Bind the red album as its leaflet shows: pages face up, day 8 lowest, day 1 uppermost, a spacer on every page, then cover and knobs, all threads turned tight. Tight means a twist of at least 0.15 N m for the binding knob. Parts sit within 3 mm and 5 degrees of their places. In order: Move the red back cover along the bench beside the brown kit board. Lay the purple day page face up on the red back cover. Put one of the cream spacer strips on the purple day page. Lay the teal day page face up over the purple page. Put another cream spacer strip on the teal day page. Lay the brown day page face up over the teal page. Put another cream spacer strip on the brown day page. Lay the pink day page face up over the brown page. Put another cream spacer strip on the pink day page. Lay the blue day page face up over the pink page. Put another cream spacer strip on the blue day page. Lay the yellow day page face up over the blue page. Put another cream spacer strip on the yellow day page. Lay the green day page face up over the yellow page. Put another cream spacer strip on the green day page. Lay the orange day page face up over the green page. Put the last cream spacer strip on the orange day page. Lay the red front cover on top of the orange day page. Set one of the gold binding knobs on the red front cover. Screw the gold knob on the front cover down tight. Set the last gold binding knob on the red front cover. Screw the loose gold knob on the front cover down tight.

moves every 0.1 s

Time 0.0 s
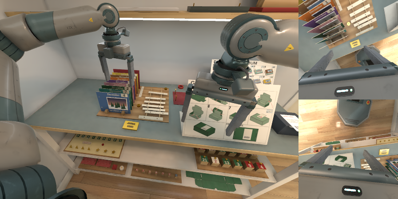C538 R541578314500600500408500540128e620524285 L459573377500600500592500460128e384520339 E524538

R501499499 L501499498
E510494
E535479
E568458
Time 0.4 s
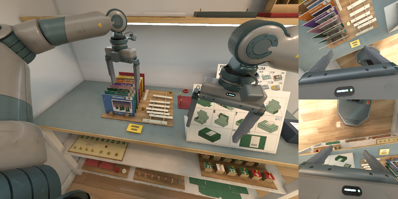C535 R548579310500600500412500547128e624525275 L470574378500600500588500453128e392521346 E528536

R500500498 L500498499 E598440
E615430
E613431
E593443
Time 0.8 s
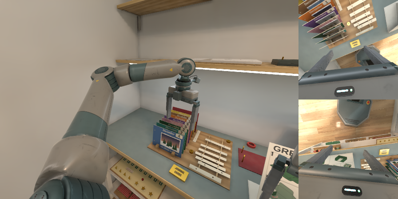C519 R578586275500600500442500582128e631531210 L540581372500600500558500419128e457527378 E554520

E558464
hold
hold
hold
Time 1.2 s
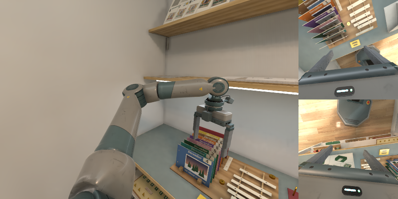C514 R585588263500600500455500589128e627533191 L561583364500600500545500411128e479529382 E563514

hold
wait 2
R504503491500503499493
R508507481500507498480
R516514467499512497500
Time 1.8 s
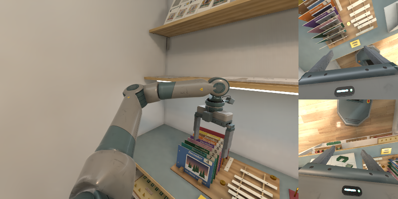C514 R586589259501600500459501591108e628534188 L561583363500600500545500411128e479529382 E563514

R522520456499517496485
R526524448498520495500
R528526443498522495485e504513443
R529527441497523494500e502513441
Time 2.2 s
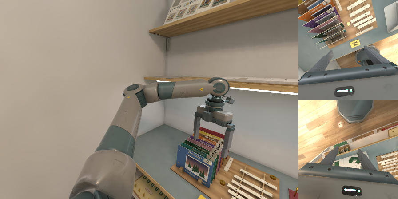C514 R595597243506600497480504598078e630538173 L561583363500600500545500411128e479529382 E563514

R529527441497523494488e500516441
R528526443497522494500e497516445
R526525447498520495494e495518447
R521520456498517496500e494513457
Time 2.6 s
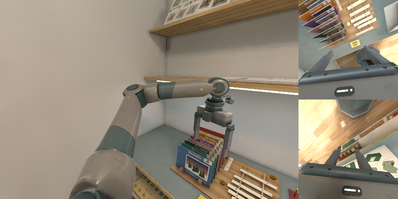C514 R604606225511599492505507600060e629543154 L561583364500600500545500411128e479529382 E563514

R515515467498513497500e495510469
R509508480e497507483
hold
hold
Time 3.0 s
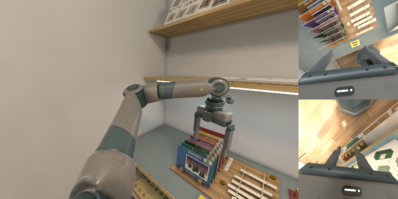C514 R607609219512599490514508599060e628545146 L561583364500600500545500411128e479529382 E563514

hold
R499499499
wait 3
R499498499
hold
hold
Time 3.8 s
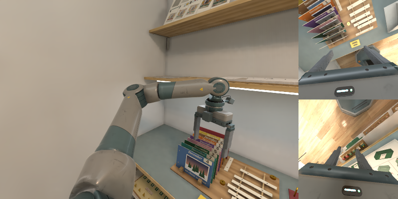C514 R607609219512599490514509599060e628545146 L561583364500600500545500411128e479529382 E563514

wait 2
L500498498
L501496494
L504493489501499501500
L507489483501499502500e517485493
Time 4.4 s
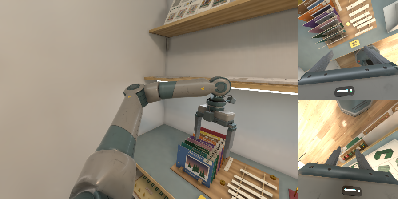C514 R607609219512599490514509599060e628545146 L562582362499600500546500411128e480529382 E563514

L509485478502498503500e522477489
R499500498 L510481472502497504500e526472485
L511478467503496505500e530467481
L511474462503496506500e533463476
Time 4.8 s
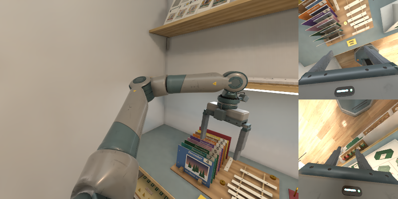C514 R607609219512599490514509599060e627545146 L566576353495600503549505413128e487520378 E563514

L510472458505495506500e535459471
L509471455506494506500e535456466
L507470452507492507500e535454461
L505470451508491507500e534452455
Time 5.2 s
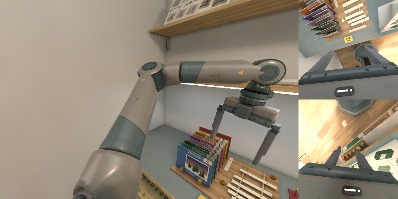C514 R607609219512599490514509599060e627545146 L569567339487599509554515417128e498506368 E563514

L503470450509490507500e532452450
L501471451511489506500e529453446
L498472452512488506500e526456444
R499499500 L496475454512488505500e523459442
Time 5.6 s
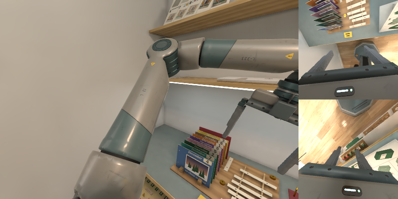C514 R607609219512599490514509599060e627545146 L569558323478596519562529427128e507490351 E563514

L495477456512488504500e519463442
L494480459512488503500e516467443
L494482463511488502500e513472445
L493485467511488502500e511476449
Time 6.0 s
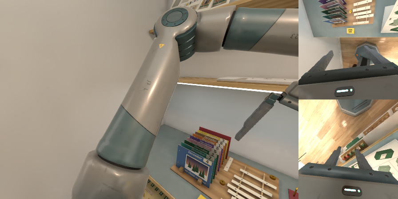C514 R607609219512599490514509599060e627545146 L568551310471592528570540441128e512478332 E563514

L493488471510489501500e509481454
L494490476509491501500e508485461
L495492481507493501500e506489468
L495494487505495500500e504493477
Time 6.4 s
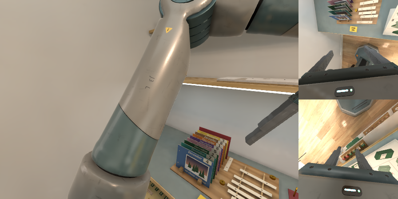C514 R607609219512599490514509599060e627545146 L566548302467588534575547453128e514472318 E563514

L496497492503496500500e503496485
hold
hold
hold
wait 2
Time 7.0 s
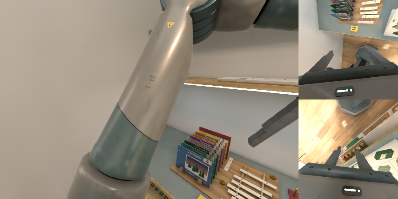C514 R607609219512599490514508599060e627545146 L566548300466587535576547456128e514471314 E563514

L498499500
L497499500
L497499501
L497499501
hold
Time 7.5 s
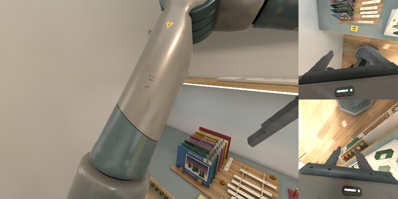C514 R607609219512599490514508599060e627545146 L565548300466587535576547456128e514471314 E563514

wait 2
R499497500 L498497500
R499492500e500494500 L498492500e502494501
R499483500e500485500 L498484500e502485501
R498474501e500476500 L499475501e503477501
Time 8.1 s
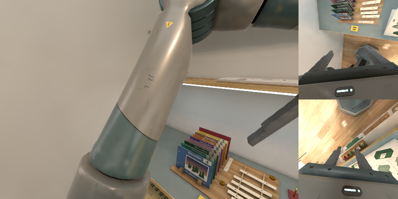C514 R607609219512599490514508599060e627545146 L565547300466587535576547456128e513471314 E563514

R498467501e500471500 L498468501e502473500
R498465501e500470500 L498465501e501473500
R499469500e500472500 L498469500e502474500
R499471500e500474500 L499471500e503475501
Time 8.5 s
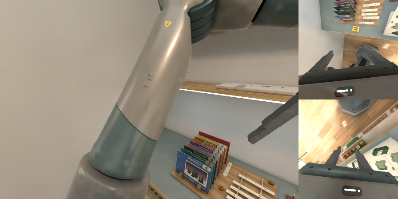C514 R607607219512599490514508599060e627544146 L565546300466587535576547456128e513471314 E563514

R499473500e500475500 L499474500e503475501
R499473501e500475501 L499474501e503475501
R498474501e500475501 L498474501e503475500
R498474501e500475501 L498474501e502475500
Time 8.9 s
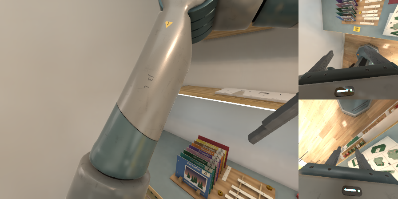C514 R607607219512599490514508599060e627544146 L565546300466587535576547456128e513471314 E563514

R498477500e501477500 L498477500e503475501
R498484500e501483500 L498484500e504480501
hold
hold
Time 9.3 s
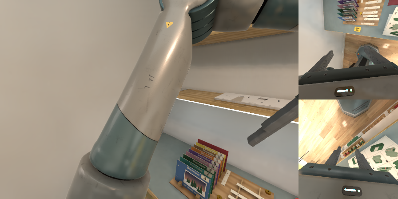C514 R607609219512599490514508599060e627545146 L565548300466587535576547456128e514471314 E563514

hold
hold
hold
hold
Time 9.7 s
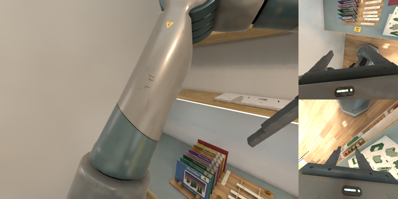C514 R607609219512599490514508599060e627545146 L565548300466587535576547456128e513471314 E563514

B501503502
B503510508
B507520516
B510531524
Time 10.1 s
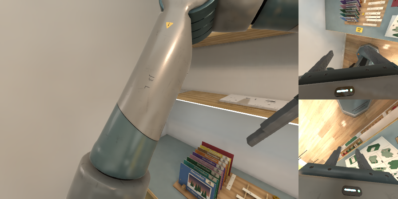C513 R607610220512599491514508599060e627545146 L565547301466587535576548456128e514471315 E563514

R498498506 B513540532
B515548538
B517555543
B518560547
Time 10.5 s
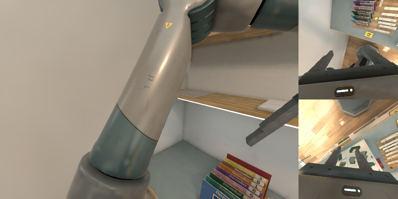C514 R607609219512599490514508599060e627545147 L565548301466587535576547456128e513471315 E563514

B518563550
B519565552
B519565552
B519564551
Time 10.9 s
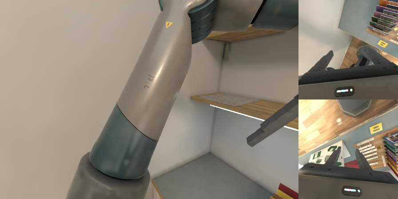C514 R607609219512599490514509599060e626545140 L565548300466587535576547456128e515471310 E563514

B518561548
B517556544
B515549539
B513541533
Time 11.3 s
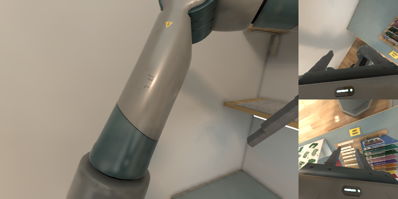C514 R607609218512599489514509599060e627545141 L565548300466588534576547456128e515471310 E563514

B510532526
B507523519
B504513511
hold
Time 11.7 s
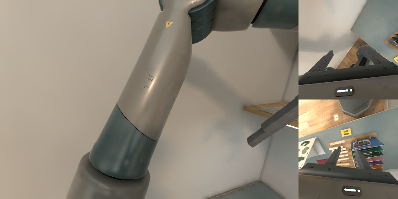C514 R607609218512599489514509599060e627545144 L565548300466588534576547456128e514471312 E563514

hold
hold
hold
hold
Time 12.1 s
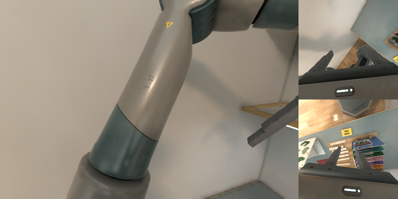C514 R607609219512599490514508599060e627545147 L565547300466587535576547456128e513471315 E563514

hold
hold
hold
hold
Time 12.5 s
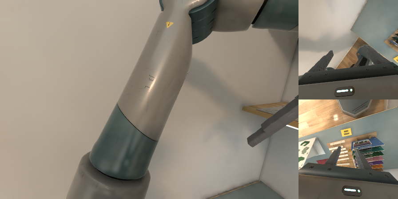C514 R607609219512599490514509599060e627545146 L565548300466587535576547456128e513471314 E563514

E495503
E476514
E445530
E411549
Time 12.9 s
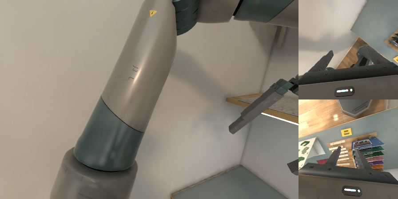C518 R607607234513599491501508600060e637543164 L555546309462587530581547466128e502469316 E555518

E382565
E362576
E353580
E357578
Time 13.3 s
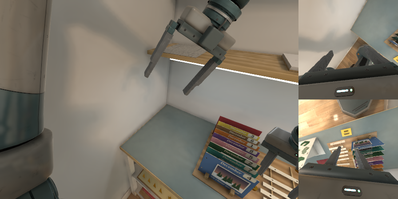C536 R585600296516599500446508584060e647536254 L500538330451587504587547516128e451462307 E522537

E373569
E401554
E436535
hold
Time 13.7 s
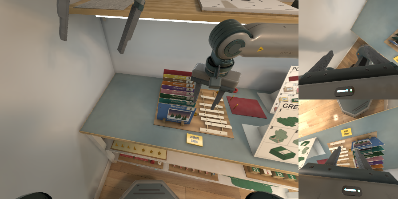C549 R550595329514599506417508555060e624531316 L458534326454587484573547550128e423457285 E499549

hold
hold
hold
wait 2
R507503504501503499503
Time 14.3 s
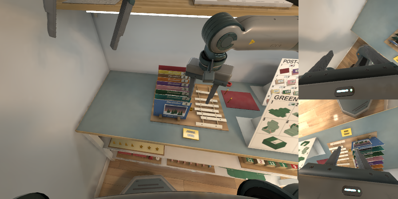C550 R547595331514599507415508553060e622531320 L456533325454587483571547552128e422457283 E497550

R517507510501507499507
R531514519502512498500
R542519526503516497505
R551523531504519496500
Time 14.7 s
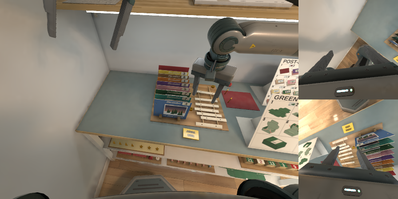C550 R557600337517598507424509564072e627535316 L456533325454587483571547552128e422457283 E497550

R555525534504520495506e526516477
R557525535504521495500
R557525535504521495505
R557525535505521495500
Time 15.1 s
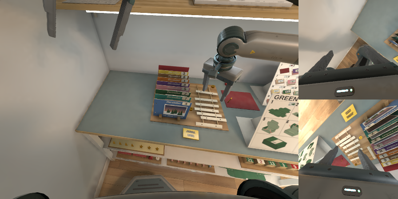C550 R576608349523597505441510580083e635540308 L456533325454587483571547552128e422457283 E497550

R557526535505521495505
R558526535505522495500
R557526536505522495505
R557525536505522495500
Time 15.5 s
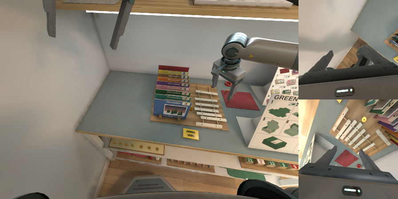C550 R595617361529596503463508593093e639545304 L456533325454587483571547552128e422457283 E497550

R557525535505521495505e501509499
R557525535505521495500
R557525535505521495506
R556525535505521495500
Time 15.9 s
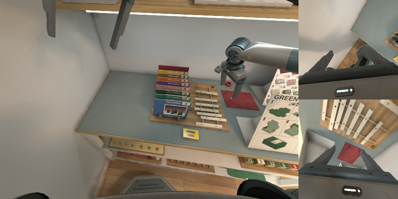C550 R614626372534594499487506599104e639549304 L456533325454587483571547552128e421457283 E497550

R555525535505521495504
R552527533505520496500
R546529530505518496500
R532529521504512497500
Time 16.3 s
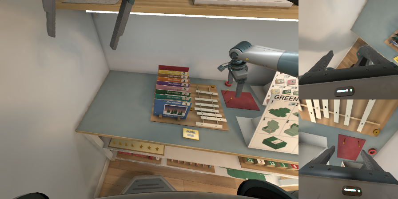C550 R630636383537593495510502600108e635553308 L456533325454587483571547552128e421457283 E497550

R517526512
R506517505
hold
hold
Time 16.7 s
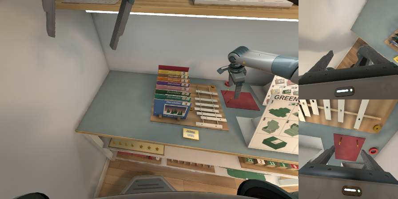C550 R634641385538592495513500599108e633557310 L456533325454587483571547552128e421457283 E497550

hold
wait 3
R498498499
R497498499
hold
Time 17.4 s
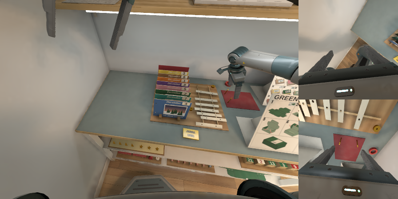C550 R633642385539592495513500599108e633557310 L456533325454587483571547552128e421457283 E497550

hold
hold
hold
R499507499
R499517499
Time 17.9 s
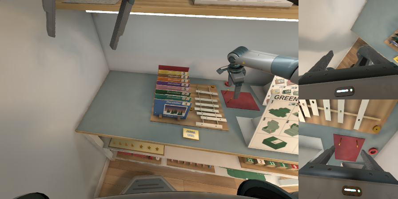C550 R633642385539592495513500599108e633557310 L456533325454587483571547552128e421457283 E497550

R499529499
R499536499
R499534498
R499528498500500500500
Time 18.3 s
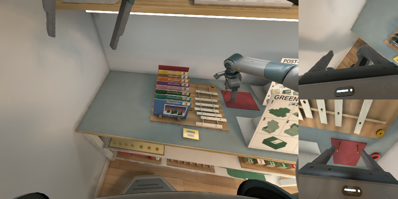C550 R633651385539592495513500599108e631562312 L456533325454587483571547552128e421457283 E497550

R499516498
R499507499
hold
hold
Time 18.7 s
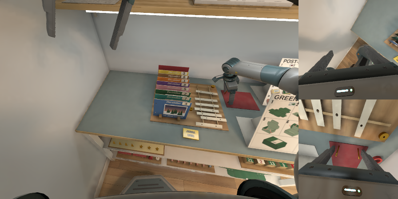C550 R633657385539592495513500599108e630564312 L456533325454587483571547552128e421457283 E497550

hold
R499499499500500500460
R499499499500500500460
R499498499500500500460
R499498499500500500490
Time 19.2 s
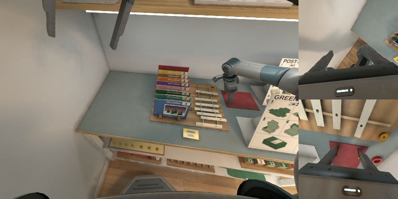C550 R633657385538592495513500599084e630564312 L456533325454587483571547552128e421457283 E497550

R499498499500500500490
R499498499500500500490
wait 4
R499488498
R498476498e502487500
R497457498
R493443497
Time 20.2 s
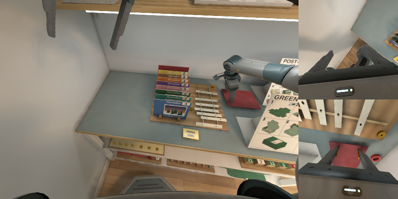C550 R632652385538592495513500599084e632561311 L456533325454587483571547552128e421457283 E497550

R482437495501499500500
R468438492502499500500
R454448489504498501500
R443459486504498501500
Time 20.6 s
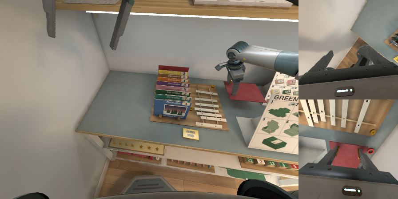C550 R626634384538593497512498599084e635553309 L456533325454587483571547552128e421457283 E497550

R436468484505497502500
R432473484505497502500
R430477483505497502500e488490513 Le502501502
R429478483505497501500
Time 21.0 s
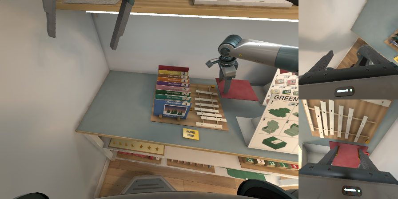C550 R603623378536593505508492599084e633549310 L456533325454587483571547552128e421457283 E497550

R429479483505498500500
R429481482505499500500
R429482482504500499500
R429483482504501498500e460484533
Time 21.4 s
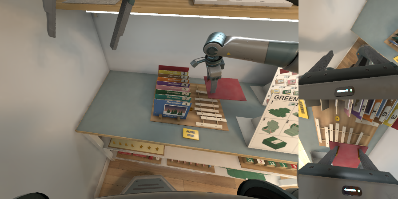C550 R581617373535593511507486599084e626547317 L456533325454587483571547552128e422457283 E497550

R429484482504502496500e451477537
R430485481503504495500e441464538
R430486480503505494500e433459537
R431487480503506493500e422455535
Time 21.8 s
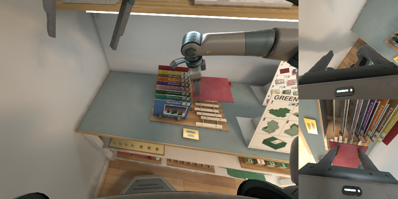C550 R558612367540591513510482598084e609537329 L456533325454587483571547552128e422457283 E497550

R431488480502507492500e416458531
R432490478502508491500e409460526
R433492475500510492500e410473521
R433496471499510493500e412479515
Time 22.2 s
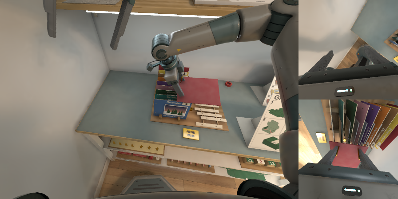C550 R536609361550586511517478596084e581524338 L456533325454587483571547552128e422457283 E497550

R435500466496511495500e418487510
R437504461494512496500e425497507
R439508455491514498500e436508505
R441511452490515500500e444520505
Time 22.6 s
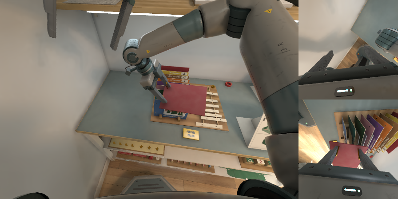C550 R515611349555584498529483594084e556521341 L456534325454587483571547552128e423457283 E497550

R442514451489515501500e451526504
R442517454489516502500e454530503
R440524462491518504500
R439531473494520505500
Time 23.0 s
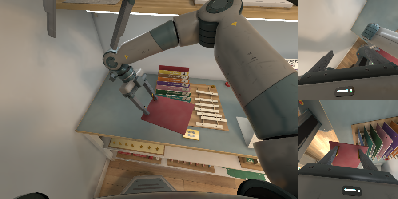C550 R496616334551583479546494588084e540530342 L456533325454587483571547552128e423457283 E497550

R441540490499522507500
R444546505503522508500
R449550517506522509500e482544499
R455552523508521509500
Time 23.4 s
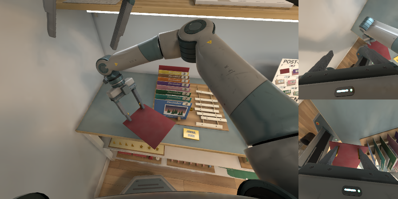C550 R477630333537587468567499574084e531543342 L456533325455587483571547552128e423457283 E497550

R463554523507518508500
R471554520506514507500
R482547513504509505500
R492537507
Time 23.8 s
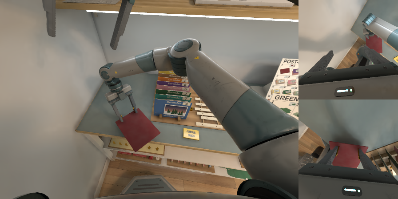C550 R466647339525591467579500561084e526555341 L456533325455587483571547552128e423456283 E497550

R499522503
hold
R501503500
hold
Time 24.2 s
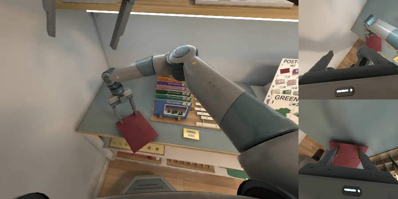C550 R465653340523592468580501560084e526559341 L456533325455587483571547552128e423456283 E497550

hold
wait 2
R502498499
R503499498
hold
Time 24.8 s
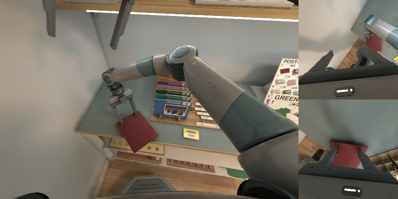C550 R465654340523592468580500560084e526559341 L456533325455587483571547552128e423456283 E497550

hold
hold
hold
R501502499
R502506499500500499500
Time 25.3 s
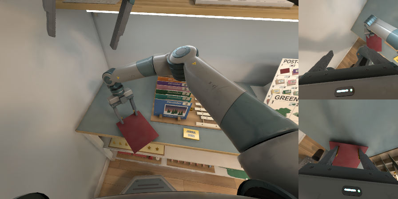C550 R466654340523592468580500560084e526559341 L456533325455587483571547552128e423456283 E497550

R502509499
R501510499500500500524
hold
hold
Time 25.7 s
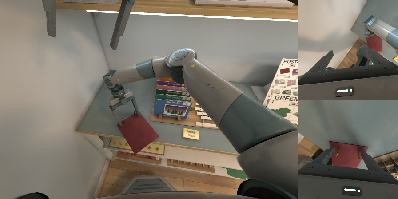C550 R466657340523592468580500560108e526562340 L456533325455587483571547552128e423456283 E497550

hold
R501498498
R501489498
R501476499
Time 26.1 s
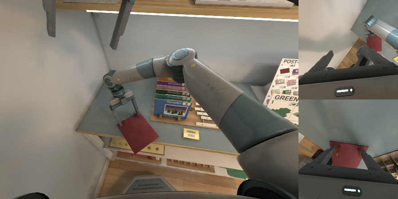C550 R466656340523592468580500560108e526561340 L456533325455587483571547552128e423456283 E497550

R501458499
R504445499501499500500
R518441495502496502500
R534444492503493504500
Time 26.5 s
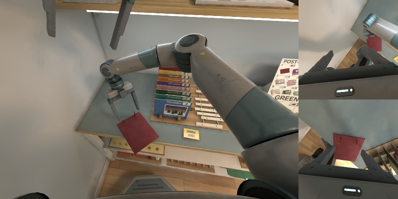C550 R468639340523593471579500562108e530551342 L456533325455587483571547552128e423456283 E497550

R549451489503490505500
R558457487503487506500
R561460486504486507500
R562462485504486507500
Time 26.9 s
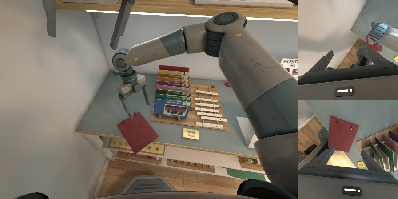C550 R486625336519596478569502572108e551537344 L456533325455587483571547552128e422456283 E497550

R563463486504486508500e576468491
R563465486504486508500
R566469490503486508500
R568476494503486509500
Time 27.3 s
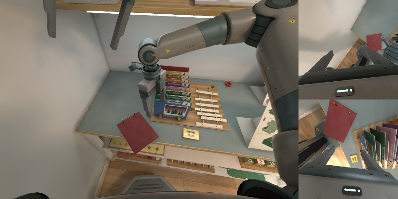C550 R507615333513598486557505582108e576527341 L456534325455587483571547552128e422457283 E497550

R570485500503487510500
R571493504502487512500
R570501509502488512500e592516456
R570506512501488513500e586521450
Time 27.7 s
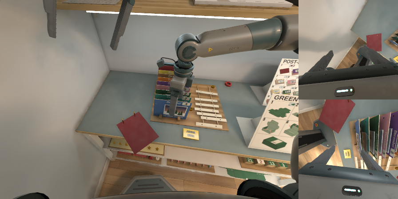C550 R529613335501599490543509590108e607529329 L456534325455587483571547552128e422457283 E497550

R569509513501488512500
R568510515501488513493
R566510518502489514500
R563511523502489515482
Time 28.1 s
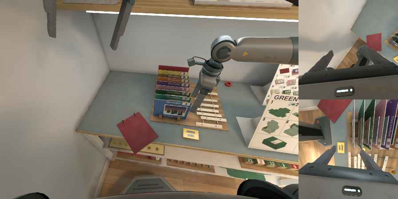C550 R552616341486599490529514595087e633537310 L456533325454587483571547552128e422457283 E497550

R558513531503490516500
R553515540503491517474e529522463
R545517548504492519500e517520477
R539518554504493520474e507520491
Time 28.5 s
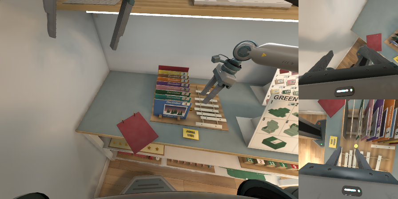C550 R568621354467594490516516597043e644545297 L456534325454587483571547552128e422457284 E497550

R531521559505494521500e497523505 L498500499
R522523560506496521490
R503529554507500518500
R484533544508503514500
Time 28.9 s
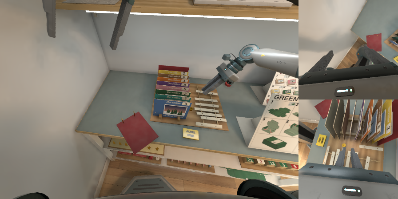C550 R575629373447584493509514599022e642553299 L455533325454587483571547552128e421457283 E497550

R473530530508505509500
R472523517506505505500
R479512508504504502500
hold
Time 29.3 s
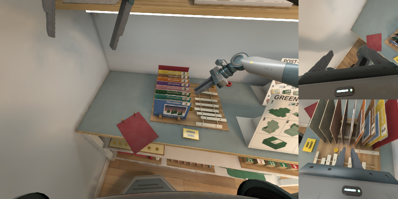C550 R568637379442581501513509599022e639559303 L455533325454587483571547552128e422457283 E497550

R494501500
hold
hold
hold
hold
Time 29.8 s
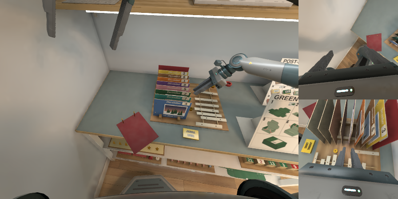C550 R567637379442581501514508599022e639559303 L456533325454587483571547552128e422457283 E497550

hold
R498498499
R497498499
hold
hold
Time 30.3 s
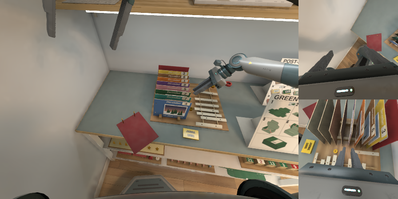C550 R566637379442581501514508599022e639559303 L456533325454587483571547552128e422457283 E497550

hold
hold
R491501500
R481503501
R469506503
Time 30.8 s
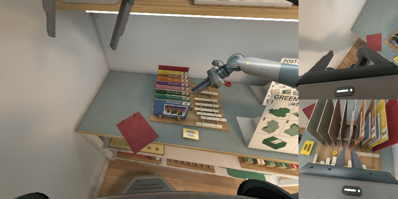C550 R564638379442581501514508599022e638560304 L455533325454587483571547552128e421457283 E497550

R462507504e483503520
R464507504
R471505502
R482503501
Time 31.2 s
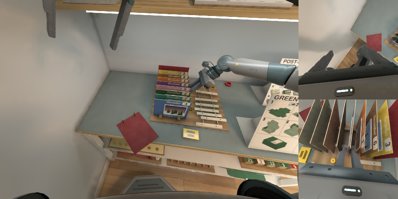C550 R552641381442581501514509599022e634561309 L456534325454587483571547552128e422457283 E497550

hold
hold
hold
R499498499501500500478
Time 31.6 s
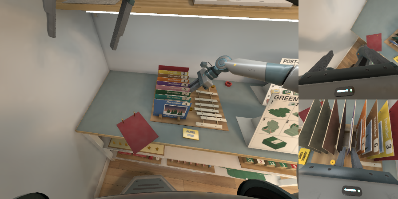C550 R551641381442581501514508599022e633561310 L456534325454587483571547552128e422457283 E497550

hold
hold
hold
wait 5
R500499500
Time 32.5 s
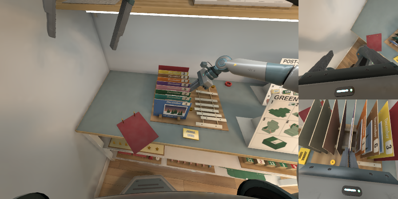C550 R551641381442581501513508599004e633561310 L456534325454587483571547552128e422457283 E497550

hold
hold
R501488500
R505478500
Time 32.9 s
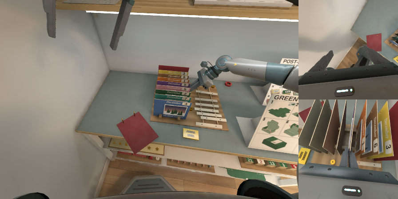C550 R551640381442581501513508599004e633561310 L456534325454587483571547552128e422457283 E497550

R519470498
R535469495501501501500
R552475490
R562479487500502502500e525491469
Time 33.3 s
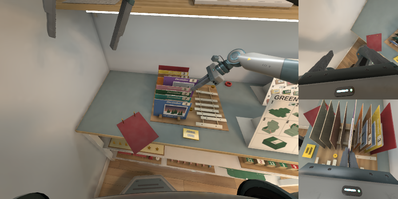C550 R563631380441581502514507599004e638557304 L456534325454587483571547552128e422457283 E497550

R565478486495503502500
R561471489490505502500
R548463493484507502500
R534457496480508502500
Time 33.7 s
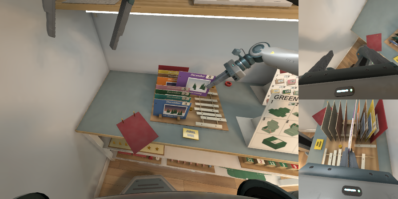C550 R582621377439579497520519596004e644554297 L455533325454587483571547552128e421457283 E497550

R524455498478509503500
R519453499477509503500
R515454497476509503500
R510456493476509504500
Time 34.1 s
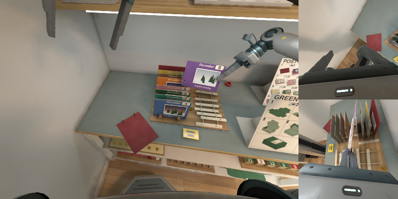C550 R589607376435574483528544585004e640550302 L455533325454587483571547552128e421457283 E497550

R497462483477510506500
R482469472479510508500
R466480461482509510500e513501481
R454489453486508512500e519506472
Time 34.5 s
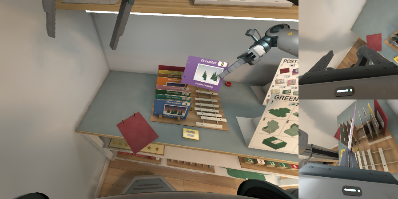C550 R583598368427564475532564569004e641548301 L455534325454587483571547552128e421457283 E497550

R447497449488507513500e521509468
R444501447489507513500e520511468
R442502447490507513500
R442503448490507513500
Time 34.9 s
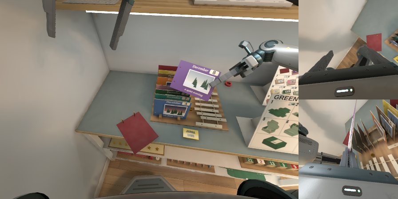C550 R566598351417550474527576558004e648551290 L455533325454587483571547552128e421457283 E497550

R443503448491507513500
R443503448491507513500
R443502448491507513500
R443503448491507513500
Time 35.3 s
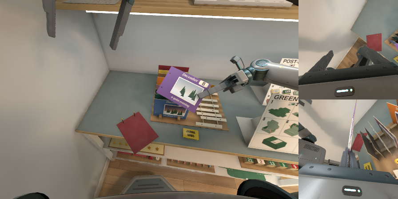C550 R547600335409535476520585548004e652555282 L455533325454587483571547552128e421457283 E497550

R444503449491507512500
R444504449491507512500e502512492
R443508452490508511500
R441513456488508511500
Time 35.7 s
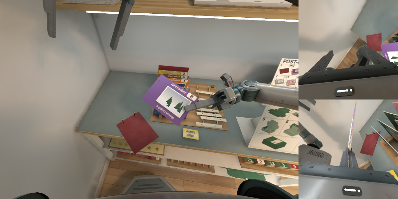C550 R532601321404522480513592538004e653559278 L455534326454587483571547552128e422457284 E497550

R440522464486509509500
R440529471484509507500
R440537480483509504500
R441543487482509503500
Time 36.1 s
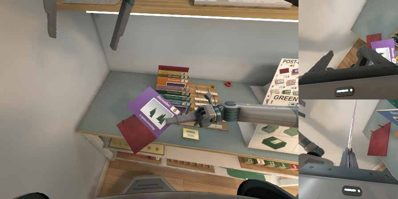C550 R510611310401509488507598518004e649571284 L456534326454587483571547552128e422457284 E497550

R442547491481509502500
R445549494481509501500
R451550495484508501500
R460550496487507500500
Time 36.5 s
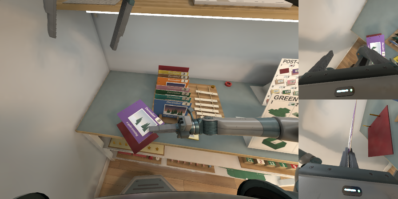C550 R493627309400505495505600497004e638591291 L456534325454587483571547552128e422457283 E497550

R474545497492505500500e476543499
R486537498
R495523498
hold
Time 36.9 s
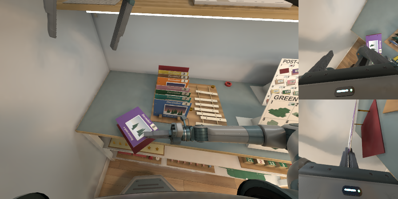C550 R489638308400505498505599491004e632603290 L456534325454587483571547552128e422457284 E497550

hold
hold
hold
R498504499
R498508500
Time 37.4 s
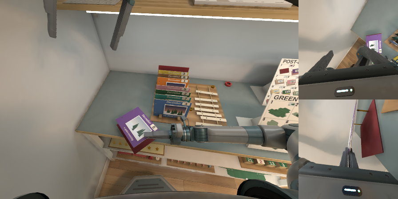C550 R489639308400505498505599491004e632603290 L456534326454587483571547552128e422457284 E497550

R497508500
R498505501
R497502501
R497501501
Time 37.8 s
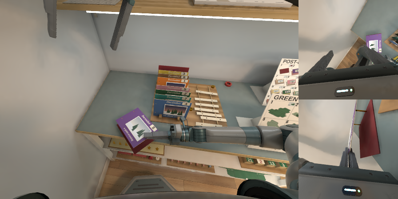C550 R488641309400505498505599491004e631605290 L456534326454587483571547552128e422457284 E497550

R498502500
R499502499
R500502499
hold
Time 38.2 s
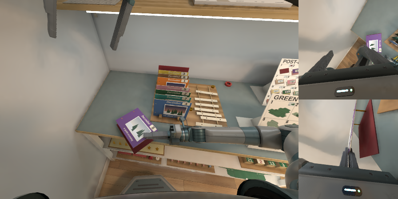C550 R488642309400505498505599491004e630605290 L456534326454587483571547552128e422457284 E497550

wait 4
R499500499
hold
hold
R499500500498500498500
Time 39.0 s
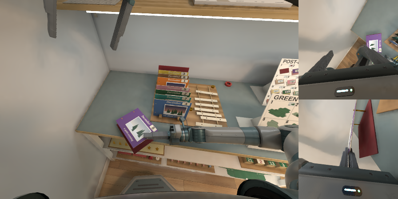C550 R488642309400505498505599491004e630605290 L456534326454587483571547552128e422457284 E497550

R498500501495500497500
R497501501493500495500
R497501502492500494500
R497501502491500493500
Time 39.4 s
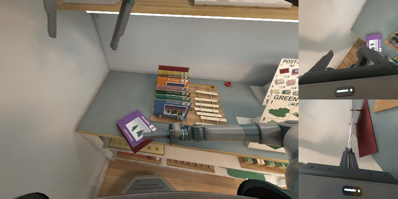C550 R487643310401510498511598484004e630603293 L456534326454587483571547552128e422457284 E497550

R497501502491500493500
R497501502492500493500
R497501502493500494540
R498501501495500496540
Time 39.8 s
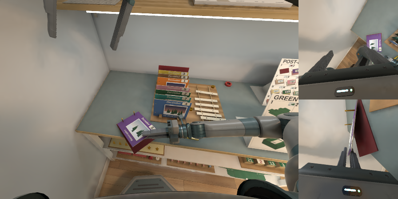C550 R487644311402518497518595475028e629598298 L456534325454587483571547552128e422457284 E497550

R499500500497500498540
R499499499499500499538
hold
hold
R500500498
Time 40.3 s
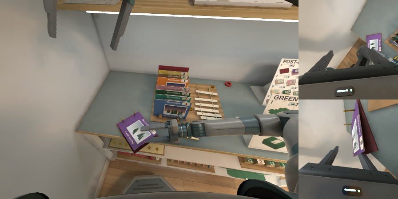C550 R487644311402519496519594473081e629596300 L456534325454587483571547552128e422457284 E497550

R503499493
R507499487
R513498480
R517498476
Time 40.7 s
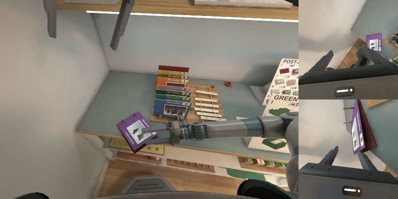C550 R488644308402519496519594473081e631596297 L456534325454587483571547552128e422457283 E497550

R516498476
R513497480
R507489487
R505478494500499500500
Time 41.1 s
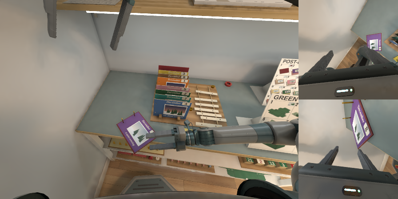C550 R494643301402519497519594473080e636595292 L456534326454587483571547552128e422457284 E497550

R508465497503497499500
R517458500507495496500
R529467501511492494500
R538482503515489491500
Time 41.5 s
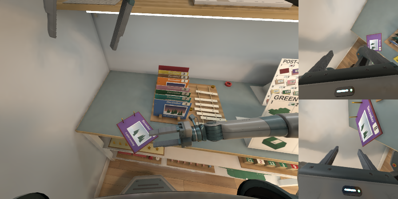C550 R499631301403522493523595480080e640581294 L456534326454587483571547552128e422457284 E497550

R544496503517487490500
R547502504518486489500
R548505505518486489500e512451493
R548506507518486489497e514460486
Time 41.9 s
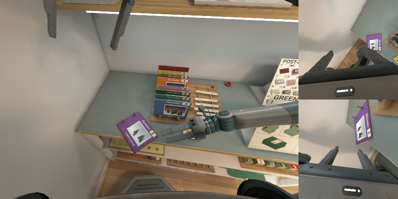C550 R513630303407535486535594503080e645561294 L456534325454587483571547552128e422457284 E497550

R549506510519486489500e513470481
R549506514519486489500e513478478
R549507519519486488500e513487476
R549507523518486488496e511496477
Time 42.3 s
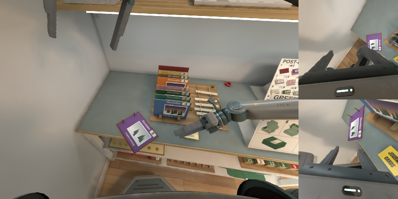C550 R529632307415549481543586528077e650553287 L456534325454587483571547552128e422457284 E497550

R549507529518486488500e509501480
R548506534518486489495
R548506539519486489500
R548506543519487489495
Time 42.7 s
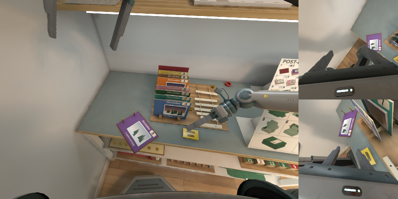C550 R545635318425563480546572552068e652553281 L456534326454587483571547552128e422457284 E497550

R547505549519487489500
R546505554518487489494
R544504558518487489500e491492521
R542504560517488489494e487491525
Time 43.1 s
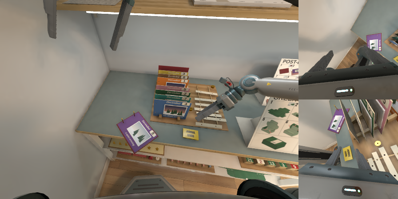C550 R561637335436575484545554572057e651551284 L455534326454587483571547552128e421457284 E497550

R540503562516489490500
R539503563516489490494
R537503564515489491500
R536503565515489491493
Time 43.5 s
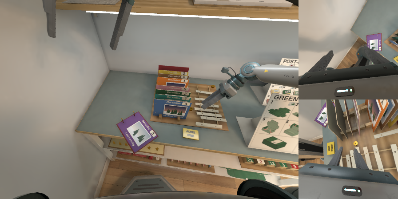C550 R574638355446583490539535585045e647548292 L455534325454587483571547552128e422457283 E497550

R535502566515490491500e480499531
R536503566515490491494e478499532
R535502566516490491500
R535503565515490491496
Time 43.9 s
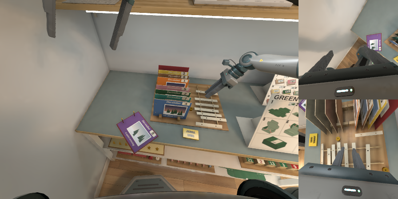C550 R586639377454589498531517594032e640548302 L455533325454587483571547552128e422457283 E497550

R532510559514491492500
R527517552512492493500
R518524534509495495500
R509525518
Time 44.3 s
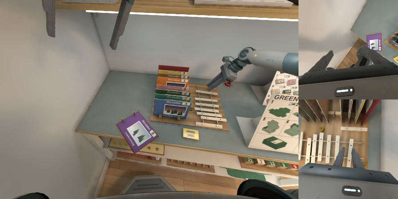C550 R596643395461592506522503598028e633552311 L455533325454587483571547552128e422456283 E497550

R503518506503499498500
hold
R499502499
hold
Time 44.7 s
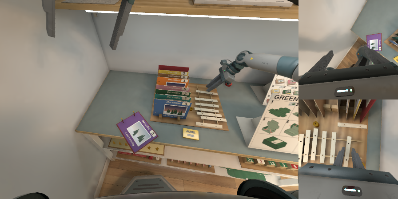C550 R597648397462592508521500598028e632555312 L455533325454587483571547552128e421456283 E497550

hold
hold
R499508499
R499516499
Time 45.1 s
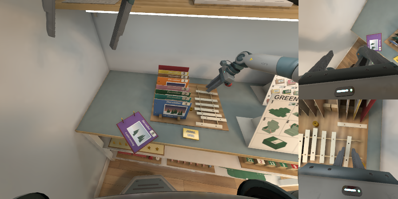C550 R597650397462592508521500598028e632555312 L455533325454587483571547552128e422457283 E497550

R499522498
R499520499
R499514498
hold
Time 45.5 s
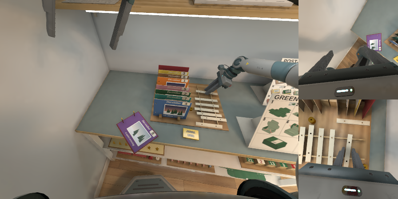C550 R597656396462592508521500598028e630559313 L455533325454587483571547552128e421457283 E497550

hold
R499499499
R499499499500500500472
hold
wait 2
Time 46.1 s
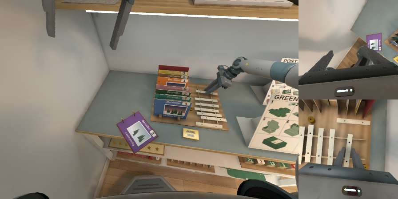C550 R597657397462592508521500598028e630560313 L455533325454587483571547552128e422456283 E497550

hold
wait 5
R499498499
R499497499
hold
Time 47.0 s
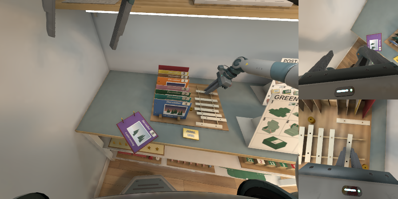C550 R597656397462592508521500598019e630560313 L455533325454587483571547552128e422456283 E497550

hold
hold
R499489499e498493503
R499477498
R496459497501500499500
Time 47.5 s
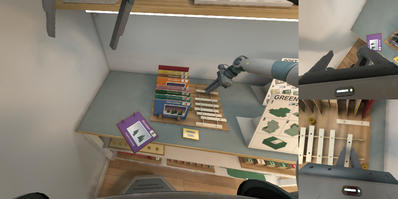C550 R597654397462592508521500598019e631558313 L455533325454587483571547552128e421456283 E497550

R492446494502498498500
R483440488505496496500
R474441482509493493500
R464447476512491490500
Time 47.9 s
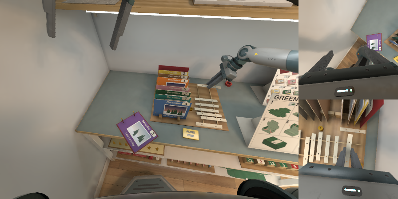C550 R592637394466593512518494598019e636547307 L455533325454587483571547552128e421457283 E497550

R456453472514489489500e513466480
R451458469515488488500e508469485
R449461469515488488500e503470490
R445464470514488490500
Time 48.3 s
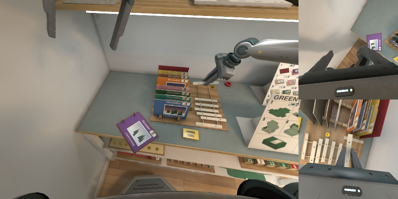C550 R578623385476594524503476597019e640536301 L455534325454587483571547552128e422457283 E497550

R442468471511489492500
R438473474507490495500
R434478476503491497500e476479524
R431484479500492500500e470482530
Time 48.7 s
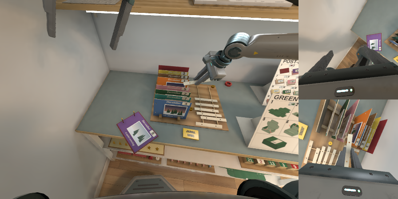C550 R559613377480593531490466594019e636529304 L456533325454587483571547552128e422457283 E497550

R428488481497493502500e465484534
R427491482495493504500e463490535
R427492482494494505500e458491536
R427493482493494505500e457493535
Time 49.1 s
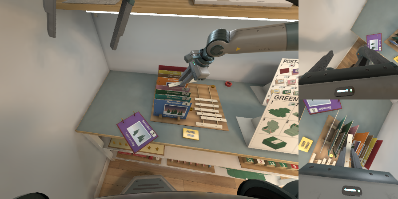C550 R536610371476594526484470594019e624524315 L456534325454587483571547552128e422457283 E497550

R426494482493493505500e455494534
R426498482493493505500e452499534
R427504483493492504500e449504534
R429512483493490503500e447510534
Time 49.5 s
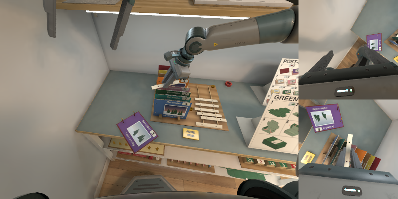C550 R512609365469594516478477595019e609522326 L456533325454587483571547552128e422457283 E497550

R430519483492489503500e446517533
R433527483492488502500
R436532484492487501500
R438536485492487501500
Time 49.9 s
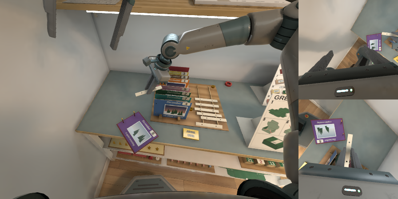C550 R490617360467594503466485593019e591528337 L456534325454587483571547552128e422457283 E497550

R439537485492487501500
R440538485492487501500
R441538485492487501500e439540515
R443537485492487501500e439542511
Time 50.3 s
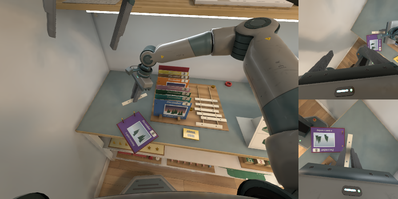C550 R470630356467594488452494587019e571541343 L456533325454587483571547552128e422456283 E497550

R447535486493488501500
R460531489495491500500
R475526492497494500500
R488516496
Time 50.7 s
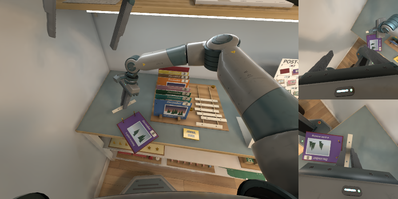C550 R456641352469592478442500581019e555553345 L456534325455587483571547552128e423456283 E497550

R496508498
R499502499
hold
hold
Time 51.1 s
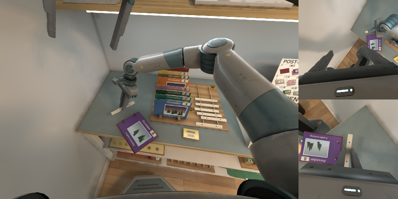C550 R455643352469592477441500581019e554555345 L456534325455587483571547552128e422456283 E497550

hold
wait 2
R502499499
hold
hold
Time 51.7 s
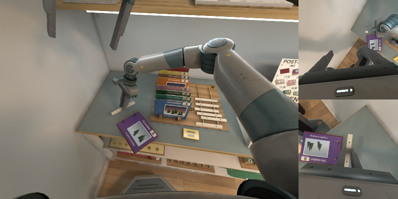C550 R455643352469592477441500581019e554555345 L456534325455587483571547552128e422457283 E497550

hold
hold
R504500493
R508501487
R514502479501500499500
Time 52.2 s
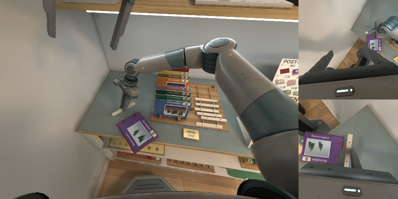C550 R457644350469592477441500581019e555554345 L456534325455587483571547552128e423457283 E497550

R517502475
R517501475
R514501480501500499500
R509503486
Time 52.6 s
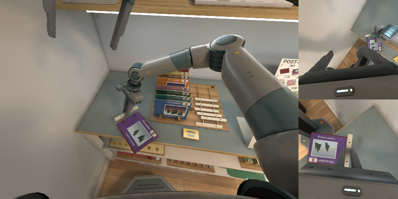C550 R461644343470593479441500581019e560552345 L456534325455587483571547552128e422457283 E497550

R505504493
R502504497
R501503499
R502501500
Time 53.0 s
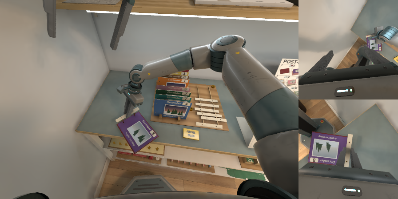C550 R462646342470593478441500581019e561552345 L456534325455587483571547552128e422457283 E497550

R502501500
R501502500
R500502499
hold
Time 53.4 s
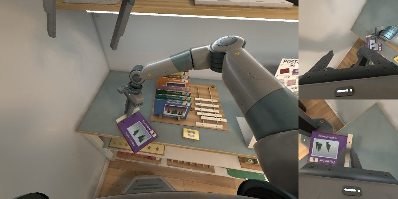C550 R463647342470593478441500581019e561553345 L456534325455587483571547552128e422457283 E497550

hold
hold
R500505499
R500509499
R500509499
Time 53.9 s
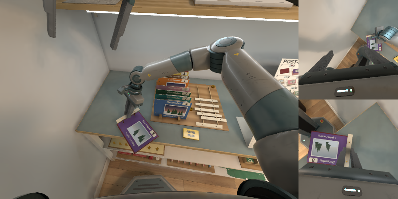C550 R463648342470593478441500581019e561554345 L456534325455587483571547552128e422457283 E497550

hold
hold
hold
hold
R500508499
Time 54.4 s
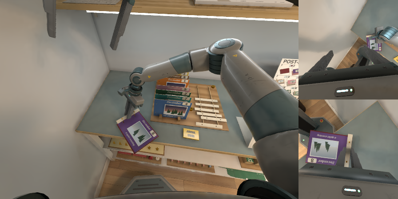C550 R463650342470593479441500581019e561555345 L456534325455587483571547552128e422457283 E497550

R500516499e494509500
R501523499e495515499
R501523499500500500510e496515499
R500516499500500500508
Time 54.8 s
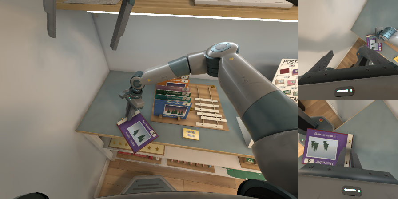C550 R463656342470593478441500581024e560559345 L456534325455587483571547552128e422457283 E497550

R500508499
hold
R500498499
R500489499
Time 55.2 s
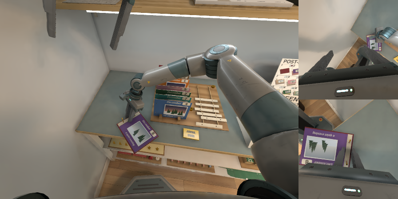C550 R463658342470593478441500581027e559560345 L456533325455587483571547552128e422457283 E497550

R500478498
R502461498
R507449496500501501500
R522448491499504501500
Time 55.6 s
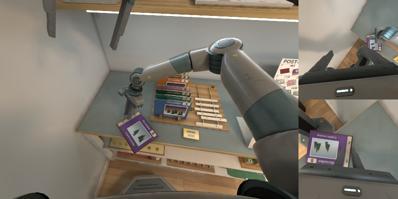C550 R463648341470593479442500581027e562553345 L456534325455587483571547552128e422456283 E497550

R539457485499507502500
R553468481498510503500e563474489
R561476479498511504500
R564480478497512504500
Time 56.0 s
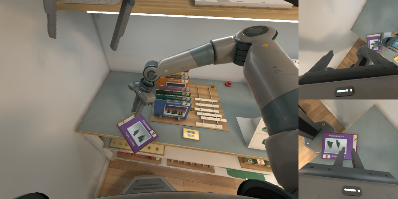C550 R478636337465592481450499586027e580544342 L456534325455587483571547552128e422457283 E497550

R566483479497512503500
R566485481497513503500
R566486484497513503500e578496460
R567488487497513504500e575497454
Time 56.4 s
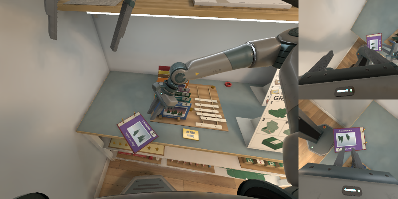C550 R497632332460590483461500592027e606542332 L456535325455587483571547552128e422457283 E497550

R568490491497513504500
R569491496497513504500
R569493500497513503500
R569496506497513503500e560509437
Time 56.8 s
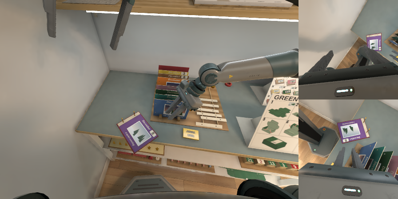C550 R522628330452587488477501597027e630542313 L456533325454587483571547552128e422457283 E497550

R568498511497513503497e551508439
R566501516497513503500
R565502521498513503500
R564505525498512503500
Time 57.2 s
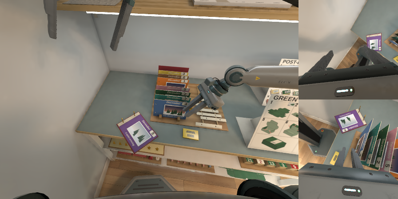C550 R544628335447585493492504600024e646545294 L456534325454587483571547552128e422457284 E497550

R564506528498512503500
R563507530498513503500
R558509530498513503500
R535515528498511502500
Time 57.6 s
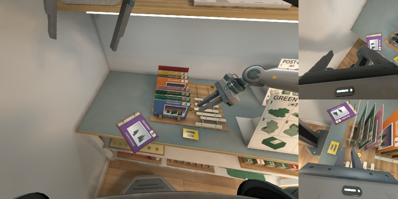C550 R565631345443582498506506600024e652549281 L455534325454587483571547552128e421457284 E497550

R508520525498509502500e494505513 Le502502502
R486519518499506501500e490503523
R478515510e489502523
R482508504
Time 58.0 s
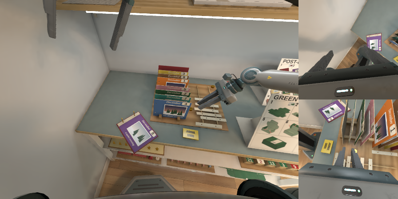C550 R565636351441581501514509599024e650550286 L455534326454587483571547552128e421457283 E497550

hold
R496500499
hold
hold
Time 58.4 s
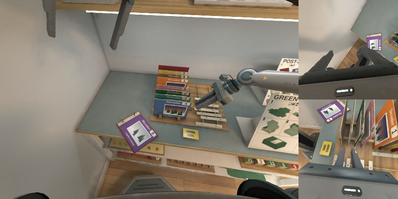C550 R563637352441581502514508599024e649550288 L456533325454587483571547552128e422457283 E497550

hold
hold
hold
R498498499
hold
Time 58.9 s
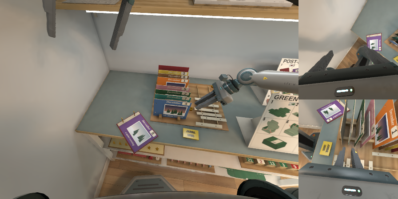C550 R563637352441581502514508599024e649550288 L455533325454587483571547552128e422457283 E497550

hold
hold
hold
R490501500
R481503501
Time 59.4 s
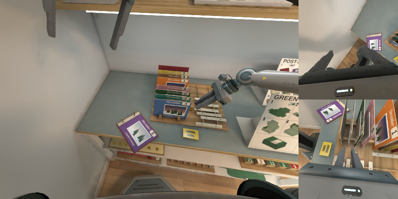C550 R561638352441581502514508599024e649550288 L455533325454587483571547552128e422457283 E497550

R468506502
R462508504
R463507503
R470505502
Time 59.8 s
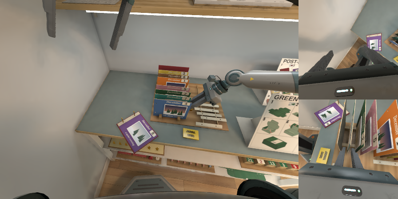C550 R550640353442581501514508599024e645551296 L455533325454587483571547552128e422457283 E497550

R481502501
hold
hold
R499499499
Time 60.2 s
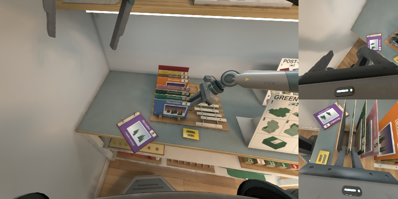C550 R547641354441581502514508599024e643551299 L456533325454587483571547552128e422457283 E497550

R499499499500500500476
hold
hold
hold
hold
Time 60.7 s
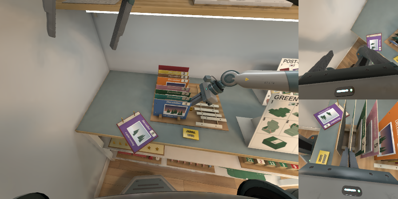C550 R547641354441581501514508599004e643551299 L456533325454587483571547552128e422457283 E497550

hold
R501488500e501493500
R503476500e503488495
R507458501501502500500e507482489
R511446502502503500500e512480480 Le500503504
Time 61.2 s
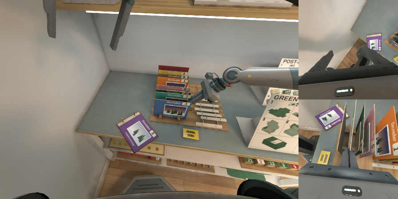C550 R548635354442581501514509599004e643548298 L456534325454587483571547552128e422457283 E497550

R514434503504505501500e516478472
R517430502504505502500
R518427501503505502500
R519427501503506502500
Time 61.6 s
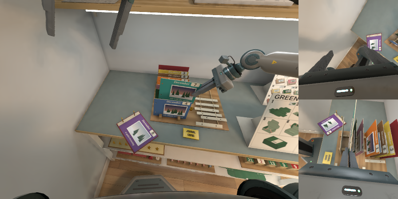C550 R554613355441580508520505598004e649541288 L456533325454587483571547552128e421457283 E497550

R516428496501506502500
R509432489499506504500e509487477
R492451472493505506500
R474474455486504509500
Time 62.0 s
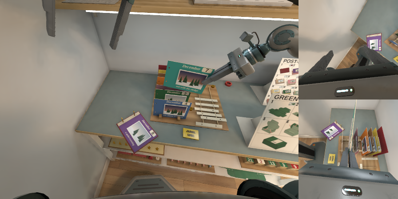C550 R557592353439578512526506596004e653537279 L455533325454587483571547552128e421457284 E497550

R460496442482503510500
R454507438479503511500
R452511437479502511500
R451513438478502511500e498505507
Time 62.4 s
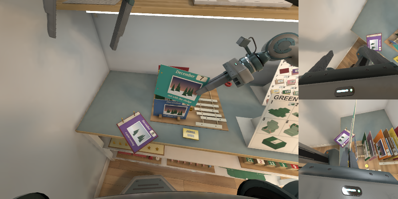C550 R544592334430572498528530591004e653540278 L455534326454587483571547552128e421457284 E497550

R451514440478503512500
R451515443477504512500
R452516448477505512500
R454518454477505512500
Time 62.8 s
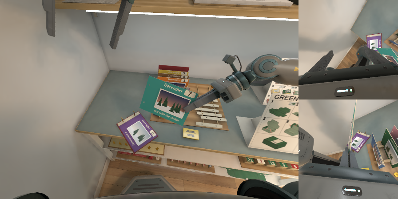C550 R528596315422560484526555580004e652541282 L456533326454587483571547552128e421457284 E497550

R456519461478506512500
R458520467478507512500
R460521473478509511500
R461523479478510511500
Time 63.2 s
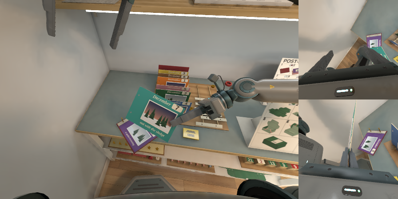C550 R516602305414546477523574564004e649549289 L456533326454587483571547552128e421457284 E497550

R464525487479510510500
R466526493479511510500
R469527501479512509500
R471528506479513509500
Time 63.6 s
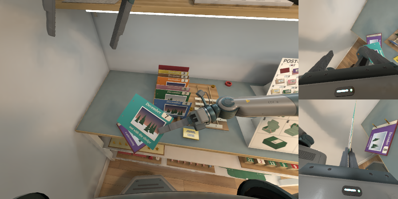C550 R503611301406528479519591538004e644564296 L456533325454587483571547552128e422457284 E497550

R473528510480514509500
R474529512480514508500
R474529513480514508500
R475530513480513508500
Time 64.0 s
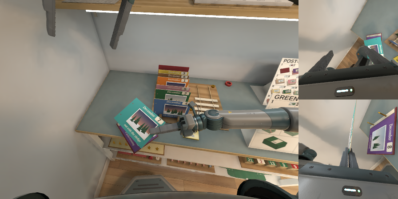C550 R495621305402515488514598513004e639584294 L456533325454587483571547552128e421457284 E497550

R476534512482512508500
R480539511484511507500
R486538507489508504500
R493533503
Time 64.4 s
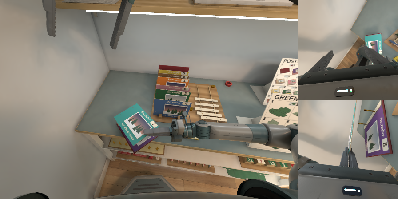C550 R488633308400506498506600493004e633603288 L456533325454587483571547552128e422457284 E497550

R497521500
R499511499500501500500
hold
hold
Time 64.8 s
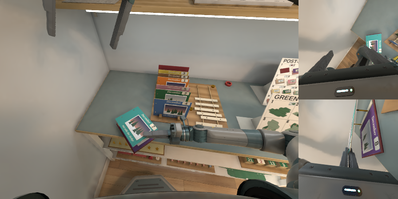C550 R488638309400505500505599491004e632608285 L456533326454587483571547552128e422457284 E497550

hold
R499499499
R499501499
R499506500
R498508500
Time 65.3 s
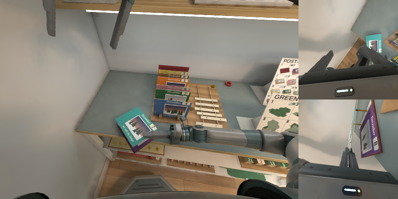C550 R488639309400505500505599491004e632608285 L456533326454587483571547552128e422457284 E497550

R498506501
R498503501501500500500
R498501502
R498501501
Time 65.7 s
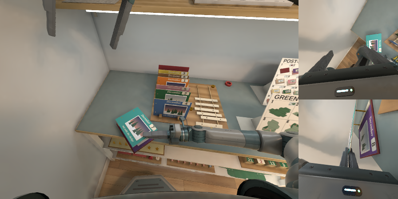C550 R487641309400505499505600492004e631609285 L456533326454587483571547552128e422457284 E497550

R499502500
R499502499
hold
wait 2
R499500499498500499500
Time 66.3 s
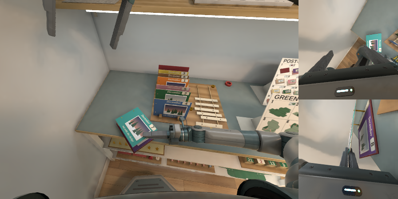C550 R487642310400505500505600492004e630610285 L456533326454587483571547552128e422457284 E497550

R499500500495500497500
R498501501493500495500
R497500502492500494500
R497501502492500494500
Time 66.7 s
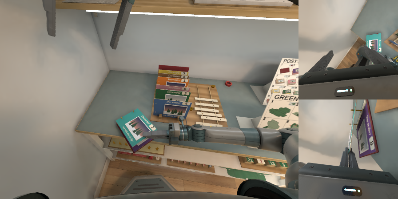C550 R487642310400509499509598485004e630607288 L456533326454587483571547552128e422457284 E497550

R497501502492500494500
R497501502493500494500
R497500502493500495540
R498500501495500496540
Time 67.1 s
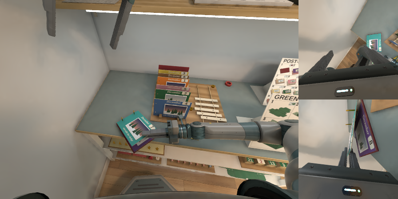C550 R486642311401516498516596477025e630602294 L456533326454587483571547552128e422457284 E497550

R499500500498500498540
R500500499500500499536
hold
hold
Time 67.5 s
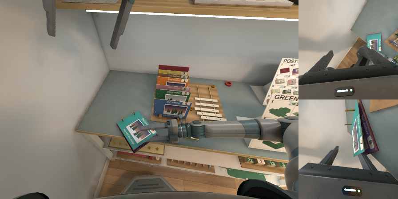C550 R486643311402517498517595475080e630600296 L456533325454587483571547552128e422457284 E497550

R500499498
R502499494
R507498488
R512498480
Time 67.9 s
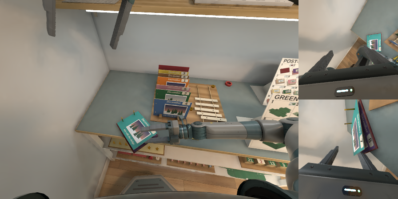C550 R488643309402518498518595475080e631600294 L456533325454587483571547552128e422457283 E497550

R516498475
R516498475
R513497480
R508488487
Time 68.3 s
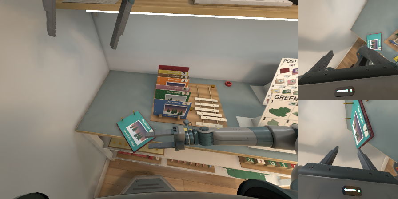C550 R493642302402518498517595475080e636599288 L456533326454587483571547552128e422457284 E497550

R504478493500499500500
R507465499502497498500
R514458503505494496500e512448520
R524467507509490492500e514438520
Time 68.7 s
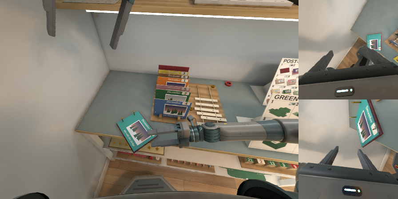C550 R496631302402520495521595478080e639590290 L456533326454587483571547552128e422457284 E497550

R533482509512486490500e511438517
R538497511513484488500e509443514
R541504512514483487500
R541506512514483487500
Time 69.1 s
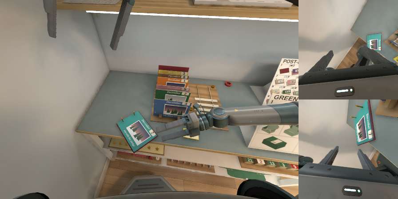C550 R508630306408534483535594497080e643571295 L456534326454587483571547552128e422457284 E497550

R541506513514483487500
R541506514514483487500
R542506516514483487497
R542507519514483487500
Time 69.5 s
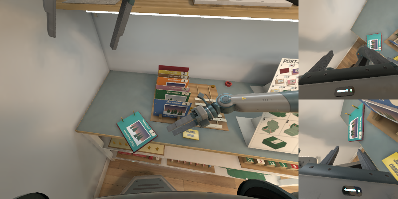C550 R522632311418550473546587520077e644559296 L456533325454587483571547552128e421457284 E497550

R542507521514483486500
R542506523515483487500
R542505525515483487495e496478508
R543506527515483487500
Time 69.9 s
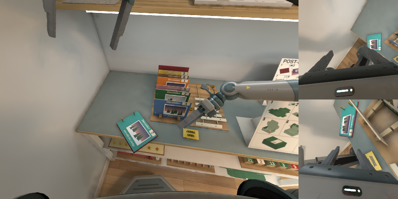C550 R536634319432566468552574543072e644552296 L456533325454587483571547552128e421457284 E497550

R542505530514483487495
R542505532514483486500
R542505535514483486495
R542505538514483487500
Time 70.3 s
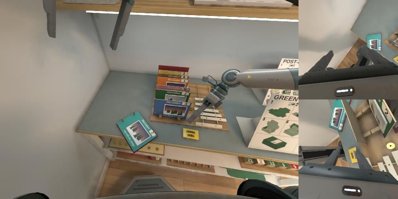C550 R550636330448580468551558563062e642547299 L456534325454587483571547552128e421457284 E497550

R542505540514483487493
R542504543515483487500e488486515
R542504546515483487493
R542503548515483487500
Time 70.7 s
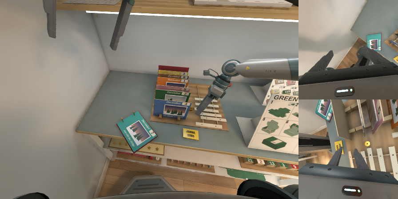C550 R562638342464589473545542579048e639543303 L456534325454587483571547552128e421457284 E497550

R542503550515483487493
R542503551515484487500
R542503552515484486493e485493517
R541503553515484486500e485492516
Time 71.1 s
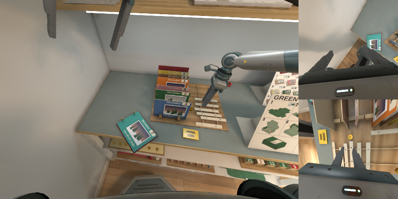C550 R578640361483597485532520593034e636541307 L456534325454587483571547552128e421457284 E497550

R541504552514483487494
R537510549514484488500
R533517543512486489500e492515510
R522523529509491492500
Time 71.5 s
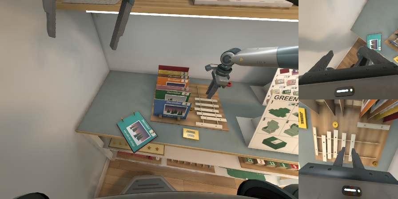C550 R590643377498600497517503599028e632540311 L456533325454587483571547552128e421457283 E497550

R512525515
R504518504
R500510500
hold
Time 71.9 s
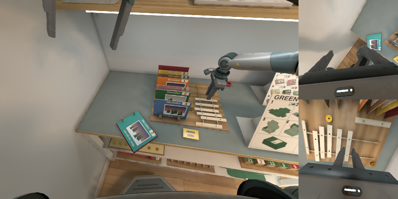C550 R593649380500600500514500599028e631545313 L456533325454587483571547552128e421457283 E497550

hold
hold
hold
R499507499
R499515499
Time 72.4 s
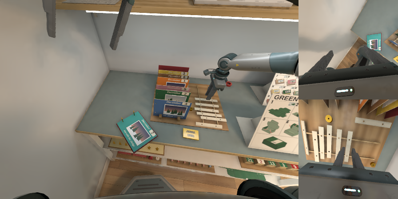C550 R592651380500600500514500599028e631545313 L456533325454587483571547552128e421457283 E497550

R499521498
R499520499
R499514499
hold
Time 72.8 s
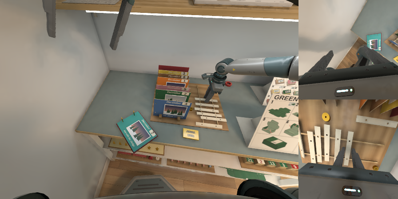C550 R592657379500600500514500599028e630549314 L456533325454587483571547552128e421457283 E497550

hold
hold
R499499499500500500472
hold
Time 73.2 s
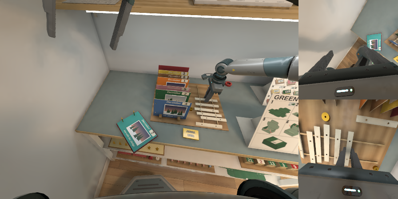C550 R592657380500600500514500599019e630549314 L456533325454587483571547552128e421457283 E497550

hold
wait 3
R500488498
R499477496500499499500
R494462487499497498500
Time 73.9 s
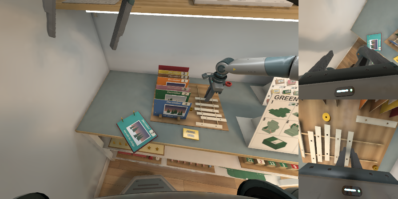C550 R592655379500600500514500599019e630548313 L456533325454587483571547552128e421457283 E497550

R487455475497495496500
R479456459495492493500e502471495
R474462447493490491500
R472467440492488489500
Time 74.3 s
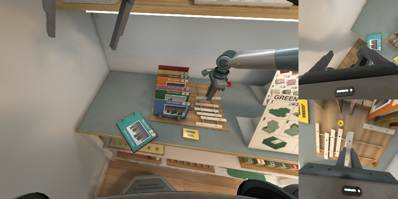C550 R587641369506600497507503600019e632539311 L455533325454587483571547552128e421457283 E497550

R471469437491488489500
R470470437491487489500
R468471438491487489500e480477515
R461474442492487491500e471479522
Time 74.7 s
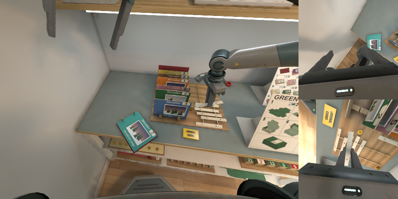C550 R577632349519598490493511599019e629532313 L456533325454587483571547552128e421457283 E497550

R453478448493488493500e465480527
R442485458494489497500e456486533
R434492469496490500500
R428499480497492504500
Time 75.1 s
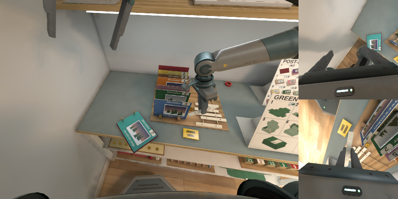C550 R561626335527596488481518597019e617526322 L456534325454587483571547552128e422457284 E497550

R425504489499493507500
R423506494500494508500e450506531
R423507495500494509500e447508529
R422507496500494509500e446510527
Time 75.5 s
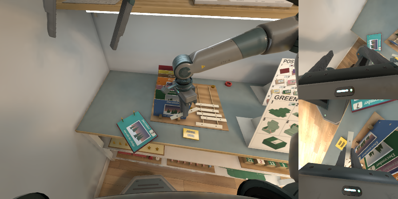C550 R537628332521597489472517595019e600528333 L456533325454587483571547552128e422457283 E497550

R422507496500493509500e447512524
R423507497501493509500e446513521
R423507496501493510500e446515518
R423507496501494510500e446513515
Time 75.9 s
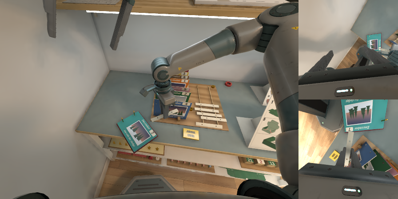C550 R512631331512599490464514592019e582531340 L456534325454587483571547552128e422457283 E497550

R423507496501494510500e446516513
R423507497501494509500e447518511
R424507497501494509500e445517508
R425508501501493509500
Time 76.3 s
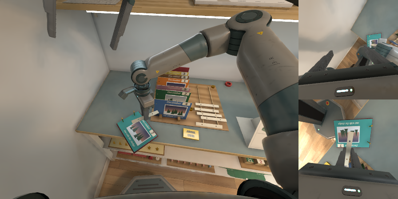C550 R487633330503600491456509589019e563536344 L456534325454587483571547552128e422457283 E497550

R427509508502493508500
R434511522503492506500
R443513536505492503500
R458515550506492500500
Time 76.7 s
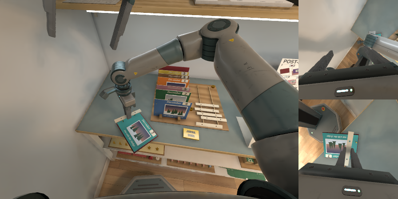C550 R464637336497600493448505585019e546542345 L456533325454587483571547552128e422457283 E497550

R471516555507493498500
R484517547506494498500
R492517533505496498500
R497512518
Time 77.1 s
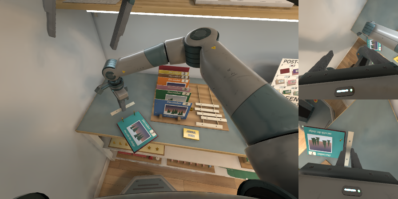C550 R456642351500600498442501582019e537547343 L456533325455587483571547552128e422457283 E497550

R500506508
hold
hold
hold
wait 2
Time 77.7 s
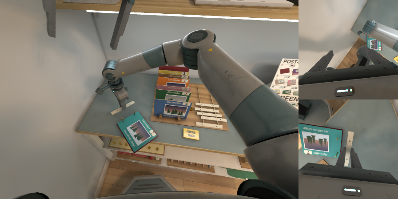C550 R456644353500600500442500581019e535548343 L456533325455587483571547552128e422457283 E497550

R502499499
R503499499
hold
hold
hold
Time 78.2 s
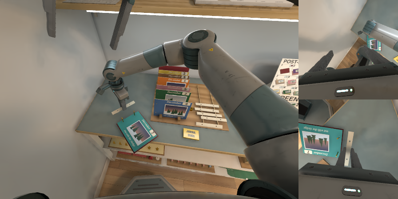C550 R457644353500600500442500581019e536548343 L456533325455587483571547552128e422457283 E497550

hold
R504500494
R509501487
R514502479
R518502475
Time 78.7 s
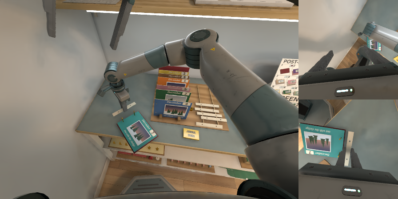C550 R458644351500600500442500581019e538548344 L456533325455587483571547552128e422457283 E497550

R517502476
R514502480e509495501
R508503487e505498501
R504504493 Le501501503
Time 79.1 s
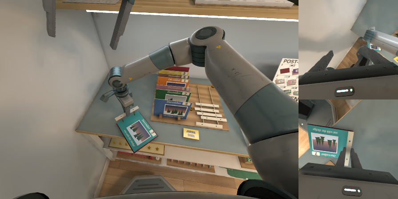C550 R463646344500600500442500581019e542546344 L456533325455587483571547552128e422457283 E497550

R502504497
R502504499
R502500500
R502500500
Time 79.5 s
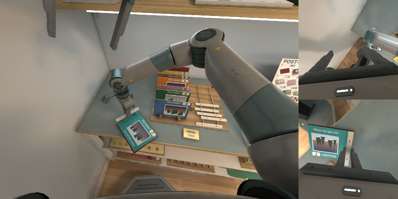C550 R464647343500600500442500581019e542548344 L456533325455587483571547552128e422457283 E497550

R502501500
R501502499
hold
hold
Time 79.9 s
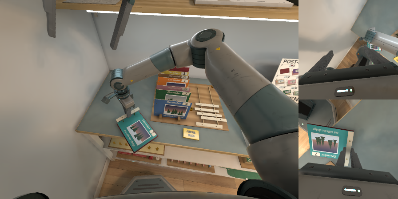C550 R464648344500600500442500581019e542548344 L456533325455587483571547552128e422457283 E497550

R500500499
hold
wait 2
R500504499
R500508499
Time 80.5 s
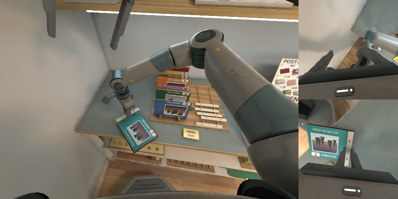C550 R464649344500600500442500581019e542548344 L456533325455587483571547552128e422457283 E497550

R501508499
hold
hold
hold
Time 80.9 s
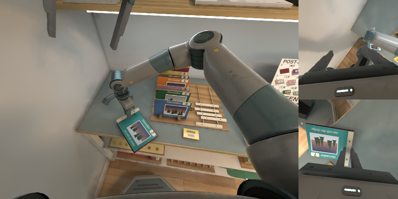C550 R464649344501600501442500581019e541549345 L456533325455587483571547552128e422457284 E497550

hold
R500500499
R500496498
R500496497
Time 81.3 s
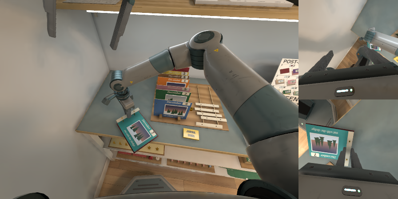C550 R464649344501600500442500581019e542549344 L456534325455587483571547552128e422457283 E497550

R500496495
hold
hold
R500499499
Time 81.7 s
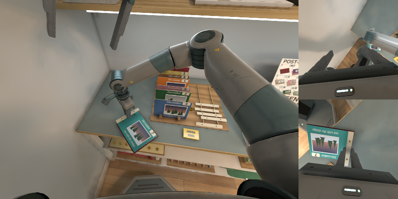C550 R464649343500600500442500581019e542549344 L456533325455587483571547552128e422457283 E497550

hold
R501503501
R501506500
R501506500
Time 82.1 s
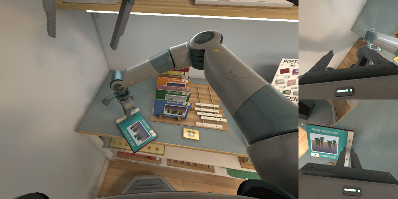C550 R464650343500600500442500581019e542549344 L456533325455587483571547552128e422457283 E497550

hold
hold
hold
R500506499
R500514499
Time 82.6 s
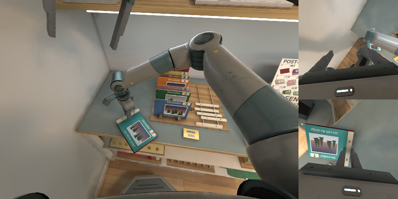C550 R464651343500600500442500581019e542550344 L456533325455587483571547552128e422457283 E497550

R500519499
R500519499500500501510e496513499
R501513499500500501508 Le501501503
R501505499
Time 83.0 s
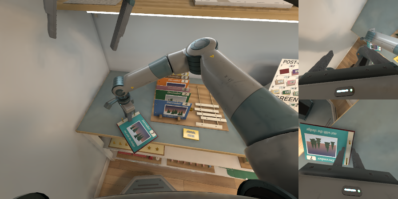C550 R464658343500600500442500581027e541555344 L456534325455587483571547552128e422457283 E497550

R501491499
R501476499
R503459501500501501500
R508447504498502503500
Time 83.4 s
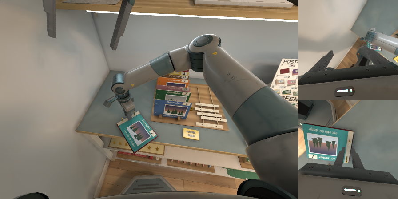C550 R464652343499600500442500581027e543551344 L456534325455587483571547552128e422457283 E497550

R519443511496504508500e545469502
R531445518494506513500
R541450524492508517500
R545454527491509520500
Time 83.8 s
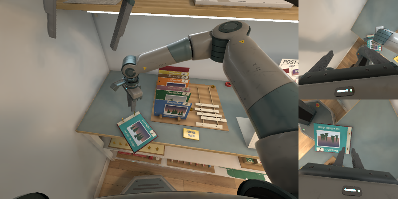C550 R472634348487599495447498585027e561542345 L456534325455587483571547552128e423457283 E497550

R548457529490510521500
R549458528490510521500
R551460528490511519500
R554464527491511517500
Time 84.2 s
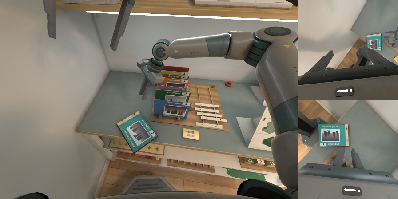C550 R487620358464592487458496591027e591545339 L456534325455587483571547552128e422457283 E497550

R558471524491511514500
R563478522491510511500e556512471
R566485519491510508500e549509472
R568491517491509505500e543508473
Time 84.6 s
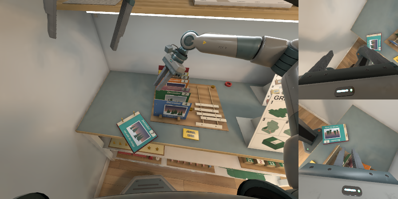C550 R507613366449585483469501595027e611549329 L456534325454587483571547552128e422457283 E497550

R570495515491509503500e537507475
R570497515491510502500e533507475
R570500517493511501500e530505476
R569503520495513501500e526506478
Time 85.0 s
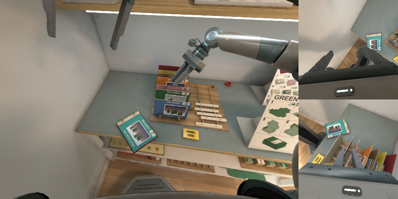C550 R530611372444581481480509598027e623550320 L456533325454587483571547552128e422457283 E497550

R567508524498514500500e524505478
R566512528501516500497
R564515532503518499500
R563518535505519499500
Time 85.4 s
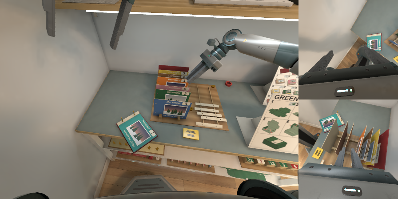C550 R552614381441580490497510599024e632552312 L456533325454587483571547552128e422457283 E497550

R560523536505519499500
R554530536505517499500
R536539531503511499500
R516547525500504499500
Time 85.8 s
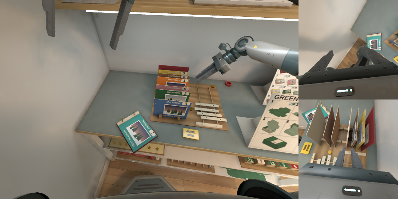C550 R570623393441581505516506599024e635556309 L456533325454587483571547552128e421457283 E497550

R499544517498499499500e475520523
R491535510498497499500
R491520504
hold
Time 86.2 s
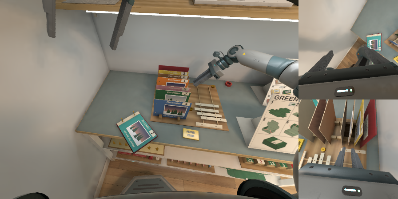C550 R570637397441581502514508599024e628563314 L455534325454587483571547552128e421457283 E497550

hold
hold
R498499499500500500500
hold
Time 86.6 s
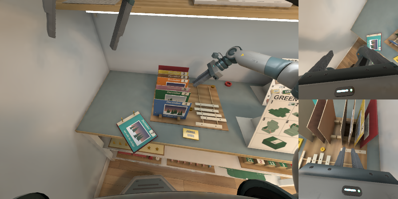C550 R569638397442581502514507599024e628563315 L456534325454587483571547552128e421457283 E497550

R494500500
R486502500
R475504501
R464507502
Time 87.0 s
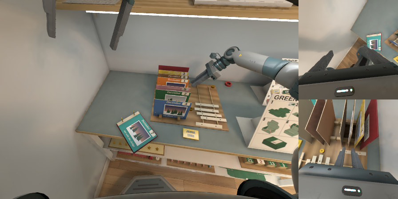C550 R566638398441581502514508599024e627564316 L456534325454587483571547552128e421457283 E497550

R461507503
R466507503
R476504502
hold
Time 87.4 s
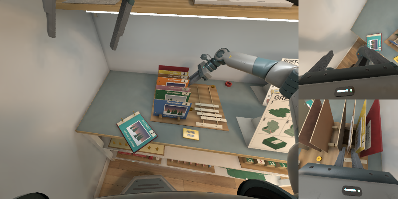C550 R555641399442581502514508599024e622565319 L456534325454587483571547552128e422457283 E497550

R494500499
hold
hold
R499498499500500500476
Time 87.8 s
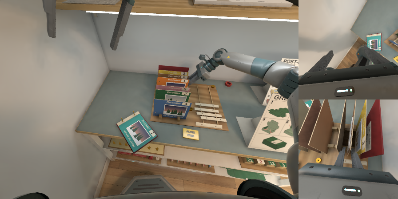C550 R554641399441581502514508599024e622565320 L456534325454587483571547552128e422457283 E497550

hold
R499498499
hold
hold
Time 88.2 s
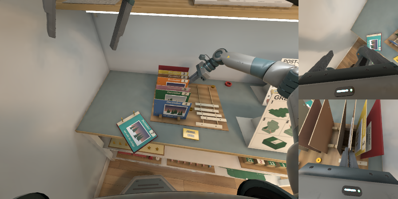C550 R554641399441581502514508599004e622565320 L456534325454587483571547552128e422457283 E497550

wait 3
R498498500
R497498500
hold
hold
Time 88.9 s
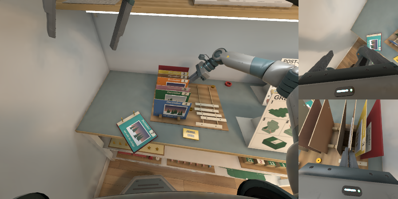C550 R553641399442581501513508599004e621565320 L456534325454587483571547552128e422457283 E497550

hold
R500488500
R502476500500501501500
R505458501500501505500
R507445501500501511500
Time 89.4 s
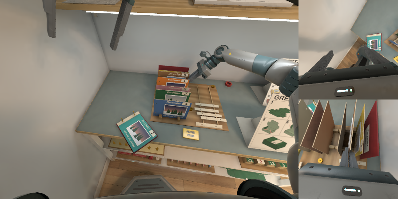C550 R554635399440580501514509599004e622563320 L456534325454587483571547552128e422457283 E497550

R509436500500502518500e514490490
R510433499499501522500
R511431499499502525500
R511431498499502526500
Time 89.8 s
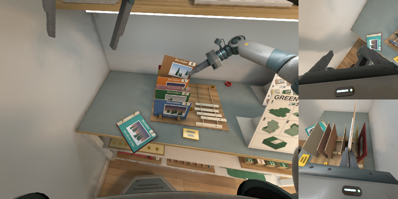C550 R557614400425566502513512598004e627560316 L456533325454587483571547552128e421457283 E497550

R506436492497503526500
R500443484494503524500
R487458469489505521500
R476473457485506518500
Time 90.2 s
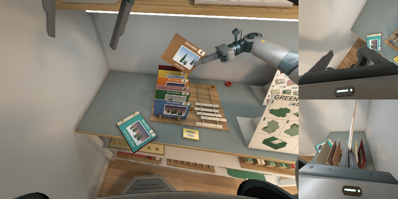C550 R558596396410543502513522597004e633561310 L456533325454587483571547552128e421457283 E497550

R466486446481507515500e528508464
R462493442479507514500e526507464
R460497439478507513500
R459499439478507513500
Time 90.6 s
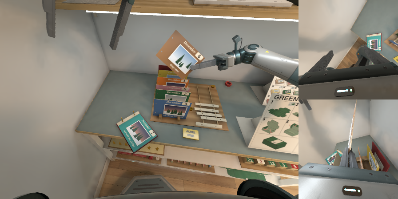C550 R547592379404529503516544588004e642564298 L455533325454587483571547552128e421457283 E497550

R459499439478508512500
R459499439478507512500
R459499439478507512500
R460500438478507512500
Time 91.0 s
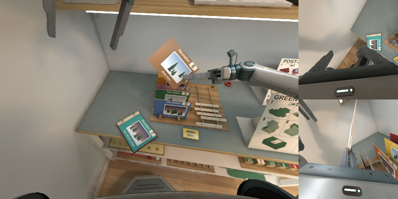C550 R534592359401516506515567573004e648566287 L455533325454587483571547552128e421457283 E497550

R462502437478506511500e509508477
R464504435477504510500e508506480
R468508432476501508500
R472512430476498506500
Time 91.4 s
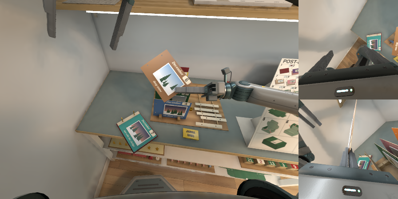C550 R522594339401507509510585552004e652568279 L455534325454587483571547552128e421457284 E497550

R476516430476494505500
R478521432476492503500
R474529440476492502500
R467537450477494501500
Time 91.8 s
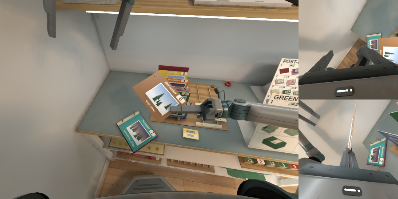C550 R515601317400504501504596527004e652572276 L456533326454587483571547552128e421457284 E497550

R458544465479496500500
R452549480481499499500
R449552491483501498500
R449553497485502498500
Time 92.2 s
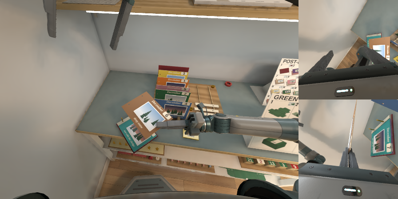C550 R501616309400503497503600505004e644587284 L456534326454587483571547552128e422457284 E497550

R455553499487503498500
R463551500490502498500
R476545500494502498500
R488536499e484521503
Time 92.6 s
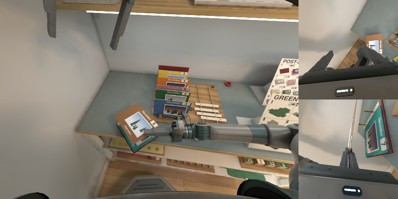C550 R488633309400504499505600492004e633603289 L456534325454587483571547552128e422457284 E497550

R495523499e492511500
hold
R499503499
hold
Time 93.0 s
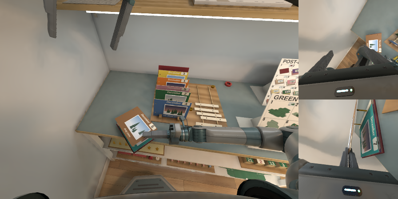C550 R487639309400505500505599491004e631606289 L456534325454587483571547552128e422457284 E497550

hold
R500503498
R500507498
R499507499
hold
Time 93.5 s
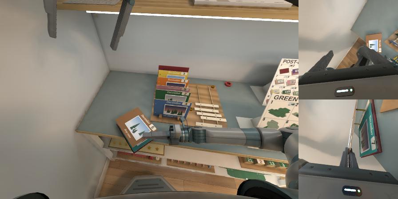C550 R487641309400505500505599491004e631607288 L456534326454587483571547552128e422457284 E497550

R498502501
R498501501
R498502500
R499502499
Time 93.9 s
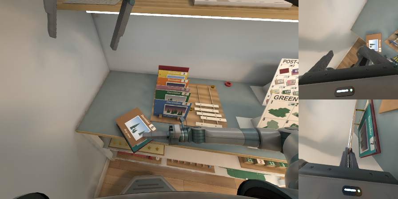C550 R487641309400505500505599491004e630607288 L456534326454587483571547552128e422457284 E497550

hold
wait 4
R500500499
hold
hold
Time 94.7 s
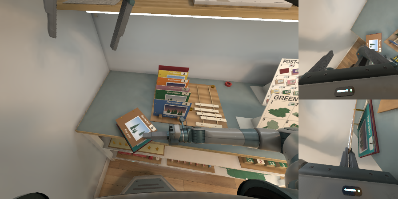C550 R487642309400505500505599491004e630607288 L456534326454587483571547552128e422457284 E497550

hold
R499500499498500499500
R498500500496500497500
R498500501495500496500
R497500502494500495500
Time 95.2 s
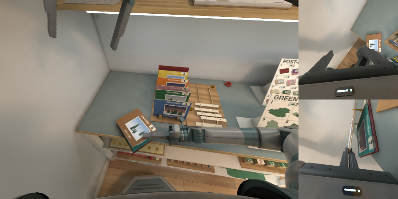C550 R487642309400508500508599488004e630606290 L456534326454587483571547552128e422457284 E497550

R497501502493500494500
R497501501493500494500
R498501501493500495500
R498500501494500496540
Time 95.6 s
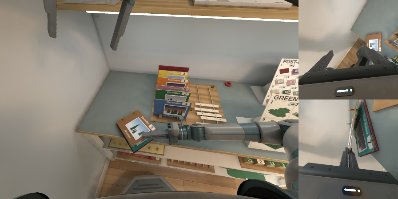C550 R486643310401514499514597480004e630602294 L456534326454587483571547552128e422457284 E497550

R498499500496500497540
R499499500498500498540
R499499499499500499536
hold
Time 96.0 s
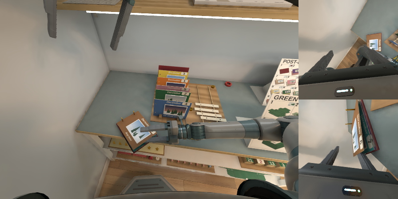C550 R486643310401516498516596476080e629600296 L456534325454587483571547552128e422457284 E497550

hold
R500499498
R503499494
R507499488
R513499480
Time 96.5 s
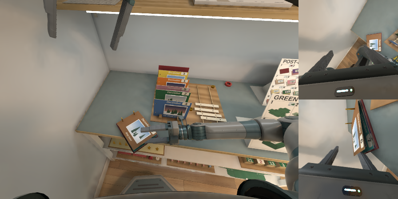C550 R487643309401516498516596476080e630600295 L456534325454587483571547552128e422457284 E497550

R516498475
R516498475
R513496480
R507488487
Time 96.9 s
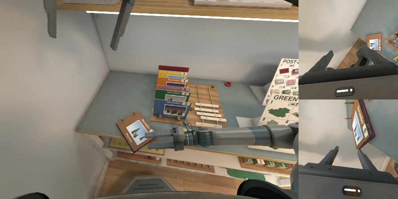C550 R492642302401516498516596476080e635599289 L456534325454587483571547552128e422457284 E497550

R504478494
R508467501498502497500
R517463508496506493500
R529475515494510489500
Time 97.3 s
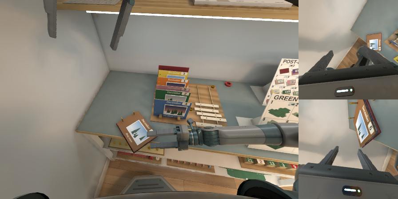C550 R494636301402518499517595475080e640591289 L456534326454587483571547552128e422457284 E497550

R539492520492512486500
R544507523491514484500
R546514525490515482500
R547517525490515482500
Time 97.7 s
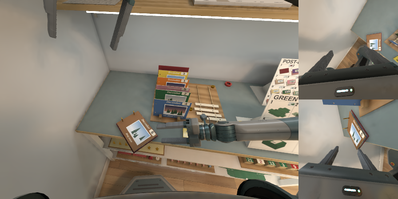C550 R509633309408536512529588462080e647575286 L456534326454587483571547552128e422457284 E497550

R547517524490515482500
R547516523490515482500
R546514522490516482500
R545512521491516482500e505469495
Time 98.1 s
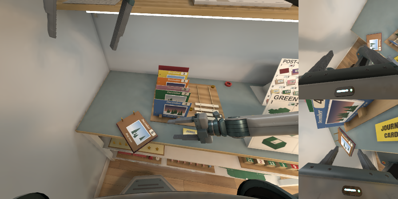C550 R522638316418553521537577448080e650561285 L456534326454587483571547552128e422457284 E497550

R543511520491516482500e506478492
R541509519491516482500e507488489
R540507518491517483500e505495489
R539505517491517483500e503501491
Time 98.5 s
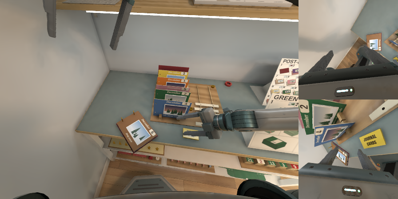C550 R538642324437572529540562432080e653555281 L456533326454587483571547552128e422457284 E497550

R539505516491517483500e501501496
R539504516491517483500e499496503
R538504516491517483500
R538503517491518483500
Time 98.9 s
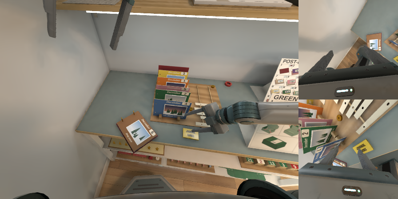C550 R551644330458585531535547419080e653554281 L456534326454587483571547552128e421457284 E497550

R538502518491517483494
R538501520492517483500
R537500523492517482486
R535498527491517482500
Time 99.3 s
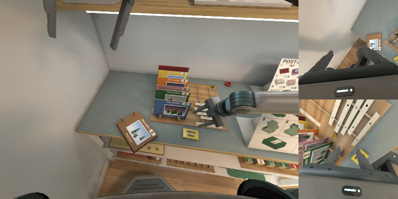C550 R564645336480594528526532409066e650551287 L456534326454587483571547552128e421457284 E497550

R534496531491517482490
R533495534490516482500e476483540
R532494536491516482490e472481542
R531493536491516482500e468484543
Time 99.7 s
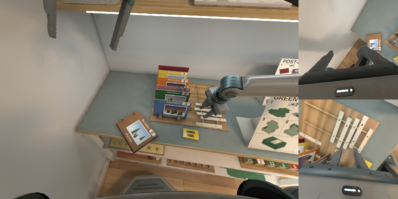C550 R575645347504598519513518403046e643547299 L456534325454587483571547552128e422457284 E497550

R531492537491516482490e465486543
R530491537490516482500
R530492536491516482492
R527499533491515483500
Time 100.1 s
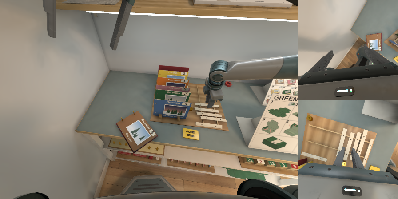C550 R586642360525597505497506400028e632542312 L456534325454587483571547552128e422457283 E497550

R524507529493513485500
R516516520495509490500
R509521510
R503516503
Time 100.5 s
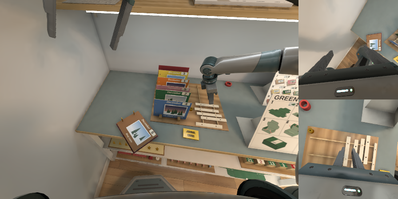C550 R592646367538592494486499401028e623544320 L456534325454587483571547552128e422457283 E497550

hold
R499502499
R499500499
hold
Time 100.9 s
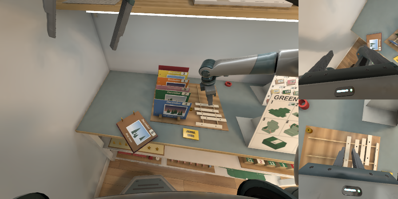C550 R592649368538592494486500401028e622546321 L456534325454587483571547552128e422457283 E497550

hold
R499507500
R499516500500499499500
R499521500
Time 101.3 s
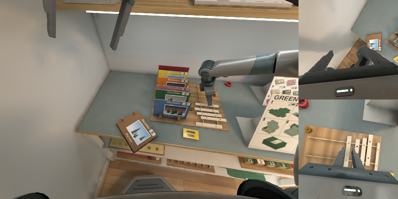C550 R592651368538592494486500401028e622547322 L456534325454587483571547552128e422457283 E497550

R499521500e492511507
R499514499
R499507499
hold
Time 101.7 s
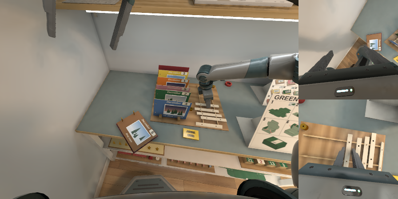C550 R592657368539592494486500401028e620550323 L456533325454587483571547552128e422457283 E497550

hold
R499499499500500500472
hold
hold
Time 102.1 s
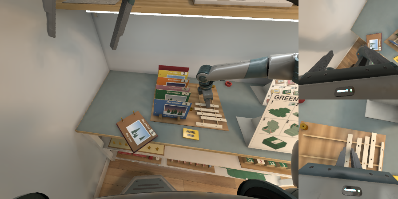C550 R592657368539592494486500401019e620550323 L456533325454587483571547552128e422457283 E497550

hold
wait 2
R499488499
R499476496500501500500
R498462486501506501500
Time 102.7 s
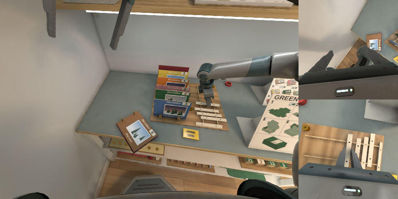C550 R592653367539592494486500401019e621548322 L456533325454587483571547552128e422457283 E497550

R497455471500511501500
R495457456500517501500e520477481
R494464444500522502500
R493469437499525502500
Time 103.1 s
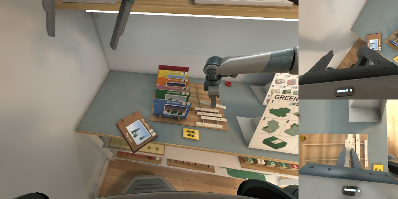C550 R591639354535593489468501405019e627541316 L456533325454587483571547552128e422457283 E497550

R493472434499526502500
R490473435499526502500
R487475436499526502500e521493475
R479479439499526503500e516494480
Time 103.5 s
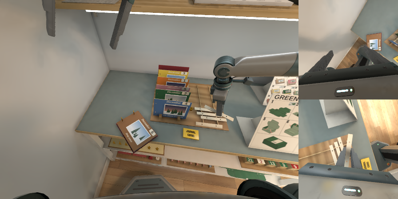C550 R588631333528594480442500419019e636539307 L456533325454587483571547552128e422457283 E497550

R470484443499526504500e511496486
R457492450498526505500e502500498
R445498456498526506500e492503510
R435504462497525506500e484505521
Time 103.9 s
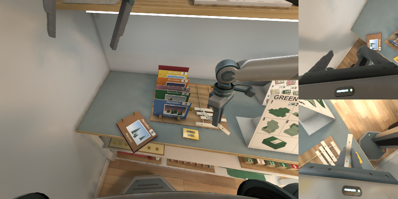C550 R574629318516595473421496438019e638538304 L456534325454587483571547552128e421457284 E497550

R429507466498524507500e477509527
R426510469498523507500e475511530
R425510470498523508500e473512530
R425511471498523508500e469515531
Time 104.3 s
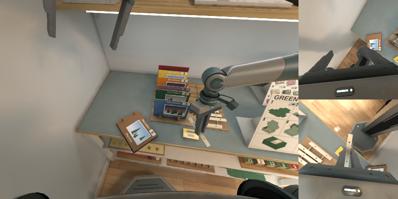C550 R551632308502595469409489460019e630541314 L456534325454587483571547552128e422457283 E497550

R424510473498523508500e465516532
R424510479498524507500e461516533
R423509487498525505500e456517535
R425508500497526504500e454517532
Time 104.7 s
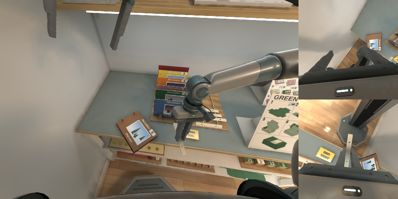C550 R527636302488594468402483486019e618545325 L456534325454587483571547552128e422457284 E497550

R428507512497526502500 Le500502503
R432506526496526500500
R436504536496526499500
R439504542496526497500
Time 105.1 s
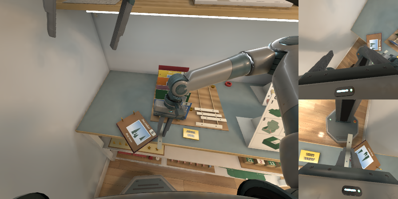C550 R506638310479593469403483515019e602548334 L456534325454587483571547552128e422457283 E497550

R440503545496526497500
R440503546496526497500
R441503546496526497500
R441503546496526497500
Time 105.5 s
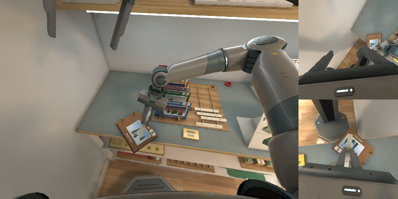C550 R487639326474592470411489543019e587551340 L456534325454587483571547552128e422457283 E497550

R442503547497525496500e448505513
R441504547496525496500e447505511
R442504547496525496500e445505509
R443504545496525497500
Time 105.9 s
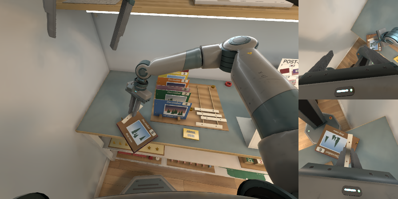C550 R468640341471592473426496567019e570553344 L456534325454587483571547552128e422457283 E497550

R448505542497523497500
R459508533498518498500
R473511522499513498500
R486510512
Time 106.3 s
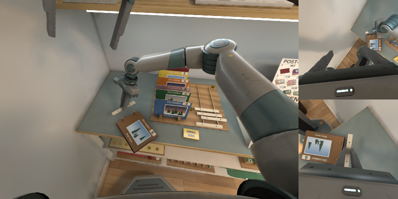C550 R456642351469592476440501580019e556555345 L456533325455587483571547552128e422457283 E497550

R494506505
hold
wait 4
R501499499
R502499499
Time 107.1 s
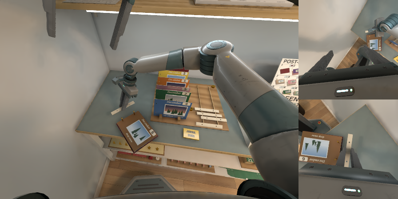C550 R455644352469592477442501581019e554556345 L456533325455587483571547552128e422457283 E497550

hold
hold
hold
hold
R504500493
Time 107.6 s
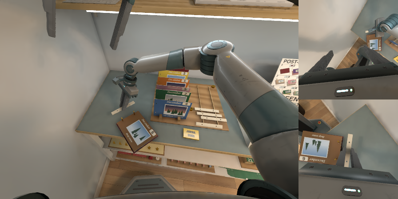C550 R455644352469592477442501581019e554556345 L456533325455587483571547552128e422457283 E497550

R508500487
R514501479501500500500
R517501474
R517501474e515493500
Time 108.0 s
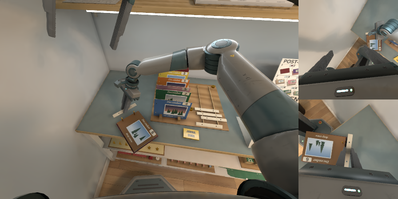C550 R458644348469592478442500581019e559555345 L456533325455587483571547552128e422457283 E497550

R513501478500500499500e510494500
R509503487 Le501501503
R504504493
R502503498
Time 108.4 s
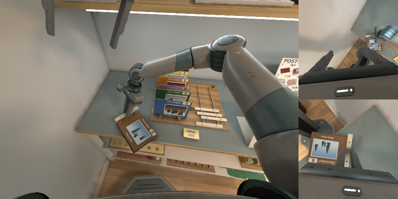C550 R462645342469593478442500581019e561553345 L456533325455587483571547552128e422457283 E497550

R502504499
hold
R503502500
R502503500
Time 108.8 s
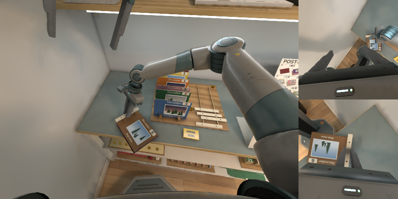C550 R462646342469592477442500581019e562554345 L456533325455587483571547552128e422457283 E497550

R502504500
hold
hold
R502501500
R503498501
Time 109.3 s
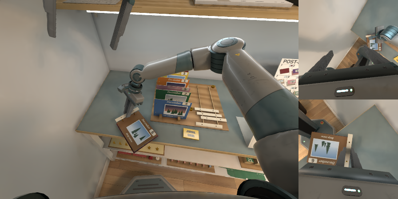C550 R462646342469592477442500581019e562554345 L456533325455587483571547552128e422457284 E497550

hold
R502499500
R500500499
R499500498
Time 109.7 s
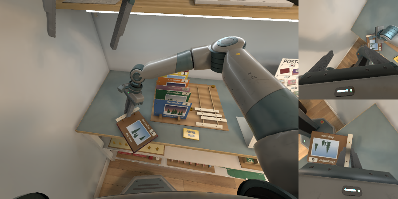C550 R463646342469593478442500581019e562554345 L456533325454587483571547552128e422457283 E497550

R498501497
R497501497
R498502498
R500502499
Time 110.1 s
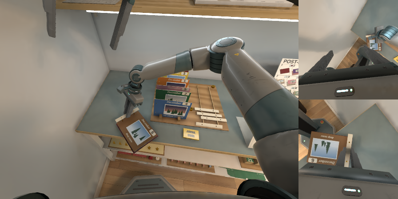C550 R462647342470593478442500581019e561554345 L456533325455587483571547552128e422457283 E497550

hold
hold
hold
R500504499
R500509499
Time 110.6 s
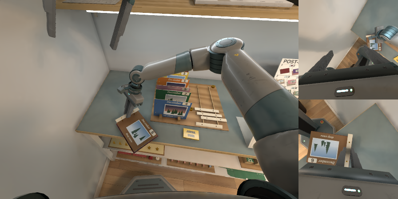C550 R462647342470593478442500581019e561555345 L456533325455587483571547552128e422457283 E497550

R500509499
hold
hold
hold
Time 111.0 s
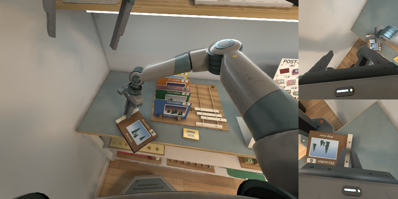C550 R462649342470593478442500581019e561556345 L456533325455587483571547552128e422457283 E497550

hold
R500508499
R500513499
R500518498
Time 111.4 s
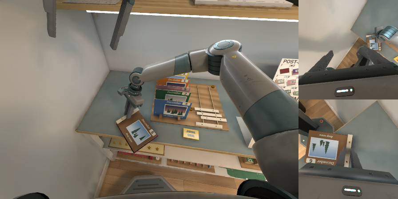C550 R462651342470593478442500581019e560557345 L456533325455587483571547552128e422457284 E497550

R500516498500500501510
R500510499500500501508
hold
hold
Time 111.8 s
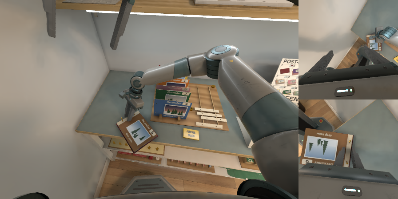C550 R462655342469592477441500581027e560560344 L456533325454587483571547552128e422457283 E497550

R500498499
R500489499
R501478499
R505462500500501500500
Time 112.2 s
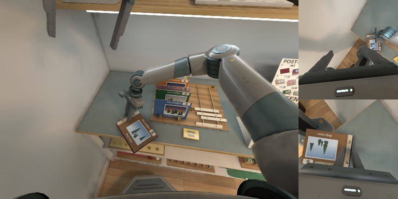C550 R462653342469592478442500581027e561559344 L456533325455587483571547552128e422457283 E497550

R511451501500502500500e517468500 Le501501503
R525448504499505501500e533466498 Le501501503
R540452508499507502500
R552459511498509503500
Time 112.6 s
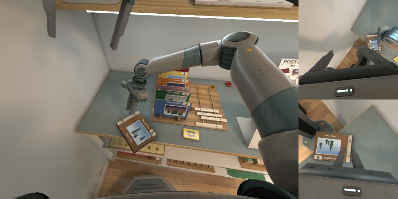C550 R469637344467592479445500584027e571548344 L456534325455587483571547552128e423457283 E497550

R558464512498511503500
R561467513497511503500
R561469512497512503500e566487476
R561471513498511503500e564489473
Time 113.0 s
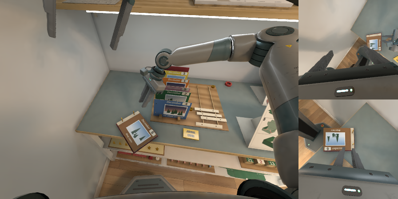C550 R488626348461590481456500590027e593543338 L456534325454587483571547552128e422457283 E497550

R562472513498512503500e561491470
R563475513498512503500e559493467
R564477513497512503500
R565480514497512503500
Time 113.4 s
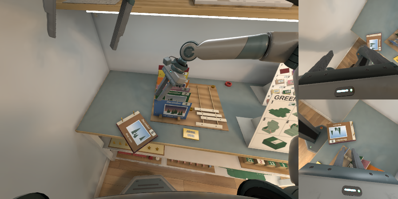C550 R508618353455588485469501595027e613540327 L456533325454587483571547552128e422457283 E497550

R565482514497512503500
R566486515498512503500
R566489515498513503497
R567493514498513503500e539504460
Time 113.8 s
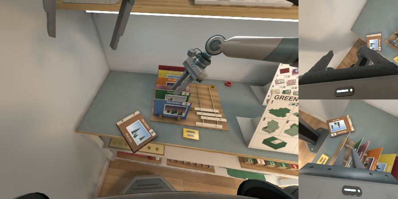C550 R530613358450586489483502598027e630541314 L456533325454587483571547552128e422457283 E497550

R567497514498513503500
R567500515498513503500
R566504515497513503500
R566507516498513503500
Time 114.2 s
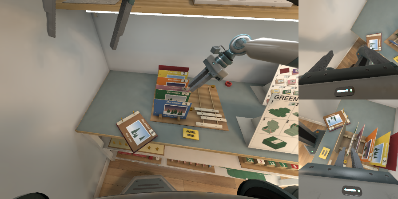C550 R549612363446584494495504600024e641544301 L456533325454587483571547552128e422457283 E497550

R564512515498513503500
R551525514498512503497e512514482
R534539512498510502497e505515493
R509550507499507501500e497516505
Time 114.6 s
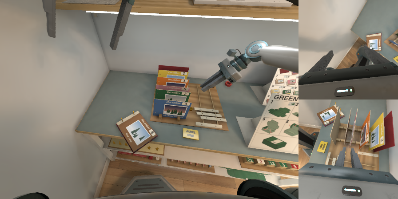C550 R570620369442581500511508599021e646548294 L455533325454587483571547552128e421457284 E497550

R490551504
R481543501
R482532499
R488519498
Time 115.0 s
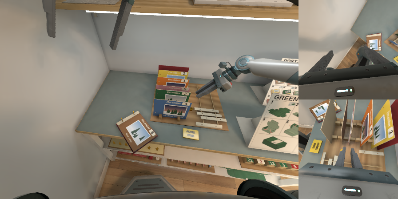C550 R567635370441581501514508599021e644553297 L455533325454587483571547552128e421457283 E497550

hold
hold
hold
hold
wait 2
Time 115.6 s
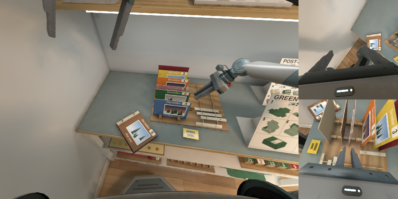C550 R565637370441581502514508599021e643554298 L455533325454587483571547552128e421457283 E497550

R498498499
hold
R498498500
hold
hold
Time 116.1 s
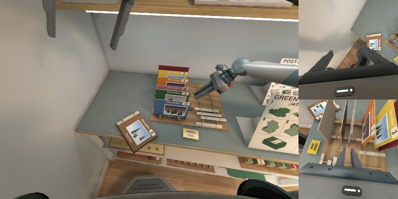C550 R565637370441581502514508599021e643554298 L455533325454587483571547552128e421457283 E497550

hold
hold
R490501499
R480503501
R468506502
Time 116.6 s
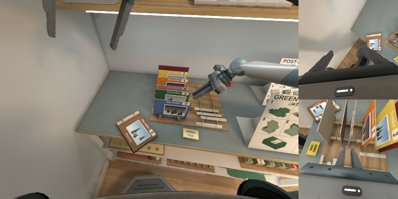C550 R563638370441581502514508599021e642555299 L455533325454587483571547552128e421457283 E497550

R462507504
R464507504
R471506502
R482503501
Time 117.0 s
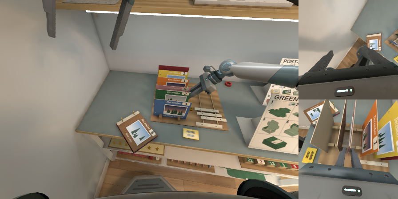C550 R551641372442581502514508599021e638556305 L456533325454587483571547552128e422457283 E497550

R491501499
hold
hold
hold
R499499499500500500479
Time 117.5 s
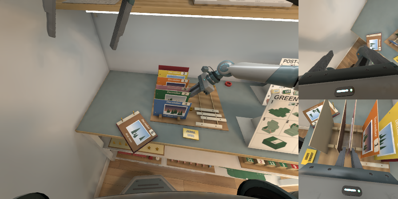C550 R550641372442581502514508599021e637556306 L456533325454587483571547552128e422457283 E497550

hold
hold
R499498499
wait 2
R500488500e499492502
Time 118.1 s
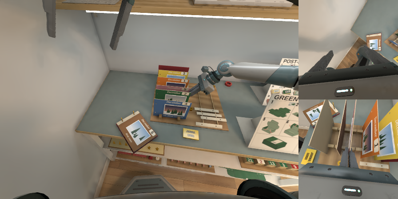C550 R550641372442581502514508599004e637556306 L456533325454587483571547552128e422457283 E497550

R502476501
R507458503499502504500
R513445504498504509500
R519435507496507514500
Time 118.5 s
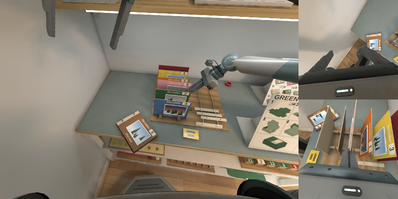C550 R552630373439579502515510598004e639552304 L456533325454587483571547552128e422457283 E497550

R522431507495507518500
R521428506494508520500e515495479
R514430503493508521500e513495481
R492440494492508519500e509496486
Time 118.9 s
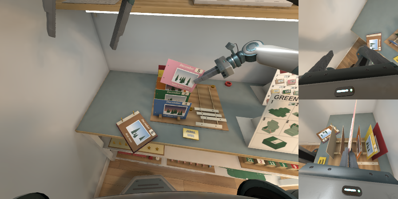C550 R558608375424565503521520596004e644550296 L456533325454587483571547552128e421457283 E497550

R468455482491507516500e506499491
R447471473491505513500e502500497
R438482468492504510500
R434489465492503508500
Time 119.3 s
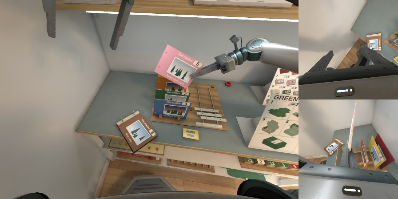C550 R546597369415553503523533592004e646550294 L455534325454587483571547552128e421457283 E497550

R433492465492503507500
R432494464491503507500
R432495464491503507500e487501520
R433497462489503507500e485499523
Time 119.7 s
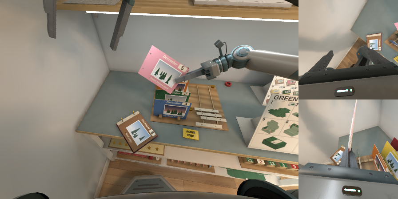C550 R524595357411546501524543587004e643550298 L456534325454587483571547552128e421457284 E497550

R434499461488503507500
R436502459486504508500
R438506457484504509500
R444511456481505509500
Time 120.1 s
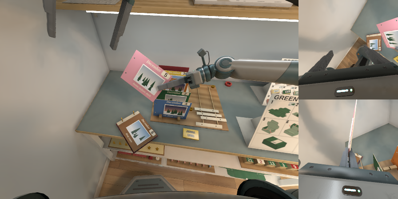C550 R505595347408540499523555580004e638551306 L456534325454587483571547552128e422457283 E497550

R450515457479505509500
R460520459477506509500
R469523462477506509500
R479526465477506508500
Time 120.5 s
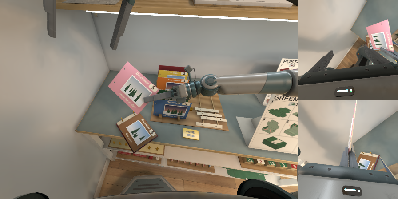C550 R489602332404528496521577560004e632560312 L456534325454587483571547552128e422457283 E497550

R487529467477505508500
R493531470476505507500
R498532472476505507500
R501533473476505507500
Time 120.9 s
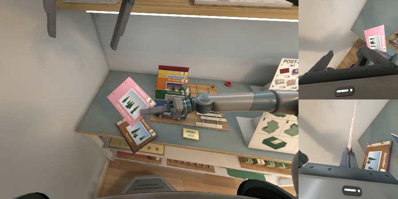C550 R485612322402519496516592536004e632578307 L456533325454587483571547552128e422457283 E497550

R502534474476505507500
R502534474476505507500
R502534475477505507500
R502538477479505506500
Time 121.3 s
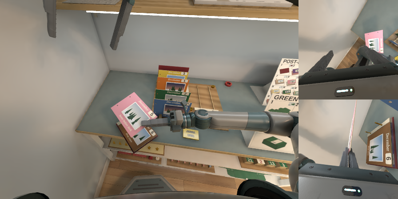C550 R486621315401512497511599512004e633596295 L456533325454587483571547552128e422457284 E497550

R501541480482504505500e496549457
R501540486488503504500e493542463
R500534492493501502500e493531474
R500522496
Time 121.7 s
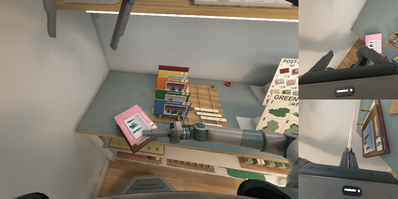C550 R487636309400505499505600492004e632610283 L456534326454587483571547552128e422457284 E497550

hold
R499503499
hold
hold
R499503499501500500500
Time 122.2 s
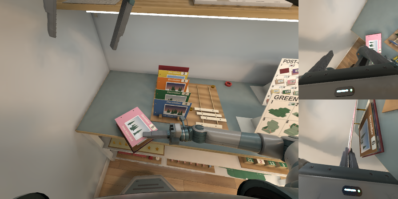C550 R487639309400505499505599491004e631612281 L456534326454587483571547552128e422457284 E497550

R499507500
R498508501
R498505501
R498503502
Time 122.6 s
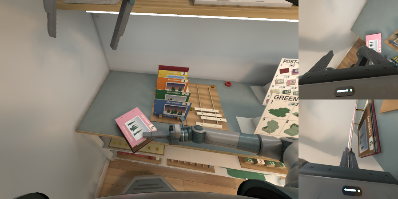C550 R487641309400505499505600491004e630613281 L456534326454587483571547552128e422457284 E497550

R498501501
R498501500
R499502499
hold
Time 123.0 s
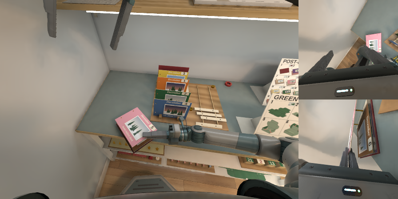C550 R487642309400505499505599491004e630613281 L456534326454587483571547552128e422457284 E497550

hold
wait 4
R499500498
hold
hold
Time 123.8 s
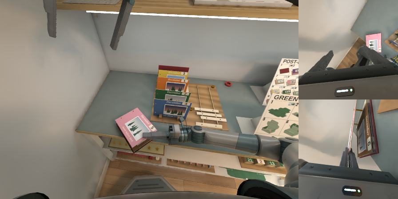C550 R487642309400505499505599491004e630614281 L456534326454587483571547552128e422457284 E497550

hold
R499499500499500499500
R499499501497500498500
R498499501495500496500
R498499501494500495500
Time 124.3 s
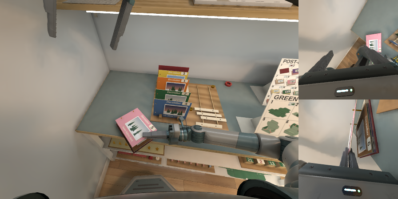C550 R487642310400507499507599489004e630612282 L456533326454587483571547552128e422457284 E497550

R497499501493500495500
R498500501493500495500
R498500501494500495500
R498500501495500496540
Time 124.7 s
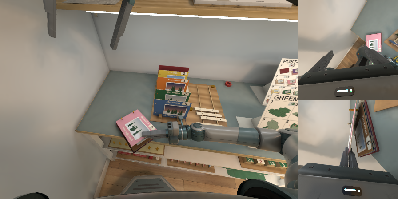C550 R486642310401512498513597481004e630608288 L456534326454587483571547552128e422457284 E497550

R499499500497500497540
R499499499498500498540
R499499499499500499539
hold
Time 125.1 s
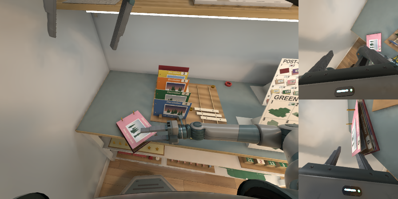C550 R486642310401515498515596478075e630605291 L456534325454587483571547552128e422457284 E497550

hold
R500499498
R503499494
R508499487
R513498480
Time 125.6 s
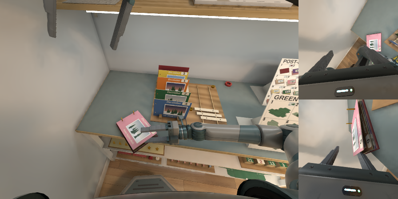C550 R487642309401515498515596478076e631605289 L456534325454587483571547552128e422457284 E497550

R516498475
R515498475
R513497480
R508488487
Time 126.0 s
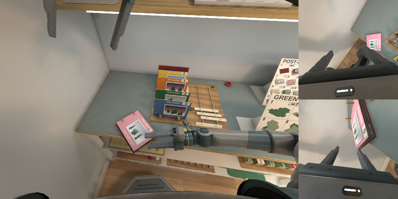C550 R492642302401515498515596478076e636604283 L456533326454587483571547552128e422457284 E497550

R506478494501499500500
R512468499504497499500
R524465503508495497500
R539479507513492494500
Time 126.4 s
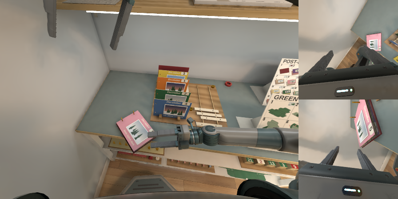C550 R496634301401516497517597482076e640595284 L456534326454587483571547552128e422457284 E497550

R550498509518490493500
R557515511520488492500
R560522512521487492500
R560523513520487491500
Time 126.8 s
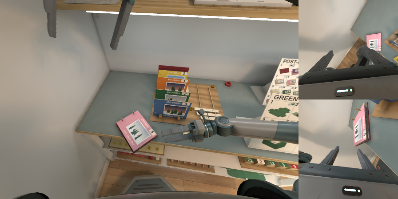C550 R514635305404526489526597505076e648582279 L456533326454587483571547552128e422457284 E497550

R559521513519487490500
R556517514518486488500
R553513515516485487500
R549508516514484485500
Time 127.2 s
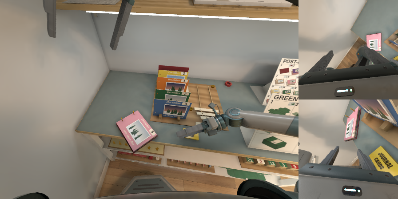C550 R533642310410540482534589529076e652575275 L455533326454587483571547552128e421457284 E497550

R545503516511483483500
R541499516509483482500e499480514
R539497517508483481500
R538496517508484481500
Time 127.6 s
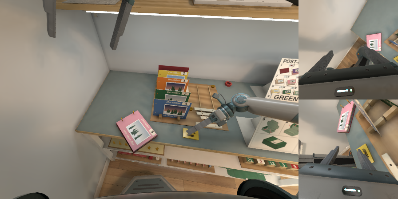C550 R547642315424559472543578546076e652568278 L455533326454587483571547552128e421457284 E497550

R538495518508484481500
R538494518508484481500
R537494519508483481494
R536495521509483482500
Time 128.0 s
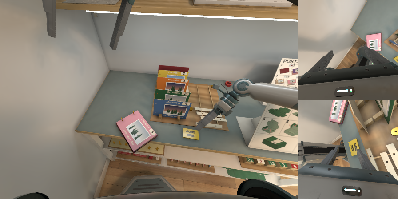C550 R560641321444575466548563561071e651564283 L455533325454587483571547552128e421457284 E497550

R535496524510483483488
R532497527511484484500
R529498530513484485485
R526499534515484486500
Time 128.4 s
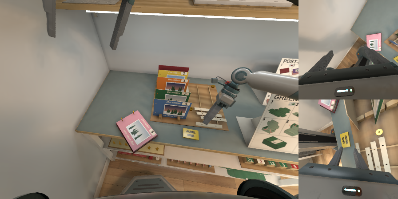C550 R571640330465588468545546577044e648561289 L455533325454587483571547552128e421457283 E497550

R524499536516484487484e491492517
R522499538516483488500e491491517
R521500539517483488485
R521500539517483488500
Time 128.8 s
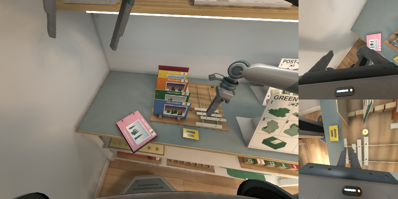C550 R579641342483596479534526591013e645559294 L456534325454587483571547552128e421457284 E497550

R521500539517484489488
R519506537516485489500
R517514533514487491500
R511522523510491493500
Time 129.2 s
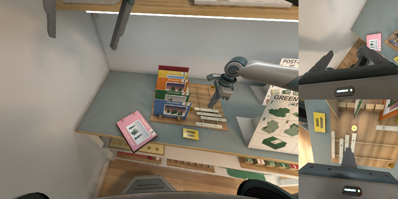C550 R585642355497600495519505598000e644559297 L456534325454587483571547552128e422457283 E497550

R506524512
R501518504
hold
hold
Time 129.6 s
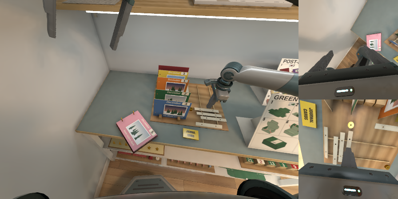C550 R587649358500600500515500599000e643561297 L456534325454587483571547552128e421457283 E497550

hold
hold
hold
R499505499
R499511499
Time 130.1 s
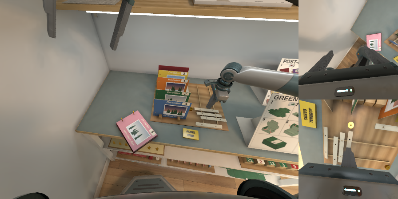C550 R587650358500600500515500599000e643562298 L456534325454587483571547552128e421457283 E497550

R499516499
R499517499
R499515499
R499511499
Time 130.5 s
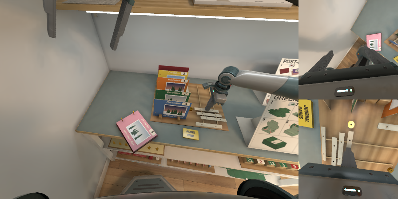C550 R587655358500600500515500599000e642564298 L456534325454587483571547552128e421457283 E497550

R499506499
hold
hold
R500502499
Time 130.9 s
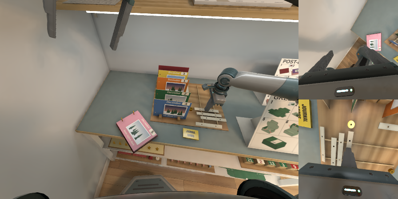C550 R587657359500600500515500599000e642565299 L456534325454587483571547552128e422457284 E497550

R504502498e500499500
R508502498e502497498
R513502498
R516502498
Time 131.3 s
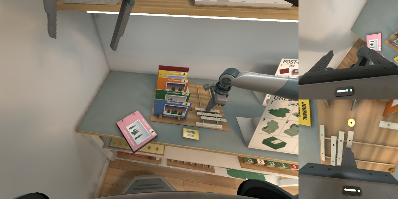C550 R589657358500600500515500599000e643564298 L456534325454587483571547552128e422457284 E497550

R516502498
R514502498
R510502499
hold
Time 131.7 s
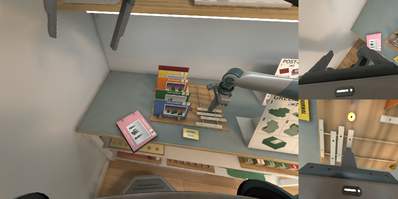C550 R593657359500600500515500599000e644563296 L456534326454587483571547552128e422457284 E497550

hold
R501500498500500500510
R501494498500500500507
R500486498500500500526
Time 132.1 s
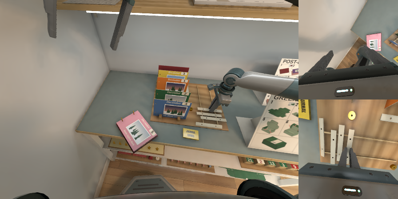C550 R594656358500600500515500599004e644563295 L456534326454587483571547552128e422457284 E497550

R498479500
R497477500
R497483500
hold
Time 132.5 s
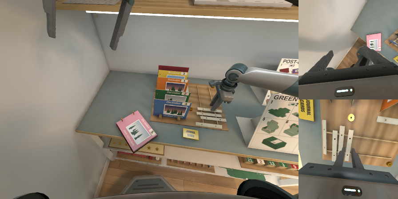C550 R593650358500600500515500599026e645561294 L455534325454587483571547552128e421457284 E497550

hold
hold
hold
hold
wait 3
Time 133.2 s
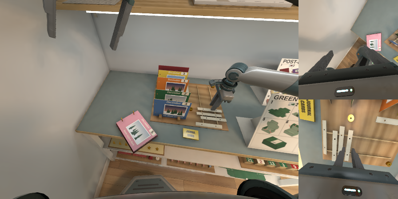C550 R593650358500600500515500599026e645561294 L455534325454587483571547552128e421457283 E497550

R494499500
R488499501
R488499501
hold
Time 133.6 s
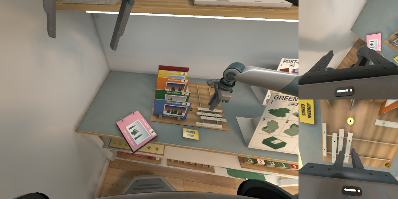C550 R590650359500600500515500599026e644561296 L455534325454587483571547552128e421457283 E497550

hold
hold
hold
R499507499500500500508
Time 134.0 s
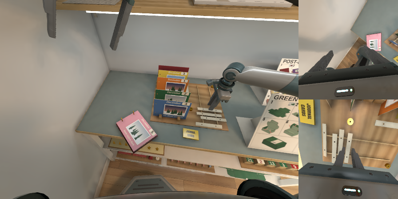C550 R590650359500600500515500599026e644561296 L456534325454587483571547552128e421457283 E497550

R499515499
R499521499500500499493
R500521499
R500515499
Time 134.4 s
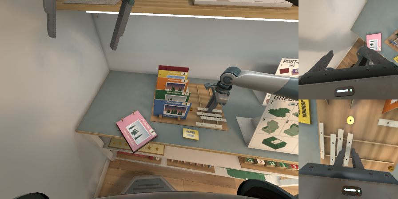C550 R590656359500600500515500599027e643564297 L456534325454587483571547552128e421457283 E497550

hold
hold
hold
R499499499500500500473
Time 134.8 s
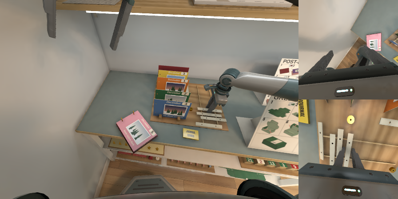C550 R590658359500600500515500599027e643565297 L456534325454587483571547552128e421457283 E497550

hold
hold
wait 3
R499488499e501494500
R496478500e501490501
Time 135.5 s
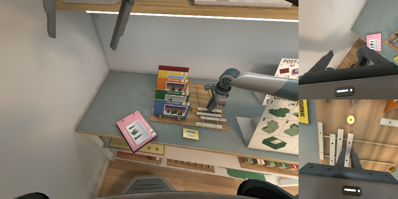C550 R590657359500600500515500599019e643565297 L456534325454587483571547552128e421457283 E497550

R485468506499499501500e495488510
R471465513497498502500e485490523
R456472521495497503500e472495538
R445482527493496504500e461499548
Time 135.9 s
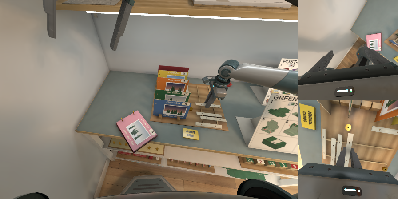C550 R583647363498600497513503599019e639561303 L455534325454587483571547552128e421457284 E497550

R438491530492496504500
R435494531493496505500
R434494529494495505500
R433493527495495504500
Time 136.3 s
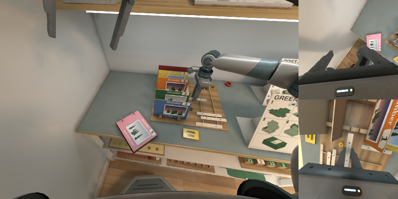C550 R563645372494599488508512599019e624562319 L456534325454587483571547552128e422457283 E497550

R432491523496494504500
R430490519497493503500e443501537
R430488513499491503500e446498532
R429485507501490502500e448496528
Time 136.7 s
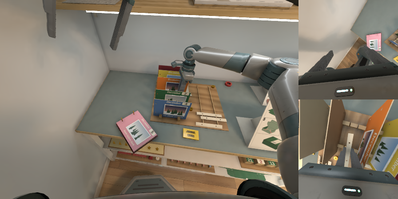C550 R540642379491598483500517599019e606563331 L456534325454587483571547552128e422457283 E497550

R430483502503489502500e451496524
R429482499505488501500e452494521
R430483496505488501500e450494520
R430485493505488501500e451495517
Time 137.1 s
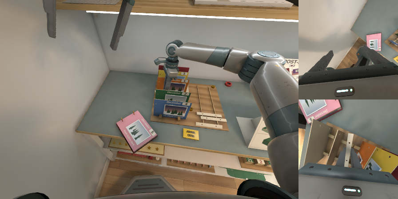C550 R518637380492599486487513598019e590561338 L456534325454587483571547552128e422457283 E497550

R430489488505487501500e450497515
R431493483505486500500e449497513
R433498476505486499500
R435503471505486499500
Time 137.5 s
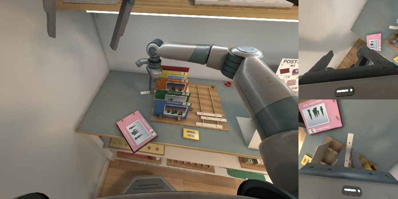C550 R495635375494599490472508596019e574559343 L456534325454587483571547552128e422457283 E497550

R438507467505486499500
R439509464505485499500
R440510463505485498500e447505502
R440511463505486498500e445503500
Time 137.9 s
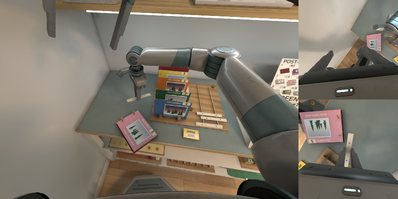C550 R475637365497600495456504590019e558561344 L456533325454587483571547552128e422457283 E497550

R443511464505486498500
R447512467504487499500
R460513474503490499500
R474514483502494499500
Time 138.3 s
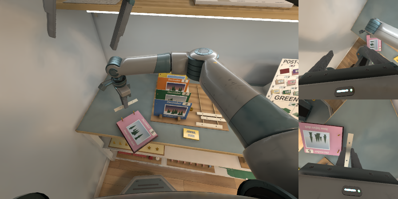C550 R458642354500600499444501583019e541563344 L456534325455587483571547552128e423457283 E497550

R487510491
hold
hold
hold
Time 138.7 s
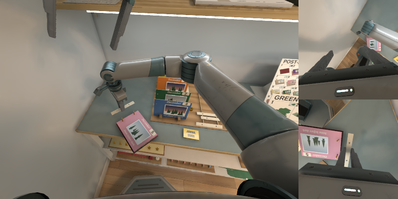C550 R454645352500600500442500581019e537564343 L456534325455587483571547552128e422457283 E497550

R500499499500499500500
hold
hold
R501499499
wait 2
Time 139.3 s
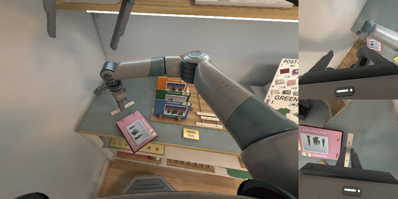C550 R454645352500600500441500581019e537564343 L456534325455587483571547552128e422457283 E497550

R502499499
R503499499
hold
hold
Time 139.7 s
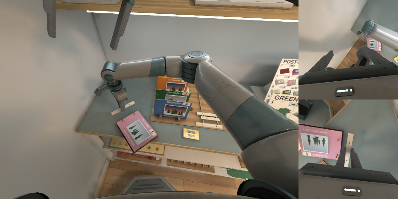C550 R455645352500600500441500581019e538564343 L456534325455587483571547552128e422457283 E497550

hold
hold
R504500493
R508500487
R514501479501500500500
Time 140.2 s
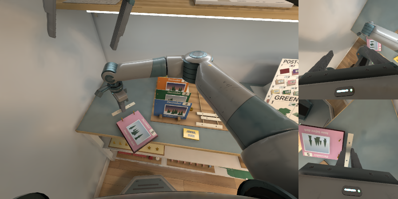C550 R456645350500600500441500581019e539565343 L456534325455587483571547552128e423457283 E497550

R518502475501500499500e515499502
R517502475
R514501479
R509502486
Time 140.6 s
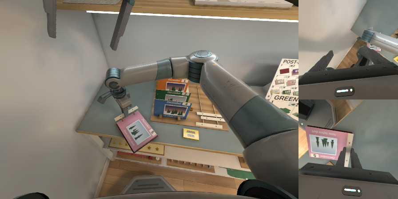C550 R461646343501600501441500581019e543564344 L456534325455587483571547552128e422457283 E497550

R505504493
R502504497
R501503499
R502501500
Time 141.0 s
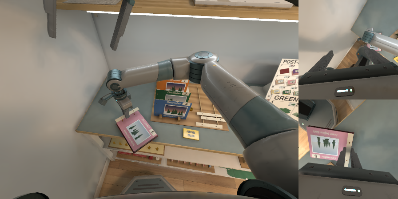C550 R462647342501600501441500581019e544565344 L456534325455587483571547552128e422457283 E497550

R502502500
R502503500
R501503499500500499500
R501503499
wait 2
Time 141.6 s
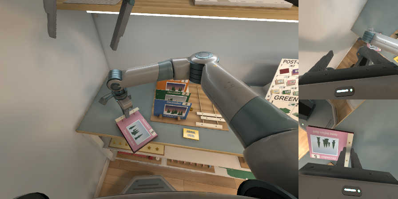C550 R462647342501600500441500581019e545566344 L456534325455587483571547552128e422457284 E497550

R502500500
R503498500
hold
R502497500
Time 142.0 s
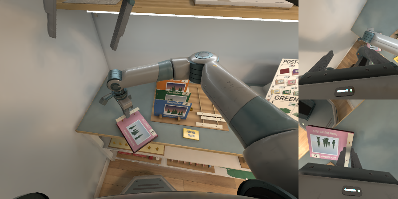C550 R462647342502600501441501581019e545565343 L456534325455587483571547552128e422457283 E497550

R501499499
R500500498
R498501497
hold
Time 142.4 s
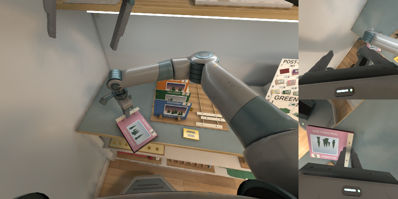C550 R462647342502600501441500581019e545566344 L456534325455587483571547552128e422457283 E497550

R498501497
R500502499
hold
hold
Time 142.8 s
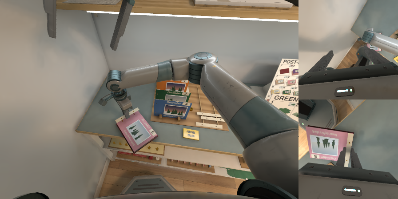C550 R462648342502600501441500581019e544566343 L456534325455587483571547552128e422457283 E497550

hold
hold
R501504499
R501508499
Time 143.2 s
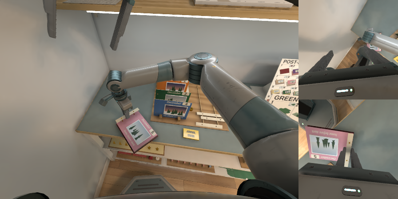C550 R462649342502600501441501581019e544566343 L456534325455587483571547552128e422457283 E497550

R501509499
R500505499
hold
hold
hold
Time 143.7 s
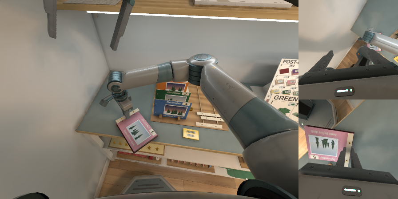C550 R462650342501600501441500581019e544567343 L456534325454587483571547552128e422457284 E497550

R500500499501500499500
R500497499
R500496497
R500496495
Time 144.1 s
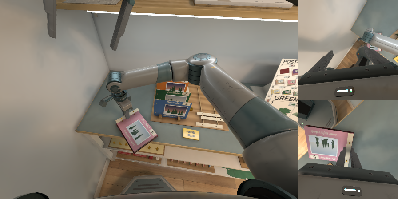C550 R462649342502600501441500581019e544567343 L456534325455587483571547552128e422457283 E497550

R500497495
hold
R500499499
R501500500
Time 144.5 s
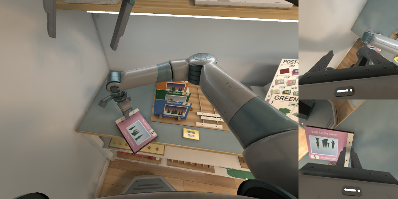C550 R462649341502600501441500581019e544567343 L456534325455587483571547552128e422457283 E497550

R501503501
R501506500
R501506500
hold
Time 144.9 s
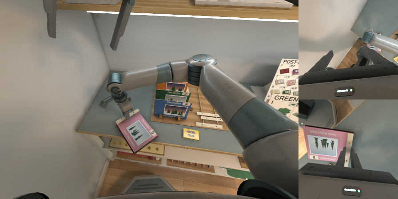C550 R462651341502600501441500581019e544568343 L456534325455587483571547552128e422457283 E497550

hold
hold
R500499499
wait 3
R499499499
hold
hold
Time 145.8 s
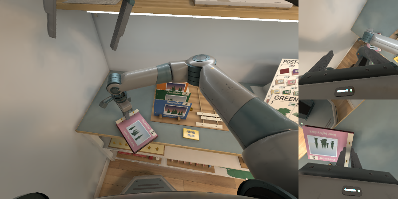C550 R462651341502600501441500581019e543568343 L456534325455587483571547552128e422457283 E497550

hold
hold
R500504499
R500508499
R500512499e498505499
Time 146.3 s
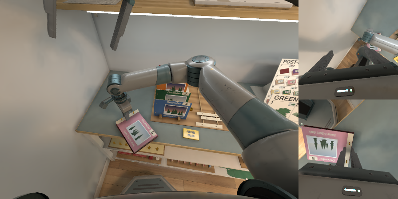C550 R461653341502600501441500581019e543569343 L456534325455587483571547552128e422457283 E497550

R500511499501500500510
R500508499501500500508
hold
R501501499
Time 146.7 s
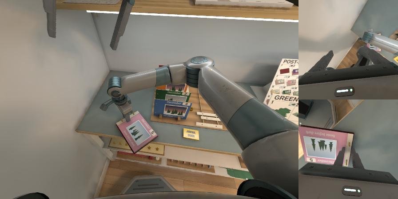C550 R461655341502600502441500581027e543570343 L456534325455587483571547552128e422457283 E497550

R501498500
R501489500
R502478499
R507463496499502501500
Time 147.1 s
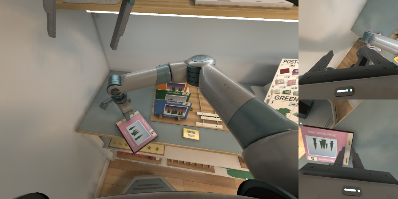C550 R462651341502600502441500581027e543568343 L456534325455587483571547552128e422457283 E497550

R515454493499503502500
R531457487498506505500
R545466481497508507500e560486502
R557476476496510508500e575493498
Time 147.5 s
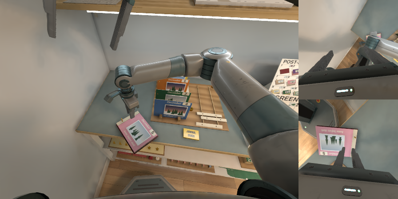C550 R472639337497600500447498585027e555562344 L456534325455587483571547552128e423457283 E497550

R561481474496511509500e581495493
R563484474496512509500e585501486
R563485475496512509500e587501480
R564486477495512509500
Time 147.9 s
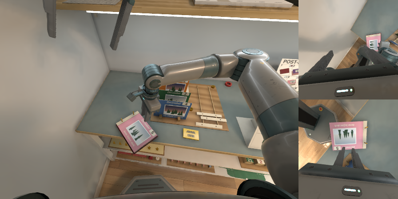C550 R492633330486599498459496591027e582561341 L456534325455587483571547552128e422457283 E497550

R564488480495512510500
R565489484495512510500
R566490488496512510500
R567492491496513510500
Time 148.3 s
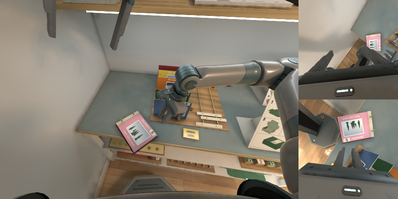C550 R513630325473596495472497596027e612562328 L456534325455587483571547552128e422457283 E497550

R567493496496513510500
R566495500495513510500e577495425
R566497506496513510497e567491423
R565499511496513510500
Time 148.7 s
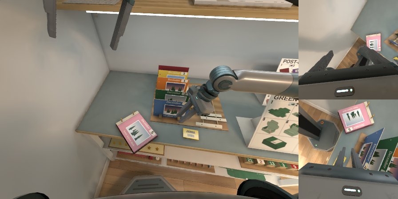C550 R535628326462592496487499599024e638561304 L456534325454587483571547552128e422457284 E497550

R564501516496512510500
R563503520496512510500
R563504523496512510500
R563506525496513509500
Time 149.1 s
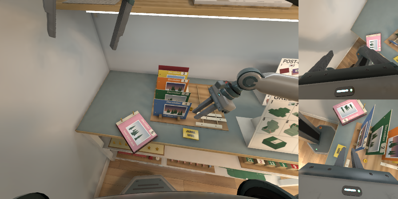C550 R553629332452587497499503600024e652559282 L456533325454587483571547552128e421457284 E497550

R557507527497513509500
R534513525497511508500
R507519521498509507500
R486519515
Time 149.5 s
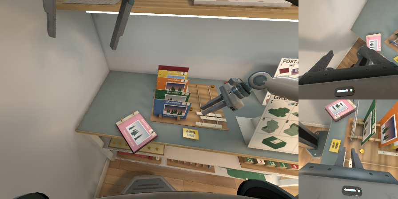C550 R566634341442582501512508599024e655559274 L455533326454587483571547552128e421457284 E497550

R478515509
R482508503
hold
hold
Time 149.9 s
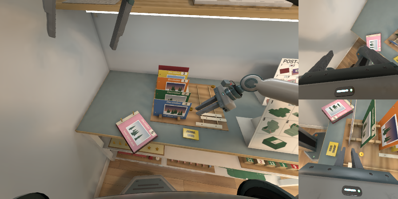C550 R561637342442581501513508599024e653562278 L455534325454587483571547552128e421457283 E497550

hold
hold
R499499500
hold
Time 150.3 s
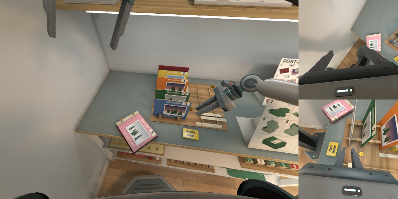C550 R561637342442581501513508599024e653562278 L455534325454587483571547552128e421457284 E497550

hold
R498498500
hold
hold
hold
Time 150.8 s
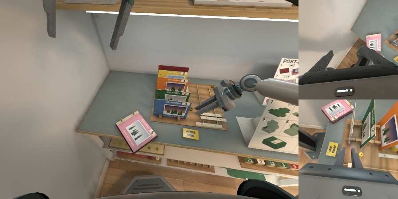C550 R561637343442581501513508599024e653562278 L455534325454587483571547552128e421457284 E497550

R490501500
R481504501
R469507503e489507523
R462508504e486508528
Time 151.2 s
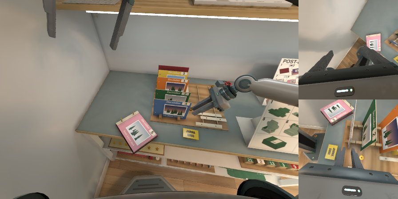C550 R555639343442581501513508599024e651564282 L455534326454587483571547552128e421457284 E497550

R464507504e486507527
R471506502
R481502501
hold
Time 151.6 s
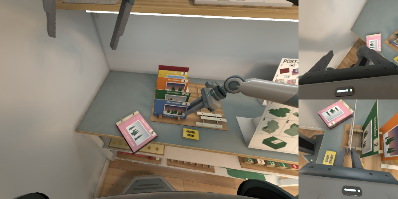C550 R546641344442581501513508599024e648565289 L456533325454587483571547552128e422457283 E497550

hold
R499499499
R499499499500501500476
hold
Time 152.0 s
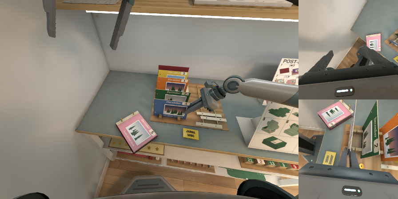C550 R545641345442581502514508599004e647566289 L456533325454587483571547552128e422457283 E497550

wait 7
R500499499
hold
hold
R501489499
R503478499
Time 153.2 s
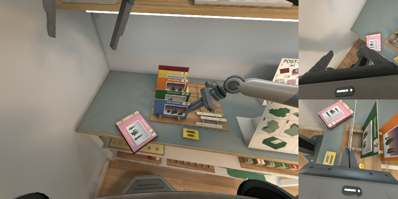C550 R546640344442581501514508599004e647565289 L456533325454587483571547552128e422457283 E497550

R509462498499501501500
R512454496497502502500
R503461490492504505500
R489475484486507507500
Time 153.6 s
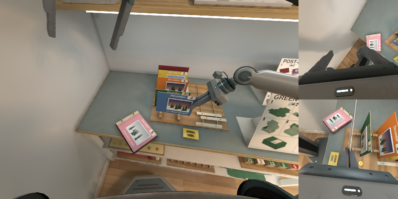C550 R548627343439580499517514598004e650561286 L456533325454587483571547552128e422457284 E497550

R475490480482509509500
R468498479481510510500
R465501479480510511500
R465502478480510511500
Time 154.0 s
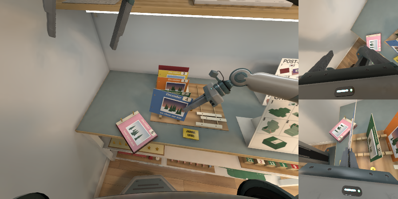C550 R540626337432573491524533591004e649563287 L455533326454587483571547552128e422457283 E497550

R465502478480510511500e493513509
R465502478480511511500e493513508
R465501480480511511500e494513507
R466501480480511511500
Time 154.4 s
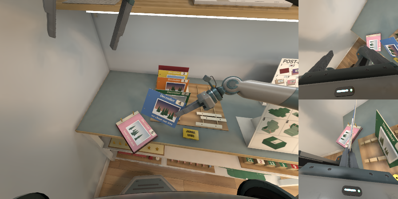C550 R528627330421559484529559576004e647567290 L456534325454587483571547552128e422457284 E497550

R466501480480511511500
R466502480480511511500
R465501481480511511500
R465501481481510511500
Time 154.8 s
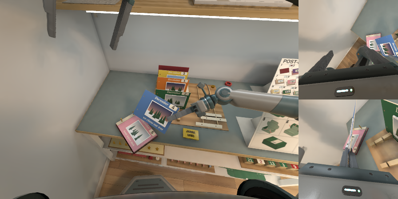C550 R517628324412545482528578556004e645573291 L456533325454587483571547552128e422457284 E497550

R466501481481510511500
R466501481480510510500
R466501481480511510500
R466501482480511510500
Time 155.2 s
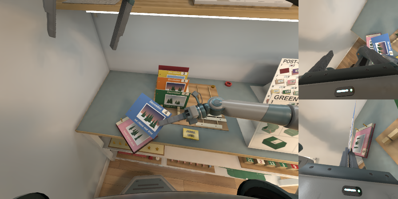C550 R506629318406530485524591534004e642582292 L456533325454587483571547552128e422457283 E497550

R467501482480511511500
R467501482480511511500
R467502483480510511500
R468503483481510510500
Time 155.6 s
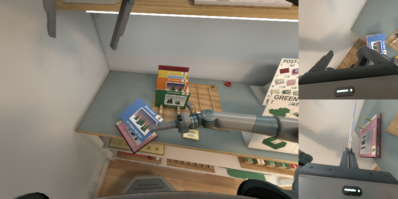C550 R495629312402516491515598509004e638594289 L456533325454587483571547552128e422457284 E497550

R470510484482510510500
R474517486485509508500
R482524490489506506500
R490524494
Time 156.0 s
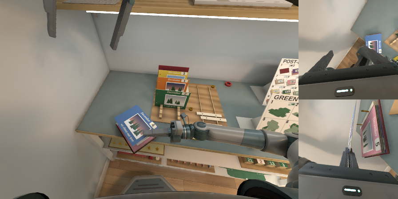C550 R487635308400506498506599492004e632608283 L456533326454587483571547552128e422457284 E497550

R497518497
hold
hold
R499500499
hold
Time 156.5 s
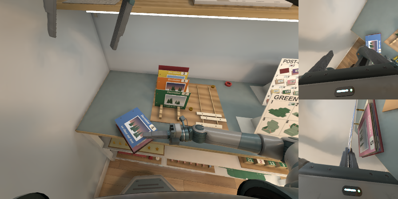C550 R487639308400505498506599491004e631612281 L456534326454587483571547552128e422457284 E497550

hold
R499504500501500500500
R499508501
R499508501
R498505501
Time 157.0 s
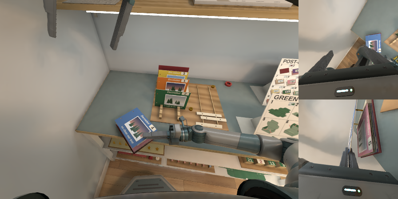C550 R487641309400505498505599491004e630613280 L456534326454587483571547552128e422457284 E497550

R498502502
R497501501
R498501501
R499502499
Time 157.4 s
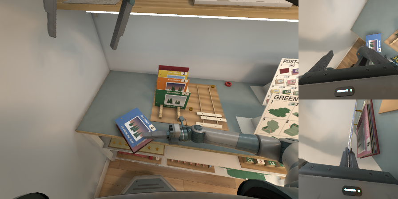C550 R487642309400505498505599492004e630614280 L456534326454587483571547552128e422457284 E497550

hold
hold
hold
hold
R499499499498500499500
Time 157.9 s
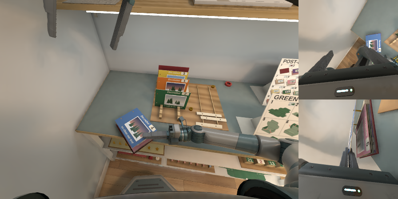C550 R487642309400505498506599491004e629614280 L456534326454587483571547552128e422457284 E497550

R498499500496500497500
R498499501494500495500
R497499502493500494500
R498499502492500494500
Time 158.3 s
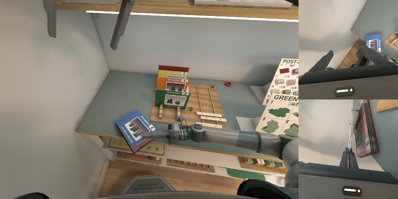C550 R486642309400509498509599487004e630611284 L456533326454587483571547552128e422457284 E497550

R498499502493500495540
R498499501495500496540
R499499500498500498540
R499499499499500499527
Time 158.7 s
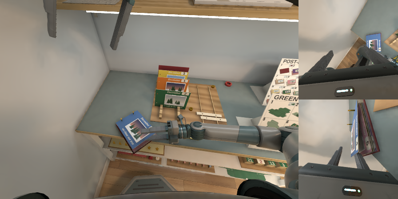C550 R486642310401514497514597479049e630607289 L456534326454587483571547552128e422457284 E497550

hold
hold
R500499498
R503499493
R508499487
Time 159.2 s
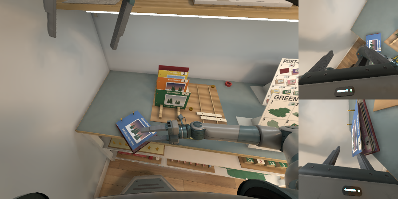C550 R486642310401514497514597479067e630606289 L456534325454587483571547552128e422457284 E497550

R513498480
R517498475
R516498476
R513496480
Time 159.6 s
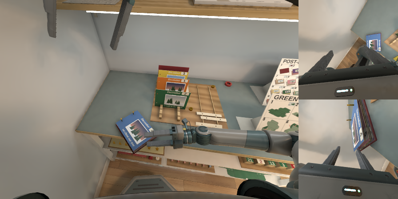C550 R491642303401514497515597479067e635605283 L456533325454587483571547552128e422457284 E497550

R507488487
R505477493501500500500
R509463497505499500500
R518454499509499500500
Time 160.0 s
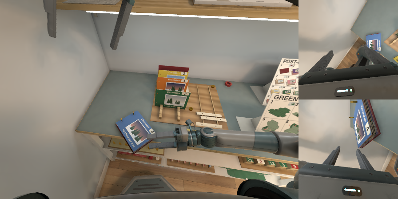C550 R494636300401514497515597480067e639600281 L456534326454587483571547552128e422457284 E497550

R529461500516499500500
R539474500521498500500
R545486500524498500500
R548492501525497499500
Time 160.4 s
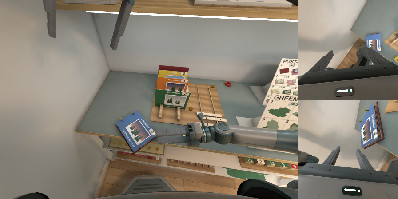C550 R505625301401515499515599501067e648590273 L456533326454587483571547552128e422457284 E497550

R548497504524495497500
R547501507523493495500
R543507512520490491500
R539512517517487488500
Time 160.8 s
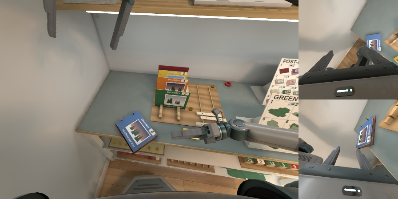C550 R521626303402521497519594528067e654580264 L455534326454587483571547552128e422457284 E497550

R533515520513485485500
R530518522510484483500
R528519524508484482500e494493527
R528520525508484481500
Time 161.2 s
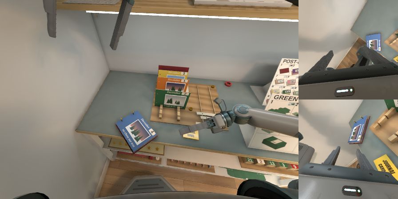C550 R532631310409538484528585544067e654576269 L455534326454587483571547552128e421457284 E497550

R528520525508484481500
R528519525508484481500
R529519525508484481500
R529519525509484481500
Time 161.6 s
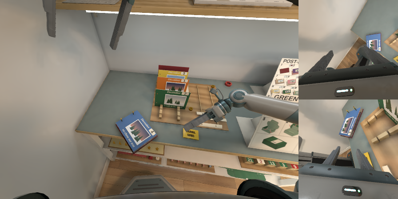C550 R541638318423558473535574557067e650575279 L455533326454587483571547552128e421457284 E497550

R529518525509484481500
R530516525509484481492
R532512525510484482500
R534508525511485482489
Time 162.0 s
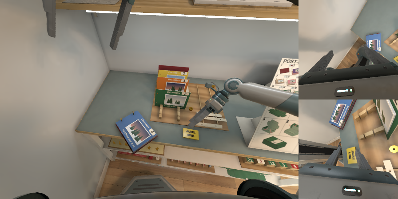C550 R551643327442575467537560571059e646575287 L456533325454587483571547552128e422457283 E497550

R535504524513486482500
R536500523514486483487
R537497522515486483500
R538495522516486484488
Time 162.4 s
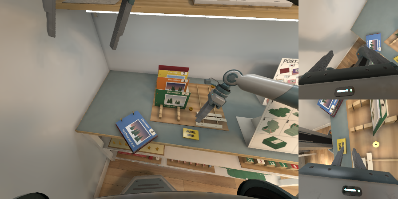C550 R563644335463588472535541584035e645572291 L456533325454587483571547552128e422457283 E497550

R538493522516487484500
R538492522516487484487e502486501
R538491523516487484500e503487499
R538493522515487484490e503487499
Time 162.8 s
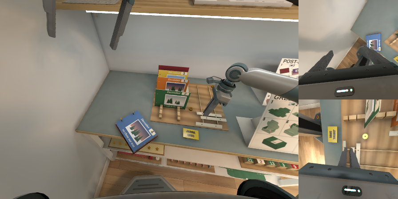C550 R575643341480596483528522593010e646567291 L456533325454587483571547552128e422457283 E497550

R536499521515487485500
R532508519513489487500
R522516513509492491500
R512521506
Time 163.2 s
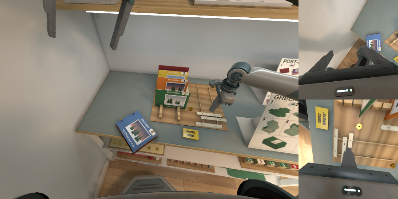C550 R587644349498600498515502599000e647566290 L456533325454587483571547552128e422457284 E497550

R504517502
hold
hold
hold
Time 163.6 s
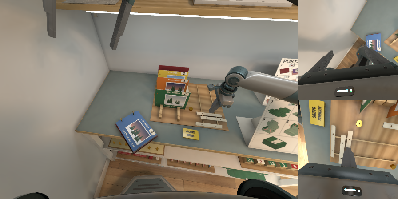C550 R588649350500600500514500599000e647567290 L455533325454587483571547552128e421457283 E497550

hold
R499505498
R499511499
R499516499
R499517500
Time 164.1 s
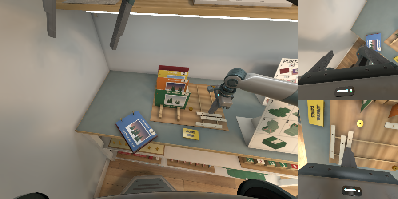C550 R588651350500600500514500599000e646568290 L456533325454587483571547552128e421457283 E497550

R499516499
R499512498
R499507499
hold
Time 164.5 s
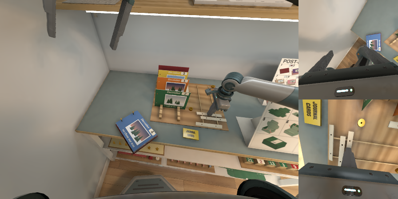C550 R588656350500600500514500599000e646570290 L456533325454587483571547552128e421457284 E497550

hold
hold
R500502503
R500502506
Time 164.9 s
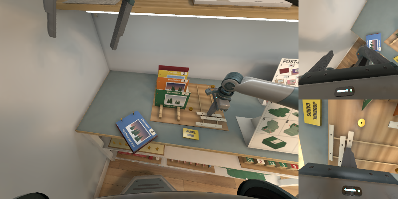C550 R588656350500600500514500599000e646570291 L456534326454587483571547552128e422457284 E497550

R501502509
R501502510
hold
hold
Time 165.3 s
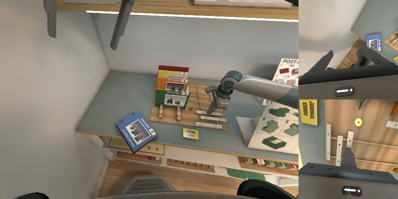C550 R589656353500600499514501599000e645571292 L456534326454587483571547552128e422457284 E497550

hold
R500500501501500500510
R499494500501500500507
R499486500501500500525
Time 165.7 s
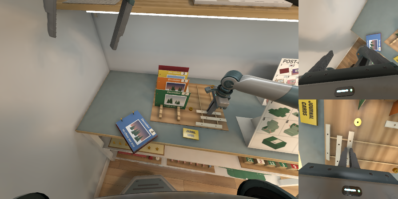C550 R589656353500600500514500599008e645571292 L456533326454587483571547552128e422457284 E497550

R499479499
R499477498
R499483497
hold
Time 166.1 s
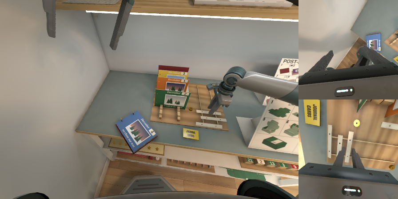C550 R588650353500600501514500599028e646569291 L455533325454587483571547552128e421457283 E497550

hold
hold
hold
hold
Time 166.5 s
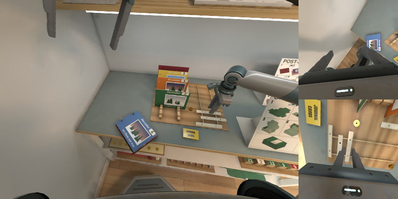C550 R588650353500600500514500599028e646568291 L456533325454587483571547552128e421457283 E497550

R496507500
R493515502
R493521502
R495521502
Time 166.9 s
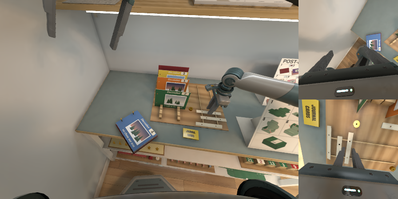C550 R588652353500600500514500599028e645570292 L456533325454587483571547552128e421457284 E497550

R497515500e495504506
hold
hold
hold
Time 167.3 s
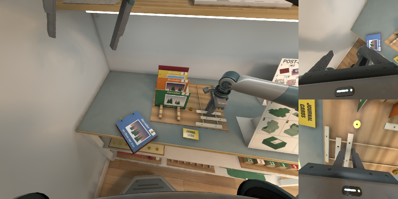C550 R587658354500600500514500599028e644571293 L456534325454587483571547552128e421457283 E497550

hold
R499499500500500500472
hold
hold
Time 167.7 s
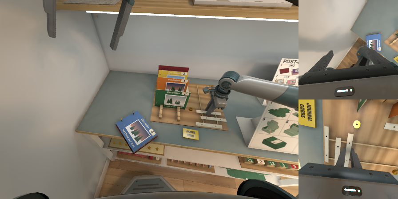C550 R587658354500600500514500599019e644571293 L456534325454587483571547552128e422457283 E497550

hold
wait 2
R499489499
R497478498
R487466499500498500500
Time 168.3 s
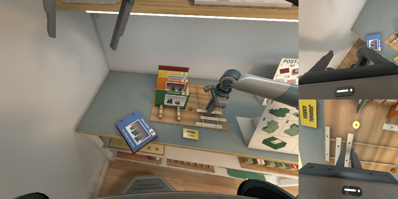C550 R586654354500600500514500599019e644570293 L456534325454587483571547552128e421457283 E497550

R473460498500495500500
R455464498500492499500
R442472498500490499500
R434479498499489499500
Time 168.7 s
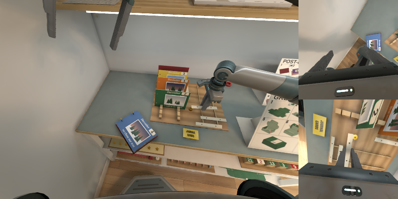C550 R572643354500600501505499600019e640569300 L455534325454587483571547552128e421457284 E497550

R431483498499489500500e462503545
R430484498500489500500e459502545
R430485497500489500500e456501544
R430486497500488501500e451503543
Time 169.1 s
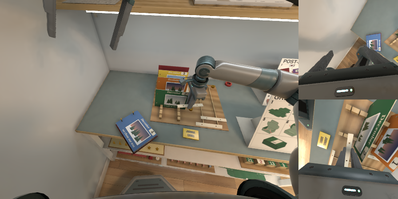C550 R550638353501600500493500600019e627570314 L456534325454587483571547552128e422457283 E497550

R429488498500488501500e449503541
R429490498500488501500e444503540
R428491498500488501500
R429494497500488500500
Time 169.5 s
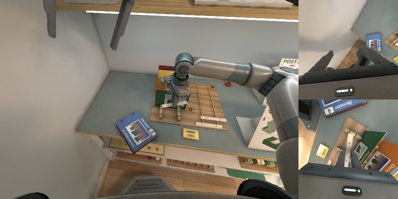C550 R527635353500600500479500598019e610570327 L456534325454587483571547552128e422457283 E497550

R429496497500488500500
R429498497501489500500
R428499498501489501500
R428502498501488501500e433502521
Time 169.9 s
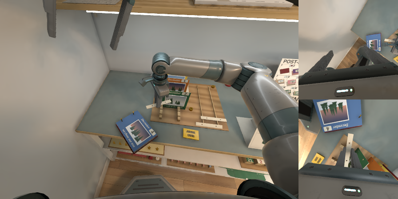C550 R504635352500600500467500594019e590572337 L456534325454587483571547552128e422457283 E497550

R429504498500488501500
R429506498500488500500
R429508497501488500500
R429509497501488500500
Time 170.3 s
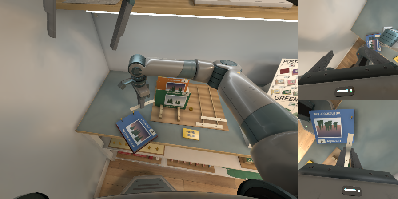C550 R481637352501600499454501589019e567573342 L456534325454587483571547552128e422457283 E497550

R431510498501489501500e432503502
R433510498501489501500
R438510498501490501500
R453512498501492501500
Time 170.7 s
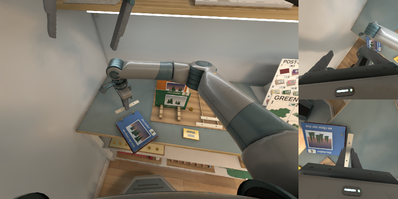C550 R461641351501600500445501583019e545574342 L456534325454587483571547552128e422457283 E497550

R469513498
R485510499500497501500
hold
R499502499500499500500
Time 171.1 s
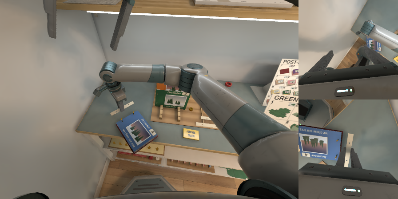C550 R453645351500600500441500580019e538576340 L456534325455587483571547552128e422457283 E497550

hold
hold
R501499499
hold
hold
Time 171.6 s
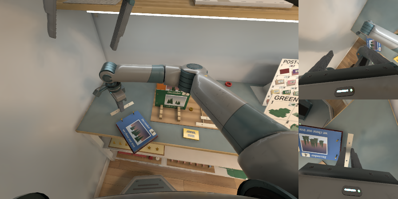C550 R453645351500600500440500580019e537576340 L456534325455587483571547552128e422457283 E497550

R503498499
hold
hold
R501499499
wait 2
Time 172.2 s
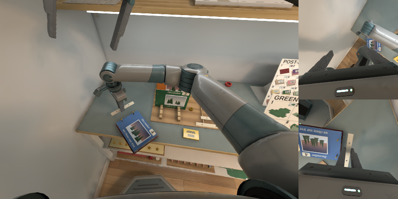C550 R454645351500600500440500580019e538576340 L456534325455587483571547552128e422457283 E497550

R505500493
R509501487
R515502479
R518502475
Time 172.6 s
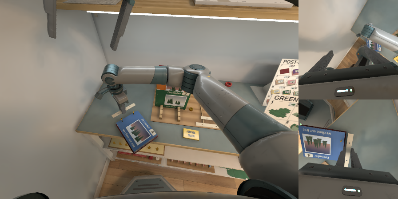C550 R457645347500600500440500580019e540577341 L456534325455587483571547552128e422457283 E497550

R518502476501500499500e515504501
R514501480e511501501
R509502487
R504503493
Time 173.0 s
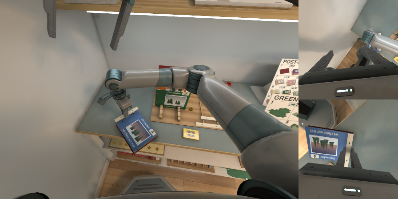C550 R461646341501600501440500580019e545578341 L456534325455587483571547552128e422457283 E497550

R502504497
hold
R502501500
R502501500
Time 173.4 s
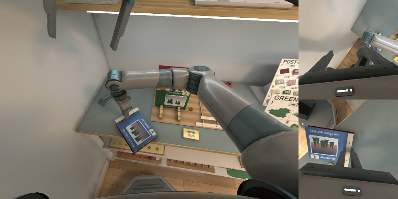C550 R461647341501600501440500580019e545578341 L456534325455587483571547552128e422457283 E497550

R502501500
R500502499
hold
R500501498
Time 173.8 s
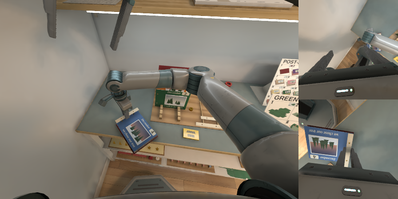C550 R461648341501600501440500580019e545579341 L456534325455587483571547552128e422457283 E497550

hold
hold
hold
R501504499
R501508499
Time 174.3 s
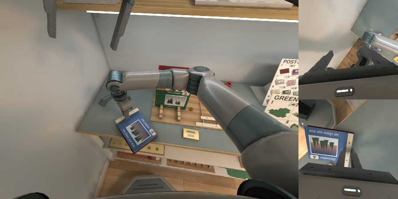C550 R461648341501600501440500580019e545579341 L456534325455587483571547552128e422457283 E497550

R501509499
hold
hold
hold
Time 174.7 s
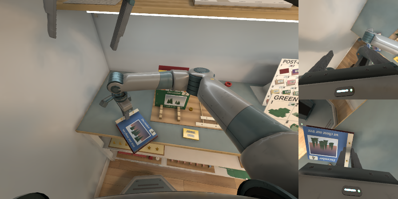C550 R461650341500600501440500580019e546580341 L456534325455587483571547552128e422457284 E497550

hold
R501500500
R500497499
R500496498501500498500
R500496496
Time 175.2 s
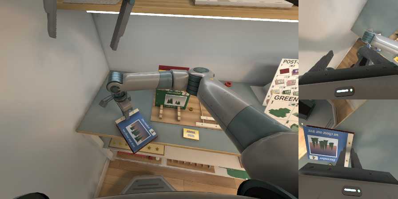C550 R461649341501600501440500580019e545580340 L456534325455587483571547552128e422457283 E497550

hold
hold
hold
R500499500
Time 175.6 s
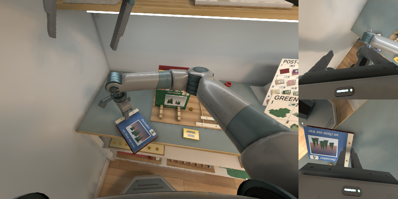C550 R461649340502600501440500580019e545580340 L456534325455587483571547552128e422457283 E497550

R500503500
R500506500
R501506500
hold
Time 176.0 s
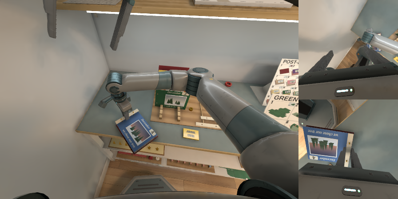C550 R461650341501600501440500580019e545580340 L456534325455587483571547552128e422457283 E497550

hold
hold
R501500500
R501497500
R501497502
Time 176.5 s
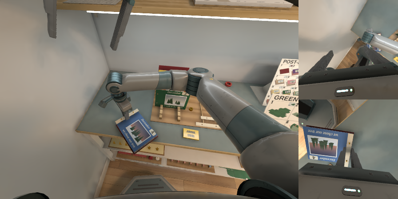C550 R461649341502600501440500580019e545580340 L456534325455587483571547552128e422457283 E497550

R501496503
R501497502
hold
R501499499
R500500498
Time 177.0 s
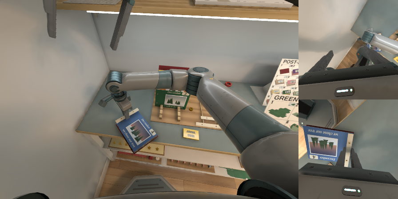C550 R461649342502600501440500580019e545580340 L456534325455587483571547552128e422457283 E497550

R500503498
R500506498
R501506498
hold
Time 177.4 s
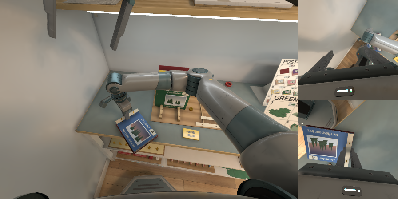C550 R461651341502600501440500580019e545581340 L456534325455587483571547552128e422457283 E497550

hold
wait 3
R500499499
R499499499
hold
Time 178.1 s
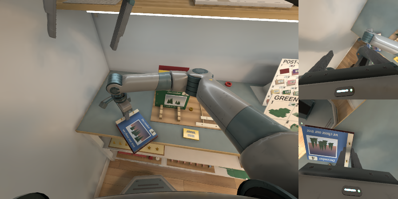C550 R461651341502600501440500580019e545581340 L456534325455587483571547552128e422457283 E497550

hold
hold
R500505499
R500510499500500500510
R501511499500500500508
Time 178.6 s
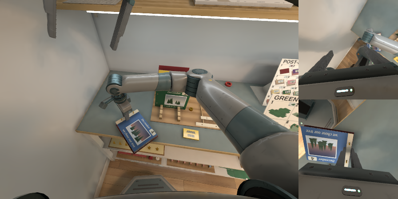C550 R461652341502600501440500580021e544582340 L456534325455587483571547552128e422457283 E497550

hold
hold
R500498499
R500489499e499491503
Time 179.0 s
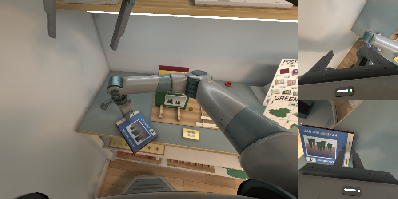C550 R461654341502600501440500580027e545583339 L456534325455587483571547552128e422457283 E497550

R501478500
R507463504501502499500
R515453509501504498500
R528452518501507497500
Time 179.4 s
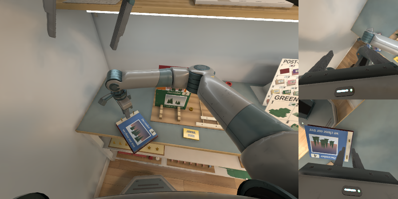C550 R463644342503600502442500581027e546577341 L456534325455587483571547552128e423457283 E497550

R540457526501509495500
R549463532502511494500
R553466534502512494500e535472505
R555468534502513495500
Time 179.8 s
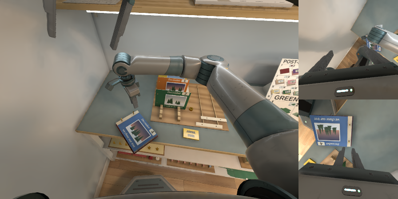C550 R477632352508600503451501587027e555568344 L456534325455587483571547552128e422457283 E497550

R557471533501513495500
R559475532501513497500
R561478531500513498500
R562483529500513500500
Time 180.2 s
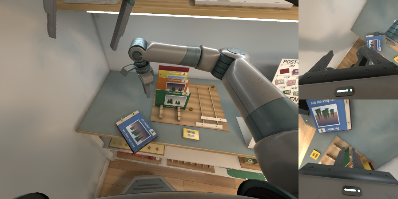C550 R496623363513599503465502594027e570561343 L456534325455587483571547552128e422457283 E497550

R563487526499513501500e552491490
R564492524499513503500
R565495522499513504500
R565500520498513506500
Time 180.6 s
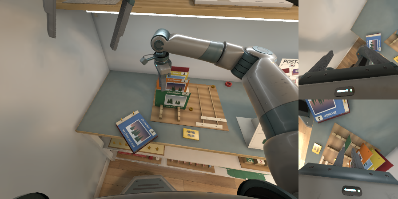C550 R516620372510600499479503598027e588559339 L456534325455587483571547552128e422457283 E497550

R565504518498513508497
R565508515497512509500
R564511513497512510500
R564512512497512511500e551508469
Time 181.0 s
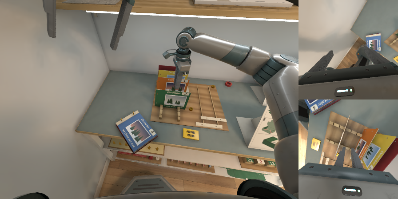C550 R537622377500600495493505600024e606562331 L456534325454587483571547552128e422457283 E497550

R563514512497512512500
R563514512497512513500
R562515514497512513500
R557516519498511515500
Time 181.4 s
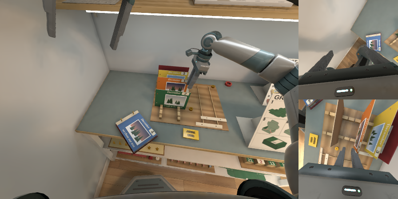C550 R558627382484598492505509599024e621565320 L456533325454587483571547552128e422457283 E497550

R549517526499510518500
R534517534502508520500
R520516539503507522500
R506515542505505522500
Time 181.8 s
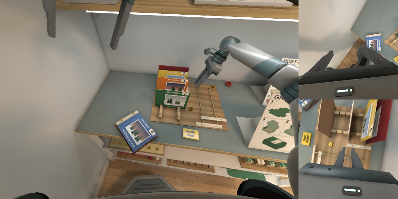C550 R571633392462593494513511599024e625571316 L456533325454587483571547552128e421457283 E497550

R498513541506503521500
R495510535506502517500
R494507526504501512500
R495503515503501507500
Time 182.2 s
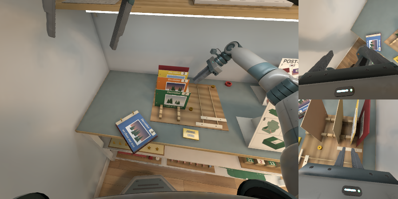C550 R571637404444583500514509599024e619577319 L456533325454587483571547552128e421457283 E497550

hold
hold
hold
hold
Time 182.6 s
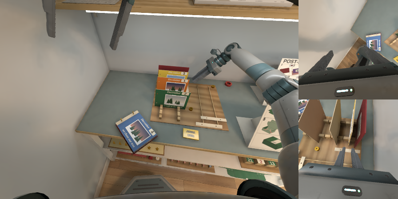C550 R571637406441581502514508599024e617578320 L456533325454587483571547552128e422457283 E497550

hold
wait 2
R497498499
hold
hold
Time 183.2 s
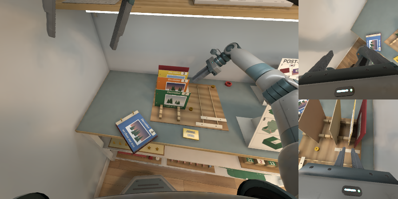C550 R570637406441581502514508599024e617578320 L456533325454587483571547552128e422457283 E497550

hold
hold
R490500500
R481502501
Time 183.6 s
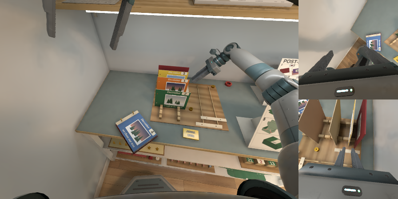C550 R569637407441581502514508599024e617578320 L456533325454587483571547552128e422457283 E497550

R468506502e486503509
R462508503
R463507503
R470505502
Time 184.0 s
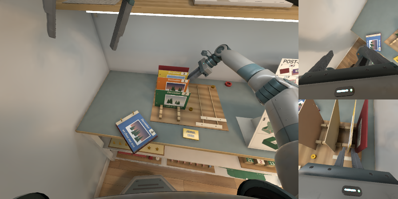C550 R558641408442581501514508599024e613579323 L456534325454587483571547552128e422457283 E497550

R482502501
hold
hold
hold
R499499499500500500476
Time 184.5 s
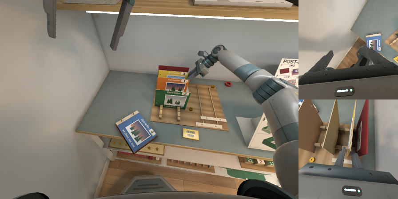C550 R555641408441581502514508599024e611580324 L456534325454587483571547552128e422457283 E497550

hold
hold
hold
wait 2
R500488499
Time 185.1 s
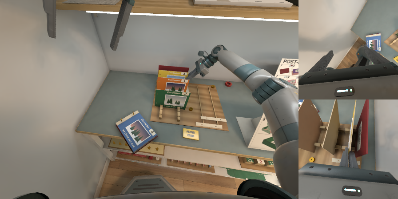C550 R555641408441581501514508599004e611580324 L456534325454587483571547552128e422457283 E497550

R503476500
R511460500498502503500
R521449500497505506500
R532443500494507510500
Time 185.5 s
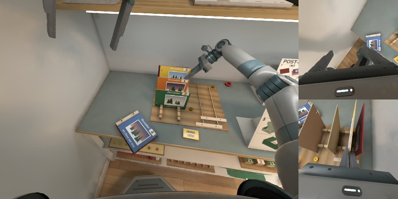C550 R558631409440580501515510598004e613576323 L456534325454587483571547552128e422457283 E497550

R539440499493509513500
R542440498491510515500
R538440494490510516500e509478498
R523446480488510516500
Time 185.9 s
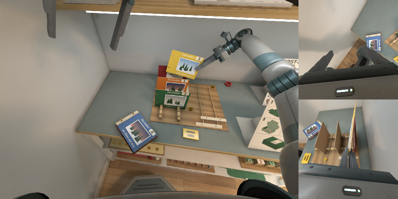C550 R571612409428570501523522595004e618570322 L456534325454587483571547552128e422457283 E497550

R504453464487510515500
R483466450486509513500
R469474441485507511500
R461481437485506511500
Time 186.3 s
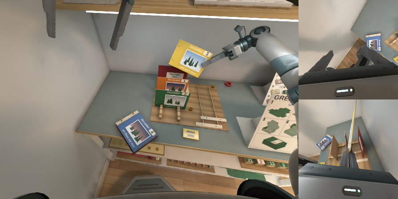C550 R569600396419558500529540587004e630570311 L456533325454587483571547552128e421457283 E497550

R457483436485505510500e532509459
R456485435486505510500e530506459
R456485436486505510500e526504462
R456485435486506510500e524502463
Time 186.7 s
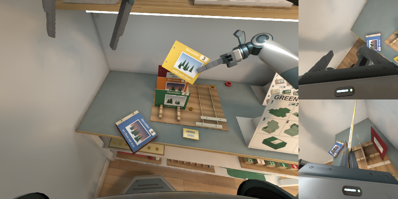C550 R556595376413550497530556577004e641572297 L455533325454587483571547552128e421457283 E497550

R456485436485506510500e521500465
R455486437485506511500e519499467
R454487438485505512500
R452491439485504515500
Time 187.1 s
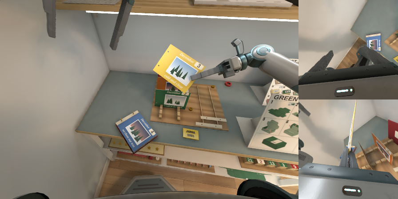C550 R542590356408539497528571565004e648572285 L455533325454587483571547552128e421457284 E497550

R451494442485504517500
R451498447485503519500
R452501452486503521500
R453503457486502522500
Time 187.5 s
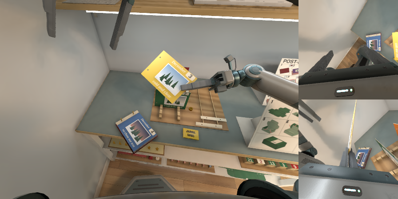C550 R527589338402519496514585551004e650576279 L455533325454587483571547552128e421457284 E497550

R454505460486503522500
R454511461486503520500
R453518460485503518500
R453529462483502513500
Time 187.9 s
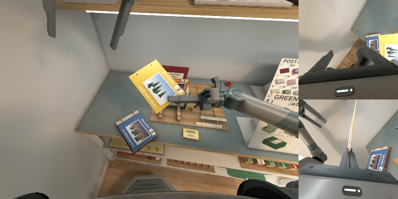C550 R514592327400497497497592538004e646591275 L456533326454587483571547552128e422457284 E497550

R455540465481501506500
R458551470480500499500
R462558474480499493500
R464563477480498490500
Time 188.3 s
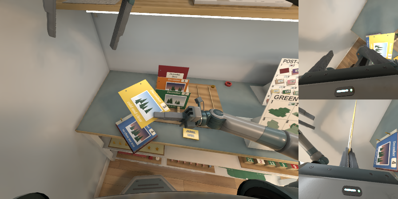C550 R498608315400491500491599514004e639605275 L456533326454587483571547552128e422457284 E497550

R467564479481498488500
R472564482484498489500
R478560485487499491500
R486550490492499494500
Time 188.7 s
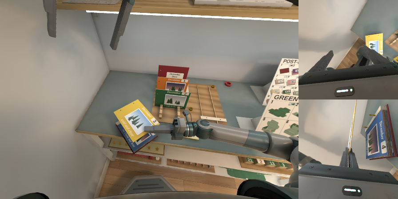C550 R488628309400502499502600495004e633610280 L456533326454587483571547552128e422457284 E497550

R493538494
R497523497
hold
hold
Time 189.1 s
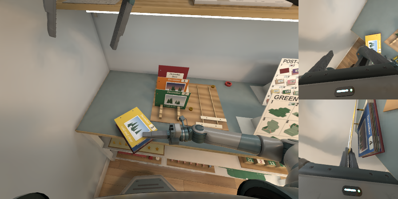C550 R487639308400505498505599491004e630614279 L456533326454587483571547552128e422457284 E497550

hold
hold
R500503500
R500507501501500500500
R499508501
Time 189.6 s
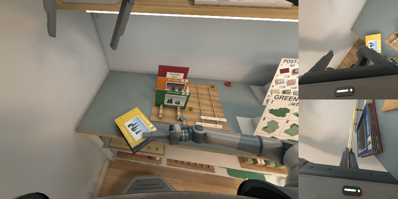C550 R487640308400505498505599491004e630614279 L456533326454587483571547552128e422457284 E497550

R498505502
R498502502
R498501501
R498501500
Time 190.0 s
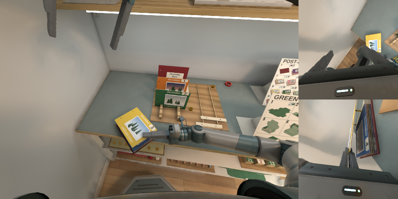C550 R487641309400505498505600492004e629615279 L456533326454587483571547552128e422457284 E497550

R499502499
R499502499
hold
hold
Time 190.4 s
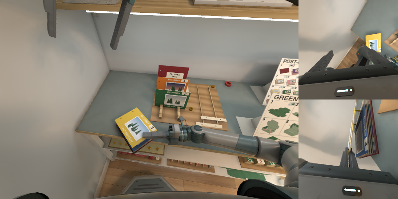C550 R487642309400505498505600492004e629616278 L456533326454587483571547552128e422457284 E497550

hold
hold
hold
R500500499
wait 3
R499499500498500498500
R499499500496500497500
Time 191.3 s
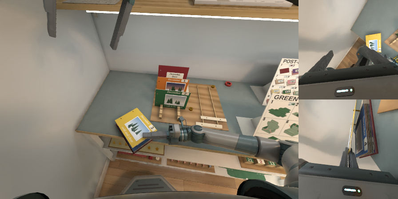C550 R487642309400506498506599491004e629616279 L456533326454587483571547552128e422457284 E497550

R498498501494500496500
R498498501494500495500
R498498501493501495500
R498498501494500495540
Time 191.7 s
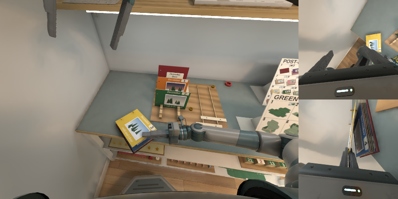C550 R486642310401511498511598483007e630611284 L456533326454587483571547552128e422457284 E497550

R499499501496500497540
R499499500498500498537
hold
hold
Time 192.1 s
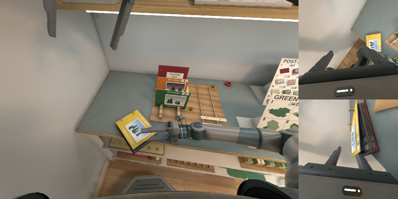C550 R486642310401513498513597481059e630609287 L456533325454587483571547552128e422457284 E497550

hold
R500499498
R503498493
R507498487
R513498480
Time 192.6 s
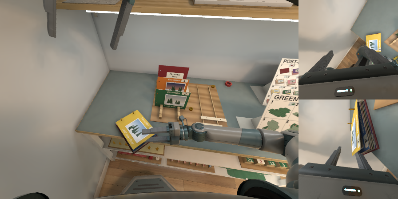C550 R488642308401513498513597481059e631608285 L456533325454587483571547552128e422457284 E497550

R517498475
R516498476
R513497480
R507488487
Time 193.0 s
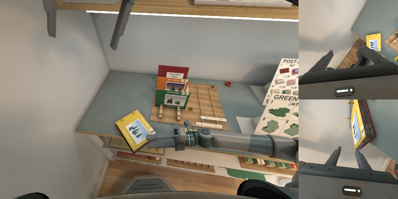C550 R493641301401513498513597481059e636606279 L456533326454587483571547552128e422457284 E497550

R505477494501499500500
R512466500505498499500
R523462504509496498500
R538474507515494497500
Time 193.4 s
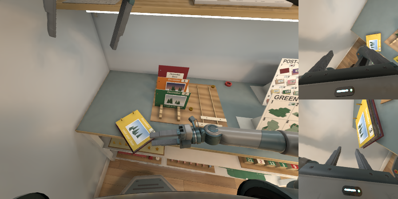C550 R498631301401515496515598487059e641598279 L456533326454587483571547552128e422457284 E497550

R549491509519491496500e525463484
R557506511522490495500e523467479
R559512512522489495500
R557513512521488494500
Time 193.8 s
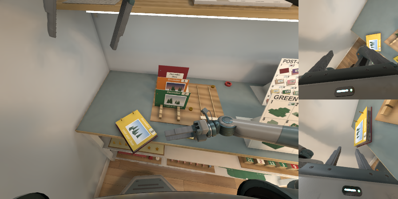C550 R516632305403522490520597513059e649587273 L456533326454587483571547552128e422457284 E497550

R555513511520487492500
R551511511519486490500
R547510511518485488500
R543509511516485487500
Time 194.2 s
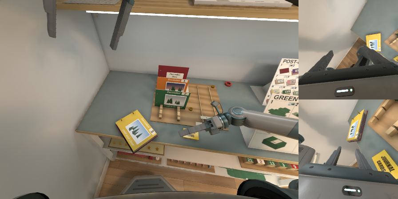C550 R533636309408535481527589537059e653579270 L455534326454587483571547552128e421457284 E497550

R541508511515485485500
R540507511514485485500
R539506510514484484500
R539507511514484484500
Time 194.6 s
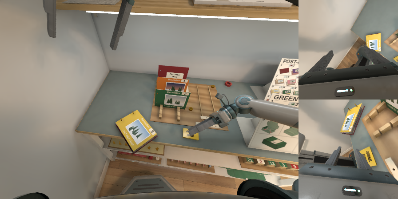C550 R546639313420553473532577556059e654573271 L455534326454587483571547552128e421457284 E497550

R540507511514484484500
R540506512514484484500
R540506513514484485500
R539505514514484484500
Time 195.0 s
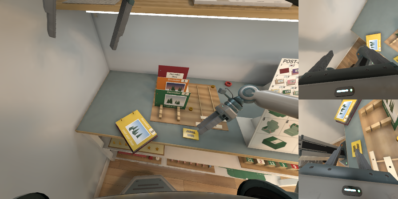C550 R560641317436571470533561573059e654570273 L455534326454587483571547552128e421457284 E497550

R538504515514485484494
R537502518514486483500
R535502520514487483494e498490510
R533500523514488482500e496492513
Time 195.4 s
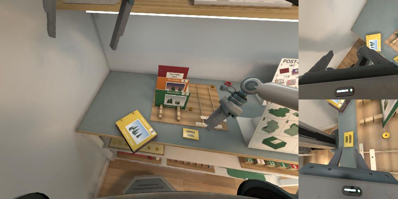C550 R572643323455585474529542586047e653567275 L455534326454587483571547552128e421457284 E497550

R531499525514488481493
R530498526515489481500
R530497527515489481494
R529496528515489481500
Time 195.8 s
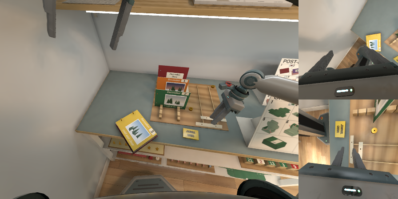C550 R582642332477596484525521595034e653565278 L455534325454587483571547552128e421457284 E497550

R529497528514489481494
R527503527514490482500
R525511524512491484500
R517519516509494489500
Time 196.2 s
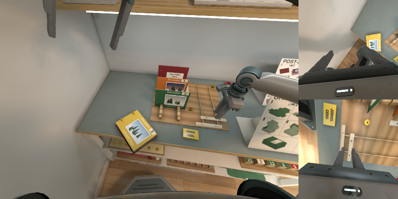C550 R591644341497600497516503599028e651565281 L455534325454587483571547552128e421457284 E497550

R509522508
R503517502
R500509500
hold
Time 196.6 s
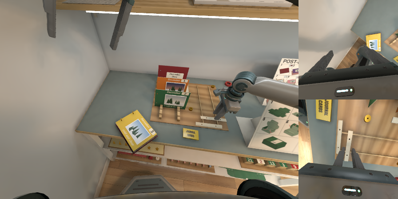C550 R593650342500600500514500599028e651567282 L455534325454587483571547552128e421457284 E497550

hold
hold
R499507499
R499516499
R499522499
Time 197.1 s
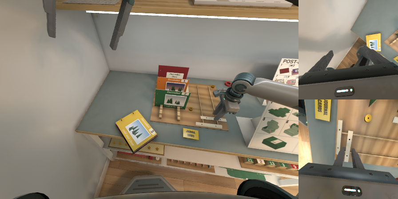C550 R593652342500600500514500599028e650568282 L455534325454587483571547552128e421457284 E497550

R499521499
R499514499
hold
hold
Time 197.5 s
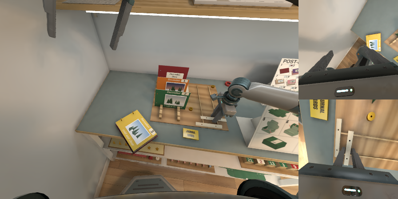C550 R593658342500600500514500599028e650571282 L455534325454587483571547552128e421457283 E497550

hold
R499499499500500500472
hold
hold
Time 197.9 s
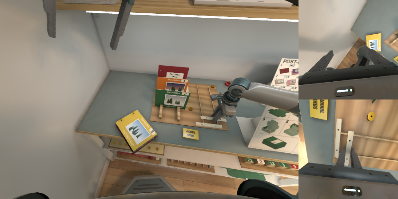C550 R593658342500600500514500599019e650571282 L455534325454587483571547552128e421457284 E497550

hold
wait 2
R499489499
R497478499500499500500
R488464500500498499500
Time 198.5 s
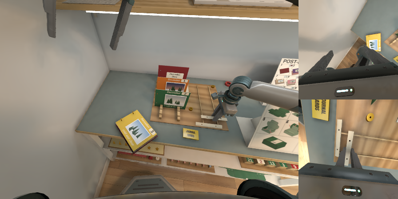C550 R592654342500600500514500599019e650570282 L455534325454587483571547552128e421457283 E497550

R476456501500496500500e494489516
R460456502500494500500
R448460503500492500500
R440466504500490500500
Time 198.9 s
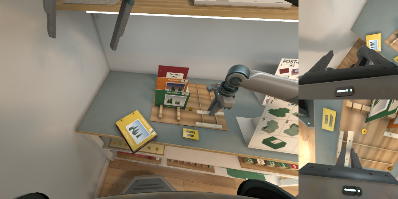C550 R580641343500600501507499600019e647568289 L455534326454587483571547552128e421457284 E497550

R437468504499490500500
R436469504500490500500e463499552
R434470504500489500500
R433472504500489500500
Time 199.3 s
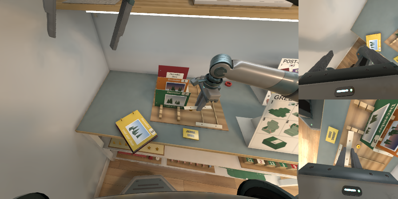C550 R559631345500600500495500600019e636568305 L456534325454587483571547552128e422457283 E497550

R433475504500489500500
R432478504500489500500
R431482504500489500500
R430486504500489500500
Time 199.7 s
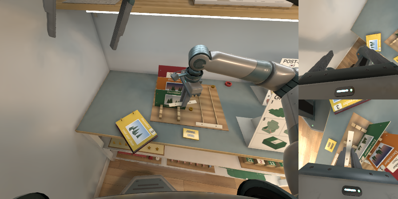C550 R537624347500600500482500598019e620567321 L456533325454587483571547552128e422457283 E497550

R429489504500489500500
R429494504500489500500e435499537
R429498504500488501500e435500532
R429504504501488501500e436503527
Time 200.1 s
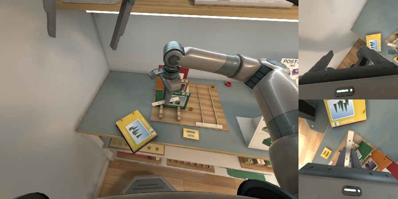C550 R514623348501600499470501595019e599567334 L456533325454587483571547552128e422457283 E497550

R430508504501489501500e434505523
R430514504501489501500
R432518504501489500500
R433522504501489500500
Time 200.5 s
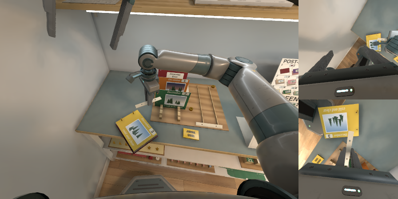C550 R491627350501600500458501591019e577569341 L456533325454587483571547552128e422457283 E497550

R434524504501489500500
R434525504500489501500
R435525504500490501500
R437525504501490501500e440509497
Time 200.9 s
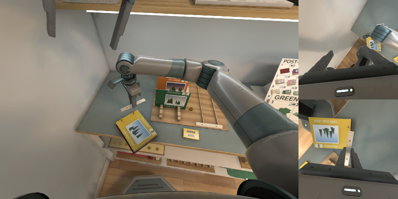C550 R470635351501600499447501585019e556573342 L456533325454587483571547552128e422457283 E497550

R443525504501491501500
R457523503501493501500
R472521502501495501500
R487514501
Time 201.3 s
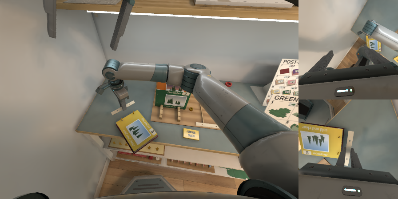C550 R456643353501600500441501581019e541576341 L456534325455587483571547552128e423457283 E497550

R495507500
R500502500
hold
hold
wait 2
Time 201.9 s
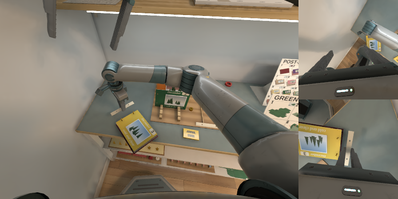C550 R455645353500600500440500580019e539578340 L456534325455587483571547552128e422457283 E497550

hold
R502499499
hold
hold
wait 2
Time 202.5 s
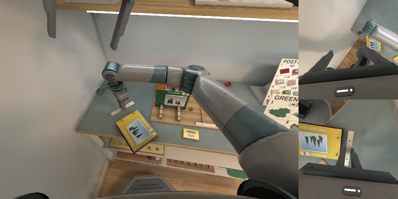C550 R456645353500600500440500580019e540578340 L456534325455587483571547552128e422457283 E497550

R505499493
R509500487
R514501479
R517502474
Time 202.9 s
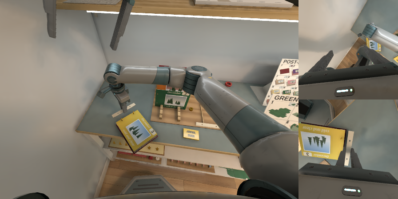C550 R458645349500600500440500580019e542578340 L456534325455587483571547552128e422457283 E497550

R517502475
R515503479
R509503487
R505504493
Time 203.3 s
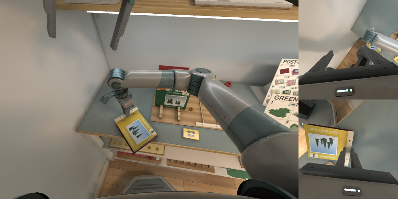C550 R463646343500600500440500580019e547581340 L456534325455587483571547552128e422457283 E497550

R502504498
hold
R502501500
R502500500
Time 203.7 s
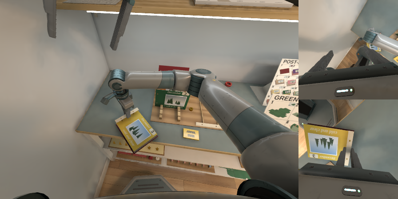C550 R463647343500600500440500580019e548582340 L456534325455587483571547552128e422457283 E497550

R502501500
R500502499
hold
hold
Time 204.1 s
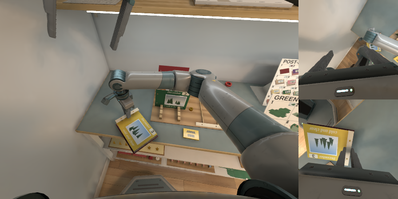C550 R463648343500600500440500580019e548582340 L456534325455587483571547552128e422457283 E497550

hold
hold
R500504499e499500500
R501509499e499501500
R501509499e499501500
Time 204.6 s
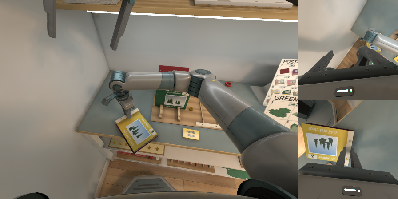C550 R463650343500600500440500580019e548582340 L456534325455587483571547552128e422457283 E497550

Re500503499
hold
hold
hold
R500503499
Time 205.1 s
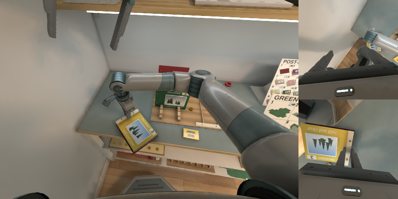C550 R463651343500600500440500580019e548583340 L456534325455587483571547552128e422457283 E497550

R500506499500500500510
R500506499500500500508
hold
hold
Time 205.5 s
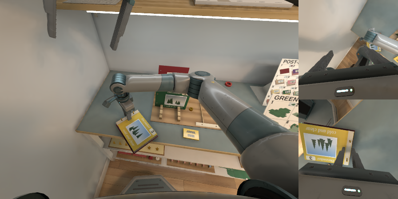C550 R463653343500600500440500580027e548584339 L456534325455587483571547552128e422457283 E497550

R501498499
R501489499
R503477499500501500500
R513464500499503498500
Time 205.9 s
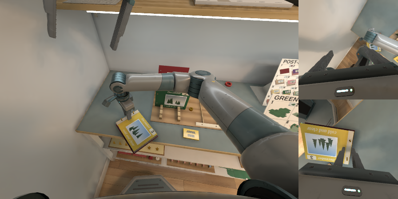C550 R463650343500600500441500580027e548583340 L456534325455587483571547552128e422457283 E497550

R527457501498506496500
R545460503496509494500e531477507
R560467504495513493500e543480505
R569474504494515492500e549480503
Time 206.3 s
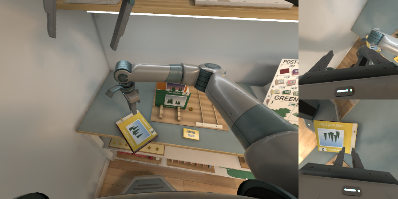C550 R475638344505600497448506585027e557576342 L456534325455587483571547552128e423457283 E497550

R572477504494516491500e552471502
R573479503494515492500e553467500
R572480503494515493500e556461497
R572482501494515497500e565470490
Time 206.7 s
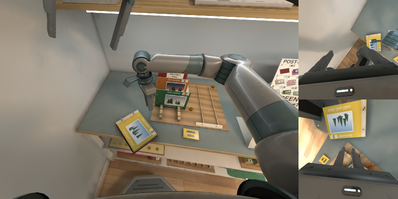C550 R499631345512599489465515592027e574566342 L456534325455587483571547552128e422457283 E497550

R571483500494516501500e570479483
R570486497495516506500
R569489496496516510500
R568491495497515514500
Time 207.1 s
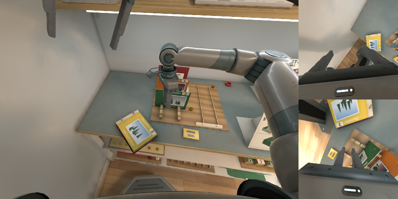C550 R522626345505598481481519596027e600560335 L456533325455587483571547552128e422457283 E497550

R567492495498515517500
R566493497500515519500
R566493501501515520500
R565495508504514520500
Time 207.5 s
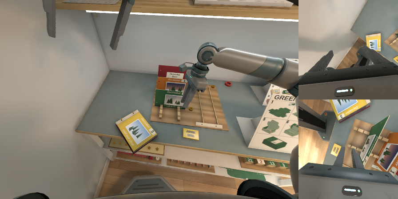C550 R543624345481596481494518598027e629562314 L456533325454587483571547552128e422457283 E497550

R563497518506513519496
R558501529510512518500
R550507537512511518495e533501448
R532520535509511517500
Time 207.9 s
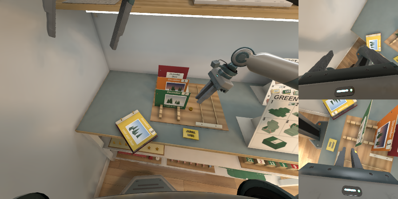C550 R562624353459591494504509600022e646563293 L456533325454587483571547552128e421457284 E497550

R513532528505510517500
R498536518501508514500
R492531510500506510500
R492519504
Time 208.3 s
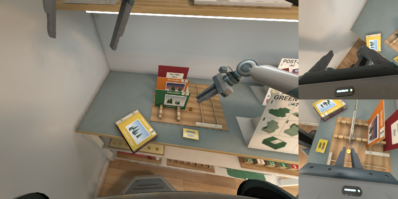C550 R565635361443582501513507599022e647568288 L455534325454587483571547552128e421457283 E497550

hold
R497502499500501501500
hold
hold
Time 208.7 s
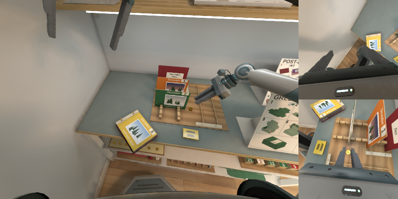C550 R564638361442581502514508599022e647570288 L455534325454587483571547552128e421457284 E497550

R499499499
R495500499
R486501500
R475504501
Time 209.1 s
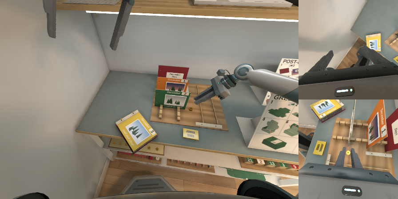C550 R563638361442581502514508599022e647570288 L455534325454587483571547552128e421457283 E497550

R464507503
R462508504
R466507503
R476504502
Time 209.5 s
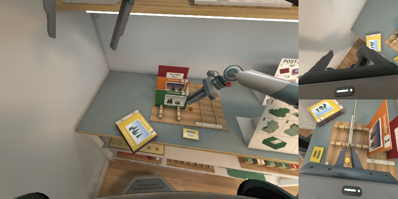C550 R552641362442581502514508599022e643573294 L455534325454587483571547552128e422457283 E497550

R486501500
hold
hold
hold
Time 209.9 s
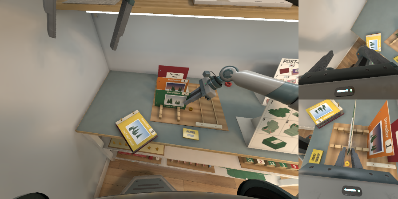C550 R549641363442581502514508599022e641574296 L456534325454587483571547552128e422457283 E497550

R499499499500500500478
hold
hold
hold
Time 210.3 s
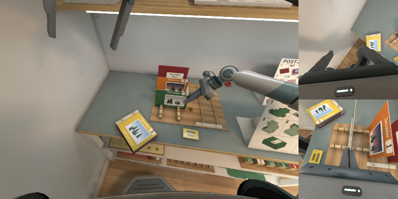C550 R549641363441581502514508599004e641574296 L456534325454587483571547552128e422457283 E497550

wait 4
R498499500
hold
hold
hold
R500489500e501492502
R502478500
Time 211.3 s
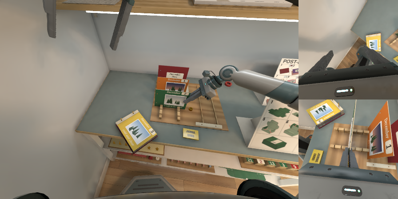C550 R549640363442581501514508599004e641574296 L456534325454587483571547552128e422457283 E497550

R508461499499501501500
R511453495497502502500
R503461486492505504500
R489475477487507507500
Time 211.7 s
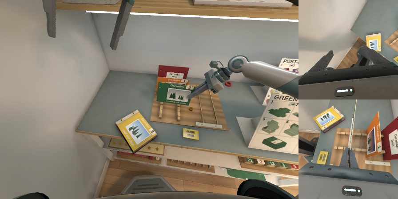C550 R551627361440580499517513598004e644568295 L456533325454587483571547552128e422457283 E497550

R475490471482509510500
R467498470480510511500
R464501469480510511500
R464501469480510511500
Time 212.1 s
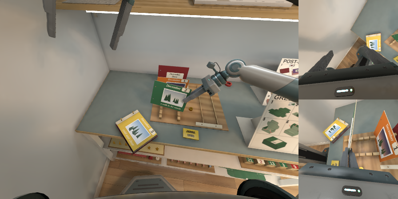C550 R541626351430571490524536590004e644570294 L456534325454587483571547552128e422457283 E497550

R464501469480511511500
R464501469480511511500
R464502470480510511500
R463502470480510511500
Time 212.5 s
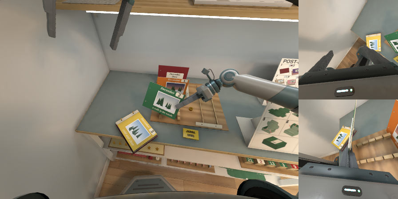C550 R531627343422561485528556578004e643575293 L456533325454587483571547552128e422457283 E497550

R464502470480510511500
R464501470480511511500e497515497
R465501471480511510500
R465501471480510510500
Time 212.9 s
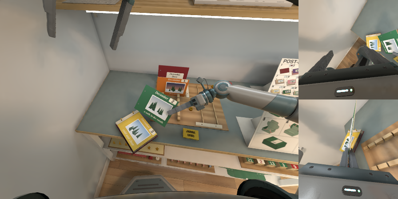C550 R518628332412545483529578556004e642580292 L456533325454587483571547552128e422457283 E497550

R465501472480510511500
R464501471480510511500
R464501472480511511500
R465500472480511511500
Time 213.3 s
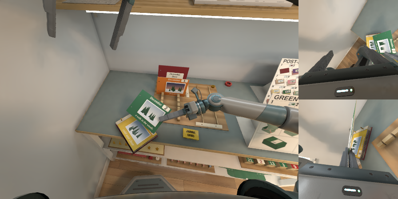C550 R506629323406530485524591534004e640587290 L456533325454587483571547552128e422457283 E497550

R466501472480511511500
R466501473480511511500
R466501473480510510500
R466503474481510510500
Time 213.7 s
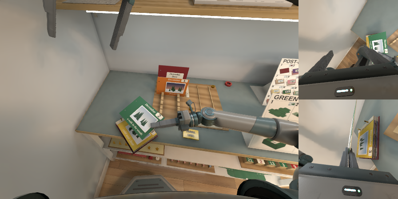C550 R495629315402516491515598509004e637597287 L456533325454587483571547552128e422457284 E497550

R468510475482509510500
R473518479484509508500
R482523485489506506500
R490524492
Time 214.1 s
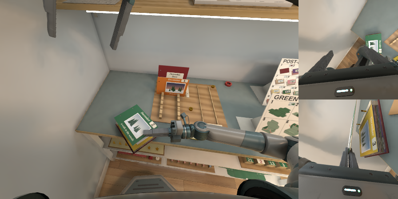C550 R488635309400506498506599492004e632611281 L456533326454587483571547552128e422457284 E497550

R496518497
hold
hold
hold
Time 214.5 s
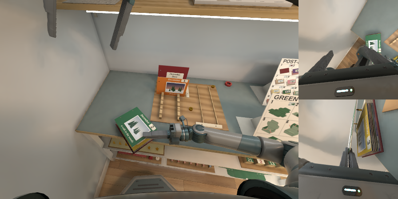C550 R487639308400505498505599491004e630615278 L456533326454587483571547552128e422457284 E497550

hold
R499504499501500500500
R499508499
R499508499
R498505500
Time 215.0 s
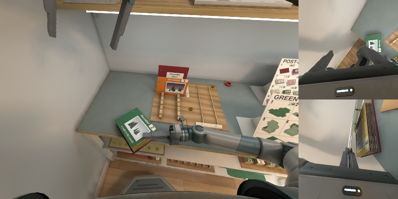C550 R487640308400505498505599491004e630616277 L456533326454587483571547552128e422457284 E497550

R498503501
R498502501
R499502501500500499500
R499502499
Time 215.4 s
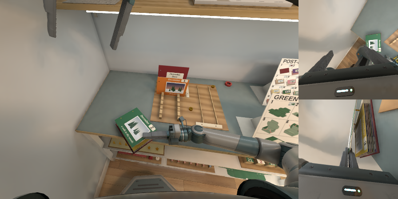C550 R487642309400505498505599491004e629617277 L456533326454587483571547552128e422457284 E497550

hold
hold
hold
R499499499499500499500
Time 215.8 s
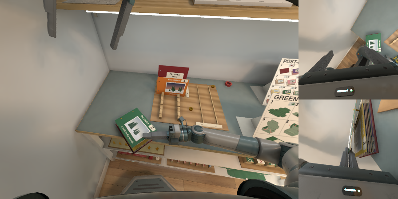C550 R487642309400506498506599491004e629616277 L456533326454587483571547552128e422457284 E497550

R499498500497500498500
R499497500496500497500
R498497501495500496500
R498497500495500496500
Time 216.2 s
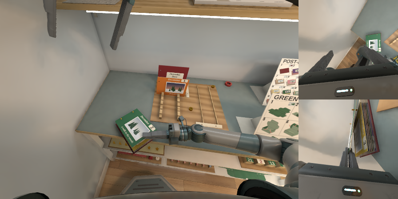C550 R487642309400509498509599487004e630614280 L456533326454587483571547552128e422457284 E497550

R498498501495500496540
R499498500497500497540
R499499500498500499538
hold
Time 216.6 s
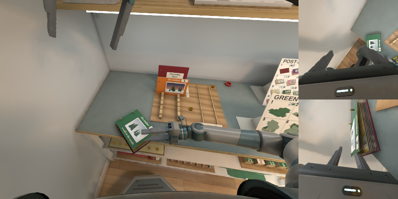C550 R486641309401512498512598483051e630610284 L456533326454587483571547552128e422457284 E497550

R500499498500500500500
R503498493
R507498487
R513498480
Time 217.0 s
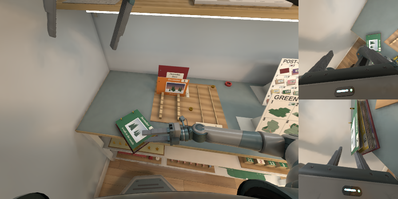C550 R488641307401512498512598483051e631610283 L456533326454587483571547552128e422457284 E497550

R517498476
R516498476
R513497480
R507488487
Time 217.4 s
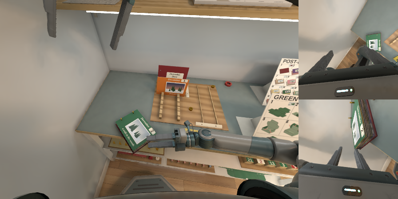C550 R493641300401512498512598483051e636608276 L456533326454587483571547552128e422457284 E497550

R505478493501499500500
R511466498504498498500
R523461500508496496500
R538472501513493493500
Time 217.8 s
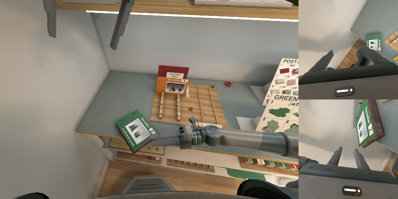C550 R498630300401515496515598489051e641599277 L456533326454587483571547552128e422457284 E497550

R550489501517491491500e528447491
R557504502519490490500e527453481
R560511503520490490500e524458477
R560512504520489490500
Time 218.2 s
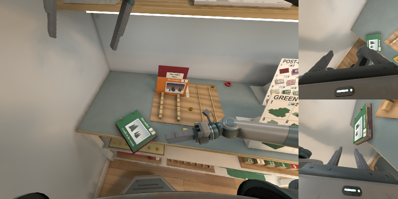C550 R517631301404527490526596512051e650583273 L456534326454587483571547552128e422457284 E497550

R559512505520488489500
R556511507518487487500
R553511508516486485500
R548510510513485484500
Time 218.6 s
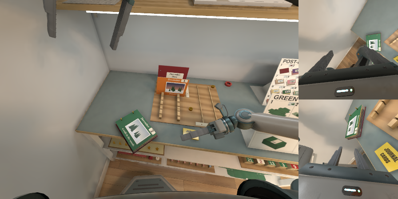C550 R535635303411543484536587535051e655572267 L455534326454587483571547552128e421457284 E497550

R543508511511484483500
R538506513509484482500
R536505514507484481500
R535505515507484481500
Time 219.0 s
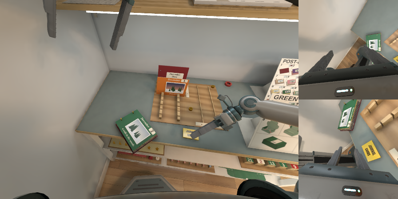C550 R548637308425561474544574550051e656568268 L455534326454587483571547552128e421457284 E497550

R535504515506483481500
R534504515507483481500
R534503516507484481495
R533503518509484481500
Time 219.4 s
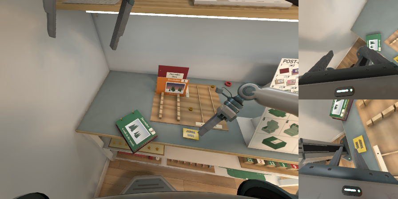C550 R560639313445577468547560564046e654567274 L455534326454587483571547552128e421457284 E497550

R531502519510484482492
R529502521512483483500
R526501522513484485490
R524501524514484486500
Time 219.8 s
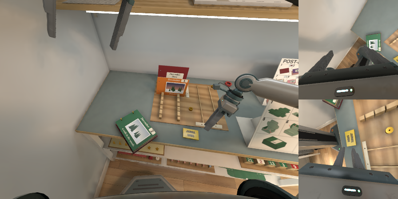C550 R569640320466590471543542580028e652567280 L455534325454587483571547552128e421457284 E497550

R522500524515484487490
R521500525516483487500
R521500525516483487492
R520499525516484488500e496495509
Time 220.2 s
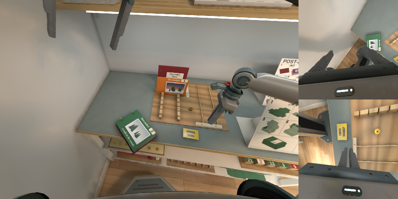C550 R577640329484597483531522592009e650566284 L455534325454587483571547552128e421457284 E497550

R519500525516484488491
R518506524515485489500
R516514522513486490500
R511521515509491493500
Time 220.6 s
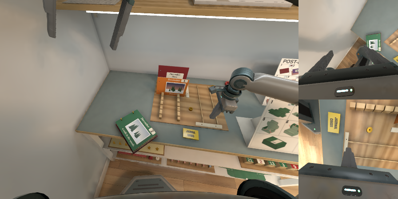C550 R582642336497600496518505598000e649565285 L456534325454587483571547552128e422457284 E497550

R506523508505495496500
R502518502
hold
hold
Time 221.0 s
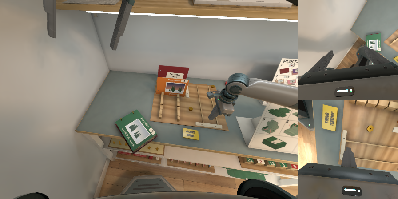C550 R584649338500600500514500599000e649568286 L456534325454587483571547552128e421457284 E497550

hold
hold
R499504499
R499510499
R499516499
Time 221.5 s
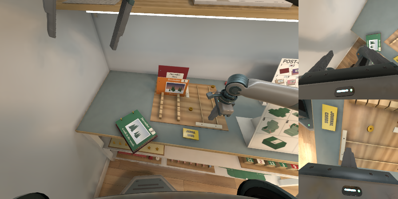C550 R584650338500600500514500599000e649568286 L456534325454587483571547552128e422457284 E497550

R499518499
R499516499
R499512499
R499507499
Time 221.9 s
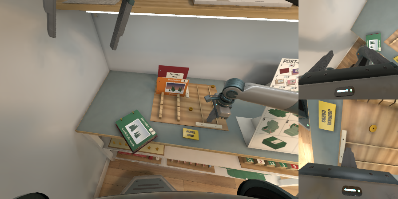C550 R584656338500600500514500599000e648571286 L456534325454587483571547552128e421457284 E497550

hold
hold
hold
R499499495
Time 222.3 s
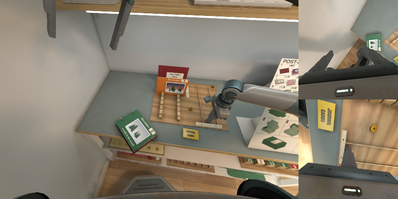C550 R583657338500600500514500599000e648571286 L456534325454587483571547552128e422457284 E497550

R498498491
R498498490
hold
R499499497
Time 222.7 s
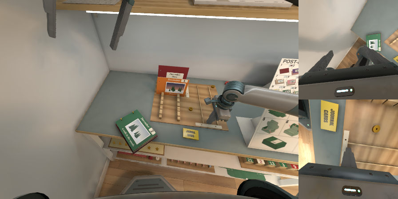C550 R583657336500600500514500599000e648571285 L456534325454587483571547552128e421457284 E497550

R499498499500500500510
R499491498500500500508
R499484495501500500525
R498482490
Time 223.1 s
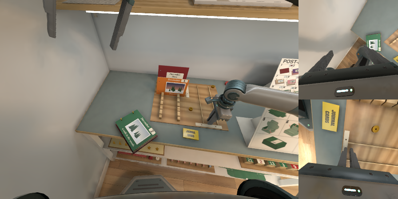C550 R583654335500600500514500599026e649570284 L456534325454587483571547552128e421457283 E497550

R497485485
R497490487
hold
hold
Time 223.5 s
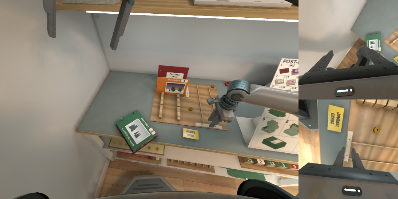C550 R582651332500600501514499599028e650568283 L456534325454587483571547552128e421457284 E497550

R499499498
hold
hold
hold
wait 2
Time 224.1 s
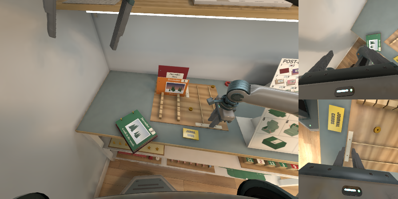C550 R582651331500600501514499599028e650568282 L456534325454587483571547552128e422457284 E497550

R500507500
R500516500e496504505
R499521500
R499520499
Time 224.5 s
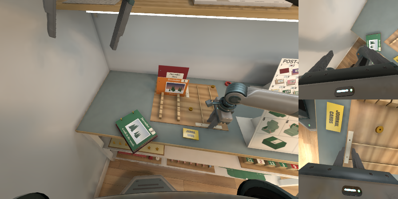C550 R583656332500600500514500599028e650569283 L456534325454587483571547552128e421457284 E497550

R499514499500500500500
hold
hold
hold
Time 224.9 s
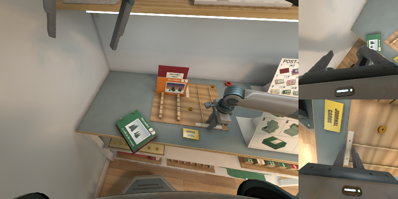C550 R583659332500600500514500599028e649571283 L456534325454587483571547552128e421457284 E497550

R499499499500500500472
hold
hold
hold
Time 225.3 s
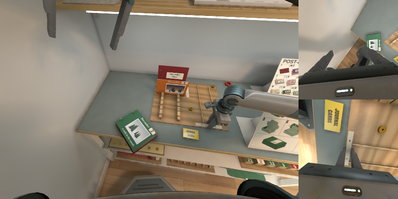C550 R583659332500600500514500599019e649571283 L456534325454587483571547552128e422457284 E497550

hold
hold
R499489499
R497477500
R488463501500498500500
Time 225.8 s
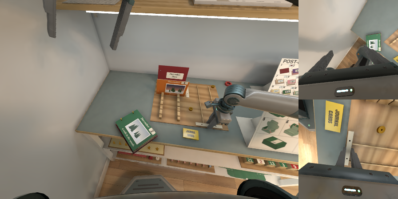C550 R582658332500600500514500599019e650570283 L456534325454587483571547552128e421457284 E497550

R476454503500496499500
R460454505500493499500
R448458508500491499500
R439463509499489500500e465501555
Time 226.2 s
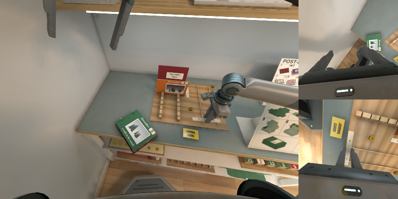C550 R572643334500600501508499600019e645568292 L455534326454587483571547552128e421457284 E497550

R436466510499489500500e459497559
R435467510500489500500
R434468509500489500500
R433471509500488500500
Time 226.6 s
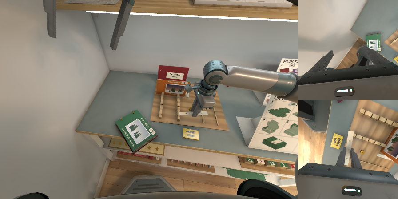C550 R551632337501600500495500600019e631567311 L456534325454587483571547552128e422457283 E497550

R432474510500488500500
R431478510500488500500
R430482510500488501500
R429487510500488501500
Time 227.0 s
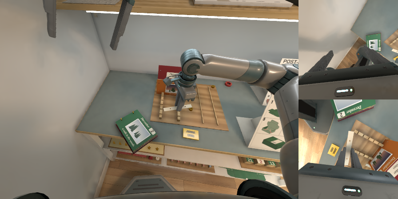C550 R529624340501600500482501598019e612566327 L456534325454587483571547552128e422457283 E497550

R428492511501488501500e432495536
R428498511501488500500e432499531
R428503510501487500500e432502526
R429509510500487500500e432506521
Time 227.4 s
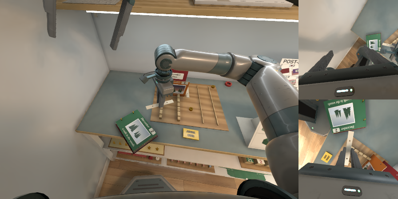C550 R506623344501600500468501595019e589566338 L456534325454587483571547552128e422457283 E497550

R430515510501488501500e433508516
R432520511501488501500
R432523510501488501500
R433526510501488501500
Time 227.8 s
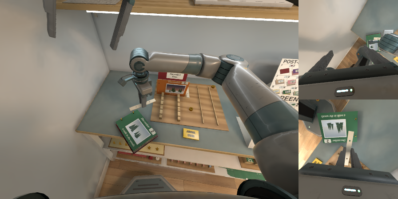C550 R484629348501600499455501589019e567568343 L456534325454587483571547552128e422457283 E497550

R434527510501489501500
R437527510501489501500
R442527509501490501500
R456525507501492501500e457510494
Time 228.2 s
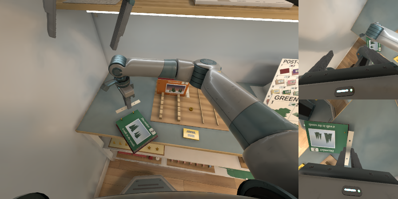C550 R465637351501600499446501584019e546573342 L456534325454587483571547552128e422457283 E497550

R471522505501495501500
R486514503
R495507501
hold
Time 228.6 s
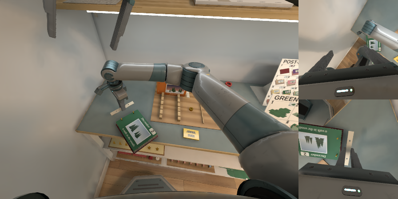C550 R455644353500600500441500581019e539575341 L456534325455587483571547552128e423457283 E497550

hold
hold
hold
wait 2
R502499499
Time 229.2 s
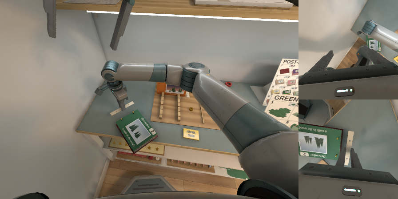C550 R455644353500600500441500581019e539575341 L456534325455587483571547552128e422457283 E497550

hold
hold
hold
hold
R505500493
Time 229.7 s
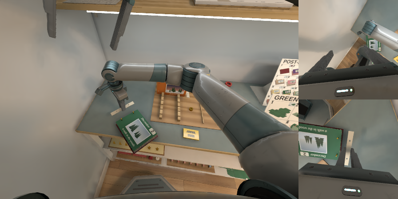C550 R455644353500600500441500581019e539575341 L456534325455587483571547552128e422457283 E497550

R509501487
R515502479
R518502474
R517502475
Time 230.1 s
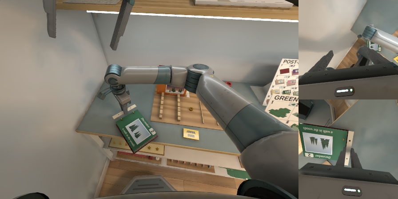C550 R460645346500600501441499581019e544577341 L456534325455587483571547552128e422457283 E497550

R515502480
R509503487
R505504493
R502504497
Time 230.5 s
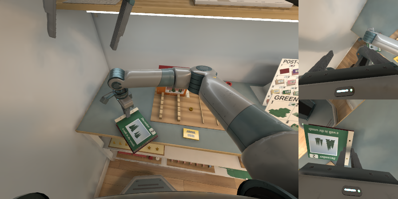C550 R463646342500600500441500581019e547579341 L456534325455587483571547552128e422457283 E497550

R501502499
R502502500
hold
R501501500
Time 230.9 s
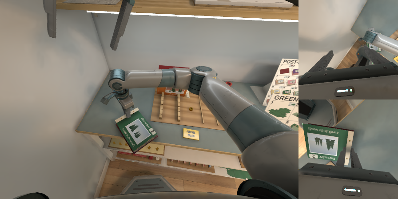C550 R463647343500600500441500581019e548579341 L456534325455587483571547552128e422457283 E497550

R500502499
hold
hold
hold
hold
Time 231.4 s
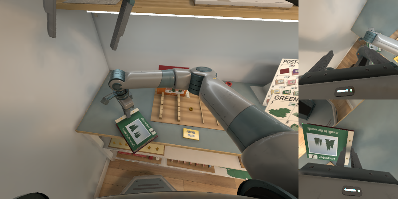C550 R463648343500600500441500581019e548580341 L456534325455587483571547552128e422457283 E497550

R500504499
R500508499
R501508499
hold
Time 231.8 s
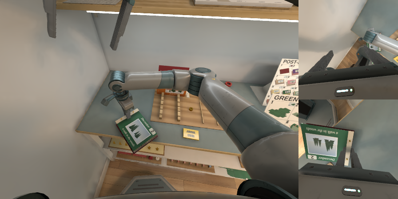C550 R463649343501600501441500581019e547580341 L456534325455587483571547552128e422457283 E497550

hold
R501503499
hold
hold
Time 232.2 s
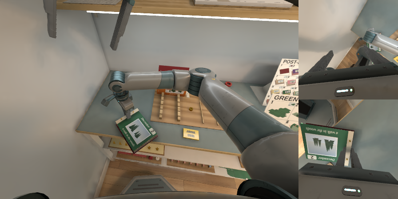C550 R463650343501600501441500581019e547581341 L456534325455587483571547552128e422457284 E497550

R501499499498500502500e504498501
R500495499498500503500
R500495497
R500496495
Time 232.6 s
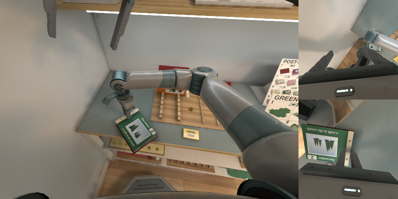C550 R463649342498600499441500581019e549580341 L456534325455587483571547552128e422457283 E497550

R500497495
R500498496499500500500
R501499499
R501500501
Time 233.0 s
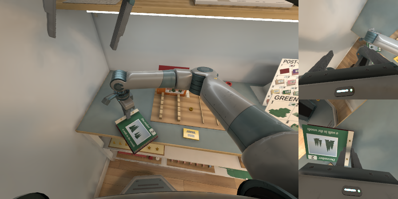C550 R463648342498600498441500580019e549580341 L456534325455587483571547552128e422457283 E497550

R501503501
R500506501
hold
R500503499
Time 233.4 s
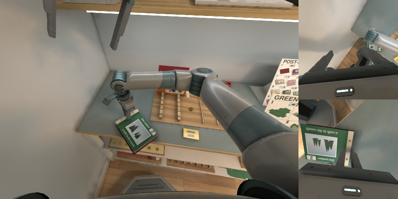C550 R463650342498600498441501580019e549581340 L456534325455587483571547552128e422457283 E497550

hold
hold
hold
R501501500
R501503500500500500510
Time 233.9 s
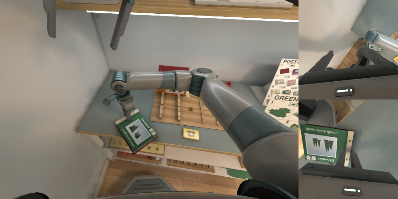C550 R463651342498600498441500580020e549581340 L456534325455587483571547552128e422457283 E497550

R501503499500500500508
R500502499
hold
R500498499
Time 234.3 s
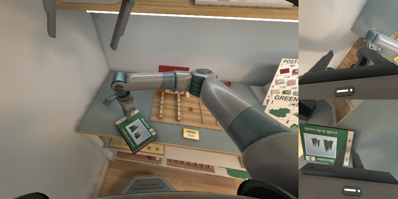C550 R463652342498600498441501580027e549582340 L456534325455587483571547552128e422457283 E497550

R501489499
R504478500501500500500
R518469504502503498500
R534466509504507495500
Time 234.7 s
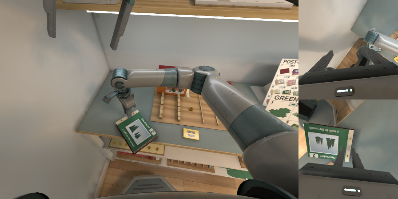C550 R466645343499600499442500581027e550579341 L456534325455587483571547552128e423457283 E497550

R553473514505511492500
R565482517506513490500e540479504
R572491518507514489500
R574494519507514489500
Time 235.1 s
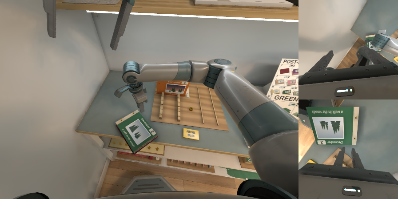C550 R483639348508600505452499588027e562572343 L456534325455587483571547552128e422457283 E497550

R574494519507513491500
R573493520508511494500
R572493521508508498500e562488488
R570493522509504502500
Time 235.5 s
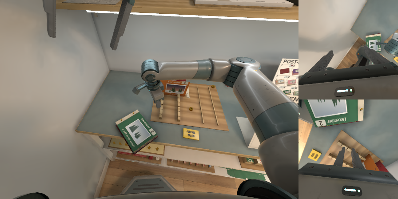C550 R510637356516598513465493593027e580569340 L456534325455587483571547552128e422457283 E497550

R567492523509499508500
R565491524510494513500
R562490524510491516500
R560490524511489518500e592495441
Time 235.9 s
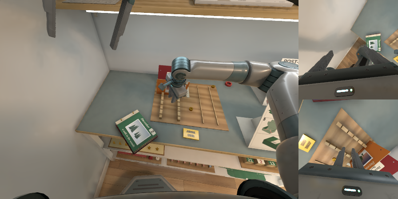C550 R531635364501597524461478590027e608567329 L456533325455587483571547552128e422457283 E497550

R559489523511488519500
R558488524511488519500
R558488523510489520500
R558489523509491520500
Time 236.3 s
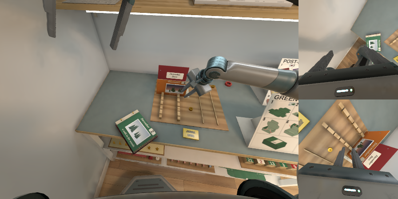C550 R547632371479592532457462582027e635565307 L456533325454587483571547552128e422457283 E497550

R556491523504497520500
R551493522498503519500
R539497517491508516500
R527499513486512513497
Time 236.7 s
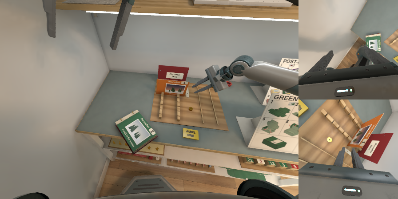C550 R566630379459586531469455583026e646564292 L455533325454587483571547552128e421457284 E497550

R517502508483514510500e496498507
R513503506481515508500
R512503505481515507500
R512503505481515507500
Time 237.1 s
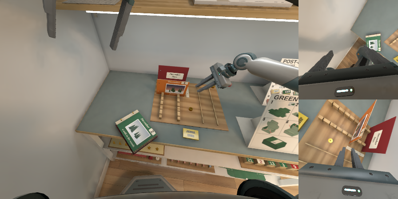C550 R571632381454587520487472595024e645564294 L455534325454587483571547552128e421457283 E497550

R511503506481515507500
R511502506481514507500
R511502506481514508500
R508503507482514508500
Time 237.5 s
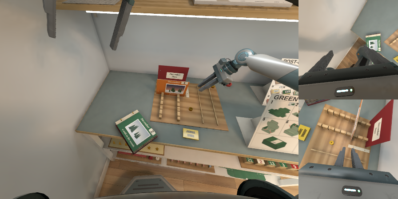C550 R575633384449586509505493600024e641565299 L456534325454587483571547552128e421457283 E497550

R499506509484513508500
R488509511486510508500
R480510511491505506500
R476509509497501504500
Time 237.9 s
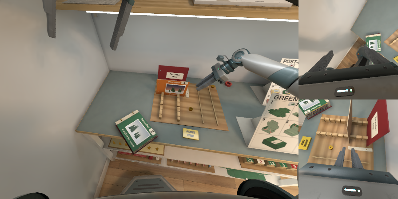C550 R571636387442582502515509599024e636569305 L455534325454587483571547552128e421457283 E497550

R482506505
hold
R496499499
hold
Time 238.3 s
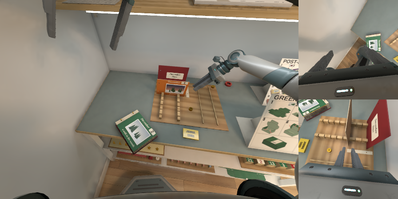C550 R568637388442581502514508599024e634570307 L456534325454587483571547552128e421457283 E497550

hold
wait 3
R498498500
hold
hold
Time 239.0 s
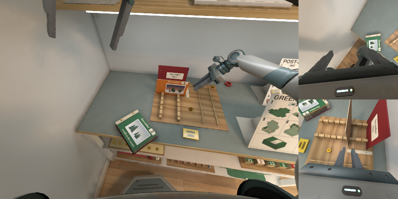C550 R568637388442581502514508599024e634570307 L456534325454587483571547552128e421457283 E497550

R498499499
hold
hold
R499499497502499499500
R499499495505499499500
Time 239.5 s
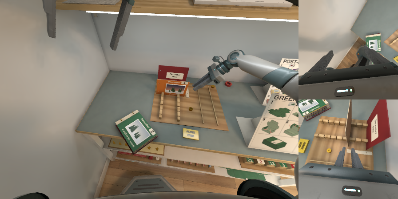C550 R568637388442581502514508599024e634570307 L456534325454587483571547552128e421457283 E497550

R499498493509500499500
R498498491511500499500
R498498492510500499500
R498498493508500499500
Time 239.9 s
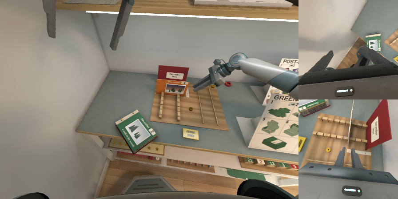C550 R567637386443581511514497599024e639570301 L456534325454587483571547552128e421457283 E497550

R498498496505500499500
hold
hold
hold
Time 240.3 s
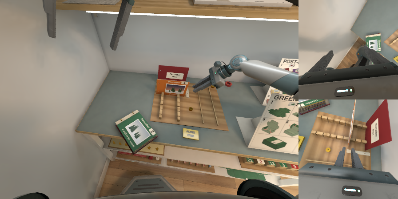C550 R567637385444581514514493599024e640570299 L455534325454587483571547552128e421457283 E497550

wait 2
R491501500
R482503502e492500511
R469506503
R462507505
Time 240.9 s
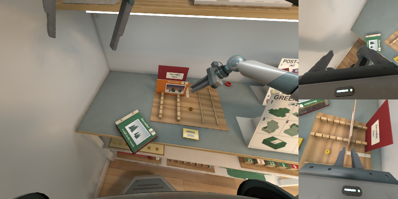C550 R563638386444581514514493599024e638570301 L455534325454587483571547552128e421457283 E497550

R463507504
R471506503
R482503501
hold
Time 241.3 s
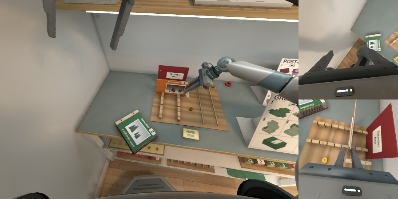C550 R553641388444581514514493599024e634571306 L456534325454587483571547552128e422457283 E497550

hold
hold
R499499499501500500476
hold
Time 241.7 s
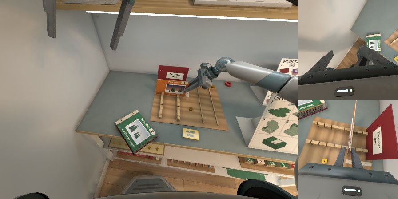C550 R552641388443581514514493599024e634572306 L456534325454587483571547552128e422457283 E497550

hold
hold
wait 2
R500489498
R502477496
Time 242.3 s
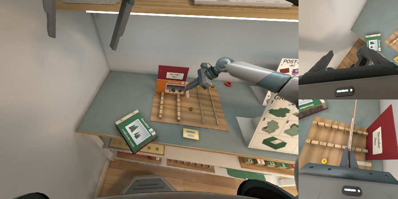C550 R552641388444581514513492599004e634572306 L456534325454587483571547552128e422457283 E497550

R508460492499501501500
R511452487497502502500
R503461477492504505500
R489476468486506508500
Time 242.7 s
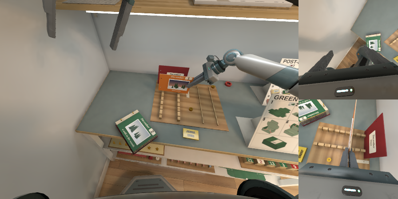C550 R555628384442581513516495599004e638566303 L456534325454587483571547552128e422457283 E497550

R476490462482508510500e503501496
R468498460480508511500e501503498
R465501460479509511500
R465502460479509511500
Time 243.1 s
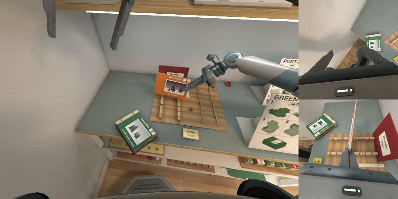C550 R546626372434575502524518595004e639567301 L456534325454587483571547552128e422457283 E497550

R465502460479509511500
R465502460480509511500
R465502461480509511500
R465501460480509511500
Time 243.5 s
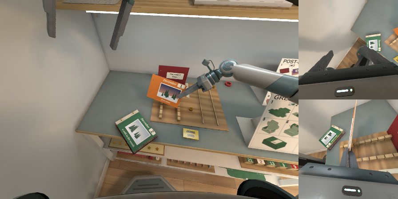C550 R535627359425566493530543585004e640570300 L456533325454587483571547552128e422457283 E497550

R465501461479509511500
R465501461479509512500
R466501462480509512500
R466501462480509511500
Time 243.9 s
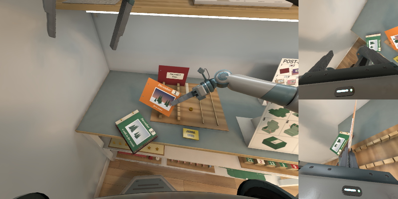C550 R525628348418555488531563571004e640575297 L456534325454587483571547552128e422457283 E497550

R466501462480509511500
R465501462479509511500
R465501463479509511500
R466500463480509511500
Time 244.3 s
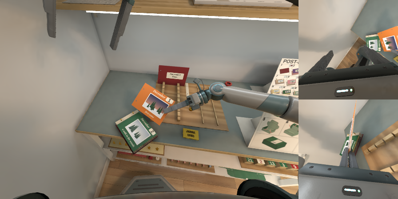C550 R513629335409540485528583548004e640582295 L456534325454587483571547552128e422457283 E497550

R466500463480509511500
R466500463480510511500
R466501464480510511500e493528490
R467501464480509511500
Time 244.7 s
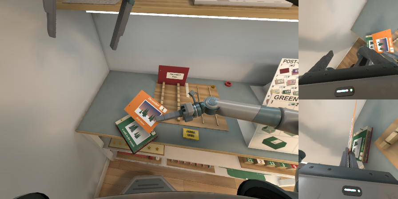C550 R502629323404525488522594525004e638590292 L456534325454587483571547552128e422457283 E497550

R467501464480509511500
R467502465480509511500
R470509468481509510500
R474517472484507509500
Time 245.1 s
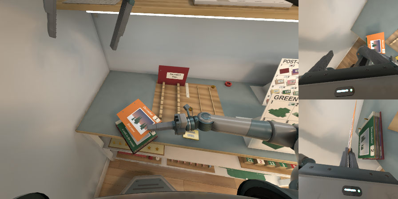C550 R493630313401513493512599504004e635602286 L456534325454587483571547552128e422457284 E497550

R483523481489505506500
R490525490
R496518496
hold
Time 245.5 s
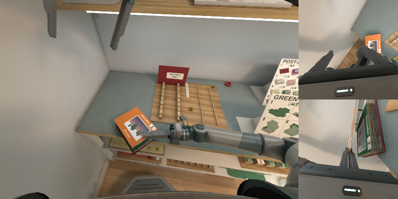C550 R487637308400505497506599491004e631613280 L456534326454587483571547552128e422457284 E497550

hold
hold
hold
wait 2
R500504499
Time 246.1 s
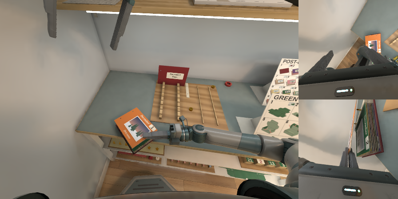C550 R487639308400506497506599491004e631613280 L456534326454587483571547552128e422457284 E497550

R500508500501500500500
R499508501
R498505501
R497502501
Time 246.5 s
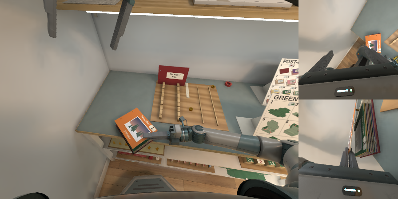C550 R487641308400505497505600492004e630615279 L456534326454587483571547552128e422457284 E497550

R497501501
R498502501
R499502499
hold
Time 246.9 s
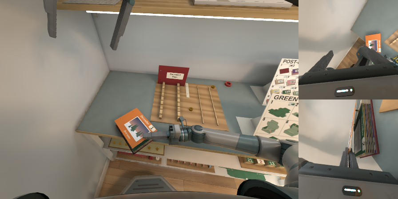C550 R487642309400505497506600492004e629615279 L456534326454587483571547552128e422457284 E497550

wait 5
R500500499
hold
hold
hold
R499498500498500499500
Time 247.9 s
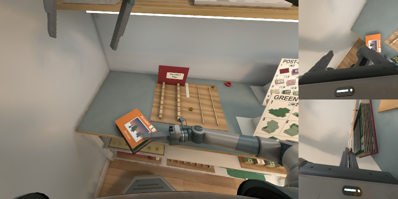C550 R487642308400506497506600492004e629615279 L456534326454587483571547552128e422457284 E497550

R498496500496500497500
R498495501494500496500
R498495500494500495540
hold
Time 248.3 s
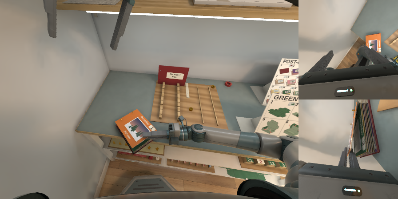C550 R487641309400509497509599486025e630612283 L456534326454587483571547552128e422457284 E497550

R499498500498500498500
hold
R500498498
R503499493
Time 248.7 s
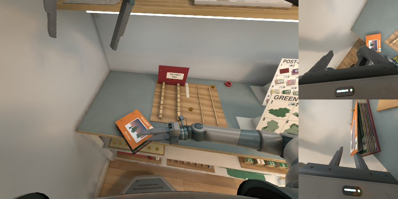C550 R487641309401511497511598484044e631610284 L456534326454587483571547552128e422457284 E497550

R508498487
R513498480
R517498475
R516498476
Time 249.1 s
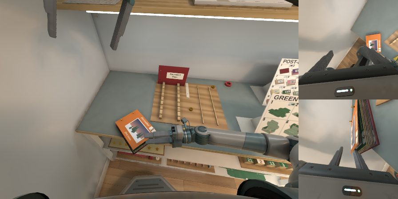C550 R490641304401511497511598484044e634609280 L456534325454587483571547552128e422457284 E497550

R513496480
R508488487
R504477492500499500500
R503464494503496499500
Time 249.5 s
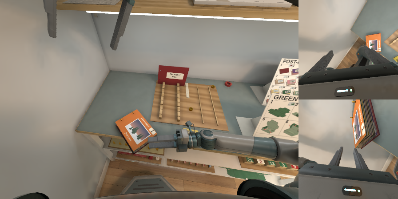C550 R494638299401511497511598485044e638606276 L456534326454587483571547552128e422457284 E497550

R504457493507492499500
R507466489511488499500
R511481486514484499500
R513494484516482499500
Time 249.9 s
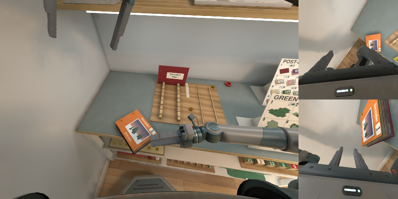C550 R496627296402513487513599496044e641596282 L456534326454587483571547552128e422457284 E497550

R514501484517481498500
R514503484517480498500
R514504485517480498500
R514504485517480498500
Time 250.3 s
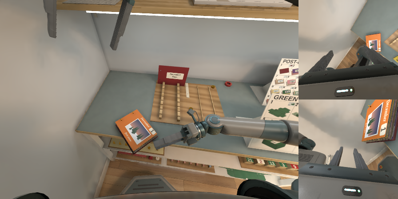C550 R501627291407519469514597518044e641591286 L456534326454587483571547552128e422457284 E497550

R514504485517480498500
R515504486517480498500
R516504489517480498500e495489517
R519504493517480498500e495487517
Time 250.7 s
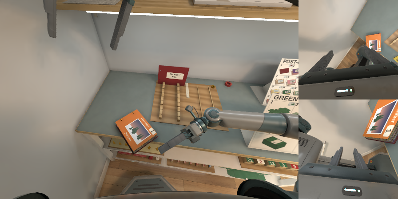C550 R506629287416528454509592539044e640588290 L456534326454587483571547552128e422457284 E497550

R521504498517481499500e495487516
R523504503517480499500
R525504508517480499500
R528503515517480499500
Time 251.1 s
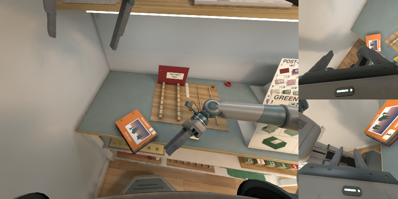C550 R514630288428539443499582557044e639584295 L456533325454587483571547552128e422457284 E497550

R531502520517480499500
R533502526516480500500
R534502530516480500500
R534502534516480500500
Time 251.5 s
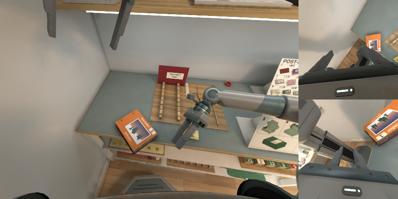C550 R525631296441550437485570570044e637580299 L456533325454587483571547552128e422457284 E497550

R534502537517480500500
R532502541517480500500
R531503544517480500500
R529504546517480499500
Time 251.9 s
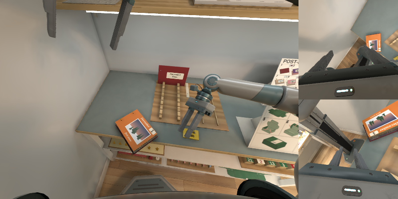C550 R536632309455562436468556576044e635576304 L456533325454587483571547552128e422457283 E497550

R527504549517480499500
R525504552517480499500
R523504554516480500500e479489525
R522505556516480500500
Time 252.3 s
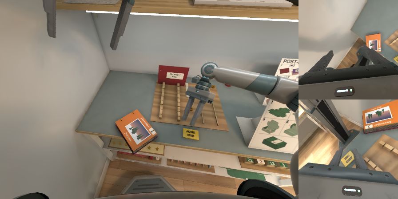C550 R545634326469574440451542576044e629573311 L456534325454587483571547552128e422457283 E497550

R520505557517480500500
R519505558517480500500
R518505558517480500497
R518505558517480500500
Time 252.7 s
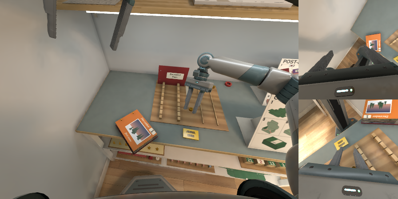C550 R551636345481583448434528569042e622571318 L456534325454587483571547552128e422457283 E497550

R517506557517480499500
R516506557518480500500
R515506556518480500496e482491516
R514506556518480500500
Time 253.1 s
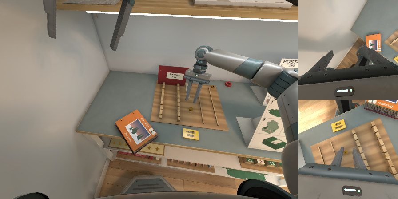C550 R557638363491592462419516557037e617568323 L456534325454587483571547552128e422457283 E497550

R513506555517479500497
R512506555517479500500
R511506555517479500497
R511506555518480500500
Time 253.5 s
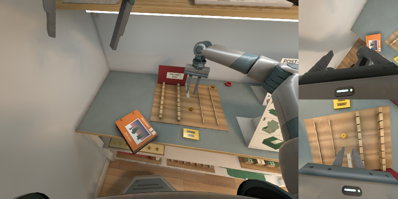C550 R562640382498597477408507538031e612566327 L456533325454587483571547552128e422457283 E497550

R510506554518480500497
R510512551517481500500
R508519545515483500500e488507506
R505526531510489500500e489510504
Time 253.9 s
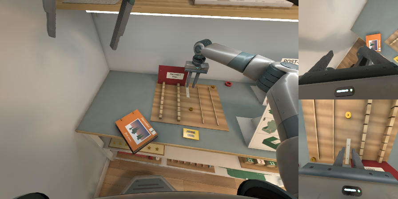C550 R565644399500600495402501518028e608567329 L456533325454587483571547552128e422457283 E497550

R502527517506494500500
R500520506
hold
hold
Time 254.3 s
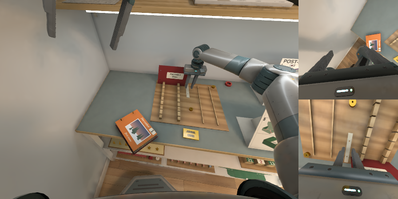C550 R566651403500600499401500513028e606570329 L456533325454587483571547552128e422457283 E497550

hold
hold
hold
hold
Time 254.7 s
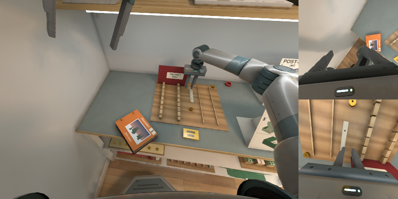C550 R566651403500600500401500513028e607570329 L456533325454587483571547552128e422457283 E497550

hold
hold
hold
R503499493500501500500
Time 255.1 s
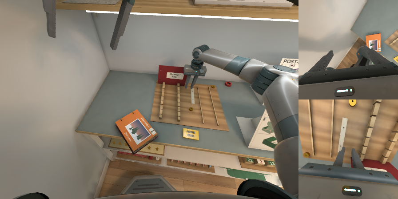C550 R566651403500600500401500513028e607570329 L456533325454587483571547552128e422457283 E497550

R507499486500502500500
R512499478500503500500
R515498473501504500500
R514498473500504500500
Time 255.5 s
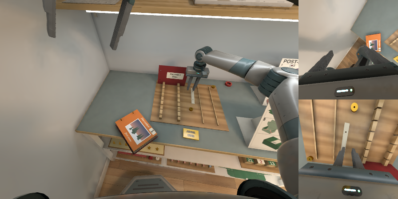C550 R569651398500600500401500516028e613570325 L456533325454587483571547552128e422457283 E497550

R511499477500503500500
R506499486
R503499493
hold
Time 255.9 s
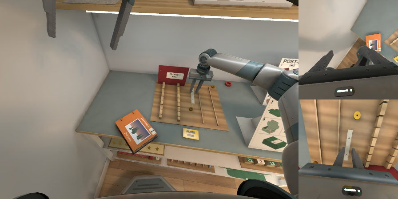C550 R572651392500600500402500518028e618570322 L456533325454587483571547552128e422457283 E497550

hold
hold
hold
hold
R500507497
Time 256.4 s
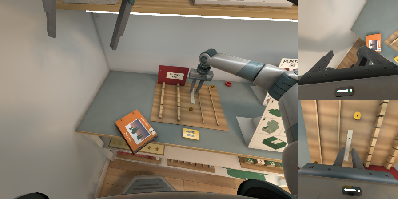C550 R572651392500600500402500518028e618570322 L456533325454587483571547552128e422457283 E497550

R501516495
R501522495
R501521496
R500514497
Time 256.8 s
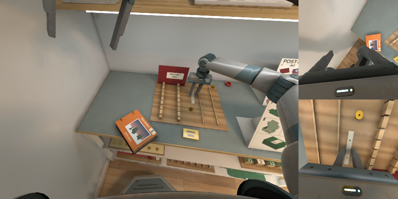C550 R573658391500600500402500518028e618573321 L456533325454587483571547552128e422457283 E497550

hold
R499501499
hold
R499499499500500500472
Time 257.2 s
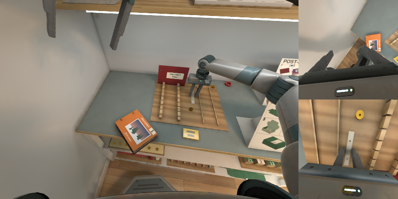C550 R573659391500600500402500518028e618574321 L456533325454587483571547552128e422457283 E497550

hold
hold
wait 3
R499490499e499492503
R496479498500501500500
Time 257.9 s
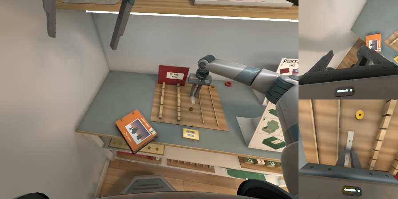C550 R573659391500600500402500518019e618574321 L456533325454587483571547552128e422457283 E497550

R485468495500503500500
R472464490500505500500
R456471484500508500500
R443481481500510500500
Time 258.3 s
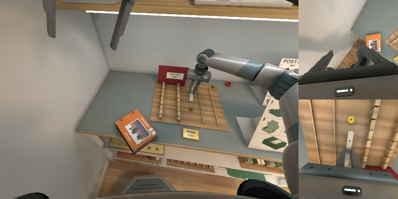C550 R566649389500600500403500523019e618569322 L456533325454587483571547552128e422457283 E497550

R435490478500511500500
R432493477500512500500e470505519
R432494476500512500500e467504520
R432495476500512500500e465503520
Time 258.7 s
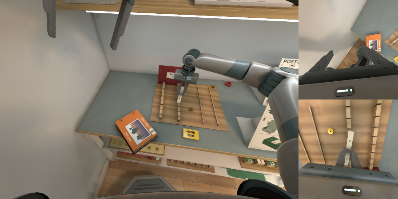C550 R545646382500600501407500536019e610570327 L456534325454587483571547552128e422457283 E497550

R432495476500512500500
R432495477500512501500
R432495477499512501500
R433495477499512501500
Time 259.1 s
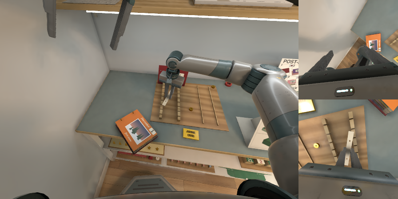C550 R523645374500600500412500548019e597572334 L456534325454587483571547552128e422457283 E497550

R432495476500512500500e451505517
R432495476500512500500
R432495476500512500500
R433495477500512501500
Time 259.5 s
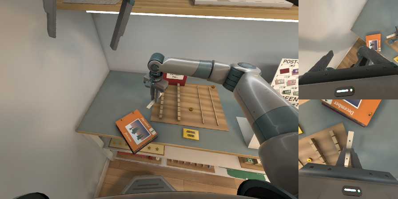C550 R501644367501600500420501560019e581574339 L456534325454587483571547552128e422457283 E497550

R432495477500512501500
R433495477501512501500e440503508
R433495476501512500500
R433495476501512500500
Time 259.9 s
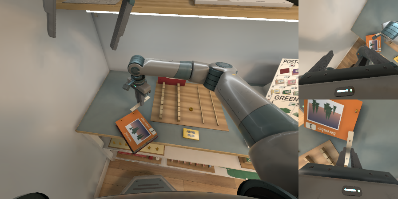C550 R479642360500600500429500570019e562575342 L456534325454587483571547552128e422457283 E497550

R435496477500511500500
R440497479500510501500
R455502484500508501500
R470507489500506501500
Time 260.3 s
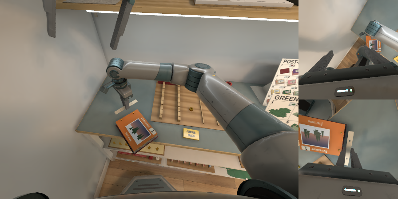C550 R459642353500600500438500578019e543576341 L456533325455587483571547552128e423457283 E497550

R485507494
hold
hold
hold
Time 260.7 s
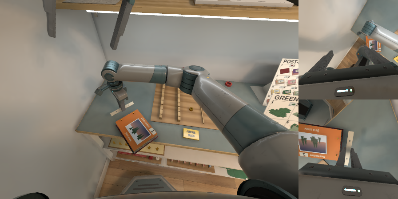C550 R455644352500600500440500580019e539578340 L456533325455587483571547552128e422457283 E497550

hold
hold
hold
R502499499
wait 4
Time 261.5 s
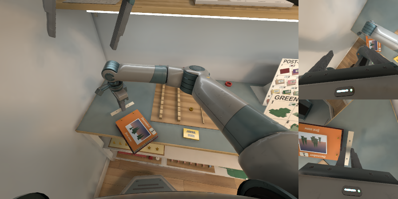C550 R456644352500600500440500580019e540578340 L456533325455587483571547552128e422457283 E497550

R504500493
R509501487e508500501
R514502479
R518502475
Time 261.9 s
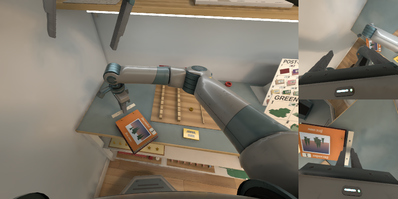C550 R458644348500600500440499580019e542578340 L456534325455587483571547552128e422457283 E497550

R517502475500500499500
R515503480
R509503487
R504504493
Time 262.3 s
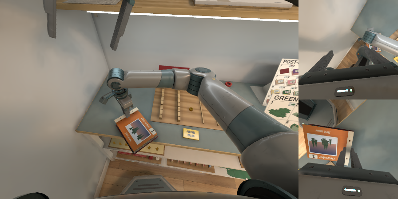C550 R463646342500600500440500580019e547580340 L456534325455587483571547552128e422457283 E497550

R502503497
R501502499
R502501501
R502502501
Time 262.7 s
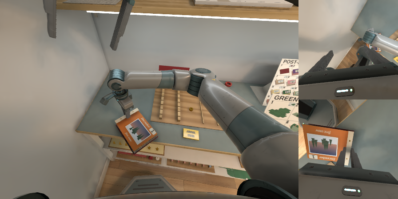C550 R463647342501600500440500580019e547581340 L456534325455587483571547552128e422457283 E497550

R501502500
R500502499
hold
hold
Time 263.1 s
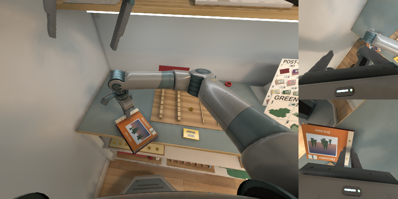C550 R463648342501600500440500580019e547581340 L456534325455587483571547552128e422457283 E497550

hold
R500504499
R500509499
R501509499
hold
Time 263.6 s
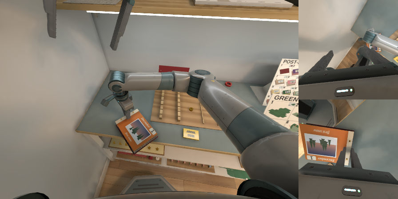C550 R463650342501600500440500580019e547583340 L456534325455587483571547552128e422457283 E497550

R501501499
hold
hold
R500499499500499500510
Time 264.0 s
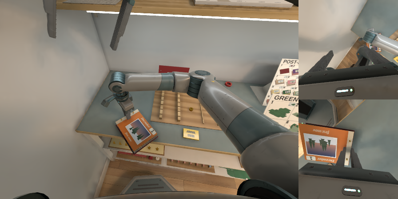C550 R463650342501600500440500580022e547583340 L456534325455587483571547552128e422457283 E497550

R500499499500499500508
hold
hold
R501494499
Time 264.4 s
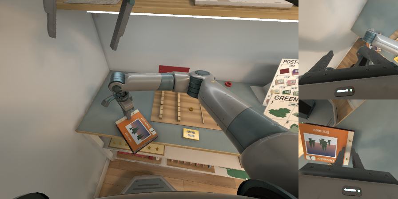C550 R463650342501600500440500580027e547583340 L456534325455587483571547552128e422457283 E497550

R502484500500501500500
R510474504500502502500
R522467512499504503500
R537468520498507505500e546485505
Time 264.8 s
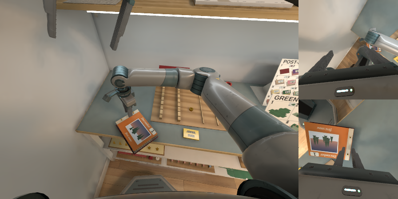C550 R467642344499600500442499581027e551580341 L456534325455587483571547552128e423457283 E497550

R549474527497509507500e561489501
R556481531497510508500e567492497
R559485533497510508500
R560486534497511508500
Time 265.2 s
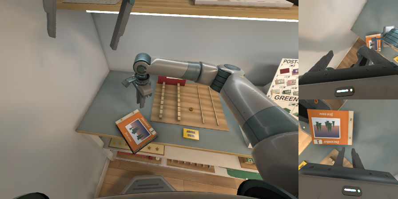C550 R482636353491600497450498587027e571577340 L456534325455587483571547552128e422457283 E497550

R559486534497511508500
R559486534497511508500
R559487534497511508500
R559487534497511508497
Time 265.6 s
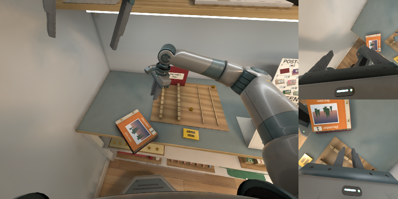C550 R504632366480598495463497593027e592576335 L456533325455587483571547552128e422457283 E497550

R559487534497511508500
R559486535497511508500
R559486534497511508500e538493481
R559486534497511508500e534492482
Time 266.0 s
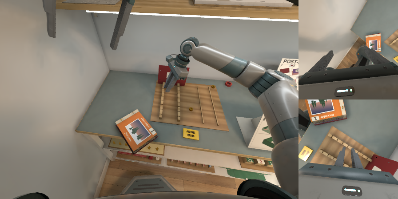C550 R520628376471596494473498596024e606575328 L456533325454587483571547552128e422457283 E497550

R559486535497511508500
R559486535497511508500
R559486535497511508500
R559486534497511508500
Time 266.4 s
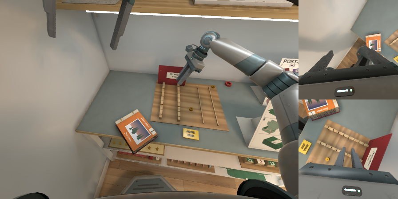C550 R542623389460592495487500599024e615573323 L456533325454587483571547552128e422457283 E497550

R558486535497511508500
R558485535498511508500
R558485535498511508500
R558486535498511507500
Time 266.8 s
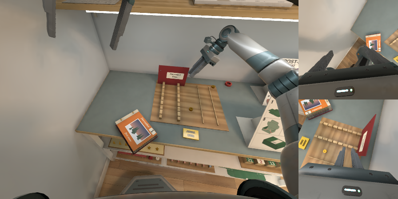C550 R562619401451587497499503600024e618571321 L456533325454587483571547552128e422457283 E497550

R557487535497510507500
R550494533497510507500
R537507529498509506500
R525520525498508505500
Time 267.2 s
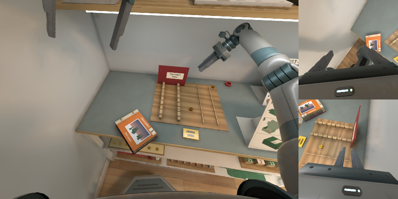C550 R578618412443582500510507599024e612567326 L456533325454587483571547552128e421457283 E497550

R507534517499506503500
R489544509
R480543503
R480536499
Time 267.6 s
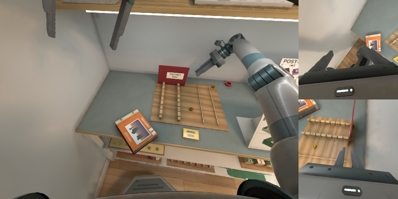C550 R576631416441581501513508599024e604571330 L456533325454587483571547552128e422457283 E497550

R486521499
R491511498
hold
hold
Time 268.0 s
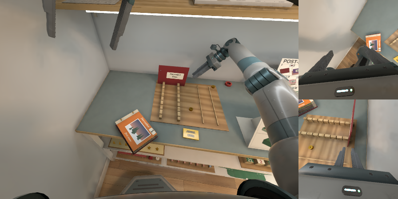C550 R573636416442581502514508599024e603574330 L456533325454587483571547552128e422457283 E497550

hold
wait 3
R498497497
R497497497
Re497496503
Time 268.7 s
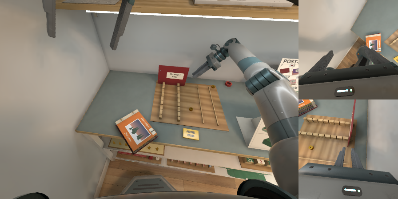C550 R573636416442581502514508599024e603575330 L456533325454587483571547552128e422457283 E497550

hold
hold
hold
R492501499
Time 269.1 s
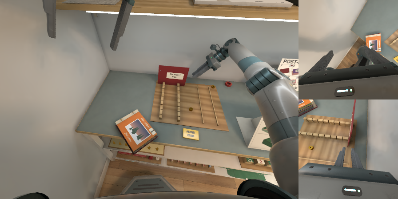C550 R573636416442581502514508599024e604574330 L456534325454587483571547552128e422457283 E497550

R484503499
R472506500
R464507501
R459508503
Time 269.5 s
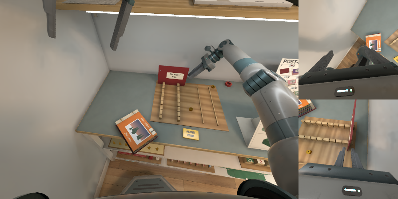C550 R564638417442581502514508599024e602576330 L456534325454587483571547552128e422457283 E497550

R459508503
R465507502
R474505501
R485502500
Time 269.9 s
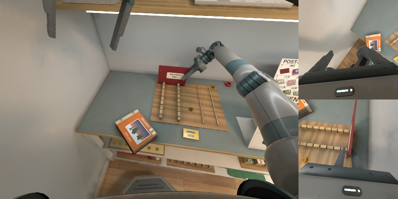C550 R554641418442581502514508599024e598579331 L456534325454587483571547552128e422457283 E497550

R492500499
hold
hold
hold
R499498498500500500476
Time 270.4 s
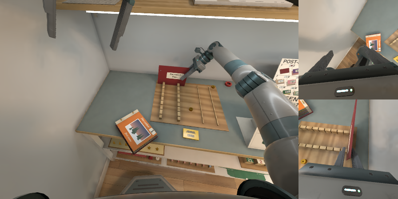C550 R553641418442581502514508599024e597579332 L456534325454587483571547552128e422457283 E497550

hold
hold
hold
hold
hold
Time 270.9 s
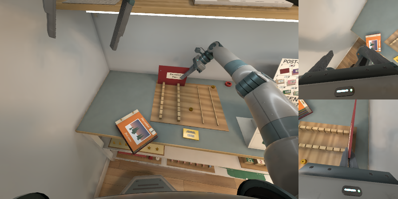C550 R553641418442581502514508599004e597579331 L456534325454587483571547552128e422457283 E497550

R500488498
R504477499500500500500
R515463496501501499500e516482498
R529456493501503498500e529479489
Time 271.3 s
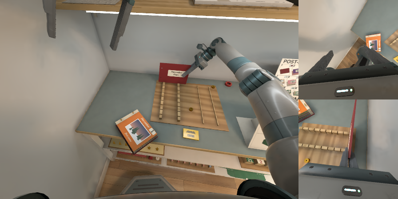C550 R556634418443582502515507599004e600577331 L456534325454587483571547552128e422457283 E497550

R544454487502505496500e542480482
R553456484503506495500e546481477
R557458481503507494500e546481475
R555459478502507495500e544480472
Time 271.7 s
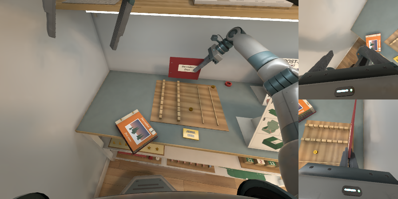C550 R573620414448585509522503598004e615570324 L456533325454587483571547552128e422457283 E497550

R539463466498508498500
R517470453494508502500
R490480443490507507500
R469489439488506510500
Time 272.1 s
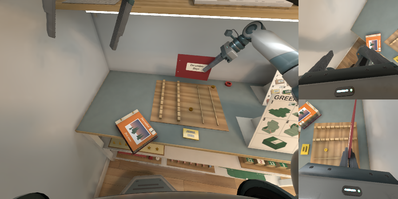C550 R578611399447585509531509595004e630567312 L455533325454587483571547552128e421457283 E497550

R456495438486505512500
R451497438486505513500
R449498437485505514500e517511476
R449497437485505514500
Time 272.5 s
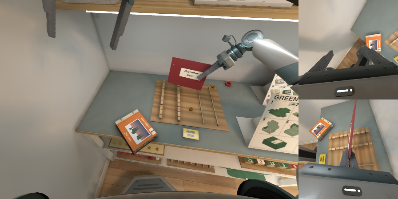C550 R563611380437577500534528590004e637571303 L455533325454587483571547552128e421457283 E497550

R449497437485505514500
R449498438485505514500
R449499438486505514500
R449501439486506514500
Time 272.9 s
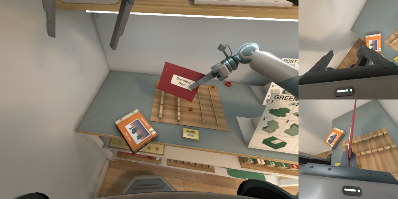C550 R547610360426567493534546582004e642573295 L456533325454587483571547552128e421457283 E497550

R449503440486506515500
R449505440486507515500
R449508441486508516500
R450512443487509516500
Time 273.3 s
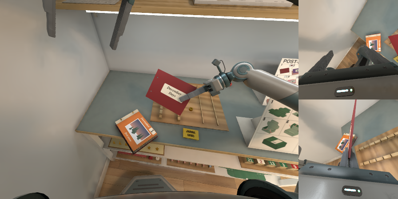C550 R531613341416553490532563571004e646578286 L456533325454587483571547552128e422457283 E497550

R451518446488509517500
R453524449489511518500
R456533455489512519500
R459540460489514518500
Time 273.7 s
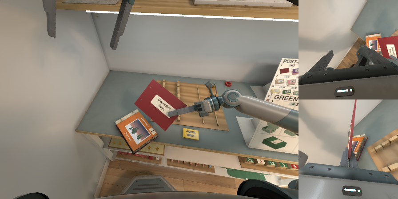C550 R516621325406534496525578558004e647586278 L456533325454587483571547552128e422457284 E497550

R461541466488514517500
R461537470485513515500
R461527475482510513500
R461517479479506511500
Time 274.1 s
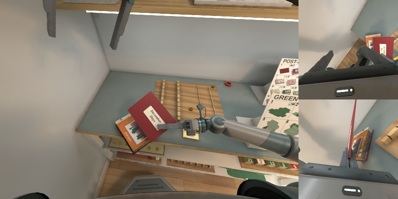C550 R505632317402519504519589543004e642603270 L456533326454587483571547552128e422457284 E497550

R462507484478503508500e479524512
R464499487476500506500e481511525
R466493490476499505500e483503533
R468492491476498505500e482501535
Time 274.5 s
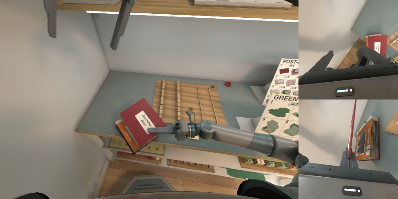C550 R492633312401510502511598514004e636609276 L456534326454587483571547552128e422457284 E497550

R470498492477497504500e480507528
R473506493480497504500e479514518
R481516494486498502500e482519505
R489520496e487519497
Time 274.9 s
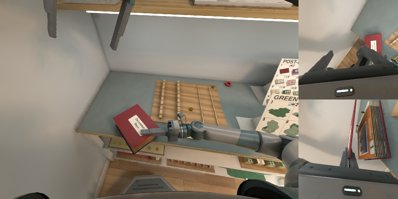C550 R484636310400507497507599493004e630612283 L456534325454587483571547552128e422457284 E497550

R496516498e493513494
R499509499e496507496
Re498502499
hold
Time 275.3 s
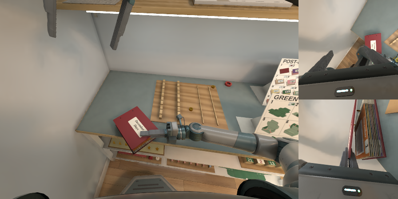C550 R484639310400507497507599491004e628615281 L456533326454587483571547552128e422457284 E497550

R499500499
hold
R499502499
R499505500
R498507501
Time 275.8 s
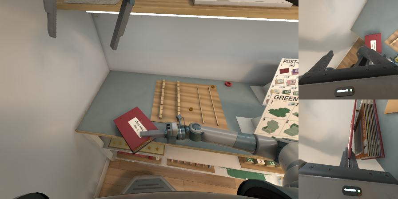C550 R484640310400507497507599491004e628616281 L456534326454587483571547552128e422457284 E497550

R498506501
R497503501
R497501501
R498501501
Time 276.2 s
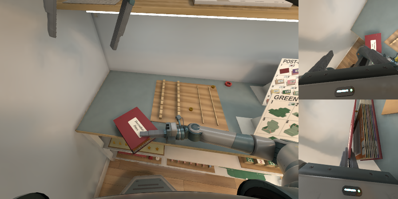C550 R483642310400507497507599491004e627617280 L456534326454587483571547552128e422457284 E497550

R499502500500500500500
R500502499
hold
hold
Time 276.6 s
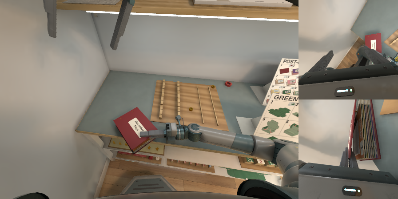C550 R483643311400506497507599491004e626618280 L456534326454587483571547552128e422457284 E497550

hold
hold
hold
R499500499
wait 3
R499497500499500499500
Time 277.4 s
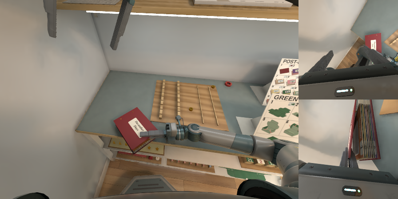C550 R483643311400506497507599491004e626618280 L456534326454587483571547552128e422457284 E497550

R499495500497500498500
R499494500495500496500
R498495500495500496527
R498496500496500497500
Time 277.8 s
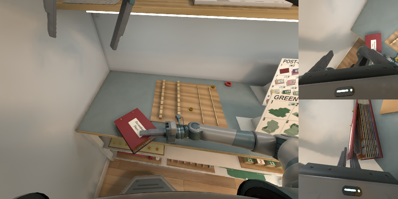C550 R483641311401510497510598486027e627614284 L456534326454587483571547552128e422457284 E497550

hold
hold
R501499498
R505499491
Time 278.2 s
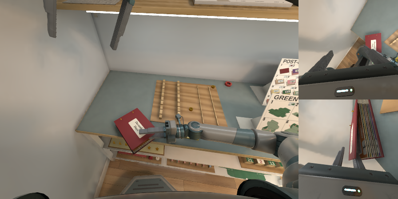C550 R483641311401511497511598485031e628612286 L456534325454587483571547552128e422457284 E497550

R512499483
R519498473
R523498467
R522498467
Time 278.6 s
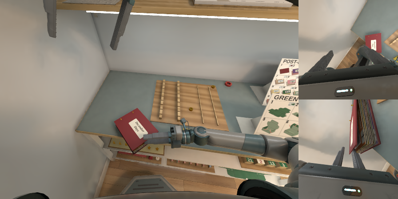C550 R488641304401511497511598485031e633611280 L456534325454587483571547552128e422457284 E497550

R519496472
R512488482501499500500
R507481492502498499500
R506480502506494497500
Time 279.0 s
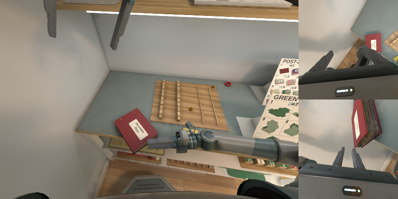C550 R494637297401512496512598486031e638607275 L456534326454587483571547552128e422457284 E497550

R509485509509489495500
R513492513513485493500
R515496515514483492500
R516499516516483492500
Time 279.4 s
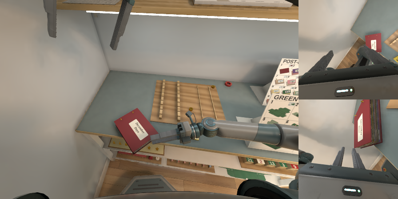C550 R498634302404520483520598503031e639597284 L456534326454587483571547552128e422457284 E497550

R517500516516483492500e496468533
R517500516516483492500
R517500517516482491500
R517500517516482491500
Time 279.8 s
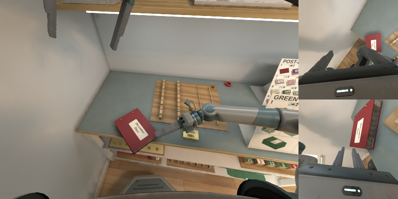C550 R504635307411533469526593525031e638587294 L456534325454587483571547552128e422457284 E497550

R517500517516482491500
R517501517516483491500
R517501518516483491500
R518501518516483491500
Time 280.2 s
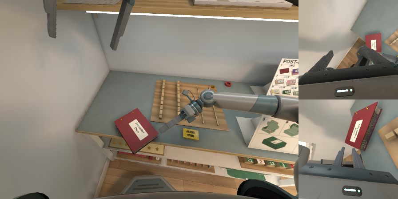C550 R510635313421547460527584546031e635581301 L456534325454587483571547552128e422457284 E497550

R519501519516483491500
R521501520515483491500
R523502522516483491500
R525503522516483490500
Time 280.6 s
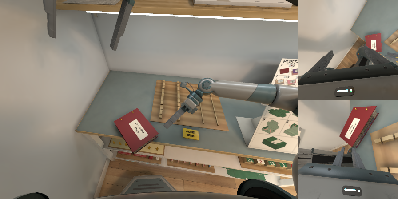C550 R517636320435562456524572565031e632575307 L456534325454587483571547552128e422457283 E497550

R526504523516484490500
R528504524516484489500
R530505526516484489500
R531505527516484489500
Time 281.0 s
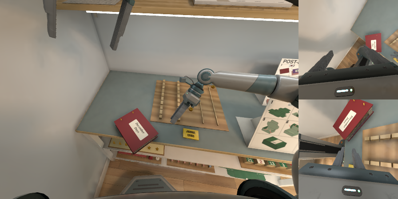C550 R526638328451576458518556581031e630569312 L456534325454587483571547552128e422457283 E497550

R533506528516485489503
R534506529517485489500e496482508
R536506530517485488500
R536506530517485488500
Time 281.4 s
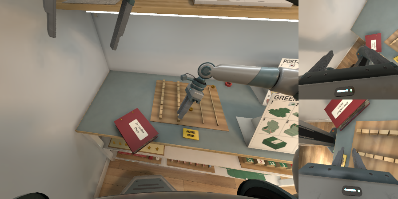C550 R536640337465587465510540591034e629564314 L456534325454587483571547552128e422457283 E497550

R536505531517486488500
R536505531517486488500
R536505531517485488500
R535505531517485488500
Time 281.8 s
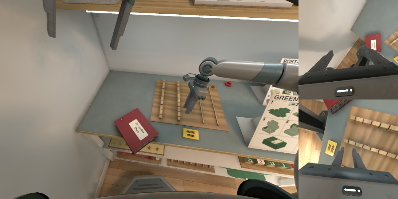C550 R548642348482596479499521598034e629560314 L456533325454587483571547552128e422457283 E497550

R535505531517485488503
R534508530516486489500
R531511528515487490500e501497499
R522517520511491493500e501501499
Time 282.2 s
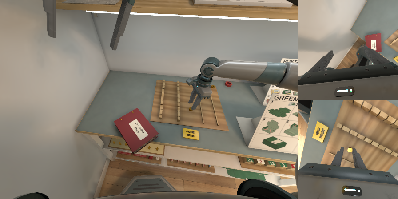C550 R560645358496600495484505599037e630558314 L456533325454587483571547552128e422457283 E497550

R512520511
R504516504503498498500
hold
hold
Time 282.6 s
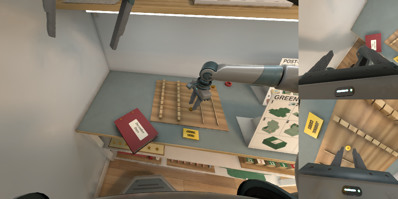C550 R563650361500600500480500598037e630559313 L456533325454587483571547552128e422457283 E497550

hold
hold
R499507499
R499516499
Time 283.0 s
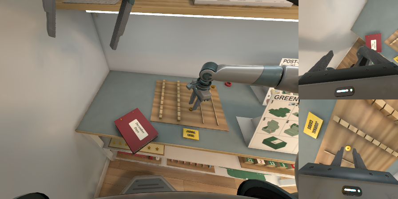C550 R563651361500600500480500598037e630560314 L456533325454587483571547552128e422457283 E497550

R499521499
R499521499
R499514499
hold
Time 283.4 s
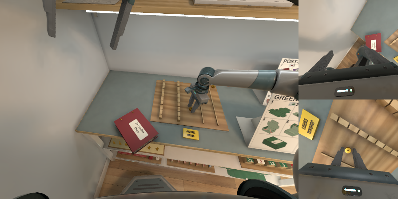C550 R563658361500600500480500598037e629563314 L456533325454587483571547552128e422457283 E497550

hold
hold
R499499499500500500463
hold
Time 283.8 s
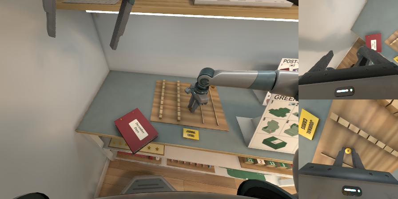C550 R563658361500600500480500598023e629564314 L456533325454587483571547552128e422457283 E497550

hold
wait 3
R499488499
R496478499500499500500
R484467498500496500500
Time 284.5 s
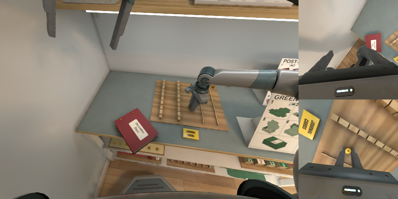C550 R562656361500600500479500598022e629563314 L456533325454587483571547552128e422457283 E497550

R468464496500492499500e484485517
R450471495500487499500e470489528
R437481495500483499500e459493535
R430490494500481500500e452498537
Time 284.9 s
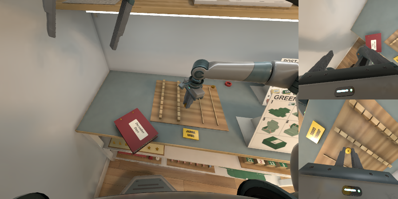C550 R549646360500600500468500595022e622559321 L456533325454587483571547552128e422457283 E497550

R427493494500480501500e448501536
R427494493500480501500e446502534
R427494493500480501500e440502533
R426494493500480500500e437501531
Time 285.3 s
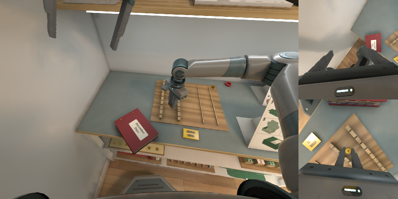C550 R526645358500600500447500585022e605559332 L456534325454587483571547552128e422457283 E497550

R426494494500480500500e435501528
R426494494500480500500e435502524
R427494494500480501500e435503520
R427494494501480501500e432500517
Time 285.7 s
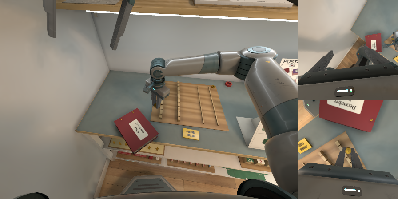C550 R502643356500600499429501571022e584559341 L456534325454587483571547552128e422457283 E497550

R427494494501480501500
R427494494501480501500
R427494494500480500500
R430495494500481500500
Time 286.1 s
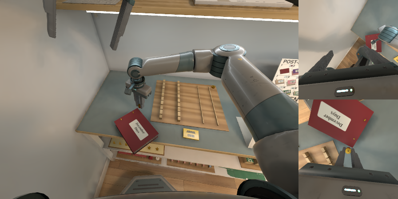C550 R478642355500600500415500553022e561559345 L456534325454587483571547552128e422457283 E497550

R435497494500482500500
R449502495501486501500e451504497
R466507496501491501500e465503497
R483507498501495501500e481503498
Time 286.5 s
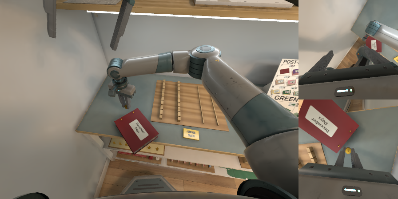C550 R460642353501600500407501537022e543560344 L456534325455587483571547552128e423457283 E497550

Re492504499
hold
hold
hold
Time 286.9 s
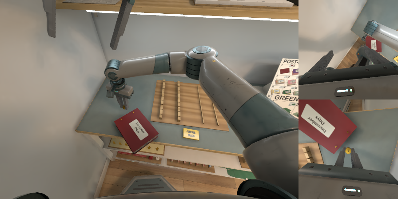C550 R458643353500600500407500535022e541560344 L456533325455587483571547552128e422457283 E497550

hold
hold
hold
R502499499
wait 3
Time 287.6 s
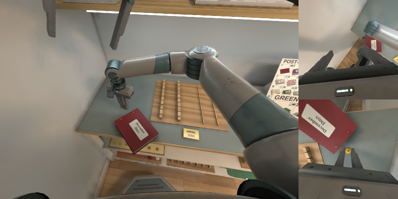C550 R459643353500600500407500536022e542560344 L456533325455587483571547552128e422457283 E497550

hold
R498499489
R496500478
R493501466
R492502459
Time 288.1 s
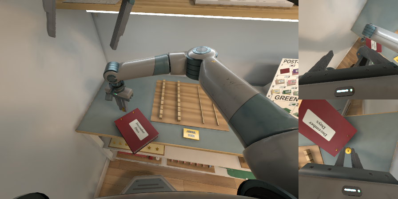C550 R458643349500600500407500536022e541561344 L456533325455587483571547552128e422457283 E497550

R493502460
R494501466
R497502479
R498503488
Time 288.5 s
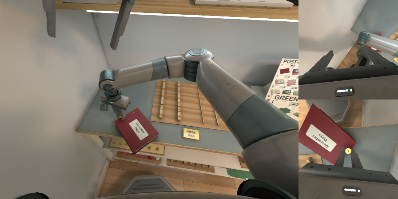C550 R455644337500600500407500535022e539562343 L456533325455587483571547552128e422457283 E497550

R500504495
hold
R501501497
hold
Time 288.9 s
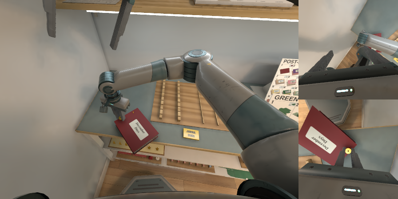C550 R455645336500600500407500536022e538563343 L456533325455587483571547552128e422457283 E497550

R500500498e498497500
Re497497500
R499500499
R500499500
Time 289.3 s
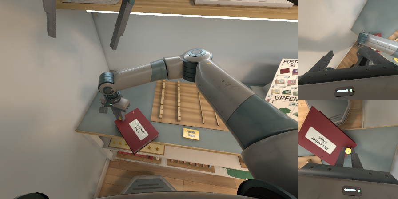C550 R455646336500600500407500536022e538562343 L456533325455587483571547552128e422457283 E497550

hold
R501500500
hold
R501502499
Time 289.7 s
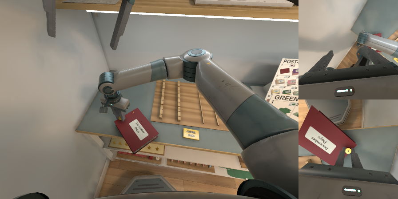C550 R455646336500600500407500536022e538562343 L456533325455587483571547552128e422457283 E497550

hold
hold
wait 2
R501501499
R501503499500503500500
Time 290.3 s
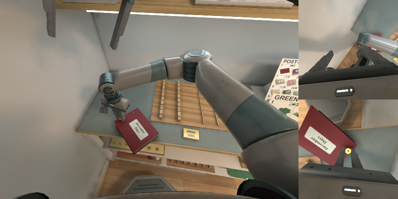C550 R455647336500600500407500536022e538563343 L456533325455587483571547552128e422457283 E497550

R501504499500517500500
R501502499500533500500
R501501499500545500500
R501501499500548500510
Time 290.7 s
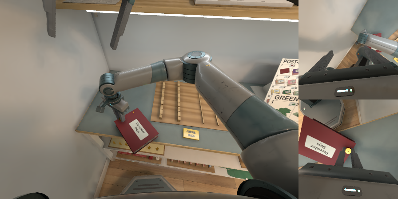C550 R455647336500600500420500560022e538565343 L456533325455587483571547552128e422457283 E497550

R501500499500536500508
R500498499500517500500e500499500
R500497499500486500500
R500497499500459500500
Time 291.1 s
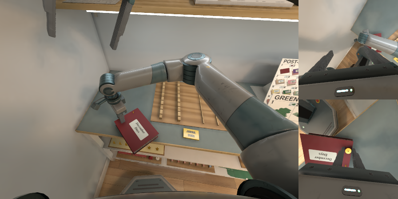C550 R455647336500600500438500578030e538566343 L456533325455587483571547552128e422457283 E497550

R501498499500441500500
R501498499500433500500e498491501
R500499499500431500500
R500499499500430500500
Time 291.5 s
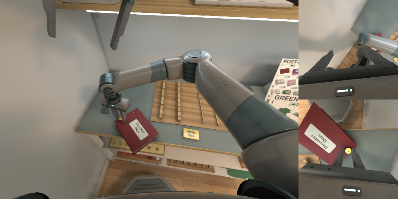C550 R455647336500600500402500520030e538563343 L456533325455587483571547552128e422457283 E497550

R500499499500430500500e499491501
R501499499500430500500
R501499499500430500500
R501499499500430500500
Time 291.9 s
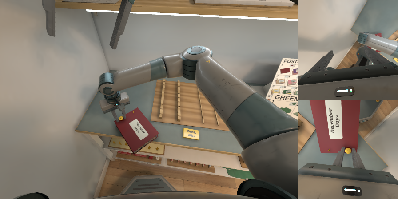C550 R455647336500600500417500444030e537560343 L456533325455587483571547552128e422456283 E497550

R501499499500429500500e499494500
R501499499500429500500
R500499499500430500500
R500499499500430500500e498495500
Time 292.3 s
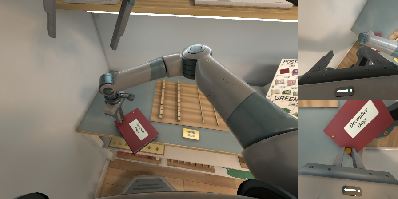C550 R455647336500600500482500402030e537559343 L456534325455587483571547552128e422457283 E497550

R500499499500430500500
R501499500500430500500
R501500499500430500500e498496500
R501499499500430500500
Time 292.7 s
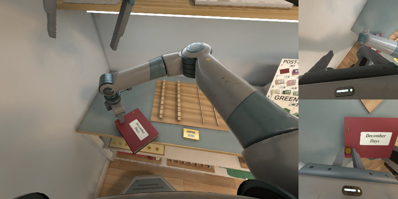C550 R455647336500600500557500418030e536558343 L456534325455587483571547552128e422457283 E497550

R501499499500430501500
R500499499500429501500e499497500
R501499500500429500500
R500499499500430500500
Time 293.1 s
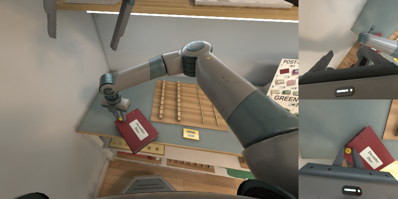C550 R455648336500600500599500484030e536556343 L456534325455587483571547552128e422457283 E497550

R501499499500430500500e498496500
R500499499500430500500
R501499499500430500500
R501499499500430500500
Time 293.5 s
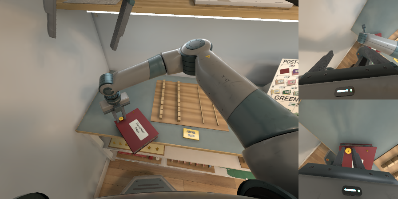C550 R455647336500600500586500550030e535555343 L456534325455587483571547552128e422457283 E497550

R501499499500430500500e499497500
R500499499500433501500
R500499499500451500500
hold
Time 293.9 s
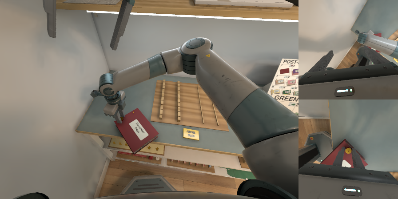C550 R455647336500600500521500598030e535554343 L456534325455587483571547552128e422457283 E497550

hold
hold
hold
hold
R501499499500500501470
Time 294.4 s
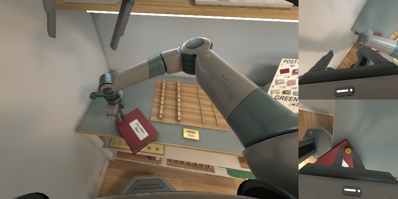C550 R455647336500600500512500599030e535554343 L456534325455587483571547552128e422457283 E497550

hold
hold
R501499499500500500500
R501499499500512500500
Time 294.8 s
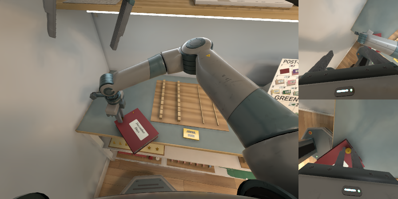C550 R455647336500600500512500599023e536554343 L456534325455587483571547552128e422457283 E497550

R501499499500533500500
R501499499500553500500e500502500
R501499499500564500500
R501499499500568500500
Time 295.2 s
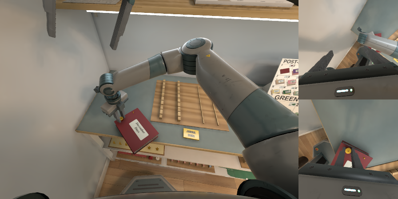C550 R455647336500600500563500577023e536554343 L456533325455587483571547552128e422457283 E497550

R501499499500570500500e501503500
R501499499500570500500
R501499499500570500500
R501499499500570500500e501504500
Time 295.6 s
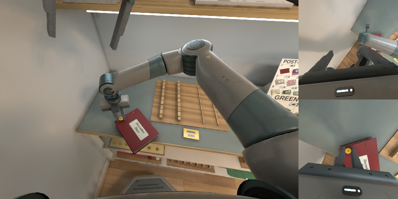C550 R455647336500600500600500510023e536555343 L456533325455587483571547552128e423457283 E497550

R501499499500570500500
R501499499500571500500
R501499499500571500500e501504500
R501499499500571500500
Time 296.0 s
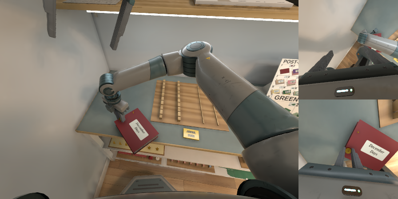C550 R455647336500600500576500435023e536557343 L456534325455587483571547552128e422457283 E497550

R500499499500570500500
R500499499500570500500
R500499499500570500500e502504500
R500499499500570500500
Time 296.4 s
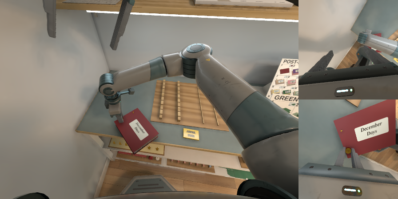C550 R455647336500600500508500400023e536558343 L456534325455587483571547552128e422457283 E497550

R501499499500570500500
R501499499500570500500
R501499499500571500500e503505500
R501499499500571500500
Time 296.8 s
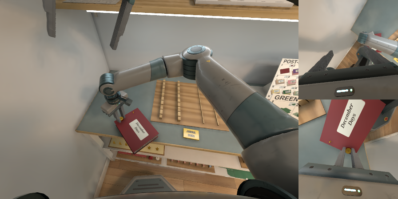C550 R455647336500600500434500425023e537560343 L456533325455587483571547552128e422457283 E497550

R500498499500571500500
R500498499500570500500
R500498499500570500500
R500498499500570500500e500508499
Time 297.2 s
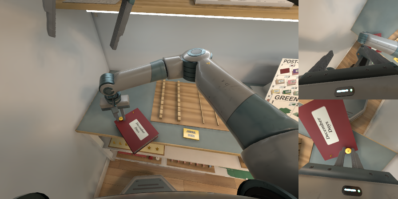C550 R455647336500600500400500494023e538562343 L456533325455587483571547552128e422457283 E497550

R500498499500570500500
R500498499500570500500
R501498499500570500500e500508499
R501499499500559500510
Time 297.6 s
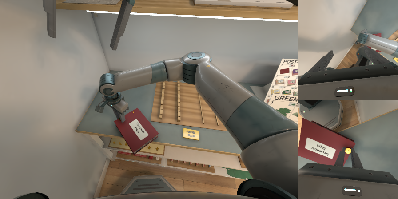C550 R455648336500600500425500567023e538565343 L456534325455587483571547552128e422457283 E497550

R501499499500538500507
hold
hold
R501500499500489500500
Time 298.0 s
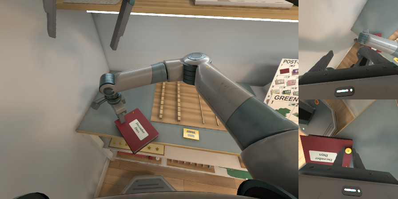C550 R455647336500600500443500582030e538566343 L456534325455587483571547552128e422457283 E497550

R501499499500467500500
R500499499500447500500e498491501
R500499499500436500500
R500499499500432500500
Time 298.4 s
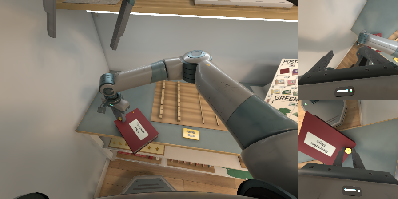C550 R455647336500600500408500539030e538564343 L456534325455587483571547552128e422457283 E497550

R501499499500430500500
R501499499500430500500e499491501
R501499499500430500500
R500499499500430500500
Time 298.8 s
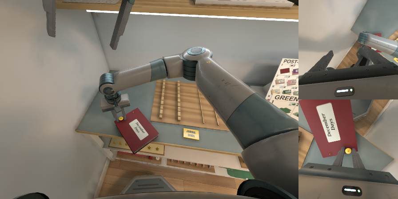C550 R455647336500600500408500462030e537561343 L456533325455587483571547552128e422456283 E497550

R500499499500430500500
R500499499500429500500e498494500
R501499499500429500500
R501499499500430500500
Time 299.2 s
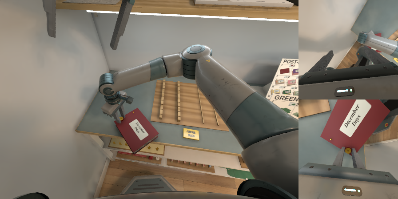C550 R455647336500600500463500407030e537559343 L456534325455587483571547552128e422457283 E497550

R501499499500430500500e498495500
R501499499500430500500
R501499499500430501500
R501499499500430501500e498496500
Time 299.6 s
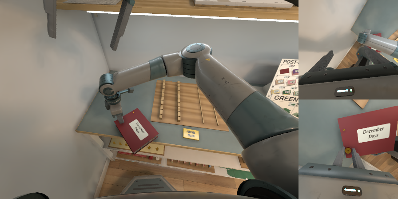C550 R455648336500600500531500405030e536558343 L456534325455587483571547552128e422457283 E497550

R501499499500430501500
R500499500501430500500
R500499499501430500500
R500499499500429500500e497495500
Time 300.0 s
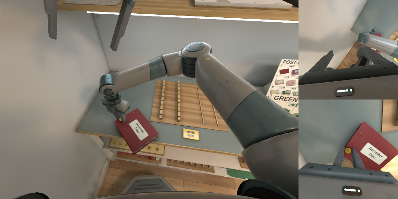C550 R455648336500600500593500464030e536557343 L456534325455587483571547552128e422457283 E497550

R501499499500429500500
R501499500500430500500
R501499499500430500500
R501499499500430500500e499496500
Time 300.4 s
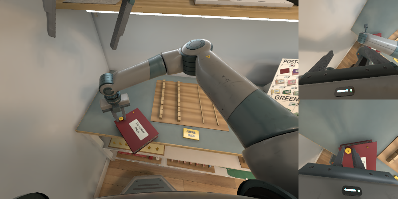C550 R455647336500600500591500541030e536555343 L456533325455587483571547552128e422457283 E497550

R500499499500430500500
R500499499500430500500
R500499499500430500500
R501499499500441500500e500499500
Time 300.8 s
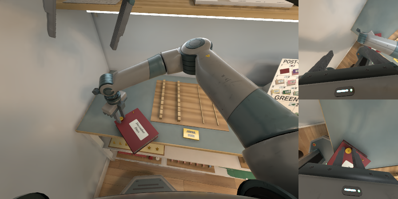C550 R455648336500600500535500594030e535554343 L456534325455587483571547552128e423457283 E497550

R501499499500462500500
hold
hold
hold
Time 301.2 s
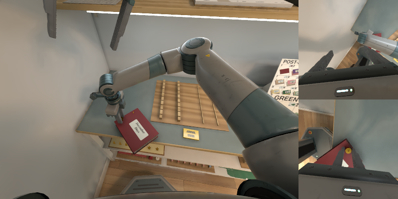C550 R455648336500600500512500599030e535554343 L456534325455587483571547552128e422457283 E497550

hold
R500499499500500500470
hold
hold
hold
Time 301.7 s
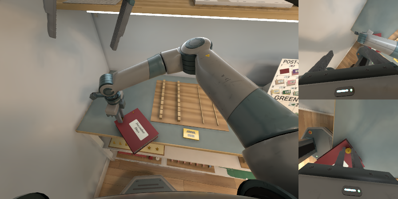C550 R455648336500600500512500599024e535554343 L456534325455587483571547552128e422457283 E497550

R500499499500504500500
R500499499500522500500
R500499499500544501500e500503500
R500499499500560501500
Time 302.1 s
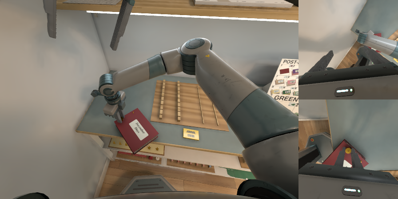C550 R455648336500600500539500592024e535554343 L456534325455587483571547552128e422457283 E497550

R501499499500567501500
R501499499500569500500e501504500
R501499499500570500500
R501499499500570500500
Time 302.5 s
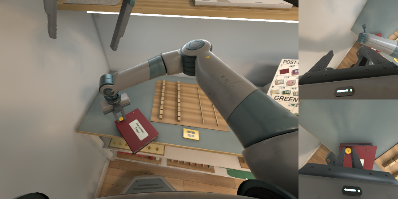C550 R455648336500600500592500538024e536555343 L456534325455587483571547552128e422457283 E497550

R501499499500570500500e500504500
R501499499500570500500
R501499499500570500500
R501499499500571500500e501504500
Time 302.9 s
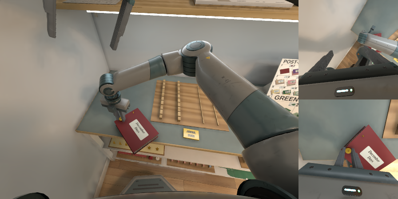C550 R455648336500600500596500470024e536556343 L456534325455587483571547552128e423457283 E497550

R501499499500571500500
R501499499500571500500
R501499499500570500500e501504500
R501499499500570500500
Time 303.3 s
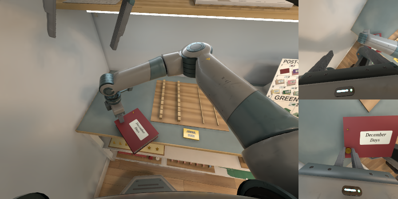C550 R455648336500600500536500407024e536557343 L456534325455587483571547552128e423457283 E497550

R501499499500570500500
R501499499500570500500
R501499499500570500500e502505500
R501499499500571500500
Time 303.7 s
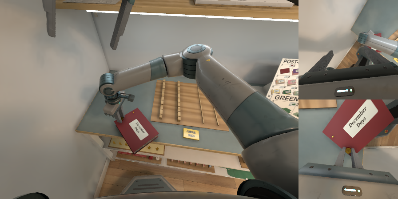C550 R455647336500600500469500405024e537559343 L456533325455587483571547552128e423457283 E497550

R501499499500571500500
R501499499500571500500
R501499499500570500500e500508499
R501499499500570500500
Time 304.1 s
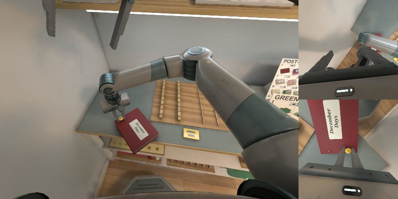C550 R455647336500600500406500465024e538561343 L456533325455587483571547552128e422457283 E497550

R501498499500570500500
R501498498500570500500e500508499
R501498498500570500500
R500498498500570500500e499507499
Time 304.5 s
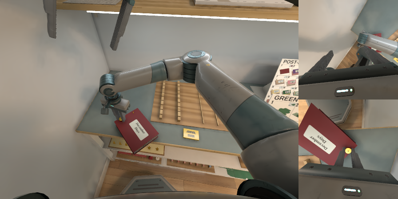C550 R455648336500600500406500533024e538564343 L456534325455587483571547552128e423457283 E497550

R500498499500567500510
R500499499500549500506
hold
R501500499
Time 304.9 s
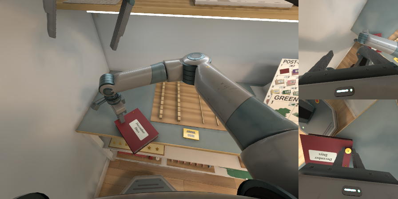C550 R455648336500600500442500582030e538566343 L456534325455587483571547552128e422457283 E497550

R501500499500499500500
R501499499500479500500e501494501
R501499499500457500500
R500499499500440500500
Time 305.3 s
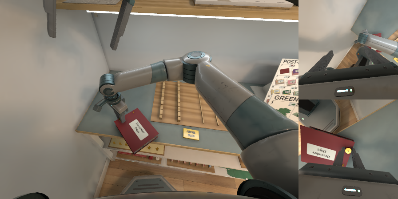C550 R455648336500600500428500570030e538565343 L456534325455587483571547552128e422457283 E497550

R500499499500433500500
R501499499500431500500e499491501
R501499499500430500500
R501499499500430500500
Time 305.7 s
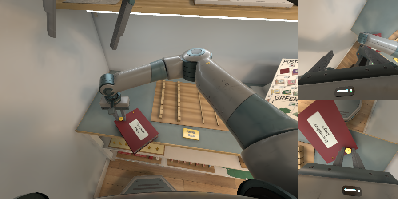C550 R455648336500600500400500491030e538562343 L456533325455587483571547552128e422457283 E497550

R500499499500429500500
R500499499500430500500e497495500
R501499499500430500500
R501499499500430500500
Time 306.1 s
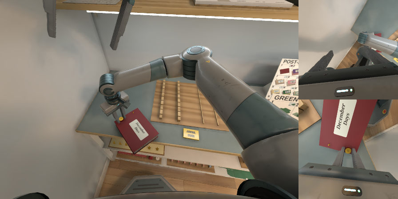C550 R455648336500600500437500422030e537560343 L456534325455587483571547552128e422457283 E497550

R501499499500430500500e497494500
R501499500500430500500
R500499500500429500500
R501499499500429500500e497496500
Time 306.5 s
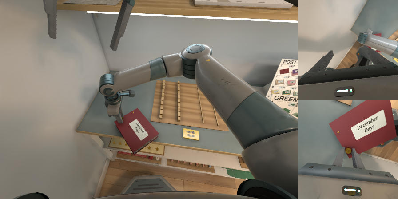C550 R455648336500600500501500400030e537559343 L456534325455587483571547552128e422457283 E497550

R501499499500430500500
R501499499500430500500e498495500
R500499499500430501500
R500499499500430501500
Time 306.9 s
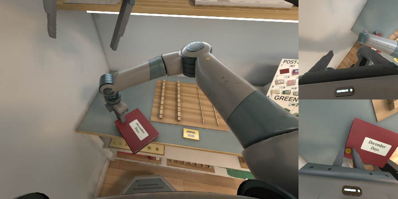C550 R455648336500600500579500438030e536557343 L456534325455587483571547552128e422457283 E497550

R501499499500430501500e498496500
R501499499501430500500
R501499499501429500500
R500499499500429500500
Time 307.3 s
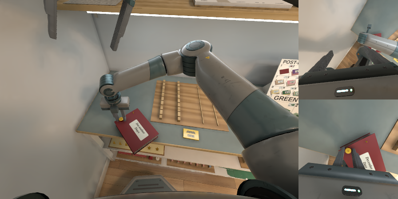C550 R455648336500600500599500513030e536556343 L456534325455587483571547552128e422457283 E497550

R500499499500430500500e498496500
R500499499500430500500
R501499499500430500500
R501499499500430500500
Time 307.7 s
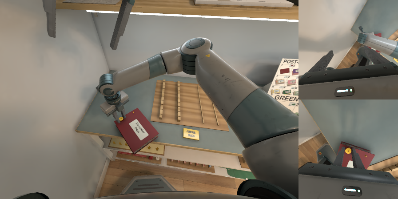C550 R455648336500600500560500580030e535554343 L456533325455587483571547552128e422457283 E497550

R501499499500433500500e500498500
R501499499500452500500
R500499499500473500500
hold
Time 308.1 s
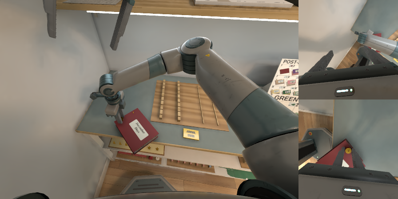C550 R455648336500600500515500599030e535553343 L456534325455587483571547552128e422457283 E497550

hold
hold
hold
R501499499500500500470
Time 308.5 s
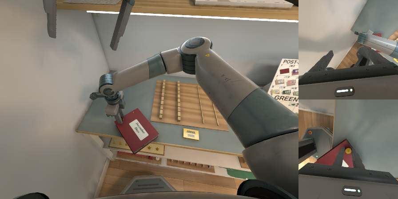C550 R455648336500600500512500599029e535553343 L456534325455587483571547552128e422457283 E497550

hold
hold
hold
R501499499500512500500
R501499499500533500500
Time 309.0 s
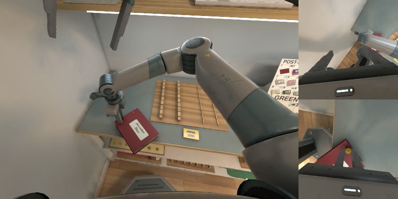C550 R455648336500600500514500599024e535553343 L456534325455587483571547552128e423457283 E497550

R501499499500553500500e500502500
R501499499500564500500
R501499499500568500500
R501499499500570500500
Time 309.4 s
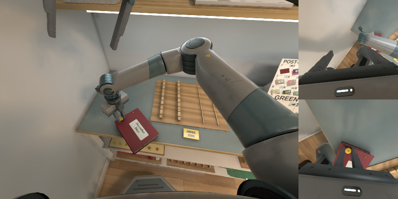C550 R455648336500600500571500571024e535554343 L456534325455587483571547552128e423457283 E497550

R501499499500570500500e501505500
R501499499500570500500
R501499499500570500500
R501499499500570500500e501503500
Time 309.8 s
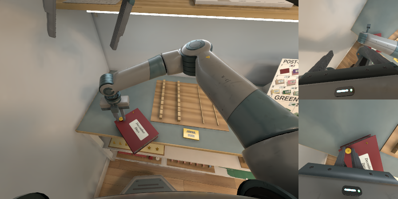C550 R455648336500600500600500500024e536556343 L456534325455587483571547552128e423457283 E497550

R501499499500571500500
R501499499500571500500
R501499499500571500500
R500499499500570500500e501503500
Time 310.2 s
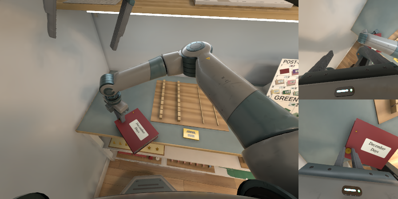C550 R455648336500600500569500428024e536557343 L456534325455587483571547552128e423457283 E497550

R500499499500570500500
R500499499500570500500
R500499499500570500500
R500499499500570500500
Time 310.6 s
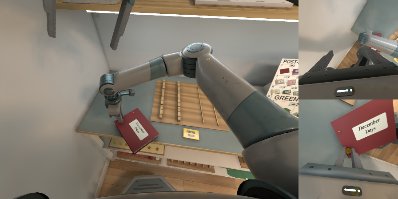C550 R455648336500600500498500400024e537558343 L456534325455587483571547552128e422457283 E497550

R500499499500570500500e502504500
R500499499500571500500
R501498499500571500500
R501498499500571500500
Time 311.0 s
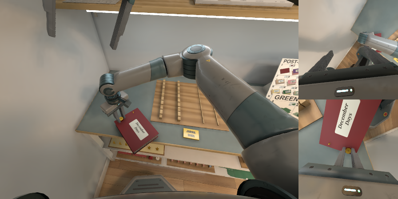C550 R455648336500600500434500425024e537560343 L456533325455587483571547552128e422457283 E497550

R501498499500570500500e500508499
R500498499500570500500
R500498499500570500500e499507499
R500498499500570500500
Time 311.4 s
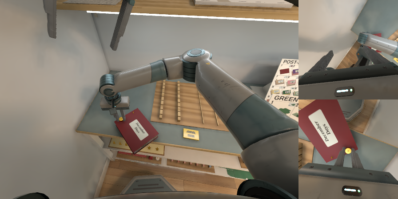C550 R455648336500600500400500504024e538563343 L456534325455587483571547552128e422457283 E497550

R500498499500570500500e500508499
R501498499500570500500
R501498499500559500510
R501499499500538500506e502503500
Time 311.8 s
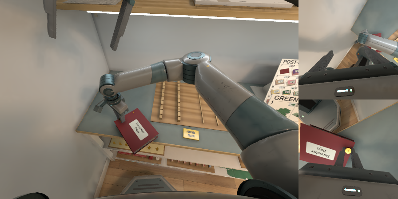C550 R455648336500600500431500572026e538566343 L456534325455587483571547552128e423457283 E497550

hold
hold
R500499499500489500500
R500499499500467500500
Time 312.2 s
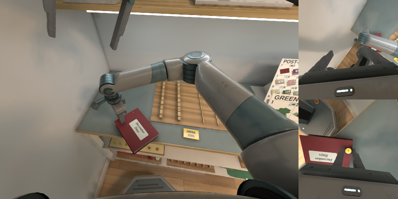C550 R455648336500600500443500582030e538565343 L456533325455587483571547552128e422457283 E497550

R500499499500447500500
R501500499500436500500e499492501
R501500499500432500500
R501499499500430500500
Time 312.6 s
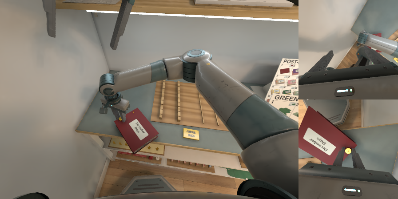C550 R455648336500600500404500530030e538562343 L456533325455587483571547552128e422457283 E497550

R500498499500430500500
R501499499500430500500e497494500
R501499499500430500500
R501499499500430500500
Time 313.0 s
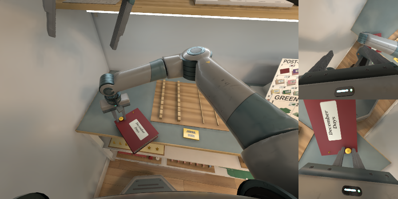C550 R455648336500600500412500453030e537561343 L456534325455587483571547552128e422457283 E497550

R501499499500430500500e497495500
R500499499500430500500
R500499499500430500500
R501499499500429500500e497495500
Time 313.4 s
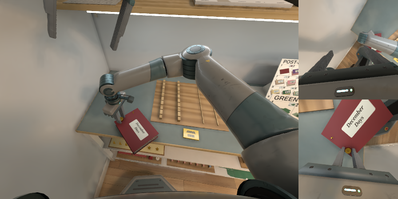C550 R455648336500600500472500404030e537559343 L456534325455587483571547552128e422457283 E497550

R501499499500429500500
R501499500500430500500
R501499499500430500500e498496500
R500499499500430501500
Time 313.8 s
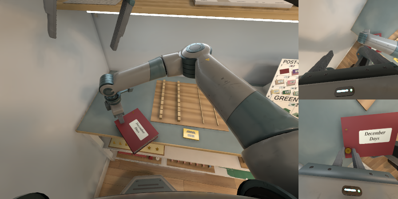C550 R455648336501600500549499413030e536558343 L456534325455587483571547552128e422457283 E497550

R500499499500430501500e498495500
R501499499500430501500
R501499500501430500500
R501499499500429500500
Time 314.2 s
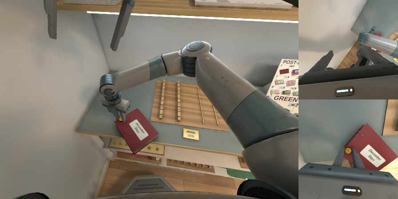C550 R455649336500600500596500473030e536557343 L456534325455587483571547552128e422457283 E497550

R500499499500429500500e498496500
R500499499500430500500
R500499499500430500500
R501499499500430500500e499497500
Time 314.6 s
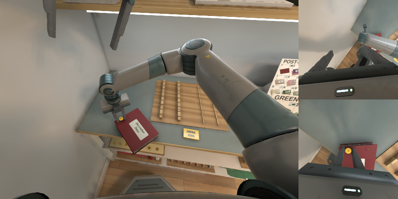C550 R455648336500600500591500541030e535555343 L456534325455587483571547552128e422457283 E497550

R501499499500430500500
R501499499500430500500
R500499499500441500500
R500499499500462501500
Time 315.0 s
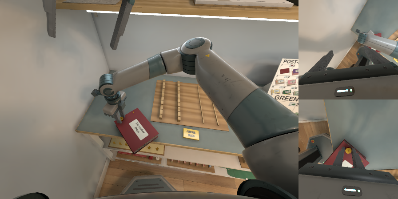C550 R455648336501600500527500596030e535554343 L456533325455587483571547552128e422457283 E497550

hold
hold
R501499499500499500500
hold
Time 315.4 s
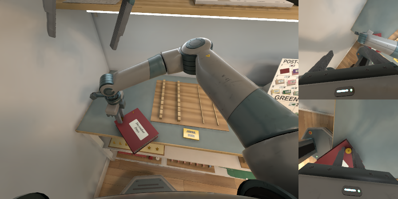C550 R455648336500600500512500599030e535554343 L456533325455587483571547552128e422457283 E497550

R501499499500500500470
hold
hold
hold
R501499499500504500500e499497500
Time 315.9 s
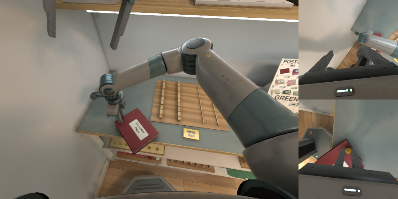C550 R455648336500600500512500599024e535554343 L456533325455587483571547552128e422457283 E497550

R501499499500522500500
R500499499500544500500
R500499499500560500500
R501499499500567500500e501504500
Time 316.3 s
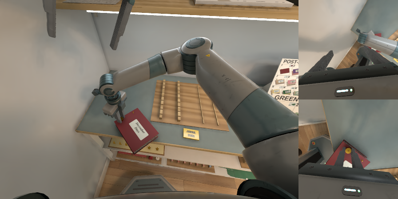C550 R455648336500600500548500588024e535554343 L456533325455587483571547552128e422457283 E497550

R501499499500569500500
R501499499500570500500
R501499499500570500500e501504500
R501499499500570500500
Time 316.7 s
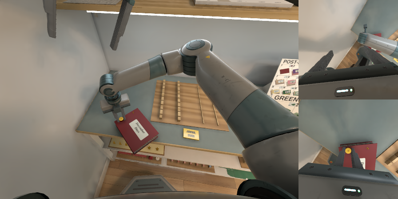C550 R455648336500600500592500538024e536555343 L456534325455587483571547552128e423457283 E497550

R501499499500570500500e500502500
R501499499500571500500
R501499499500571500500
R501499499500571500500e501504500
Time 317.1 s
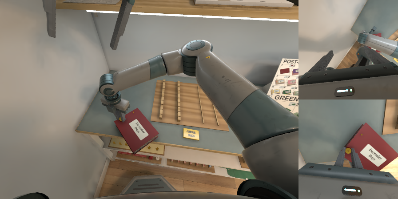C550 R455648336500600500588500452024e536556343 L456533325455587483571547552128e423457283 E497550

R501499499500570500500
R501499499500570500500
R501499499500570500500
R501499499500570500500e502504500
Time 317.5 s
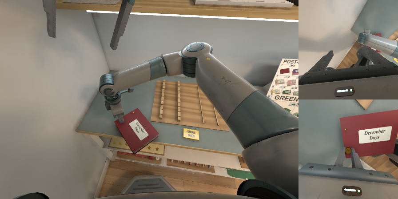C550 R455648336500600500527500404024e536558343 L456533325455587483571547552128e423457283 E497550

R501499499500571500500
R501499499500571500500
R501499499500571500500
R501499499500570500500e501505500
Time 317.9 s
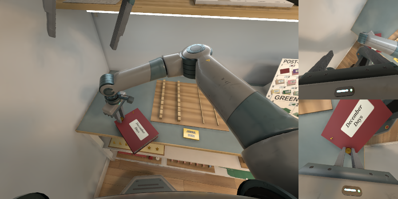C550 R455648336500600500450500413024e537559343 L456533325455587483571547552128e423457283 E497550

R501499499500570500500
R501499499500570500500
R501499499500570500500
R501499499500570500500e501508499
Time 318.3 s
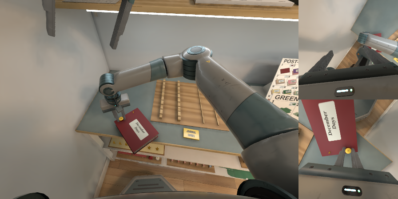C550 R455647336500600500403500474024e537561343 L456533325455587483571547552128e423456283 E497550

R501499499500570500500
R500499499500571500500
R500498499500571500500e501509499
R500498499500567500510
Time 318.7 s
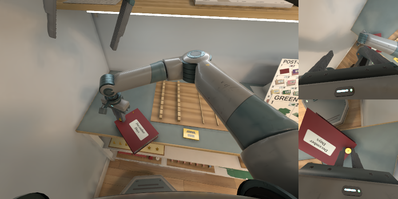C550 R455648336500600500414500551024e538564343 L456534325455587483571547552128e422457283 E497550

R500499499500548500506
R501500499500523500500
R501500499500489500500e499498500
R501499499500460500500
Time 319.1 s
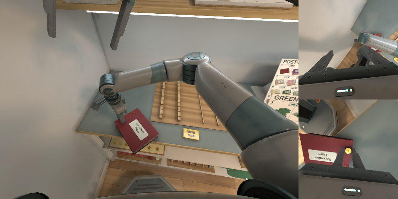C550 R455648336500600500438500578030e538566343 L456534325455587483571547552128e422457283 E497550

R500499499500441500500
R500499499500433500500e498491501
R500499499500431500500
R501499499500430500500
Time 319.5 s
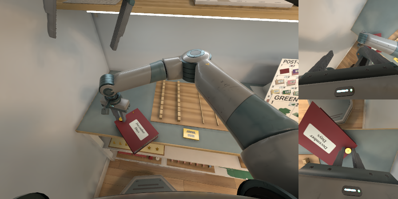C550 R455648336500600500405500530030e537563343 L456534325455587483571547552128e422457283 E497550

R501499499500430500500e500492501
R501499499500429500500
R501499499500429500500
R500499499500430500500e498494500
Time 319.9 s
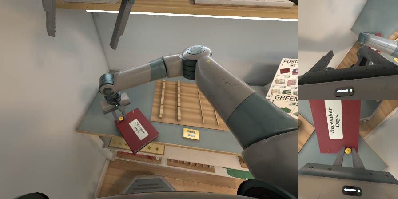C550 R455648336500600500417500444030e537560343 L456533325455587483571547552128e422457283 E497550

R501499499500430500500
R501499499500430500500
R501499499500430500500
R500499499500430500500e498495500
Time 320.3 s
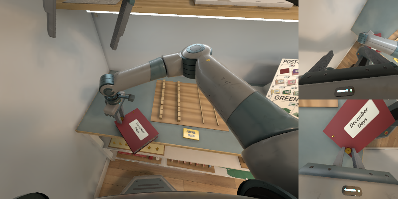C550 R455648336500600500482500402030e537559343 L456534325455587483571547552128e422457283 E497550

R500499499500430500500
R500499499500430500500
R501499499500429500500e498496500
R501499500500429500500
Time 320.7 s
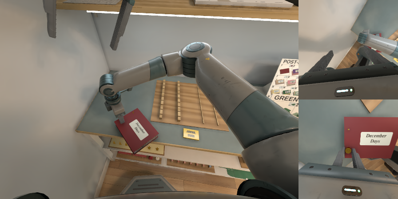C550 R455648336500600500557500418030e536557343 L456534325455587483571547552128e423457283 E497550

R501499500500430500500
R501499499500430500500e499496500
R500499499500430500500
R500499499500430501500
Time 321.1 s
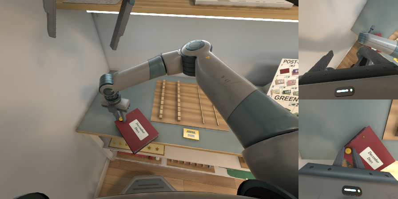C550 R455648336500600500599500483030e535555343 L456534325455587483571547552128e422457283 E497550

R500499499500430501500e499498500
R501499499500430500500
R501499499500429500500
R501499499500429500500e499496500
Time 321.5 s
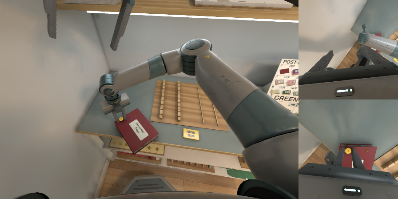C550 R455648336500600500587500550030e535555343 L456534325455587483571547552128e422457283 E497550

R500499499500430500500
R500499499500434500500
R500499499500452500500
R501499499500473500500
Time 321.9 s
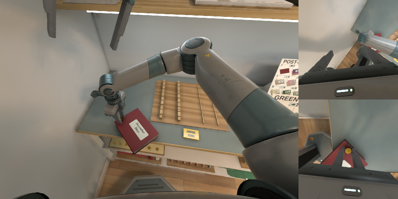C550 R455648336500600500521500598030e535554343 L456534325455587483571547552128e423457283 E497550

hold
hold
hold
hold
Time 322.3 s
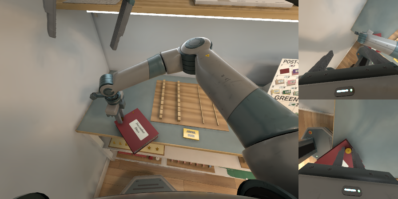C550 R455648336500600500512500599030e535554343 L456534325455587483571547552128e422457283 E497550

R500499499500500500470
hold
hold
hold
R501500499500504501500
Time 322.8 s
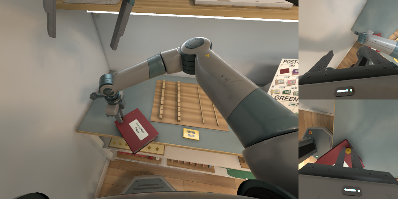C550 R455648336500600500512500599022e535554343 L456534325455587483571547552128e422457283 E497550

R501502499500512501500
R501503499500527500500
R501503499500545500500e500504500
R501503499500559500500
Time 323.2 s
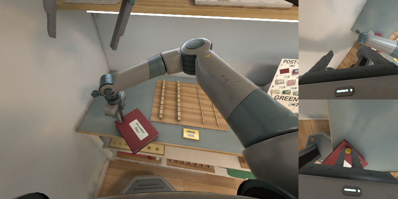C550 R455648336500600500536500593022e535554343 L456534325455587483571547552128e422457283 E497550

R501503499500567500500
R501503499500570500500e501506500
R501503499500571500500
R501503499500572500500
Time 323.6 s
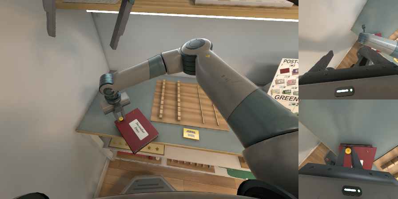C550 R455648336500600500590500543022e535555343 L456533325455587483571547552128e422457283 E497550

R501503499500572500500e502505500
R501503499500572500500
R501503499500572500500
R501503499500572500500
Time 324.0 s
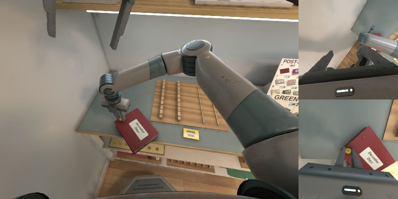C550 R455648336500600500594500465022e536556343 L456533325455587483571547552128e422457283 E497550

R501503499500572500500e502506500
R500503499500572500500
R500503499500572500500
R500503499500572500500
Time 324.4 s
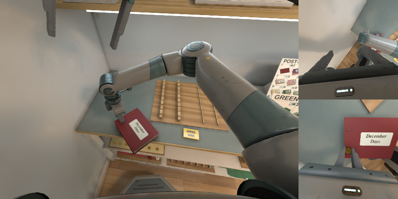C550 R455648336500600500540500408022e536557343 L456533325455587483571547552128e422457283 E497550

R500503499500572500500e501509499
R501503499500572500500
R501503499500572500500
R501503499500573500500e503508500
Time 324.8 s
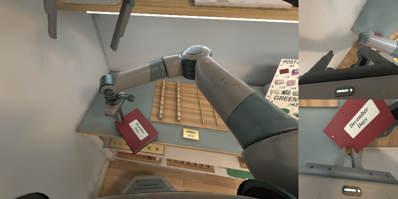C550 R455649336500600500463500407022e536560343 L456534325455587483571547552128e422457284 E497550

R501503499500573500500
R501502500500573500500
R501501500500573500500
R501501499500561500500e502509499
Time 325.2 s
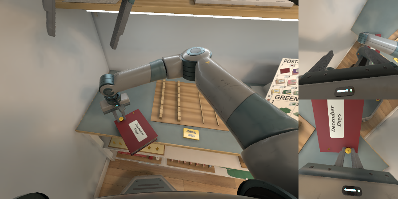C550 R455648336500600500407500463023e537562343 L456533325455587483571547552128e423457283 E497550

R501501499500539500500
hold
R500500499500507500500
hold
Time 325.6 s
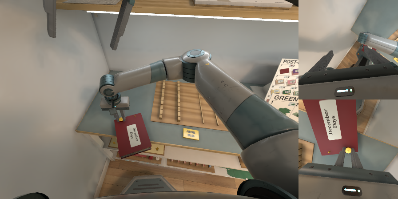C550 R455649336500600500400500495023e537563343 L456534325455587483571547552128e422457283 E497550

hold
R500500499500519500500
R500500499500533500500
R501500499500531500500
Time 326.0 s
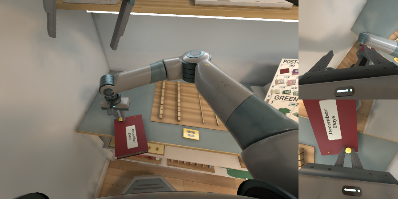C550 R455649336500600500401500510023e537564343 L456534325455587483571547552128e422457283 E497550

hold
R501500500500507500500
hold
hold
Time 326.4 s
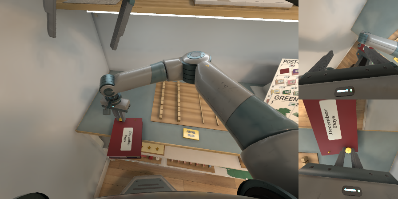C550 R455649336500600500403500525023e538565343 L456534325455587483571547552128e422457283 E497550

hold
R500500509
R500499518e499498500
R500499529e500498500
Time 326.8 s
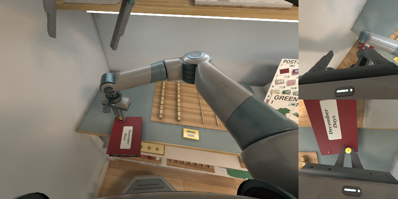C550 R455649338500600499403500526023e538565343 L456534325455587483571547552128e422457283 E497550

R500499534e499498500
R500499537e498498500
R500499537501500500500
R500499538
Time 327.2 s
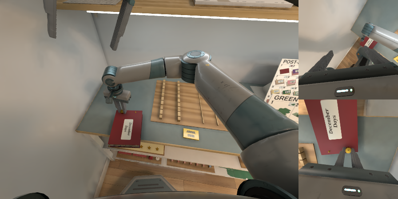C550 R455649349500600499404500526022e537564343 L456534325455587483571547552128e422457283 E497550

R501499538
R501499538
R501499537
R500499534
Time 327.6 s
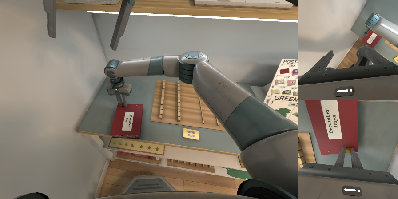C550 R455649363500600499404500526022e536564342 L456534325455587483571547552128e422457283 E497550

R500499528
R500499519
hold
hold
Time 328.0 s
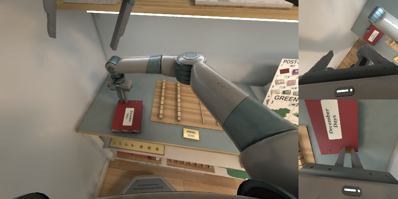C550 R455649370500600499404500526022e533565342 L456534325455587483571547552128e423457283 E497550

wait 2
R501501500
R501503500501501500500
R501503500501508500500e498499500
R501503500501515500500
R502503500501522500500
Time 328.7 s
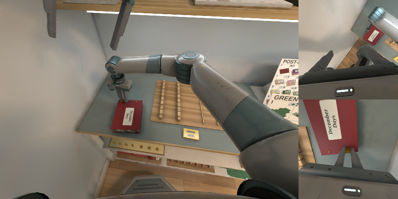C550 R454649370500600500405500531023e533564342 L456534325455587483571547552128e422457284 E497550

R502503499500524500500
R502503498500519500500
hold
hold
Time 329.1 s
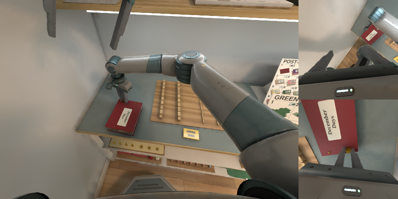C550 R455649370500600500413500550023e533564342 L456533325455587483571547552128e422457283 E497550

hold
hold
R501501498
R501499498500502500513
hold
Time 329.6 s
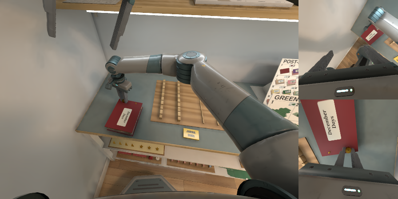C550 R455649370500600500414500551023e533564342 L456533325455587483571547552128e422457283 E497550

hold
R501498498
R501496499
R503488499
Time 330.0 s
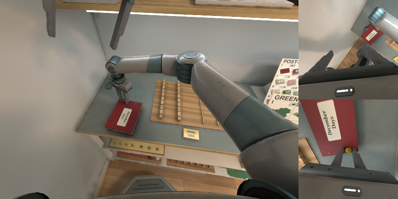C550 R455648370500600500415500552036e534564342 L456533325455587483571547552128e422457283 E497550

R508481501
R525480505
R544485510
R560491515e555492506
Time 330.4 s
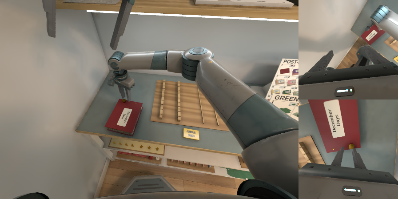C550 R461643371500600500415500552036e541561344 L456533325455587483571547552128e423457283 E497550

R568496517e560495504
R571499517e559495502
R572500517499501500500e561498498
R572499517e558498496
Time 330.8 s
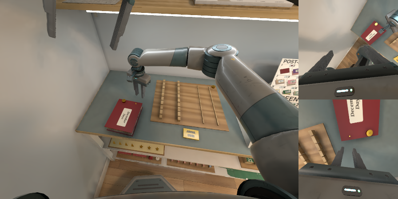C550 R483643377500600500415500552036e560559344 L456533325455587483571547552128e422457283 E497550

R572499517e557498493
R571500517e553500491
R571500518e551499489
R571500518500501499500e549498487
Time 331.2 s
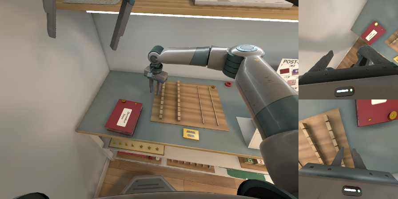C550 R504643383499600500415500553036e579559342 L456534325455587483571547552128e422457283 E497550

R572500517
R572500517
R571500517
R571500517e539500483
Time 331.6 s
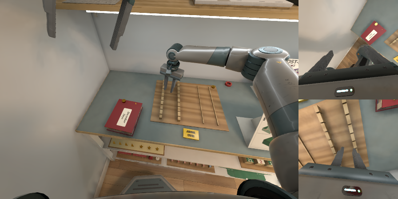C550 R530643390500600500415500553036e595558337 L456533325455587483571547552128e422457283 E497550

R571499518e534500484
R571499518501501500500e532500484
R571499517e528499486
R571500517
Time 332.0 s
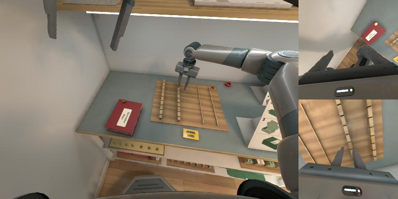C550 R553644396500600500416500554036e607558331 L456534325454587483571547552128e422457283 E497550

R570500517
R570499518
R570499518500501499500
R570499518e507501495
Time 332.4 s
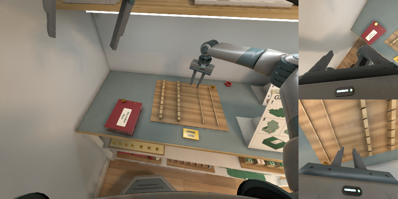C550 R576644402499600500416499554036e614558327 L456533325454587483571547552128e422457283 E497550

R571500517
R571500517
R570500517
R567503516
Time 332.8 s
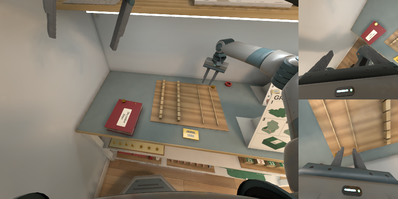C550 R600644408499600500416500555036e615560326 L456534325454587483571547552128e422457283 E497550

R561506515
R543513510
R524518505501501499500
R508515501
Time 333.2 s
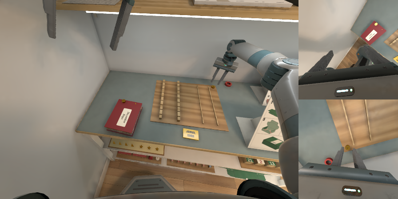C550 R615647412499600499416500555036e609564329 L456534325454587483571547552128e421457283 E497550

hold
hold
R499499499
hold
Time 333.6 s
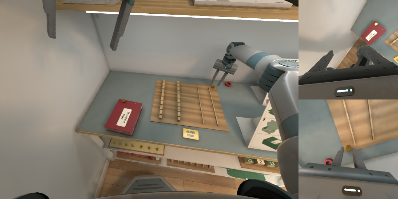C550 R617651413500600500417500555036e609565329 L456534325454587483571547552128e422457283 E497550

hold
hold
R498507498
R497515497
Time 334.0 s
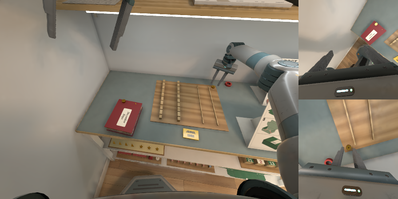C550 R617651413500600500417500555036e608566329 L456534325454587483571547552128e422457283 E497550

R497521497
R498520497
R499514497
R499506498500500500500
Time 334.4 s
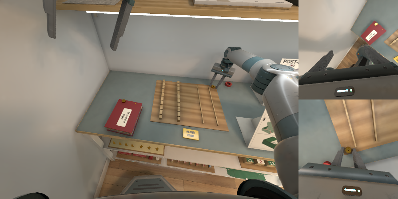C550 R617658413500600500417500555036e606570330 L456534325454587483571547552128e422457283 E497550

hold
hold
hold
R499498497500500500464
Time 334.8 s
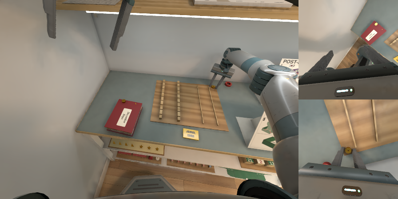C550 R617659413500600500417500555036e605570330 L456534325454587483571547552128e422457283 E497550

hold
hold
R499498498
hold
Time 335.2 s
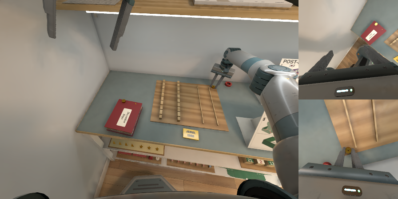C550 R617659413500600500417500555024e605570330 L456534325454587483571547552128e422457283 E497550

hold
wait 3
R498498497
R496497497
hold
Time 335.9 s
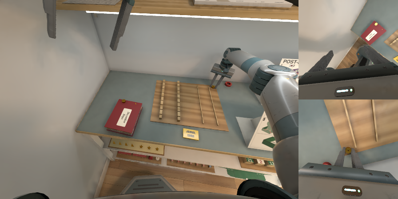C550 R617659413500600500417500555024e605570330 L456534325454587483571547552128e422457283 E497550

hold
hold
R498488497
R496477497500499500500e507485498
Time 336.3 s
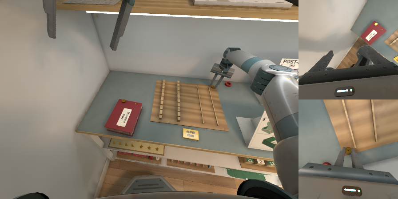C550 R616658412500600500417500555024e606570330 L456534325454587483571547552128e422457283 E497550

R483467493500494500500
R468464489500489500500
R450471483500483500500
R438482480500480500500
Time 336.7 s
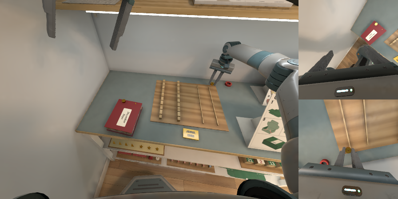C550 R608648410500600500412500547024e614562326 L456534325454587483571547552128e421457283 E497550

R431490478499477500500e504492498
R428494478499476501500e497494503
R428495478499476501500e492496506
R428495478500476501500e489497508
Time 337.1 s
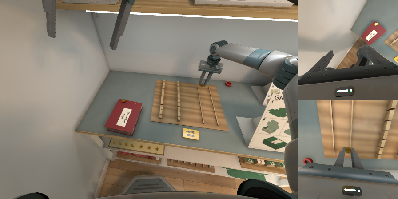C550 R586645403500600500403500522024e615559325 L456533325454587483571547552128e422457283 E497550

R427496478500476501500e484498511
R427496478500476500500
R427496478499476500500
R428496478499476500500
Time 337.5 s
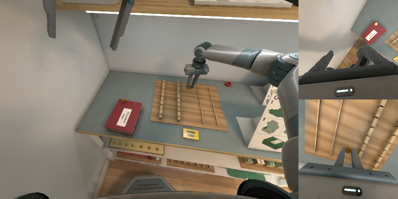C550 R562645397501600500400501495024e610558329 L456534325454587483571547552128e422457283 E497550

R428495478500476501500e469500518
R428495478500476501500e468499517
R429495478500476500500e465499517
R429496478500476500500e459502519
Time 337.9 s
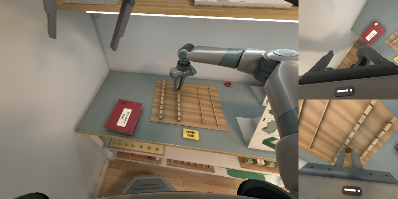C550 R539644390500600500405500468024e601558334 L456534325454587483571547552128e422457283 E497550

R428496478500476500500e457500518
R428496478500476500500
R428495478500476501500
R429495478500476501500
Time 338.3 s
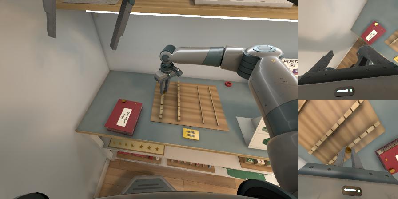C550 R516642383500600500417500444024e587558340 L456533325454587483571547552128e422457283 E497550

R429496478500476501500e445501514
R428496478500476500500
R428496479500476500500
R428496478500476500500
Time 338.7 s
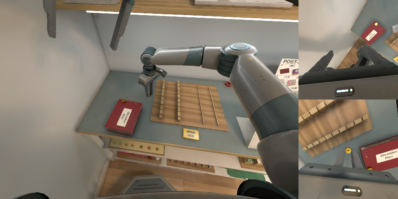C550 R492642376500600500436500423024e569558344 L456534325454587483571547552128e422457283 E497550

R429496478500476501500
R429496478501476501500e438502501
R431496479501476501500e436500499
R436498480501478500500
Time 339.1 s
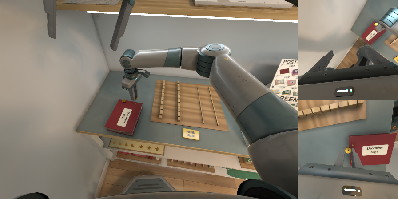C550 R469641369500600500459500409024e549559344 L456534325454587483571547552128e422457283 E497550

R451503485500483500500
R467507489500489500500
R483507494500494501500
hold
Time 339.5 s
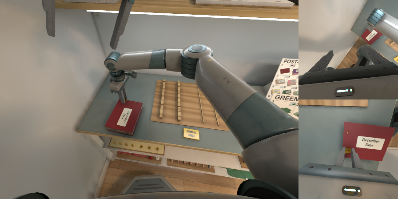C550 R456642366500600500474500403024e537559343 L456533325455587483571547552128e423456283 E497550

hold
hold
hold
hold
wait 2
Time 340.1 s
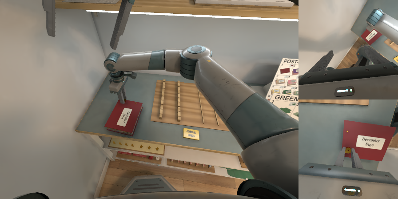C550 R455642365500600500475500403024e536560343 L456533325455587483571547552128e423456283 E497550

R503500500
hold
hold
hold
hold
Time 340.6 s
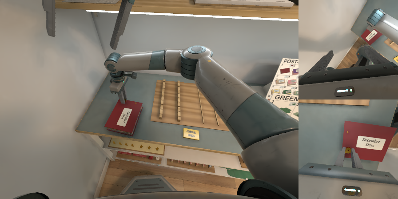C550 R456643366500600500475500403024e537560343 L456533325455587483571547552128e422456283 E497550

R510499498
R521500497
R534501497
R541501496
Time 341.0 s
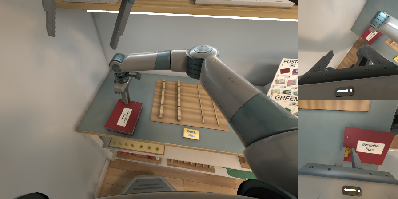C550 R461643365500600500475500403024e543560344 L456533325455587483571547552128e423456283 E497550

R540501496e536498503
R534501496
R522502497500500499500
R511504498
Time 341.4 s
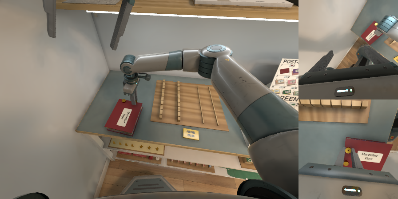C550 R473644364500600500475500403024e553560345 L456534325454587483571547552128e422457283 E497550

R504504499
R502502500
hold
R502500499
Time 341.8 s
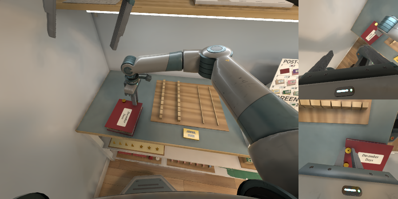C550 R474645365500600500475500403024e554560345 L456534325455587483571547552128e422457283 E497550

hold
R501500497
R500500497
R499500498
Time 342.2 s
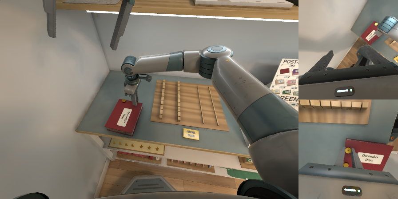C550 R474646364500600500475500403024e555560345 L456534325455587483571547552128e422457283 E497550

hold
R500500499
R500501499
R501502499
hold
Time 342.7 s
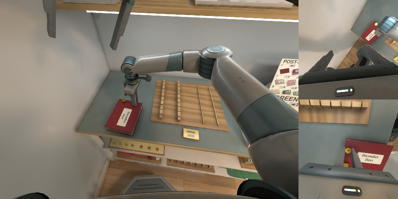C550 R473646364500600500475500403024e554561345 L456534325455587483571547552128e422457283 E497550

R501501499
hold
hold
R501501499
R501503499500503500500
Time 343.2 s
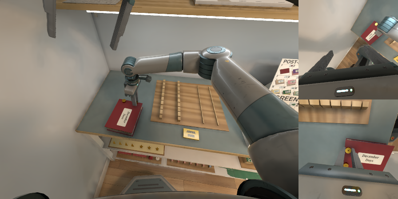C550 R473647364500600500475500403024e554561344 L456534325455587483571547552128e422457283 E497550

R501504499500521500500
R500502499500541500500
R500500499500556500500e498503500
R500499499500562500500
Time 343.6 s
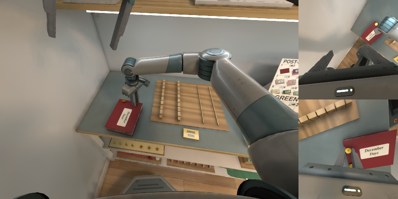C550 R474647364500600500436500423024e554562344 L456533325454587483571547552128e422456283 E497550

R500499499500564500500
R500499499500565500500
R500499499500566500500e499506499
R499499499500566500500
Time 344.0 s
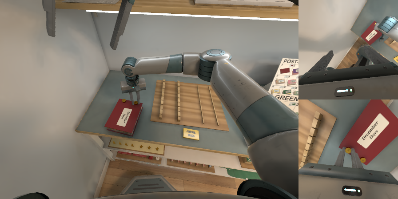C550 R474647364500600500401500486024e554564344 L456533325455587483571547552128e422457283 E497550

R499499499500566500500
R499499498500566500500e500506499
R500499498500566500500
R500499498500566500500
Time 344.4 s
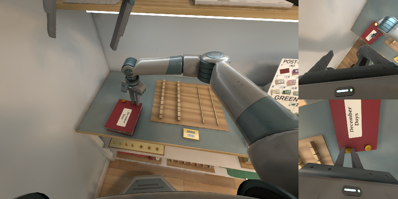C550 R474648365500600500413500549024e555566344 L456534325454587483571547552128e422457283 E497550

R499499498500566500500e499507499
R499499499500562500510
R499498499500545500506
R500497499500521500500
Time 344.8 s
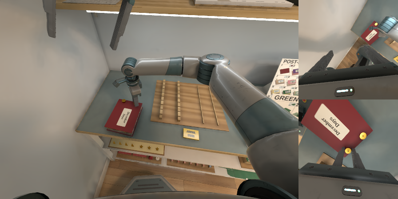C550 R473647364500600500467500594030e555568344 L456534325455587483571547552128e422457283 E497550

R501498499500488500500e498496501
R501498499500460500500
R501499499500441500500
R500499499500433500500
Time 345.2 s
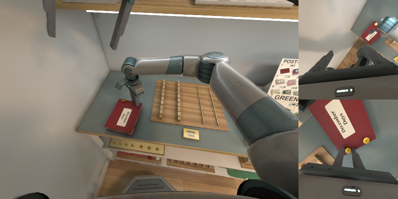C550 R474647364500600500439500579030e555566344 L456533325455587483571547552128e422457283 E497550

R500499499500430500500e496494501
R500498499500430500500
R500498499500430500500
R500499499500430500500e497494501
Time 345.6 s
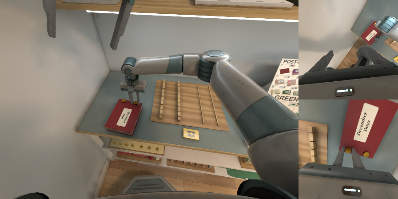C550 R473647364500600500400500503030e555564344 L456534325455587483571547552128e422457283 E497550

R501499499500430500500
R501499499500430500500
R500499499500429500500
R500499499500429500500e498496500
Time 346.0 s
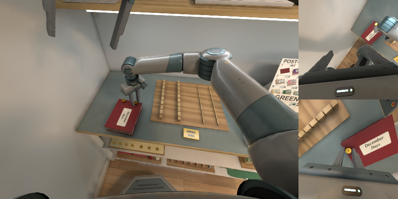C550 R473647364500600500428500430030e554562344 L456533325455587483571547552128e422457283 E497550

R500499499500430500500
R500499499500430500500
R500499499500430500500e499498500
R501499499500430500500
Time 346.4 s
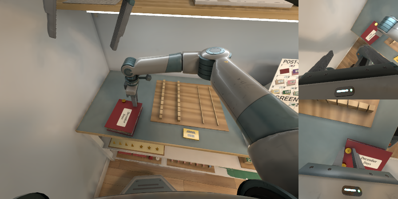C550 R473647364500600500499500400030e554562344 L456534325455587483571547552128e422457283 E497550

R501499499500430500500e500496500
R501499499500430500500
R500499499500429500500
R500499499500429500500e499498500
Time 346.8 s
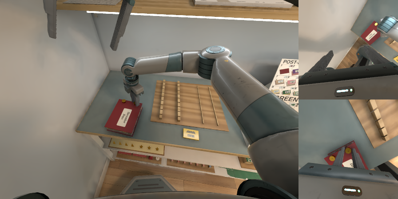C550 R473647364500600500571500429030e554561345 L456534325455587483571547552128e422457283 E497550

R500499499500430500500
R500499499500430500500e500497500
R500499499500430501500
R500499499500430501500e500498500
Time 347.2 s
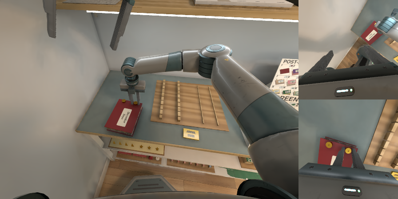C550 R473647364500600500600500501030e553560345 L456534325455587483571547552128e422457283 E497550

R501499499500430500500
R501499499500430500500
R500499499500430500500e499499500
R500499499500433500500
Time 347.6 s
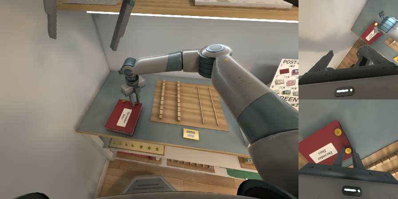C550 R473648364500600500570500572030e554559345 L456534325455587483571547552128e422457283 E497550

R500499500500451500500
hold
hold
hold
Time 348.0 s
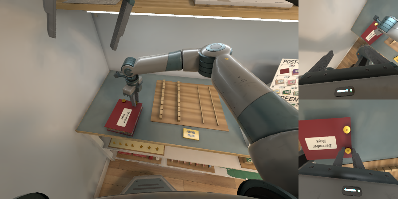C550 R473647365500600500543500590030e553559345 L456534325455587483571547552128e422457283 E497550

hold
hold
R501499499500500500470
hold
R501499499
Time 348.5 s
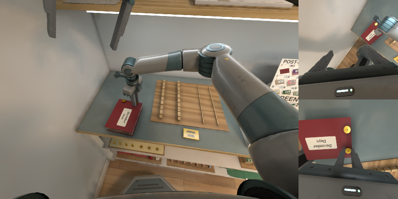C550 R473647364500600500542500591023e553559345 L456534325455587483571547552128e422457283 E497550

hold
R501499499500512500500
R501499499500533500500e500498500
R500499499500553500500
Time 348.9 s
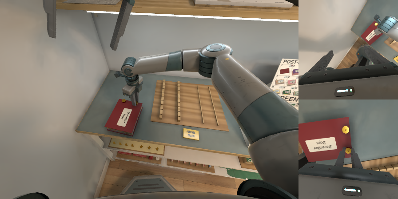C550 R474647364500600500548500588023e554559345 L456534325455587483571547552128e422457283 E497550

R500499499500564500500
R500499499500568500500
R500499499500569500500e498502500
R500499499500570500500
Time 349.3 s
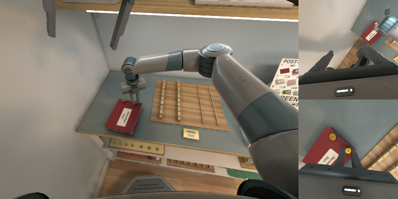C550 R473647364500600500596500527022e554559345 L456533325455587483571547552128e422457283 E497550

R500499499500570499500
R500499499500571499500
R500499499500571500500
R500499499501571500500e499502500
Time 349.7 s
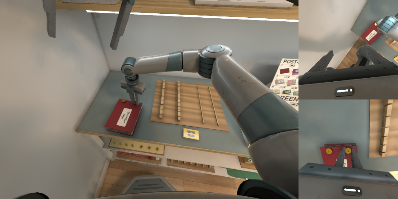C550 R473647364500600500587500450022e554560345 L456533325455587483571547552128e422457283 E497550

R500499499500570500500
R500499499500570500500
R500499499500570500500
R500499499500570500500e498503500
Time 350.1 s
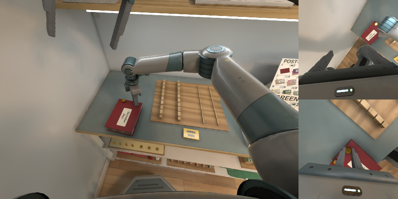C550 R473647364500600500525500403022e554561345 L456533325455587483571547552128e422457283 E497550

R500499499500570500500
R500499499500570500500
R500498499500571500500
R500498499500571500500e500506499
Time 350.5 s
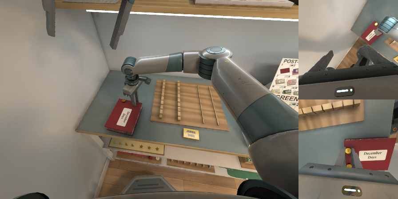C550 R473647364500600500449500414022e554562344 L456533325455587483571547552128e422456283 E497550

R500498499500571500500
R500498499500570500500e497503500
R500498499500570500500
R500498499500570500500
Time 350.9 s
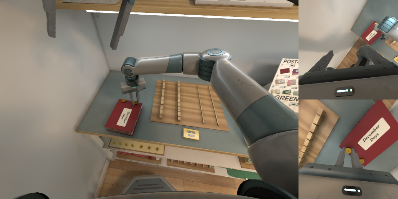C550 R473647364500600500406500467022e554563344 L456533325454587483571547552128e422457283 E497550

R500498499500570500500e500505499
R501498499500570500500
R501498499500570500500
R501498499500571500500e500506499
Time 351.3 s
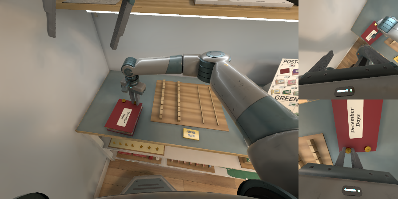C550 R473647364500600500415500553022e555565344 L456534325455587483571547552128e422457283 E497550

R501498499500571500500
R500498499500559500510
R500499499500537500508
hold
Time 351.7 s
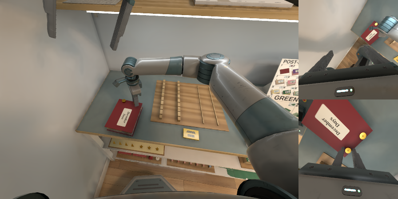C550 R473647365500600500467500594031e555567344 L456534325455587483571547552128e422457283 E497550

R500500498500506500500
R500499499500490500500
R500499499500467500500e498495501
R500499499500447500500
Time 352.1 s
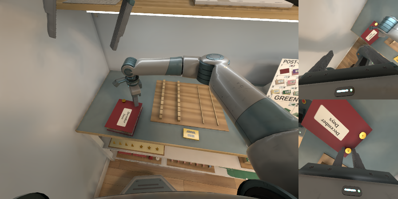C550 R473647364500600500461500592030e555567344 L456534325455587483571547552128e422457283 E497550

R501499499500436500500
R501499498500432500500e498494501
R501499499500430500500
R500499499500430500500
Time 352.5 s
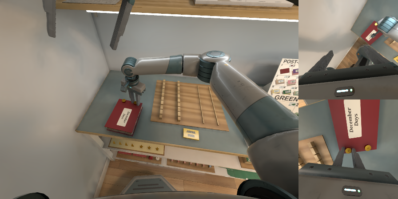C550 R474647364500600500409500541030e555565344 L456533325455587483571547552128e422457283 E497550

R500499499500429500500e496494501
R500499499500430500500
R500499499500430500500
R500499499500430500500
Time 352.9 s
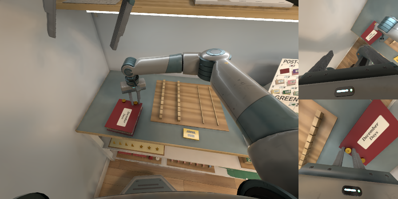C550 R473647364500600500407500464030e554563344 L456534325455587483571547552128e422457283 E497550

R500499499500430500500e499497500
R501499499500429500500
R501499499500429500500
R500499499500430500500e499496500
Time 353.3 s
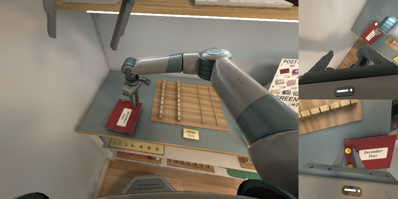C550 R474648364500600500461500408030e554562344 L456534325455587483571547552128e422457283 E497550

R500499499500430500500
R500499499500430500500
R501499499500430500500e497496501
R501499499500430500500
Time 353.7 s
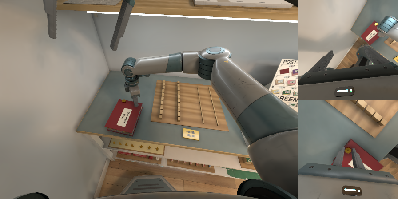C550 R473648364500600500538500407030e554561344 L456534325455587483571547552128e422457283 E497550

R500499499500430500500
R500498499500430500500
R500499499500429500500e498496500
R500499499500429501500
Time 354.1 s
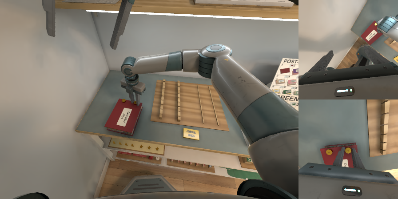C550 R473647364501600500588499453030e553559345 L456533325455587483571547552128e422456283 E497550

R500499499500430501500
R501499499500430500500
R501499499500430500500e499499500
R501499499500430500500
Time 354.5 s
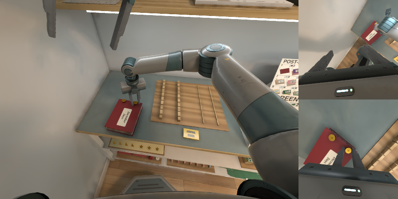C550 R473647364500600500592500540030e553559345 L456534325455587483571547552128e422457283 E497550

R500499499500430500500
R500499499500441500500e498499500
R500499499500462500500
hold
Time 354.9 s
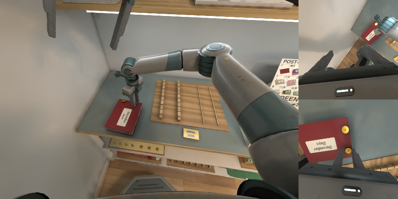C550 R473647364500600500550500586030e553558345 L456534325455587483571547552128e422457283 E497550

hold
hold
hold
R500499499500500500470
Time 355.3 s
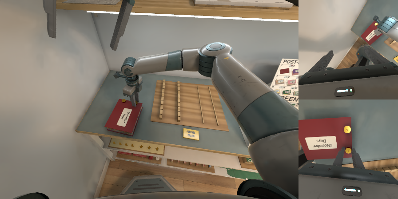C550 R473647364500600500542500591030e553558345 L456534325455587483571547552128e422457283 E497550

hold
hold
hold
R500499499500504500500
R500499499500522500500
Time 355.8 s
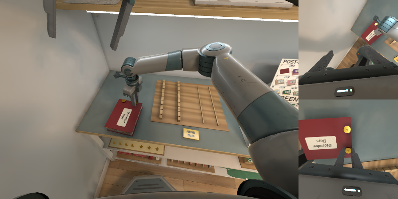C550 R473647364501600500543500590023e553558345 L456534325455587483571547552128e422457283 E497550

R500499499500544500500
R500499499500560500500e499501500
R500499499501567500500
R500499499501569500500
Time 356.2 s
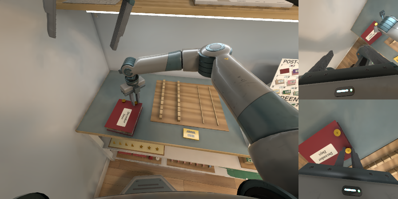C550 R473647364500600500584500554023e553558345 L456534325455587483571547552128e422457283 E497550

R500499499501570500500
R500499499500570500500e499503500
R501499499500570500500
R501499499500570500500
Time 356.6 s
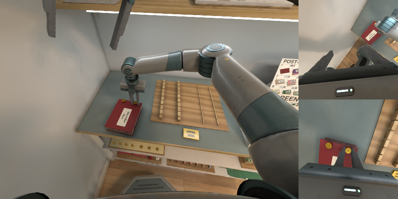C550 R473647364500600500598500478023e553559345 L456533325454587483571547552128e422457283 E497550

R501499499500571500500
R501499499500571500500e498504500
R500499499500571500500
R500499499500570500500
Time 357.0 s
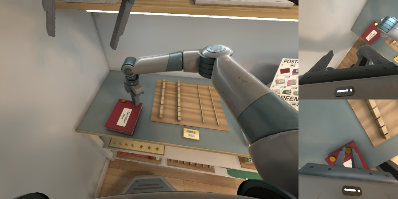C550 R474647364500600500560500420023e554560345 L456533325455587483571547552128e422456283 E497550

R500499499500570500500e500505499
R501499499500570500500
R501499499500570500500e498503500
R501499499500570499500
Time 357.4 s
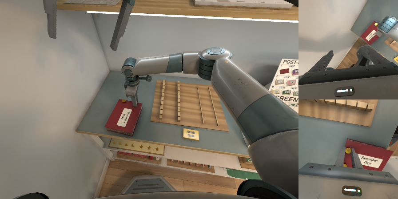C550 R473648364500600500476500403023e554562344 L456534325455587483571547552128e422457283 E497550

R501499499500570499500
R501499499500571500500e498504500
R500499499500571500500
R500499499500571500500
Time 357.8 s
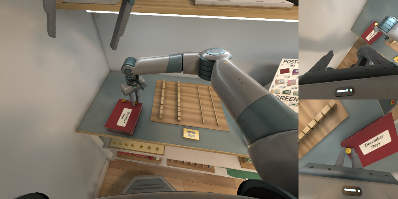C550 R474647364500600500414500449023e554563344 L456534325455587483571547552128e422457283 E497550

R500499499500570500500
R500499499500570500500e500506499
R500499499500570500500
R500499499500570500500
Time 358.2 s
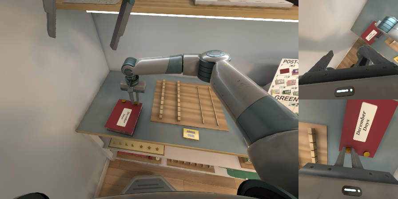C550 R473647364500600500401500516023e555565344 L456534325455587483571547552128e422456283 E497550

R500499499500570500500e500506499
R500499499500570500500
R500499499500567500510
R500499499500549500507
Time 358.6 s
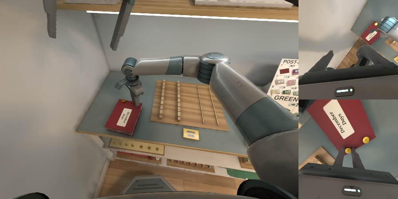C550 R473648364500600500450500586033e555567344 L456534325455587483571547552128e422457283 E497550

R501500499500524499500e497501500
R501500499500489500500
R500499499500459500500
R500499498500441500500e498494501
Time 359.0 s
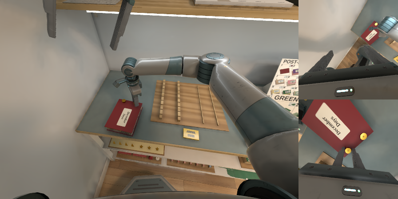C550 R473648365500600500454500589030e555567344 L456534325455587483571547552128e422457283 E497550

R500499499500433500500
R500499499500431500500
R500499499500430500500
R501499499500429500500e497494501
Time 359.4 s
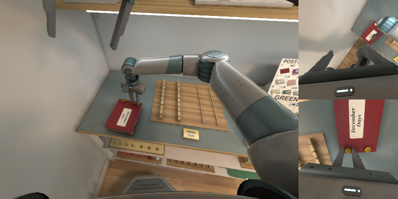C550 R473647364500600500405500532030e554565344 L456533325455587483571547552128e422457283 E497550

R501499499500429500500
R501499499500430500500
R500499499500430500500
R500499499500430500500e499496500
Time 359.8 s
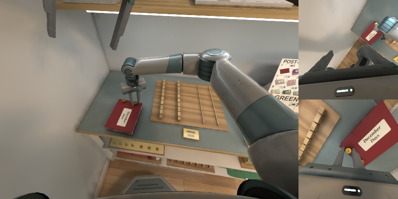C550 R474648364500600500411500455030e554563344 L456534325455587483571547552128e422457283 E497550

R500499499500430500500
R500499499500430500500
R500499499500430500500e499496500
R500498499500429500500
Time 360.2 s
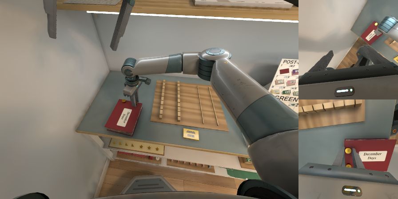C550 R473648364500600500470500405030e554562344 L456534325455587483571547552128e422457283 E497550

R501498499500429500500
R501499499500430500500e497496501
R501500499500430500500
R500499499500430500500
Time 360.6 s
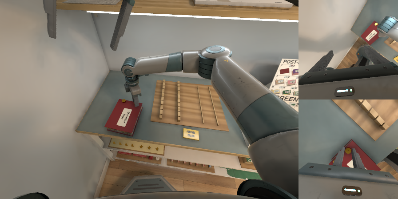C550 R474648364500600500547500412030e554560345 L456534325454587483571547552128e422457283 E497550

R500498499500430500500
R500498499500430500500e498498500
R500499499500430500500
R500499499500430501500
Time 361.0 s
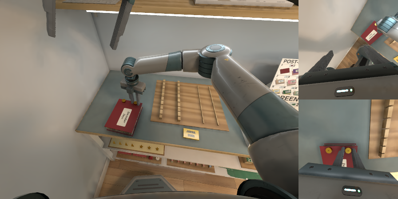C550 R473647364501600500596499471030e553559345 L456533325455587483571547552128e422457283 E497550

R501500499500430500500e499498500
R501499499500429500500
R501499499500429500500
R500499499500430500500e499498500
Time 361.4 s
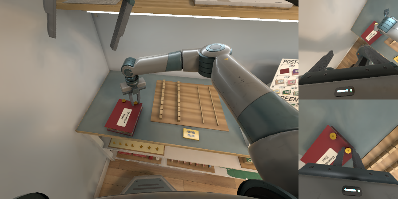C550 R474648364500600500587500549030e553559345 L456534325455587483571547552128e422457283 E497550

R500499499500434500500
R500499499500452500500
R500499499500473500500
hold
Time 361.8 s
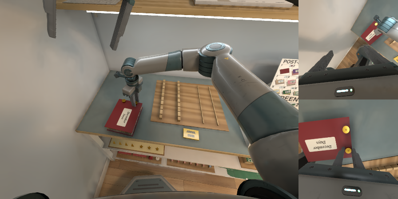C550 R474648364501600500545500589030e553558345 L456534325455587483571547552128e422457283 E497550

hold
hold
hold
R500499499500500500470
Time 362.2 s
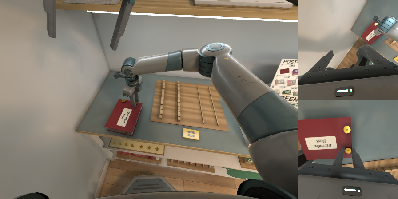C550 R473648364500600500542500591030e553558345 L456534325455587483571547552128e422457283 E497550

hold
hold
hold
R500499499500512500500
R500499499500533500500e499500500
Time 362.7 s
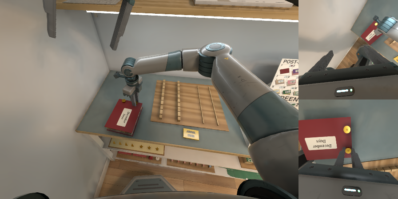C550 R473648364501600500545500589024e553558345 L456534325455587483571547552128e422457283 E497550

R500499499500553500500
R500499499500564500500
R500499499500568500500
R500499499500569500500e502503499
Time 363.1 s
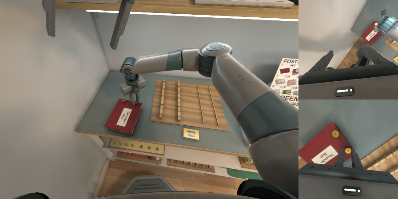C550 R473647364501600500589500545024e553558345 L456533325455587483571547552128e422456283 E497550

R500499499501570500500
R500499499501570500500
R500499499501571500500e499502500
R501499499500571500500
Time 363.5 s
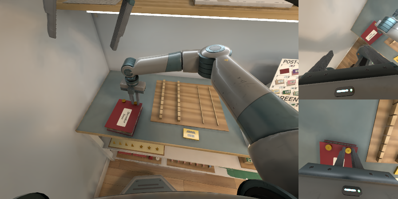C550 R473648364500600500595500468024e553560345 L456534325455587483571547552128e422457283 E497550

R500499499500570500500
R500499499500570500500e499502500
R500499499500570500500
R500499499500571500500
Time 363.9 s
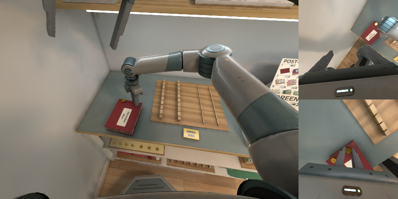C550 R473647364500600500544500410024e554560345 L456533325455587483571547552128e422457283 E497550

R500499499500571500500
R500499499500570500500
R501499499500570500500e501505499
R501499499500570500500
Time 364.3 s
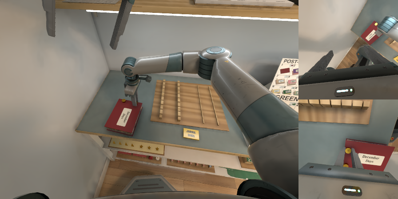C550 R473647364500600500467500406024e554562344 L456533325455587483571547552128e422456283 E497550

R501499499500570500500e498502500
R500499499500570500500
R500499499500571500500
R500499499500571500500
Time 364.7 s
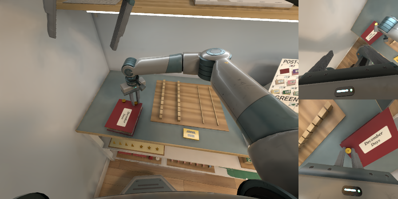C550 R473648364500600500409500458024e554563344 L456534325455587483571547552128e422457283 E497550

R500499499500571500500e500506499
R500499499500570499500
R500499499500570499500
R500499499500570500500e498504500
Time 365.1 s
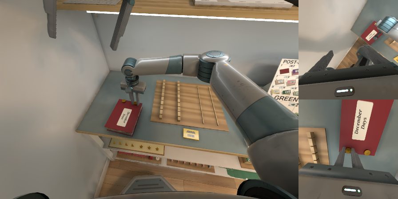C550 R473648364500600500406500535024e554565344 L456534325455587483571547552128e422457283 E497550

R501499499500570500500
R501499499500570500500
R501499499500559500510
R500499499500538500506
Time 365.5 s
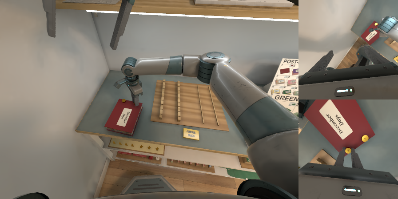C550 R474647364500600500457500590032e555566344 L456533325455587483571547552128e422457283 E497550

hold
hold
R500500499500489500500
R501499499500467500500e497495501
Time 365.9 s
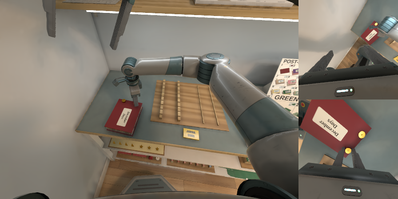C550 R473647365500600500470500595030e555567344 L456533325455587483571547552128e422457283 E497550

R501499499500447500500
R501499499500436500500
R500499498500432500500e497493501
R500499499500430500500
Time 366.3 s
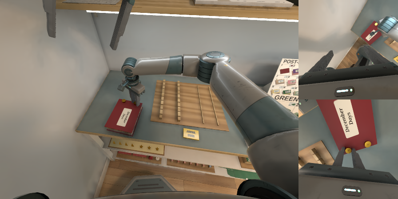C550 R474648364500600500419500558030e555565344 L456533325455587483571547552128e422457283 E497550

R500499499500430500500
R500499499500430500500
R500499499500430500500e499497500
R500499499500429500500
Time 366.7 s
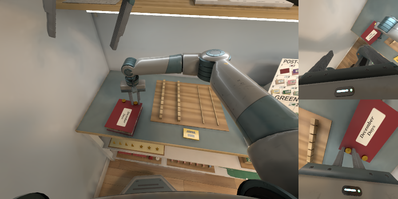C550 R474648364500600500401500483030e554564344 L456534325455587483571547552128e422457283 E497550

R500499499500429500500
R500499499500430500500e497494501
R501499499500430500500
R501499499500430500500
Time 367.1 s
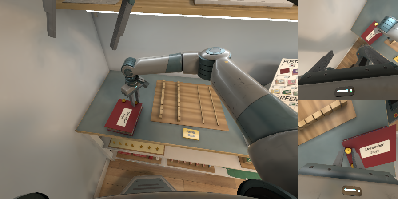C550 R473647364500600500443500418030e554561344 L456533325454587483571547552128e422457283 E497550

R501499499500430500500
R500499499500430500500e498497500
R500499499500430500500
R500499499500430500500
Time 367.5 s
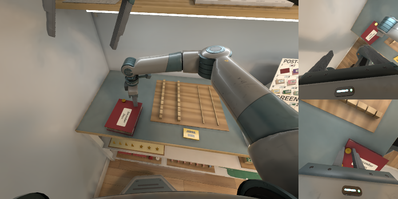C550 R473647364500600500519500402030e554561345 L456533325455587483571547552128e422457283 E497550

R500499499500429500500e499497500
R500499499500429500500
R500498499500430500500
R501499499500430500500e500498500
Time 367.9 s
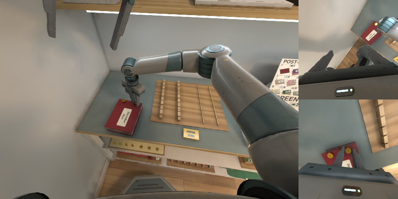C550 R473648364500600500583500445030e553560345 L456534325455587483571547552128e422457283 E497550

R501499499500430500500
R501499499500430500500
R500499499500430500500e499498500
R500499499500430500500
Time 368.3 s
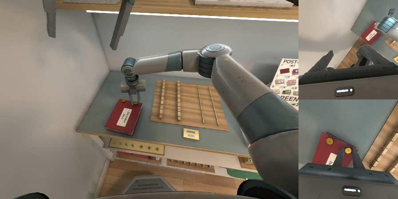C550 R474648364500600500598500521030e553559345 L456534325455587483571547552128e422457283 E497550

R500499499500430500500
R500499499500429500500e499499500
R500499499499441500500
R501499500500462500500
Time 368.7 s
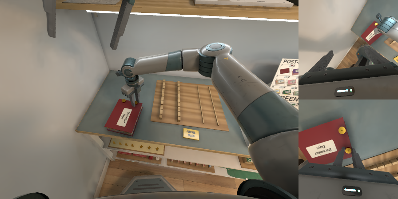C550 R473648364500600500556500583030e553558345 L456533325455587483571547552128e422457283 E497550

hold
R500499499
R500499499
hold
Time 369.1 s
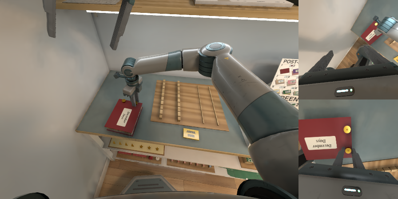C550 R473648364500600500542500591030e553558345 L456533325455587483571547552128e422457283 E497550

R500499499500500500470
hold
hold
hold
R500499499500502500500
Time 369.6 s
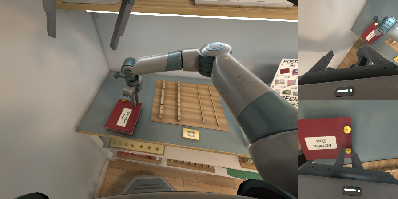C550 R473648364500600500542500591024e553558345 L456533325455587483571547552128e422457283 E497550

R500501499500508500500
R500503499500518500500
R500503499500537500500e500504499
R501503499500554500500
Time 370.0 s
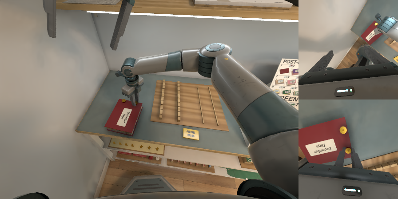C550 R473648365500600500563500577024e553559345 L456534325455587483571547552128e422457283 E497550

R501503499500566500500e499503500
R501503499500572500500
R501503499500574500500
R500503499500574500500
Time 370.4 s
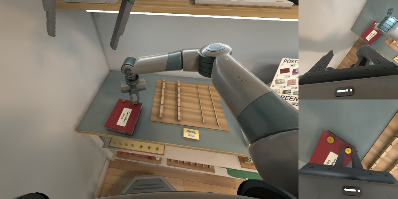C550 R473647365500600500600500509023e553559345 L456533325455587483571547552128e422457283 E497550

R500503499500574500500e501505499
R500503499500574500500
R500502499500575500500
R500502499500575500500e501506499
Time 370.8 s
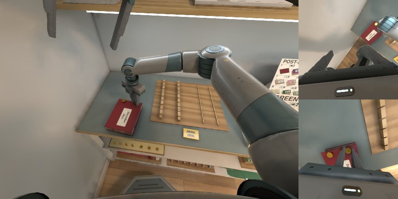C550 R473648365500600500574500433022e553560345 L456534325454587483571547552128e422457283 E497550

R500502499500575500500
R500502499500574500500e498503500
R500502499500574500500
R500502499500574500500
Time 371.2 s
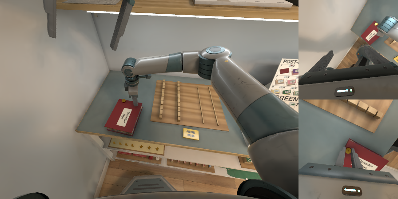C550 R473648365500600500500500400022e554561345 L456534325454587483571547552128e422457283 E497550

R500502499500575499500
R500502499500575499500e498507499
R500502499500575500500
R500502499500574500500
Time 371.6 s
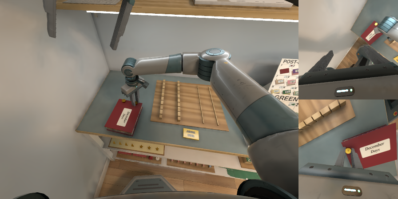C550 R473648365500600500426500433022e554563345 L456534325455587483571547552128e422457283 E497550

R500502499500574500500e501506499
R500502499500574500500
R500502499500575500500
R500502499500575500500
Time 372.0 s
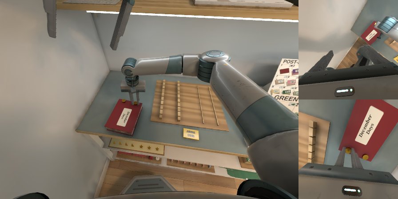C550 R473648365500600500400500500022e554565344 L456534325455587483571547552128e422457283 E497550

R501502499500575500500e500508499
R501502499500574500500
R501502499500574499500
R501501499500570499510e498507499
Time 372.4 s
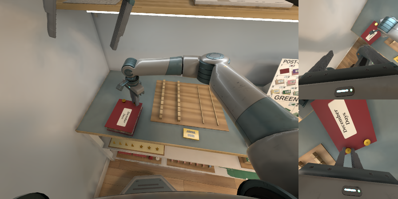C550 R473648365500600500440500580022e555567344 L456534325455587483571547552128e422457283 E497550

R501500499500551500508
R501498499500525500500
R500496499500489500500
R500496498500458500500
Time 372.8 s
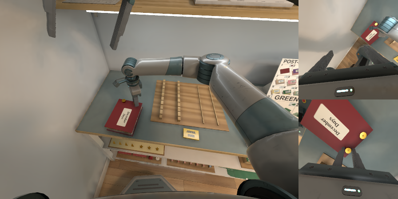C550 R474648364500600500460500592030e555567344 L456533325455587483571547552128e422457283 E497550

R500498498500438500500e497494501
R500499499500429500500
R500499499500427500500
R500499499500427500500e497493501
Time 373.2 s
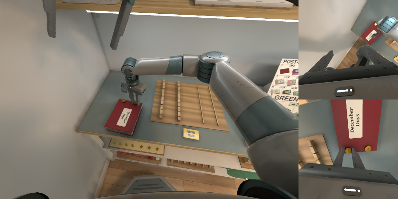C550 R474648364500600500407500537030e555566344 L456534325455587483571547552128e422457283 E497550

R500499499500426500500
R500499499500426500500
R500499499500426500500
R501499499500426500500e497494501
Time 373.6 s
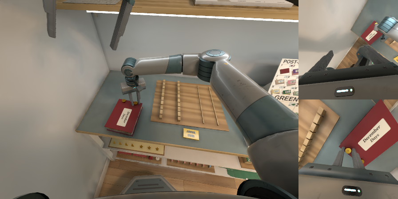C550 R473648364500600500410500456030e554564344 L456534325455587483571547552128e422457283 E497550

R501499499500426500500
R501499499500426500500
R500499499500426500500
R500499499500426500500e499498500
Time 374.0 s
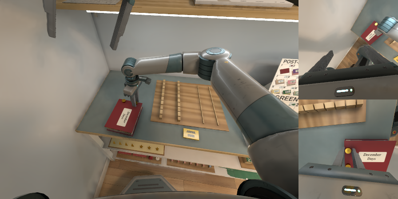C550 R474648364500600500473500404030e554562344 L456534325455587483571547552128e422457283 E497550

R500499499500426500500
R500499499500426500500e499495500
R500499499500426500500
R501499499500430500500
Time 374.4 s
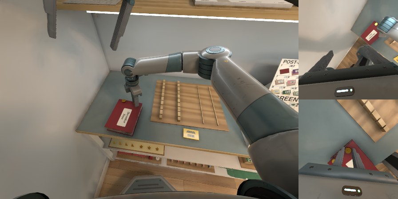C550 R473648364500600500553500415030e554561344 L456534325455587483571547552128e422457283 E497550

R500500499500449500500
hold
hold
hold
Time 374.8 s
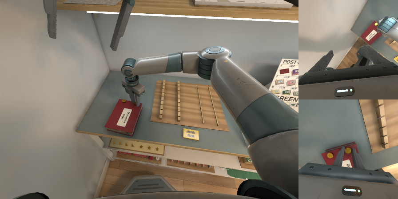C550 R473648364500600500578500438030e553561344 L456534325455587483571547552128e422457283 E497550

hold
hold
R501499499500500500470
hold
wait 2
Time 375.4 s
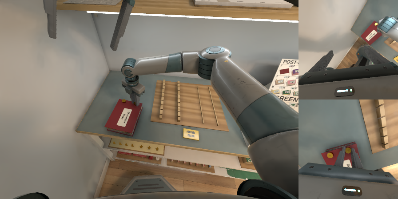C550 R473648364500600500579500438024e554561344 L456534325455587483571547552128e422457283 E497550

R501500499500504500500
R501501499500511500500
R501502499500525500500e499501500
R501503499500540500500
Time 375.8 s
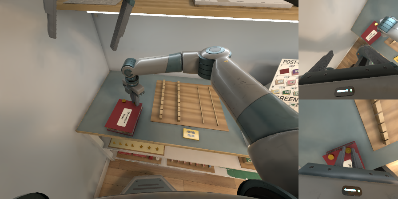C550 R473648365500600500568500426024e554561345 L456534325455587483571547552128e422457283 E497550

R501503499500552500500
R501502499500558500500
R501502499500560500500e498505500
R501502499500561500500
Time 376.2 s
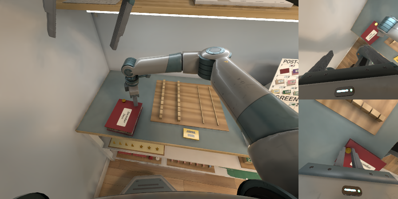C550 R473648365500600500511500401024e554562345 L456533325455587483571547552128e422457283 E497550

R501502499500561500500
R501502499500562500500
R501502499500562500500e500506499
R501502499500562499500
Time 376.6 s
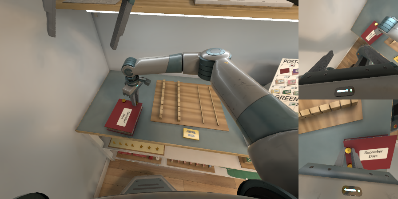C550 R473648365500600500445500416024e554563344 L456533325455587483571547552128e422457283 E497550

R501502499500551499500
R501502498500533499500
R501502499500516500500
hold
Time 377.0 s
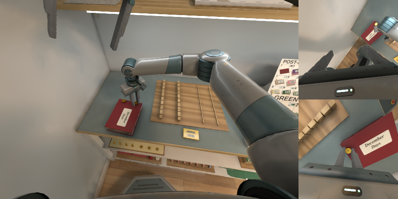C550 R473648365500600500419500442023e554564344 L456534325455587483571547552128e422457283 E497550

hold
hold
R500502499500517500500
R500502499500530500500e498502500
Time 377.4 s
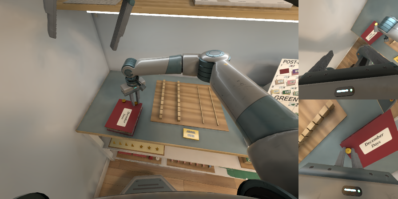C550 R473648365500600500414500449023e554564344 L456534325455587483571547552128e422457283 E497550

R500501499500530500500
hold
hold
hold
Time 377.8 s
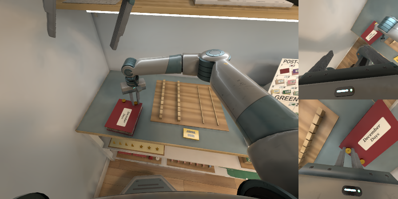C550 R473648365500600500405500468022e554564344 L456533325455587483571547552128e422457283 E497550

hold
hold
R501501499500518500500
R501501499500532500500
R501501499500531500500
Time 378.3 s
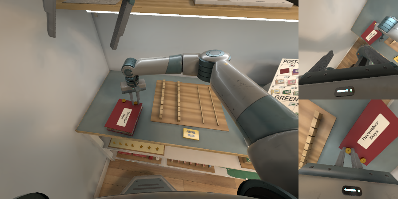C550 R473648365500600500402500482022e554564344 L456533325455587483571547552128e422457283 E497550

hold
R500501499
R500501498
hold
hold
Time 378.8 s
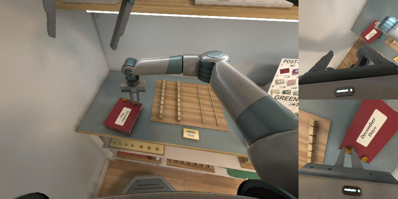C550 R474648365500600500400500497023e555565344 L456533325455587483571547552128e422457283 E497550

R500499498500502500500
R500498498500502500514
R500497498
hold
hold
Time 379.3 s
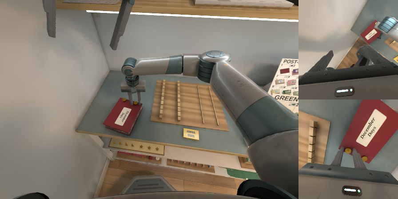C550 R474648364500600500400500498037e555565344 L456533325455587483571547552128e422457283 E497550

R500497499
R500491499
R498484500500499500500
R486481504500496500500
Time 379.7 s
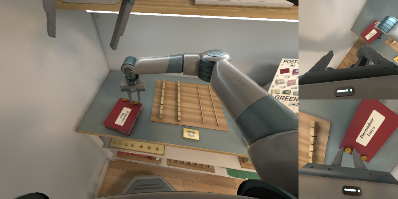C550 R473646364500600500400500498037e555564344 L456533325455587483571547552128e422457283 E497550

R472483509500492500500e469490500
R459489513500488500500e453493498
R455494515500486500500
R460498512501488500500
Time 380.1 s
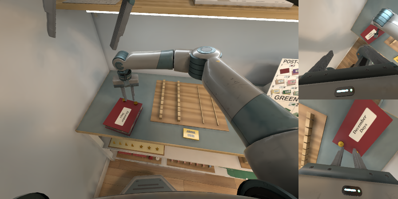C550 R463642368500600499401500487037e543561344 L456534325454587483571547552128e422457283 E497550

R470499509501491500500
R483499505
hold
R498499500
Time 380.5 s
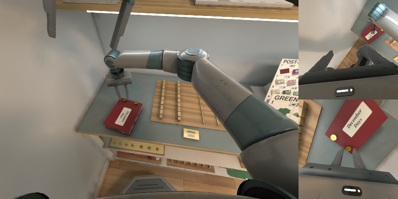C550 R455642371501600500402501479037e534561342 L456534325455587483571547552128e423457283 E497550

hold
hold
hold
R501505499
R501512499500499500500
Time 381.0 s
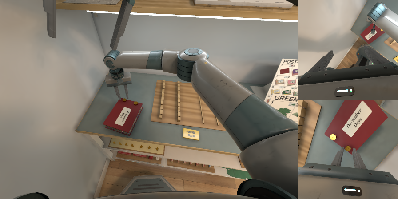C550 R455642371500600500402500479037e534562342 L456534325455587483571547552128e423457283 E497550

R501517499
R501517499
R501512499
hold
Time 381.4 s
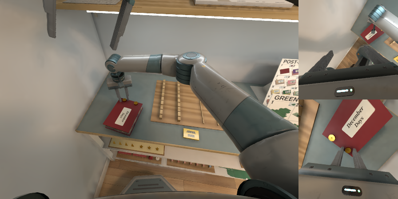C550 R455648371500600500402500479037e533565342 L456534325455587483571547552128e422457283 E497550

hold
hold
R501499499500500500464
hold
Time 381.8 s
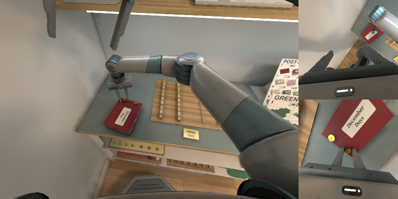C550 R455648371500600500402500478023e533566342 L456534325455587483571547552128e422457283 E497550

hold
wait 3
R501501499500505500500
R500502499500510500500
R500503499500517500500
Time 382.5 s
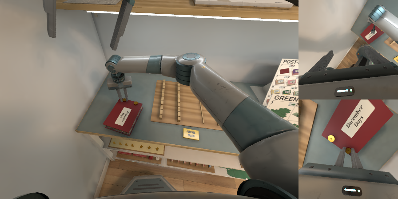C550 R455648371500600500401500483023e533566342 L456534325455587483571547552128e422457283 E497550

R500503499500521500500
R501502499500517501500
R501502499
hold
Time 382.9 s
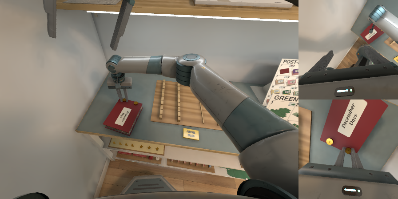C550 R455648371500600500400500499024e533567342 L456534325455587483571547552128e422457283 E497550

hold
hold
R501500499
R501499499500502500512
R501498499
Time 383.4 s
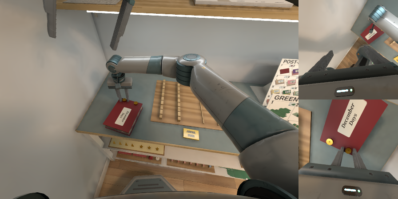C550 R455648371500600500400500500036e534567342 L456534325455587483571547552128e423457283 E497550

R500498499
Re497496500
R500497499
R500490499
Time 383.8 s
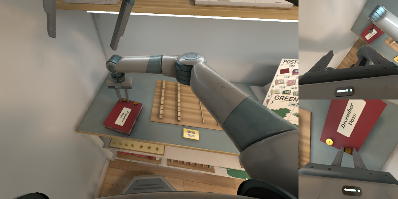C550 R455648371500600500400500501036e533566342 L456534325455587483571547552128e422457283 E497550

R502481498
R509470492
R517465483
R529472471
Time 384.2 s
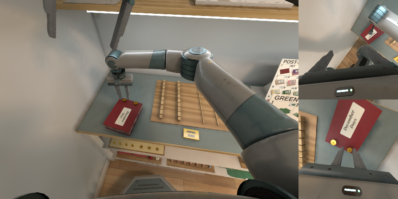C550 R458639368500600500400500501036e537561343 L456534325455587483571547552128e423457283 E497550

R539483461
R545493455e552494504
R548497452
R548498451
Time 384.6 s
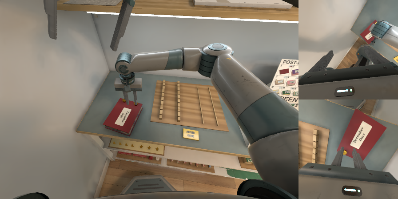C550 R472637354499600501400499501036e553559345 L456534325455587483571547552128e422457283 E497550

R548498451
R548498451
R548498452
R546499453e541498494
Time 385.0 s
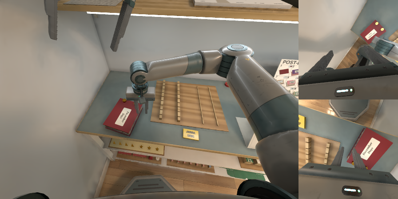C550 R487637339499600501400499501036e570559344 L456535325455587483571547552128e422457283 E497550

R543499456e537499493
R535499464e529498494
R526499473e522499495
R515499484e512500497
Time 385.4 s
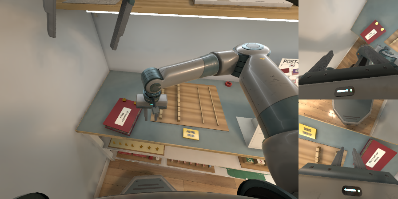C550 R498635328499600500400499501036e580557342 L456533325454587483571547552128e422456283 E497550

R507499492e505502498
hold
hold
hold
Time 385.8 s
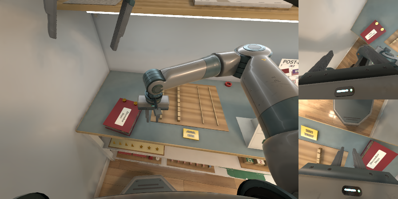C550 R499636327500600500400500501036e582558341 L456534325454587483571547552128e422457283 E497550

hold
hold
hold
R499499499
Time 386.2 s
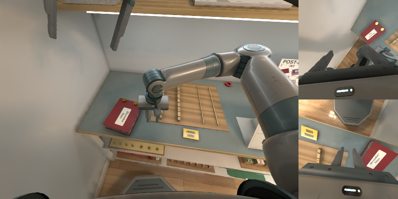C550 R499636327500600500400500501036e582558341 L456534325454587483571547552128e422457283 E497550

hold
hold
hold
hold
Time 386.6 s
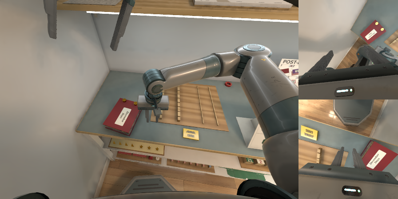C550 R499636327500600500400500501036e582558341 L456534325454587483571547552128e422457283 E497550

done
